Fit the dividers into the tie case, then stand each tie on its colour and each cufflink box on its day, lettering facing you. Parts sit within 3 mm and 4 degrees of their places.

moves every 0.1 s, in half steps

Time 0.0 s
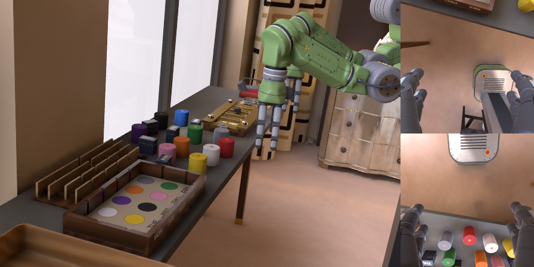C518 R581597647500600500488500401126t518426647i518574647m482574647r482426647e649562668 L550597554500600500512500599126t518574647i518426647m482426647r482574647e622557568

R502500500 L502498500t500499500i500501500m500501500r500499500
L498502500500506500500t500494500i500506500m500506500r500494500
R502498502 L490508496500518500500t500488500i500512500m500512500r500488500
R502498502 L480516493500532500500t500489500i500512500m500512500r500488500
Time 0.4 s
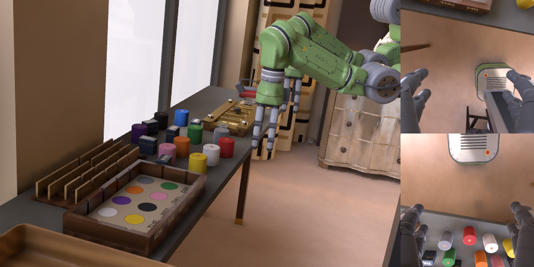C518 R581597647500600500488500401126t518426647i518574647m482574647r482426647e649562668 L548599553500600500521500598114t518565647i518435647m482435647r482565647e621558568

L471524489500546500500t500491500i500511500m500511500r500489500
L465530486500558502500t500494500i500511500m500511500r500489500
L461532484500564502500t500495500i500511500m500511500r500489500
L457534484500566502500t500495500i500511500m500511500r500489500
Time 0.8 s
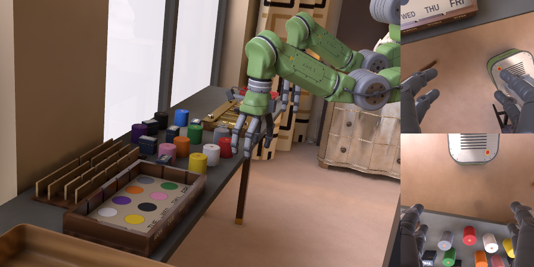C518 R580597647500600500488500401126t518426647i518574647m482574647r482426647e649562668 L540606550500600500560499580092t518556647i518449647m482449647r482551647e613563566

L457534484500566502500t500493500i500511500m500511500r500489500
L459534484500568502500t500492500i500511500m500511500r500489500
L459534484498568502500t500491500i500512500m500512500r500488500
L459532484498566502500t500491500i500512500m500512500r500488500
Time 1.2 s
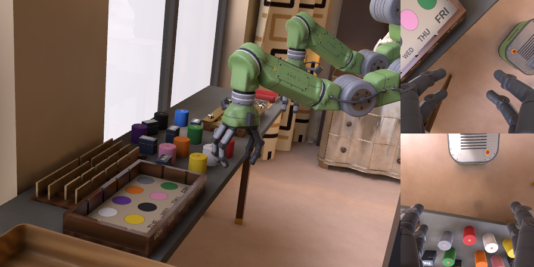C518 R580597647500600500488500401126t518426647i518574647m482574647r482426647e649562668 L530613546501600500591500541069t518546647i518462647m482462647r482538647e604567563

L459532486500566502500t500491500i500512500m500512500r500488500
L461532486500564502500t500492500i500512500m500512500r500488500
L463530488498558502500t500489500i500513500m500513500r500487500
L469526489498544502500t500488500i500513500m500513500r500487500
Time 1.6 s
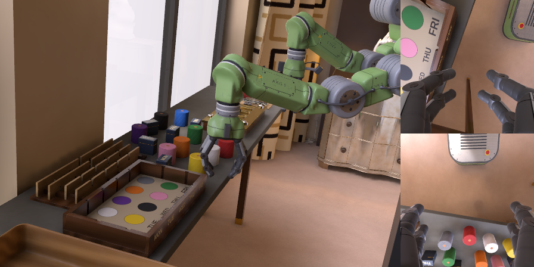C518 R580597647500600500488500401126t518426647i518574647m482574647r482426647e649562668 L521621543501600500600499498042t518534647i518477647m482477647r482523647e596568561

L476522491500526502500t500488500i500506500m500506500r500494500
L484516493500512502500t500487500i500506500m500506500r500494500
Lt500487500
Lt500495498i500510497m500510497r500490497
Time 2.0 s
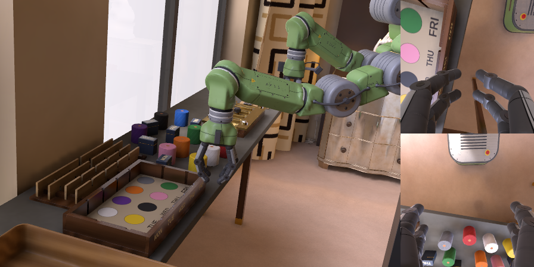C518 R580597647500600500488500401126t518426647i518574647m482574647r482426647e650562668 L518624541500600500599500489018t518518647i518484647m482484647r482516647e593567560

Lt500486494i500524490m500524490r500476490
Lt500496499i500504499m500504499r500496499
Lt500490497i500509496m500509496r500491496
L502498502t500504503i500488505m500491503r500509503
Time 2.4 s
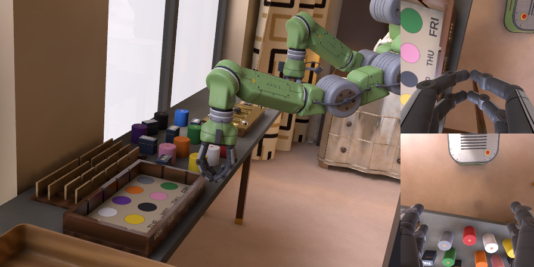C518 R581597647500600500488500401126t518426647i518574647m482574647r482426647e649562668 L518623541500600500599500490000t518510644i518496643m482494644r482506644e593568560

L504498504
L504496504
hold
Li500498500
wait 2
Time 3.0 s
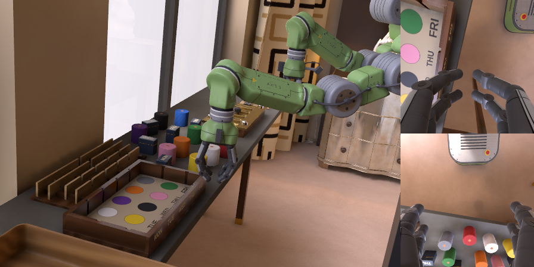C518 R581597647500600500488500401126t518426647i518574647m482574647r482426647e649562668 L518623542500600500599500490014t518515647i518485647m482485646r482515646e594568560

B505501498
B513502494
B522503490
B531503487
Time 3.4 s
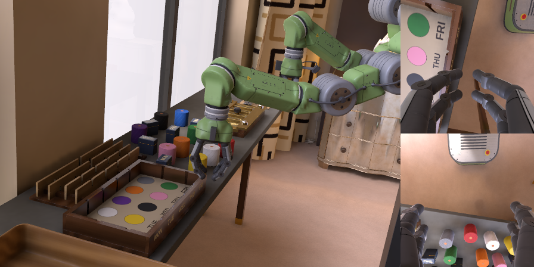C518 R577597648500600500487500401126t518426647i518574647m482574647r482426647e645562668 L513622544499600500599501488014t518515647i518485647m482485646r482515646e587568561

B538504485
B544505482
B548506480
B552506478
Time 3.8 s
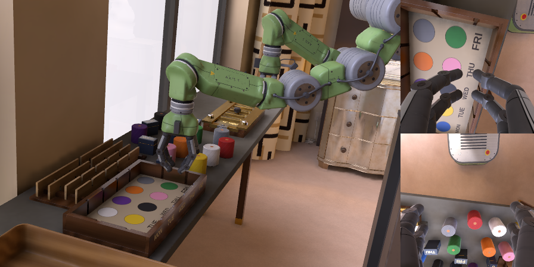C518 R559597654500600500481500402126t518426647i518574647m482574647r482426647e629562670 L490623553500600500599500483014t518515647i518485647m482485646r482515646e566568566

B554506477
B554505477
B552505478
B550505479
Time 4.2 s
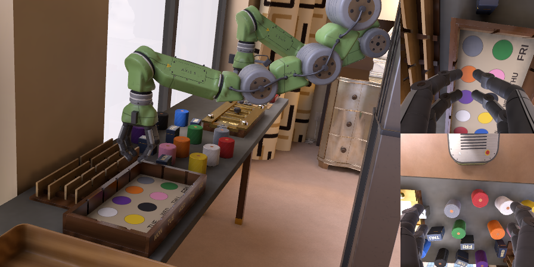C518 R538597662500600500475500403126t518426647i518574647m482574647r482426647e610562673 L463624566500600500597500476014t518515647i518485647m482485646r482515646e540568574

B546505480
B540505483
B534504486
B526503489
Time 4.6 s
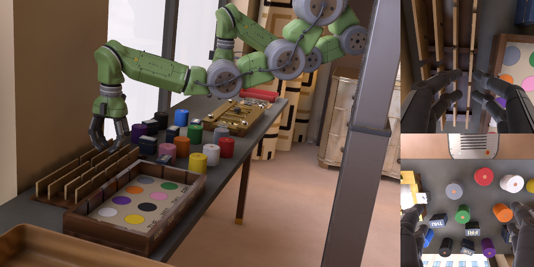C518 R523597669500600500470500405126t518426647i518574647m482574647r482426647e595562677 L442624578500600500596500471014t518515647i518485647m482485646r482515646e520568581

B518502492
B509502496
hold
hold
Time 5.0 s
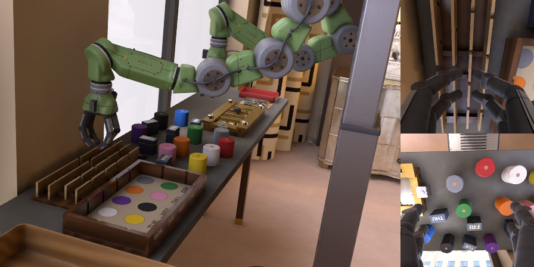C518 R518597671500600500468500405126t518426647i518574647m482574647r482426647e591562678 L436623581500600500595500470014t518515647i518485647m482485646r482515646e514568583

hold
hold
hold
hold
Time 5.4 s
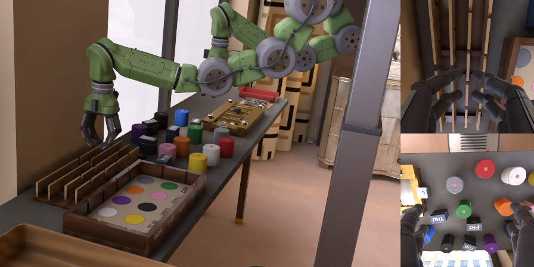C518 R519597671500600500468500405126t518426647i518574647m482574647r482426647e591562678 L437623581500600500595500470014t518515647i518485647m482485646r482515646e514568583

hold
hold
hold
L504500502
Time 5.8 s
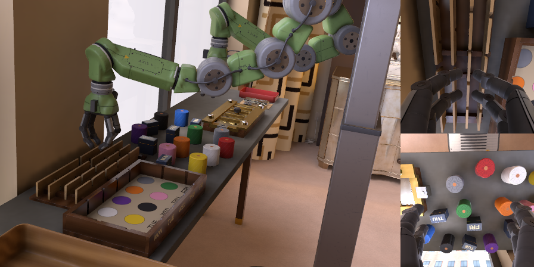C518 R519597671500600500468500405126t518426647i518574647m482574647r482426647e591562678 L437623581500600500595500470014t518515647i518485647m482485646r482515646e514568583

L506520504
L508540508
L508554508500502500500
L506558506
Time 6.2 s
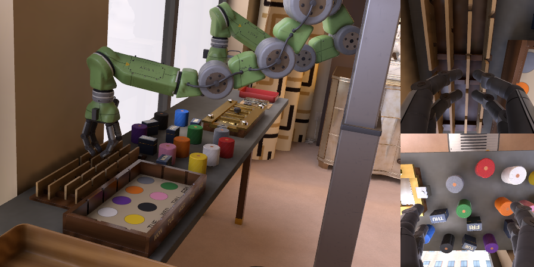C518 R519597671500600500468500405126t518426647i518574647m482574647r482426647e591562678 L438631582500600500595500469014t518515647i518485647m482485646r482515646e515570584

L506548504
L504534502
L502516500
L502504500
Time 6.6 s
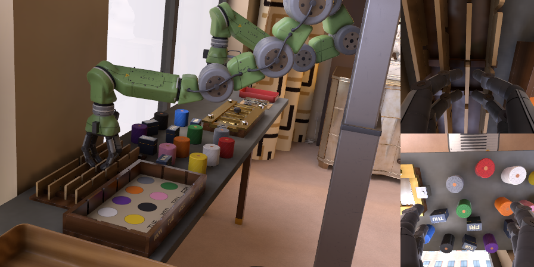C518 R519597671500600500468500405126t518426647i518574647m482574647r482426647e591562678 L438639582500600500595500469014t518515647i518485647m482485646r482515646e515572584

hold
hold
Lt500497500i500503500m500502500r500498500
Lt500495500i500505500m500505500r500495500
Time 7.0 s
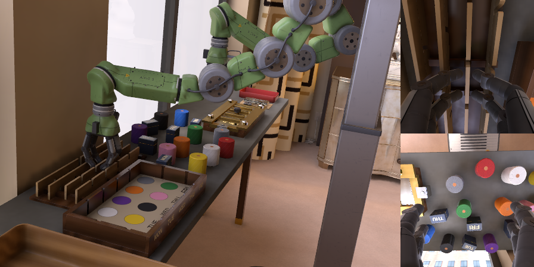C518 R519597671500600500468500405126t518426647i518574647m482574647r482426647e591562678 L438639582500600500595500469012t518514647i518486647m482486647r482514646e516572584

Lt500495500i500505500
Lt500495500i500505500m500505500r500495500
Lt500495500i500505500m500505500r500495500
Lt500500499i500501500m500505500r500495500
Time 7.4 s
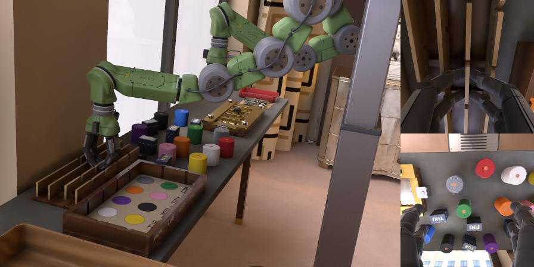C518 R519597671500600500468500405126t518426647i518574647m482574647r482426647e591562678 L438639582500600500595500469003t518509647i518490647m482490647r482510647e516572584

L502500500t500495497i500508496m500508496r500493496
L502498500t500485492i500521488m500520489r500480489
L502478500t500477487i500532480m500531480r500469480
L504454500t500476487i500533479m500532479r500467479
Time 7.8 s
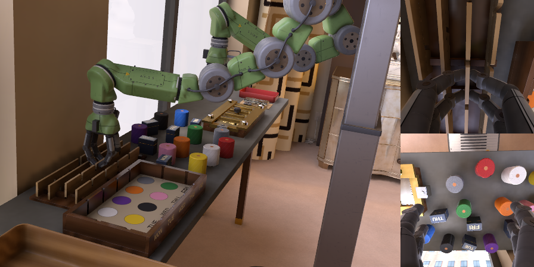C518 R519597671500600500468500405126t518426647i518574647m482574647r482426647e591562678 L438636582500600500595500469000t518508646i518492646m482492646r482508646e516572584

L508432496
L517424485
L542440460t500478487
L567466433r500469480
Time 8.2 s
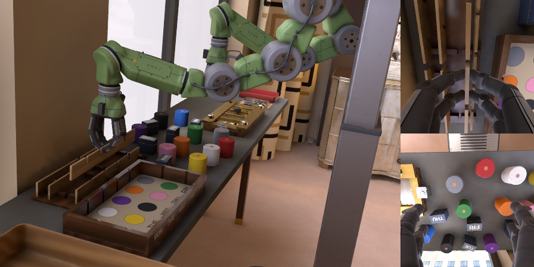C518 R519597671500600500468500405126t518426647i518574647m482574647r482426647e591562678 L444624576499600500595501469000t518507646i518492646m482492646r482508646e520571582

L580486416502500498500
L584496410502502498500
L586502410502502498500e561524473
L588502410e557522475
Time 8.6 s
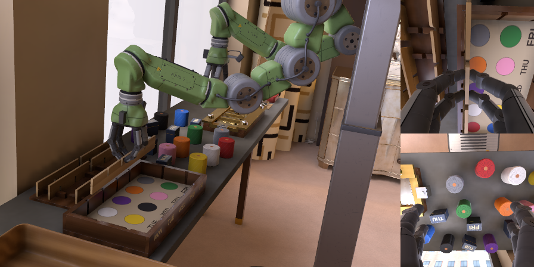C518 R519597671500600500468500405126t518426647i518574647m482574647r482426647e591562678 L462623558499600502595501468000t518507646i518492646m482492646r482508646e533576577

L586500412e551518480
L584500412500500498500e545514480
L582502416502500498500e539512482
L575500424
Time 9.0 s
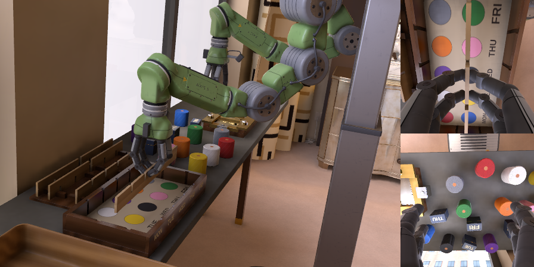C518 R519597671500600500468500405126t518426647i518574647m482574647r482426647e590562678 L479623539500600503595501468000t518507646i518492646m482492646r482508646e544580573

L557500443500500498500
L538500462
L521500481
L508498496
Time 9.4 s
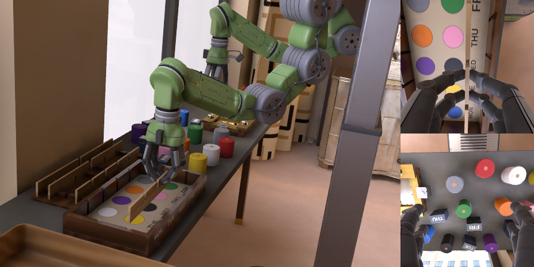C518 R519597671500600500468500405126t518426647i518574647m482574647r482426647e590562678 L486623532500600503595501468000t518507646i518492646m482492646r482508646e548580571

hold
hold
hold
L504502502500502500500
L504508502
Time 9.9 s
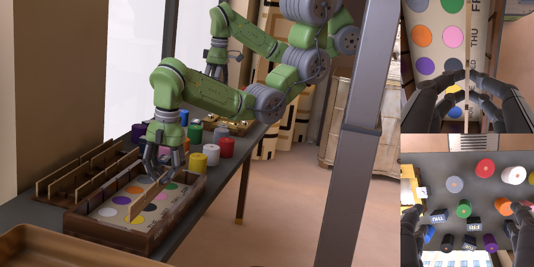C518 R519597671500600500468500405126t518426647i518574647m482574647r482426647e590562678 L486624532501600503595500467000t518507646i518492646m482492646r482508646e548580571

L502510502502502500500
L502508502
L502508502
L502510502
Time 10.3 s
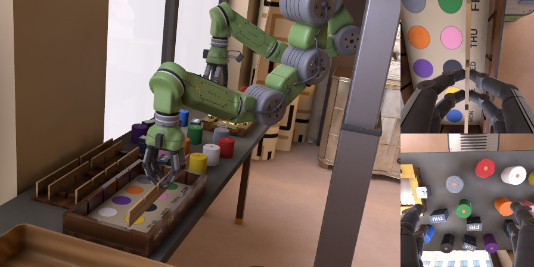C518 R519597671500600500468500405126t518426647i518574647m482574647r482426647e590562678 L486626533501600504594500467000t518507646i518492646m482492646r482508646e548581571

L502508500
L502506500
L502506498
L502504496
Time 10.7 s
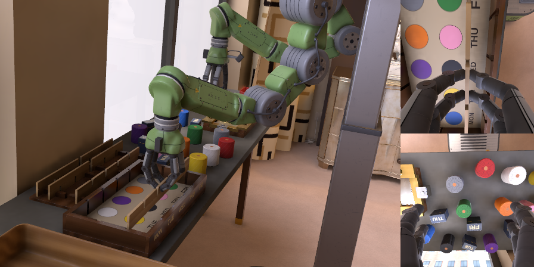C518 R519597671500600500468500405126t518426647i518574647m482574647r482426647e590562678 L486628532501600504594500467000t518507646i518492646m482492646r482508646e548582571

L500502496
L500504498498500500500
L502508498
L502510500498500502500
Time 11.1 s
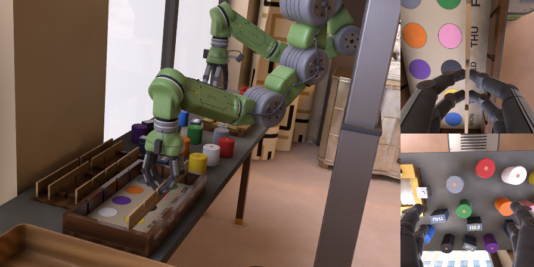C518 R519597672500600500468500405126t518426647i518574647m482574647r482426647e590562678 L486630532501600503594500467000t519507646i518492646m482492646r482508646e548583571

L502510500498500502500
L502510500498500500500
L502510500498500500500
L502510502
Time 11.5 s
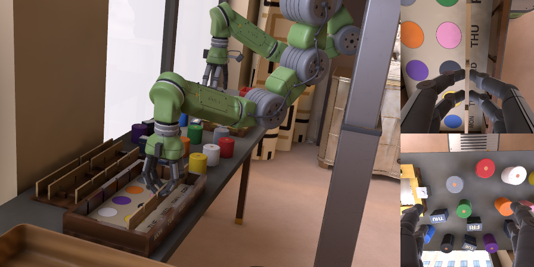C518 R519597671500600500468500405126t518426647i518574647m482574647r482426647e590562678 L486632532500600502594500467000t519507646i518492646m482492646r482508645e549584572

L502508502498500502500
L502510502
L502510502
L502508502
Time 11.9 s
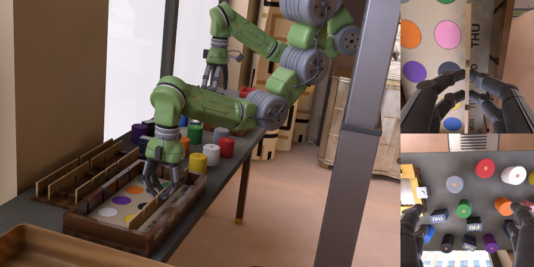C518 R519597671500600500468500405126t518426647i518574647m482574647r482426647e590562678 L486635532500600501594501467000t518507646i518492646m482492646r482508646e550585573

L502508502
L502508502
L502508500
L502508500
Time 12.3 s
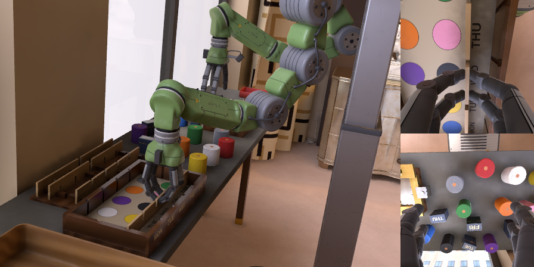C518 R519597671500600500468500405126t518426647i518574647m482574647r482426647e590562678 L486637532500600501594501467000t518507646i518492646m482492646r482508646e550586573

L502508502
L502506502
hold
hold
Lt500486493i500521489m500520489r500480489
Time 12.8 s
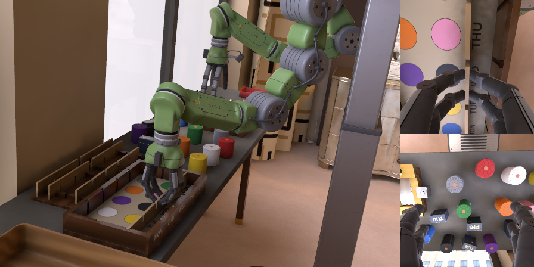C518 R519597671500600500468500405126t518426647i518574647m482574647r482426647e590562678 L486638532500600501594501467002t518509646i518491646m482491646r482509646e550586573

Lt500498499i500504499m500504499r500496499
Lt500501500i500499500m500499500r500501500
Lt500501500i500499500m500499500r500501500
Lt500501500i500498500m500498500r500501500
L502496500t500502500i500498500m500498500r500502500
L502480500t500503499i500497499m500497499r500503499
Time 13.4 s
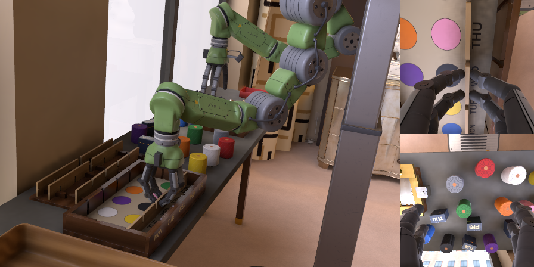C518 R519597671500600500468500405126t518426647i518574647m482574647r482426647e590562678 L486638532500600501594501467007t518511646i518489646m482489646r482511646e550586573

L502460502
L502438504498500500500t500502500i500498500m500498500r500502500
L494428510t500502501i500498501m500498501r500502501
L472442535m500498501
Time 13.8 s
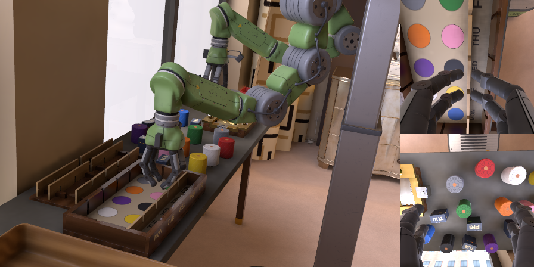C518 R519597671500600500468500405126t518426647i518574647m482574647r482426647e590562678 L484625534499600500594501467012t518514646i518486646m482486646r482514646e549582573

L449462560
L436482577500498498500e462486510
L428494583t500501500r500501500e459490514
L428498585e455490516
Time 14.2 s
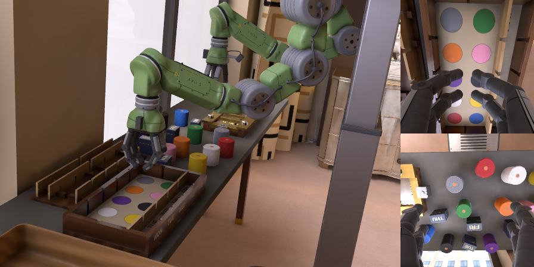C518 R519597671500600500468500405126t518426647i518574647m482574647r482426647e590562678 L470622550501600499595499468013t518515646i518486646m482486646r482515646e541579575

L428498585502498502500e451488516
L430498585
L430498583
L434506577
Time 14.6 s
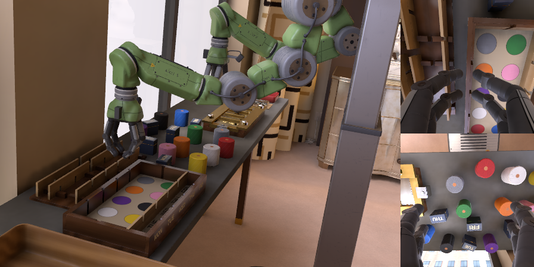C518 R519597671500600500468500405126t518426647i518574647m482574647r482426647e590562678 L454622568501600500595499468014t518515646i518486646m482486646r482515646e530575579

L443516567500498502500
L460520548
L477520529
L493512512
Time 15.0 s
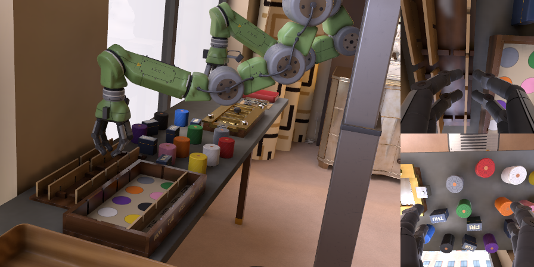C518 R519597671500600500468500405126t518426647i518574647m482574647r482426647e591562678 L446627578501600500595499469014t518515646i518486646m482486646r482515646e522573582

L500504504
hold
hold
L502514500
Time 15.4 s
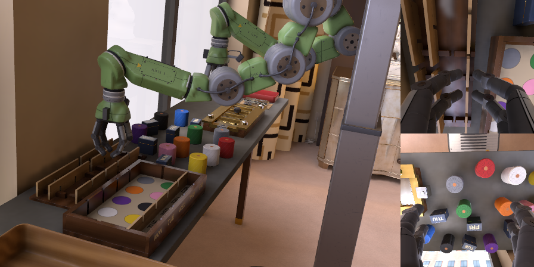C518 R519597671500600500468500405126t518426647i518574647m482574647r482426647e591562678 L446627578500600500595500469014t518515646i518486646m482486646r482515646e522573582

L504532500500502500500
L504542500
L504542500
L504536500
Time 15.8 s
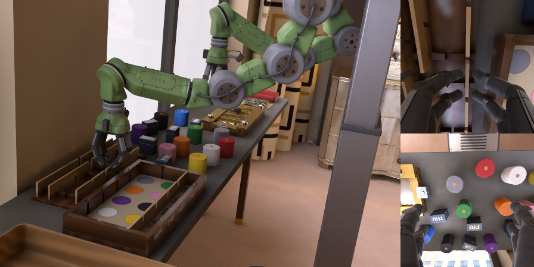C518 R519597671500600500468500405126t518426647i518574647m482574647r482426647e591562678 L446636578501600500595499468014t518515646i518486646m482486646r482515646e523576582

L502526502
L502512502
hold
L502498500
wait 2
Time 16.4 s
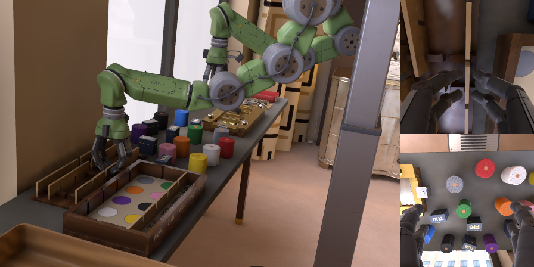C518 R519597671500600500468500405126t518426647i518574647m482574647r482426647e591562678 L446639578500600500595500468014t518515646i518486646m482486646r482515646e523577582

hold
Lt500496500i500505500m500504500r500496500
hold
Lt500496500i500505500m500504500r500496500
Lt500496500i500505500m500504500r500495500
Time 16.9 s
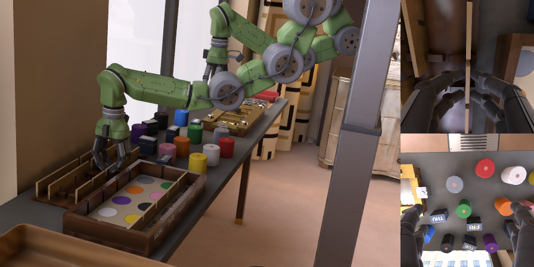C518 R519597671500600500468500405126t518426647i518574647m482574647r482426647e591562678 L446639578500600500595500468005t518511646i518490647m482489646r482511646e523577582

Lt500496500i500505500m500504500
L502500502t500501500i500501500m500505500r500495500
Lt500496498i500508496m500507497r500493497
L502498500t500486493i500521489m500519490r500480490
L502478500t500477488i500532480m500529481r500469480
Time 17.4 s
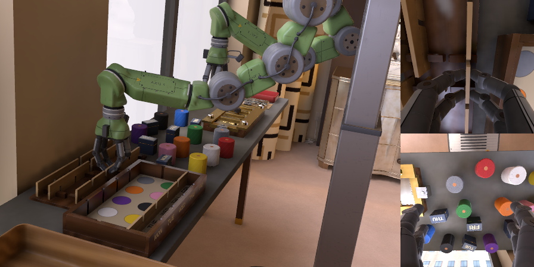C518 R519597671500600500468500405126t518426647i518574647m482574647r482426647e591562678 L446639578500600500595500468001t518509646i518492647m482492646r482509647e523577582

L504454500t500477487i500534478m500531479r500467478
L508430494m500531480
L515422477
L531440444502500500500
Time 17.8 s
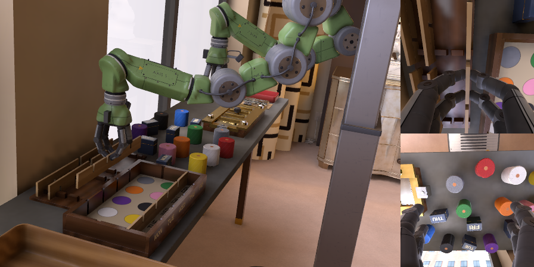C518 R519597671500600500468500405126t518426647i518574647m482574647r482426647e591562678 L447627576500600500595500468000t518508646i518493646m482493645r482508646e524574582

L550470414
L559492395502500498500
L561498391502502498500
L559500397502502498500
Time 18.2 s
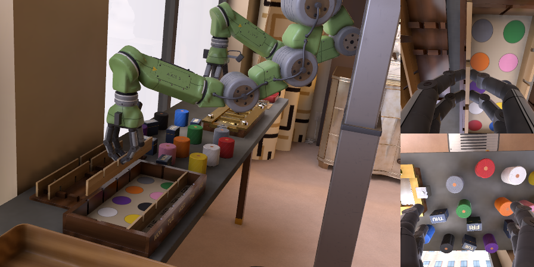C518 R519597671500600500468500405126t518426647i518574647m482574647r482426647e591562678 L459623555500600502595501468000t518508646i518493646m482493645r482508646e532575574

L554500407502500498500
L543500430
L528498455500500500500
L515498477
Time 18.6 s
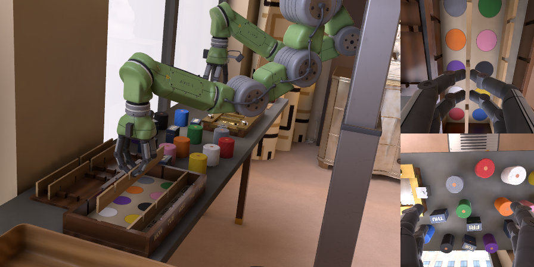C518 R519597671500600500468500405126t518426647i518574647m482574647r482426647e590562678 L468623539500600504595501468000t518508646i518493646m482493645r482508646e536576569

hold
hold
hold
L502500504500500498500
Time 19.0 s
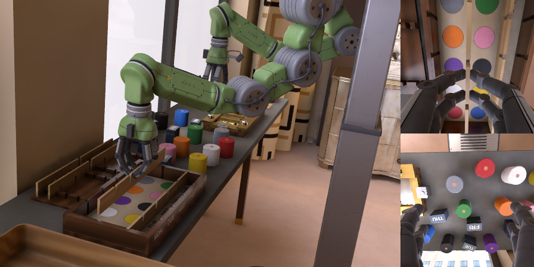C518 R519597671500600500468500405126t518426647i518574647m482574647r482426647e590562678 L468624538501600503595500468000t518508646i518493646m482493645r482508646e536576569

L504504504
L504508504502502498500
L502510504
L502510502
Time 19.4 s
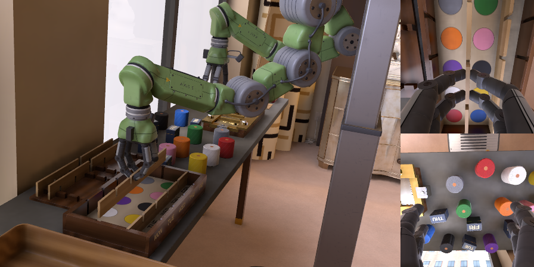C518 R519597671500600500468500405126t518426647i518574647m482574647r482426647e590562678 L468626539503600504594499467000t518508646i518493646m482493645r482508646e536576569

L502508502
L502506500
L502506498
L502506498
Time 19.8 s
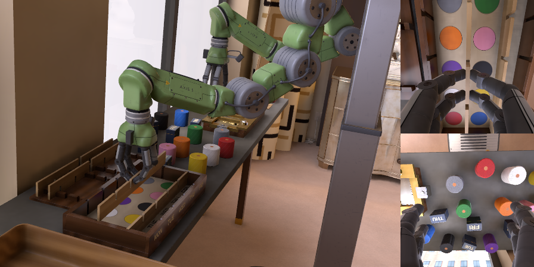C518 R519597671500600500468500405126t518426647i518574647m482574647r482426647e590562678 L468628539502600504594499467000t518508646i518493646m482493645r482508646e536577569

L500504496
L500502496
L502504498498500500500
L502508500
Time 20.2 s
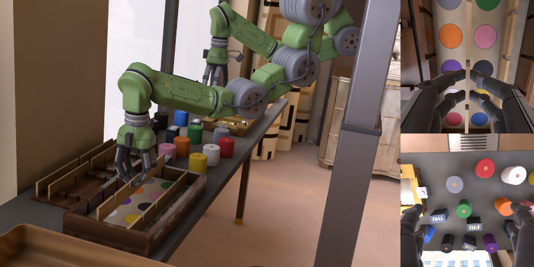C518 R519597671500600500468500405126t518426647i518574647m482574647r482426647e590562678 L468629538502600504594499467000t519508646i518493646m482493645r482508646e535577569

L502510502496500500500
L502510502
L502510502498500502500
L502508504
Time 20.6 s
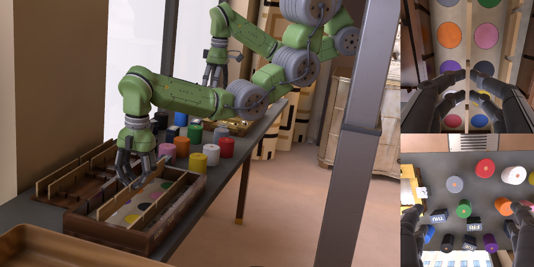C518 R519597671500600500468500405126t518426647i518574647m482574647r482426647e590562678 L468632538502600502594499467000t519508646i518493646m482493645r482508646e536579570

L504508504
L504510504498500500500
L502510502
L502508502
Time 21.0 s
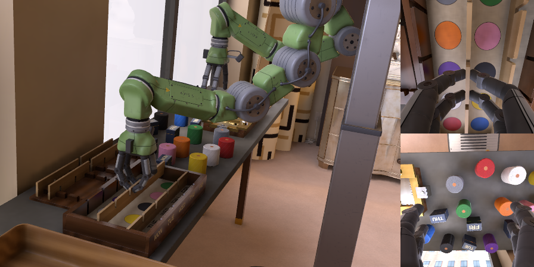C518 R519597671500600500468500405126t518426647i518574647m482574647r482426647e590562678 L468634538502600501594499467000t519508646i518493646m482493645r482508646e537580570

L502508502
L502508502
L502508502
L502508502
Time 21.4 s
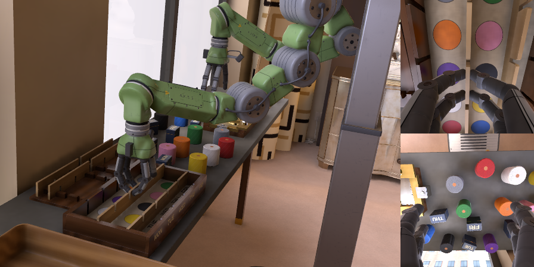C518 R519597671500600500468500405126t518426647i518574647m482574647r482426647e590562678 L468636539502600501594498467000t518508646i518493646m482493646r482508646e537580570

L502510502
L502510502
hold
hold
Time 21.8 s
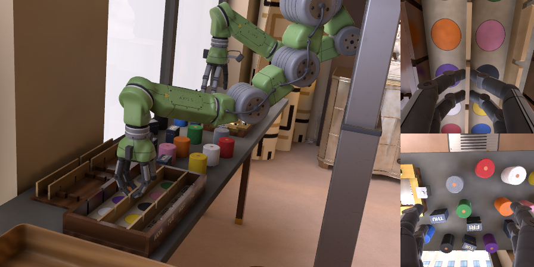C518 R519597671500600500468500405126t518426647i518574647m482574647r482426647e590562678 L468638539502600501594499467000t518508646i518493646m482493645r482508646e537581570

R502502502 Lt500483491i500526485m500524487r500475486
Lt500494497i500510496m500509496r500491496
Lt500501500i500499500m500499500r500501500
Lt500501500i500499500m500499500
Lt500501500i500498500m500498500r500501500
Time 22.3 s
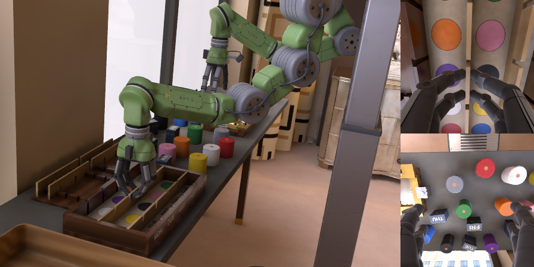C518 R519597671500600500468500405126t518426647i518574647m482574647r482426647e590563678 L468638539502600501594499467004t518510646i518491647m482491646r482511646e537581570

L502496502t500502500i500498500m500498500r500501500
L502478500t500503500i500497500m500497500r500503500
L502456500500500502500
L500436504498500502500t500501500
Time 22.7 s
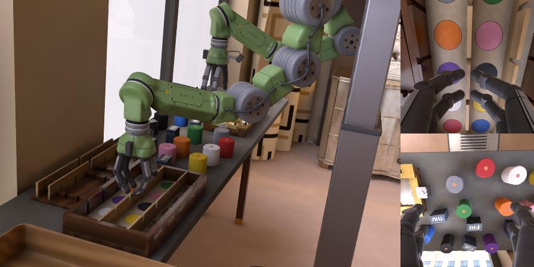C518 R519597671500600500468500405126t518426647i518574647m482574647r482426647e590563678 L468634539501600501594499467009t518513646i518488647m482488646r482513646e537580570

L493428514498500502500t500501500i500497500m500498500
L470442541m500498500r500501500
L447466569500498500500t500501500
L432486583500496500500r500501500
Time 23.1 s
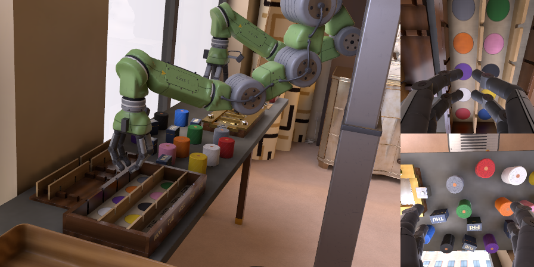C518 R519597671500600500468500405126t518426647i518574647m482574647r482426647e590563678 L462622547500600500595500467013t518514646i518485647m482486646r482514646e533575572

L426496588m500499500
L432498583500498500500
L441498575t500501500
R504498500 L459504556502498502500
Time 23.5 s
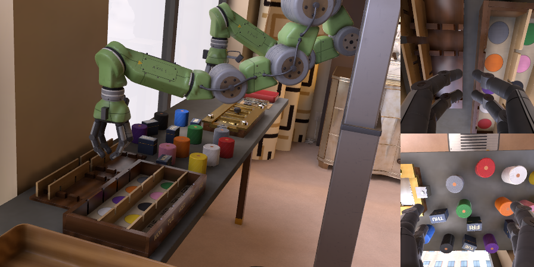C518 R519598671500600500468500405126t518426647i518574647m482574647r482426647e591563678 L447622564501600499595499469013t518514646i518485647m482485646r482515646e522570577

L476510535
L491508516
hold
hold
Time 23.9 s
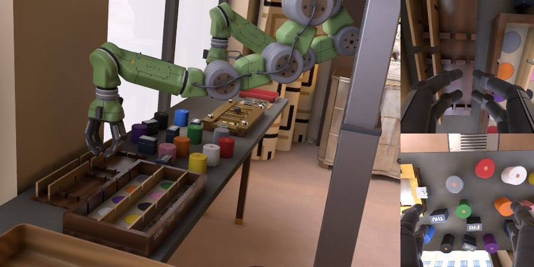C518 R519597671500600500468500405126t518426647i518574647m482574647r482426647e591562678 L443624569500600500595500470014t518515646i518485647m482485646r482515646e519569579

L502498500
B501501500
B508505499
B520511498
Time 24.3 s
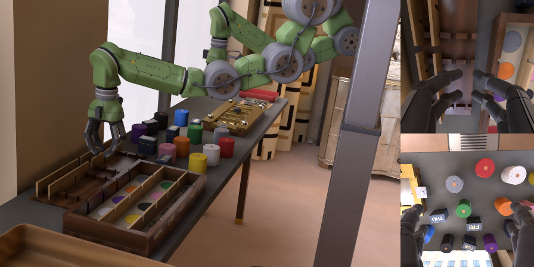C518 R518597671500600500468500405126t518426647i518574647m482574647r482426647e589563678 L442624569500600500595500470014t518515646i518485647m482485646r482515646e518569578

B531517497
B536520497
B532519497
B521512498
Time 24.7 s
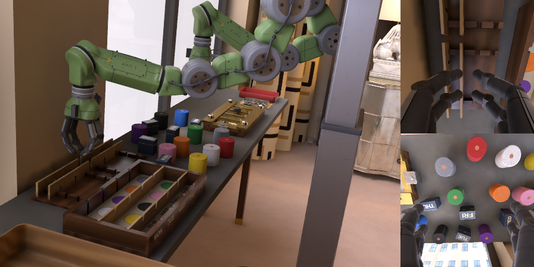C518 R501598669501600500467500405126t518426647i518574647m482574647r482426647e574563675 L425625567501600500595500469014t518515646i518485647m482485646r482515646e502569576

hold
hold
hold
hold
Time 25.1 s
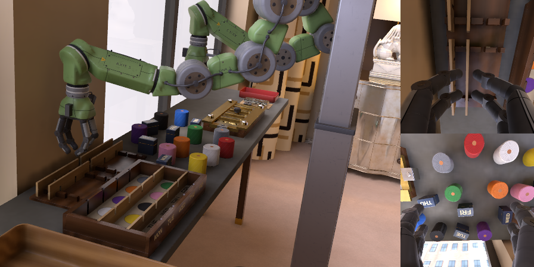C518 R502597669500600500467500406126t518426647i518574647m482574647r482426647e573562675 L425623567500600500595500469014t518515646i518485647m482485646r482515646e501569576

hold
hold
hold
hold
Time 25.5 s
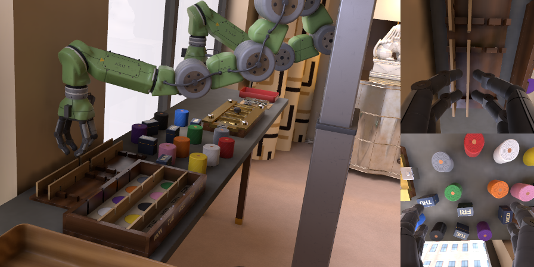C518 R500598669501600500467500406126t518426647i518574647m482574647r482426647e572563675 L423625567501600500595500469014t518515646i518485647m482485646r482515646e500569576

hold
hold
R504498502 L499506488
L491522472
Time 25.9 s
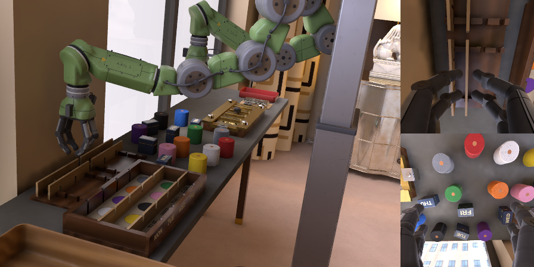C518 R501597669500600500467500406126t518426647i518574647m482574647r482426647e572562675 L424624566500600500595500469014t518515646i518485647m482485646r482515646e499569576

L486534457
L486538453
L490542464
L499542482
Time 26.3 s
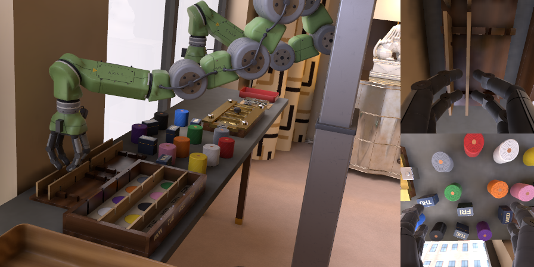C518 R500597668500600500467500406126t518426647i518574647m482574647r482426647e572563675 L420633557501600501595499469014t518515646i518485647m482485646r482515646e496569572

L504534494
L504524500
L502512500
L500504502
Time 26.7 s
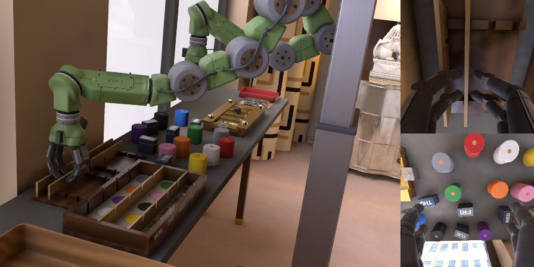C518 R501597669500600500467500406126t518426647i518574647m482574647r482426647e572563675 L421639556501600500595500469014t518515646i518485647m482485646r482515646e496570571

hold
hold
Lt500498501i500503500m500501501r500498501
Lt500496500i500505500m500504500r500496500
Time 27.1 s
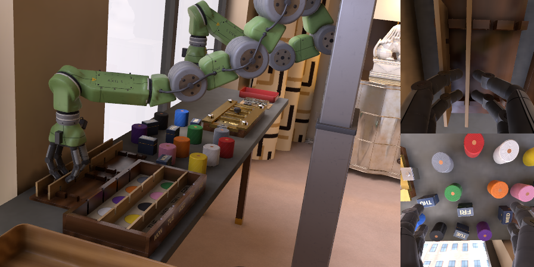C518 R501597669500600500467500406126t518426647i518574647m482574647r482426647e572563675 L420639556500600500595500469013t518515646i518486647m482486646r482515647e496570571

Lt500495500i500505500m500504500r500495500
L502500500t500495500i500505500m500505500r500494500
Lt500495500i500505500m500504500r500495500
Lt499500500i500501500m500504500r500497500
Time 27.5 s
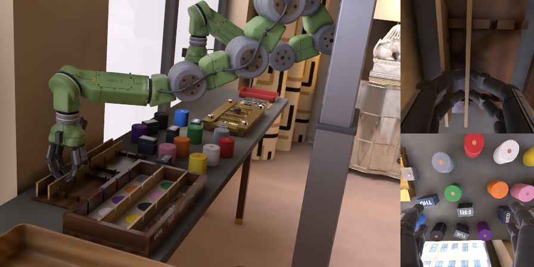C518 R501597669500600500467500406126t518426647i518574647m482574647r482426647e572563675 L420639556500600500595500469004t518510647i518490647m482490647r482510647e496570571

Lt500495498i500508496m500507497r500492496
L502496502t500486493i500521489m500519490r500479489
L502478502t500478487i500532480m500530481r500468480
L504456500t500477486i500534478m500532479r500466478
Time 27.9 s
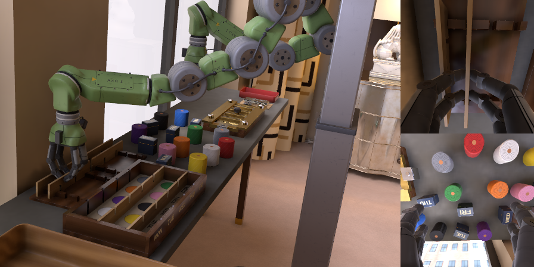C518 R500597669500600500467500406126t518426647i518574647m482574647r482426647e572563675 L420638556500600500595500469000t518508646i518492646m482492646r482508646e496570571

L506432498500496500500r500467479
L516422489500488500500
L531438471500470500500
L550466454500454500500
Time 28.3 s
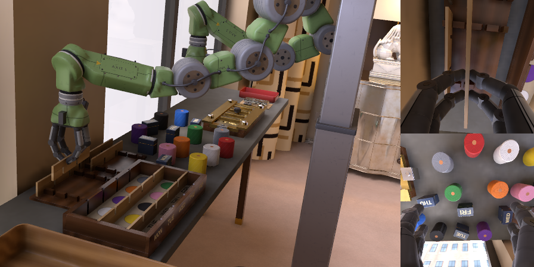C518 R501597669500600500467500406126t518426647i518574647m482574647r482426647e572562675 L423624553500600500598500479000t518508646i518492646m482492646r482507646e499568570

L561486443500444500500
L561494441500442498500
L561500441500442498500
L561500441500442500500e537512484
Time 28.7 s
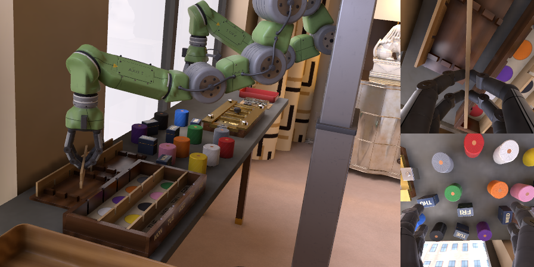C518 R501597668500600500467500406126t518426647i518574647m482574647r482426647e572562675 L436623541500600500598500521000t518508646i518492646m482492646r482507646e508569567

L563498441500442500500e537514484
L563498441500442498500
L563498441500442498500
L561498441500444500500
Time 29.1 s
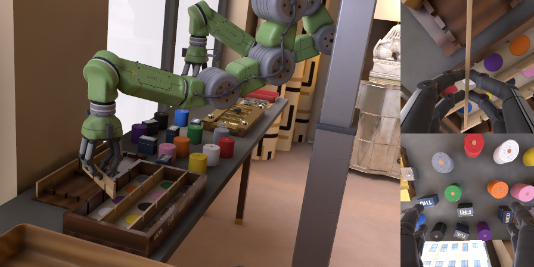C518 R501597669500600500467500406126t518426647i518574647m482574647r482426647e572562675 L449623528500600501580500561000t518508646i518492646m482492646r482507646e517571564

L561498441498444500500
L561498441498444498500
L557498445500446498500
L552500452500452500500
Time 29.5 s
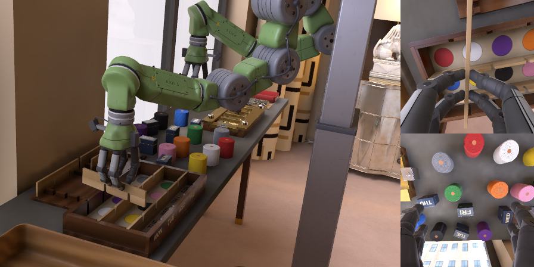C518 R501597669500600500467500406126t518426647i518574647m482574647r482426647e572562675 L462623515500600500548500588000t518508646i518492646m482492646r482507646e523571561

L540504462500466506500
L529508477502482510500
L516504489
L508500498500498502500
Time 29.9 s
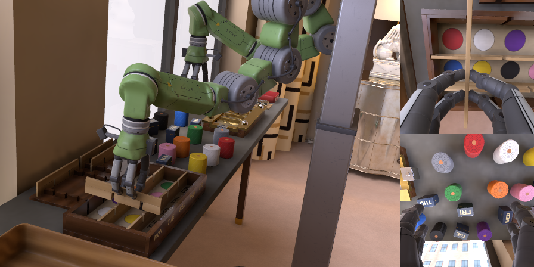C518 R501597669500600500467500406126t518426647i518574647m482574647r482426647e572563675 L468624509495600502533500594000t518508646i518492646m482492646r482507646e527572560

hold
hold
hold
hold
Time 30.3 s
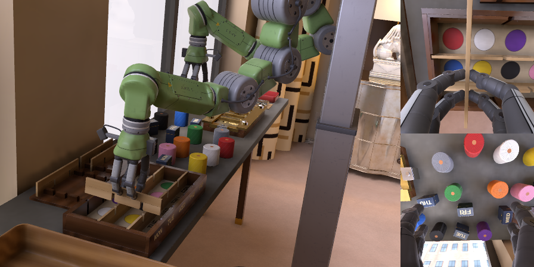C518 R500597669500600500467500406126t518426647i518574647m482574647r482426647e572563675 L468624509495600501532500595000t518508646i518492646m482492646r482507646e527572560

L502500502
L502504502
L504508502498500502500
L504510502
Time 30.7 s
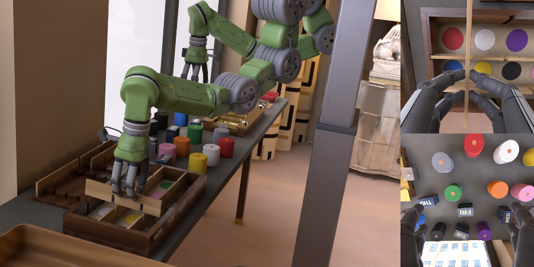C518 R500597669500600500467500406126t518426647i518574647m482574647r482426647e572563675 L468626509494600501532501595000t518508646i518492646m482492646r482507646e528573560

L504510504
L502508502
L502508502
L504506500
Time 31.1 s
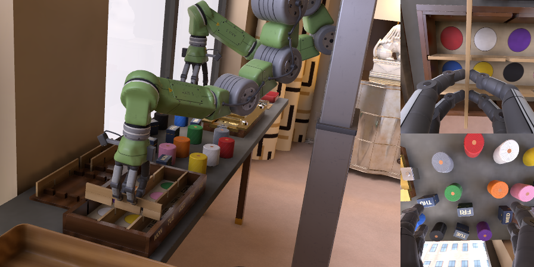C518 R500597669500600500467500406126t518426647i518574647m482574647r482426647e572563675 L468628509494600501532501595000t518507646i518492646m482492646r482507646e528574561

L506504500
L508504500
L508504500
L506504500498502498500
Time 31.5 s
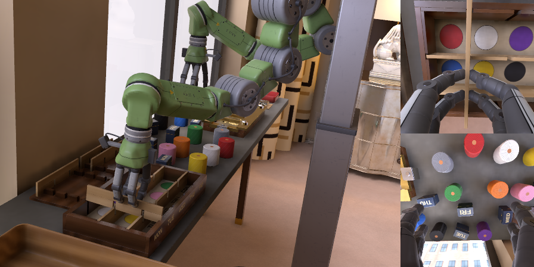C518 R500597669500600500467500406126t518426647i518574647m482574647r482426647e572563675 L469629509494600501532501595000t518507646i518492646m482492645r482507646e528574561

L504506502498502496500
L502508502498500496500
L502510500500500496500
L502510500500500496500
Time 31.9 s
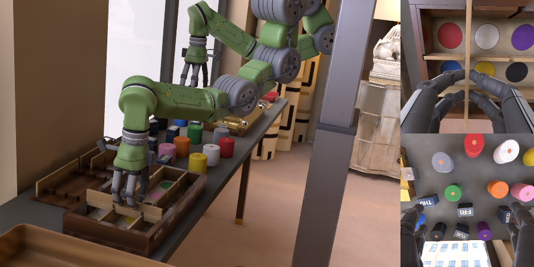C518 R500597669500600500467500406126t518426647i518574647m482574647r482426647e572563675 L468631509498600500533501594000t518507646i518492646m482492645r482508646e527574561

L500508502
L500508502498500498500
L500508502
L500508502
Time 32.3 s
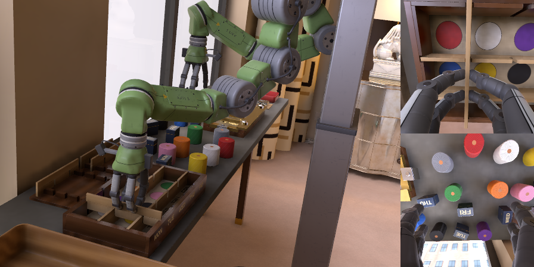C518 R501597669500600500467500405126t518426647i518574647m482574647r482426647e572563675 L468634509499600499533501595000t518507646i518492646m482492645r482507646e527575561

L500508502
L502508502
L502510502
L502510500
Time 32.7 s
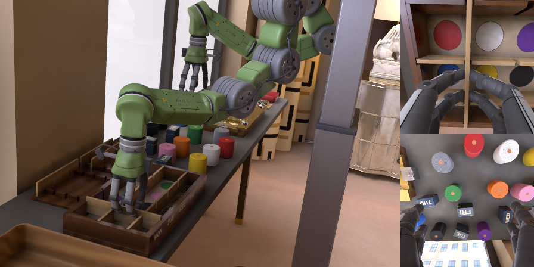C518 R500597669500600500467500406126t518426647i518574647m482574647r482426647e572563675 L468636509499600499533501595000t518507646i518492646m482492645r482507646e527576561

L502508500
L502508502t501479488i499533478r499468479
L502508502
L502506502
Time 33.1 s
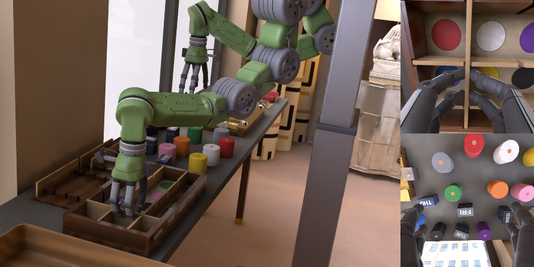C518 R501597669500600500467500406126t518426647i518574647m482574647r482426647e572563675 L468638509499600499533501595000t519507646i518492646m482492645r482507646e527576561

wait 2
Lt500486493i500523488m500522488r500478488
Lt500497499i500506498m500506498r500494498
Lt500501500i500499500m500499500r500501500
Lt500501500i500499500m500499500r500501500
L502500502t500501500i500499500m500499500r500501500
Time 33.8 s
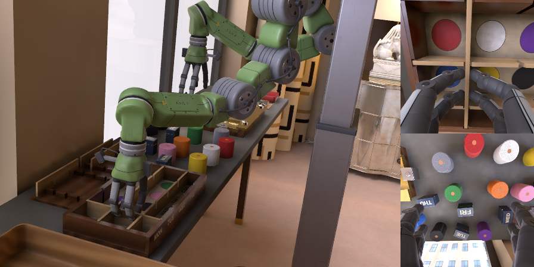C518 R501597669500600500467500406126t518426647i518574647m482574647r482426647e572563675 L468638509499600499533501595004t519510646i518490647m482490646r482510647e527576561

L502496502t500502500i500498500m500498500r500502500
L502478500500500498500t500503499i500497499m500497499r500503499
L502456500t500503499e496490496
L498434506502504500500t500502500i500497500m500498500r500503500e494486496
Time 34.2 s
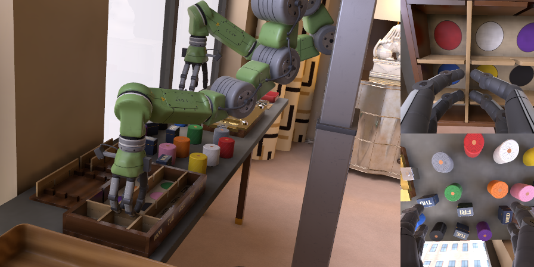C518 R500597669500600500467500406126t518426647i518574647m482574647r482426647e572563675 L468634509500600499533501595009t519513645i518488646m482488645r482512646e526575561

L491424516502512500500t500502501m500498501e490478498
L468442542502534500500r500502501
L443470571502556498500
L430488585500566498500
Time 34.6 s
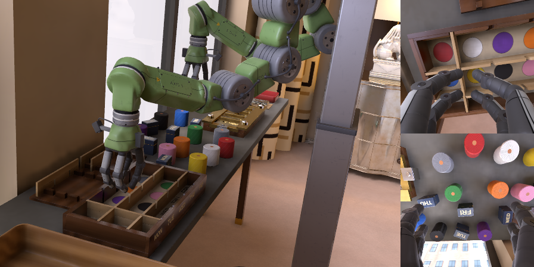C518 R501597669500600500467500406126t518426647i518574647m482574647r482426647e572562675 L461622518500600500554500584013t519514646i518486646m482486646r482514647e523572562

L426496590500570500500
L426498592500572502500
L426498594502572500500m500499500
L426498592502572500500
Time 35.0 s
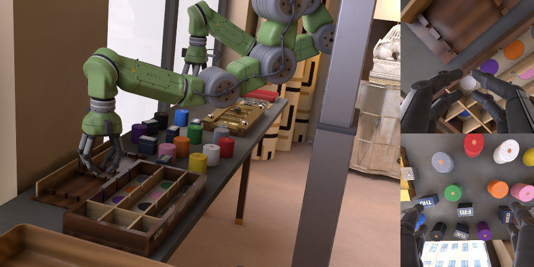C518 R500597669500600500467500406126t518426647i518574647m482574647r482426647e572562675 L444622537501600499589500545013t519514646i518486646m482486646r482514647e515571567

L426498590502572502500
L426498592502572502500
L428498591500570502500e443492527
L432504585500562502500e445494527
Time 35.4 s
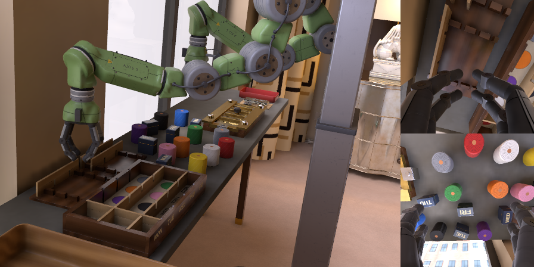C518 R500597669500600500467500406126t518426647i518574647m482574647r482426647e572563675 L428622557501600500600499493013t519514646i518486646m482485646r482514647e503569572

L441512573500548502500
L458518554502530502500
L476522533502512502500
L491514514
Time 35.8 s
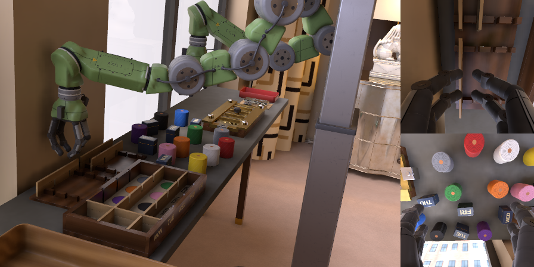C518 R500597669500600500467500406126t518426647i518574647m482574647r482426647e572563675 L418627569501600500595499469013t519514646i518486646m482485646r482514647e494567576

hold
hold
hold
hold
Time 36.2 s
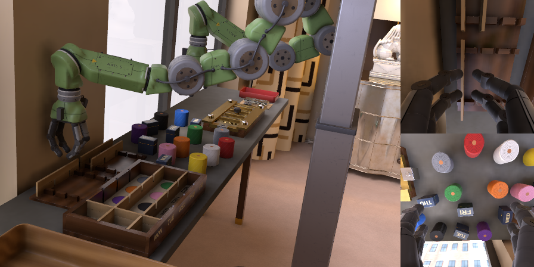C518 R501597669500600500467500406126t518426647i518574647m482574647r482426647e572563675 L418627569500600500595500469013t519514646i518486646m482485646r482514647e494567577

hold
L502498500
hold
L502498500
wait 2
L494508492502500506500e504494496
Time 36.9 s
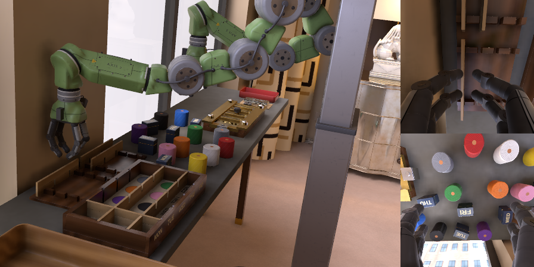C518 R501597669500600500467500406126t518426647i518574647m482574647r482426647e572563675 L417627569499600500595501469013t519514646i518486646m482485646r482514647e494567576

L487522487503500514500
L487538485503500514500
L491548488503502512500
L496540494502500508500
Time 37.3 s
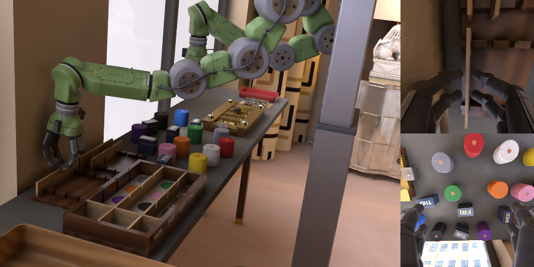C518 R501597669500600500467500406126t518426647i518574647m482574647r482426647e572563675 L414636566491600503594509469013t519514646i518486646m482485646r482514647e496569575

L500530500
L502514502
hold
hold
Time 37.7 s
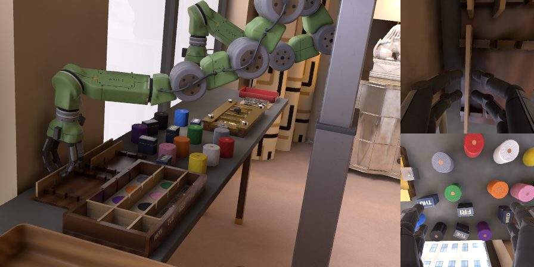C518 R500597669500600500467500406126t518426647i518574647m482574647r482426647e572563675 L414639566490599503595510469013t519514646i518486646m482485646r482514647e496571574

L502498500
hold
Lt500498500i500502500m500502500r500497500
R502500502 Lt500495500i500504500m500504500r500495500
Li500504500r500495500
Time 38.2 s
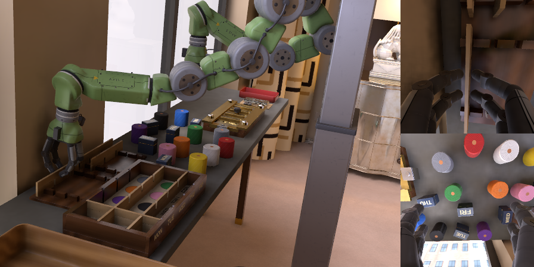C518 R500597669500600500467500406126t518426647i518574647m482574647r482426647e572563675 L414639566490599503595510469009t519512646i518487646m482486646r482512647e496571574

Lt500495500i500504500m500504500r500494500
Lt500495500i500505500m500504500r500494500
L502498502t499500500i500500501m500504500r500499499
Lt500495498i500508497m500507497r500492496
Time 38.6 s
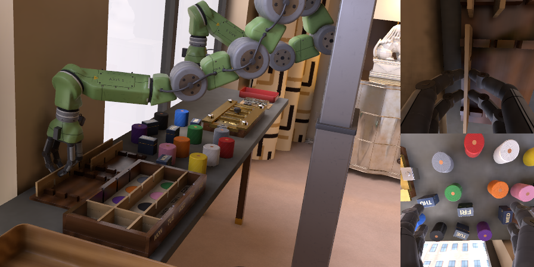C518 R501597669500600500467500406126t518426647i518574647m482574647r482426647e572563675 L414639566490599503595510469004t518509647i518489647m482489647r482509648e496571574

L502500502t500486493i500521489m500520490r500479489
L502496502t500478487i500532480m500530481r500468480
L502480500t500477486i500533479m500532480r500466478
L502458500500502498500
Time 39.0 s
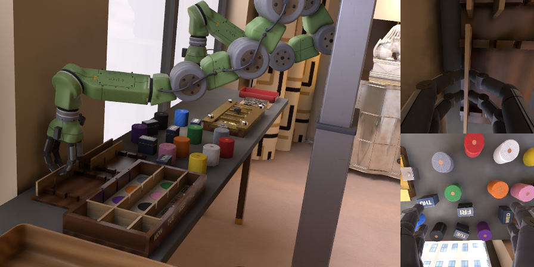C518 R500598669500600500467500406126t518426647i518574647m482574647r482426647e572563675 L414638566490599503595510469000t518507646i518491646m482491646r482507646e497571574

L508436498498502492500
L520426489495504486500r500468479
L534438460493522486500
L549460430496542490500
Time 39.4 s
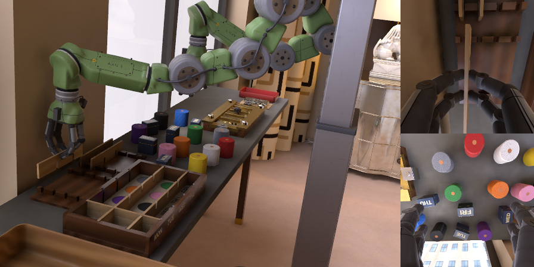C518 R500598669500600500467500406126t518426647i518574647m482574647r482426647e572563675 L417625562498600500592502462000t518507646i518491646m482491646r482507646e495566573

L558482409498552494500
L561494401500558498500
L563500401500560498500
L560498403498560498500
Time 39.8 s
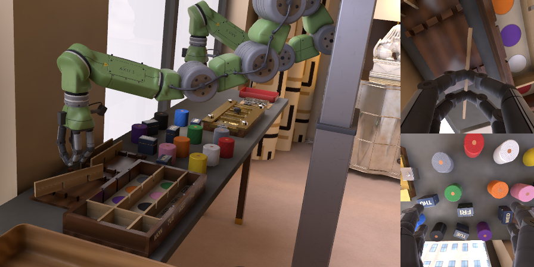C518 R501597669500600500467500406126t518426647i518574647m482574647r482426647e572563675 L430623541500600500569501428000t518504644i518494645m482494644r482504645e503569566

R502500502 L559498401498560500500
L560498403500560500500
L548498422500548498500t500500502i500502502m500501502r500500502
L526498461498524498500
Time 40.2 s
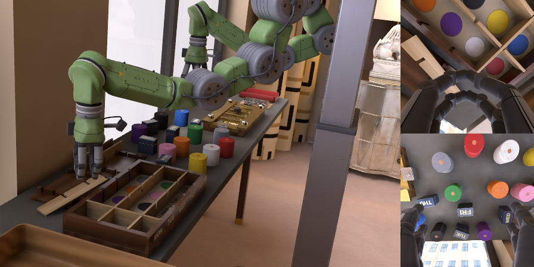C518 R501598669500600500467500406126t518426647i518574647m482574647r482426647e572563675 L441623522500600501534501406000t518505645i518494645m482494645r482504645e508572558

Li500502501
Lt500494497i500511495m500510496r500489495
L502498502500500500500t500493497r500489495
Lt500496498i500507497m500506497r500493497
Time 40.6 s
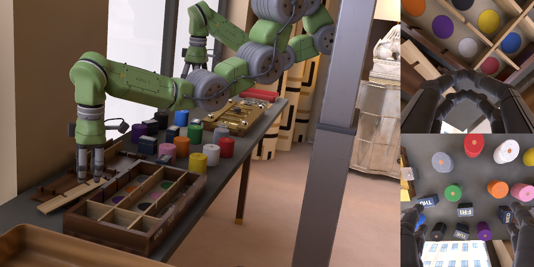C518 R500598669500600500467500406126t518426647i518574647m482574647r482426647e572563675 L442623520500600500532500405000t518506647i518494647m482493647r482505647e509572558

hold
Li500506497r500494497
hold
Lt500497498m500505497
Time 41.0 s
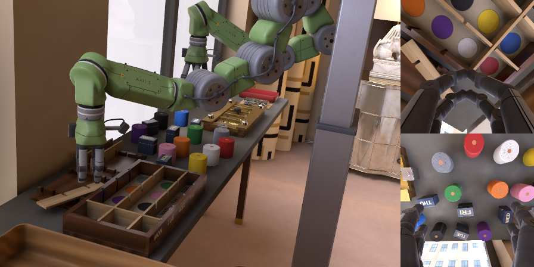C518 R501598669500600500467500406126t518426647i518574647m482574647r482426647e572563675 L443623520500600500532500405000t518506647i518494647m482493647r482505647e509572558

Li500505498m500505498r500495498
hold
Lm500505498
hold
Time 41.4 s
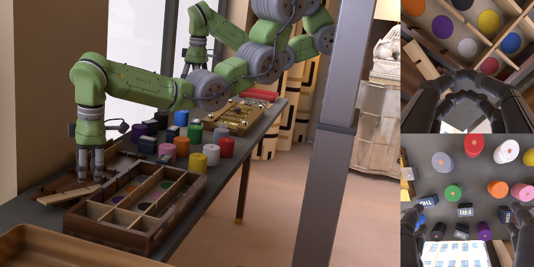C518 R500598669500600500467500406126t518426647i518574647m482574647r482426647e572563675 L442623520500600500532500405000t518506646i518494647m482493647r482505647e509572558

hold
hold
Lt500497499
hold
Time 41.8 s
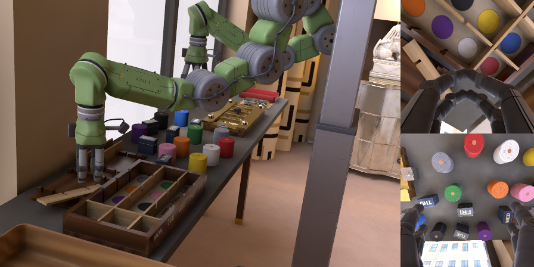C518 R500598669500600500467500406126t518426647i518574647m482574647r482426647e572563675 L442623520500600500532500405000t518507646i518494647m482493647r482505647e509572558

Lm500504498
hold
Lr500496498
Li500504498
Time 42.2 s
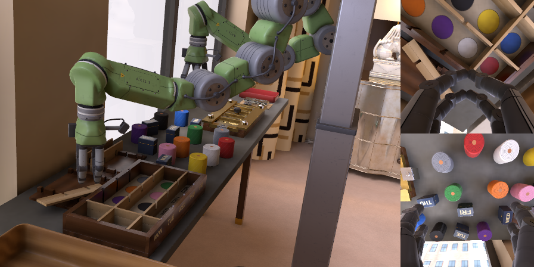C518 R500598669500600500467500406126t518426647i518574647m482574647r482426647e572563675 L442623520500600500532500405000t518507646i518494647m482493646r482505647e509572558

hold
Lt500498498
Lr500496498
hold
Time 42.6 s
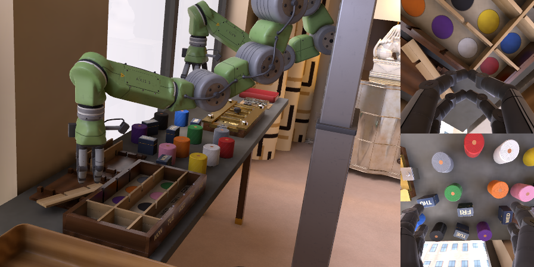C518 R500598669500600500467500406126t518426647i518574647m482574647r482426647e572563675 L442623520500600500532500405000t518507646i518494647m482493646r482505646e509572558

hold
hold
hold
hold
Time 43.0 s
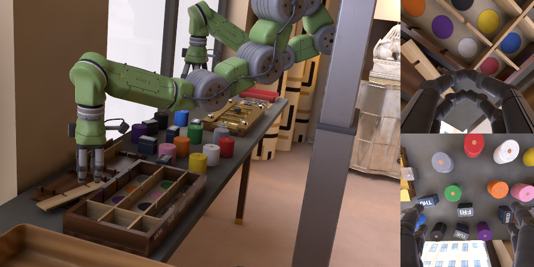C518 R500598669500600500467500406126t518426647i518574647m482574647r482426647e572563675 L442623520500600500532500405000t518507646i518494646m482493646r482505646e509572558

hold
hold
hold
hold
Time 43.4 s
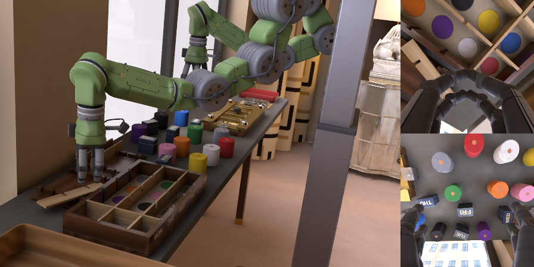C518 R500598669500600500467500406126t518426647i518574647m482574647r482426647e572563675 L442623520500600500532500405000t518507646i518494646m482493646r482505646e509572558

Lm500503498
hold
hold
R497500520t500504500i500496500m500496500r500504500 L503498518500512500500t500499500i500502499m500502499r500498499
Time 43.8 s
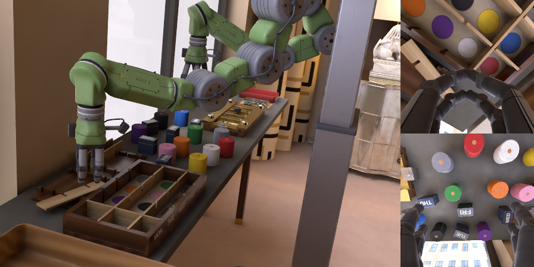C518 R500598669500600500467500406126t518426647i518574647m482574647r482426647e572563675 L442623520500600500532500405000t518507646i518494646m482492646r482505646e509572558

R492500542t500509500i500491500m500491500r500509500 L502498536500528500500t500508501i500492501m500493501r500509501
R485500563t500512500i500489500m500489500r500511500 L501498558500544500500t500522501i500477501m500478501r500524501
R482502575t500510500i500489500m500489500r500511500 L499496574500556500500t500528500i500470500m500472500r500531500
R480502583t500507500i500489500m500489500r500511500 L500498586500566500500m500478500
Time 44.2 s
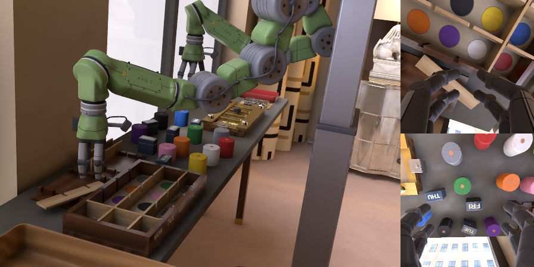C518 R497598680501600500467500406107t518439647i518562647m482562647r482438647e569562676 L442623531500600500502500400035t518527647i518476647m482475647r482524647e511574563

R478500585t500505500i500489500m500489500r500511500 L500500590500570500500i500487499r500513499
R478500583t500505500i500489500m500489500r500511500 L500500590500572500500t500502500i500496500m500496500r500504500
R480502583t500506500i500489500m500489500r500511500 L500498590500572500500
R480502583t500507500i500489500m500489500r500511500 L500498592502572500500
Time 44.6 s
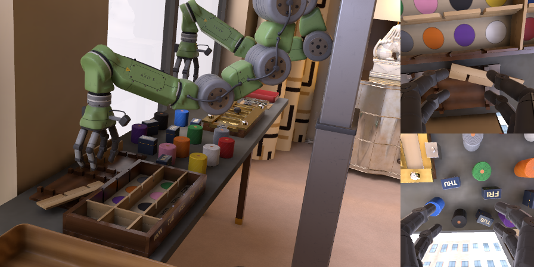C518 R492599698501600499467500406087t518446647i518548647m482548647r482452647e562561681 L442623551500600499451499413056t518536646i518464647m482464647r482536647e514578572

R480500583t500508500i500489500m500489500r500511500 L500500592502572500500r500499500
R478500581t500509500i500489500m500489500r500511500 L500500592502572500500
R480500579t500509500i500488500m500488500r500512500 L500498592502572500500t500499500i500501500m500501500r500499500
R485500563t500509500i500488500m500488500r500512500 L500498590500572500500
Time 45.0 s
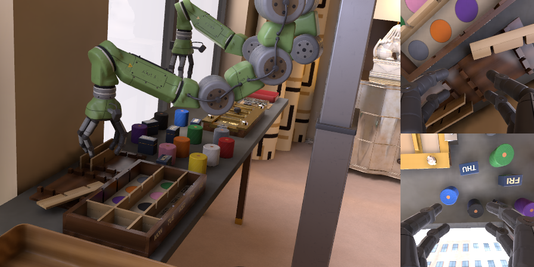C518 R487599716501600499467500406063t518456647i518535647m482535647r482465647e554560688 L441623570500600500413500451056t518536646i518464647m482464647r482536647e516580578

R490500545t500509500i500487500m500487500r500513500 L500500590500572500500
R495500522t500512499i500487499m500487499r500513499 L500500590502572500500
R500498506t500512499i500488499m500488499r500512499 L500500590502572500500
Rt500512500i500494500m500494500r500506500 L500498590500572500500
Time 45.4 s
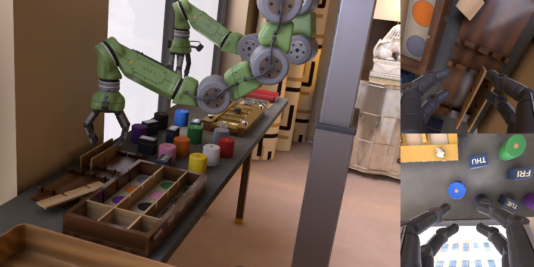C518 R485599722500600500467500405034t518470646i518520647m482520647r482480647e551560691 L441623590500600499400500503055t518535646i518465647m482465647r482536647e515581585

Rt500512500i500496500m500496500r500504500 L500498588500570500500
Ri500499500m500499500r500501500e498498500 L502498582502566500500e485506529
Rt500507497i500486495m500486495r500514495 L499498574502560500500
Rt500501500i500499500m500499500r500501500 L501500558502546500500
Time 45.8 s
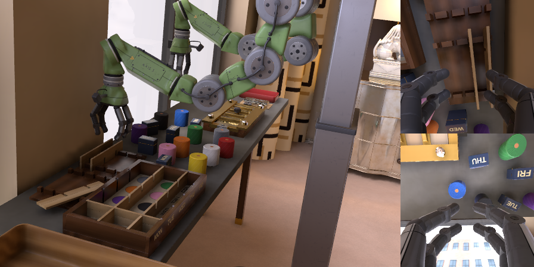C518 R485599722500600500467500405017t518482646i518514646m482514646r482486646e552560691 L440623608500600499414500551055t518535646i518465647m482465647r482536647e513582591

Rt500504499i500495498m500495498r500505498 L502498538502530500500
Rt500512496i500486494m500486494r500514494 L503498518500516500500
Rt500501501i500504501m500504501r500496501
Ri500508503m500508503r500492503
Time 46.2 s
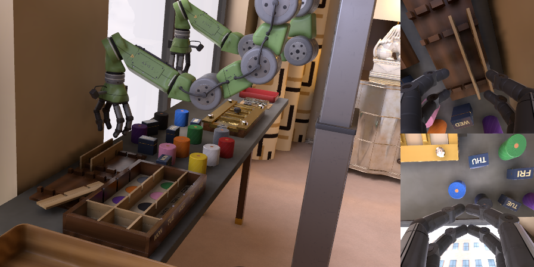C518 R485599722500600500467500405000t518490644i518505642m482507643r482493643e552560691 L440623614500600499422501563055t518535646i518465647m482465647r482536647e512581593

hold
hold
hold
hold
R504498500
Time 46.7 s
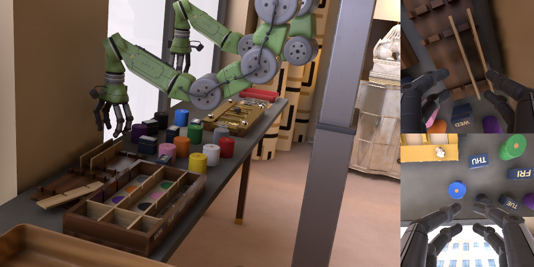C518 R485599722500600500467500406016t518484647i518516646m482516646r482484646e552560691 L440623613500600499422500563055t518535646i518465647m482465647r482536647e512581593

hold
hold
hold
B500502500
B499508500
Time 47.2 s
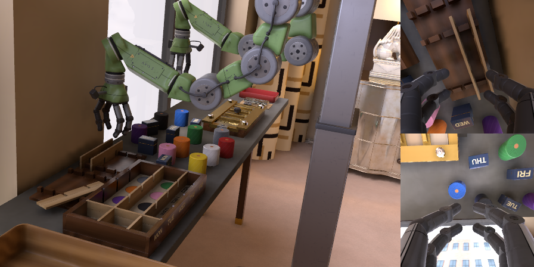C518 R485599722500600500467500406016t518484647i518516646m482516646r482484646e552560690 L440623613500600499422500563055t518535646i518465647m482465647r482536647e512581593

B498518500
B498527500
B497536501
B496544501
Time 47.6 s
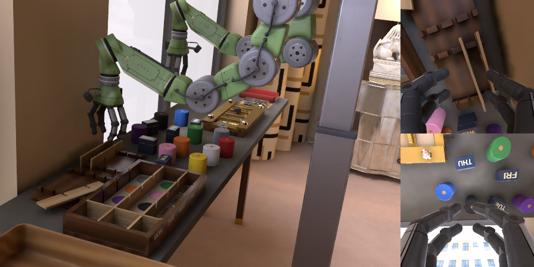C518 R482599710500600500467500405016t518484647i518516646m482516646r482484646e549560680 L437623601500600499422500562055t518535646i518465647m482465647r482536647e509581583

L500500496502500500500 B496550501
R502498496 B496555501
B495559501
B494563501
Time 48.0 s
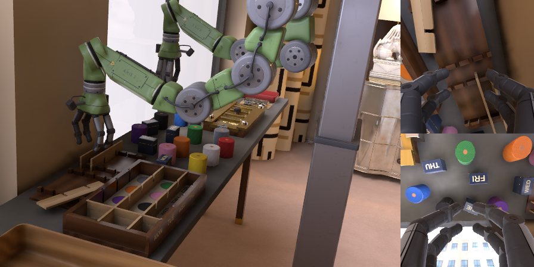C518 R476599686500600500468500405016t518484647i518516646m482516646r482484646e543560657 L431623577500600500422500562055t518535646i518465647m482465647r482536647e504581560

B495564501
B495563501
B495562501
B494559501
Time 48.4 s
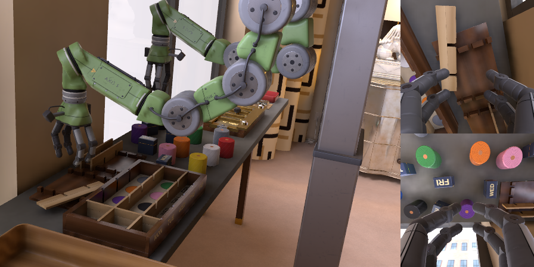C518 R468599658500600500468500405016t518484647i518516646m482516646r482484646e536560631 L424623549500600500422500562055t518535646i518465647m482465647r482536647e497581533

L502498502 B495555501
B496549501
B497543501
B497536501
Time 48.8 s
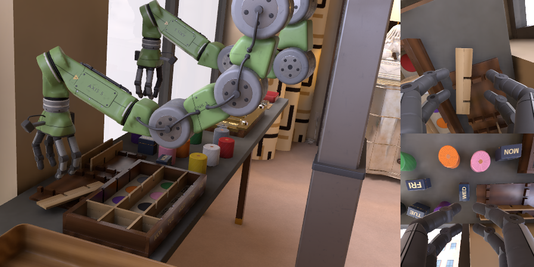C518 R463599638500600500468500405016t518484647i518516646m482516646r482484646e531560609 L419623529500600500421500562055t518535646i518465647m482465647r482536647e492581512

B498527501
B498518500
B499509500
hold
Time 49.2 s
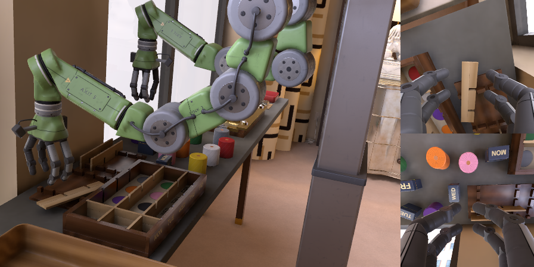C518 R462599631500600500468500405016t518484647i518516646m482516646r482484646e529560601 L418623522500600500421500562055t518535646i518465647m482465647r482536647e490581503

hold
hold
hold
hold
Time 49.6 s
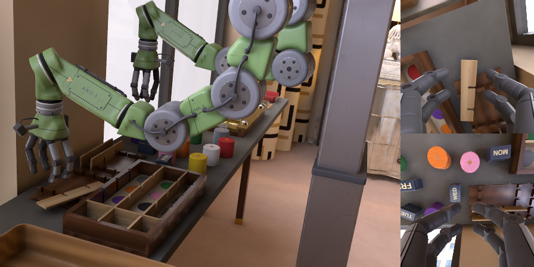C518 R462599632500600500468500405016t518484647i518516646m482516646r482484646e529560601 L418623523500600500421500562055t518535646i518465647m482465647r482536647e490581503

L502514502e506494502
L504530508498500502500
L505540512
L504544510498502502500
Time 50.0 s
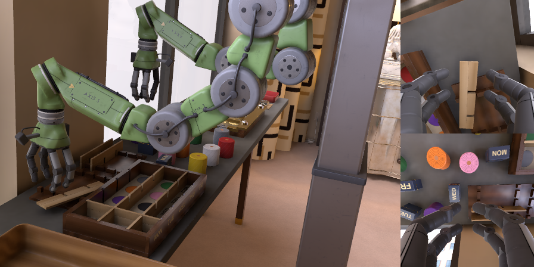C518 R462599631500600500468500405016t518484647i518516646m482516646r482484646e529559601 L418630524499600499421500562055t518535646i518465647m482465647r482536647e491582504

L502544506
L502542502
L502536498
L502532498
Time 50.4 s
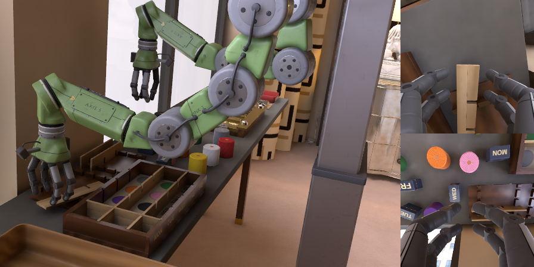C518 R462599632500600500468500405016t518484647i518516646m482516646r482484646e529559601 L418639525499600498422500562055t518535646i518465647m482465647r482536647e492584504

L502526498
L502518498
L502510498
hold
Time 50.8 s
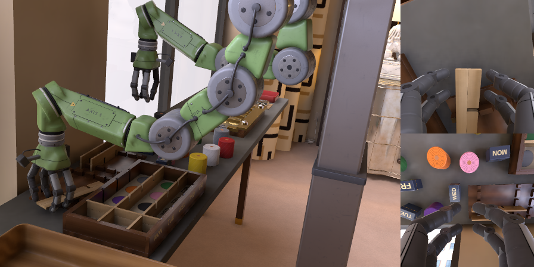C518 R462599632500600500468500405016t518484647i518516646m482516646r482484646e529559601 L418643525499600498422500562055t518535646i518465647m482465647r482535647e493585503

hold
L502498500
Lt500497500i500503500m500503500r500497500
Lt500495500i500505500m500505500r500495500
Li500505500m500505500r500495500
Lt500495500i500506500m500505500r500495500
Lt500495500i500506500m500505500r500495500
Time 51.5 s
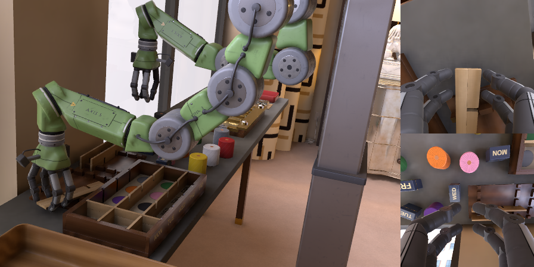C518 R462599632500600500468500405016t518484647i518516646m482516646r482484646e529559601 L418643525499600498422500562044t518530646i518470647m482470647r482531647e493585503

Lt500495500i500506500m500505500r500495500
Lt500495500i500506500m500505500r500495500
Lt500501500i500501500m500505500r500494500
Lt500495499i500509498m500508498r500492498
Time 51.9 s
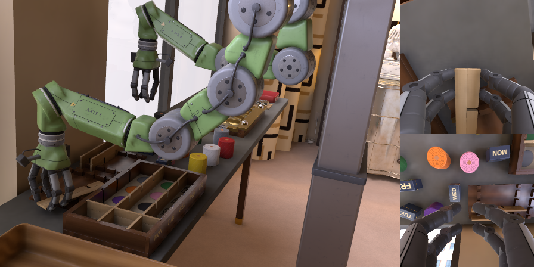C518 R462599632500600500468500405016t518484647i518516646m482516646r482484646e529559601 L418643525499600498422500562038t518527647i518473648m482474647r482527647e493585503

Lt500485495i500523492m500521493r500479493
Lt500475490i500535484m500533485r500467485
Lt500474489i500536482m500535483r500464483
Lt500475490i500536483m500534484
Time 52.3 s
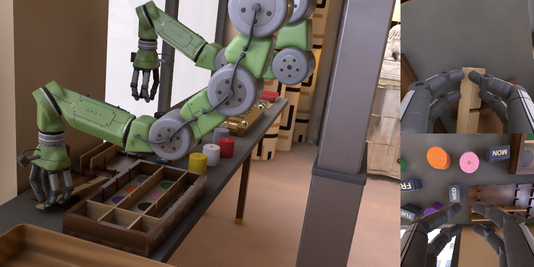C518 R462599632500600500468500405016t518484647i518516646m482516646r482484646e529559601 L418643525499600498422500562000t518505638i518491641m482486642r482529648e493585503

Lt500493498i500523489m500527488r500461482
Li500518491m500523490r500458480
hold
Li500518491
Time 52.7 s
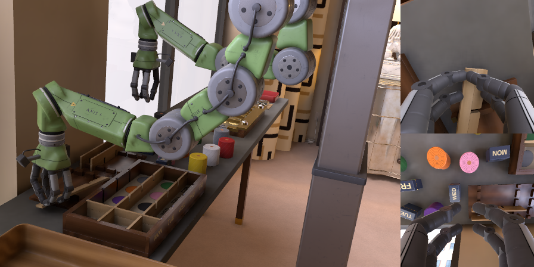C518 R462599632500600500468500405016t518484647i518516646m482516646r482484646e529559601 L418643525499600499422500563000t518504639i518492641m482487642r482530648e493585503

hold
hold
Lt500501501i500512495m500517494r500464485
Lt500508503i500503499m500508498r500473491
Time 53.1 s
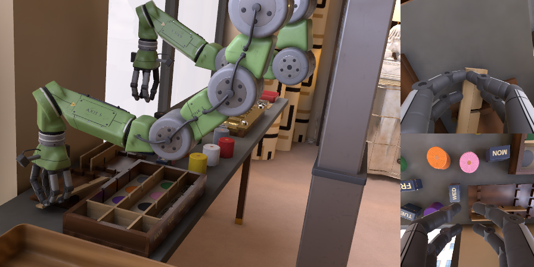C518 R462599632500600500468500405016t518484647i518516646m482516646r482484646e529559601 L418643525499600499422500563000t518505640i518492642m482486643r482530648e493585503

Lt500514505i500494502m500499501r500484495
Lt500513505i500492503m500497501r500487496
Lt500499499i500507497m500512495r500474490
Lt500485493i500522489m500528487r500464484
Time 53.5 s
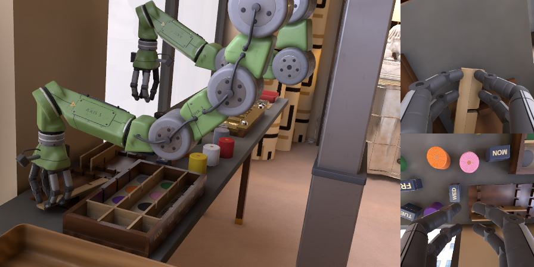C518 R462599632500600500468500405016t518484647i518516646m482516646r482484646e529559601 L418643525499600499422500562011t518514643i518487644m482481645r482526647e493585503

Lt500483492i500525486m500531485r500462482
Lt500490495i500523487
Lt500498500i500518491m500523490r500460482
Lt500505503i500508497m500513495r500469488
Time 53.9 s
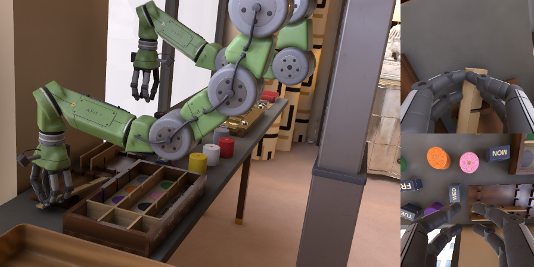C518 R462599632500600500468500405016t518484647i518516646m482516646r482484646e529559601 L418643525499600499422500563000t518504639i518492641m482486643r482530649e493585503

Lt500511505i500499501m500503500r500479493
Lt500516506i500490503m500494502r500490496
Lt500506502i500499500m500505498r500480493
Lt500492496i500515493m500521491r500469487
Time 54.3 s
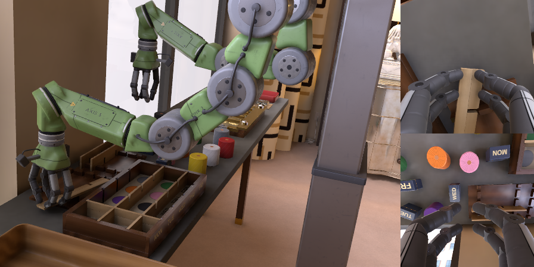C518 R462599632500600500468500405016t518484647i518516646m482516646r482484646e529559601 L418643525499600499422500562014t518516644i518486644m482480645r482526647e493585503

Lt500482492i500525487m500532485r500463483
hold
Lt500494497m500526487r500460481
Lt500502502i500513494m500518493r500464485
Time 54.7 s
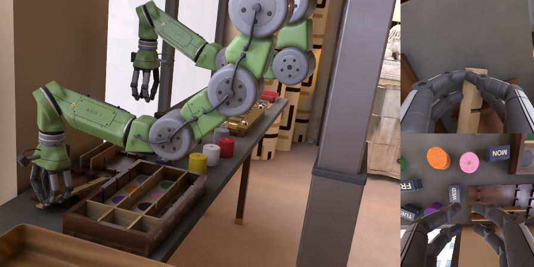C518 R462599632500600500468500405016t518484647i518516646m482516646r482484646e529559601 L418643525499600499422500562000t518504639i518492641m482487643r482530649e493585503

Lt500508504i500503499m500508497r500473490
Lt500515506i500493503m500498501r500484495
Li500492503m500497501r500486496
Lt500499499i500507497m500512496r500474491
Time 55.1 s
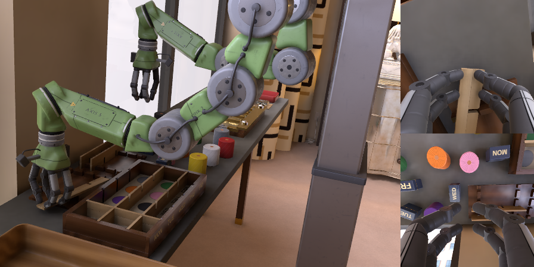C518 R462599632500600500468500405016t518484647i518516646m482516646r482484646e529559601 L418643525499600499422500562016t518518645i518486644m482480645r482526647e493585503

Lt500484493i500522488m500528487r500464484
Lt500483492i500525486m500531485r500463482
Lt500490495i500523488r500461481
Lt500499499i500517491m500522489r500460481
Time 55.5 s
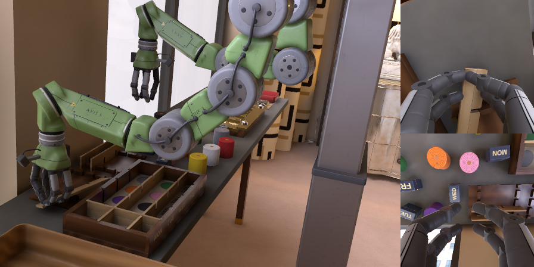C518 R462599632500600500468500405016t518484647i518516646m482516646r482484646e529559601 L418643525499600499422500563000t518504639i518492641m482487642r482530649e493585503

Lt500505503i500508497m500512496r500469488
Lt500511505i500499501m500503500r500479493
Lt500516506i500490504m500494503r500489497
Lt500506502i500499500m500504499r500480493
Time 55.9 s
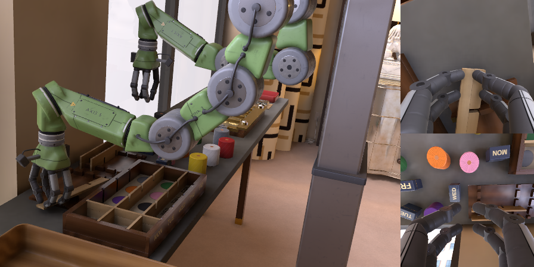C518 R462599632500600500468500405016t518484647i518516646m482516646r482484646e529559601 L418643525499600499422500562015t518517644i518487644m482480645r482527647e493585503

Lt500491496i500515493m500520491r500469487
Lt500482492i500525487m500531485r500462482
Lr500462482
Lt500494497m500526487
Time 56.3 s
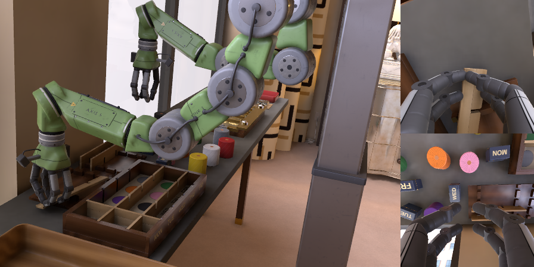C518 R462599632500600500468500405016t518484647i518516646m482516646r482484646e529559601 L418643525499600499422500562000t518503638i518492642m482487643r482530649e493585503

Lt500500501i500517491m500521490r500461482
Lt500503502i500512494m500516493r500464485
Lt500511504i500501499m500505498r500476491
Lt500524506i500482504m500487503r500495497
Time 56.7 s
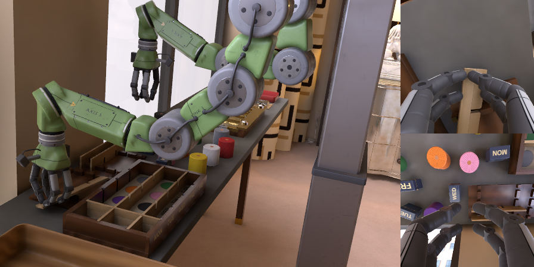C518 R462599632500600500468500405016t518484647i518516646m482516646r482484646e529559601 L418643525499600499422500563005t518511642i518490642m482485643r482529648e493585503

Lt500529506i500472505m500478504r500507498
Li500473504m500479503r500511499
Li500485501
Lm500494500r500505500
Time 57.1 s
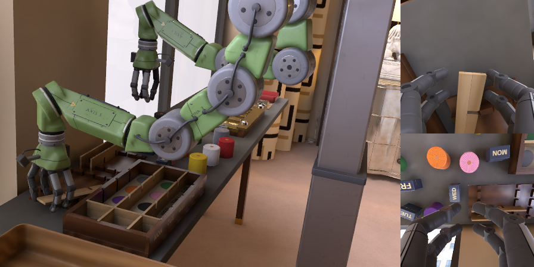C518 R462599632500600500468500405016t518484647i518516646m482516646r482484646e529559601 L418643525499600499422500562057t518536647i518463647m482463647r482537646e493585503

Lm500499500r500501500
Lm500501500
hold
L502496500
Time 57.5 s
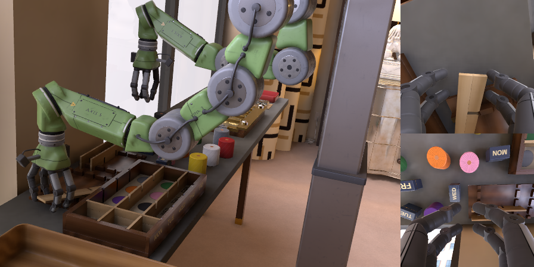C518 R462599632500600500468500405016t518484647i518516646m482516646r482484646e529559601 L418643525499600498422500562058t518536647i518463646m482463647r482537646e493585503

L502494500
L502492498
L502492498
L502490500
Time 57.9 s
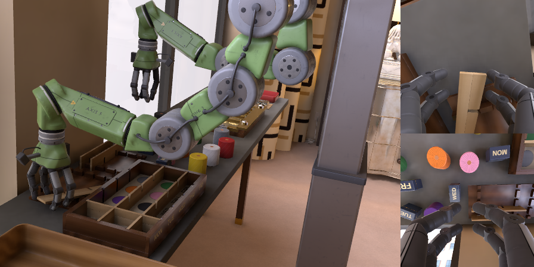C518 R462599632500600500468500405016t518484647i518516646m482516646r482484646e529559601 L418641525499600498422500562058t518537647i518463646m482463647r482537646e493585503

L502488500
L502488500
L502488498
L502490500
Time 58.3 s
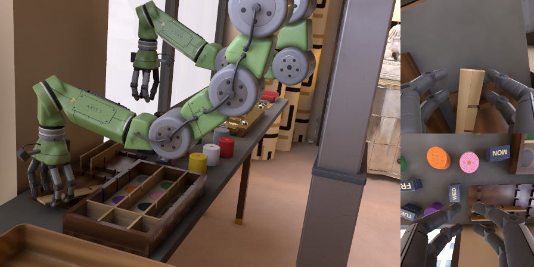C518 R462599632500600500468500405016t518484647i518516646m482516646r482484646e529559601 L418639525499600498422500562058t518537647i518463646m482463647r482537646e493584503

L502492500
L502494500
hold
hold
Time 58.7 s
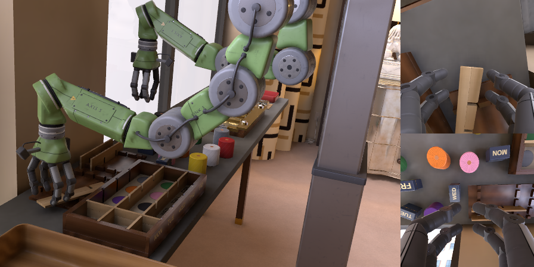C518 R462599632500600500468500405016t518484647i518516646m482516646r482484646e529559601 L418638525499600498422500562058t518537647i518463646m482463647r482537646e493584503

hold
hold
hold
hold
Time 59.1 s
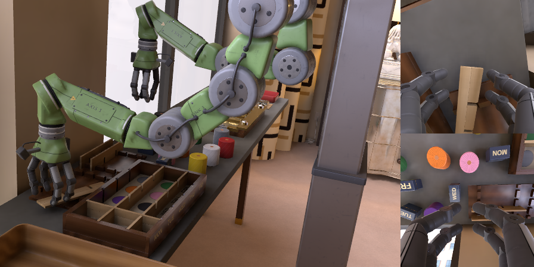C518 R462599632500600500468500405016t518484647i518516646m482516646r482484646e529559601 L418638525499600498422500562058t518537647i518463646m482463647r482537646e493584503

hold
hold
hold
hold
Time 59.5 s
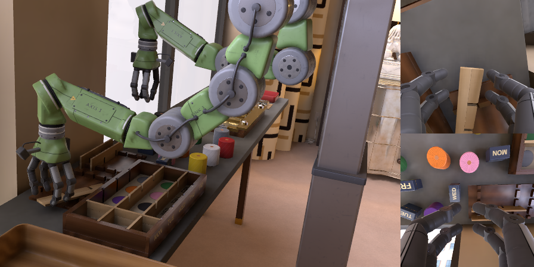C518 R462599632500600500468500405016t518484647i518516646m482516646r482484646e529559601 L418638525499600498422500562058t518537647i518463646m482463647r482537646e493584503

hold
hold
hold
hold
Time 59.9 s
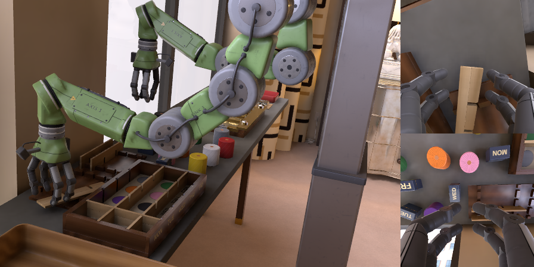C518 R462599632500600500468500405016t518484647i518516646m482516646r482484646e529559601 L418638525499600498422500562058t518537647i518463646m482463647r482537646e493584503

hold
hold
hold
hold
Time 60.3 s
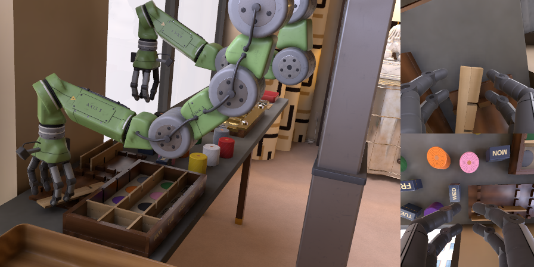C518 R462599632500600500468500405016t518484647i518516646m482516646r482484646e529559601 L418638525499600498422500562058t518537647i518463646m482463647r482537646e493584503

hold
hold
hold
hold
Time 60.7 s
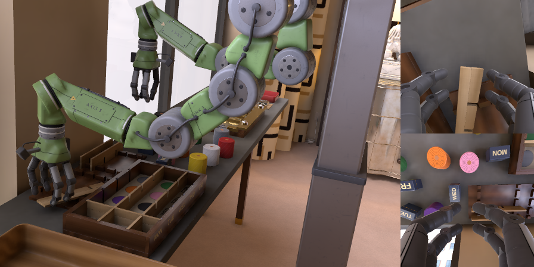C518 R462599632500600500468500405016t518484647i518516646m482516646r482484646e529559601 L418638525499600498422500562058t518537647i518463646m482463647r482537646e493584503

hold
hold
hold
hold
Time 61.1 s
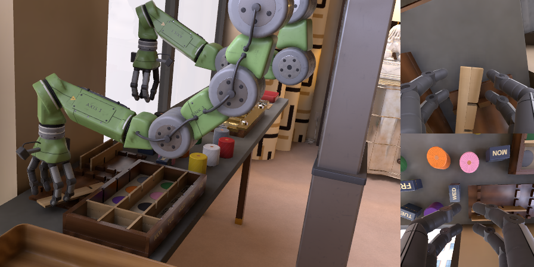C518 R462599632500600500468500405016t518484647i518516646m482516646r482484646e529559601 L418638525499600498422500562058t518537647i518463646m482463647r482537646e493584503

hold
hold
hold
hold
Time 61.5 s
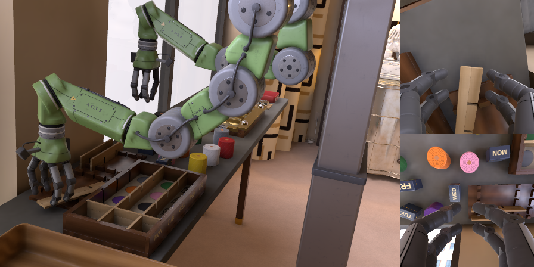C518 R462599632500600500468500405016t518484647i518516646m482516646r482484646e529559601 L418638525499600498422500562058t518537647i518463646m482463647r482537646e493584503

hold
L502500502500504500500
L502502506500508500500
L502504506502508500500
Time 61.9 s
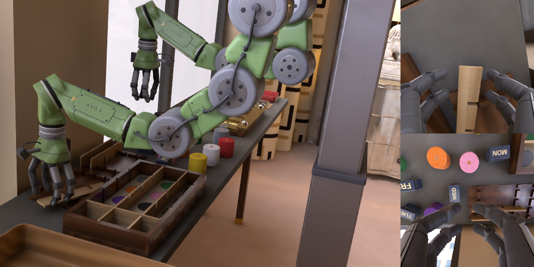C518 R462599632500600500468500405016t518484647i518516646m482516646r482484646e529559601 L418639526499600499424500565058t518537647i518463646m482463647r482537646e493584504

L500506506502508500500
L500510504500506500500
L500514504500504500500
L502518502
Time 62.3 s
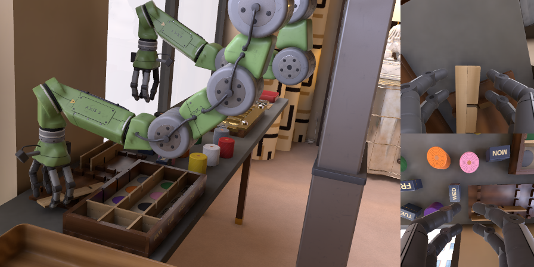C518 R462599632500600500468500405016t518484647i518516646m482516646r482484646e529559601 L418642527499600499427500568058t518537647i518463646m482463647r482537646e492584504

L502518500
L502510498
hold
hold
hold
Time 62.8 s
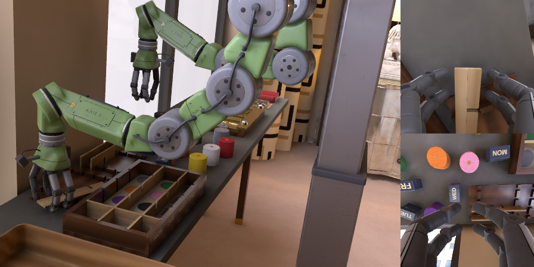C518 R462599632500600500468500405016t518484647i518516646m482516646r482484646e529559601 L418644526499600499427500568058t518537647i518463646m482463647r482537646e492585504

Lt500494500i500506500m500506500r500495500
Lt500489500i500511500m500511500r500489500
Lt500489500i500512500m500512500r500488500
Lt500496499i500505499m500505499r500495499
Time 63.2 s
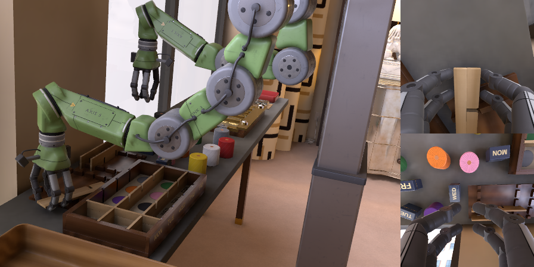C518 R462599632500600500468500405016t518484647i518516646m482516646r482484646e529559601 L418644526499600499427500568038t518527647i518473647m482473647r482528646e492585504

Lt500491497i500513497m500513496r500487497
Lt500484495i500521493m500521493r500480494
Lt500482494i500525492m500524492r500476492
hold
hold
Li500523492
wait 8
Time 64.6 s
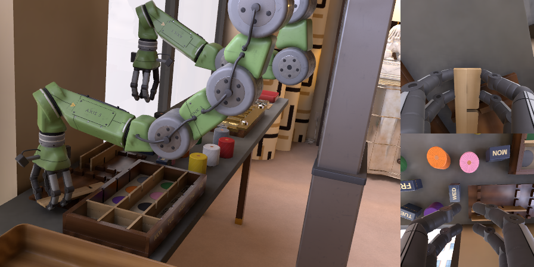C518 R462599632500600500468500405016t518484647i518516646m482516646r482484646e529559601 L418644526499600499427500568034t518525646i518475646m482475646r482525646e492585504

L502486500t500484495i500522493m500522493r500479493
L502472500
L502454500
L502438500
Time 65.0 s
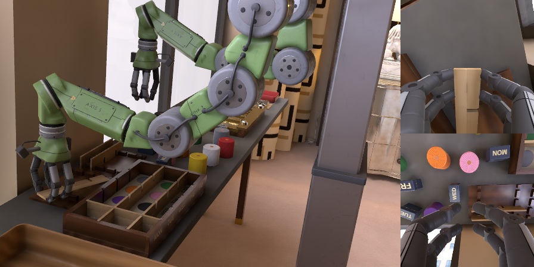C518 R462599632500600500468500405016t518484647i518516646m482516646r482484646e529559601 L418637527499600499427500568034t518525646i518475646m482475646r482525646e492584504

L502426500
L502424500502500498500
L502434500
L500450498
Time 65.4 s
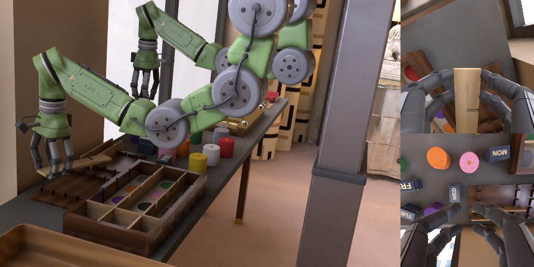C518 R462599632500600500468500405016t518484647i518516646m482516646r482484646e529559601 L418622527499600500427499568034t518525646i518475646m482475646r482525646e490580504

L500472498
Lt500485495m500521493
L502498500
hold
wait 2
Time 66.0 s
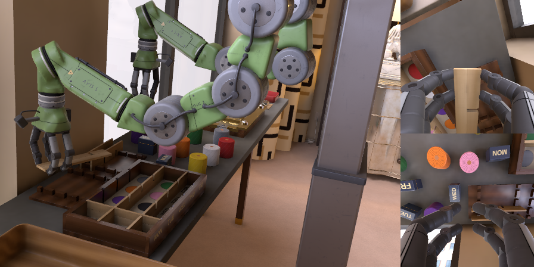C518 R462599632500600500468500405016t518484647i518516646m482516646r482484646e529559601 L418620527500600500427500568034t518525646i518475646m482475646r482525646e490578505

hold
L504500498
hold
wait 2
L504498500500498500500
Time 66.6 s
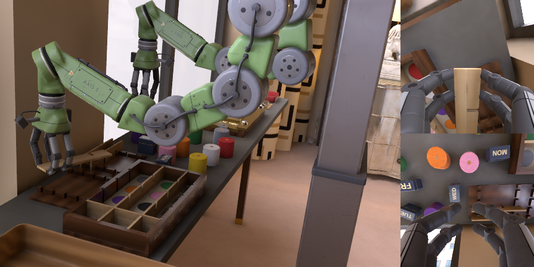C518 R462599632500600500468500405016t518484647i518516646m482516646r482484646e529559601 L418620526500600500427500568034t518525646i518475646m482475646r482525646e490578505

L506496502500492500500
L510496502500486500500
L514496501500480500500
L518496501500472500500
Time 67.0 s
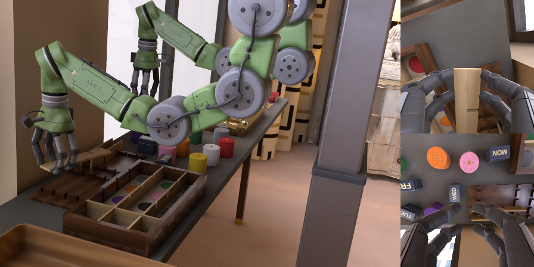C518 R462599632500600500468500405016t518484647i518516646m482516646r482484646e529559601 L420620527500600500419500558034t518525646i518475646m482475646r482525646e491578504

L520496503500466500500
L524496503500462498500
L526494503500458498500
L528494505500454500500
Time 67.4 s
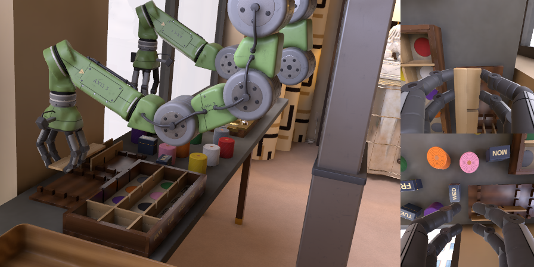C518 R462599632500600500468500405016t518484647i518516646m482516646r482484646e529559601 L425619528500600500405500532034t518525646i518475646m482475646r482525646e495577504

L530494505500450500500
L530494505500446500500
L534494504500444498500
L542492508502444494500
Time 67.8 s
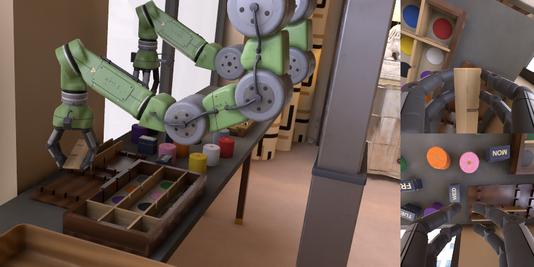C518 R462599632500600500468500405016t518484647i518516646m482516646r482484646e529559601 L432618529501600500400501492034t518525646i518475646m482475646r482525646e501576503

L553492512504442490500
L561494519505442486500
L569494529507442480500
L572494543511444475500
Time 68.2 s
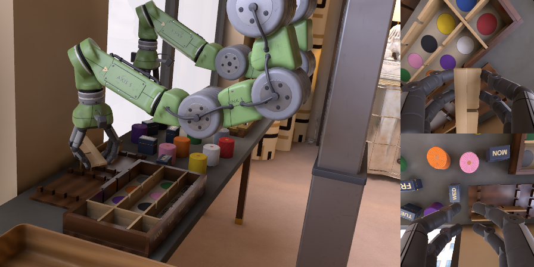C518 R462599632500600500468500405016t518484647i518516646m482516646r482484646e529559601 L446616535511599507414513451034t518525646i518475646m482475646r482525646e508571501

L571494553517444473500
L567494567523448471500
L562494577529450471500
L550494584533454472500
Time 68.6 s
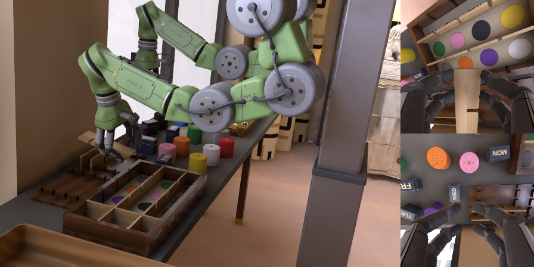C518 R462599632500600500468500405016t518484647i518516646m482516646r482484646e529559601 L460615550524592530443538428034t518525646i518475646m482475646r482525646e514567500

L540496588537458474500
Re498498500 L530496591539462476500e516528493
L522498591543468478500
L516498583545474480500
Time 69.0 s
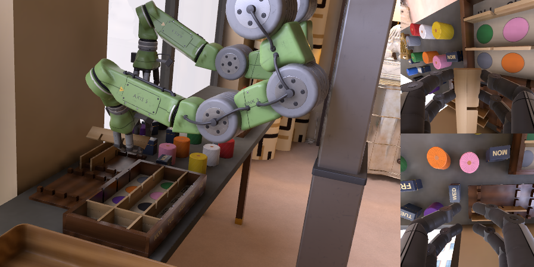C518 R462599632500600500468500405016t518484647i518516646m482516646r482484646e529559601 L466614571527575560470566431034t518525646i518475646m482475646r482525646e517572498

L512498576547480482500
L511500566547486484500
L513500555547492486500
L512500543545496488500
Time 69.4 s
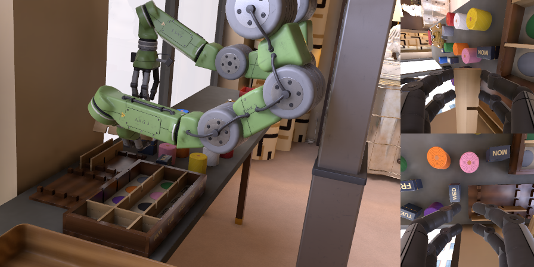C518 R462599632500600500468500405016t518484647i518516646m482516646r482484646e529559601 L468613585529548583485588454034t518525646i518475646m482475646r482525646e519577498

R502498496 L512502535543498488500
R495498482 L509502528539500488500
R488496465 L507502520537500488500
R481494445 L505502514534498490500
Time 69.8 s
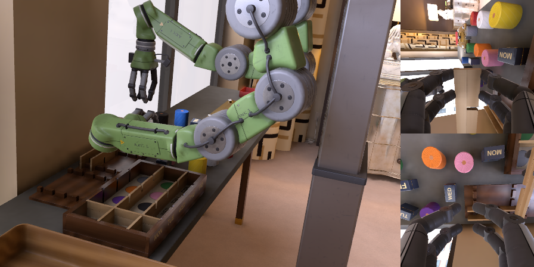C518 R460599627500600500468500405016t518484647i518516646m482516646r482484646e528559600 L470613591532520593494598481034t518525646i518475646m482475646r482525646e517582498

R479494431e495492478 L504502508530498491500
R476494423 L502502504524500493500
R476494423 L502502500520500495500
R474494423 L502500500514500495500
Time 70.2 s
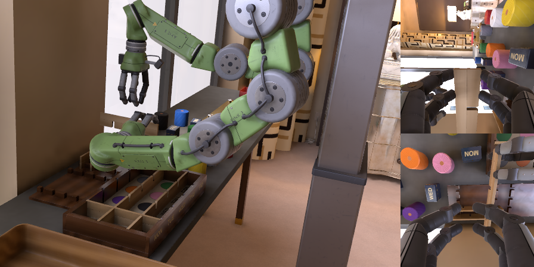C518 R454598611500600500468501405016t518484647i518516646m482516646r482484646e527558595 L470613592532502595499600498034t518525646i518475646m482475646r482525646e515584500

R477494429 L502500500508500498500
R481496443e485492483
R488496461e489490488
R495496478e494496494
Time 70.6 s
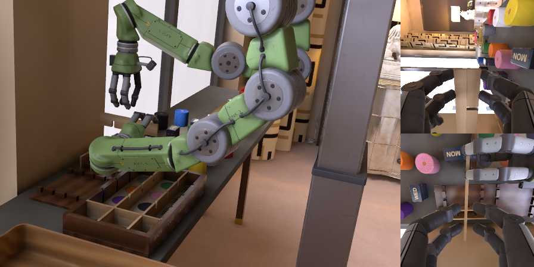C518 R451597600500600500468500405016t518484647i518516646m482516646r482484646e524557591 L470613592532500595500600500034t518525646i518475646m482475646r482525646e514584500

Re496500498
hold
hold
R506512504500506500500
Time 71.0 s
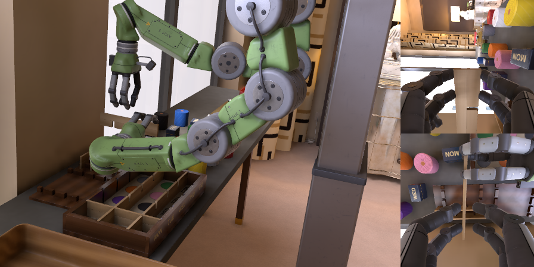C518 R450597600500600500468500405016t518484647i518516646m482516646r482484646e524557591 L470613592532500595500600500034t518525646i518475646m482475646r482525646e514584500

R508524508500510500500
R508536508500510500500
R504540504
R504536502500502502500
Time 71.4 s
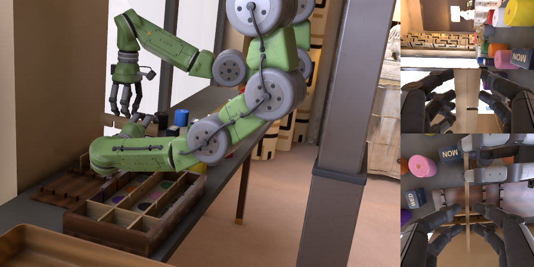C518 R451605601500600500463500407016t518484647i518516646m482516646r482484646e525562591 L470613592532500595500600500034t518525646i518475646m482475646r482525646e514584500

R502526500
R502514498
hold
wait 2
R502500500t500505500i500495500m500495500r500505500
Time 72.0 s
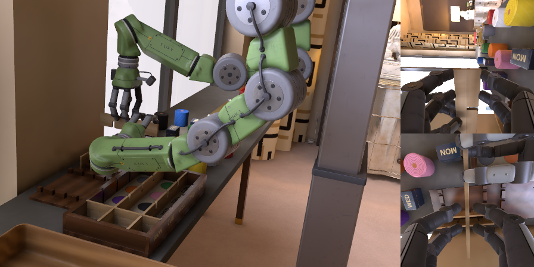C518 R451608601500600500462500407016t518484647i518516646m482516646r482484646e526565591 L470613592532500595500600500034t518525646i518475646m482475646r482525646e514584500

R502502500
Rt500505500i500495500m500495500r500505500
Rt500505500i500495500m500495500r500505500
Rt500505500i500495500m500495500r500505500
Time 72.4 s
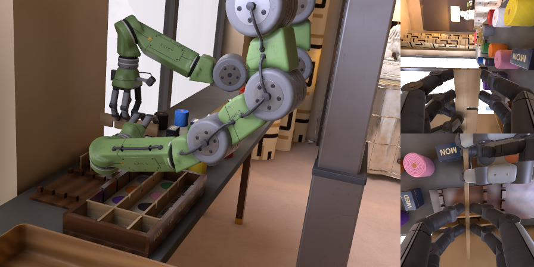C518 R451608601500600500462500407005t518490647i518511647m482511647r482489647e526565591 L470613592532500595500600500034t518525646i518475646m482475646r482525646e514584500

Rt500501500i500498500m500495500r500505500
Rt500505498i500492497m500492497r500507497
Rt500514492i500479489m500480489r500520489
Rt500523487i500469480m500469480r500531480
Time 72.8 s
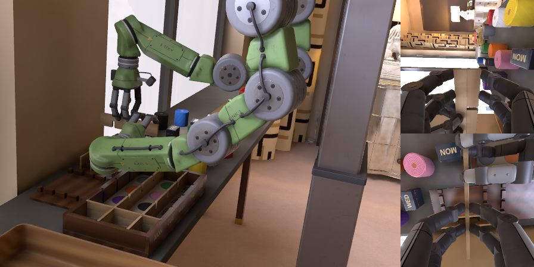C518 R451608601500600500462500407000t518492646i518508646m482508646r482492646e526565591 L470613592532500595500600500034t518525646i518475646m482475646r482525646e514584500

Rt500524486i500467478m500467478r500533478
Rr500532479
Ri500468479m500468479
Lt500488497i500517495m500516496r500484496
Lt500496499i500506499m500505499r500494499
Lt500501500i500499500m500499500r500501500
Lt500501500i500499500m500499500r500501500
Lt500502500i500499500m500499500r500502500
Lt500502500i500498500m500498500r500502500
Lt500506500i500495500m500494500r500506500
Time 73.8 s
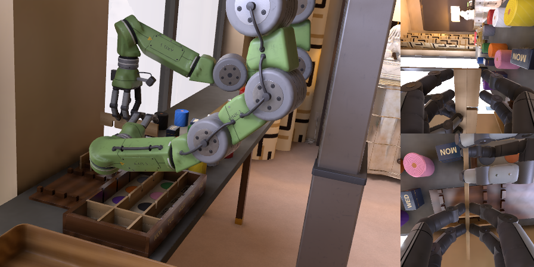C518 R451608601500600500462500407000t518493646i518508646m482508646r482492646e526565591 L470613592532500595500600500041t518528646i518471646m482472646r482529646e514584500

Lt500508500i500491500m500491500r500508500
Lt500507500i500493500m500493500
hold
hold
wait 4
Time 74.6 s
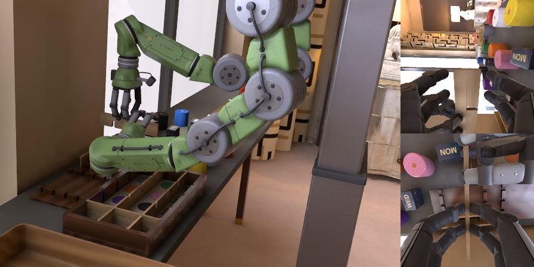C518 R451608601500600500462500407000t518493646i518508646m482508646r482492646e526565591 L470613592532500595500600500056t518536646i518464646m482464646r482536646e514584500

hold
L502498498
L498498492
L491498486
L485500475
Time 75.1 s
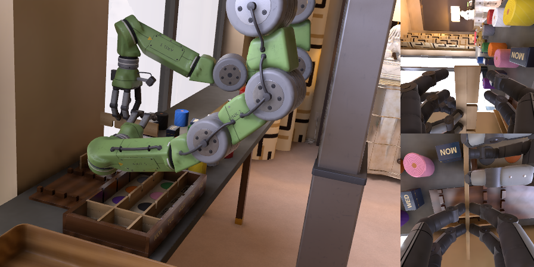C518 R451608601500600500462500407000t518493646i518508646m482508646r482492646e526565591 L469613590532500595500600500056t518536646i518464646m482464646r482536646e514584500

L478500465
L470498455498500500500
L463496448494500502500
L461496442488500505500
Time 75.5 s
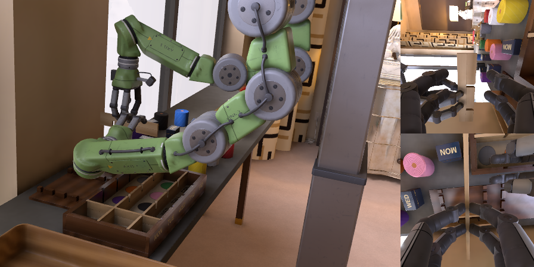C518 R451608601500600500462500407000t518493646i518508646m482508646r482492646e526565591 L462613579531503595499600497056t518536646i518464646m482464646r482536646e511583499

L459498438482500507500
L459496434474500509500
L457494430469500511500
L456496426465500512500
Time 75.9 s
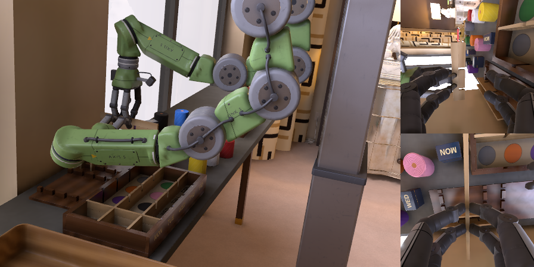C518 R451608601500600500462500407000t518493646i518508646m482508646r482492646e526565591 L452613565530524592492597477056t518536646i518464646m482464646r482536646e508580496

L456496424461500514500
L460496424455502514500
L464498424453502514500
L469500427451500516500
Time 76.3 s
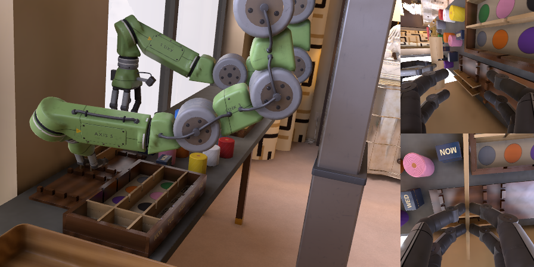C518 R451608601500600500462500407000t518493646i518508646m482508646r482492646e526565591 L443614548526555579483584448056t518536646i518464646m482464646r482536646e504576494

L475504427449502518500
L482506423449506518500
L486506419449512520500
L488508414451520520500
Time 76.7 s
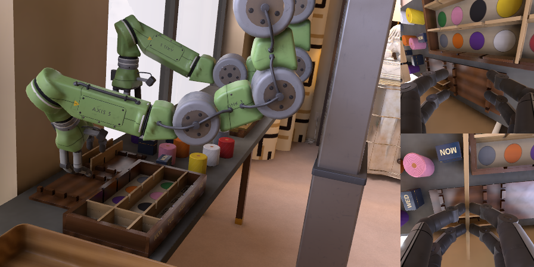C518 R451608601500600500462500407000t518493646i518508646m482508646r482492646e526565591 L439616530520583552469556423056t518536646i518464646m482464646r482536646e503572494

L488512410453524520500
L484512413455528522500
L478512415459530524500e494504502
L472510425465530522500
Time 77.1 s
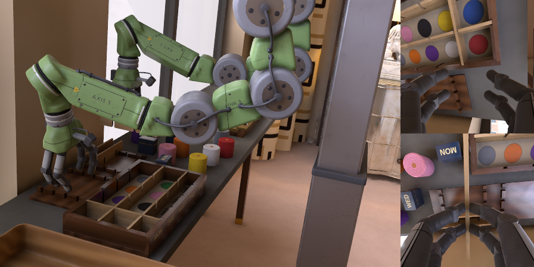C518 R451608601500600500462500407000t518493646i518508646m482508646r482492646e526565591 L435620510513597522447525419056t518536646i518464646m482464646r482536646e502572494

L471510435469530521500
L469508447473528519500
L472506459479524517500
L479504475485518515500
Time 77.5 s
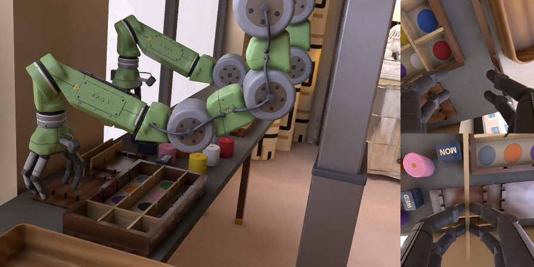C518 R451608601500600500462500407000t518493646i518508646m482508646r482492646e526565591 L428622499503600503431505428056t518536646i518464646m482464646r482536646e501576494

L487504487490512510500
L496500494
hold
L502498500
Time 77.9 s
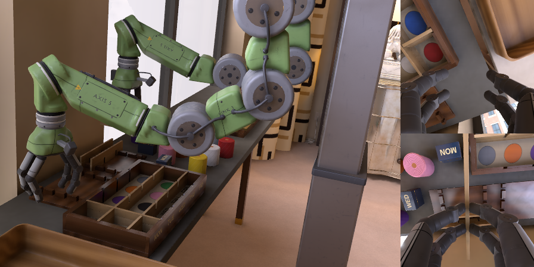C518 R451608601500600500462500407000t518493646i518508646m482508646r482492646e526565591 L426622498500600500428500431056t518536646i518464646m482464646r482536646e501578494

L502500500500502500500
hold
hold
R506500494500490500500
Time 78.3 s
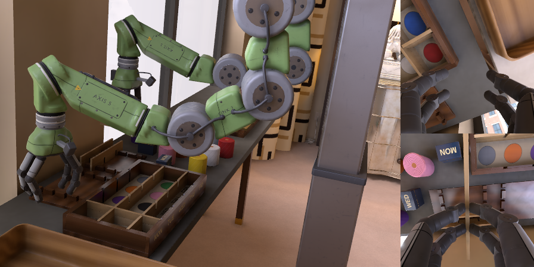C518 R451608601500600500463500407000t518493646i518508646m482508646r482492646e526565591 L426622497500600500427500431056t518536646i518464646m482464646r482536646e501578494

R509502486500478500500
R515504477500462500500
R517506471500452500500
R518508467500446500500e520492489 Le498502500
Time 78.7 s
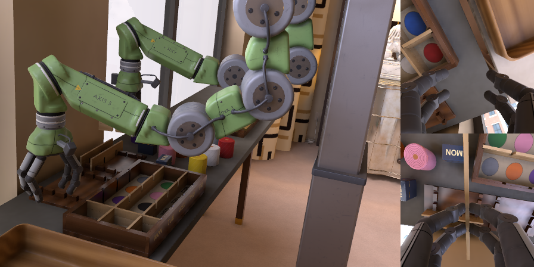C518 R454610595500600500492500400000t518493646i518508646m482508646r482492646e529565589 L426622497500600500427500431056t518536646i518464646m482464646r482536646e501578494

R520508465500442500500
R520508465500440500500
R520508465500440500500
R520506463500440500500
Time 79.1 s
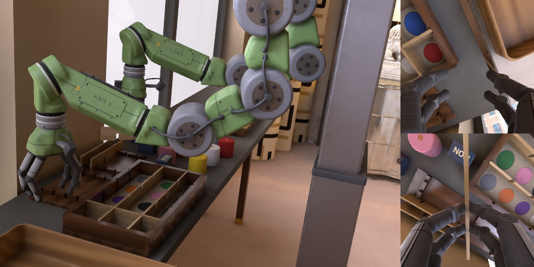C518 R458612588500600500536500407000t518493646i518508646m482508646r482492646e533564587 L426622497500600500427500431056t518536646i518464646m482464646r482536646e501578494

R520508465500442500500
R520508465500442500500
R520508465500442500500
R520506465500440500500e514506493
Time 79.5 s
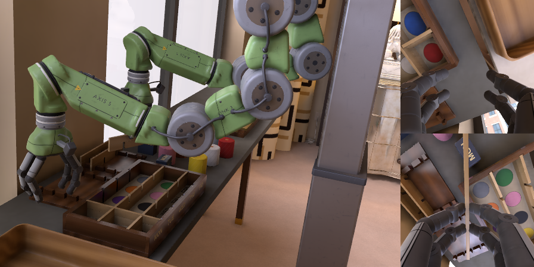C518 R462614580500600501572501431000t518493646i518508646m482508646r482492646e538564585 L426622497500600500427500431056t518536646i518464646m482464646r482536646e501578494

R520508465500440500500
R518508465498442500500
R518506465498442498500e510506494
R520508463500440498500e510506494
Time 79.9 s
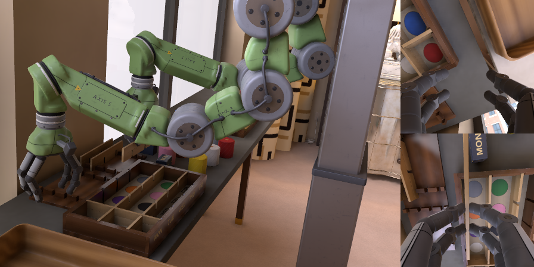C518 R466615572500600500595500469000t518493646i518508646m482508646r482492646e541565583 L426622497500600500427500431056t518536646i518464646m482464646r482536646e501579494

R520508465500440500500e512504493
R520506465500440500500e512508495
R520508465500442500500e512510495
R520510465500442500500
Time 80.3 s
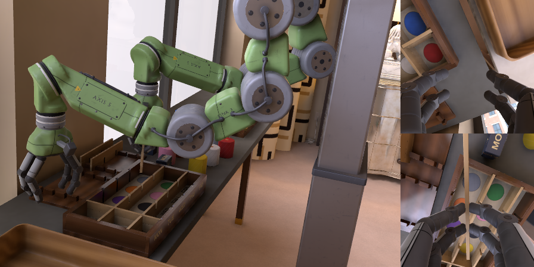C518 R470617565500600501599500513000t518493646i518508646m482508646r482492646e544567582 L426622497500600500427500431056t518536646i518464646m482464646r482536646e501579494

R518506465498442500500
R520508463498440500500
R520508465500440500500
R520508465500442500500
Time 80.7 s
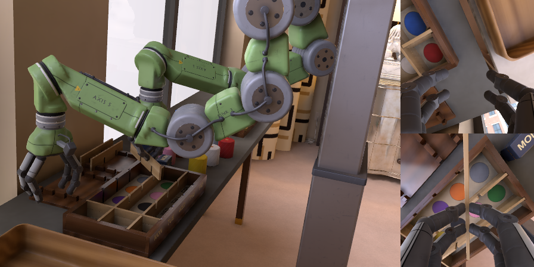C518 R474619557500600501584500555000t518493646i518508646m482508646r482492646e546567581 L426622497500600500427500431056t518536646i518464646m482464646r482536646e501579494

R520508465498442500500
R520508465498440500500
R520506465500440500500
R518506467500444500500
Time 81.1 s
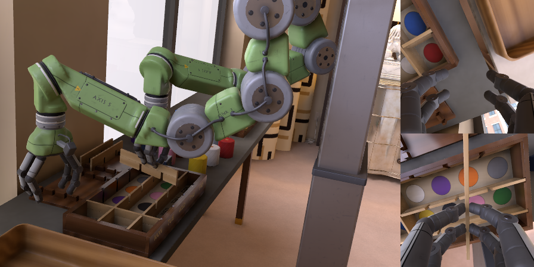C518 R478621549500600500552500585000t518493646i518508646m482508646r482492646e547566580 L426622497500600500427500431056t518536646i518464646m482464646r482536646e501579494

R517508469500452500500
R517510475502466506500
R515512479502480510500
hold
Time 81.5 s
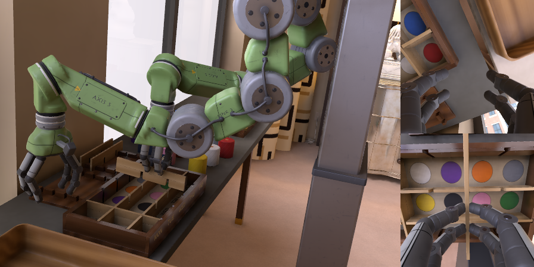C518 R480624544496600502531499595000t518493646i518508646m482508646r482492646e550567580 L426622497500600500427500431056t518536646i518464646m482464646r482536646e501579494

hold
hold
hold
R502500500
hold
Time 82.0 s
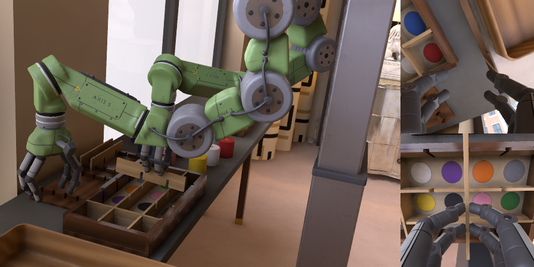C518 R480624544496600502532500595000t518493646i518508646m482508646r482492646e550567580 L426622497500600500427500431056t518536646i518464646m482464646r482536646e501579494

R504502500500500502500
R504508502
R504510502
R502510502e500516500 Le500498500
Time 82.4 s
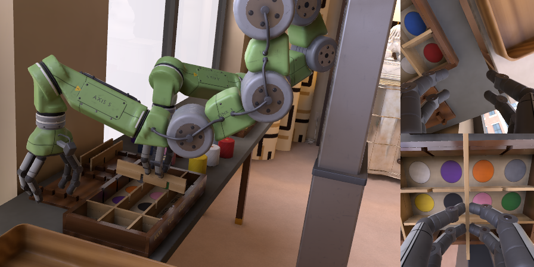C518 R481625544495600502532500595000t518493646i518508646m482508646r482492646e551568581 L426622497500600500427500431056t518536646i518464646m482464646r482536646e501579494

R502510502e500516500
R502510502e500512500
R502510500
R504508500
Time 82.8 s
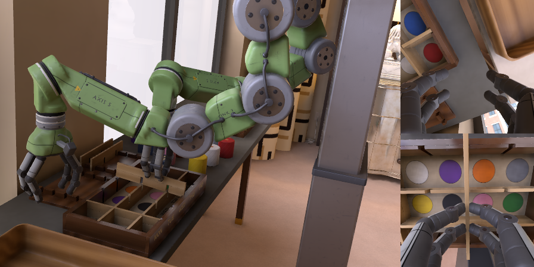C518 R480628544495600502532500595000t518493646i518508646m482508646r482492646e551571581 L426622497500600500427500431056t518536646i518464646m482464646r482536646e501579494

R506506500
R508504500
R510506500
R510508500500500498500
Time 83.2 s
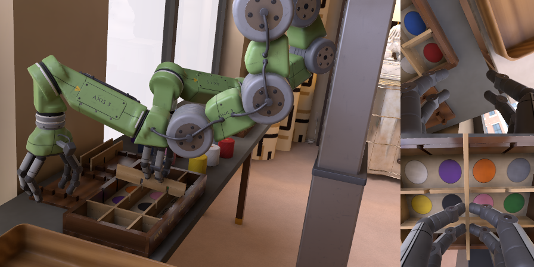C518 R481628544495600502532500595000t519493646i518508646m482508646r482492646e551571581 L426622498500600500427500431056t518536646i518464646m482464646r482536646e501579494

R508512500500500496500
R508514500498500494500
R508512500
R506512500500500496500
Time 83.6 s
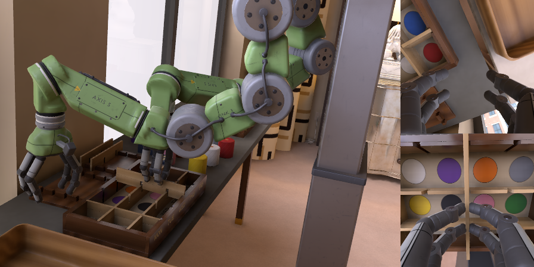C518 R480630544497600501532500595000t519493646i518508646m482508646r482492646e550571581 L426622498500600500427500431056t518536646i518464646m482464646r482536646e501579494

R506514500500500496500
R506514500
R506512500498500498500
R506512500
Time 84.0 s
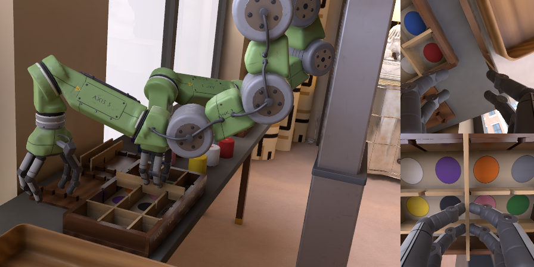C518 R480632544499600500532500595000t519493646i518508646m482508646r482492646e549572580 L426622498500600500427500431056t518536646i518464646m482464646r482536646e501579494

R506514500500500498500
R506514500
R506514500
R506514500
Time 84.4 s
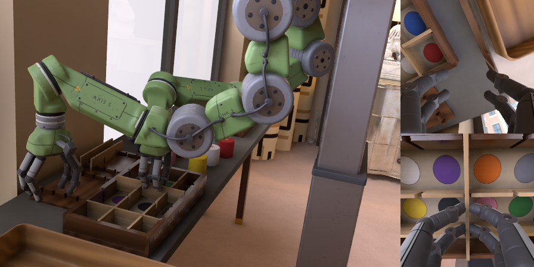C518 R480635544500600500532500595000t519493646i518508646m482508646r482492646e549573580 L426622497500600500427500431056t518536646i518464646m482464646r482536646e501579494

R506512500
R506512500
R506512500
R506508500
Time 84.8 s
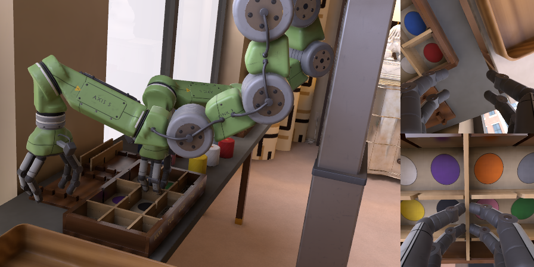C518 R480637544500600500531500595000t519493646i518508646m482508646r482492646e549574580 L426622498500600500427500431056t518536646i518464646m482464646r482536646e501579494

hold
R506504500
hold
R502498500
hold
R502500500
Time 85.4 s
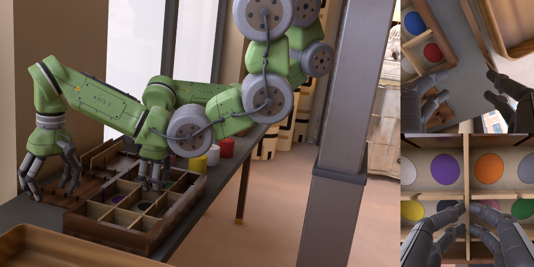C518 R480637544500600500532500595000t518493646i518508646m482508646r482492646e548574580 L426622497500600500427500431056t518536646i518464646m482464646r482536646e501579494

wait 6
R504502500t500512494i500483491m500482491r500517491
R506504500t500501500i500499500m500499500r500501500
Rt500499500i500501500m500501500r500499500
Rt500498500i500501500m500501500r500499500
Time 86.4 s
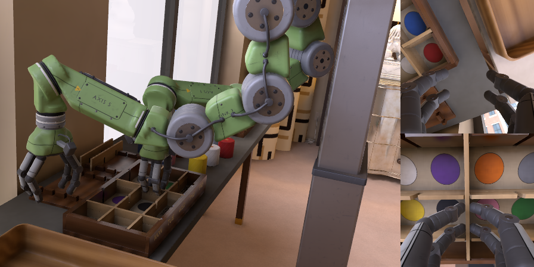C518 R480638544500600500531500595004t519491647i518510647m482510647r482490646e549574580 L426622497500600500427500431056t518536646i518464646m482464646r482536646e501579494

R506502500t500498499i500501499m500501499r500499499
R504496500t500498500i500502500m500502500r500498500
R502476500t500497500i500504500m500504500r500496500
R500454502i500503500m500503500r500497500
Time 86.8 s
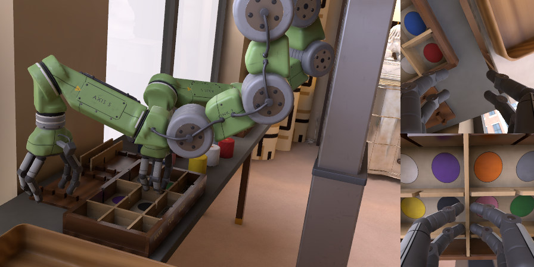C518 R481634544500600500532500595009t519488646i518513646m482513646r482488646e549573580 L426622497500600500427500431056t518536646i518464646m482464646r482536646e501579494

R496434508500504500500t500497500r500497500
R491426522500514500500i500501500m500501500e492482500
R473444555500536500500e486490505
R454472588500558500500m500501500e478496507
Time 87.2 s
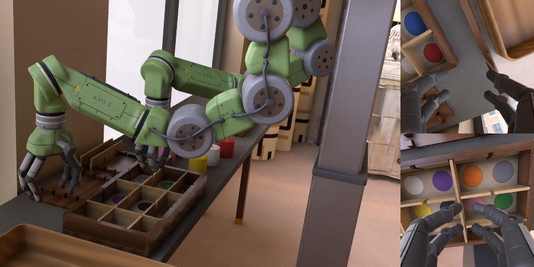C518 R476622552500600500549500587013t519486646i518514646m482514646r482486646e548570581 L426622497500600500427500431056t518536646i518464646m482464646r482536646e501579494

R445490605500568500500e470500509
R443498609500570500500e465504512 Le498500500
R443500611502572500500
R443498611502572500500
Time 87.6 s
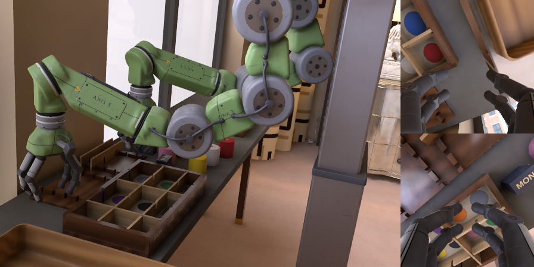C518 R464622575500600499586500551013t519486646i518514646m482515646r482486646e541570583 L426622498500600500427500431056t518536646i518464646m482464646r482536646e501579494

R443500609502572500500
R441500609502572502500
R441500611502572502500
R443500611502570502500
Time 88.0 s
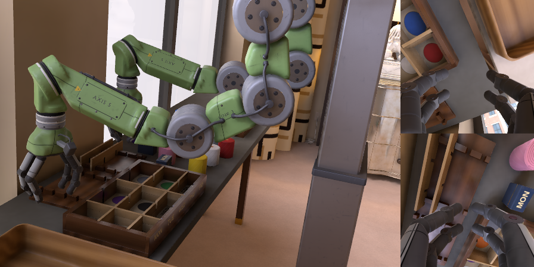C518 R451622598500600499600500500013t519486646i518514646m482515646r482486646e528570589 L426622497500600500427500431056t518536646i518464646m482464646r482536646e501579494

R447506603502562502500
R452512592502552502500
R465520568502532502500
R480524541502514502500 L502498500
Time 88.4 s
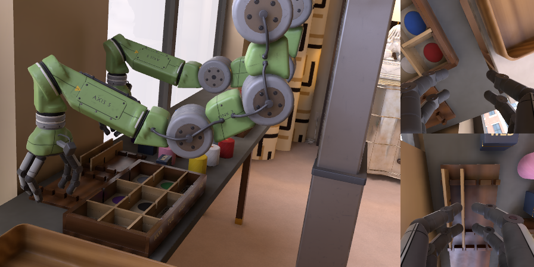C518 R441625616500600500595500469013t519486646i518514646m482515646r482485646e517569597 L426622498500600500427500431056t518536646i518464646m482464646r482536646e501579494

R491516518
hold
hold
R504500498500500500500
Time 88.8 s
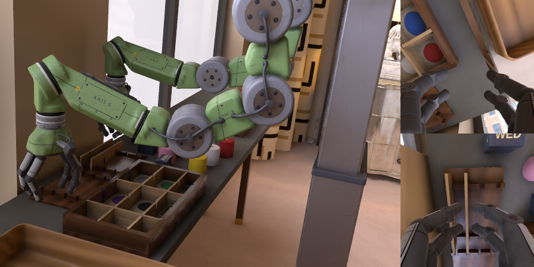C518 R440626617500600500595500469013t519486646i518514646m482515646r482485646e515569598 L426622498500600500427500431056t518536646i518464646m482464646r482536646e501579494

R502502498e496488500 Le500490500
R498514490e494492498
R493528482e494506494 Le498494500
R495544482500502500500
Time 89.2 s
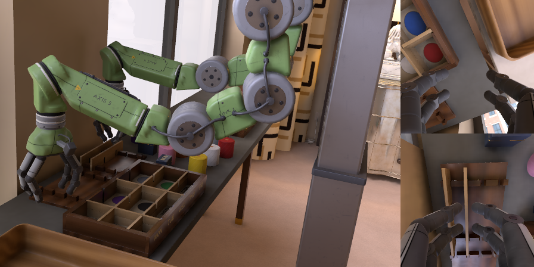C518 R440631615500600500595500468013t519486646i518514646m482515646r482485646e515569597 L426622498500600500427500431056t518536646i518464646m482464646r482536646e501578494

R495544488
R500540494
R502528498
R502514500
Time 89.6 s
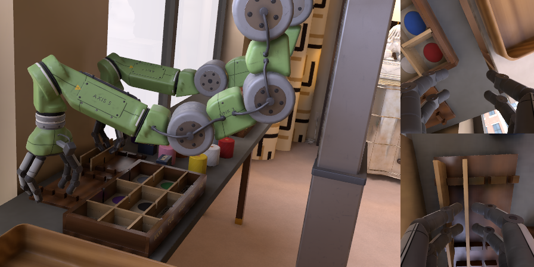C518 R439639613501600500595500468013t519486646i518514646m482515646r482485646e514572596 L426622498500600500427500431056t518536646i518464646m482464646r482536646e501578494

hold
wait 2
Rt500502500i500498500m500498500r500502500
Rt500504500i500496500m500496500r500504500
hold
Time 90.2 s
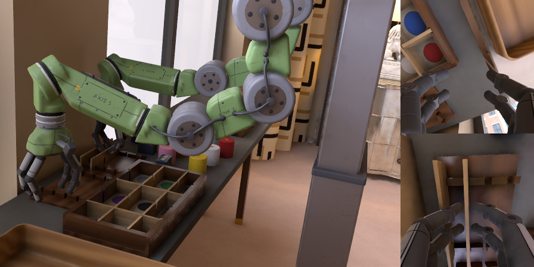C518 R439639613500600500595500468008t519488646i518512646m482512646r482488646e514572596 L426622498500600500427500431056t518536646i518464646m482464646r482536646e501578494

R502500500t500504500i500496500m500496500r500504500
Rt500504500i500496500m500496500r500504500
Rt500504500i500496500m500496500r500504500
Rt499500500i500499500m500499500r500499500
R502496500t500509496i500487494m500487494r500512494
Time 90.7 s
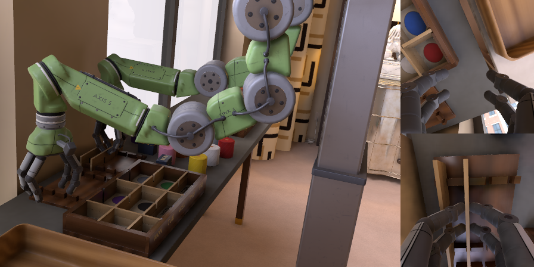C518 R439639613500600500595500468004t518491647i518510647m482510647r482490647e514572597 L426622498500600500427500431056t518536646i518464646m482464646r482536646e501578494

R502480500t500518490i500474485m500475486r500525486
R504456500t500524486i500467479m500467479r500533479
R506432496500504500500r500531480
R513422487500512500500m500469480
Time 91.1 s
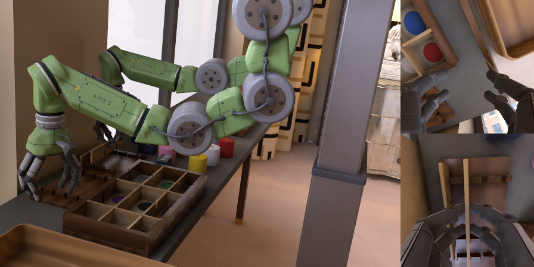C518 R439631613500600500594500467000t518492646i518508646m482508646r482492645e515570596 L426622498500600500427500431056t518536646i518464646m482464646r482536646e501578494

R532440466500528500500
R550468448500546500500r500530481
R559488435500556498500
R563496433498560498500
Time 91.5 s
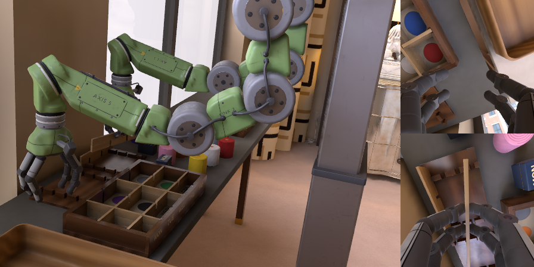C518 R448622603499600501581501441000t518492646i518508646m482508646r482492645e524571592 L426622498500600500427500431056t518536646i518464646m482464646r482536646e501578494

R563500433498560498500
R561502433500560498500
R561502433500560498500
R563502433498560500500
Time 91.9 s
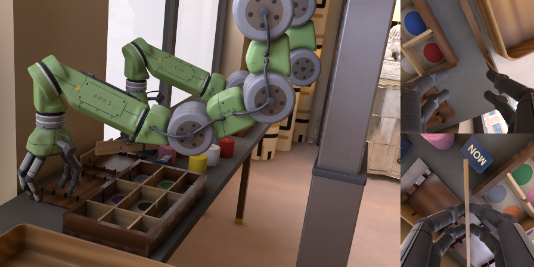C518 R461622589500600501547501412000t518492646i518508646m482508646r482492645e536577587 L426622498500600500427500431056t518536646i518464646m482464646r482536646e501578494

R563502433498560500500
R563502433498558498500
R563502433498558498500
R561500433500560498500
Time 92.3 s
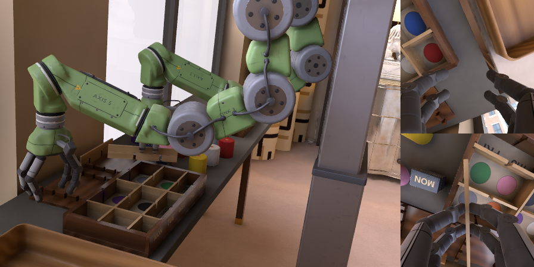C518 R474622575499600500506500400000t518492646i518508646m482508646r482492645e548581585 L426622497500600500427500431056t518536646i518464646m482464646r482536646e501578494

R559500437500556498500
R553502443498550498500e532502500
R540506458496536494500e518494501
R527510473496520490500e504490500
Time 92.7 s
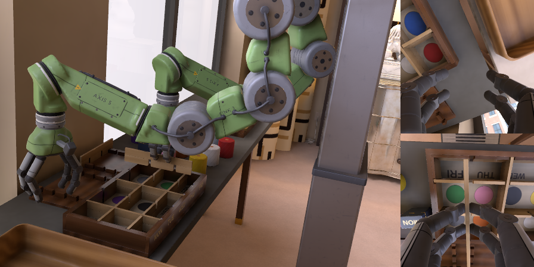C518 R484622563501600500471500404000t518492646i518508646m482508646r482492645e555582584 L426622497500600500427500431056t518536646i518464646m482464646r482536646e501577494

R513508487496508492500e498492498 Le498508500
R506502496498502496500
hold
hold
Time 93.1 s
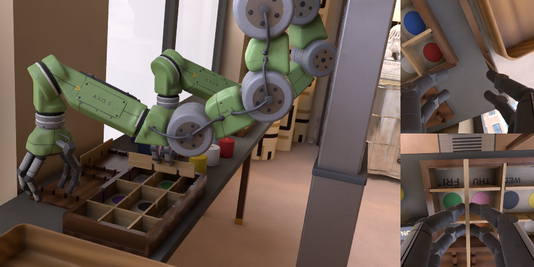C518 R486624562505600498467500406000t518492646i518508646m482508646r482492645e554581584 L426622498500600500427500431056t518536646i518464646m482464646r482536646e501578494

hold
R504504500
R504508502498500500500
R504510502
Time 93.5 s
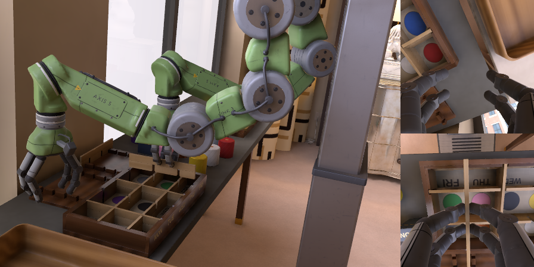C518 R486625562505600497467499406000t518492646i518508646m482508646r482492645e555581585 L426622497500600500427500431056t518536646i518464646m482464646r482536646e501578494

R504510502
R502510500500498500500
R502510500
R502510502
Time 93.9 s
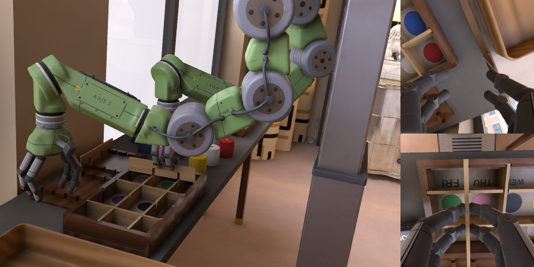C518 R486627562505600497468499405000t518492646i518508646m482508646r482492645e555582585 L426622498500600500427500431056t518536646i518464646m482464646r482536646e501578494

R500508502
R498506502
R496504502
R498504502
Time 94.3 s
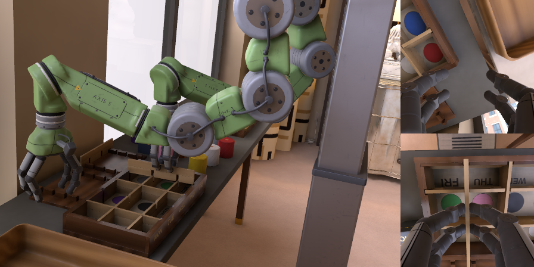C518 R486629562505600497468499405000t518493646i518508646m482508645r482492645e555583585 L426622497500600500427500431056t518536646i518464646m482464646r482536646e501578494

R500506502500500502500
R500508502500500504500
R500510500502500504500
R500512500502500504500
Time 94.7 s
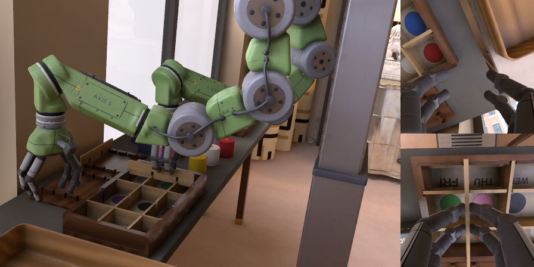C518 R486631562503600498468499405000t518492646i518508646m482508645r482492645e556584585 L426622497500600500427500431056t518536646i518464646m482464646r482536646e501578494

R502512502
R502510502500500504500
R502510500
R504510500500500502500
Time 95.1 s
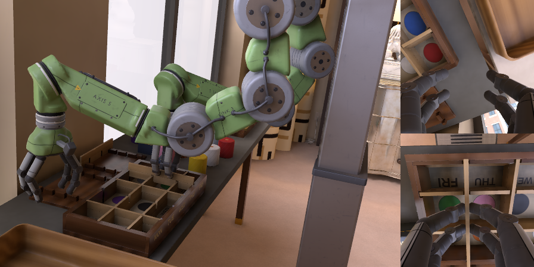C518 R486633562501600498468499405000t518492646i518508646m482508645r482492645e558586585 L426622498500600500427500431056t518536646i518464646m482464646r482536646e501578494

R504510500
R502510500
R502510500
R502510500
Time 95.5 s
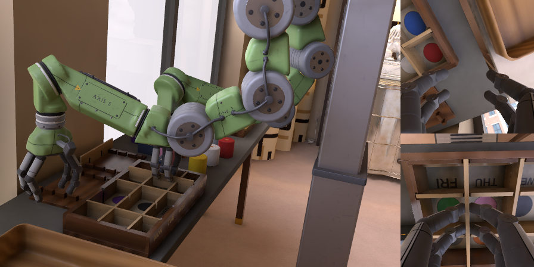C518 R486636562501600498468499405000t518492646i518508646m482508645r482492645e558587586 L426622498500600500427500431056t518536646i518464646m482464646r482536646e501578494

R502510500
R504510500
R504510500
R502510500
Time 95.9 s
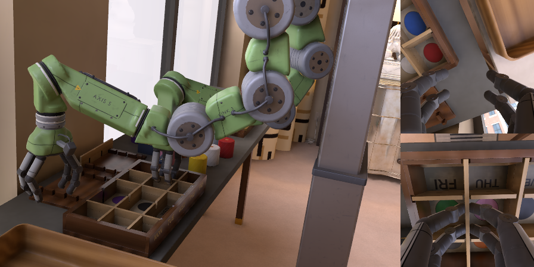C518 R486638562501600498468499405000t518492646i518508646m482508645r482492645e559588586 L426622498500600500427500431056t518536646i518464646m482464646r482536646e501578494

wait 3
R502500500
Rt501522487i499468479m499469481r499530482
hold
hold
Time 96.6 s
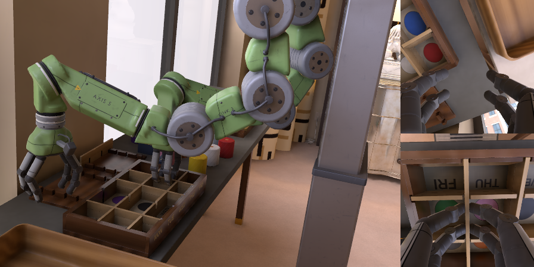C518 R486638562501600498468499405000t519493646i518508646m482508645r482492645e559588586 L426622498500600500427500431056t518536646i518464646m482464646r482536646e501578494

R502498500
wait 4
R502502500t500512494i500482491m500483492r500516492 Lt500495500i500505500m500505500r500495500
Rt500499500i500499500m500499500r500501500 L502498504t500489500i500511500m500511500r500489500
R502502502i500501500m500501500r500499500 L503498522500506500500t500488500i500512500m500512500r500489500
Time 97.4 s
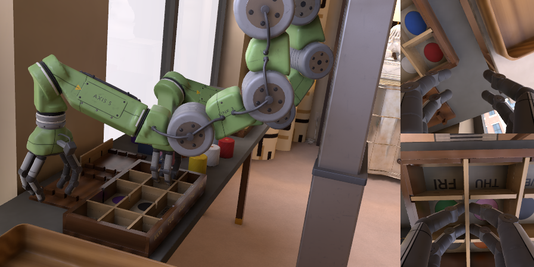C518 R486638562500600498468499405002t519491646i518509646m482509646r482491646e559588586 L426622498500600500427500432043t518529647i518470646m482471647r482529646e501578494

Rt500499500i500501500m500501500r500499500 L504500544500516500500t500488500i500512500m500512500r500489500
Rt500499500i500502500m500502500r500499500 L503500574500528500500t500488500i500512500m500512500r500489500
R502498500t500498500i500502500m500502500r500498500 L505498598500536500500t500499500i500502500m500502500r500498500
R502478500t500491500i500509500m500509500r500491500 L507496612500542502500t500493498i500510497m500510497r500490497
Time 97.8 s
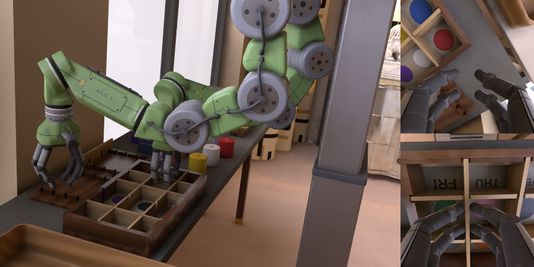C518 R486638562501600498468499405007t519489646i518512646m482512646r482489646e559588586 L427622515500600500414500449023t518519647i518481646m482481646r482520646e500578498

R502456502502500502500t500486500i500514500m500514500r500486500 L508496618500544502500t500497500i500504500m500504500r500497500
R500434506502498502500t500483500i500517500m500517500r500483500 L508498620502546500500r500497501
R499426518502494500500 L508498620502546500500t500501501i500499501m500499501r500502501
R489444555502484500500 L508498620502546500500t500493498i500510497m500510497r500490497
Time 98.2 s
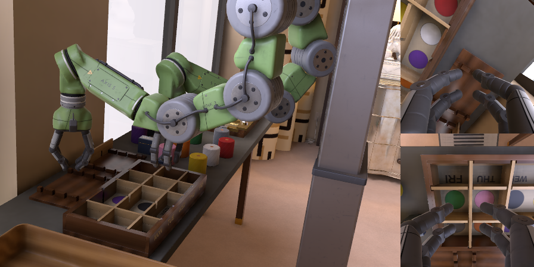C518 R486624565500600500471500404041t519471646i518528646m482528646r482472646e557583585 L428622541500600499402500481015t518515646i518485646m482485646r482517646e496577507

R480470589500472500500 L508498620502544500500t500499500i500501500m500500501r500498500
R475488611500464500500 L506498620502544500500t500501501i500499501m500499501
R475496617502462500500 L506498618502544502500
R476500619502462500500 L507498612502542502500t500502500m500498500
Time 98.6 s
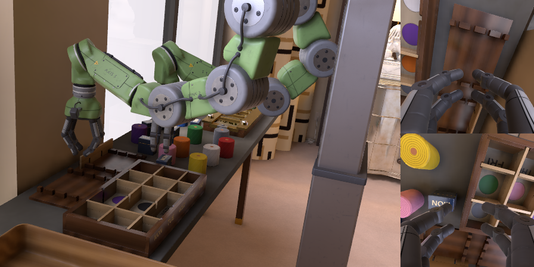C518 R480622588500600499497499400044t519470646i518530646m482530646r482471646e555579586 L429622567500600499401500514013t518515647i518486647m482486647r482514646e491573520

R474500619502462500500 L507500600502538500500
R473500617502462500500 L503506572502524500500
R473500617502462502500 L502510546502512502500
R473498617502462502500 L503508520
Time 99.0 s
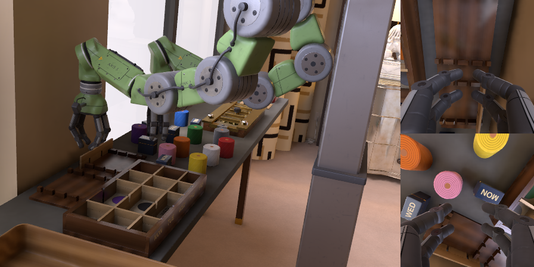C518 R474622614500600498525498403044t519470646i518530646m482530646r482471646e547576590 L430624581500600500405500530014t518515646i518486647m482485646r482514646e487569530

R473498617504462502500
R473498615504462502500
R473498617502462502500 L500498496500500500500
R474498619502462500500
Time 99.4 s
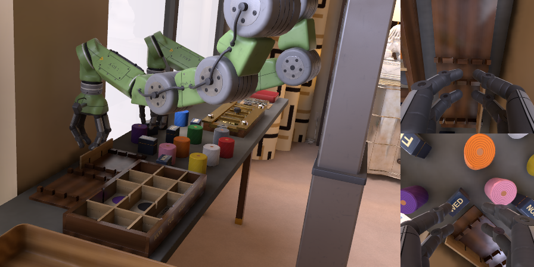C518 R468622639500600499551499414044t519470646i518530646m482530646r482471646e536572600 L430624581500600500405500530014t518515646i518486647m482485646r482514646e487569530

R473498617502462500500
R475498611502464502500
R477500597502468504500
R483506571504480502500e468476546
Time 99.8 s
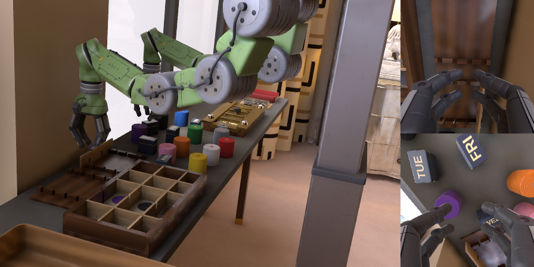C518 R463622662500600499570499429044t519470646i518530646m482530646r482471646e525566613 L430624582500600500405500530014t518515646i518486647m482485646r482514646e487569530

R490510547504490502500e485484519 Le496506502
R495506520e489492515
R498500504e492498506
Re496498502
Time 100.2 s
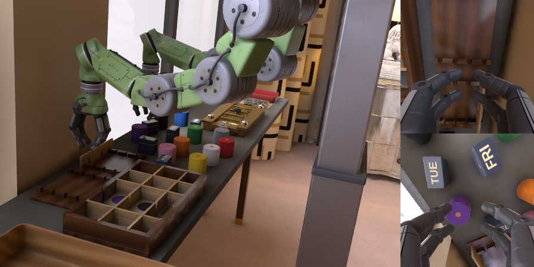C518 R462624666500600500572500431044t519470646i518530646m482530646r482471646e522563617 L430624581500600500405500530014t518515646i518486647m482485646r482514646e487570530

hold
R500500498500498500500
hold
R502498498
hold
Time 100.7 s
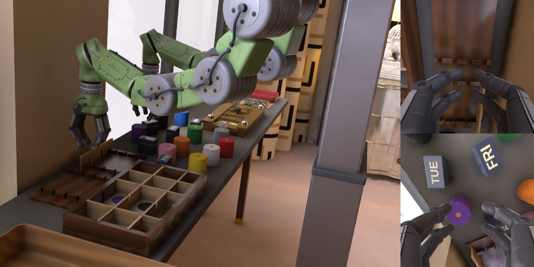C518 R462624666500600500573500431044t519470646i518530646m482530646r482471646e522563617 L430624581500600500405500530014t518515646i518486647m482485646r482514646e487570530

hold
hold
B501496500
B505486499
B510472497
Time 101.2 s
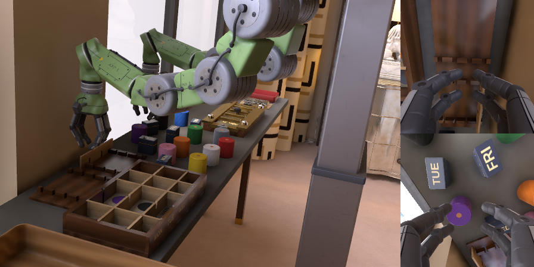C518 R462623668500600500572500431044t519470646i518530646m482530646r482471646e522563620 L430624583500600500405500530014t518515646i518486647m482485646r482514646e487570533

L500500506 B513462496
B514459496
B513465497
B509476498
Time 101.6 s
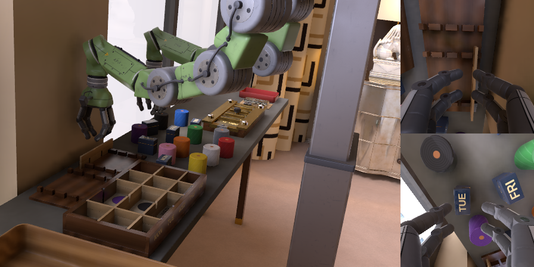C518 R463625688500600499572499430044t519470646i518530646m482530646r482471646e523563638 L430625604500600499405500531014t518515646i518486647m482485646r482514646e487570551

hold
hold
hold
R502496494
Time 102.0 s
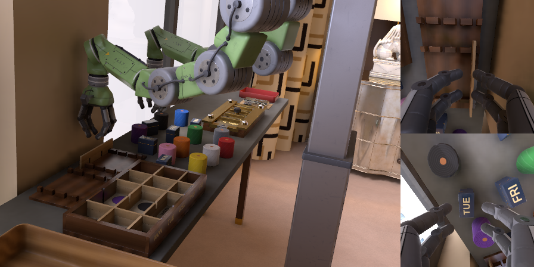C518 R463623688500600500572500430044t519470646i518530646m482530646r482471646e523563639 L430624603500600500405500531014t518515646i518486647m482485646r482514646e487570552

hold
hold
hold
hold
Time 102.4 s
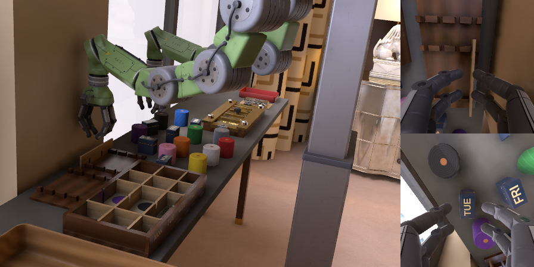C518 R463625690500600499572499430044t519470646i518530646m482530646r482471646e523563640 L430624605500600499405500531014t518515646i518486647m482485646r482514646e487570553

hold
hold
R502514496e496494502 L500508502502500506500e504494502
R500534500500502500500e496492502 L499522514505500512500e510504500
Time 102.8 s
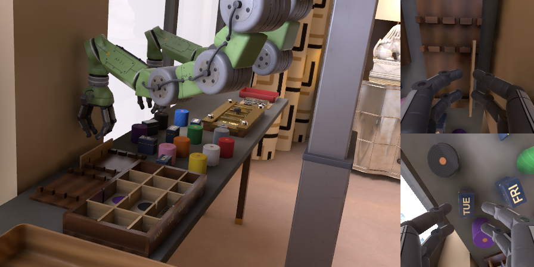C518 R463625689500600500572500430044t519470646i518530646m482530646r482471646e523563640 L430625605498600500405498531014t518515646i518486647m482485646r482514646e487570553

R500546500e496514502 L497534520505500516500e508504500
R500548498 L497540520507500518500
R500538498 L499540512507502514500
R500524496502502502500 L500542502502500508500
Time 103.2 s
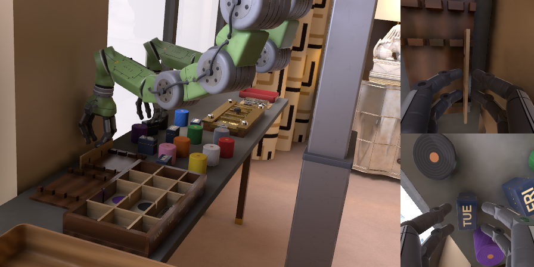C518 R463635689500600499571499430044t519470646i518530646m482530646r482471646e522566640 L429633609488599504406487531014t518515646i518486647m482485646r482515646e491572552

R502510496 L500534498
L502526498
R502498498 L502512498
hold
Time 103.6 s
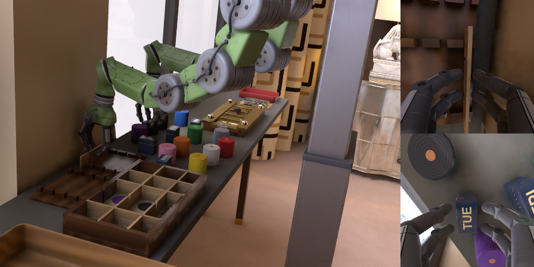C518 R463637689500600500570500429044t519470646i518530646m482530646r482471646e523567640 L428639609487599504406486531014t518515646i518486647m482485646r482515646e491574552

hold
Le500508498
hold
hold
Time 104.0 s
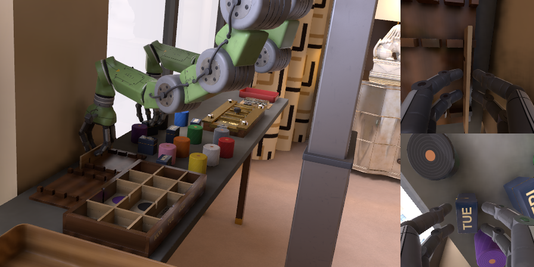C518 R463637689500600500570500429044t519470646i518530646m482530646r482471646e523567640 L428639609487599504406486531014t518515646i518486647m482485646r482515646e491574552

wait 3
L500498500
hold
L502498498
hold
hold
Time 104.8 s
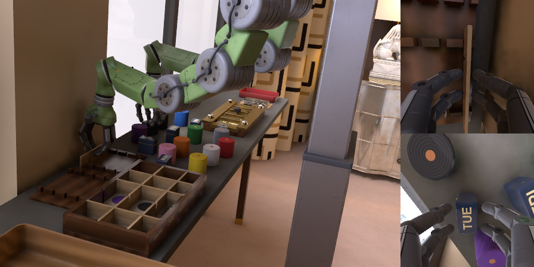C518 R463637689500600500570500429044t519470646i518530646m482530646r482471646e523567640 L428639610487599504406486531014t518515646i518486647m482485646r482515646e491574552

Rt500504500i500495500m500496500r500504500 Lt500496500i500505500m500505500r500496500
hold
Rt500504500m500496500 Lt500496500i500505500r500496500
R502500498t500504500i500496500m500496500r500504500 L500500498t500496500i500505500m500505500r500496500
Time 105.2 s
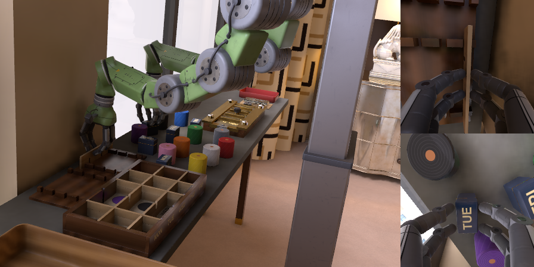C518 R463637689500600500570500429035t519474646i518525646m482526646r482474646e523567640 L428639610487599504406486531005t518511646i518490647m482490647r482511646e491574552

Rt500504500i500496500m500496500 Lt500496500i500505500m500505500r500496500
Rt500504500i500496500m500496500r500504500 Lt500499500i500502499m500501500r500499500
Rt500499500i500501500m500501500 Lt500491496i500514493m500513494r500487494
R500496498t500508498i500487496m500488497r500511497 L502498498t500482490i500526484m500525485r500474485
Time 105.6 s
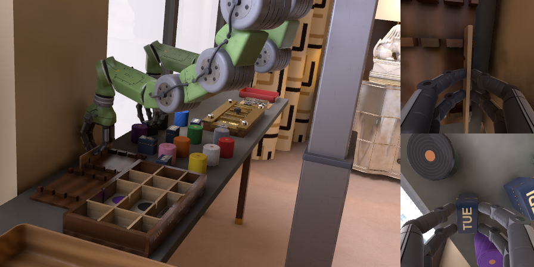C518 R463637689500600500570500429032t519476646i518524647m482525646r482477646e523567640 L428639610487599504406486531002t518509646i518492646m482492646r482509646e491574552

R500482498t500518494i500474490m500475490r500524491 L502482498t500477486i500534478m500533478r500467478
R502464498t500525489i500464483m500465483r500533484 L502460498500500498500i500533479m500532479r500468480
R502448498i500466484 L508436494498500490500
R502440496m500467485 L518426489495496480500t500479488r500469481e479470513
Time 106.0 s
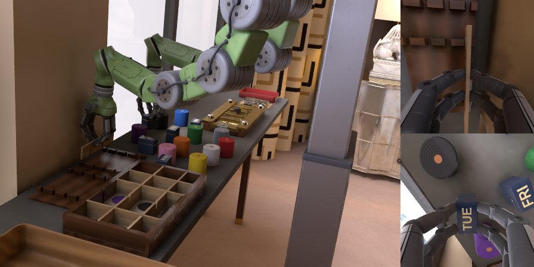C518 R463629689499600500570501429028t519478646i518522646m482522646r482478645e523565639 L429630609491600503405491531000t518508645i518492646m482492646r482508645e490572553

R502438496 L529438477495478480500
R502440498 L536460462497460486500
R502448498 L542482452498448492500
R502460496 L544492450500444496500
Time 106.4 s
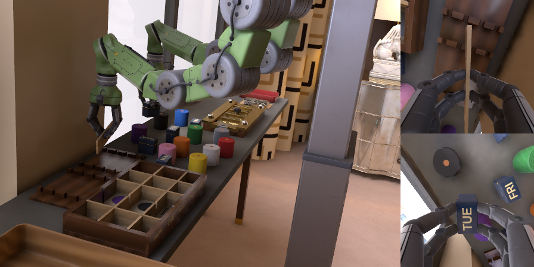C518 R463617689499600500570501429028t519478646i518522646m482522646r482478645e523561639 L437623602499600500400499501000t518508645i518492646m482492646r482508645e492571549

R502478496 L540498448500440498500
L532500448500440498500
L520500449498440498500
L510500449498440498500
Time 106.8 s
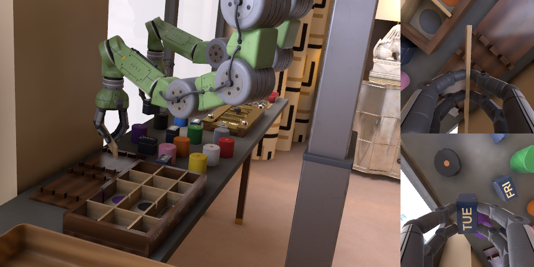C518 R463616689500600500570500429028t519478646i518522646m482522646r482478645e523560640 L443622591500600500409500458000t518508645i518492646m482492646r482508645e499574541

R500496498 L500500448500442500500
L489500446500442500500
R502496498 L477500447500442500500e495500480
L469498447500442500500e487498487
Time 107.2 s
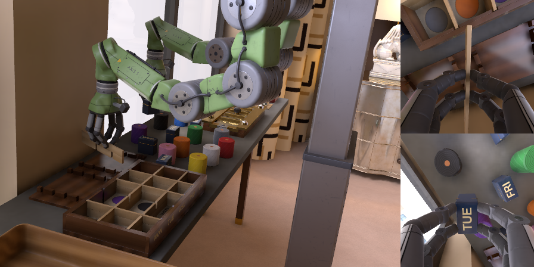C518 R463616689500600500570500429028t519478646i518522646m482522646r482478645e523559640 L439623580500600500436500423000t518508645i518492646m482492646r482508645e501574535

L468498451500444500500e485496489
L470498455500450500500e488494491
L478500465500462500500e488498493
L487498477500476500500
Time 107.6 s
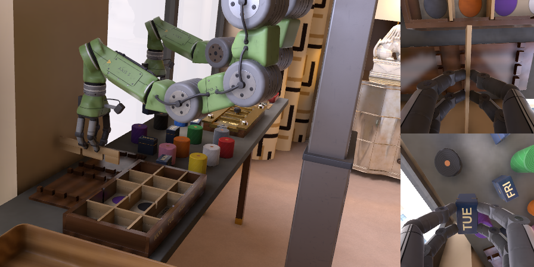C518 R463616689500600500570500429028t519478646i518522646m482522646r482478645e523559640 L433623572500600500464500407000t518508645i518492646m482492646r482508645e499573533

L493498488498488500500
hold
hold
hold
hold
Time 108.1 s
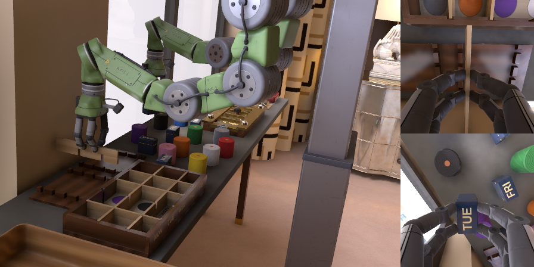C518 R463616689500600500570500429028t519478646i518522646m482522646r482478645e523559640 L433623571500600499467499405000t518508645i518492646m482492646r482508645e498573533

hold
B494503500
B484509500
B471515500
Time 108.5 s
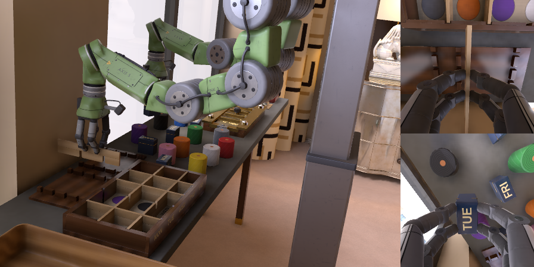C518 R465617687500600500570500429028t519478646i518522646m482522646r482478645e525559637 L435623569500600499467499406000t518508645i518492646m482492646r482508645e501573530

B461521500
B452525500
B447528500
L502500496502500500500 B444530500
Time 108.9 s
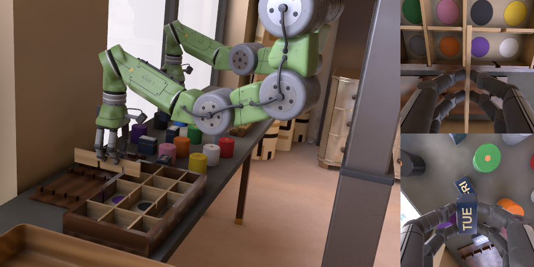C518 R483615668499600500570501429028t519478646i518522646m482522646r482478645e540559621 L453622550500600500467500406000t518508645i518492646m482492646r482508645e516573514

B445530500
B448528499
B454525500
B461521500
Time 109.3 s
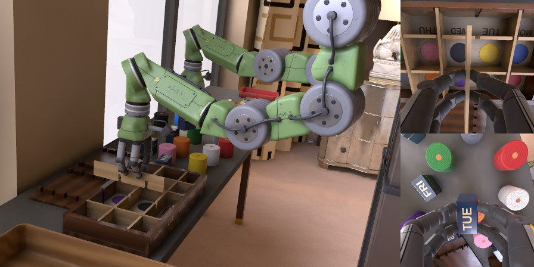C518 R499615650500600500570501429028t519478646i518522646m482522646r482478645e557559603 L469622532500600500467500406000t518508645i518492646m482492646r482508645e533573495

B470516500
B482510500
B493504500
L496502506
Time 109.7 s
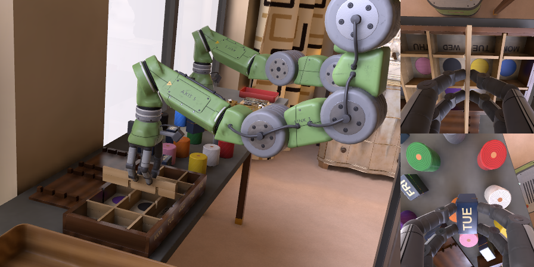C518 R505615644499600501570501429028t519478646i518522646m482522646r482478645e564559595 L475622526500600501467500406000t518508645i518492646m482492646r482508645e539573488

hold
hold
hold
hold
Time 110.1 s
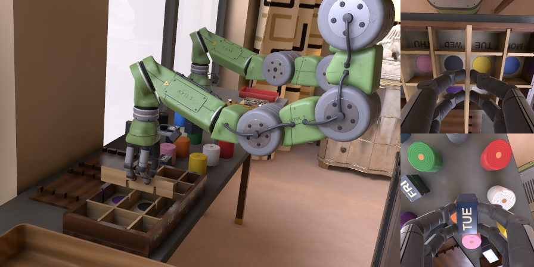C518 R504616645500600500570500429028t519478646i518522646m482522646r482478645e564559595 L474623527500600500467500406000t518508645i518492646m482492646r482508645e539573488

hold
hold
hold
hold
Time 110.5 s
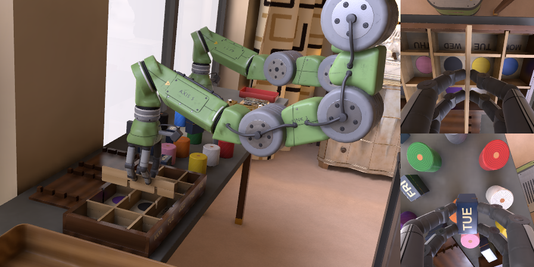C518 R504616645500600500570500429028t519478646i518522646m482522646r482478645e564559595 L474623527500600500467500406000t518508645i518492646m482492646r482508645e539573488

L502502500496500498500
L504504498492500496500
L504506498490500496500
L502506500492500498500
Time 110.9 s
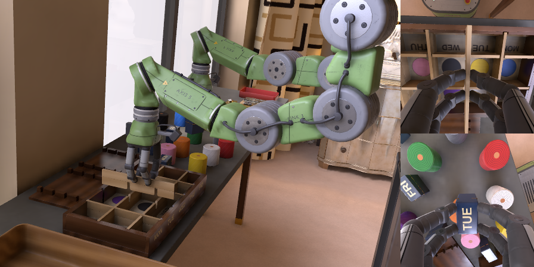C518 R504616645500600500570500429028t519478646i518522646m482522646r482478645e564559595 L474624527502600494467495406000t518508645i518492646m482492646r482508645e538572489

L502504500494500498500
hold
hold
hold
hold
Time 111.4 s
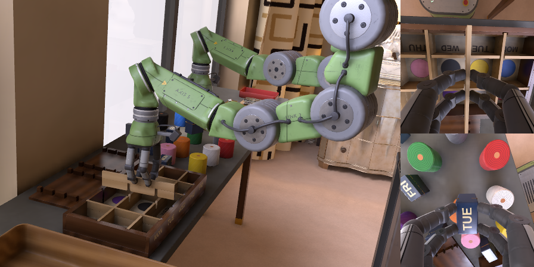C518 R504616645500600500570500429028t519478646i518522646m482522646r482478645e564559595 L474624527503600492467494406000t518508645i518492646m482492646r482508645e537571490

hold
L502500496
L502502496
hold
hold
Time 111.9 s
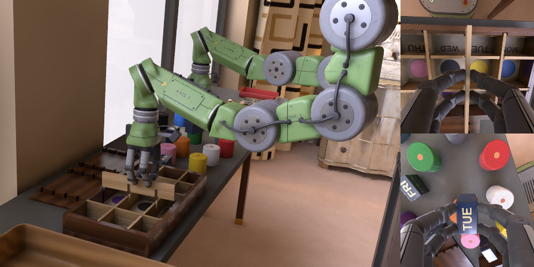C518 R504616645500600500570500429028t519478646i518522646m482522646r482478645e564559595 L474625527503600492467494406000t518508645i518492646m482492646r482508645e537572490

hold
L502500498
L502506498
L502510498
L502510498
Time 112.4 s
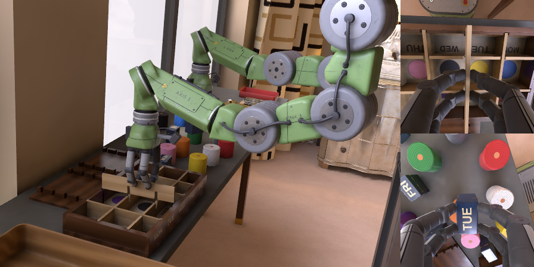C518 R504616645500600500570500429028t519478646i518522646m482522646r482478645e564559595 L474626527503600492467494406000t518508645i518492646m482492646r482508645e537572490

L502510498
L502510498
L500508500
L498506500
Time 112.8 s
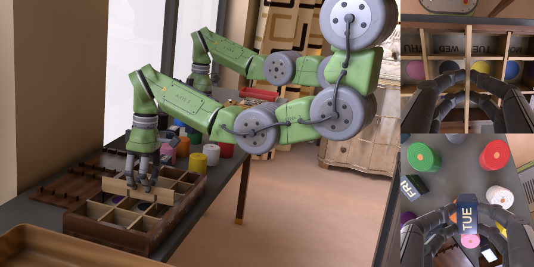C518 R504616645500600500570500429028t519478646i518522646m482522646r482478645e564559595 L474628527503600492467494406000t518508645i518492646m482492646r482508645e537573490

L496504500
L496504498502500502500
L498506498
L500508498502500504500
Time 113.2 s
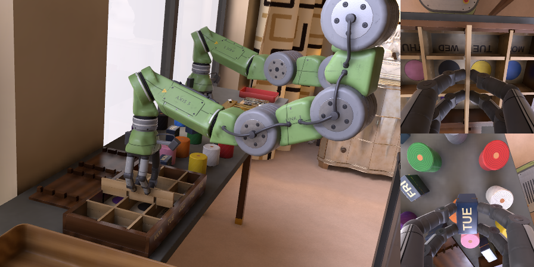C518 R505616645500600500570500429028t519478646i518522646m482522646r482478645e564559595 L474630527502600493467494406000t518508645i518492646m482493646r482508645e537574490

L500510498502500504500
L500512498502500504500
L500512498
L502510498500500502500
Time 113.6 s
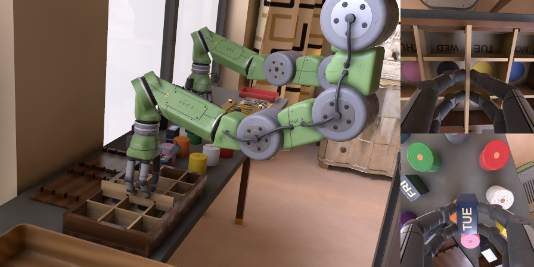C518 R504616645500600500570500429028t519478646i518522646m482522646r482478645e564559595 L474632527500600494467494406000t518508645i518492646m482493646r482508645e539576489

L502510498500500504500
L502510498
L502510498
L502510498
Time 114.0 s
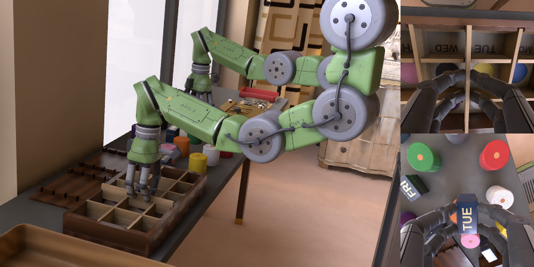C518 R504616645500600500570500429028t519478646i518522646m482522646r482478645e564559595 L474635527498600494467494406000t518508645i518492646m482493646r482508645e540577489

L502510498
L502510498
L502510498
L502510498
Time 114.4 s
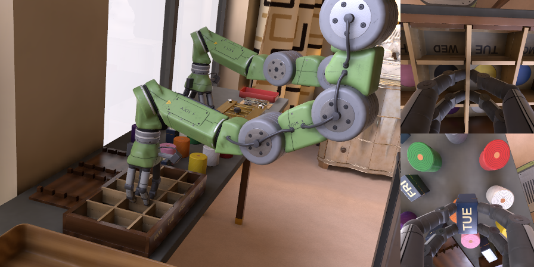C518 R504616645500600500570500429028t519478646i518522646m482522646r482478645e564559595 L474637527498600494467494406000t518508645i518492646m482493646r482508645e540578489

L502510498
L502506498
hold
hold
L500498498
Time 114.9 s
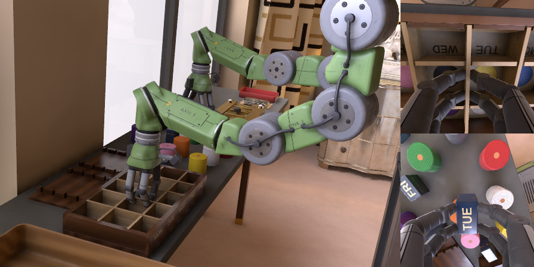C518 R504616645500600500570500429028t519478646i518522646m482522646r482478645e564559595 L474638527498600494467494406000t518508645i518492646m482493646r482508645e540578489

hold
hold
L502500498
R502498492 Lt500485492i500524486m500524486r500478488
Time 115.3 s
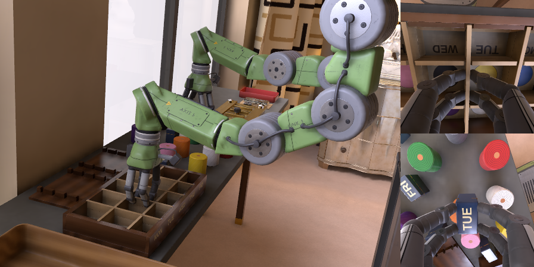C518 R504616645500600500570500429028t519478646i518522646m482522646r482478645e564559595 L474638527498600494467494406000t518508645i518492646m482493646r482508645e540578489

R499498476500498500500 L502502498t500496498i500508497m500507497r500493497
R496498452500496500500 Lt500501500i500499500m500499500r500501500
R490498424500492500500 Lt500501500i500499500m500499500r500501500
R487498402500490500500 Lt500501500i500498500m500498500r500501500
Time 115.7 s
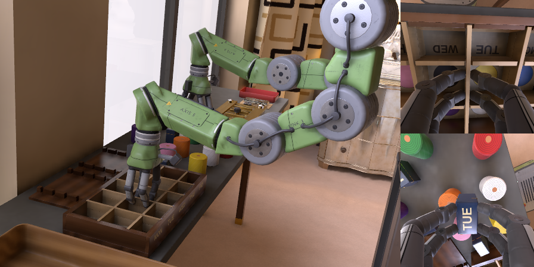C518 R503616633499600500573501432028t519478646i518522646m482522646r482478645e566561590 L474638527498600494467494406004t518510646i518490646m482490646r482511646e540578489

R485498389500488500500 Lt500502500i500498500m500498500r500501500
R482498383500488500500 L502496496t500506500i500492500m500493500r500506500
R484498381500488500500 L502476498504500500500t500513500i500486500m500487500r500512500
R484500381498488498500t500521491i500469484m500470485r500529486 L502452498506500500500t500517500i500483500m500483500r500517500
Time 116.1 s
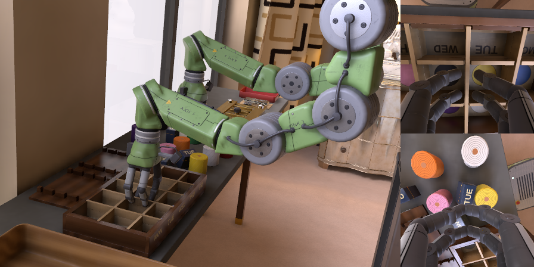C518 R499616608499600501579501439000t519492640i518503639m482505640r482494639e569564578 L474635527498600496467496406023t518520646i518481646m482482646r482518646e541578488

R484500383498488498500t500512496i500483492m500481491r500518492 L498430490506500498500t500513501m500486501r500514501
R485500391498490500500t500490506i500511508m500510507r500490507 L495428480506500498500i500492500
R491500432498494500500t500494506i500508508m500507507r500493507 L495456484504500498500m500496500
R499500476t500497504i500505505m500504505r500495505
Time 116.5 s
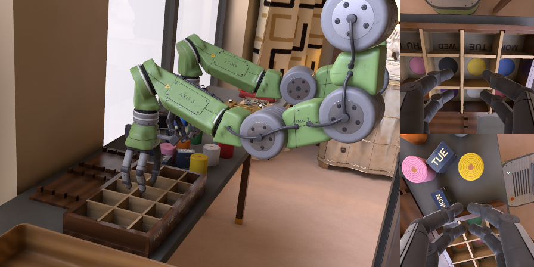C518 R496616590500600501583500444008t519486646i518510646m482511646r482488646e570566571 L473624524500600500467499406043t518530647i518470646m482471647r482529647e540574487

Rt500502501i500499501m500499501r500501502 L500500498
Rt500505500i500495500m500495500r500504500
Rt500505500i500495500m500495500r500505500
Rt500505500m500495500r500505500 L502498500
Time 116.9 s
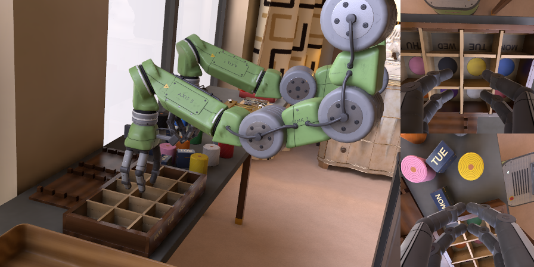C518 R496616590500600500583500444000t519492647i518506647m482507647r482492647e570566571 L473624524500600499467499406044t518530647i518470646m482470646r482529647e540573487

Rt500499500i500504500m500503500r500498500 L502498498
R502500508500510500500t500492500i500510500m500509500r500492500
R503504522500522500500t500486500i500515500m500515500r500486500
R504508542500538500500t500483500i500518500m500518500r500483500
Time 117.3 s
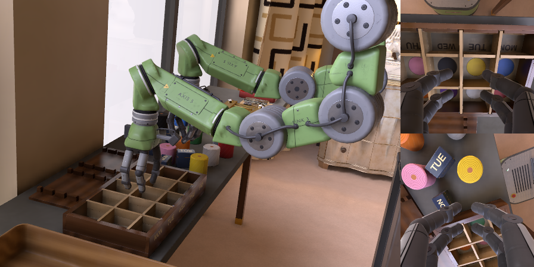C518 R497617593500600500576500435019t519482647i518517647m482517647r482483647e570566572 L473624524500600499467499406044t518530647i518470646m482470646r482529647e540573487

R507512558500554500500t500486500i500516500m500516500r500484500
R507516568500564500500
R507516572500568500500
R507518570502566502500r500498500
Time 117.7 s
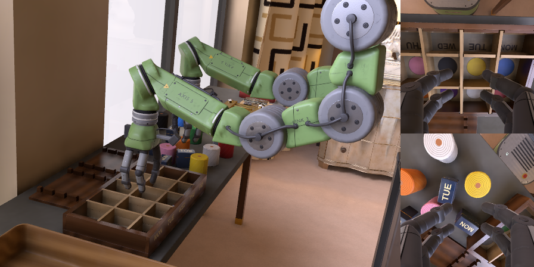C518 R498620608500600499537499407043t519471647i518530647m482530647r482470647e568568577 L473624524500600499467499406044t518530647i518470646m482470646r482529647e540573487

R507520568502558502500
R507522556502538500500
R506524540500518500500
R503516520
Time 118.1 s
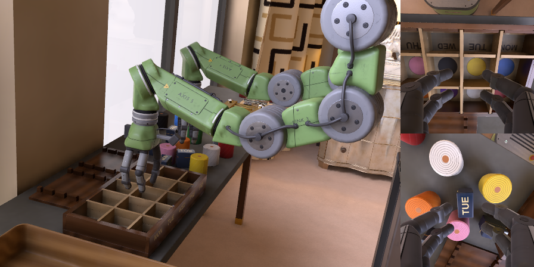C518 R499626619500600499514499401044t519471647i518530647m482530647r482470647e566571582 L473624524500600499467499406044t518530647i518470646m482470646r482529647e540573487

R502504506
hold
R502498498502500500500
hold
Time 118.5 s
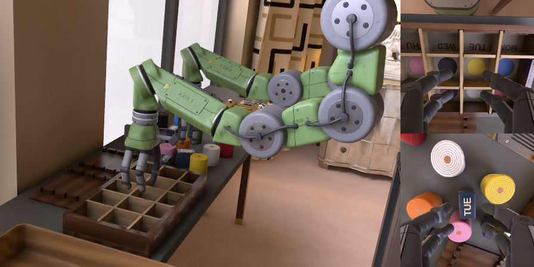C518 R498626619500600500514500401044t519471647i518530647m482530647r482470647e566571583 L473624524500600499467499406044t518530647i518470646m482470646r482529647e540573487

R502500498
R502510498
R504524498
R504534498
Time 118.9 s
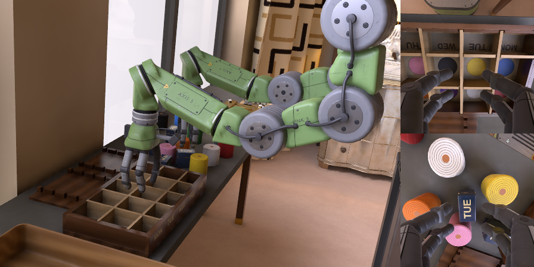C518 R499629619500600500514500401044t519471647i518530647m482530647r482470647e566572582 L473624524500600499467499406044t518530647i518470646m482470646r482529647e540573487

R504540498
R504534498
R504526500
R502514500
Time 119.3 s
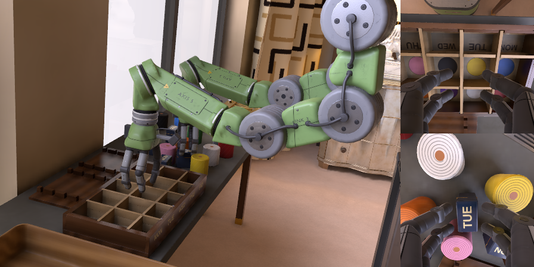C518 R499636619500600500514500401043t519471647i518530647m482530647r482470647e567575582 L473624524500600499467499406044t518530647i518470646m482470646r482529647e540573487

hold
hold
hold
hold
Rt500505500i500495500m500495500r500505500 L495498482
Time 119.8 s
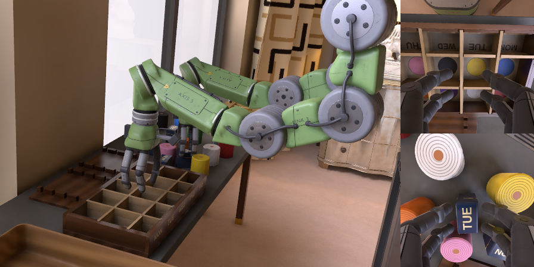C518 R499637619500600500514500401043t519471647i518530647m482530647r482470647e567575582 L473624524500600499467499406044t518530647i518470646m482470646r482529647e540573487

Rt500506500m500494500 L486498461
Rt500506500i500495500r500505500 L475496435
Rt500506500i500495500m500494500r500505500 L466496418
R502500498t500506500i500495500m500494500r500505500 L461496404
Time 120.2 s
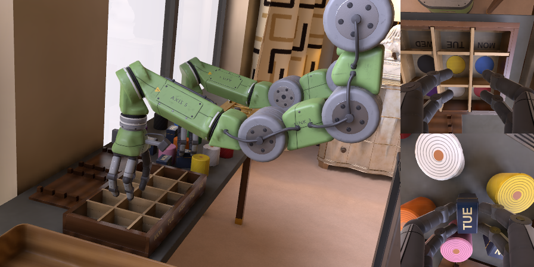C518 R499637619500600500514500401032t519477647i518525647m482524647r482476647e567575582 L467624509500600499467500406044t518530647i518470646m482470646r482529647e538574483

Rt500501500i500499500m500499500r500505500 L459496398
Rt500505498i500494498m500494498r500505498 L457496396
R502498498t500510496i500486495m500486495r500513495 L457496396500500500500
R502478500t500515494i500479492m500478492r500519492 L459494396
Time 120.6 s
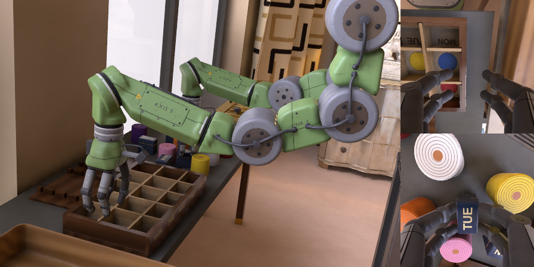C518 R499636619500600500514500401029t519479647i518524646m482523647r482478646e567575582 L457623487501600500467500406044t518530647i518470646m482470646r482529647e533573476

R500454500t500515494i500479492r500520493 L459494396
R502430496 L461494404
R501418486500496500500i500479493 L466496416500498502500
R496422460500488500500m500479492 L475496435
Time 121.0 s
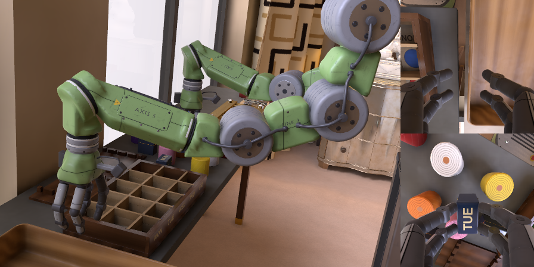C518 R499621617500600501516501401029t519479646i518524646m482523647r482478646e567571582 L449622467500600501468501405044t518530647i518470646m482470646r482529647e526571469

R493442426500478500500 L484496457
R487468398500468500500 L493498478
R486488383500464498500
R486498377498462498500e502494458
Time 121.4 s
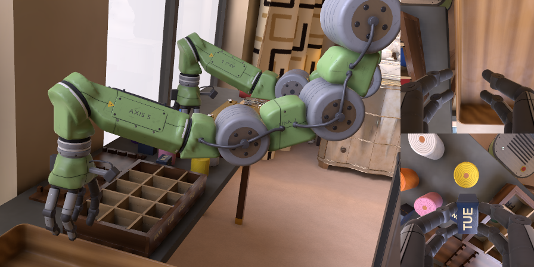C518 R496616595500600501539501408029t519479646i518524646m482523646r482478646e569569574 L447622463500600501468501405044t518530647i518470646m482470646r482529647e524570467

R484498377498462500500e500494460 Le498508502
R484500377498462500500e496496462
R486500377498462500500
R484498377498462500500
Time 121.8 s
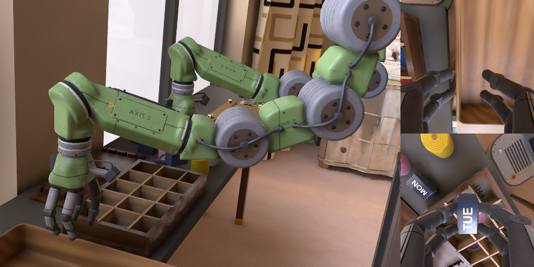C518 R492616568500600501563501422029t519479646i518524646m482523646r482478646e569568566 L447622463500600500468500405044t518530647i518470646m482470646r482529647e524571467

R486500379498462500500
R486500379498462500500
R486498379498464500500
R486498379498464500500
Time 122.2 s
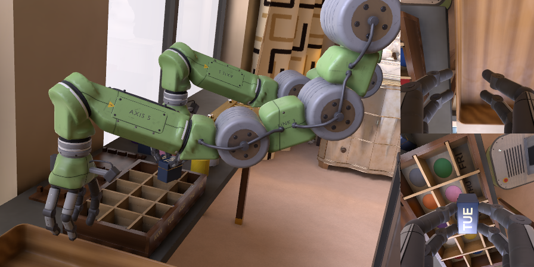C518 R489616541501600501582500443028t519479646i518524646m482523646r482478646e564567557 L447622463500600500468500405044t518530647i518470646m482470646r482529647e524571467

R484498379498462502500
R486498383498464502500
R487500394498468500500
R492506422498478500500
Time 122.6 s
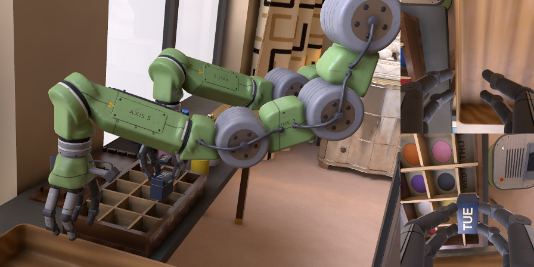C518 R486616517501600501594500465028t519479646i518524646m482523646r482478646e557564546 L447622463500600500468500405044t518530647i518470646m482470646r482529647e524571467

R496512452498490502500
R499510478498496502500
hold
hold
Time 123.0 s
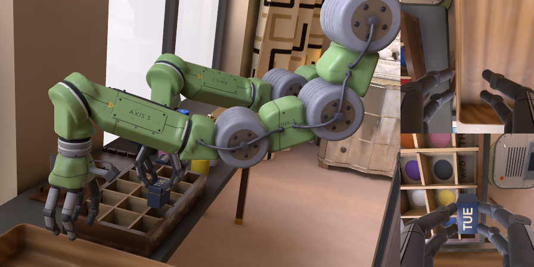C518 R485618513500600500595500468028t519479646i518524646m482523646r482478646e556564543 L447622463500600500468500405044t518530647i518470646m482470646r482529647e524571467

hold
hold
hold
R502498502 L502496502
R502498504 L502496504
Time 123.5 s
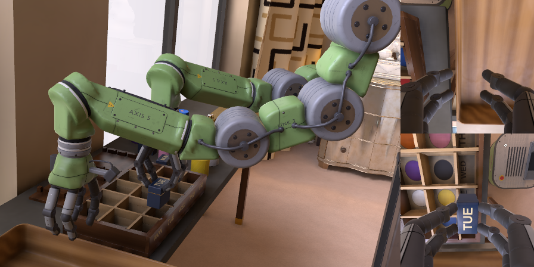C518 R485618513500600500595500468028t519479646i518524646m482523646r482478646e556564543 L447622463500600500468500405044t518530647i518470646m482470646r482529647e524571467

hold
hold
L504498502
hold
R502506502
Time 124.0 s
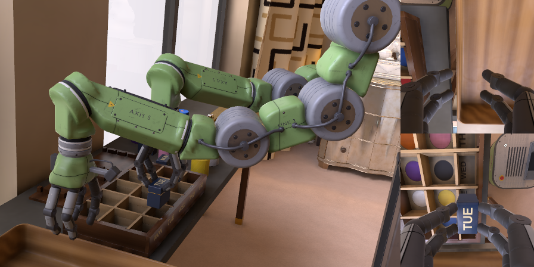C518 R485618513500600500595500468028t519479646i518524646m482523646r482478646e556564543 L447622463500600500468500405044t518530647i518470646m482470646r482529647e524571467

R504520502500496500500
R504534502
R502540502
R502542502
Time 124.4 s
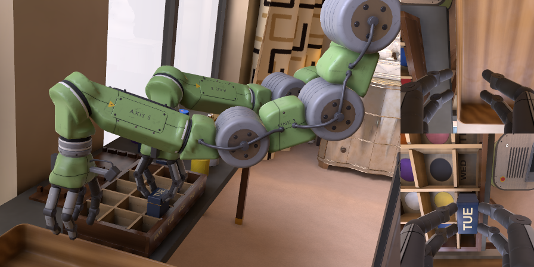C518 R485626513500600500595500470028t519479646i518524646m482523646r482478646e556567543 L447622463500600500468500405044t518530647i518470646m482470646r482529647e524571467

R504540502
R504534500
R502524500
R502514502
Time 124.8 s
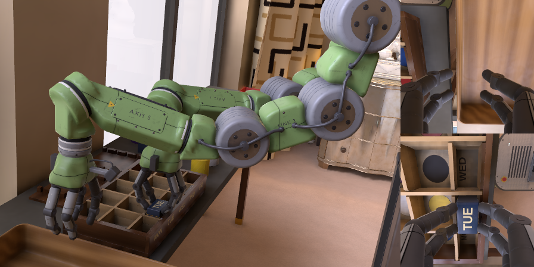C518 R485633513500600500595500470028t519479646i518524646m482523646r482478646e556569544 L447622463500600500468500405044t518530647i518470646m482470646r482529647e524571467

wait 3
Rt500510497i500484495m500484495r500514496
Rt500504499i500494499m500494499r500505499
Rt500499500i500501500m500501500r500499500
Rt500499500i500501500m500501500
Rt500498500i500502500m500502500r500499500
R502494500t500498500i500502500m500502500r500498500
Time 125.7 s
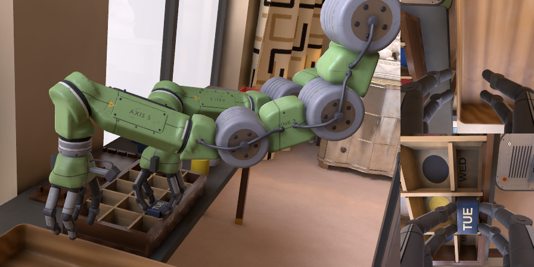C518 R485633513500600500595500470033t519477647i518526647m482525647r482476646e556570544 L447622463500600500468500405044t518530647i518470646m482470646r482529647e524571467

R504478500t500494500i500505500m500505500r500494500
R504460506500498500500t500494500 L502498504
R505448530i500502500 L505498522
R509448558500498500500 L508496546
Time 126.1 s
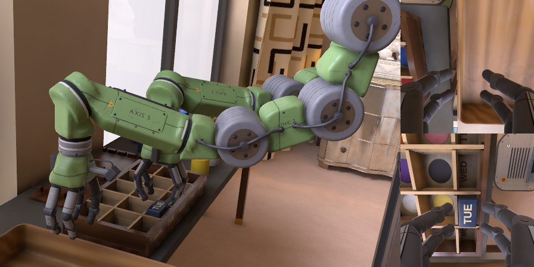C518 R486626515500600500596500470044t519471647i518530647m482529647r482471647e557568545 L448622465500600500468500405044t518530647i518470646m482470646r482529647e524571468

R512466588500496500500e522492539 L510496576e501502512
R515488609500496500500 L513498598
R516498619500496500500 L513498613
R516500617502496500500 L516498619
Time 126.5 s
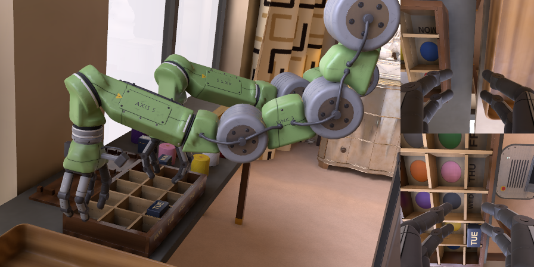C518 R488622537499600499596500473044t519470647i518530647m482530647r482470646e563568554 L449622484500600500468500405044t518530647i518470646m482470646r482529647e526571475

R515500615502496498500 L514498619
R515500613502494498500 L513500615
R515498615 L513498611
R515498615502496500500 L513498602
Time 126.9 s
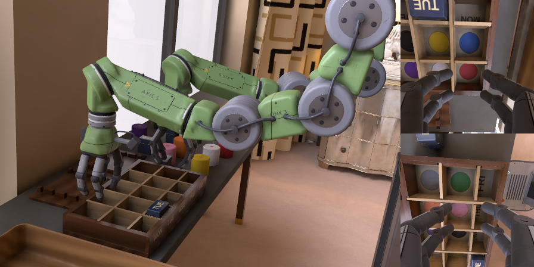C518 R491622562500600500597500476044t519470647i518530647m482530647r482470646e567569563 L452622509500600500468500405044t518530647i518470646m482470646r482529647e525569485

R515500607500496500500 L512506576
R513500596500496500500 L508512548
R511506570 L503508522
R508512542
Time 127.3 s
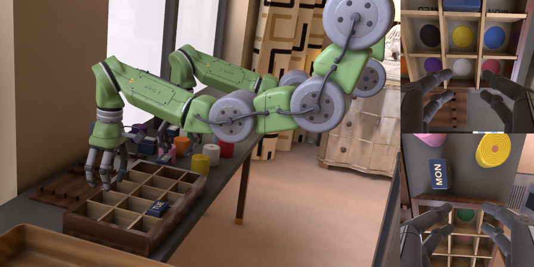C518 R493623582500600499598500479044t519470647i518530647m482530647r482470646e569568569 L453624521500600500468500405044t518530647i518470646m482470646r482529647e524568490

R505510520
hold
hold
hold
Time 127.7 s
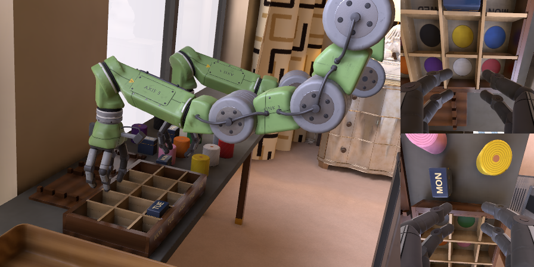C518 R493624585500600500598500479044t519470647i518530647m482530647r482470646e569569570 L453624521500600500468500405044t518530647i518470646m482470646r482529647e524568490

hold
hold
hold
R502498498
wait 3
B500498500
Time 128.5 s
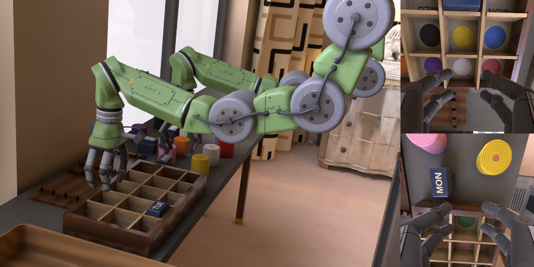C518 R493624584500600500598500479044t519470647i518530647m482530647r482470646e569569570 L453624521500600500468500405044t518530647i518470646m482470646r482529647e524568490

B502493500
B504486500
B505477500
R502502506 B507469500
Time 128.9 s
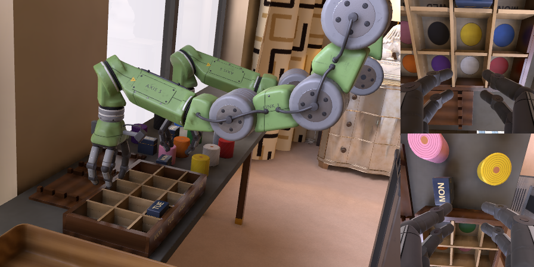C518 R494624591500600500598500479044t519470647i518530647m482530647r482470646e569569575 L454624528500600501468501405044t518530647i518470646m482470646r482529647e524568496

B509463500
B510457501
B511451501
B512446501
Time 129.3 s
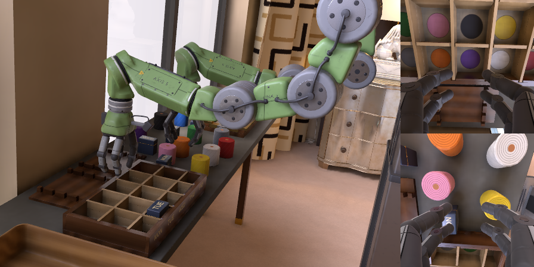C518 R496624611500600500598500479044t519470647i518530647m482530647r482470646e571569594 L456624548500600500468500405044t518530647i518470646m482470646r482529647e526568514

B513442500
B514438500
B515436500
B516434501
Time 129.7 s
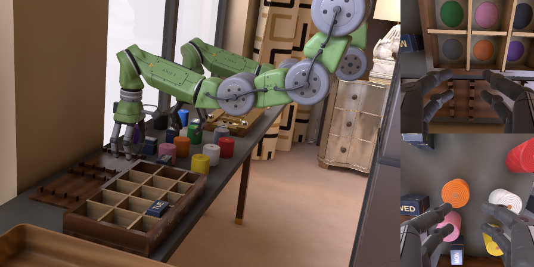C518 R499624638500600500598500479044t519470647i518530647m482530647r482470646e574569621 L459624575500600500468500405044t518530647i518470646m482470646r482529647e529568541

B516434501
B515434500
B514435500
B514438501
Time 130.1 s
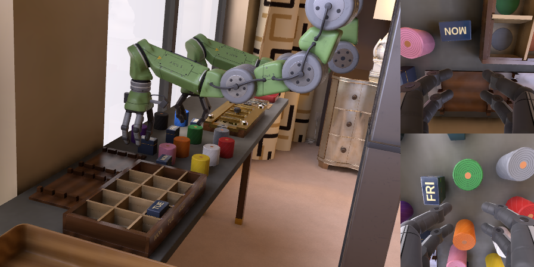C518 R502624667500600500598500479044t519470647i518530647m482530647r482470646e577569650 L462624604500600500468500405044t518530647i518470646m482470646r482529647e533568570

B514441501
B513445500
B512449500
B511455501
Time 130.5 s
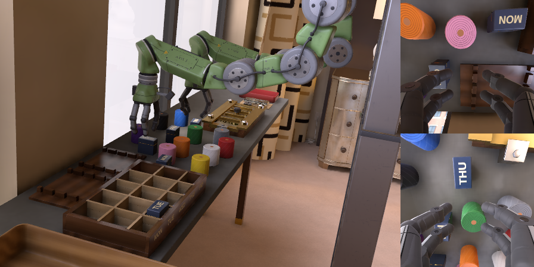C518 R504624691500600500598500479044t519470647i518530647m482530647r482470646e580569674 L464624628500600500468500405044t518530647i518470646m482470646r482529647e535568594

B509461501
B507468500
B505475500
B504483500
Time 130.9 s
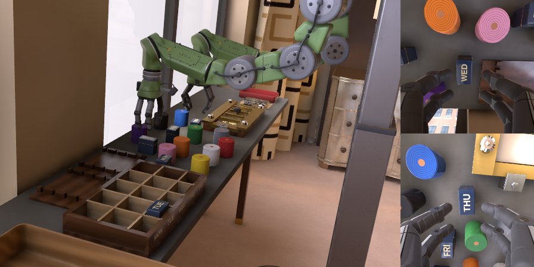C518 R506624704500600500598500479044t519470647i518530647m482530647r482470646e581569689 L466624641500600500468500405044t518530647i518470646m482470646r482529647e537568609

B502490500
hold
R500498496
hold
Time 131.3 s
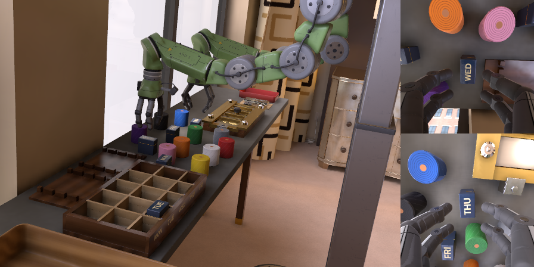C518 R506624705500600500598500479044t519470647i518530647m482530647r482470646e582569691 L466624642500600500468500405044t518530647i518470646m482470646r482529647e537568611

hold
hold
hold
R502516502 L502516500
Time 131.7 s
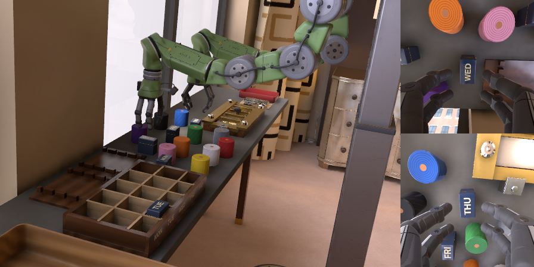C518 R506624706500600500598500479044t519470647i518530647m482530647r482470646e581569691 L466624642500600500468500405044t518530647i518470646m482470646r482529647e537568611

R502534500 L502534498
R504544498500498500500 L502546498
R502546498 L502548498
R502538500 L502540498
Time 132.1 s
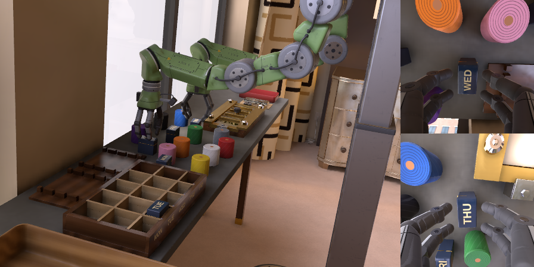C518 R506634705501600500598499480044t519470647i518530647m482530647r482470646e582572691 L466634642500600500468500405044t518530647i518470646m482470646r482529647e537571611

R502528500 L502528500
L502512500
L504502500
R502498500
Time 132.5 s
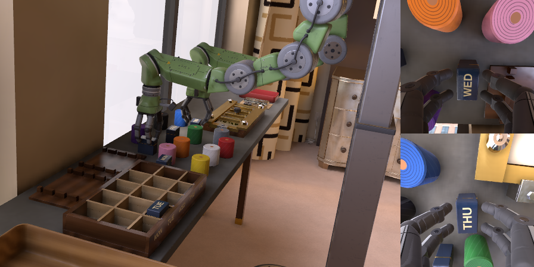C518 R506637705500600500598500480044t519470647i518530647m482530647r482470646e582574691 L466637642500600500468500405044t518530647i518470646m482470646r482529647e537572611

hold
hold
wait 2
L500498498
hold
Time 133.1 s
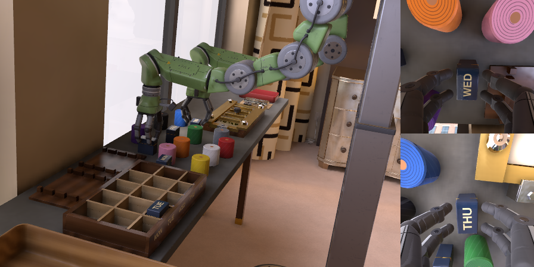C518 R506637705500600500598500480044t519470647i518530647m482530647r482470646e582574691 L466637642500600500468500405044t518530647i518470646m482470646r482529647e537572611

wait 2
Rt499505500i500495500m500494500r500505500 Lt500495500i500505500m500505500r500495500
L502500500
R502500500t500505500i500495500m500494500r500505500 Lt500495500i500505500r500495500
Rt500506500i500495500m500494500r500505500 Lt500495500i500505500m500504500r500495500
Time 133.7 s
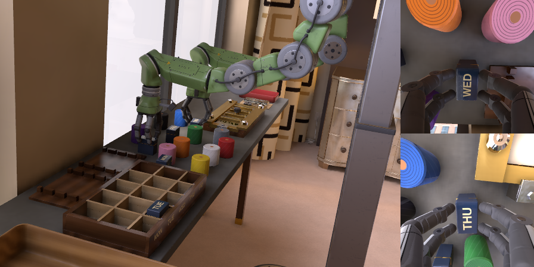C518 R506637705500600500598500480034t518475647i518525647m482524647r482474646e582574691 L466637642500600500468500405034t518525647i518475646m482474646r482525647e537572611

Rt500505500i500495500m500494500r500505500 Lt500495500i500505500m500504500r500495500
Rt500501500i500498500m500498500r500501500 Lt500499500i500500501m500504500r500494500
Rt500506498i500491497m500491497r500508498 Lt500496498i500505498m500505498r500494498
R502498500t500511496i500483494m500483494r500516495 L502496498t500491496i500514495m500513496r500487495
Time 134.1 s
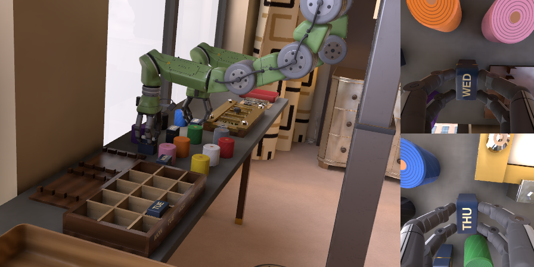C518 R506637705500600500598500480030t518477647i518523647m482522647r482476647e582574691 L466637641500600500468500405031t518522647i518476647m482476646r482522647e537572611

R502484500t500515494i500479492m500479491r500521492 L502480498t500486495i500521492m500520493r500481492
R502466500m500480492 L502456500t500486495i500521493m500520493r500480492
R502450498 L504434498r500481493
R502440498r500519493 L506422492500498500500
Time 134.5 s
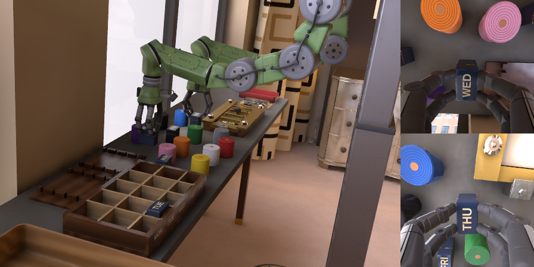C518 R506629705500600500598500480029t518478646i518523646m482521646r482477646e582572691 L466627641499600500469500405029t518522646i518477646m482477646r482521646e538570611

R502438498 L508424468500486500500i500520493
R502440500 L515436437500474498500
R502450500 L522462409500464498500
R502462498 L525486389500456498500
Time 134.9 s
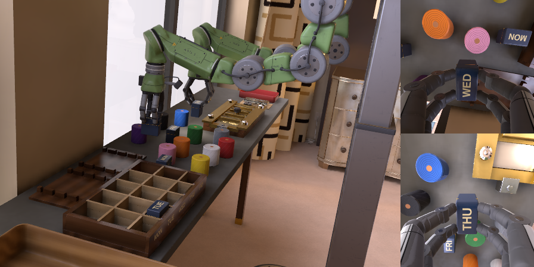C518 R506618706500600500598500480029t518478646i518523646m482521646r482477646e581567691 L469616626500600501489501401029t518522646i518477646m482477646r482521646e541567605

R502478498 L528498381500452498500
L529498383498450500500
L529500383498450500500
L529500383498452498500e528508463
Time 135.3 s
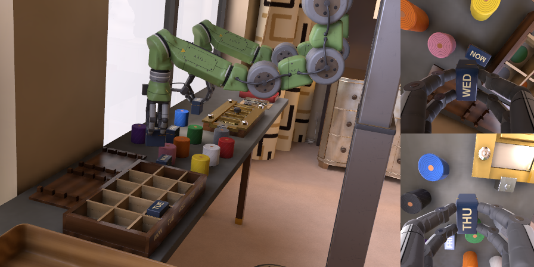C518 R506616705500600500598500480029t518478646i518523646m482521646r482477646e581566692 L475616601499600501525501403029t518522646i518477646m482477646r482521646e550569595

L529500383500452498500e522508465
L527498383498450500500
L527498383498452500500
L527498385498452500500
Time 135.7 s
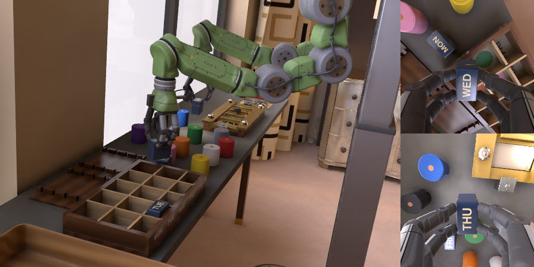C518 R506616705500600500598500480029t518478646i518523646m482521646r482477646e581566692 L481616576499600501558501418029t518522646i518477646m482477646r482521646e555570588

L529500383500452498500
L529500383498452498500
L527498385498452500500
L527498387498452500500
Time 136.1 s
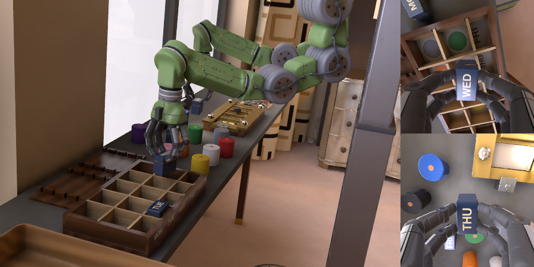C518 R506616705500600500598500480029t518478646i518523646m482521646r482477646e581566692 L486616551500600501583501444029t518522646i518477646m482477646r482521646e556568581

L527498391498454500500
Re498498500 L523498403498460500500e488500465
L519506429498474500500
L512512455498488500500
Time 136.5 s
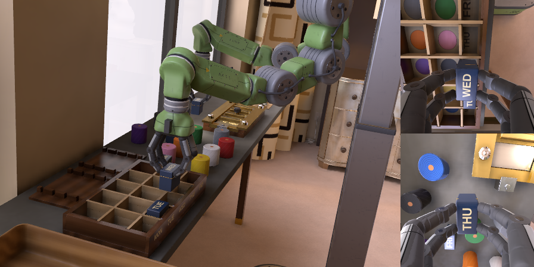C518 R506616705500600500598500480029t518478646i518523646m482521646r482477646e581566692 L491618532500600501594500467029t518522646i518477646m482477646r482521646e554568574

L505508480498496500500
L504502496
hold
hold
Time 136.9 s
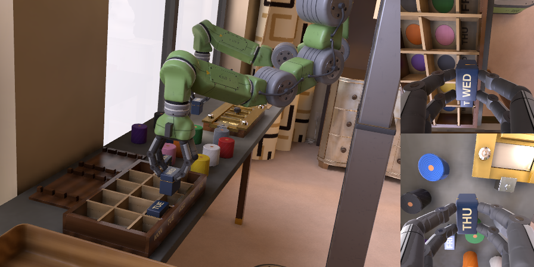C518 R506616705500600500598500480029t518478646i518523646m482521646r482477646e581566692 L491619530500600500595500467029t518522646i518477646m482477646r482521646e554568573

hold
hold
hold
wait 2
L504512504
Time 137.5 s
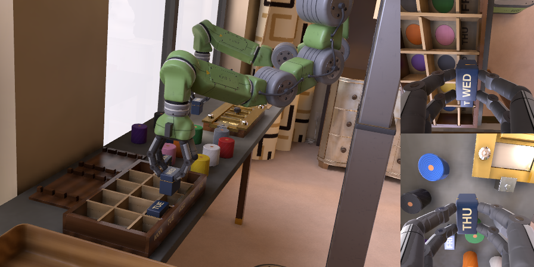C518 R506616705500600500598500480029t518478646i518523646m482521646r482477646e581566692 L491619530500600500595500467029t518522646i518477646m482477646r482521646e554569573

L506528504500498500500
L506540502
L504544500
L502542500
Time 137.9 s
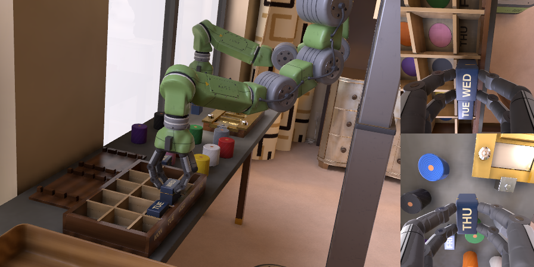C518 R506616705500600500598500480029t518478646i518523646m482521646r482477646e581566692 L491628531501600500595500468029t518521646i518477646m482477646r482521646e555572573

L502536500
L502526502498500502500
L504518502
L504508502
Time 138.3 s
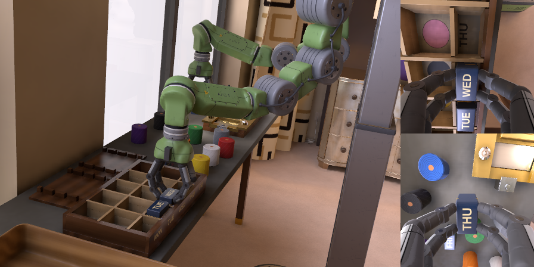C518 R506616705500600500598500480029t518478646i518523646m482521646r482477646e581566692 L491634530500600500595500468029t518522646i518477646m482477646r482521646e556574574

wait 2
Lt500493498i500510497m500510497r500490497
Lt500501500i500501500m500501500r500499500
Li500499500m500499500r500501500
Lt500501500i500499500m500499500r500501500
Lt500502500i500498500m500498500r500502500
L502494502t500503500i500497500m500498500r500503500
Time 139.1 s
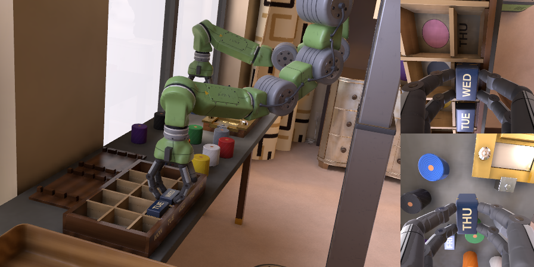C518 R506616705500600500598500480029t518478646i518523646m482521646r482477646e581566692 L492634530500600500595500468034t518525646i518475646m482474646r482524647e556575574

L502476502t500509500i500491500m500492500r500511500
L500456506500502500500t500511500i500489500m500490500r500513500
L489446531502508500500r500510500
L477448561502516500500
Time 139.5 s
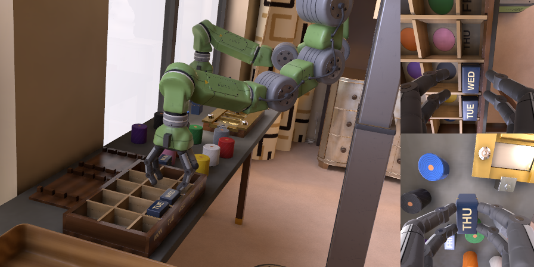C518 R506616705500600500598500480029t518478646i518523646m482521646r482477646e581566692 L490625535500600500593500464055t518535646i518464646m482465646r482536647e555572574

L464466588500526500500
L455486606500532500500
L453498614500534500500
L453500614502534500500
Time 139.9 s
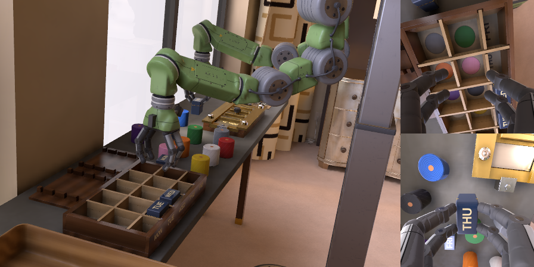C518 R506616705500600500598500480029t518478646i518523646m482521646r482477646e581566692 L480622557500600499583500444057t518536646i518463646m482464646r482536647e553570581

L453500614502532500500
L455498614502534500500
L464496618500536502500
L474498619500538502500
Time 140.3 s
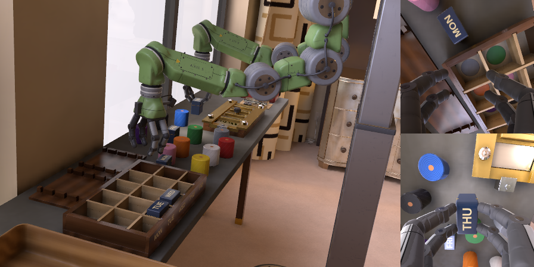C518 R506616705500600500598500480029t518478646i518523646m482521646r482477646e581566692 L470622582500600499565499424057t518536646i518463646m482464646r482536647e548569588

L492500623502540500500
L508498622502542500500
L532496619502544502500
L553496612502544502500
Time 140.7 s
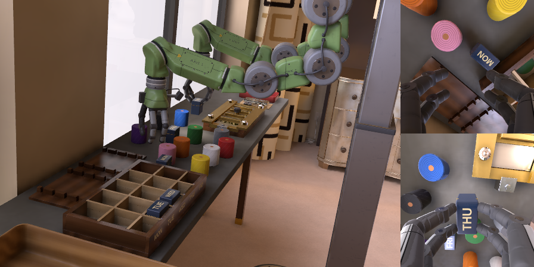C518 R506616705500600500598500480029t518478646i518523646m482521646r482477646e581566691 L474622608499600499538500408057t518536646i518463646m482464646r482536647e549569596

R504498500 L573500599502542500500
L586500588502542498500
L598500575502538498500
L605500567502536500500
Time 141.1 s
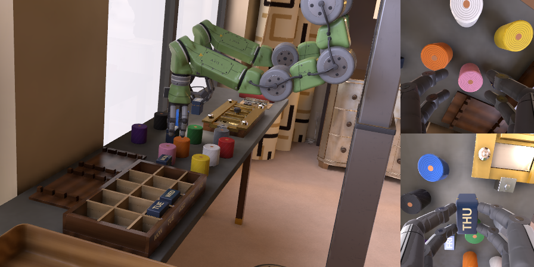C518 R506616705500600500598500480029t518478646i518523646m482521646r482477646e581566692 L492622627499600500509500400057t518536646i518463646m482464646r482536647e562571599

L611500559500534500500
L613500557500534498500
L611500557502534498500
L611500555502532498500
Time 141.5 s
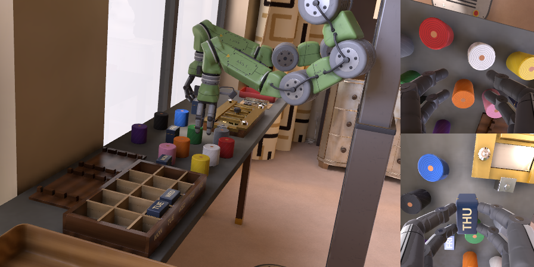C518 R506616705500600500598500480029t518478646i518523646m482521646r482477646e581566692 L516622640498600500484500401057t518536646i518463646m482464646r482536647e577572596

L605502553500530496500
L593504552500526496500
L564512541502518498500
L535520530
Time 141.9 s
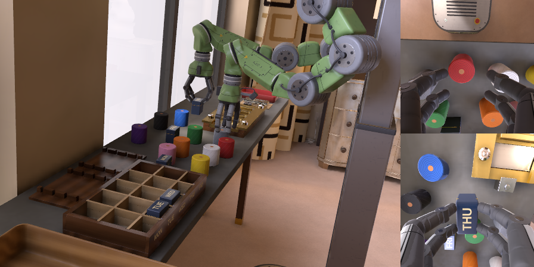C518 R506616705500600500598500480029t518478646i518523646m482521646r482477646e581566692 L532624650499600500467500405057t518536646i518463646m482464646r482536647e582572592

L515516517502502498500
hold
hold
L502498498
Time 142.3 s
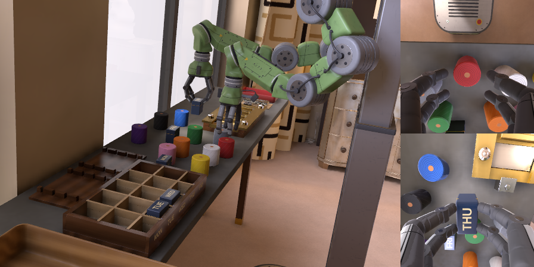C518 R506616705500600500598500480029t518478646i518523646m482521646r482477646e581566692 L533625651500600500467500406057t518536646i518463646m482464646r482536647e582573592

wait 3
L500500498
hold
L502498498
hold
hold
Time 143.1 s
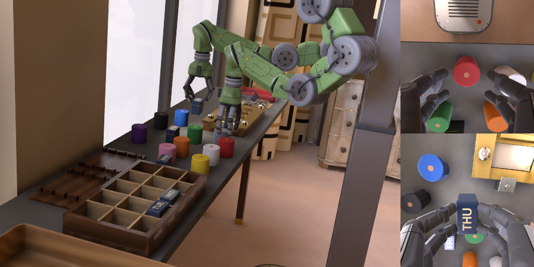C518 R506616705500600500598500480029t518478646i518523646m482521646r482477646e581566692 L533625651500600500467500406057t518536646i518463646m482464646r482536647e582572592

L502514500
L504530500
L504540500
L502540502
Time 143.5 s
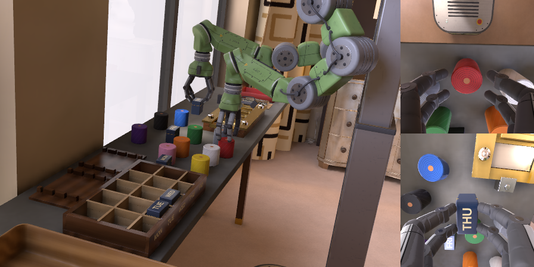C518 R506616705500600500598500480029t518478646i518523646m482521646r482477646e581566692 L533632651500600500467500406057t518536646i518463646m482464646r482536647e583575592

L502534500
L502524498
L502512500
hold
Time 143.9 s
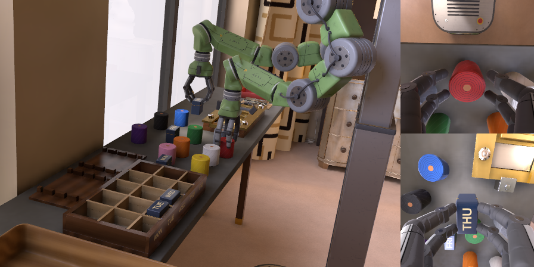C518 R506616705500600500598500480029t518478646i518523646m482521646r482477646e581566692 L533637651500600500467500406057t518536646i518463646m482464646r482536647e583576592

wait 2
Lt500495500i500505500m500505500r500495500
hold
Lt500495500i500505500m500505500r500495500
L502500498t500495500i500505500m500505500r500495500
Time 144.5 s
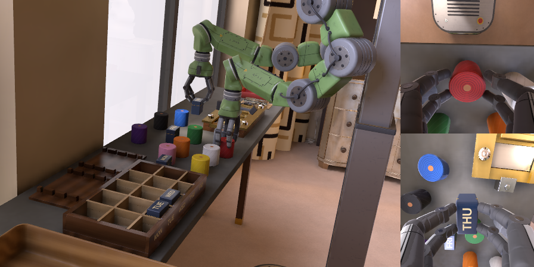C518 R506616705500600500598500480029t518478646i518523646m482521646r482477646e581566692 L533637651500600500467500406048t518531646i518468646m482468646r482532647e583576592

Lt500495500i500505500m500505500r500495500
Lt500495500i500505500m500505500r500495500
L502500500t500499500i500501500m500501500r500499500
Lt500495498i500508498m500508498r500492498
Lt500489497i500516496m500516496r500484496
L502498500t500485496i500521494m500522494r500479494
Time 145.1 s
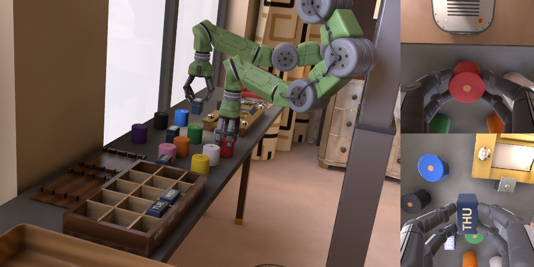C518 R506616705500600500598500480029t518478646i518523646m482521646r482477646e581566692 L533637651500600500467500406040t519528646i518472646m482471646r482528646e583577592

L502480500m500521494r500480494
L500456500i500519494
L500434498
L496422494
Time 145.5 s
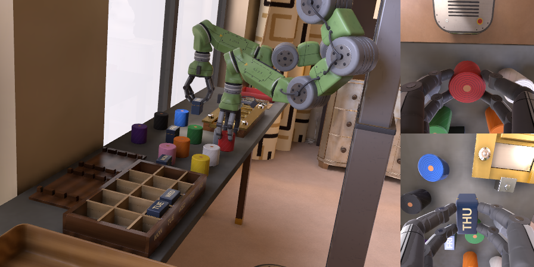C518 R506616706500600500598500480029t518478646i518523646m482521646r482477646e581566692 L533629651500600500467500406038t519527646i518473646m482472646r482528646e583574592

L473424485
R502498496 L445436471498500500500
R505498484 L420462456
R508498466500502500500 L403486446
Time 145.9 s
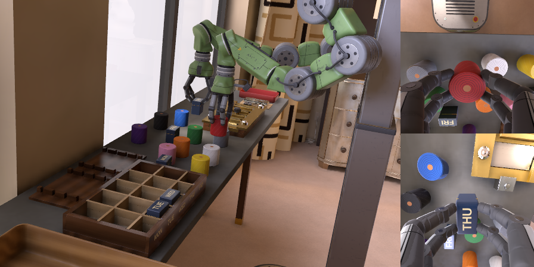C518 R506616704500600500598500480029t518478646i518523646m482521646r482477646e581566691 L522616645500600500467500406038t519527646i518473646m482472646r482528646e579569595

R513500439500506500500 L397498443
R518498421500508500500 L395498443
R524498407500508500500 L395498443
R525498399500508500500 L395498443
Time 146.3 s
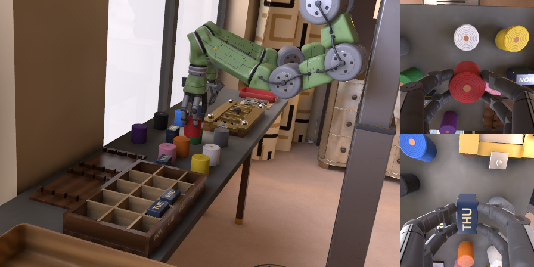C518 R510616688500600500597500475029t518478646i518523646m482521646r482477646e586568686 L500615633501600500467500406038t519527646i518473646m482472646r482528646e567569600

R523500397500508500500e509504486 L397498443e424506510
R523500397500506500500 L397498445
R522498407498506500500 L401500447
R520498419498506500500 L410498452
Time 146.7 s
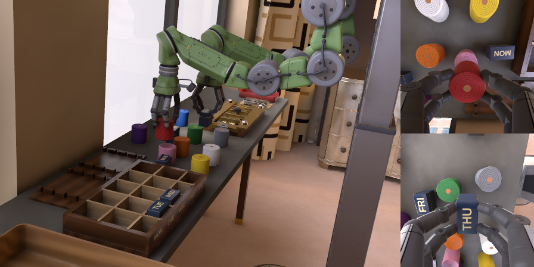C518 R514616667500600501595501470029t518478646i518523646m482521646r482477646e589569680 L478616621501600500467500406038t519527646i518473646m482472646r482528646e550568601

R515500439498506500500 L434498465
R512498457 L457496476
R507496480 L480498491
hold
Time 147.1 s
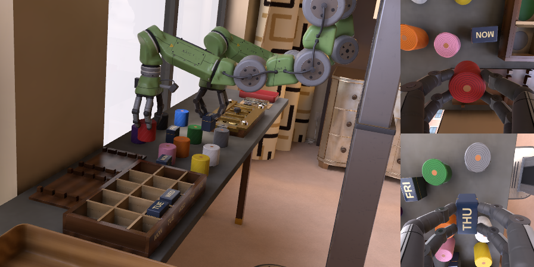C518 R517616657500600500595501468029t518478646i518523646m482521646r482477646e589570678 L467616615501600500467500406038t519527646i518473646m482472646r482528646e541566600

hold
hold
R502500502
L502498500
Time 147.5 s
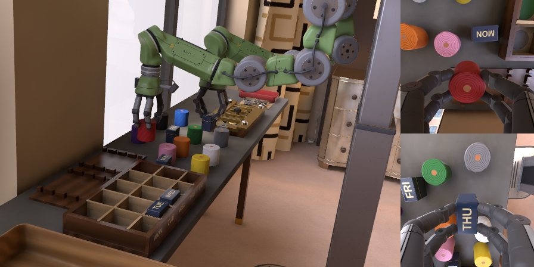C518 R517616657500600500595500468029t518478646i518523646m482521646r482477646e589570678 L467616615500600500467500406038t519527646i518473646m482472646r482528646e541566600

hold
R502500502
hold
hold
hold
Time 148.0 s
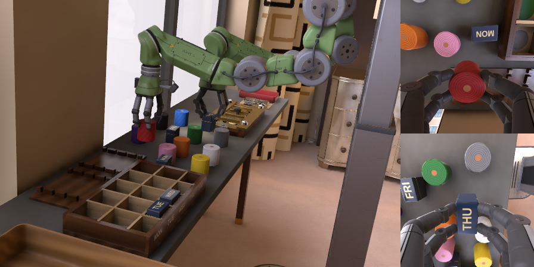C518 R517616657500600500595500468029t518478646i518523646m482521646r482477646e589570678 L467616615500600500467500406038t519527646i518473646m482472646r482528646e541566600

B500502500
B499507500
B498514500
B496522500
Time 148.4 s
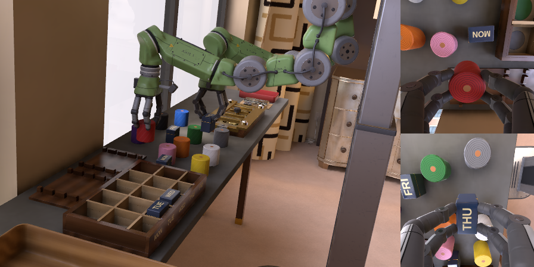C518 R516616654500600499595500468029t518478646i518523646m482521646r482477646e589570675 L466615612500600499467499406038t519527646i518473646m482472646r482528646e541566597

B495530501
R502498492 B494537501
B494542501
B493547501
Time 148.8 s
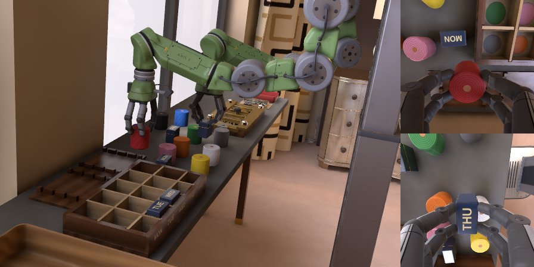C518 R513616637500600500595500468029t518478646i518523646m482521646r482477646e586570660 L463615595500600500468500405038t519527646i518473646m482472646r482528646e538566582

B492552501
B492556500
Rt500513495r500520492 B491559501
B491562501
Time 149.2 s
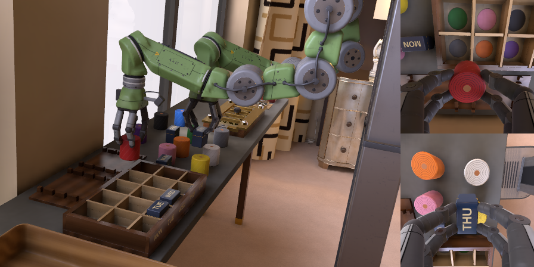C518 R509616612500600500595500468029t518478646i518523646m482522646r482477646e582570636 L459616570500600500468500405038t519527646i518473646m482472646r482528646e534566558

B490562501
B490563501
B490562501
B491561501
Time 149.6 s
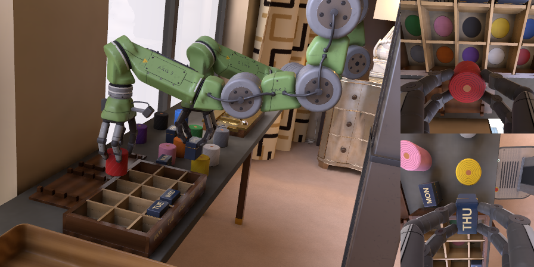C518 R504616585500600500595500469029t518478646i518523646m482522646r482477646e577570609 L454616542500600500468500405038t519527646i518473646m482472646r482528646e530566531

B492557501
B492554501
B492550501
B493545501
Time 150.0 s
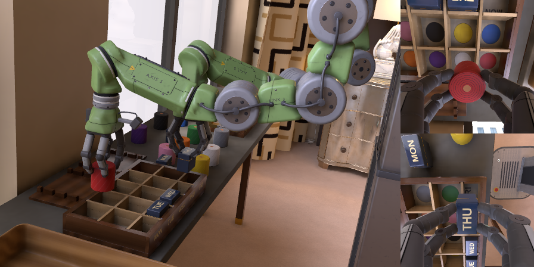C518 R500616562500600500595500469029t518478646i518523646m482522646r482477646e573570586 L450616519500600500468500405038t519527646i518473646m482472646r482528646e526566508

B494539501
B495532500
Lt499487496i501519495m501520494r501480494 B496526500
Li501519495m501520494r501480494 B497519500
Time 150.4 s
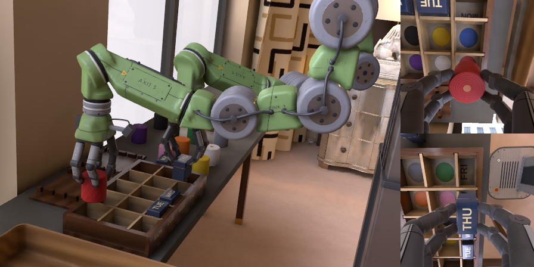C518 R498616548500600500595500469029t518478646i518523646m482522646r482477646e570570571 L448616506500600500468500405038t519527646i518473646m482472646r482527646e523566493

Li501519495m501520494r501480494 B499511500
Li501519494m501520494r501481494
Li501519494m501520494r501481494
Li501519494m501520494r501481494
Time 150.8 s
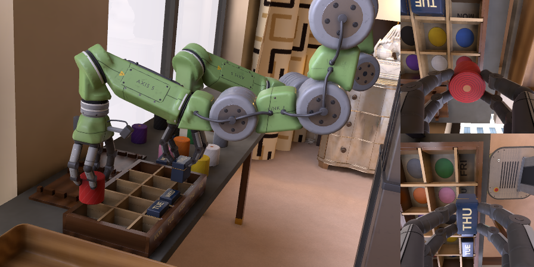C518 R497616547500600500595500469029t518478646i518523646m482522646r482477646e570570569 L448616505500600500468500405038t518527646i518473646m482472646r482527646e523566490

Li501519494m501520494r501481494
Li501519494m501520494r501481494
Li501519494m501520494r501481494
Li501519494m501520494r501481494
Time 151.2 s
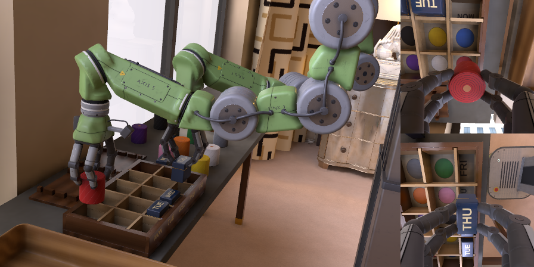C518 R497616547500600500595500469029t518478646i518523646m482522646r482477646e570570569 L448616504500600500468500405038t518527646i518473646m482472646r482527646e523566490

Li501519494m501520494r501481494
Li501519494m501520494r501481494
Li501519494m501520494r501481494
R504504502 L502502504i501519494m501520494r501481494
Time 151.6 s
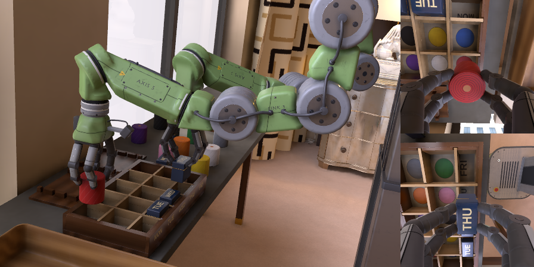C518 R497616547500600500595500469029t518478646i518523646m482522646r482477646e570570568 L448616504500600500468500405038t518527646i518473646m482472646r482527646e523566490

R504518506 L502518510i501519494m501520494r501481494
R504534508500498500500 L503534514i501519494m501520494r501481494
R504546508 L502546510i501519494m501520494r501481494
R502550504 L502550504i501519494m501520494r501481494
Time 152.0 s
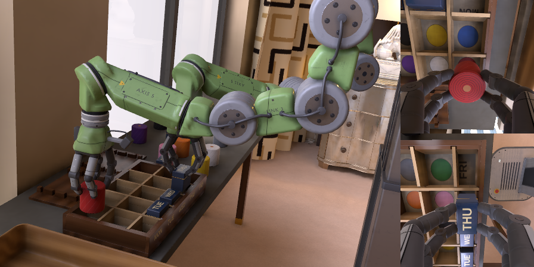C518 R498624548500600500595500470029t518478646i518523646m482522646r482477646e571573569 L448624506500600500468500405038t518527646i518473646m482472646r482527646e523569491

R502548502 L504548502i501519494m501520494r501481494
R502542500 L504542502i501519494m501520494r501481494
R502532500 L502532500i501519494m501520494r501481494
R504520500 L502520500i501518495m501520494r501480494
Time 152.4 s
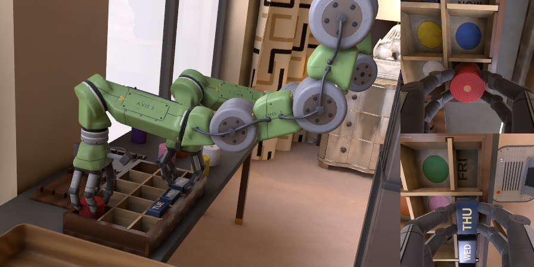C518 R497633548500600500595500470029t518478646i518523646m482522646r482477646e571577569 L448633506500600500468500405035t519525646i518474646m482472646r482529646e523573491

R504508500 L502508500i501516496m501520494r501479494
Li501515496m501521494r501479494
Lt499491498i501513496m501522494r501478494
Li501513496m501522493r501478493
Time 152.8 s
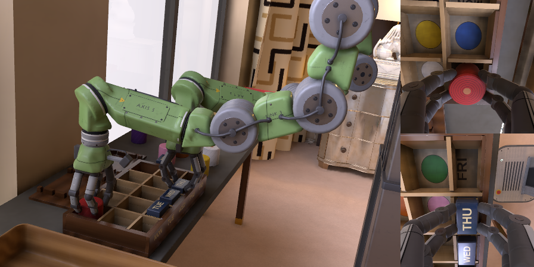C518 R498634548500600500595500470029t518478646i518522646m482522646r482477646e572578569 L448633506500600500468500405031t519523645i518477645m482470647r482530647e524573491

Li501513496m501522493r501478493
R502500502 Lt499492497i501513496m501522493r501478493
L502498502i501512496m501522493r501478493
L504498504i501512496m501522493r501478493
R502500500 Li501512496m501522493r501478493
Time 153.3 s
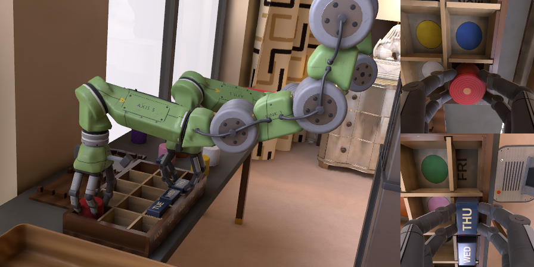C518 R498634548500600500595500470029t518478646i518522646m482522646r482477646e572578569 L448633507500600500468500405031t519523645i518477645m482470646r482530647e524573491

Li501512496m501522493r501478493
Li501512496m501522493r501478493
Li501512496m501522493r501478493
L502496498i501512496m501522493r501478493
Li501512496m501522493r501478493
L504498498i501512496m501522493r501478493
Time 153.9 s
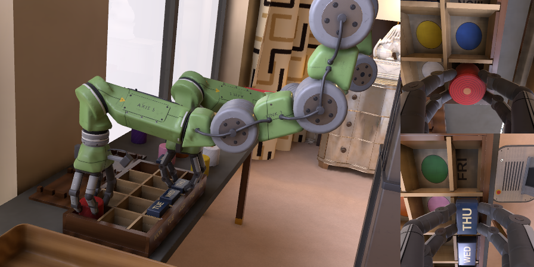C518 R498634548500600500595500470029t518478646i518522646m482521646r482477646e572578569 L448633507500600500468500405031t519523645i518477645m482470646r482530647e524573491

L506500498i501512497m501522494r501478493
Li501512497m501522494r501478493
Li501512497m501522494r501478493
Li501512496m501522493r501478493
Li501512496m501522493r501478493
Rt500511496i499482494m499482493r499518494 Lt500493498i501511497m501520494r501480494
Rt500505499i500492498m500491498r500508498 Lt500497499i501505499m501509498r501491498
Rt500499500i500500501m500500501r500500501 Lt500501500i500499500m500500501r500500501
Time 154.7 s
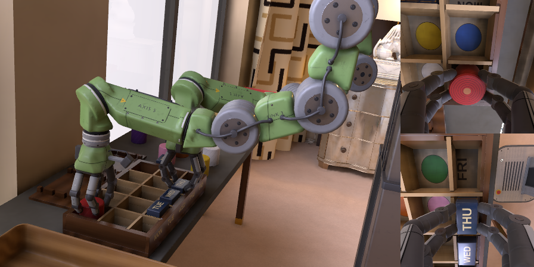C518 R498633548500600500595500470030t518477647i518523647m482522647r482476646e572578569 L449633506500600500468500405032t519524645i518476646m482469647r482531647e524573491

Ri500501500m500501500r500499500 Li500499500m500499500r500501500
Rt500499500i500502500m500502500r500499500 Lt500502500i500498500m500498500r500501500
Rt500498499i500502499m500502499r500498499 Lt500502500i500498500m500498499r500501499
R502498500t500496500i500504500m500504500r500497500 L502498500t500504500i500496500m500497500r500503500
R502482500t500495500i500505500m500507500r500495500 L502482500i500496500m500496500r500504500
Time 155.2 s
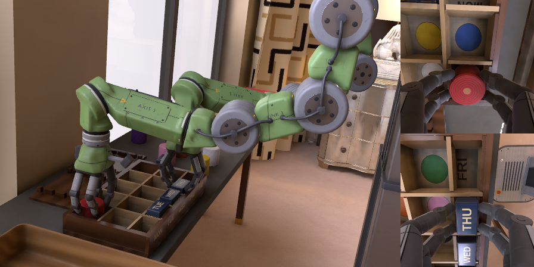C518 R498634548500600500595500470036t518474646i518526646m482525647r482474646e572578569 L449633506500600500468500405038t519527646i518473646m482466647r482533647e524573491

R502460502r500497500 L502460500t500503500m500498500r500502500
R495448524m500503500r500498500 L509448518500484500500t500503501i500496501m500501500r500499500
R485446555 L520448541500460500500t500503501m500503500
R476462585500498500500 L527464565500442500500t500503501
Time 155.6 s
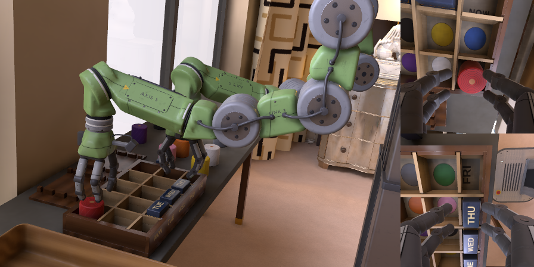C518 R496624553500600500595500470043t518471646i518530646m482530647r482471646e571574571 L450624510499600500482500402046t519531646i518469647m482466647r482534647e525570492

R469484608 L532484577500430500500
R466496618 L534496582500426498500i500499500
R466498620502498500500 L534500582502424498500
R466500618 L534500580502424500500
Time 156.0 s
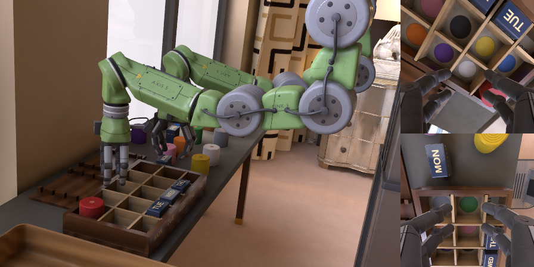C518 R488622577500600499596500471043t518470646i518530646m482530647r482471646e565571576 L457622527500600500534500406049t519532647i518468647m482467647r482534647e528566497

R466500618502498500500 L534498580502422500500
R466498618 L534498580500422500500
R466498618502498502500 L534498580500424500500e502486532
R466498618 L534498577502426500500e502488532
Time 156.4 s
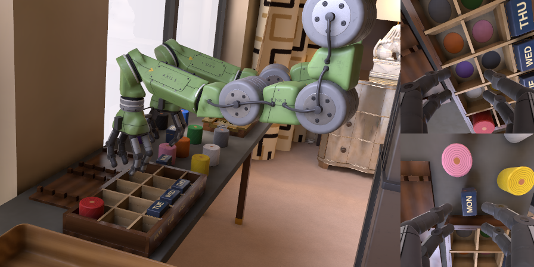C518 R481622603500600499596499472043t518470646i518530646m482530647r482471646e555568585 L464622545500600499580500440049t519532647i518467647m482467647r482534647e529562504

R466498618 L531498571502430500500e499486530
R467496614502498502500 L525504559502448500500
R469498606 L520512543502470500500
R476502581 L511510524502486500500
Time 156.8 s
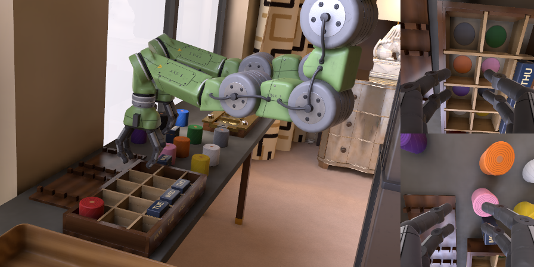C518 R473622628500600499596499474043t518470646i518530646m482530647r482471646e544562598 L469623558500600500597500474049t519532647i518467647m482467647r482534647e530560510

R482510553e471476531 L506504508
R491510524
R498502506 L502498496500500500500
hold
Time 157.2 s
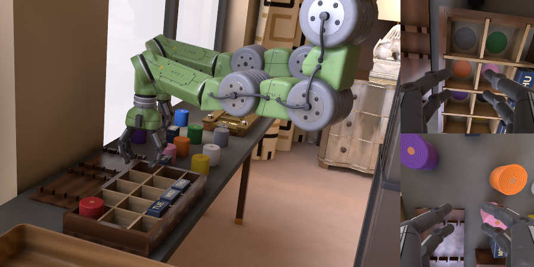C518 R471624636500600500596500474043t518470646i518530646m482530647r482471646e541559602 L469624559500600500597500476049t519532647i518467647m482467647r482534647e530560510

hold
hold
hold
hold
R500496496 L500498496
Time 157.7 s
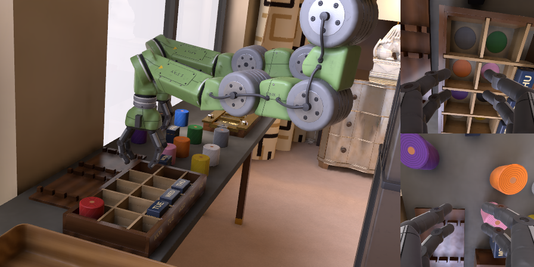C518 R471624635500600500596500474043t518470646i518530646m482530647r482471646e541559602 L469624559500600500597500476049t519532647i518467647m482467647r482534647e529560510

hold
hold
hold
B500499500
B500491500
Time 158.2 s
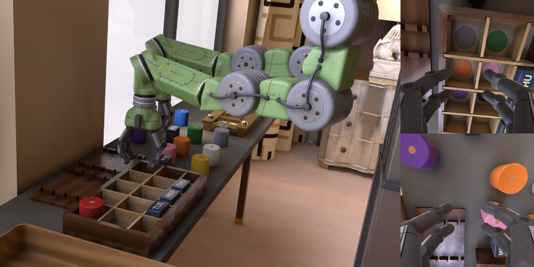C518 R470624635500600500596500474043t518470646i518530646m482530647r482471646e541559602 L469624559500600500597500476049t519532647i518467647m482467647r482534647e529560510

B500479499
B500466498
B500456496
B501449496
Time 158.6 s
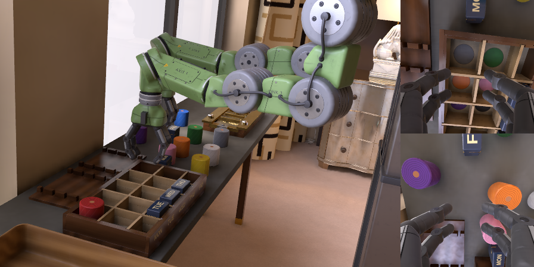C518 R475624647500600501596500473043t518470646i518530646m482530647r482471646e545559615 L473624571500600500597500476049t519532647i518467647m482467647r482534647e533560523

B501447496
B500448497
B500453497
B500461497
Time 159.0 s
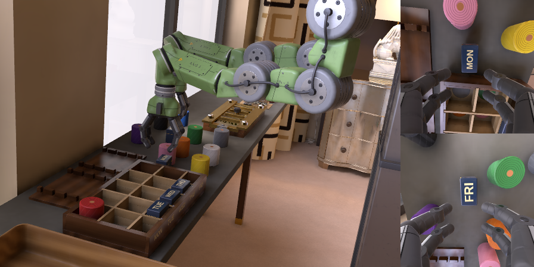C518 R483624671500600500596500472043t518470646i518530646m482530647r482471646e553559636 L481624595500600499597500475049t519532647i518467647m482467647r482534647e540560545

B500472498
B500485499
hold
hold
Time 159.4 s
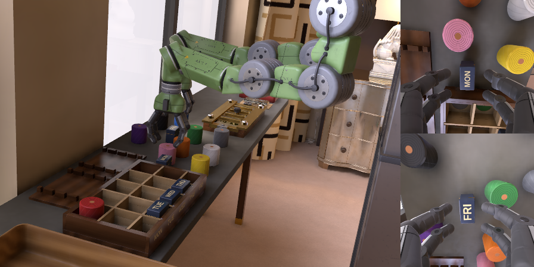C518 R486624679500600500596500472043t518470646i518530646m482530647r482471646e556559644 L484624603500600500597500474049t519532647i518467647m482467647r482534647e543560552

hold
hold
hold
hold
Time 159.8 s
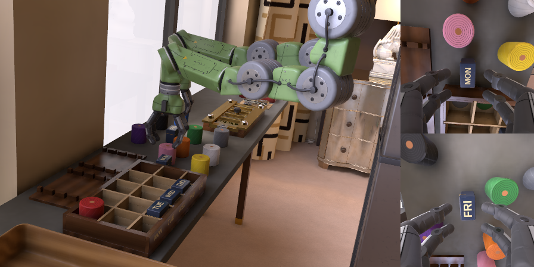C518 R486624678500600500596500472043t518470646i518530646m482530647r482471646e556559644 L483624602500600500597500474049t519532647i518467647m482467647r482534647e543560552

hold
hold
hold
R500514490 L499516488t499498500i500503500m500503500r500497500
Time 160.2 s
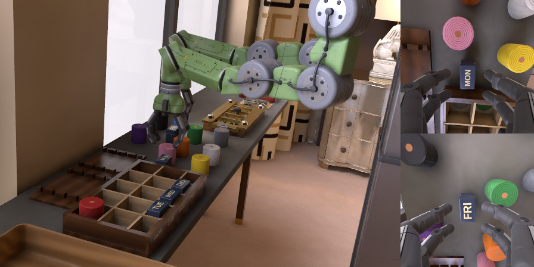C518 R486624679500600500596500472043t518470646i518530646m482530647r482471646e556559644 L483624603500600500597500474049t519532647i518467647m482467647r482534647e543560553

R499532486500498500500 L499534484t499497499i500505499m500505499r500495499
R499544486 L499546484500498500500t500492498i500512497m500511497r500488497
R498546490500498500500 L499548486t500498500i500503500m500503500r500497500
R500540494 L502540492t500501501i500497501m500498501r500502501
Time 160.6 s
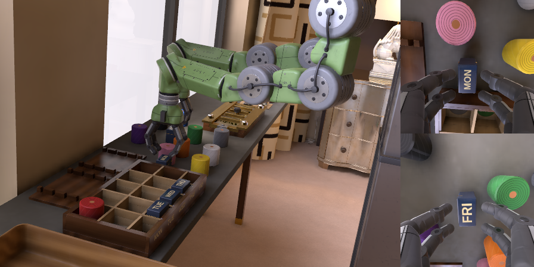C518 R486633676500600500596500473043t518470646i518530646m482530647r482471646e555561643 L483633600500600500597499475035t518527645i518475645m482475645r482525645e543564551

R502528496 L502528496
L502514500
R502502498 Li500499500
hold
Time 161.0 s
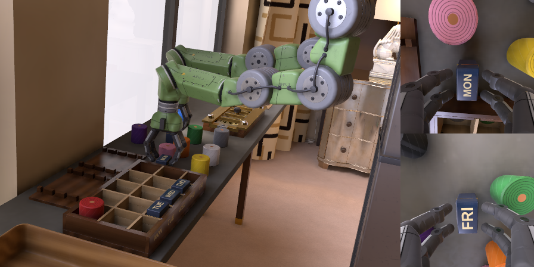C518 R485637676500600500596500473043t518470646i518530646m482530647r482471646e555563643 L483637600500600500597500475043t518529647i518470647m482471647r482530647e543565551

L502498498
hold
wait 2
R504496500
hold
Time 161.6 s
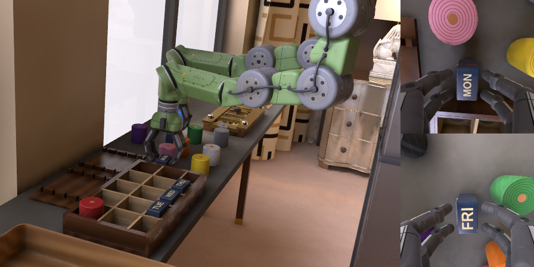C518 R485637676500600500596500473043t518470646i518530646m482530647r482471646e555563643 L483637599500600500597500475043t518529647i518470647m482471647r482530647e543565551

hold
hold
Rt500504500i500495500m500495500r500504500 Lt500495500i500505500m500505500r500495500
hold
Rt500504500m500495500r500504500 Lt500495500i500505500m500505500r500495500
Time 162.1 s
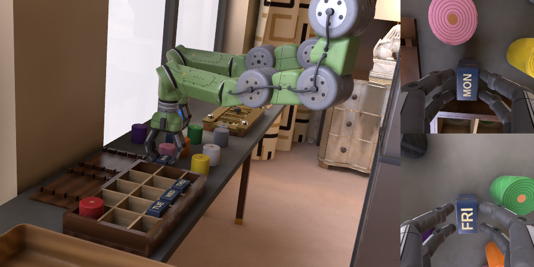C518 R486637676500600500596500473036t518474646i518526646m482526647r482474646e555563643 L483637599500600500597500475035t518525647i518474647m482474647r482526647e543565551

Rt500504500i500495500m500495500r500504500 L502500498t500495500i500505500m500505500r500495500
R502500498t500504500i500495500m500495500r500504500 Lt500495500i500505500m500505500r500495500
Rt500504500m500495500r500504500 Lt500499500i500501500m500501500r500498500
Rt500502500i500496499m500496499 Lt500495498i500508498m500508498r500492498
R502496498t500507498i500488496m500488496r500511497 L502498498t500489496i500516495m500515495r500485495
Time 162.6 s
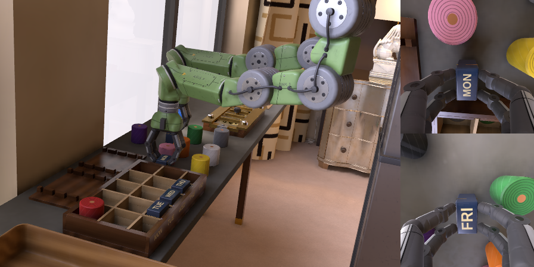C518 R486637676500600500596500473031t518476647i518523647m482523647r482476647e555563643 L483637599500600500597500475031t518523647i518476647m482476647r482523647e543565551

R502480498t500513495i500481493m500481492r500518493 L500478498t500485495i500522492m500521492r500479492
R502458498t500514495i500480493m500480493r500520493 L500454498t500486495i500521492
R502434498i500481493m500481493 L502432496
R504420490 L503420488
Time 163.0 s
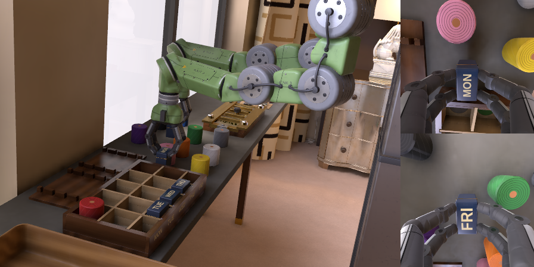C518 R485629676500600500596500473029t518477646i518522646m482522646r482477646e556561643 L483629599500600500597500475029t518522646i518477646m482478646r482522646e543562551

R508422466 L502422462
R513436435 L501438428
R516462405500502498500 L497466398500502500500
R517484387 L496488380
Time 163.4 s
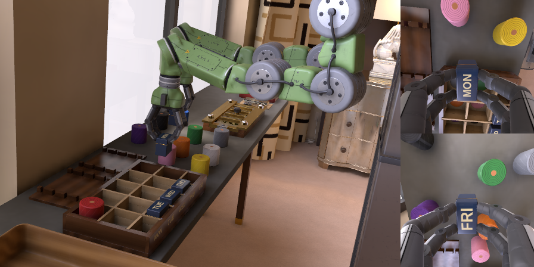C518 R488616664500600500596501472029t518477646i518522646m482522646r482477646e560560636 L482616586499600500597501474029t518522646i518477646m482478646r482522646e547559543

R518496381e513508469 L496500374500502498500e526528449
R520500381500502500500e530514449 L496500374498504498500e522530453
R520502381e532518448 L496502374498504500500e524522457
R520500381498502500500e515508473 L496500376e520514461
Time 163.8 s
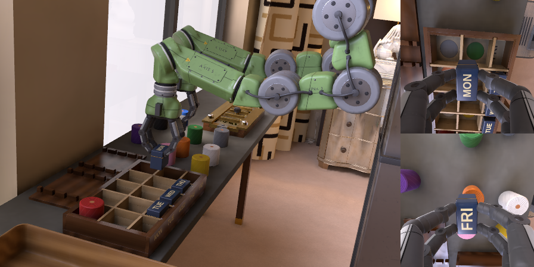C518 R492616639500600501596501471029t518477646i518522646m482522646r482477646e567564625 L481616559500600501596501472029t518522646i518477646m482478646r482522646e554564532

R521498383 L498500378498502500500
R521500383 L498500376
R521500383 L498500374498502500500
R519498383498502500500 L496500376498504500500
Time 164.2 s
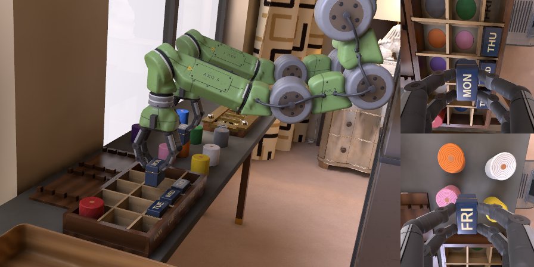C518 R496616614500600501596501470029t518477646i518522646m482522646r482477646e572566616 L481616533500600501596501471029t518522646i518477646m482478646r482522646e557565526

R521500383 L496500376
R519500385500502500500 L496498378498502500500
R521500383 L499498384498502500500
R521498385498502500500 L499500396498502500500
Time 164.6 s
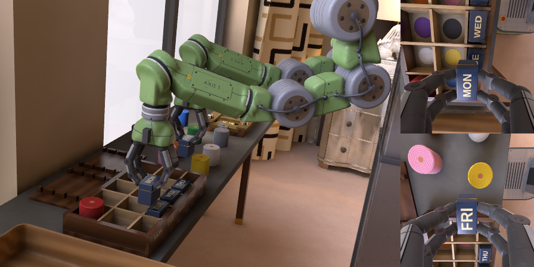C518 R499616588500600501595501469029t518477646i518522646m482522646r482477646e573567607 L480616507500600501595500469029t518522646i518477646m482478646r482522646e555566520

R519498393 L500508422498502500500
R516500405 L500514452
R515508431 L501510478
R510512457
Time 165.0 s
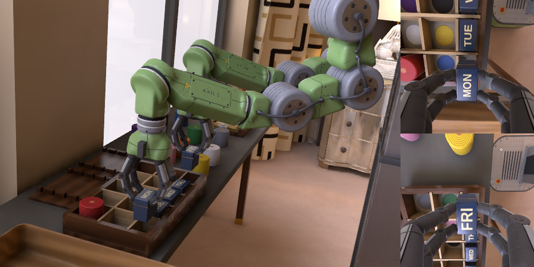C518 R503617568500600501595501468029t518477646i518522646m482522646r482477646e572568600 L479619495500600501595500468029t518522646i518477646m482478646r482522646e553567517

R507508482498502500500
R504502496
R502500502498500500500
hold
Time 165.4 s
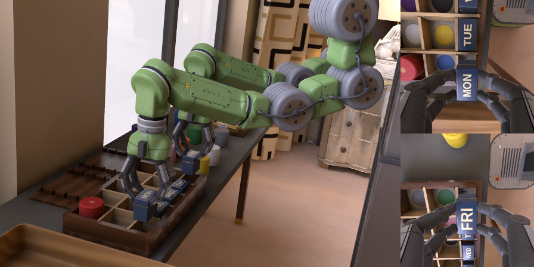C518 R503618565500600500595500468029t518477646i518522646m482522646r482477646e572568599 L479619495500600500595500468029t518522646i518477646m482478646r482522646e553567517

hold
hold
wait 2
R504498504 L504496504
hold
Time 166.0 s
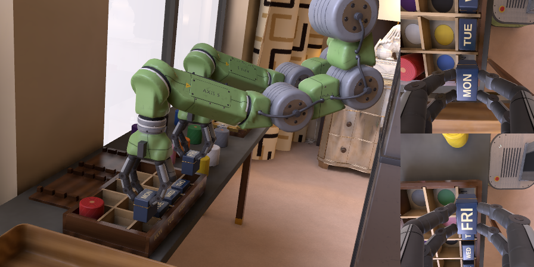C518 R503618565500600500595500468029t518477646i518522646m482522646r482477646e572568599 L480619495500600500595500468029t518522646i518477646m482478646r482522646e553567517

hold
R502498502 L502498502
hold
R502506502e500492500 L502506502
R504522502 L502520502500502500500
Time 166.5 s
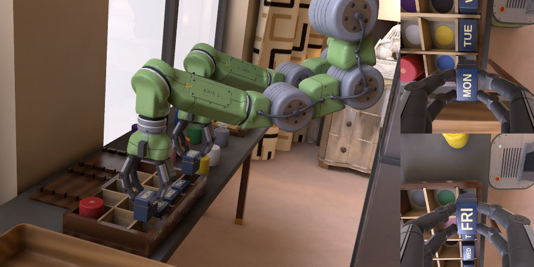C518 R503619566500600500595500468029t518477646i518522646m482522646r482477646e572568599 L480619495500600500595500468029t518522646i518477646m482478646r482522646e553567517

R506534504502498500500 L502534502
R504542504 L502544502498502500500
R502542502 L502542502
R502540500 L502538502
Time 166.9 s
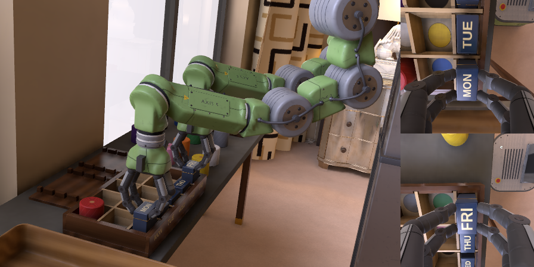C518 R504627566500600501595500469029t518477646i518522646m482522646r482477646e573571599 L479628496501600500594499467029t518522646i518477646m482478646r482522646e553571517

R502532500 L502532502
R502522502 L502524502
R504514502 L504514500
hold
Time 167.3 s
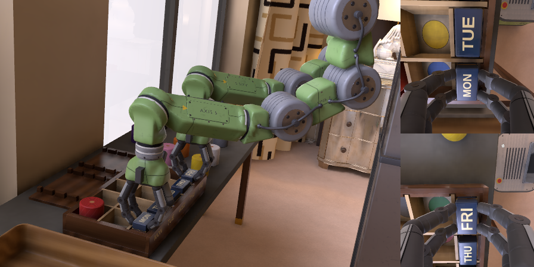C518 R504633566500600501595500469029t518477646i518522646m482522646r482477646e573573599 L479634496500600499594499467028t518522646i518477646m482478646r482522646e554573517

hold
hold
hold
Rt500507498i500491497m500491497r500510497 L502500502t500493498i500510497m500510497r500490497
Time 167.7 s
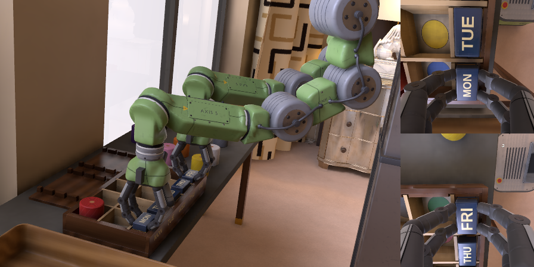C518 R504633566500600501595500469029t518477646i518522646m482522646r482477646e573573599 L479634495500600500594500467029t518522646i518477646m482478646r482522646e554573517

Rt500499500i500499500m500499500r500501500 Lt500499500i500501500m500501500r500499500
Ri500501500m500501500r500499500 Lt500501500i500499500m500499500r500501500
Rt500498500i500501500m500501500r500498500 Lt500501500i500498500m500499500r500501500
Rt500498500i500502500m500502500r500498500 L502498502t500502500i500498500m500498500r500502500
R500494502t500498500i500502500m500502500r500498500 L502494502t500503500i500497500m500498500r500503500
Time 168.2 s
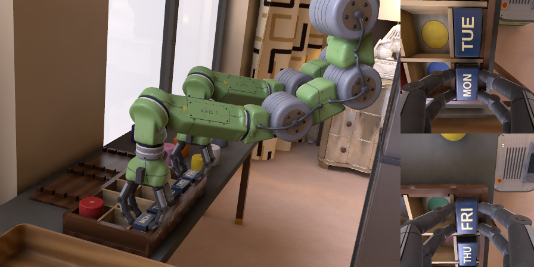C518 R504633566500600501595500469035t518474646i518525646m482524647r482474646e573573599 L479634496500600500594500467034t518525647i518475646m482475647r482525647e554573517

R502476502t500492500i500509500m500509500r500492500 L502476502t500509500i500491500m500491500r500509500
R502456508498504500500t500490500i500511500m500511500r500490500 L502456506502502502500t500511500i500489500m500489500r500511500
R498446536498516500500m500510500 L504446532502512500500
R491450568500530500500r500495500 L503448566500524500500
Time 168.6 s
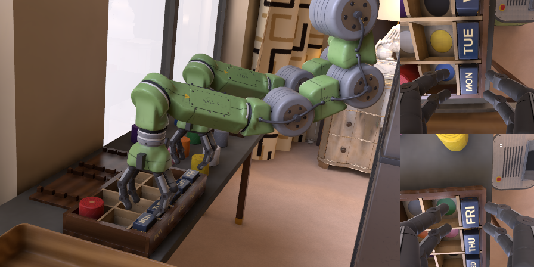C518 R503624571500600500592500461054t518465646i518535646m482535647r482465646e574571601 L480625500500600500592500461055t518535647i518465646m482465647r482535647e554570518

R485470601500544500500 L503466598500536500500
R482490619500552500500t500499500 L503486616500542500500
R482500623502554500500i500501500 L504498624500546500500
R482500623502554500500 L506500626500548500500
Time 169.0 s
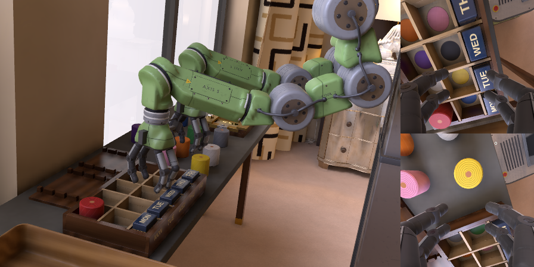C518 R499622596500600500571500430056t518464646i518536646m482536647r482464646e574571609 L480622525500600499575500434056t518536647i518464646m482464647r482536647e557569523

R480498623502554500500 L514500623502548500500
R480498625502556500500 L524498621502550500500
R482498625500556500500 L540498616502552500500
R484498623500554500500 L555498612502552500500
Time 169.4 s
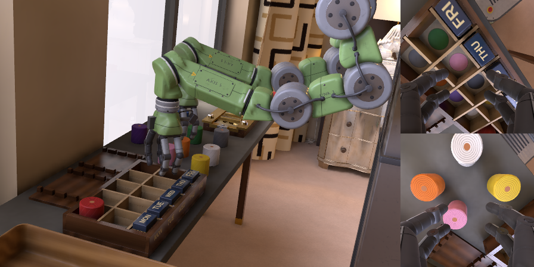C518 R494622622500600499537499407057t518464646i518536646m482536647r482464646e571572618 L486622550499600499546500411056t518536647i518464646m482464647r482536647e559569528

R484498623502554500500 L571500605502552498500
R482498623502554500500 L583500594502552498500
R480498623502554502500 L594500582502552500500
R482498621502554502500 L601500571502550500500
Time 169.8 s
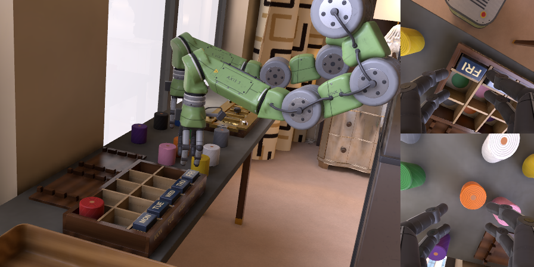C518 R489622649500600499497499400057t518464646i518536646m482536647r482464646e564570628 L504622570499600499509499400056t518536647i518464646m482464647r482536647e568569529

R483498615502552500500 L607500565502548498500
R485498605502546500500 L609500561502546498500
R488506579502532502500 L603500557502542498500
R492512548502516502500 L593502552502538498500
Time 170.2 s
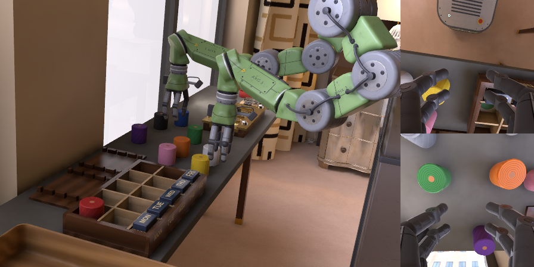C518 R486623669501600499468500405057t518464646i518536646m482536647r482464646e557566639 L525622583499600500477500403056t518536647i518464646m482464647r482536647e576569525

R497508520502506502500 L568508541500528498500
R500500504 L543514528500516498500
L521510515
hold
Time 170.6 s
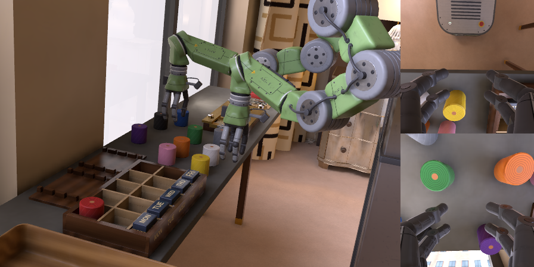C518 R486624671500600500467500406057t518464646i518536646m482536647r482464646e557566640 L533624588499600500467499406056t518536647i518464646m482464647r482536647e576570524

hold
hold
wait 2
R500498496 L500500496
hold
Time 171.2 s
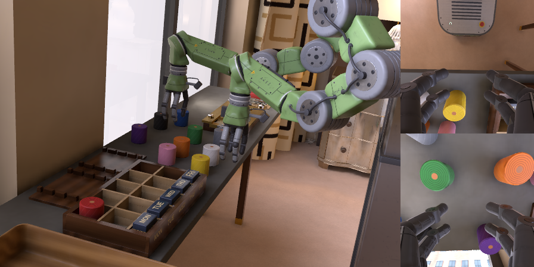C518 R486624671500600500467500406057t518464646i518536646m482536647r482464646e557566640 L533624588500600500467500406056t518536647i518464646m482464647r482536647e576570524

hold
hold
R502498498 B502497500
B508488500
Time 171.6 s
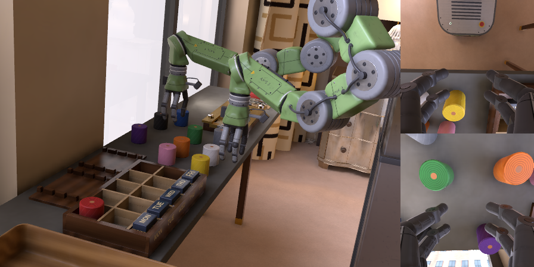C518 R486624671500600500467500406057t518464646i518536646m482536647r482464646e556566640 L533624588500600500467500406056t518536647i518464646m482464647r482536647e576570525

R502500500 B517477501
B526466501
B532458502
B535453502
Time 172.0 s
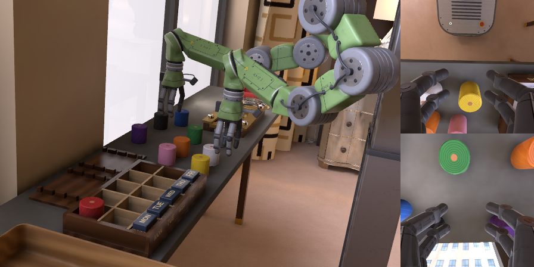C518 R481623685500600501467500406057t518464646i518536646m482536647r482464646e551566656 L528624603500600500467500405056t518536647i518464646m482464647r482536647e571570541

B534453502
B531458501
B525466501
B517476501
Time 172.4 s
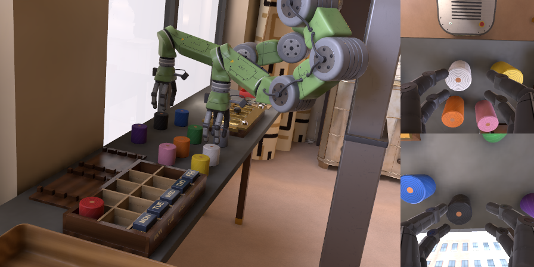C518 R473625709500600500467499405057t518464646i518536646m482536647r482464646e544566677 L521624626500600499468499405056t518536647i518464646m482464647r482536647e565570562

B508488501
hold
hold
hold
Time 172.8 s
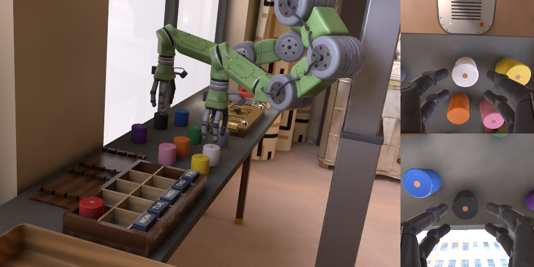C518 R472624710500600500468500405057t518464646i518536646m482536647r482464646e544566680 L520624628500600500468500405056t518536647i518464646m482464647r482536647e564570565

hold
hold
hold
hold
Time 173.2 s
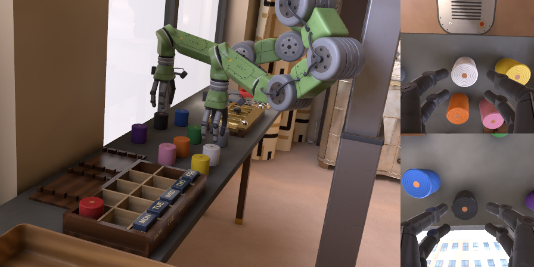C518 R472624711500600500468500405057t518464646i518536646m482536647r482464646e543566680 L520624629500600500468500405056t518536647i518464646m482464647r482536647e564570565

hold
hold
R500516500 L500516502
R498536506 L498534506
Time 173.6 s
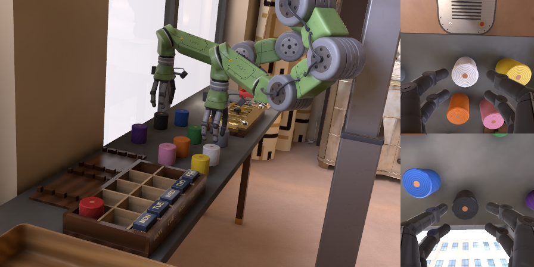C518 R472625711500600500468500405057t518464646i518536646m482536647r482464646e543566681 L520626629500600500468500405056t518536647i518464646m482464647r482536647e564570566

R498548506 L498544506
R500548504 L500544504
R502540502 L502536502
R504528498 L504526498
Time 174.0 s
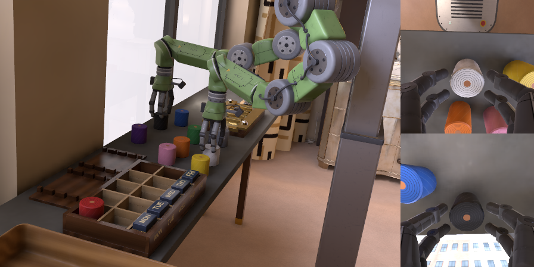C518 R471635712500600500468500405057t518464646i518536646m482536647r482464646e542568681 L520635630500600499468500405056t518536647i518464646m482464647r482536647e563574566

R504514498 L504514498
R502502498 L502504498
hold
hold
Rt500503500i500497500m500497500r500503500 Lt500497500i500503500m500503500r500497500
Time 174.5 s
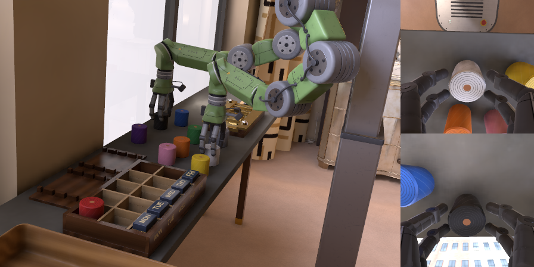C518 R471637712500600500468500405057t518464646i518536646m482536647r482464646e543569681 L520637630500600500468500405056t518536647i518464646m482464647r482536647e563574566

Rt500505500i500495500m500495500r500505500 L502500498t500495500i500505500m500505500r500495500
Rt500505500m500495500 Lt500495500r500495500
Rt500505500i500495500m500495500r500505500 Lt500494500i500505500m500505500r500495500
R502500500t500505500i500495500m500495500r500505500 Lt500494500i500505500m500505500r500495500
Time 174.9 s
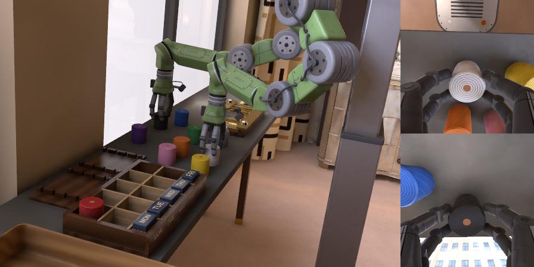C518 R471637712500600500468500405045t518470647i518531646m482531647r482469646e543569681 L520637630500600500468500405044t518529647i518469646m482469647r482530647e563574566

Rt500505500i500495500m500495500r500505500 L502500500t500494500i500505500m500505500r500495500
Rt500499500i500501500m500495500r500505500 Lt500499500i500501500m500500499r500495500
Rt500503499i500495499m500495499r500505499 Lt500496499i500505499m500506499r500495499
R502500498t500509498i500487497m500487497r500512497 Lt500490497i500513497m500514497r500487497
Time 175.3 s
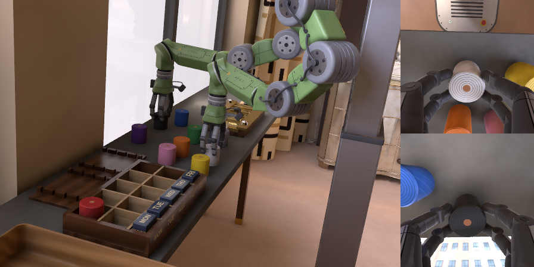C518 R471637712500600500468500405042t518471646i518529646m482529647r482472647e542569681 L520637630500600500468500405041t518528647i518471647m482470646r482528647e563574566

Rt500515496i500479494m500480494r500519494 L500498498t500485495i500521494m500522494r500480494
Ri500480494m500480494r500520494 L500482498t500485495r500480493
R502496498 L502460498
R502476498 L502436500r500481494
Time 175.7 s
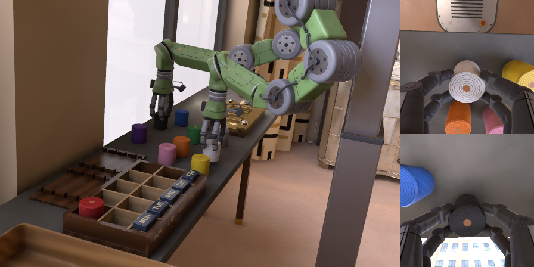C518 R472637712500600500468500405039t519473646i518528646m482527646r482473646e543569681 L520631630500600500468500405038t519526646i518472646m482472646r482527646e564573566

R502454498 L496424496i500520494
R500430498 L479424483e492486508
R502420492 L460434466
R500420466 L436458449
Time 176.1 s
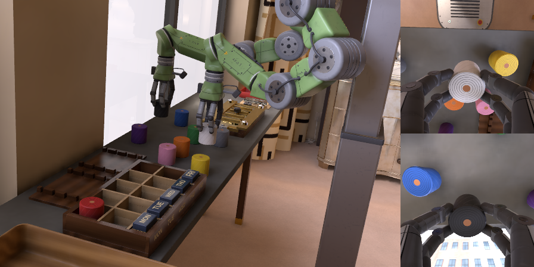C518 R471622711499600500468500405039t519473646i518528646m482527646r482473646e543566681 L514616625500600500468500405038t519526646i518472646m482472646r482527646e563569567

R503434432 L417484436
R503460402 L409496430
R504484382 L409500428
R504498374 L410500426
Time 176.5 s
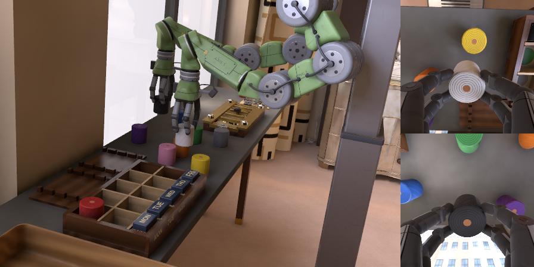C518 R472615689499600501468500405039t519473646i518528646m482527646r482473646e546567672 L494616610501600500468501405038t519526646i518472646m482472646r482527646e558569569

R504498374 L412500424
R504500376 L414498422
R504498376 L414498422
R504498376 L416498420
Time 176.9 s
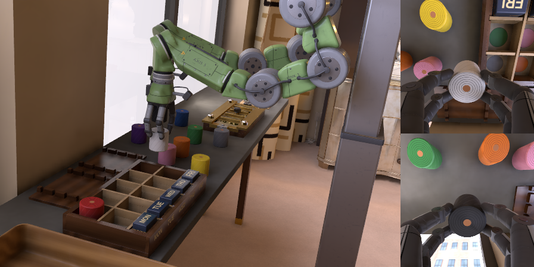C518 R473616662499600501468501405039t519473646i518528646m482527646r482473646e548570661 L476616594501600500468501405038t519526646i518472646m482472646r482527646e549570570

R504498376 L420500416
R504500376 L422500414
R504498378 L424498413
R506498378 L426498413
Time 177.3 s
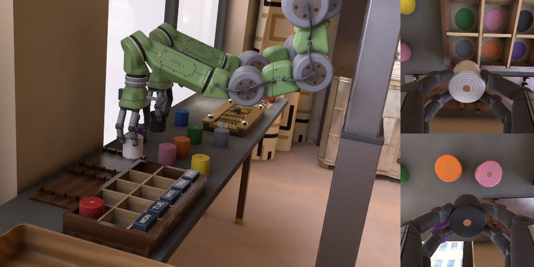C518 R473616636500600501468501405039t519473646i518528646m482527646r482473646e548570650 L459616575501600501468501405038t519526646i518472646m482472646r482527646e536569568

R506498378 L428498413
R505498384 L432498417
R505498396 L440498427
R504498422 L455498446
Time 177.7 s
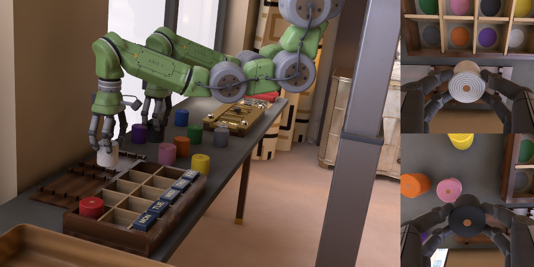C518 R474616612500600501468501405039t519473646i518528646m482527646r482473646e545569639 L445616558501600501468501405038t519526646i518472646m482472646r482527646e522566563

R506498450 L470496465
R505496478 L487496483
R504496496 L498496496
hold
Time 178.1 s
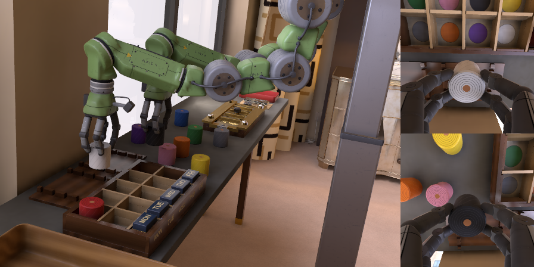C518 R474616607500600500468500405039t519473646i518528646m482527646r482473646e544568636 L442616554500600500468500405038t519526646i518472646m482472646r482527646e518565561

hold
L502498502
hold
hold
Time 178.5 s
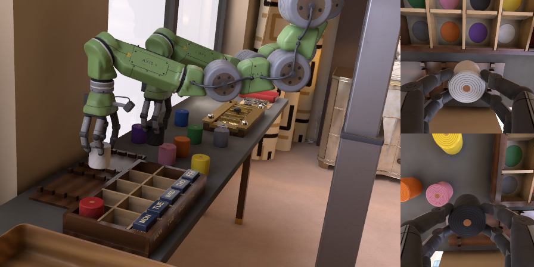C518 R474616607500600500468500405039t519473646i518528646m482527646r482473646e544568636 L442616555500600500468500405038t519526646i518472646m482472646r482527646e518565561

R502498504 L504496504
hold
hold
L502498502
hold
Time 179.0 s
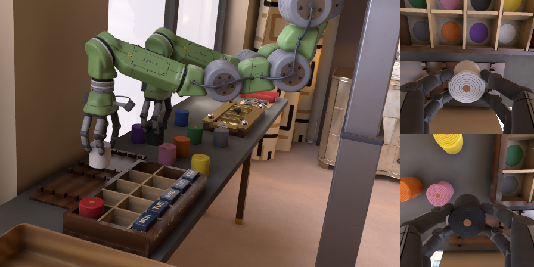C518 R474616607500600500468500405039t519473646i518528646m482527646r482473646e544568636 L442616555500600500468500405038t519526646i518472646m482472646r482527646e518565561

B499502500
B497508500
R504498500 B493518500
B490528500
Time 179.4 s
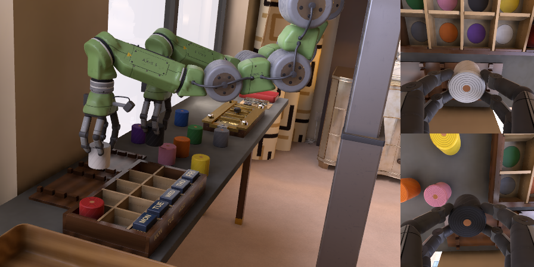C518 R474616605500600500468500405039t519473646i518528646m482527646r482473646e544568633 L442615552500600499468499405038t519526646i518472646m482472646r482527646e519565557

B487536500
B484543500
B481549500
B480553500
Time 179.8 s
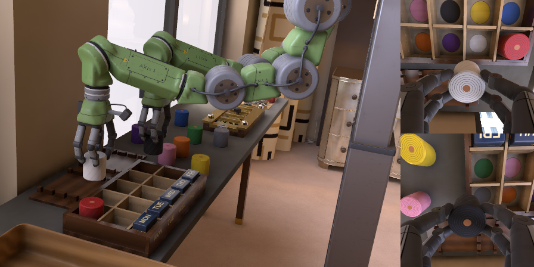C518 R475616584500600500468500405039t519473646i518528646m482527646r482473646e545568613 L443616532500600500468500405038t519526646i518472646m482472646r482527646e519565538

B480555500
Lt499487496i501520493m501521493r501482494 B479556500
B479554500
Li501520493m501521493r501481494 B481551500
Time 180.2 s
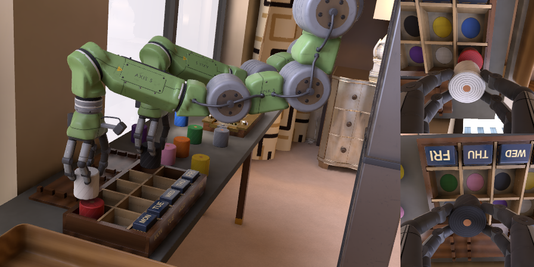C518 R475616559500600500468500405039t519473646i518528646m482527646r482473646e546568588 L443616507500600500468500405038t518526646i518472646m482472646r482527646e520565513

Li501519494m501520494r501481494 B483547500
B484542500
B487535500
B490527500
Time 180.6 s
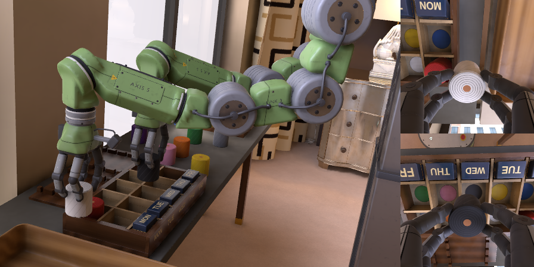C518 R476616539500600501468500405039t519473646i518528646m482527646r482473646e546568569 L444616487500600500468500405038t518526646i518472646m482472646r482527646e520565494

B493518500
hold
hold
hold
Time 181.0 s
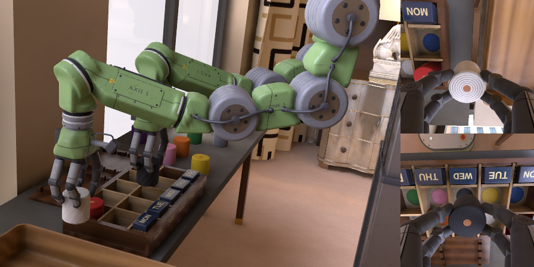C518 R476616534500600501468500405039t519473646i518528646m482527646r482473646e547568564 L444616482500600500468500405038t518526646i518472646m482472646r482527646e521565489

hold
hold
hold
hold
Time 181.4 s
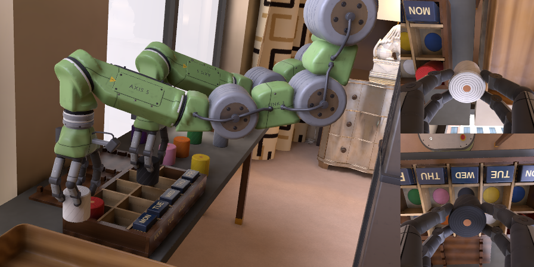C518 R476616535500600500468500405039t519473646i518528646m482527646r482473646e547568564 L444616483500600500468500405038t518526646i518472646m482472646r482527646e521565489

hold
hold
hold
R506516506
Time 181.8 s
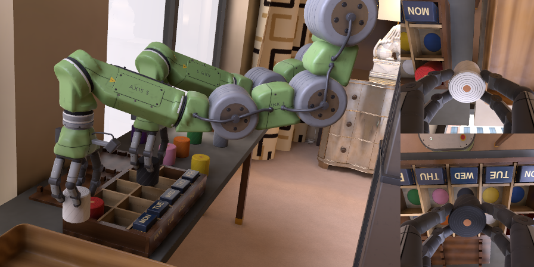C518 R476616535500600500468500405039t519473646i518528646m482527646r482473646e547568564 L444616483500600500468500405038t518526646i518472646m482472646r482527646e521565489

R508534506
R508548506
R504550504
R502550502
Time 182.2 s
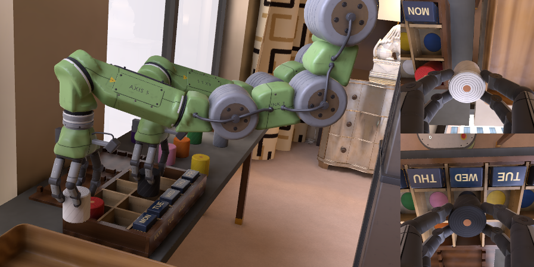C518 R477625535500600500468500405039t519473646i518528646m482527646r482473646e548572565 L444616482500600500468500405038t518526646i518472646m482472646r482527646e521565489

R502546502i501481495m501481494r501519494
R504536502i501481495m501481494r501519494
R504522502i501481495m501481494r501519494
R502510500i501481494m501481494r501519494
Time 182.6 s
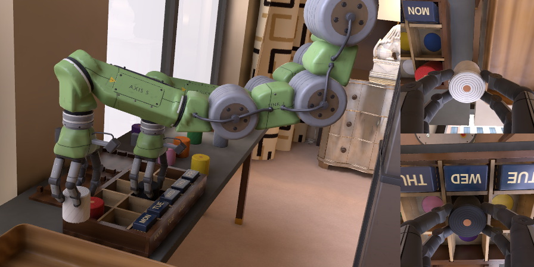C518 R477634536500600500468500405039t519473646i518528646m482527646r482473646e549574565 L444616483500600500468500405038t518526646i518472646m482472646r482527646e521565489

Ri501481494m501481494r501519494
Ri501481494m501481494r501519494
R504498502i501481495m501481494r501519494
Rt499510497i501486496m501486496r501514496
Rt500503499i500495499m500495499r500505499
Rt500499500i500501500m500501500r500499500
Rt500499500i500501500m500501500r500499500
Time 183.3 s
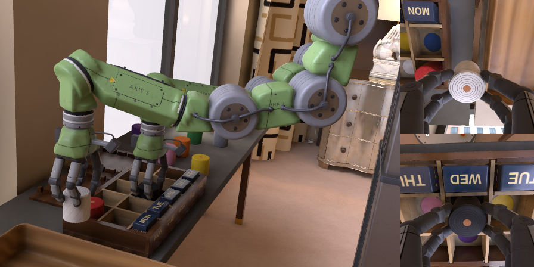C518 R477634535500600500468500405041t519471646i518529646m482528646r482471646e549574565 L444616483500600500468500405038t518526646i518472646m482472646r482527646e521565489

Rt500498500i500502500m500502500r500499500
Rt500498500i500502500m500502500r500498500
R502494502t500497500i500503500m500503500r500497500 Li501519494m501520494r501481494
R502476502
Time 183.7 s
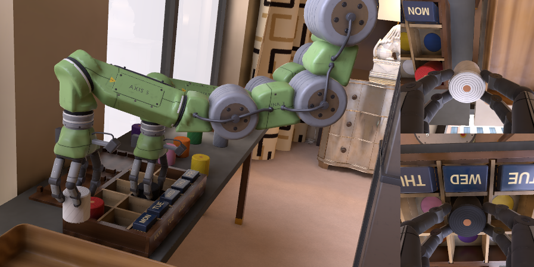C518 R477634535500600500468500405046t519469646i518531646m482531646r482469646e549574565 L444616482500600500468500405038t518526646i518472646m482472646r482527646e521565489

R502456506500498500500m500502500 L504496504
R505446530500492500500 L507496520i501519494m501520494r501481494
R509446558500484500500 L512498541i501519494m501520494r501481494
R510464590500476500500 L519498569i501519494m501520494r501481494
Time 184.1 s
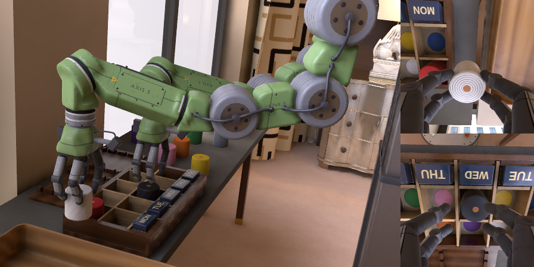C518 R478624541499600500473500404049t519468646i518532646m482532646r482468646e550573568 L445616486500600500468500405038t518526646i518472646m482472646r482527646e522565490

R511486614500472498500 L522496591i501519494m501520494r501481494
R512500624500468498500 L525498607i501519494m501520494r501481494
R510500622500468500500 L527498611i501519494m501520494r501481494
R512500620502468500500 L527498603i501519494m501520494r501481494
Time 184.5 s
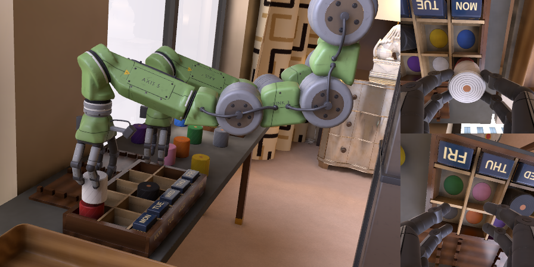C518 R479622566500600499496499400049t519468646i518533646m482532646r482468646e554575579 L450616508500600499468499405038t518526646i518472646m482472646r482527646e526565498

R512498620502468500500r500499500 L524500591i501519494m501520494r501481494
R512498620502468500500 L517504567i501519494m501520494r501481494
R512500622502466500500 L512508545i501519494m501520494r501481494
R512500622502466500500 L507506522i501519494m501520494r501481494
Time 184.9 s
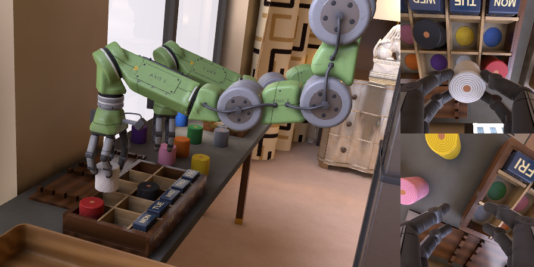C518 R481622592500600499520499402049t519468646i518533646m482532646r482467646e557575588 L453617523500600499468499405038t518526646i518472646m482472646r482527646e527565503

R510500618502468500500 Li501519494m501520494r501481494
R511502610502470500500 L502498500i501519494m501520494r501481494
R509504600502474500500 Li501519494m501520494r501481494
R507510574502484500500 Li501519494m501520494r501481494
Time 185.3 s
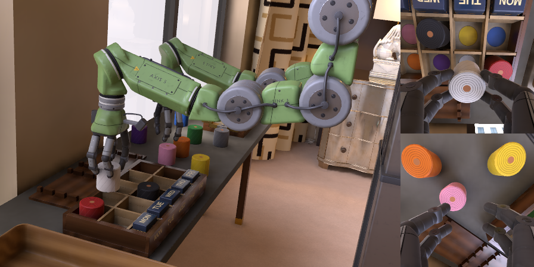C518 R483623616500600499541499409049t519468646i518533646m482532646r482467646e557573597 L453617524500600500468500405038t518526646i518472646m482472646r482527646e527565503

R506516544502494500500 Li501519494m501520494r501481494
R505512520502498500500 Li501519494m501520494r501481494
Li501519494m501520494r501481494
Li501519494m501520494r501481494
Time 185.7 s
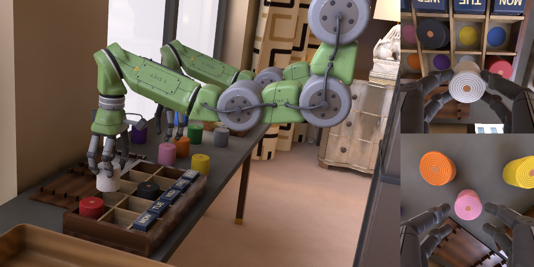C518 R483625622500600500544500410049t519468646i518533646m482532646r482467646e556573599 L453617524500600500468500405038t518526646i518472646m482472646r482527646e527565503

R502498498 Li501519494m501520494r501481494
Li501519494m501520494r501481494
Li501519494m501520494r501481494
L502498498i501519494m501520494r501481494
R500498498 Li501519494m501520494r501481494
Li501519494m501520494r501481494
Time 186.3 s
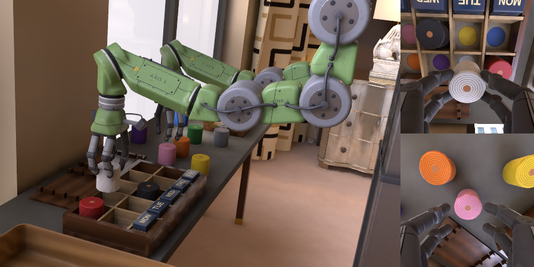C518 R483625622500600500544500410049t519468646i518533646m482532646r482467646e556573599 L453617524500600500468500405038t518526646i518472646m482472646r482527646e527565503

R502498498 Li501519494m501520494r501481494
Li501519494m501520494r501481494
Li501519494m501520494r501481494
R504506500t500496500i500504500m500504500r500496500 L504506500i501519494m501520494r501481494
R506522500 L504522498i501519494m501520494r501481494
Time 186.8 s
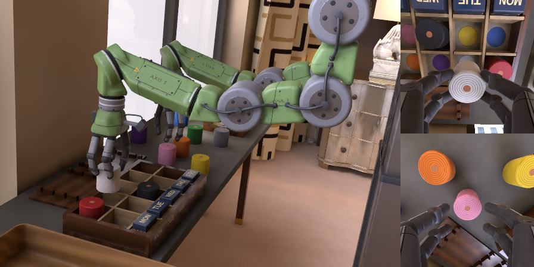C518 R483627622500600500544500410053t519466646i518534646m482534646r482465646e556573599 L454618524500600500468500405038t518526646i518472646m482472646r482527646e527566503

R508534500r500497500 L504538498i501519494m501520494r501481494
R506540500 L504546500i501519494m501520494r501481494
R502536500 L502546500i501519494m501520494r501481494
R502528500 L502542500i501519494m501520494r501481494
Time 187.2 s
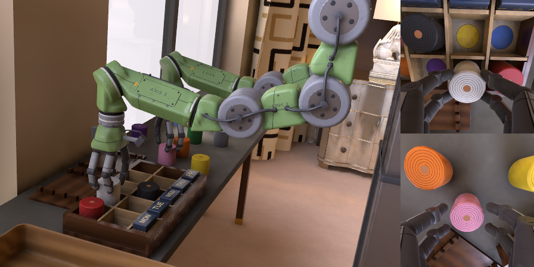C518 R484635622501600500544500410057t519464646i518536646m482536646r482464646e557576599 L454628524500600500468500405038t518526646i518472646m482472646r482527646e528569503

R502518500500500502500 L502534500i501519494m501520494r501481494
L502524500i501519494m501520494r501481494
L502514498i501519494m501520494r501481494
Li501519494m501520494r501481494
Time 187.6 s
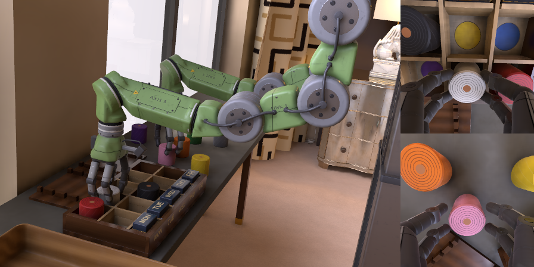C518 R484636622500600500544500410057t519464646i518536646m482536646r482464646e558577599 L454633524500600500468500405038t518526646i518472646m482472646r482527646e528572503

L502500500i501519494m501520494r501481494
Li501519494m501520494r501481494
Li501519494m501520494r501481494
Rt500505500i500495500m500495500r500505500 Lt500493499i501510498m501510498r501490498
Lt500501500i500501500m500501500r500499500
Rm500495500 Li500499500m500499500r500501500
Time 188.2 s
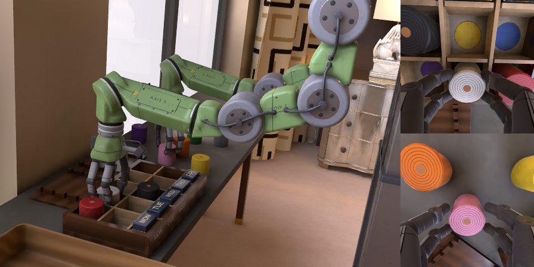C518 R484636622500600500544500410049t519468646i518532646m482532646r482467646e558577599 L454633524500600500468500405041t519528647i518471646m482471646r482528647e528572503

Rt500505500i500496500m500495500r500505500 Lt500501500i500499500m500499500r500501500
R502500500i500496500m500495500r500505500 Lt500501500i500498500m500498500r500501500
Rt500505500i500496500m500495500 Lt500502500i500498500m500498500r500502500
Rt500499500i500496500m500501500r500499500 L502490500t500503500i500497500m500497500r500503500
Rt500502499m500496499r500504499 L502474500
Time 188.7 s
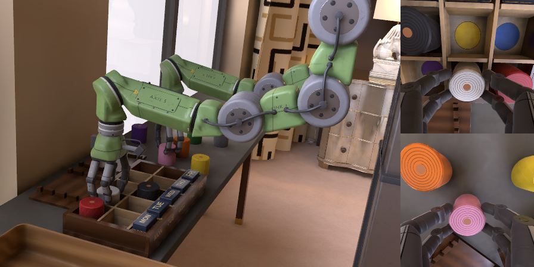C518 R484637622500600500544500410042t519471647i518529646m482530647r482470647e558577599 L454632524500600500468500405047t519531647i518468646m482468646r482531647e528571503

Rt500508498i500489497m500487497r500512497 L504458492t500502500i500499500m500499500
R502500500t500514497i500482495m500480495r500520495 L503446476r500501500
R502490498t500514496i500481494m500479494r500521494 L502452450t500501500r500501500
R502472498 L502474422i500499500e501500474
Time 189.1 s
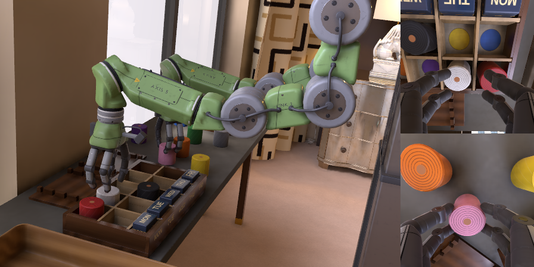C518 R484635622500600500544500410038t519473646i518527646m482528646r482472646e558577599 L454622516499600500468500405049t519532647i518468646m482467646r482532647e529568501

R502448498 L502492410e503512470
R502430498 L502498416
R501424484500504500500 L501498432
R500426462500512500500 L502500452
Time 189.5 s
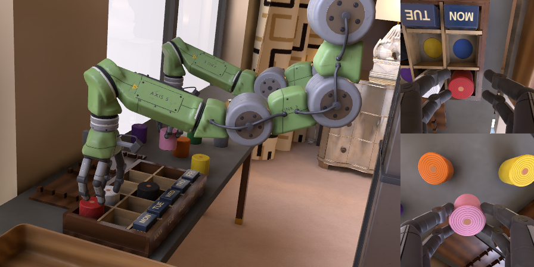C518 R484621620499600500542501409038t519474646i518527646m482528646r482472646e558573598 L454622500500600500468500405050t519533647i518467646m482467646r482533647e530570495

R501444434500522498500 L503498472
R500470408498532498500 L503498488
R499490392498536500500
R499498386500538500500
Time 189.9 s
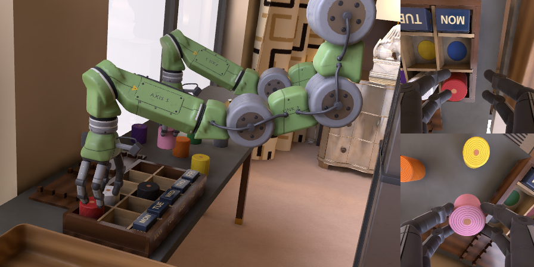C518 R484615600499600500520500402038t519474646i518527646m482528646r482472646e558572592 L454622497500600500468500405050t519533647i518467646m482467646r482533647e531570494

R499500384500538500500
R499500386498538500500
R501498388498538500500
R501498388498538500500e486498461
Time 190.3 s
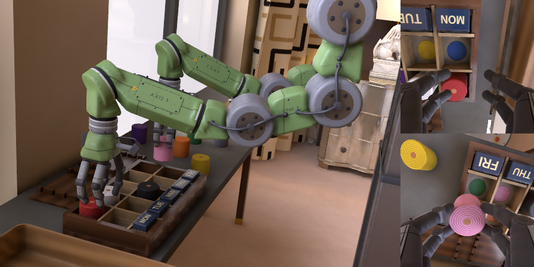C518 R483616575500600501491501400038t519474646i518527646m482528646r482472646e558575583 L454622497500600500468500405050t519533647i518467646m482467646r482533647e531570494

R501498392498536500500e486496461
R499498400498534500500
R500502420498526500500
R501506446498516500500
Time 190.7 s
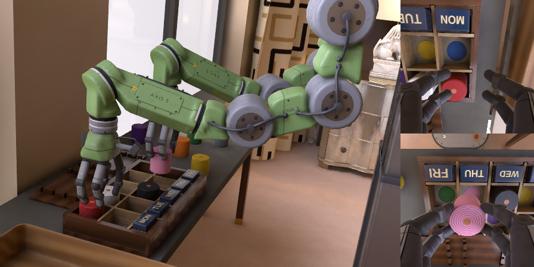C518 R483616555500600501470501405038t519474646i518527646m482528646r482472646e555574575 L454622497500600500468500405050t519533647i518467646m482467646r482533647e531571494

R503508470498508500500
hold
hold
hold
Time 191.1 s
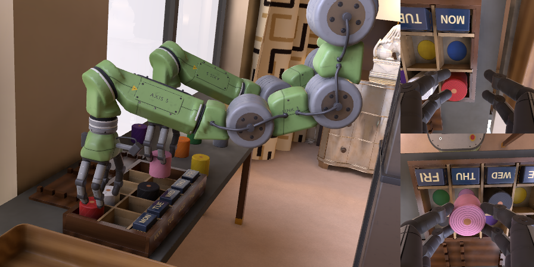C518 R483617553500600500467500405038t519474646i518527646m482528646r482472646e555575573 L454622497500600500468500405050t519533647i518467646m482467646r482533647e531571494

R502498502
hold
R502498502
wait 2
R506514504
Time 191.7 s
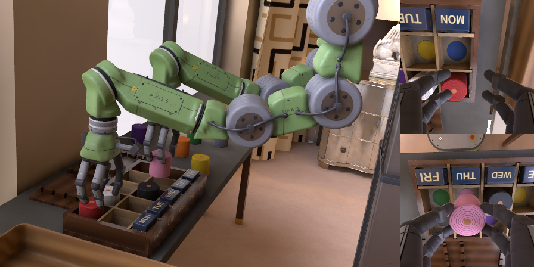C518 R483617553500600500468500405038t519474646i518527646m482528646r482472646e554575573 L454622497500600500468500405050t519533647i518467646m482467646r482533647e531571494

R506530504
R504542504
R502544502500500502500
R504544502
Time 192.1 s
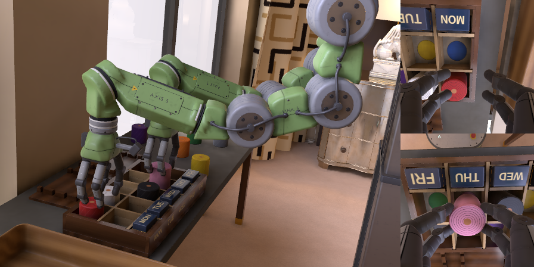C518 R483627553500600500467500405038t519474646i518527646m482528646r482472646e556578574 L454622497500600500468500405050t519533647i518467646m482467646r482533647e531571494

R504538500
R502528500
R502520502
R502510502
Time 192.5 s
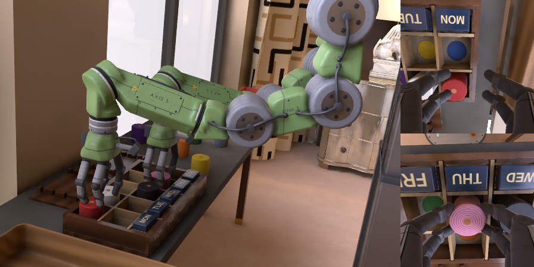C518 R483633553500600500467500405038t519474646i518527646m482528646r482472646e557581574 L454622497500600500468500405050t519533647i518467646m482467646r482533647e531571494

hold
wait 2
Rt499506499i500490498m500490498r500510498 Lt500504500i500497500m500496500r500504500
Rt500501500i500499500m500499500r500501500
Rt500499500i500501500m500501500r500499500 Li500497500
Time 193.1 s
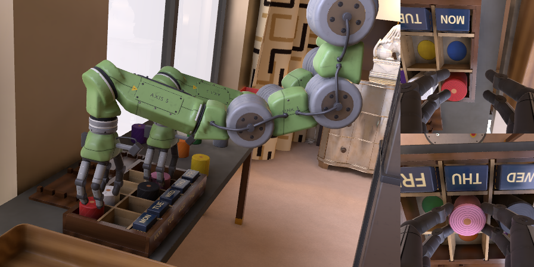C518 R483633553500600500467500405039t519473646i518528646m482528647r482472646e557581574 L454622497500600500468500405054t519535647i518465646m482465646r482535647e531571494

Rt500499500i500501500m500501500r500499500
Rt500498500i500502500m500502500r500498500
R502494502t500497500i500502500m500502500r500498500
R504476502i500503500m500503500r500497500
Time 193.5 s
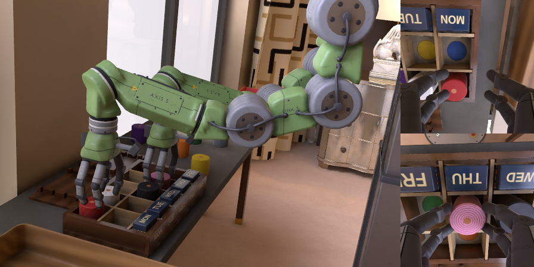C518 R483632553500600500467500405045t519470646i518531646m482531647r482469646e557581574 L454622497500600500468500405057t519536647i518464646m482464646r482536647e531571494

R504458508r500498500 L504498504
R508450536i500501500m500501500r500499500 L513498519
R513452567t500499500 L522498541
R521470595i500501500 L535498566
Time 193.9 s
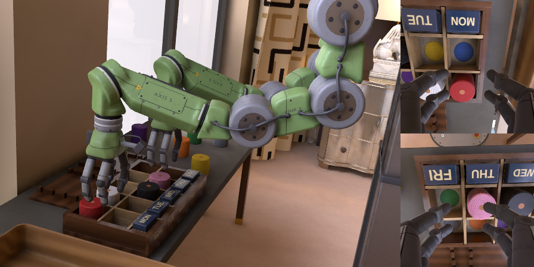C518 R485622563499600500468499405048t519468646i518532646m482533647r482468646e558579577 L457622503500600500468500405057t519536647i518464646m482464646r482536647e532571495

R523490613t499499500r500499500 L546498588
R524500621 L553498600
R524500621 L555498606
R524500619t500499500 L555500606
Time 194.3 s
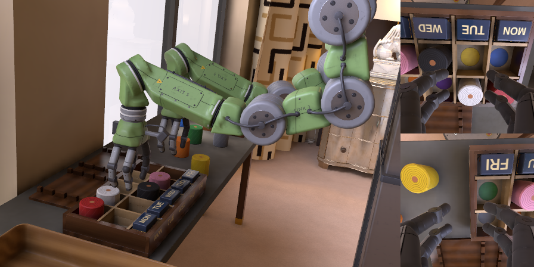C518 R489622589499600499468499405049t518468646i518533646m482533647r482467646e564580586 L468622525499600499468499405057t519536647i518464646m482464646r482536647e540571500

R522498619 L555500606
R522498619 L557500605
R524500619 L557498605
R524500619 L557498607
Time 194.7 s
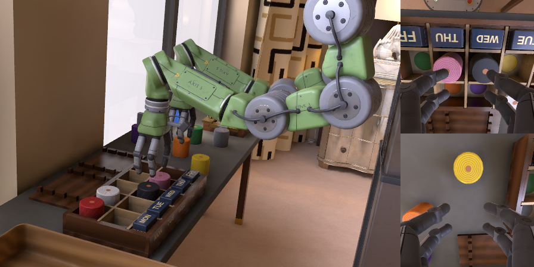C518 R494622614500600499468499405050t518467646i518533646m482533647r482467646e566580594 L479622548499600499468499405057t519536647i518464646m482464646r482536647e544570506

R522498619 L555498608
R522498619 L555500606
R524500617 L555498606
R524498617 L555498606
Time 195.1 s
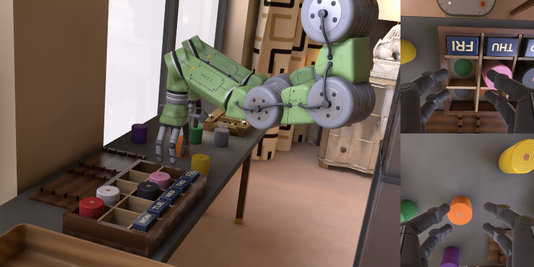C518 R498622640500600499468499405050t518467646i518533646m482533647r482467646e565578603 L491622571499600499468499405057t519536647i518464646m482464646r482536647e544567514

R524498617e491490528 L555498604e495492554
R522498617e485472557 L555498604e495492558
R521498615 L555498604
R521498609 L551500598
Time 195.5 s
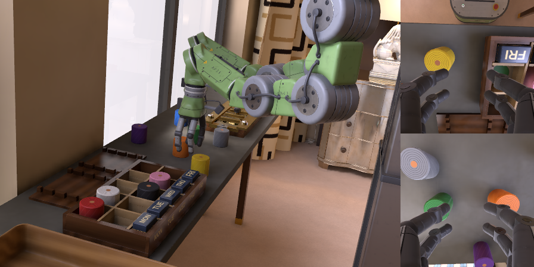C518 R503622666500600499468499405050t518467646i518533646m482533647r482467646e562572615 L502622594500600499468499405057t519536647i518464646m482464646r482536647e544565527

R521504597 L546506586
R513510571 L535510562
R508516542 L520516535
R505510514 L509512514
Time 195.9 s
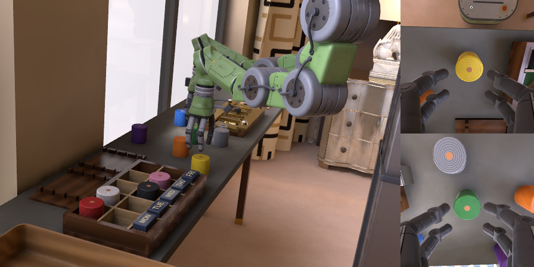C518 R505626680500600499468499405050t518467646i518533646m482533647r482467646e560569625 L509625606500600499468499405057t519536647i518464646m482464646r482536647e544562537

R502500500
L502498496
hold
hold
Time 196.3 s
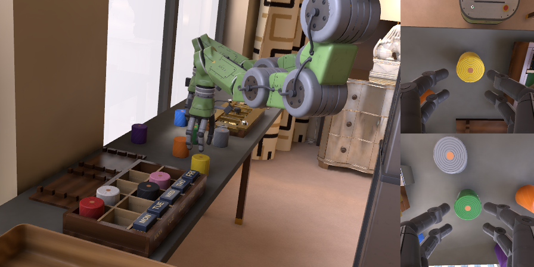C518 R505626680500600500467500405050t518467646i518533646m482533647r482467646e560569625 L509625606500600500468500405057t519536647i518464646m482464646r482536647e544562537

hold
R500498498
R500498496 L500498496
hold
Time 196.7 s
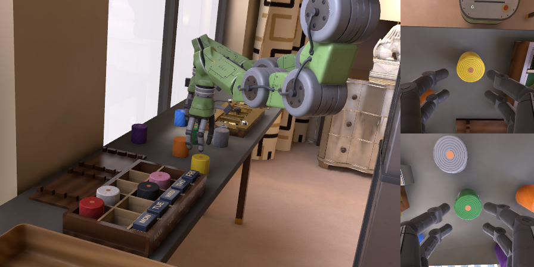C518 R505626680500600500467500405050t518467646i518533646m482533647r482467646e560569625 L509625606500600500468500405057t519536647i518464646m482464646r482536647e544562537

hold
hold
hold
R502512496t500497500i500504500m500504500r500496500 L508512490
R504528494 L515528483
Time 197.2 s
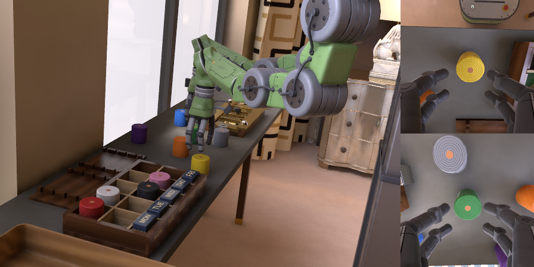C518 R505627680500600500468500405051t518466646i518533646m482533647r482466646e560569625 L509626606500600500468500405057t519536647i518464646m482464646r482536647e544563536

R504538494t500497500r500497500 L513540485
R502538496 L508542492
R502532498 L504536496
R502524498 L502526498
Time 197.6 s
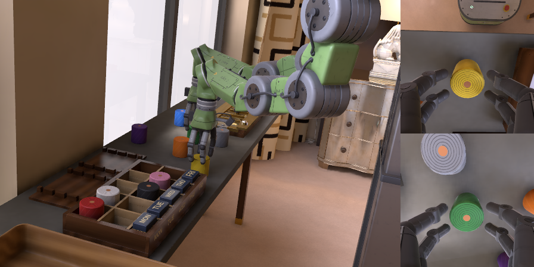C518 R505635679500600500468499405057t518464646i518536646m482536647r482464646e560572624 L511635604500600500468500405057t519536647i518464646m482464646r482536647e545567535

R502512498
L502502496
hold
hold
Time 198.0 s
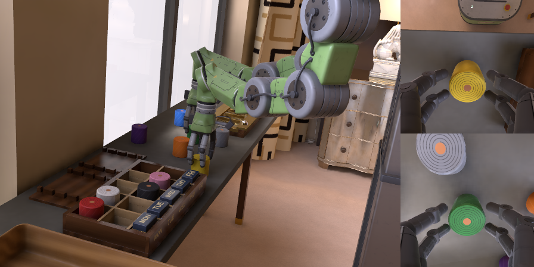C518 R505637679500600500467500405057t518464646i518536646m482536647r482464646e560572624 L511637604500600500468500405057t519536647i518464646m482464646r482536647e545567535

hold
hold
Rt500505500i500495500m500495500r500505500 Lt500495500i500505500m500505500r500495500
L502500498
R502498498t500505500i500495500m500495500 Lt500495500m500505500r500495500
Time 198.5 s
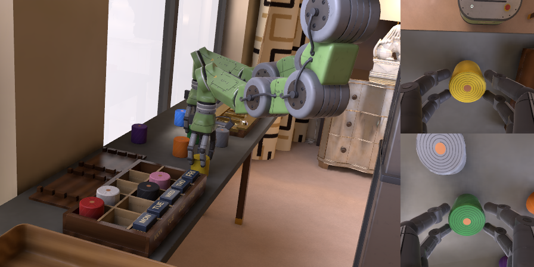C518 R505637679500600500467500405049t518468646i518533646m482532647r482467646e560572624 L511637604500600500468500405049t519532647i518467646m482467646r482533647e545567535

Rt500505500i500495500m500495500r500505500 Lt500495500i500505500m500505500r500495500
Rt500505500i500495500m500495500r500505500 Lt500495500i500505500m500505500r500495500
Rt500505500i500495500m500495500r500505500 L500500498t500495500m500505500r500495500
Rt500499500i500501500m500499500r500501500 Lt500499500i500500501m500501500r500499500
Rt500505499i500493499m500492498r500507499 Lt500494498i500508498m500508498r500492498
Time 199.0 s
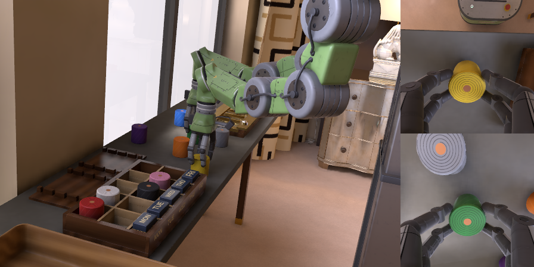C518 R506637679500600500467500405043t518471647i518530647m482530647r482471647e560572624 L511637604500600500468500405043t519529647i518470647m482470647r482529647e545567535

R502500498t500511497i500485496m500484495r500515496 Lt500489497i500516496m500516496r500484496
R502496498t500515496i500479494m500478494r500521494 L502496498t500485495i500521493m500522493r500479493
R502478498m500479494 L502478498i500520494m500521494r500480494
R500456498m500480494 L502456496
R500436496m500481494 L500432494
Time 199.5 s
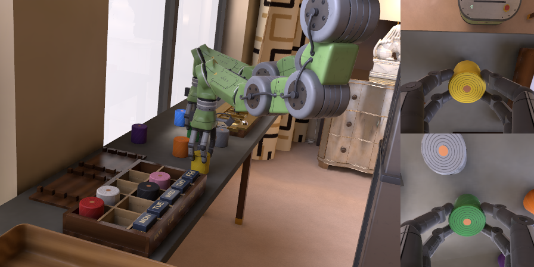C518 R506633679500600500467500405039t519473646i518527646m482527646r482473646e560572624 L511633604500600500468500405038t519527646i518472646m482472646r482527646e546566534

R500420490 L498418490
R498422466 L488422467
R493434440 L475436437
R488460410 L462464410
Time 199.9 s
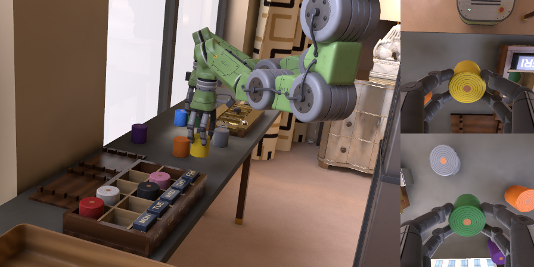C518 R505618673499600500467500405039t519473646i518527646m482527646r482473646e561569621 L508617597499600500468500405038t519526646i518473646m482472646r482527646e546562529

R483482389 L455486392e501518436
R482496381 L452498384
R484498383 L452500384
R484500383 L453500386
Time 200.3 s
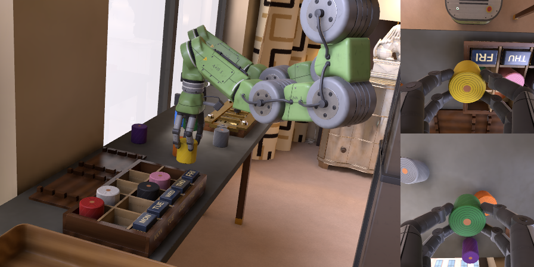C518 R501615649499600501467500405039t519473646i518527646m482527646r482473646e564573608 L498615574500600501468501405038t519526646i518473646m482472646r482527646e547565515

R484500381 L453500386
R484498381 L453500386
R484500383 L451500386
R482500383 L450500384
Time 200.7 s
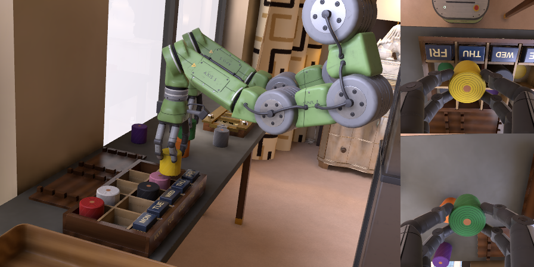C518 R498616624499600501467500405039t519473646i518527646m482527646r482473646e567576598 L488616550500600501468501405038t519526646i518473646m482472646r482527646e549567505

R482500381e500500462 L452500384
R484498383e500492464 L453500386e493514476
R485498385 L453500388
R485500385 L457500396
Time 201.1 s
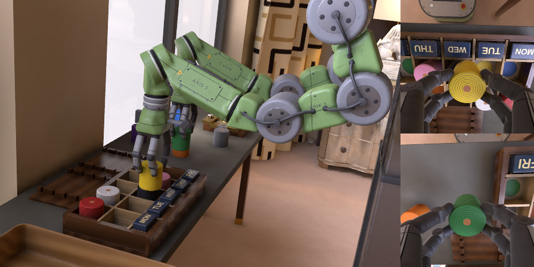C518 R494616599500600501467501405039t519473646i518527646m482527646r482473646e567576589 L477616526500600501468501405038t519526646i518473646m482472646r482527646e548569499

R485498385 L461498404
R487498392 L468498425
R487498404 L480498451
R491504430 L491500476
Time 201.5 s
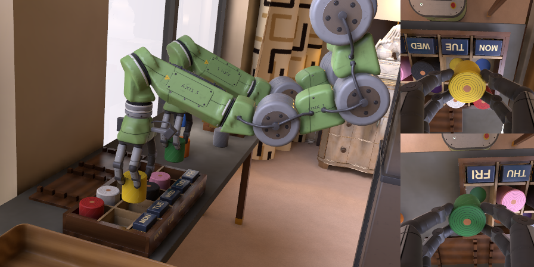C518 R490616576500600501467501405039t519473646i518527646m482527646r482473646e564576582 L470616509500600501468501405038t519526646i518473646m482472646r482527646e545569496

R496508456
R499506480
hold
hold
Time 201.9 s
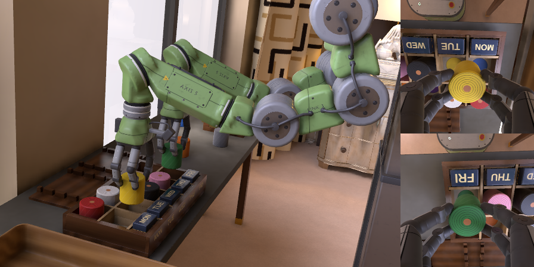C518 R489617569500600500467500405039t519473646i518527646m482527646r482473646e563577580 L470616509500600500468500405038t519526646i518473646m482472646r482527646e544570496

hold
hold
hold
Lt499488497i501519494m501519494r501481494
R504498502 L504498502i501519494m501519494r501481494
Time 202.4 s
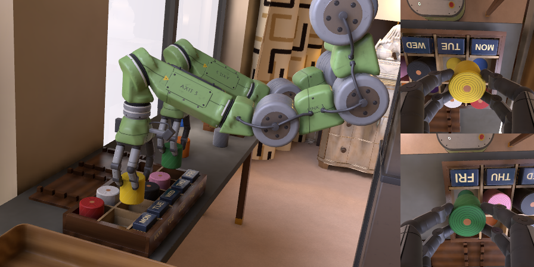C518 R489617570500600500467500405039t519473646i518527646m482527646r482473646e563577580 L470616509500600500468500405038t519526646i518473646m482472646r482527646e544570496

Li501519494m501519494r501481494
Li501519494m501519494r501481494
R502498502 Li501519494m501519494r501481494
Li501519494m501519494r501481494
R500506502 Li501519494m501519494r501481494
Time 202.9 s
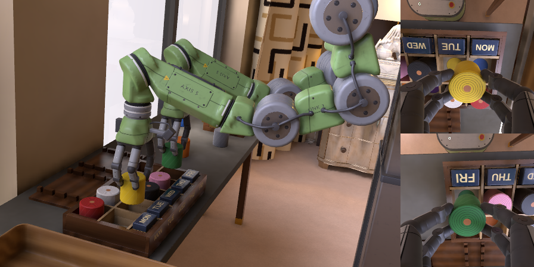C518 R490617570500600500467500405039t519473646i518527646m482527646r482473646e563577580 L470616509500600500468500405038t519526646i518473646m482473646r482527646e545570496

R498522504500500498500 Li502519494m502519494r502481494
R498536506 Li502519494m502519494r502481494
R502546504 Li502519494m502519494r502481494
R502546502 Li502519494m502519494r502481494
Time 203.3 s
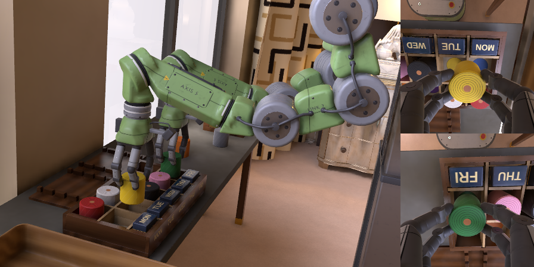C518 R489626571501600500467500405039t519473646i518527646m482527646r482473646e563580581 L470616509500600500468500405038t519526646i518473646m482473646r482527646e545570496

R504542500 Li502519494m502519494r502481494
R504534500 Li502519494m502519494r502481494
R502526500 Li502519494m502519494r502481494
R502516500 Li502519494m502519494r502481494
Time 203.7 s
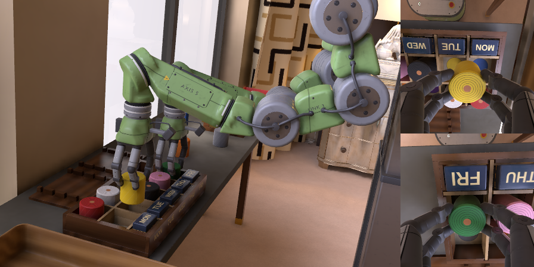C518 R489633571501600500467500405039t519473646i518527646m482527646r482473646e564583581 L470616509500600500468500405038t519526646i518473646m482473646r482527646e545570496

R502506502 Li502519494m502519494r502481494
Li502519494m502519494r502481494
Li502519494m502519494r502481494
Li502519494m502519494r502481494
Rt500507498i500490498m500490498r500510498 L505498512i502519494m502519494r502481494
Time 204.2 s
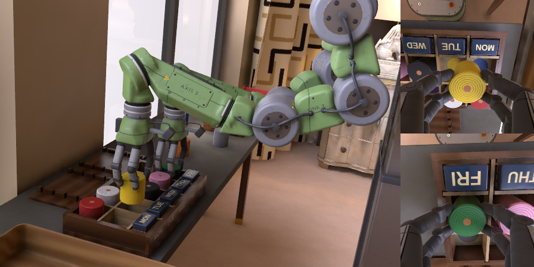C518 R489633571501600500467500405039t519473646i518527646m482527646r482473646e564583581 L470616509500600500468500405038t519526646i518473646m482473646r482527646e545570496

Rt499500500i500499500m500499500r500501500 L505502530i502519494m502519494r502481494
Rt500499500i500501500m500501500r500499500 L506504540i502519494m502519494r502481494
Rt500499500i500501500m500501500r500499500 L506504542i502519494m502519494r502481494
R502498500t500498500i500502500m500502500r500498500 L506504532i502519494m502519494r502481494
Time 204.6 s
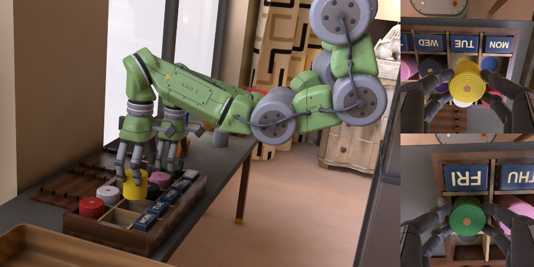C518 R489633571501600500467500405043t519471647i518529647m482529647r482471647e564583581 L471617517500600500468500405038t519526646i518473646m482473646r482527646e544569498

Rt500497500i500502500m500502500r500498500 L505502516i502519494m502519494r502481494
R502486500t500497500i500503500m500503500r500497500 Li502519494m502519494r502481494
R502466500 Li502519494m502519494r502481494
R509452516 Lt498488496i502519494m502519494r502481494
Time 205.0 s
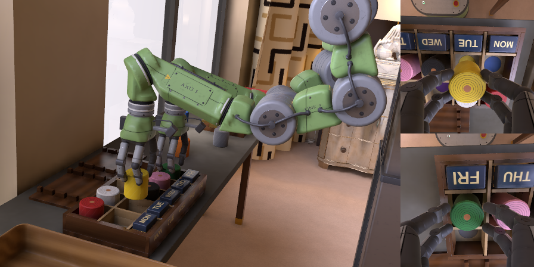C518 R489629571500600500468500405049t519468647i518532647m482532647r482468647e564583581 L471617518500600500468500405038t519526646i518473646m482473646r482527646e544570498

R520448545 Li502519494m502519494r502481494
R532458577500500500500 Li502519494m502519494r502481494
R541480600 Li502519494m502519494r502481494
R545496612 Li502519494m502519495r502481494
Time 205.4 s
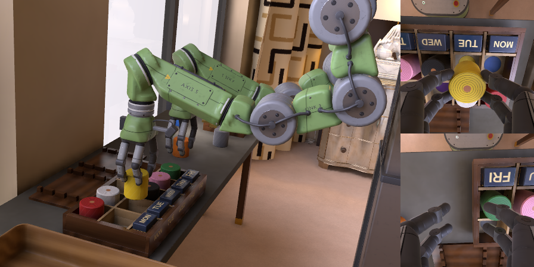C518 R496622588500600499468499405049t519467647i518532647m482532647r482468647e569581586 L471617518500600500468500405038t519527646i518473646m482473646r482527646e544570498

R545500614 Li502519494m502519495r502481494
R545500614 Li502519494m502519495r502481494
R545500614 Li502519494m502519494r502481494
R545500614 Li502519494m502519494r502481494
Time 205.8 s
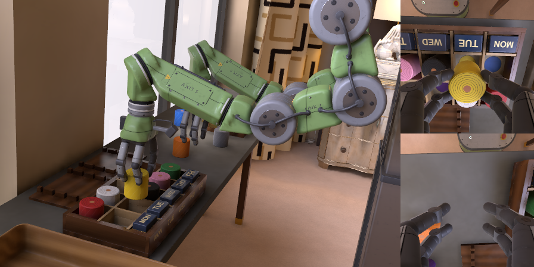C518 R505622613500600499468499405049t519467647i518532647m482532647r482468647e576581592 L471617518500600500468500405038t518527646i518473646m482472646r482527646e544570498

R545500614 Li502519494m502519494r502481494
R545500614 Li502519494m502519494r502481494
R547500614502500500500e505486530 Li502519494m502519494r502481494e498502500
R548500616 Li502519494m502519494r502481494
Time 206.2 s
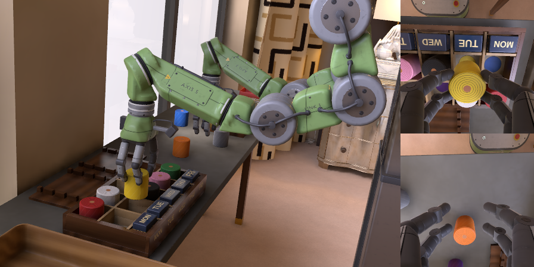C518 R514622637500600499468499405049t519467647i518532647m482532647r482468647e578579597 L471617518500600500468500405038t518527646i518473646m482472646r482527646e544570498

R545500614 Li502519494m502519494r502481494
R545500614 Li502519494m502519494r502481494
R545500614 Li502519494m502519494r502481494
R543500610 Li502519494m502519494r502481494
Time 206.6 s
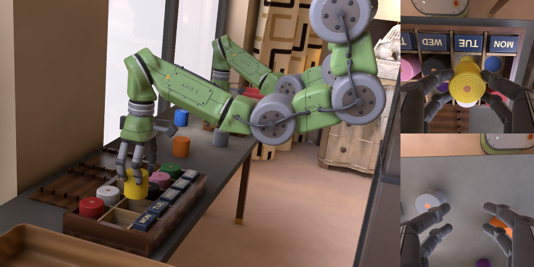C518 R524622662500600499468499405049t519467647i518532647m482532647r482468647e577577607 L471617518500600500468500405038t518527646i518473646m482472646r482527646e544570498

R541502604 Li502519494m502519494r502481494
R534508584 Li502519494m502519494r502481494
R523516555 Li502519494m502519494r502481494
R513516529 Li502519494m502519494r502481494
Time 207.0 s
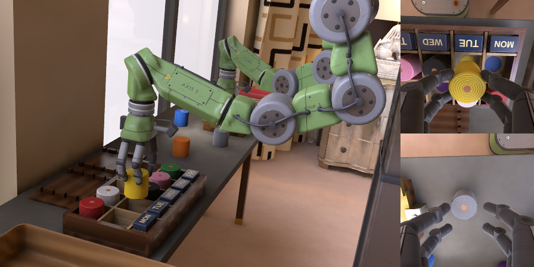C518 R530625678500600499468499405049t519467647i518532647m482532647r482468647e575575616 L471617518500600500468500405038t518527646i518473646m482472646r482527646e544570498

Li502519494m502519494r502481494
R502500500 Li502519494m502519494r502481494
Li502519494m502519494r502481494
Li502519494m502519494r502481494
Li502519494m502519494r502481494
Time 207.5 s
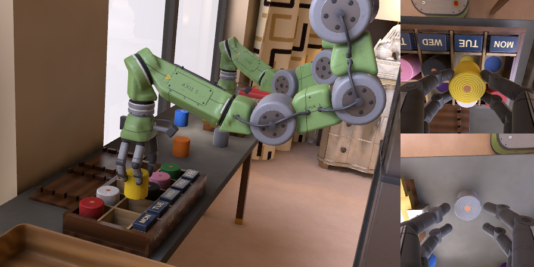C518 R530625678500600500468500405049t519467647i518532647m482532647r482468647e575575617 L471617518500600500468500405038t518527646i518473646m482472646r482527646e544570498

Li502519494m502519494r502481494
R500498496 L500498498i502519494m502519494r502481494
Li502519494m502519494r502481494
Li502519494m502519494r502481494
Li502519494m502519494r502481494
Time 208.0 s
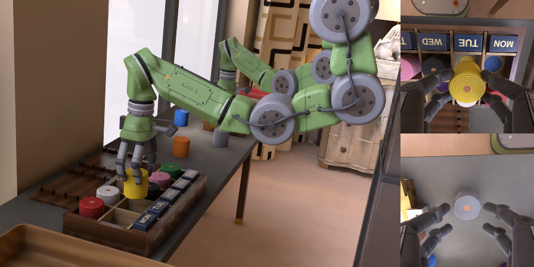C518 R530625678500600500468500405049t519467647i518532647m482532647r482468647e575575617 L471617518500600500468500405038t518527646i518473646m482472646r482527646e544570498

Li502519494m502519494r502481494
R502500498t500497500i500503500m500503500r500497500 L502502498i502519494m502519494r502481494
R502514498t500496500i500504500m500504500r500496500 L502516496i502519494m502519494r502481494
R504528498 L504530496t499488497i502519494m502519494r502481494
R504536498 L504542498i502519494m502519494r502481494
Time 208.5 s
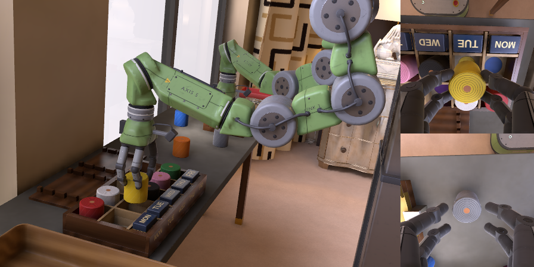C518 R530629678500600500468500405056t519464647i518535647m482535647r482465647e576576617 L471621518500600500468500405038t518527646i518473646m482472646r482527646e545571498

R502538498 L502548498i502519494m502519494r502481494
R502532498 L502546498i502519494m502519495r502481494
R502524498 L502540498i502519494m502519495r502481494
R502512498 L502530500i502519494m502519495r502481494
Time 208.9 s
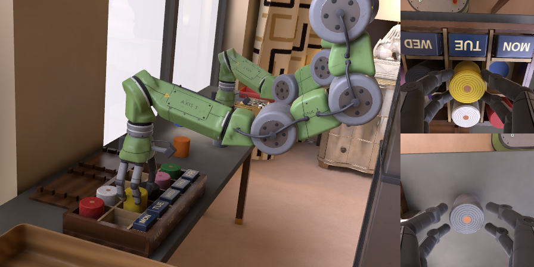C518 R530636678500600500468500405057t519464647i518536647m482536647r482464647e576579616 L471631518500600500468500405038t519527646i518473646m482472646r482527646e545575498

L502522498i502519494m502519494r502481494
L502510498i502519494m502519494r502481494
Li502519494m502519494r502481494
Li502519494m502519494r502481494
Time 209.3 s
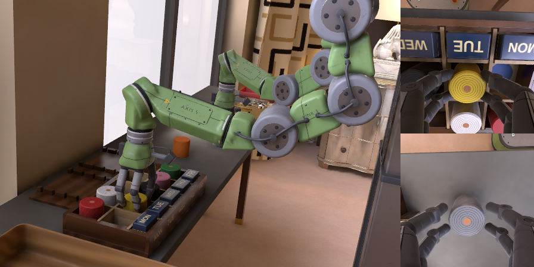C518 R530637678500600500468500405057t519464647i518536647m482536647r482464647e576579616 L471634518500600500468500405038t519527646i518473646m482472646r482527646e546576498

Li502519494m502519494r502481494
Rt500503500i500497500m500497500r500503500 Lt499491498i502515496m502514496r502485496
Rt500505500i500495500m500495500r500505500 Lt500497499i501505499m501505499r501495499
Rr500505500 Lt500501500i500499500m500499500r500501500
Rt500505500i500495500m500495500r500505500 Lt500501500i500499500m500499500r500501500
Rt500505500i500495500m500495500r500505500 Lt500502500i500498500m500498500r500502500
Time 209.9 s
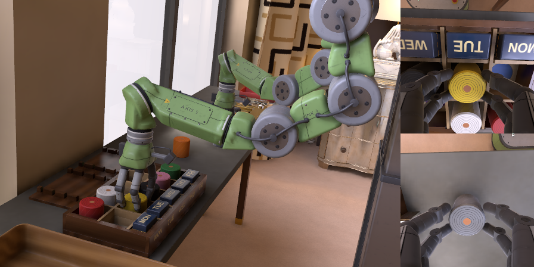C518 R530637678500600500468500405047t519469647i518531647m482531647r482469647e576579616 L471634518500600500468500405041t519528646i518471646m482471646r482529646e546576498

R502500498t500505500i500495500m500495500r500505500 Lt500502500i500498500m500498500r500502500
Rt500505500i500495500m500499500r500501500 L502496498t500503500i500497500m500497500r500503500
Rt500505498i500493498m500493498r500507498 L500478498m500497500
Rt500510497i500485496m500485496r500515496 L498458496i500499500m500498500
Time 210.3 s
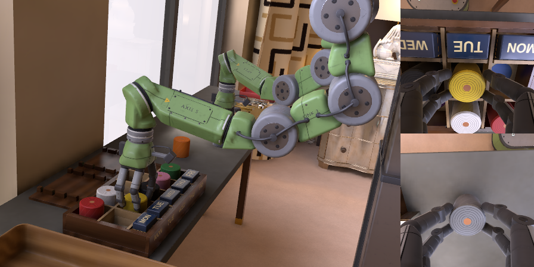C518 R530637678500600500468500405041t519472647i518529647m482529647r482471647e576579616 L471632518500600500468500405047t519531646i518468646m482468646r482532646e546576498

Rt500514495i500479493m500478493r500522493 L485448483t500501500i500499500
R500496500i500480494r500521494 L472448465t500501500r500501500
R500478500m500480494r500520494 L468466459
R500454498 L472488465
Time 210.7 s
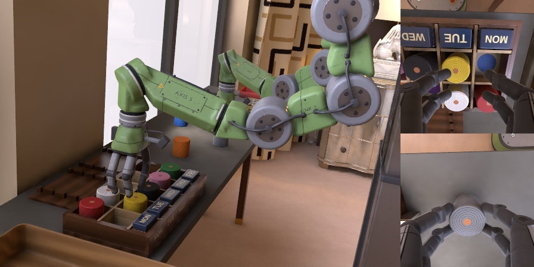C518 R530635678500600500468500405039t519473646i518528646m482528646r482472646e576579616 L466622512500600500468500405049t519532646i518468646m482467646r482533646e541572497

R500432496 L485500479
R498420490 L496498492500500500500
R482422467
R467436439
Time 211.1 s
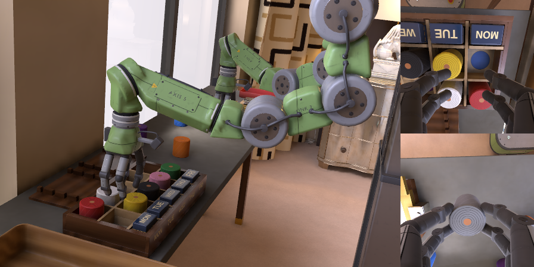C518 R528620675500600500468500405038t519473646i518528646m482528646r482472646e575574615 L464622510500600500468500405049t519532646i518468646m482467646r482533646e539571497

R452462414
R441486399
R439498393
R439498393
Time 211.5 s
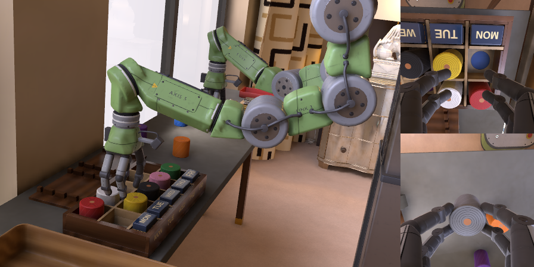C518 R517616655500600501468501405038t519473646i518528646m482528646r482472646e573574607 L464622510500600500468500405049t519532646i518468646m482467646r482533646e539571497

R439498393
R441500393
R441500393
R439498393
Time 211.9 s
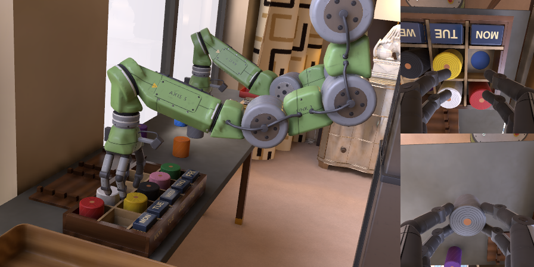C518 R504616632500600501468501405038t519473646i518528646m482528646r482472646e570576599 L464622510500600500468500405049t519532646i518468646m482467646r482533646e539571497

R439498395
R439498395
R439498395
R439498393
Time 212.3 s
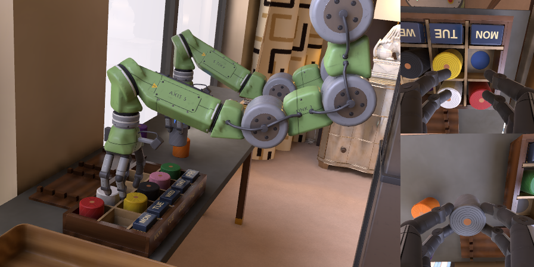C518 R490616609501600501468501405038t519473646i518528646m482528646r482472646e562576593 L464622510500600500468500405049t519532646i518468646m482467646r482533646e539571497

R441498395
R441498397
R443498401
R450498410
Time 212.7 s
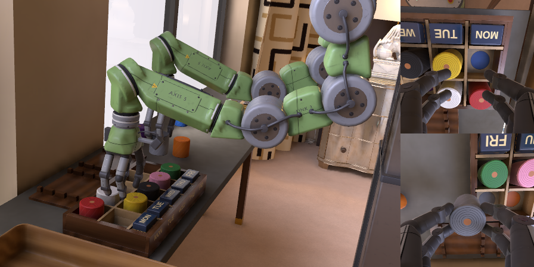C518 R477616587501600501467501405038t519473646i518528646m482528646r482472646e551574586 L464622510500600500468500405049t519532646i518468646m482467646r482533646e539571497

R463502432
R476506457 L502498500
R489506482
hold
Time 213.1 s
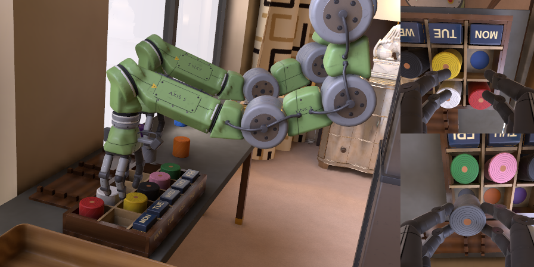C518 R471617576501600500468501405038t519473646i518528646m482528646r482472646e546572582 L464622509500600500468500405049t519532646i518468646m482467646r482533646e539571497

hold
hold
hold
hold
R504498502
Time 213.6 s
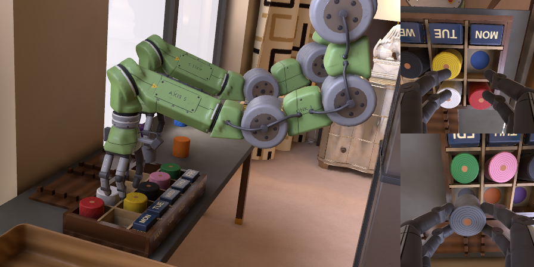C518 R471617576500600500468500405038t519473646i518528646m482528646r482472646e546572582 L464622510500600500468500405049t519532646i518468646m482467646r482533646e539571497

L504498502
hold
hold
hold
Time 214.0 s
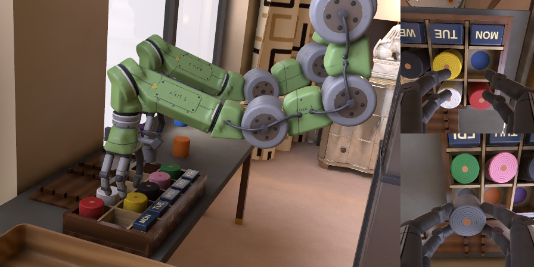C518 R471617576500600500468500405038t519473646i518528646m482528646r482472646e546572582 L464622510500600500468500405049t519532646i518468646m482467646r482533646e539571497

R504514502
R506530502
R506542502
R504544502
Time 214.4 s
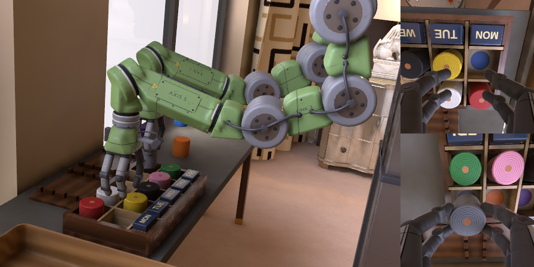C518 R472623577500600500468500405038t519473646i518528646m482528646r482472646e547575582 L464622510500600500468500405049t519532646i518468646m482467646r482533646e539571497

R504542502
R504538502
R504530500
R502522500
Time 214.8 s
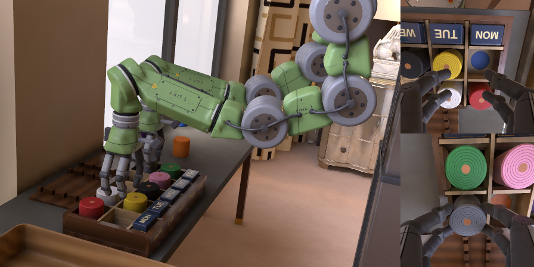C518 R472631577500600500468500405038t519473646i518528646m482528646r482472646e549577582 L464622510500600500468500405049t519532646i518468646m482467646r482533646e539571497

R502510500
hold
hold
hold
Rt499506499i500490498m500490498r500510498 Lt500504500i500496500m500496500r500504500
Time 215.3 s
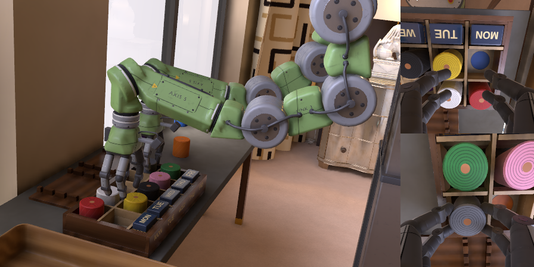C518 R472633577500600500468500405039t519473646i518528646m482528646r482472646e549577582 L464622510500600500468500405049t519532646i518468646m482467646r482533646e539571497

Rt500501500i500499500m500499500r500501500
Rt500499500i500501500m500501500r500499500
Rt500499500i500501500m500501500r500499500
Rt500498500i500502500m500502500r500498500
R502494502t500498500i500502500m500502500r500498500 L500498504
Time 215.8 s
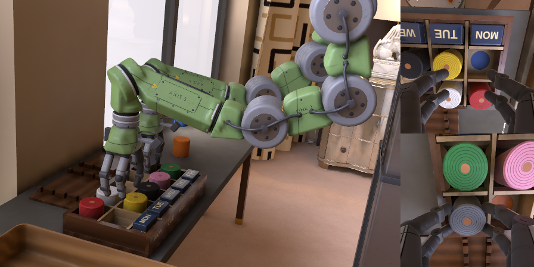C518 R472633577500600500468500405043t519471646i518530647m482530647r482470647e549577582 L464622510500600500468500405056t519536646i518464646m482463646r482536646e539571497

R502476502t500497500i500503500m500503500r500497500 L499498518
R504458506t500498500i500502500m500502500r500498500 L496498538
R515450531 L491498564
R529454561 L488498585
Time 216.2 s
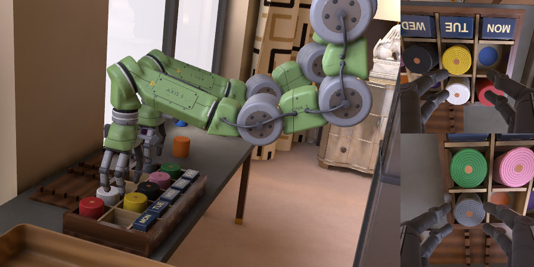C518 R473626579500600500468500405048t519468646i518532646m482532646r482468647e549576583 L463622517500600500468500405056t519536646i518464646m482463646r482536646e537570499

R538470588t499499500 L487498601
R545490608 L485498609e460494546
R550500616e517510525 L483498611e458488550
R547500612 L485498609e458480552
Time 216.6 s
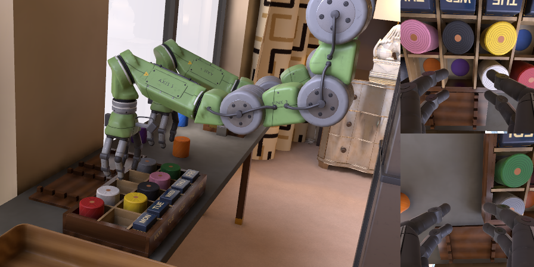C518 R481622600500600500468499405049t518467646i518532646m482532646r482467647e556579591 L459622540501600499468500405056t519536646i518464646m482463646r482536646e529568509

R545498606 L485496599
R542500594 L488498585
R533506569 L491506562
R520512543 L496512538
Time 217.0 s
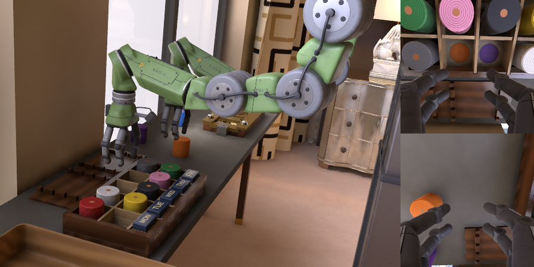C518 R490623620500600499468499405049t518467646i518532646m482532646r482467647e561580598 L456623558501600499468499405056t519536646i518464646m482463646r482536646e522563519

R509510520 L499508516
hold
R502498498 L502500498
hold
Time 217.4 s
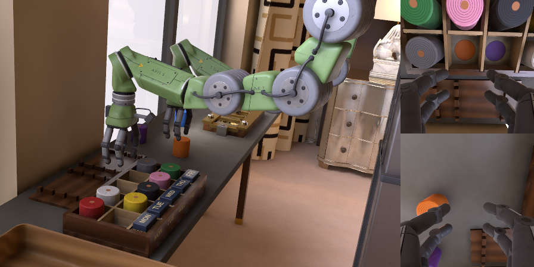C518 R490624623500600500468500405049t518467646i518532646m482533646r482467647e562580598 L455624561500600500468500405056t519536646i518464646m482463646r482536646e521563520

hold
L502498498
R502498498 L502498496
R502498496
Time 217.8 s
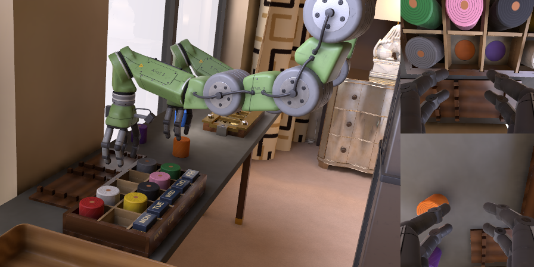C518 R491624623500600500468500405049t518467646i518532646m482533646r482467647e562580598 L455624561500600500468500405056t519536646i518464646m482463646r482536646e521563520

hold
hold
hold
R500498500500498500500 B501498500
B502493500
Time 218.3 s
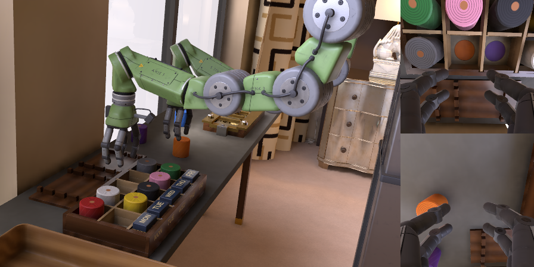C518 R490624623500600500468500405049t518467646i518532646m482533646r482467647e561580598 L455624561500600500468500405056t519536646i518464646m482463646r482536646e521563520

B505485500
B508476500
B510467501
B512460501
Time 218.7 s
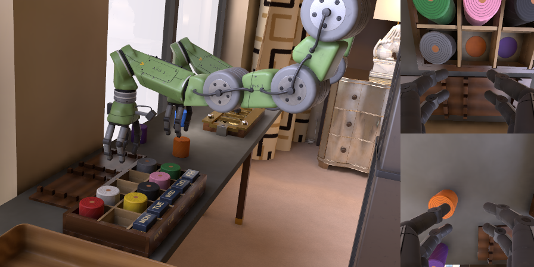C518 R490624632500600500469500405049t518467646i518532646m482533646r482467647e561580609 L455624570500600501468501405056t519536646i518464646m482463646r482536646e521563530

B515454500
B517449500
B518444500
B518441501
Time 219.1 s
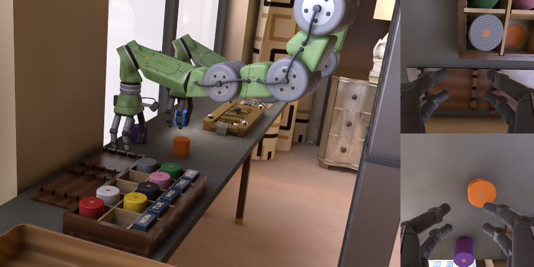C518 R491624655500600500469500405049t518467646i518532646m482533646r482467647e562580631 L456624593500600500468500405056t519536646i518464646m482463646r482536646e522563553

B519439501
B520437501
R504498500 B521436500
B520437500
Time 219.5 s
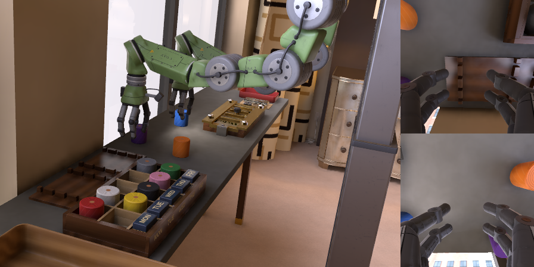C518 R491624683500600500469500405049t518467646i518532646m482533646r482467647e562580659 L456624621500600500468500405056t519536646i518464646m482463646r482536646e522563581

B519438500
B518442500
B517446500
B516452501
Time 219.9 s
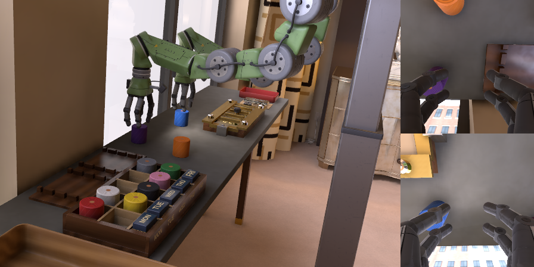C518 R492624710500600500469500405049t518467646i518532646m482533646r482467647e563580686 L457624648500600500468500405056t519536646i518464646m482463646r482536646e523563607

B514457501
B512464500
B509471500
B507479500
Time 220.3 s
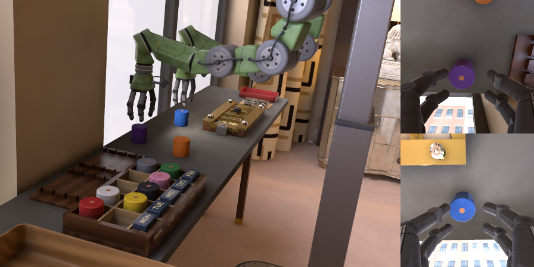C518 R492624727500600500469500405049t518467646i518532646m482533646r482467647e563580703 L457624665500600500468500405056t519536646i518464646m482463646r482536646e523563624

B504487500
hold
hold
R502500494t500499500i500501500m500501500r500499500 L502500494 B500500500
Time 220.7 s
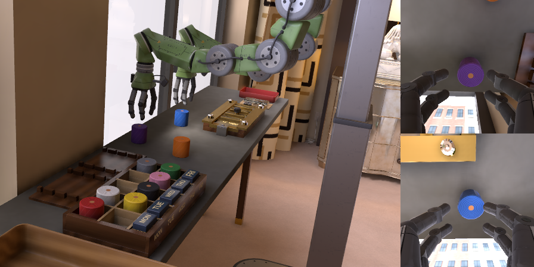C518 R492624730500600500469500405049t518467646i518532646m482533646r482467647e563580706 L457624668500600500468500405056t519536646i518464646m482463646r482536646e523563627

R500514494t500496500i500504500m500504500r500496500 L498516494
R498532496 L494532498
R498546496 L494544500
R500546498 L498546498
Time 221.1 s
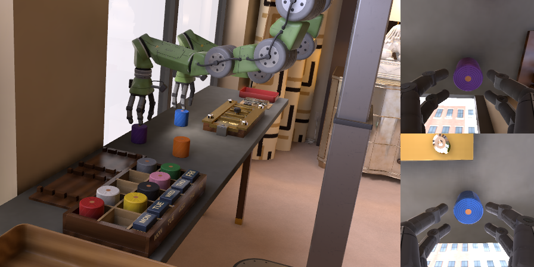C518 R491630729500600500469500405056t518464646i518536646m482536646r482464647e564582706 L456630667500600500468500405056t519536646i518464646m482463646r482536646e522564628

R502536498 L502538496
R504526496 L504526498
R504514496 L502512498
hold
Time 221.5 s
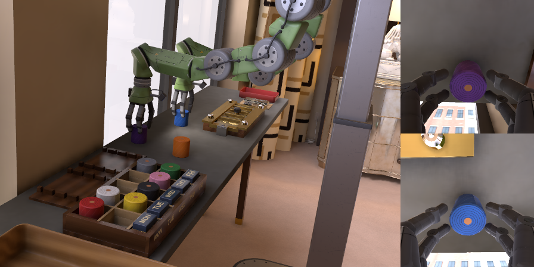C518 R491637729500600500469500405057t518464646i518536646m482536646r482464647e564584705 L456637667500600500468500405056t519536646i518464646m482463646r482536646e522566628

hold
hold
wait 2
L504498500
hold
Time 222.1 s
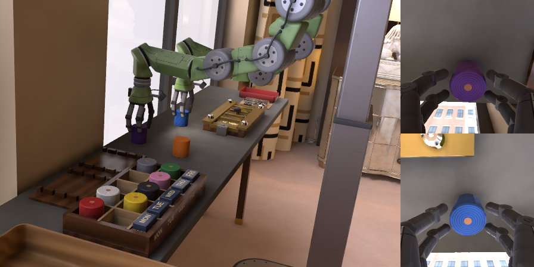C518 R491637729500600500469500405057t518464646i518536646m482536646r482464647e565584705 L456637667500600500468500405056t519536646i518464646m482463646r482536646e522566628

L502498500
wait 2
Rt500503500i500497500m500497500r500503500 Lt500497500i500502500m500502500r500497500
Rt500505500i500495500m500495500r500505500 Lt500495500i500505500m500505500r500495500
hold
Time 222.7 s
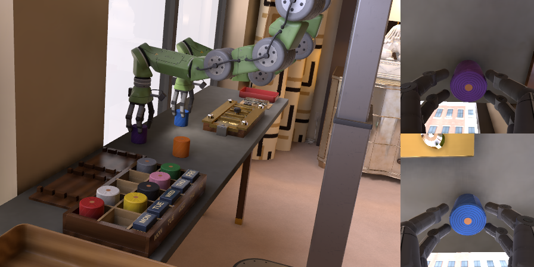C518 R491637729500600500469500405052t518466646i518534646m482534646r482466647e564584705 L456637667500600500468500405052t519534646i518466646m482465646r482534646e522566628

R502500500t500505500i500495500m500495500r500505500 L502500500t500495500i500504500m500504500r500495500
Rt500505500i500495500m500495500r500505500 Lt500495500i500504500m500504500r500495500
Ri500495500m500495500r500505500 Lt500495500i500504500m500504500r500495500
Rt500499500i500499500m500499500r500505500 Lt500495500i500504500m500504500r500495500
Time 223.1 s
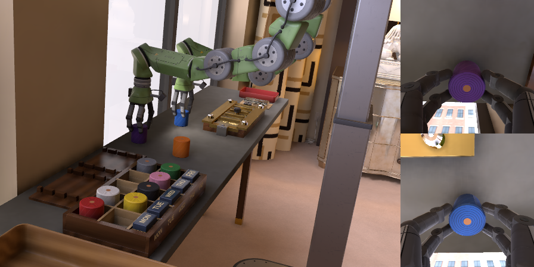C518 R491637729500600500469500405043t518471647i518530647m482530647r482471647e564584705 L456637668500600500468500405043t519528647i518470646m482469646r482529646e522566628

Rt500503499i500496499m500496499r500504499 L502500498t500499500i500501500m500501500r500499500
Rt500509498i500488497m500488497r500511497 Lt500494498i500509498m500509498r500492498
R502500498t500514496i500481494m500480494r500518494 L502496498t500489497i500517496m500517496r500484496
Rt500514496i500479494m500479494r500520494 L502480498t500486496i500521494m500521494r500480494
R502496498 L502458498
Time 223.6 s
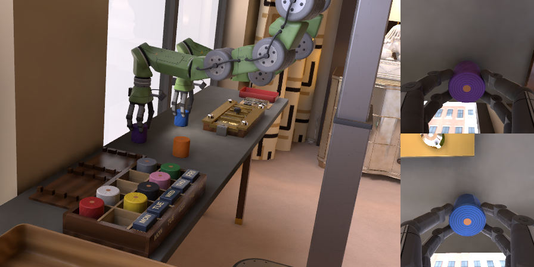C518 R491637729500600500469500405040t518472646i518528646m482528646r482473646e565584705 L456636667500600500468500405038t519526646i518472646m482472646r482527646e522566628

R502476500 L502434498t499487496
R502452500 L506422492m500518495
R502430496 L509422470
R501418488 L515434441
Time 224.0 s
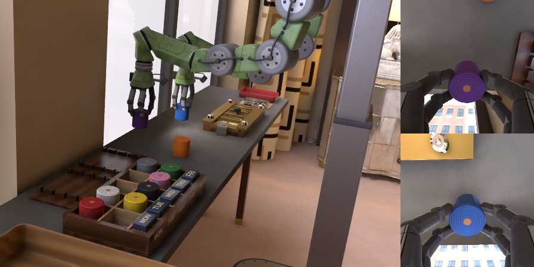C518 R491628729500600500469500405040t518472646i518528646m482528646r482473646e564582706 L456621665500600500468500405038t519526646i518472646m482472646r482527646e524562626

R500422458 L522460413
R500438424 L527484391
R499464396 L528498381
R498486380 L528500381
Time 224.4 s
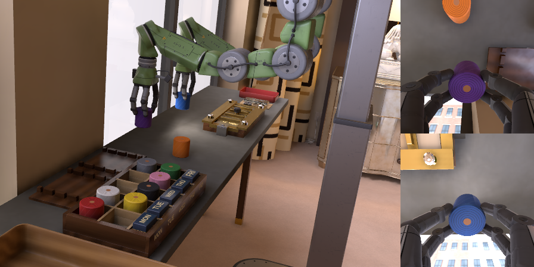C518 R491616715500600500469500405040t518472646i518528646m482528646r482473646e563578701 L461615644499600501468500405038t519526646i518472646m482472646r482527646e533565615

R498498374 L529500383
R498500376 L529500383e538520456
R498500376 L529500383
R498500376 L529500385
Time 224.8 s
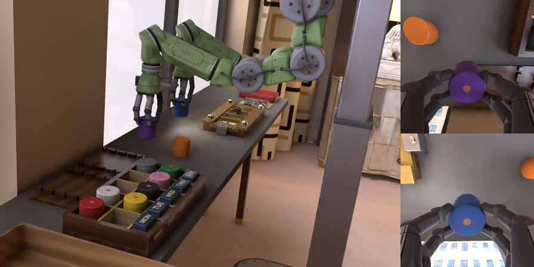C518 R491616688500600501469501405040t518472646i518528646m482528646r482473646e563579692 L467615619500600501468501405038t519526646i518472646m482472646r482527646e542569605

R498498376 L529500383
R498498376 L529500383
R500498376 L529500383
R500498376 L529498385
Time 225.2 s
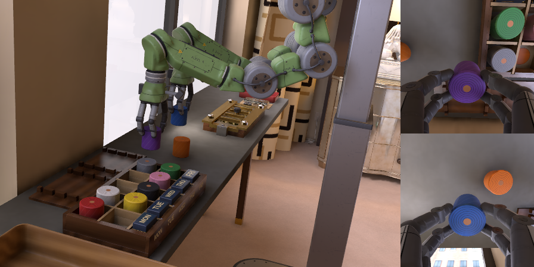C518 R490616661500600501469501405040t518472646i518528646m482527646r482473646e560579681 L473616594500600501468501405038t519526646i518472646m482472646r482527646e548570599

R498498378 L529498387
R498496378 L531498386
R499496386 L527498395
R499496396 L524498407
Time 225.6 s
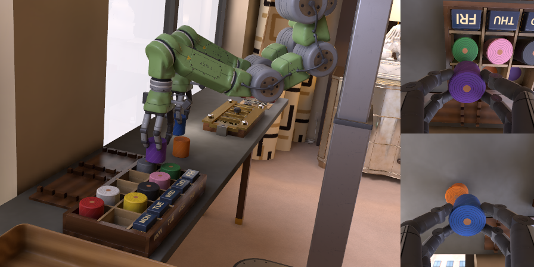C518 R490616634501600501469501405040t518472646i518528646m482527646r482473646e554576669 L478615570500600501468501405038t519526646i518472646m482472646r482527646e550571594

R500498420498502502500 L521498429
R502498448 L516498453
R501498476 L509498480
L504498496
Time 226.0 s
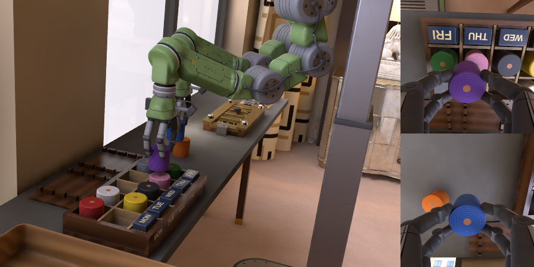C518 R489616621500600501468501405040t518472646i518528646m482527646r482473646e552573662 L481616559500600501468501405038t519526646i518472646m482472646r482527646e549572591

L502498502498500500500
hold
hold
hold
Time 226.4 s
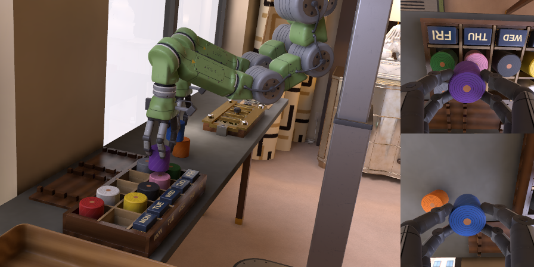C518 R489616621500600500468500405040t518472646i518528646m482527646r482473646e552573662 L481616559500600500468500405038t519526646i518472646m482472646r482527646e549572591

R504498502
R504498504 L502496502
hold
hold
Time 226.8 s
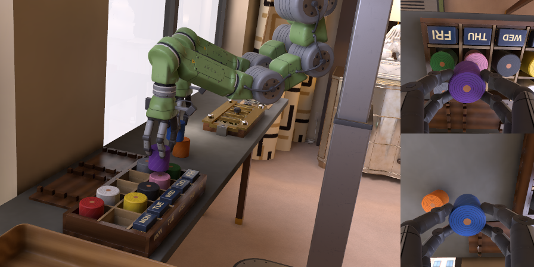C518 R489616622500600500468500405040t518472646i518528646m482527646r482473646e552573663 L481615559500600500468500405038t519526646i518472646m482472646r482527646e549572591

hold
hold
B500501500
B499505500
B498512500
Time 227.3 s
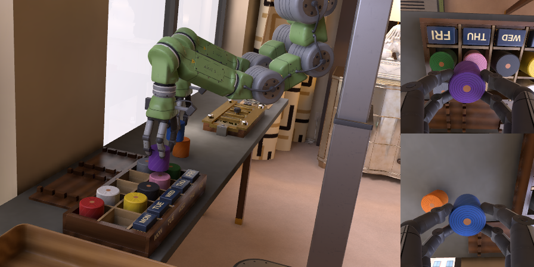C518 R489616621500600500468500405040t518472646i518528646m482527646r482473646e552573662 L481615558500600500468500405038t519526646i518472646m482472646r482527646e549572590

B498518499
B497524499
B496530499
B495536500
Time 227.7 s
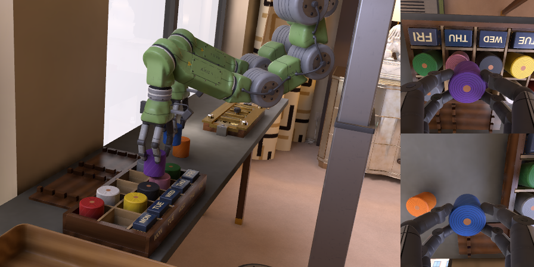C518 R487616610500600500468500405040t518472646i518528646m482527646r482473646e550573652 L479615547500600500468500405038t519526646i518472646m482472646r482527646e547572580

B495540499
B495544499
B494548499
B493552499
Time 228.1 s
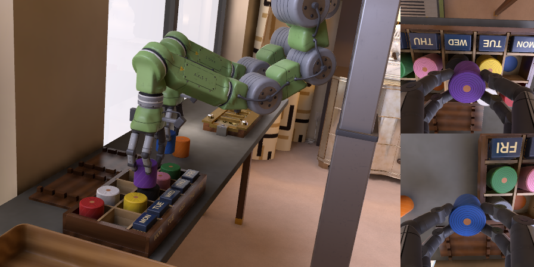C518 R483616591500600500468500405040t518472646i518528646m482527646r482473646e546573634 L474615528500600500468500405038t519526646i518472646m482472646r482527646e543572562

B493554499
B493556499
B493558498
B492560498
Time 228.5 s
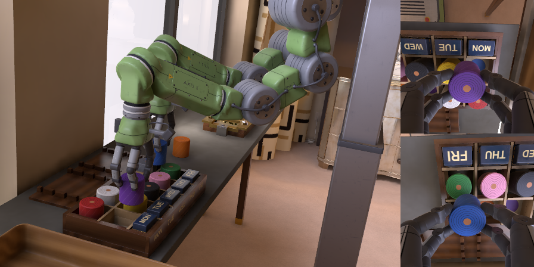C518 R478616567500600500467500406040t518472646i518528646m482527646r482473646e542573610 L469616504500600500467500405038t519526646i518472646m482472646r482527646e538572539

B492560499
B493559499
B493558498
B493556498
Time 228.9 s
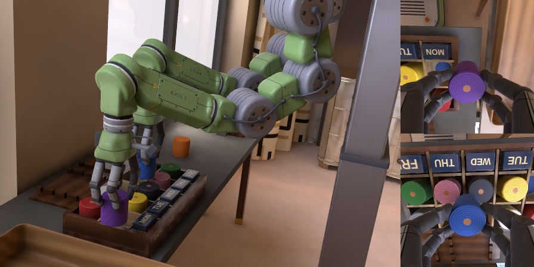C518 R472616542500600500467500406040t518472646i518528646m482527646r482473646e536573585 L463616479500600500467500406038t519526646i518472646m482472646r482527646e532572513

B493553499
B493551499
B494548499
B495544499
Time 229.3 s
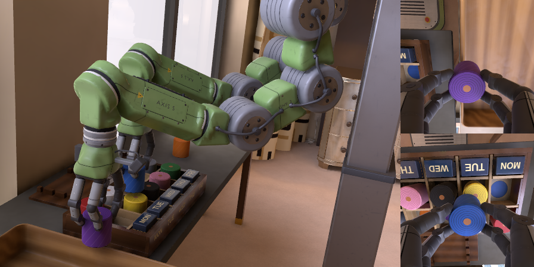C518 R468616521500600500466500406040t518472646i518528646m482527646r482473646e532573563 L459616458500600500467500406038t519526646i518472646m482472646r482527646e528572492

B495538499
B495533499
B496528499
B497523500
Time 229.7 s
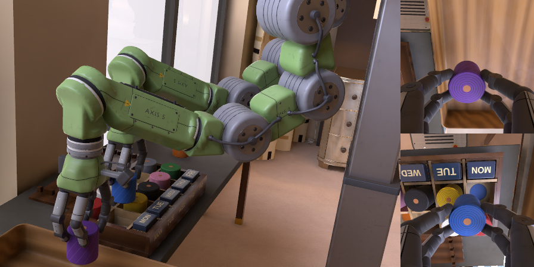C518 R465616508500600500466500406040t518472646i518528646m482527646r482473646e529573549 L456616445500600500466500406038t519526646i518472646m482472646r482527646e524572477

B498517500
B499511500
hold
hold
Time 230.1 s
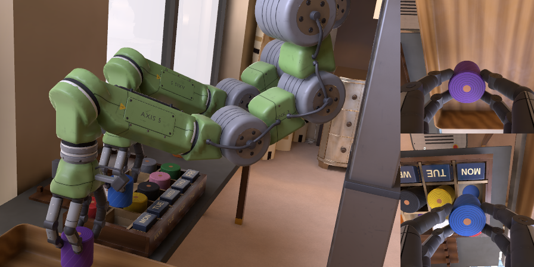C518 R464616504500600500466500406040t518472646i518528646m482527646r482473646e528573544 L455616441500600500466500406038t519526646i518472646m482472646r482527646e523572472

hold
hold
hold
hold
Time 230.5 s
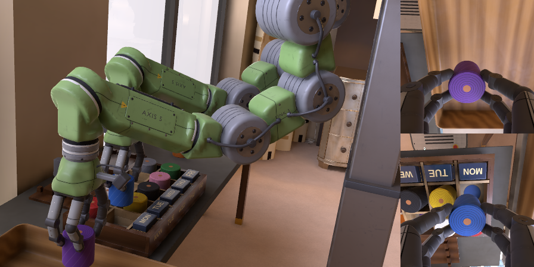C518 R464616505500600500466500406040t518472646i518528646m482527646r482473646e528573544 L455615442500600500466500406038t519526646i518472646m482472646r482527646e523572472

hold
hold
hold
hold
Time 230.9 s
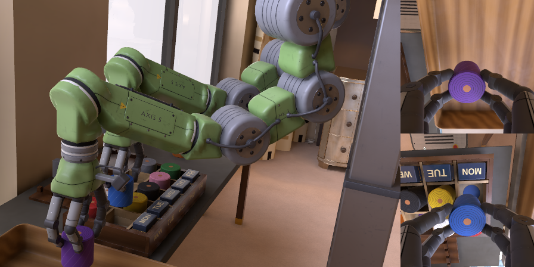C518 R464616504500600500466500406040t518472646i518528646m482527646r482473646e528573544 L455616441500600500466500406038t519526646i518472646m482472646r482527646e523572472

R507502488
R511510475
R509524480i501481494m501481494r501519494
R504538492
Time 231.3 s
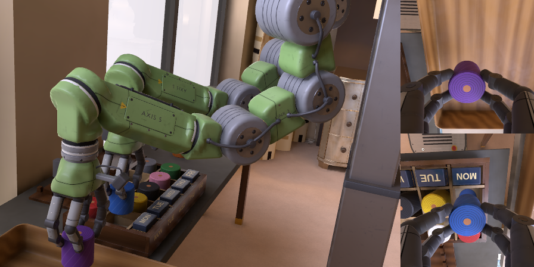C518 R465620501500600500466500406040t518472646i518528646m482527646r482473646e528573542 L455616441500600500466500406038t519526646i518472646m482472646r482527646e523572472

R504546498
R504546502
R502540502
R502536502
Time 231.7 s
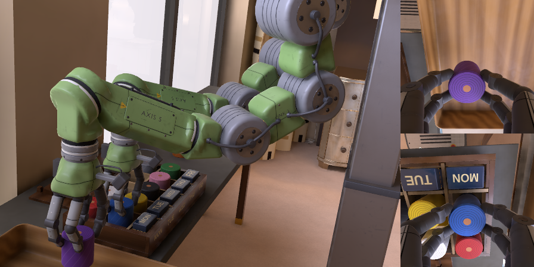C518 R465630500500600500466500406040t518472646i518528646m482527646r482473646e529575543 L455615442500600500466500406038t519526646i518472646m482472646r482527646e523572472

R502526502
R504520502i501481494m501481494r501519494
R502510502i501481494m501481494r501519494
Ri501481494m501481494r501519494
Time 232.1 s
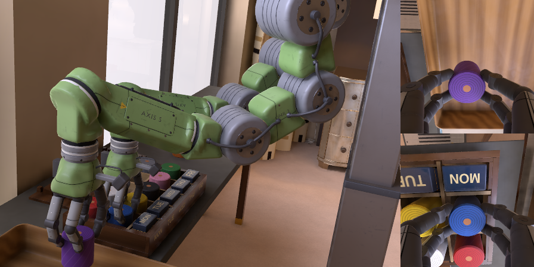C518 R465633501500600500466500406040t518472646i518527646m482527646r482473646e529576543 L455616442500600500466500406038t519526646i518472646m482472646r482527646e523572472

Ri501481495m501481495r501519495
R504498502i501481495m501481495r501519495
Rt500510497i501486496m501486496r501514496
Rt500503499i500495499m500495499r500505499
Rt500499500i500501500m500501500r500499500
Rt500499500i500501500m500501500r500499500
Rt500498500i500502500m500502500r500499500
Rt500498500i500502500m500502500r500498500
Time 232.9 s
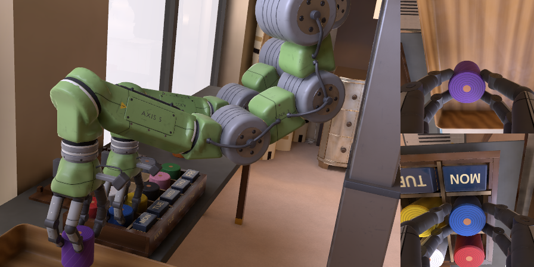C518 R465633501500600500466500406045t519469646i518530646m482530646r482470646e530576543 L455616442500600500466500406038t519526646i518472646m482472646r482527646e523572472

R502494500t500498500i500502500m500502500
R502476502t500499500r500498500
R504456508i500501500r500498500 L502498504
R510448536t500499500i500501500m500501500 L499498520
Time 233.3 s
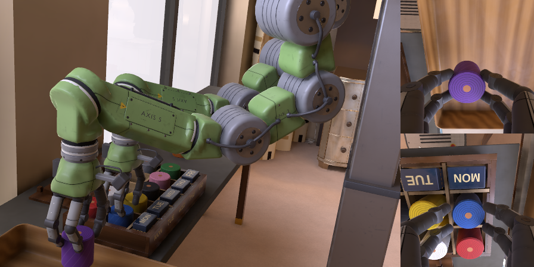C518 R465627502500600500466500406047t519468646i518532646m482531646r482468646e530576543 L455616442500600500466500406038t519526646i518472646m482472646r482527646e523572472

R515450567i500501500m500501500 L496498540
R523470597m500501500 L491496566
R528488617 L486496589
R528498625r500499500 L483498603
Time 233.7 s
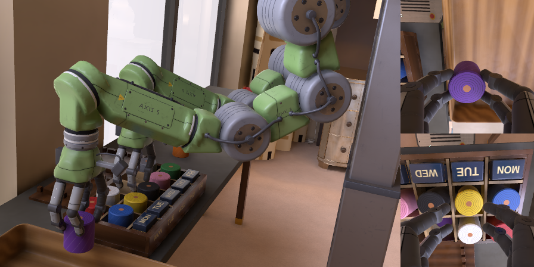C518 R470622523499600499466499406049t519467646i518532646m482532646r482468646e536582554 L452616457500600499466499406038t519526646i518472646m482472646r482527646e524571476

R528500625 L481498609
R528502623i500501500 L483498611
R528502623502498498500 L487500613
R528500625 L495498612
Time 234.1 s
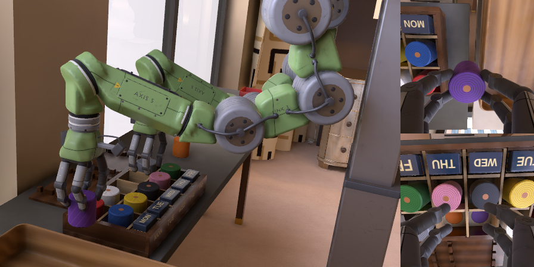C518 R475622549500600499467499406049t519467646i518533646m482532646r482467646e545586566 L448616481500600499466499406038t519526646i518472646m482472646r482527646e523569481

R528500625 L501498614
R530500625 L509498614
R530500625 L515498613
R528500625 L523498611502498500500e499500524
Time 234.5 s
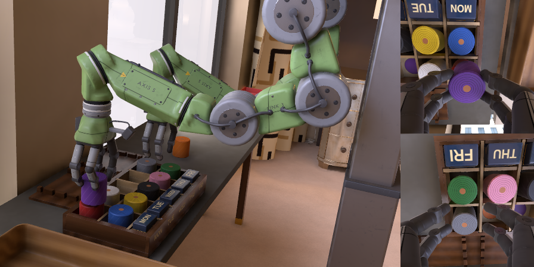C518 R481622575500600499467499406050t519467646i518533646m482532646r482467646e553586574 L450616506500600499467499406038t519526646i518472646m482472646r482527646e523568486

R528502625 L529498609
R528500625 L531498609
R528500623 L533498607
R528500623 L533498599
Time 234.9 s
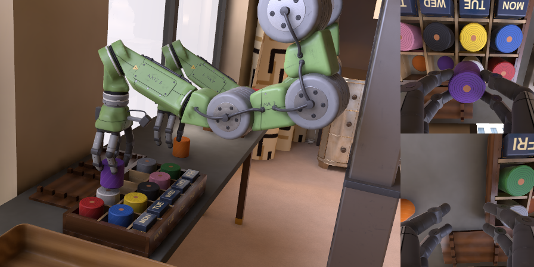C518 R486622601500600499467499406050t519467646i518533646m482532646r482467646e556585580 L456616529500600499467499406038t519526646i518472646m482472646r482527646e523567492

R528500625 L528500587
R528500625502498500500 L521504565
R528500621 L512508541
R527502615 L505506518
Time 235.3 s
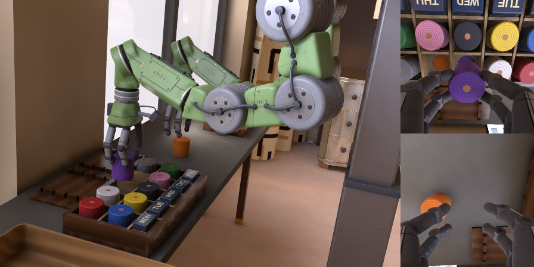C518 R491622628500600499468499405050t519467646i518533646m482532646r482467646e554584588 L460617542500600499467500405038t519526646i518472646m482472646r482527646e521566497

R525504605
R518512577
R512516547 L502498498
R507512522
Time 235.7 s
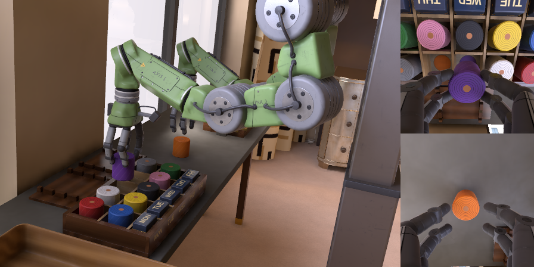C518 R495625643500600499468499405050t519467646i518533646m482532646r482467646e552583595 L460617542500600500467500406038t519526646i518472646m482472646r482527646e521566497

hold
hold
hold
hold
hold
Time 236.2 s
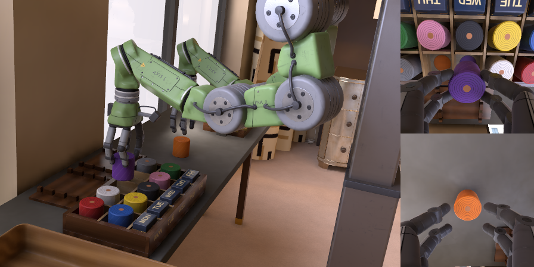C518 R495626643500600500468500405050t519467646i518533646m482532646r482467646e552583595 L460617542500600500467500406038t519526646i518472646m482472646r482527646e521566497

R500498496 L502500496
hold
hold
hold
R502514498t500496500i500504500m500504500r500496500 L502514498
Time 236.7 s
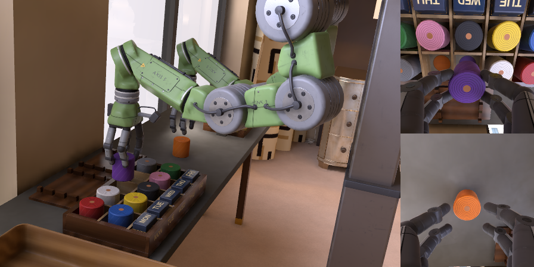C518 R494625642500600500468500405050t519467646i518533646m482532646r482467646e552583595 L460617542500600500467500406038t519526646i518472646m482472646r482527646e521566497

R504530498 L502532496500500502500
R504538498r500497500 L500542496
R502538498 L500546498
R502530498 L502544498
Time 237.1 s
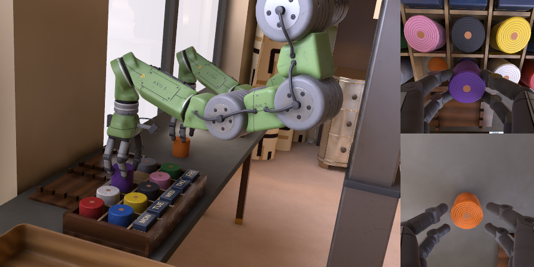C518 R495633642500600500468500405057t519464646i518536646m482536646r482464646e553586594 L460626541500600500467499406038t519526646i518472646m482472646r482527646e522570496

R502522498 L502540498
R502512498 L502530498
L502520498
L502510498
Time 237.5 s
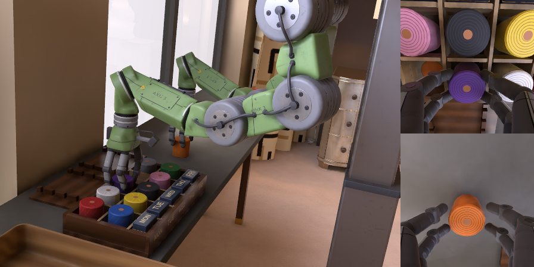C518 R495637642500600500468500405057t519464646i518537646m482536646r482464646e553587594 L460633541500600500467500406038t519526646i518472646m482472646r482527646e523573496

hold
hold
hold
Rt500504500i500495500m500495500r500505500 Lt500494498i500510498m500509498r500490498
Lt500499500i500501500m500501500r500499500
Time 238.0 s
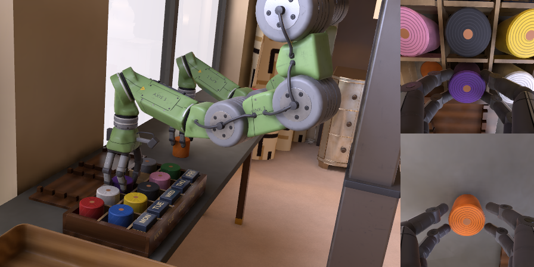C518 R495636642500600500468500405053t519466646i518535646m482534646r482466646e553587593 L460633541499600500467500406039t519527646i518472646m482471646r482527646e523573496

Rt500504500 Lt500501500i500499500m500499500r500501500
Rt500504500i500495500m500496500r500505500 Lt500501500i500499500m500499500r500501500
Rt500504500m500496500r500505500 L502498498t500502500i500498500m500498500r500502500
Rt500504500i500496500m500496500 L502494498t500503500i500498500m500498500r500502500
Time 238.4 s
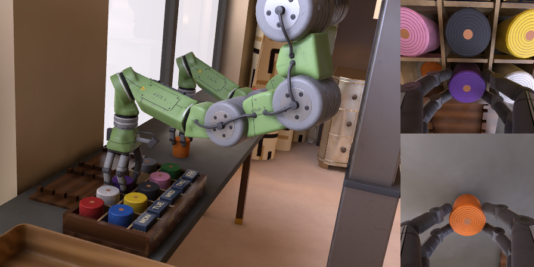C518 R495636642500600500468500405044t519470646i518530646m482530646r482470647e553587593 L460633541500600500467500406044t519529647i518470646m482469646r482530647e523573496

R502500500t500504500i500496500m500501500r500499500 L502480500t500503500i500497500m500497500r500503500
Rt500501500i500501500m500501500r500499500 L500462496
R502500498t500504499i500493498m500492498r500508498 L493450476t500502500i500499500m500499500
R500496498t500509498i500485496m500483496r500516496 L488448453r500501500
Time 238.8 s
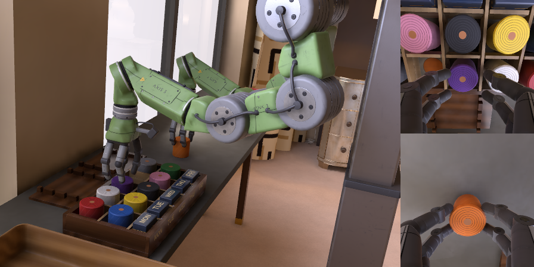C518 R495637642500600500468500405040t519472646i518529646m482529646r482471646e553587594 L459625538499600500467500406049t519532647i518468646m482467646r482532647e523570495

R500478498t500513496i500479494m500478494r500521494 L479466427r500501500
R500456498 L472486405
R502434496i500482495 L469498393
R500420490r500520494 L471500393
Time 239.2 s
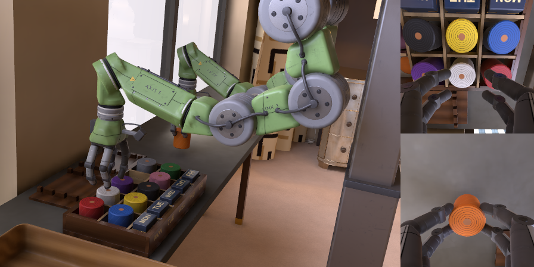C518 R495626642500600500468500405038t519473646i518527646m482527646r482472646e552585594 L453622518500600500467500406049t519533647i518468646m482467646r482533647e524570490

R488424467 L473500403i500499500
R477438437 L476498415
R470462411 L481498435
R463486394 L488500457
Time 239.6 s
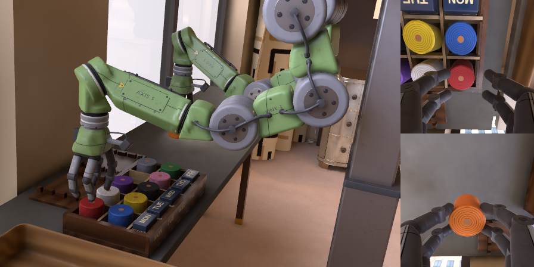C518 R490616627500600500468500405038t519473646i518527646m482527646r482472646e551580591 L448622502500600500467500406050t519533647i518467646m482467646r482533647e523570486

R461498386 L495500478
R461498386
R461498388
R461500386 L502498500500500500500
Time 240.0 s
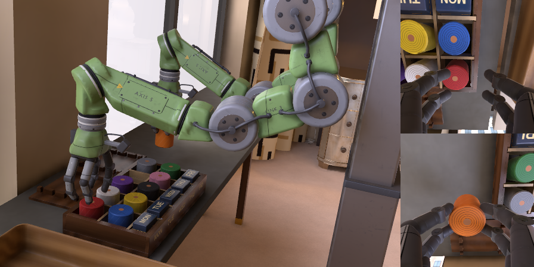C518 R481616603500600501468501405038t519473646i518527646m482527646r482472646e550581583 L447622500500600500467500406050t519533647i518467646m482467646r482533647e523570485

R463500386
R463498386
R461498388
R461498388
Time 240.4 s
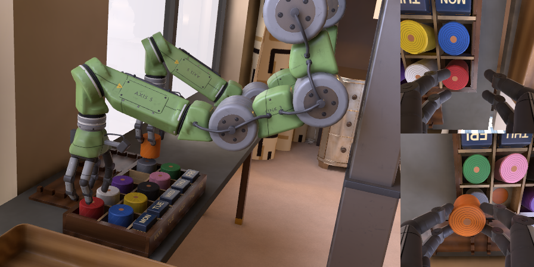C518 R472616578500600501468501405038t519473646i518527646m482527646r482472646e545581576 L447622500500600500467500406050t519533647i518467646m482467646r482533647e522570485

R463498394
R468498405
R477504429
R486508455
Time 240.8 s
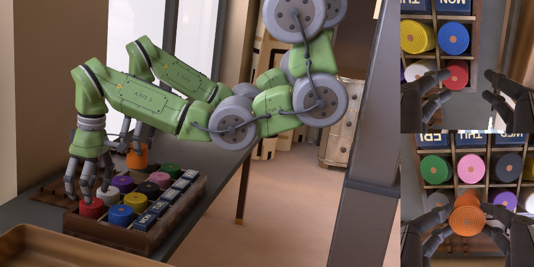C518 R466617560501600501468501405038t519473646i518527646m482527646r482472646e538581570 L447622500500600500467500406050t519533647i518467646m482467646r482533647e522570485

R493504478
R500500494
hold
hold
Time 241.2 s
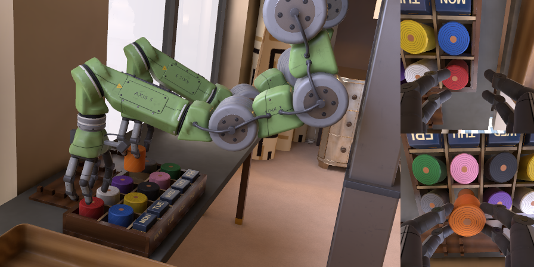C518 R465617558500600500468500405038t519473646i518527646m482527646r482472646e537582569 L447622500500600500467500406050t519533647i518467646m482467646r482533647e522570485

hold
hold
R502498504
L504498502
L504498504
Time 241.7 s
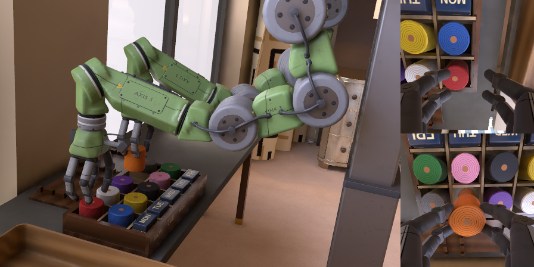C518 R465617559500600500468500405038t519473646i518527646m482527646r482472646e537582569 L447622500500600500467500406050t519533647i518467646m482467646r482533647e523570485

hold
hold
hold
R506514502
R508532500
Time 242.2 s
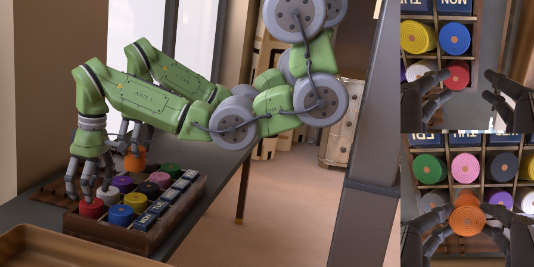C518 R465618559500600500468500405038t519473646i518527646m482527646r482472646e537582569 L447622500500600500467500406050t519533647i518467646m482467646r482533647e523570485

R506542500
R502544500
R502544502
R502540502
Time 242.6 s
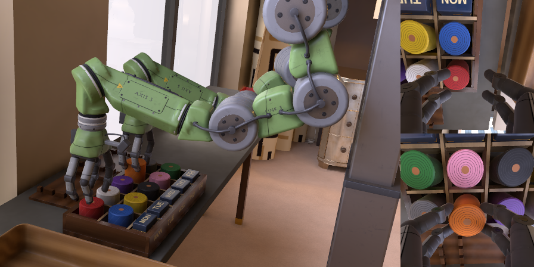C518 R466628559500600500468500405038t519473646i518527646m482527646r482472646e539586569 L447622500500600500467500406050t519533647i518467646m482467646r482533647e523570485

R504532500
R504520500
R502508500
hold
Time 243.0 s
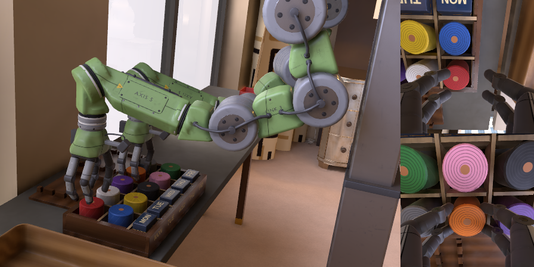C518 R466633559500600500468500405038t519473646i518527646m482527646r482472646e540588569 L447622500500600500467500406050t519533647i518467646m482467646r482533647e523570485

R502500502
hold
Rt499509497i501487496m501486496r501515496 L500498498
Rt500503499i500495499m500495499r500505499 L495492488
Rt500499500i500501500m500501500r500499500 L489484474
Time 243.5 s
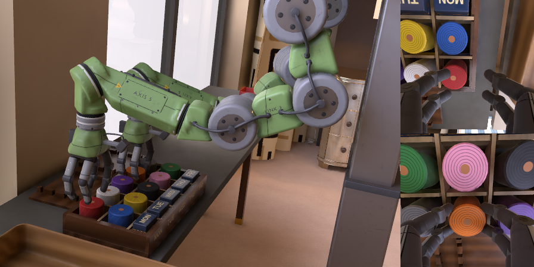C518 R466633559500600500468500405039t519472646i518528646m482528646r482471646e540588569 L446621499500600500467500406050t519533647i518467646m482467646r482533647e522570485

Rt500499500i500501500m500501500r500499500 L480472459
R502498500t500498500i500501500m500501500r500498500 L475466445
Rt500498500i500502500m500502500r500498500 L473464441
R502494500t500494500i500506500m500505500r500494500 L473466445
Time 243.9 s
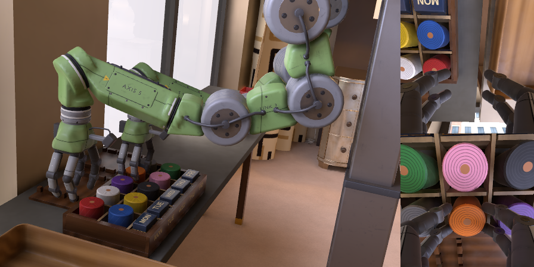C518 R466633559500600500468500405044t519470646i518530646m482531646r482468646e540588569 L441614487500600501467500406050t519533647i518467646m482467646r482533647e517567483

R504478502t500491500i500511500m500510500r500491500 L480472457
R504460506t500492501i500508501m500508501r500493501 L489480471
R513444523 L495488486
R526438545m500501500r500499500
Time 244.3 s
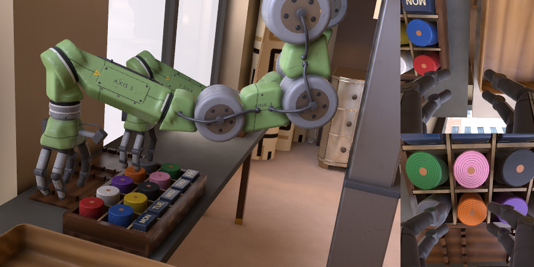C518 R467624562500600500468500405062t519461647i518539647m482539647r482461647e540586570 L438611481500600500467500406050t519533647i518467646m482467646r482533647e514565481

R539448570
R548462592
R553470602
R553472604
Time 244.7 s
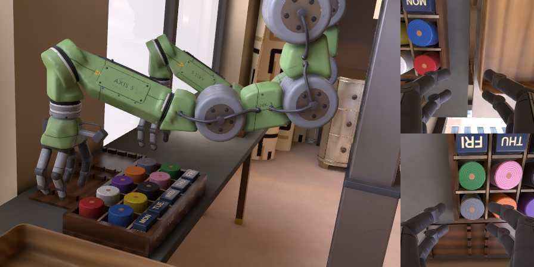C518 R477616581499600499468499405062t519461647i518539647m482539646r482461646e548583576 L438611482500600500467500406050t519533647i518467646m482467646r482533647e514565481

R549476596
R544478584
R535482564
R524488543
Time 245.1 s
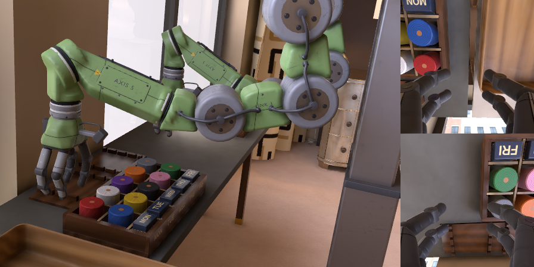C518 R485611597499600499468499405062t519461647i518539647m482539646r482461646e555578580 L438611482500600500467500406050t519533647i518467646m482467646r482533647e514565481

R513494521
hold
R502500502
hold
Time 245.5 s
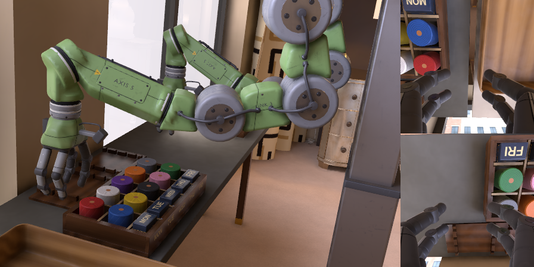C518 R486611599500600500468500405062t519461647i518539647m482539646r482461646e555577580 L438611482500600500467500406050t519533647i518467646m482467646r482533647e514565481

hold
hold
hold
hold
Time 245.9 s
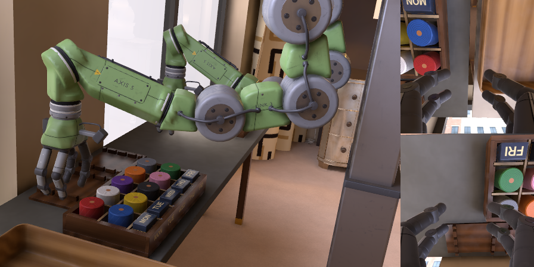C518 R486611599500600500468500405062t519461647i518539647m482539646r482461646e555577580 L438611482500600500467500406050t519533647i518467646m482467646r482533647e514565481

hold
hold
hold
hold
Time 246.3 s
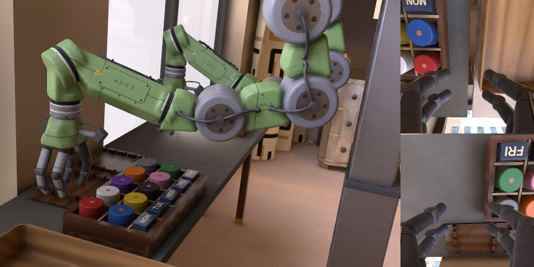C518 R486611599500600500468500405062t519461647i518539647m482539646r482461646e555577580 L438611482500600500467500406050t519533647i518467646m482467646r482533647e514565481

done
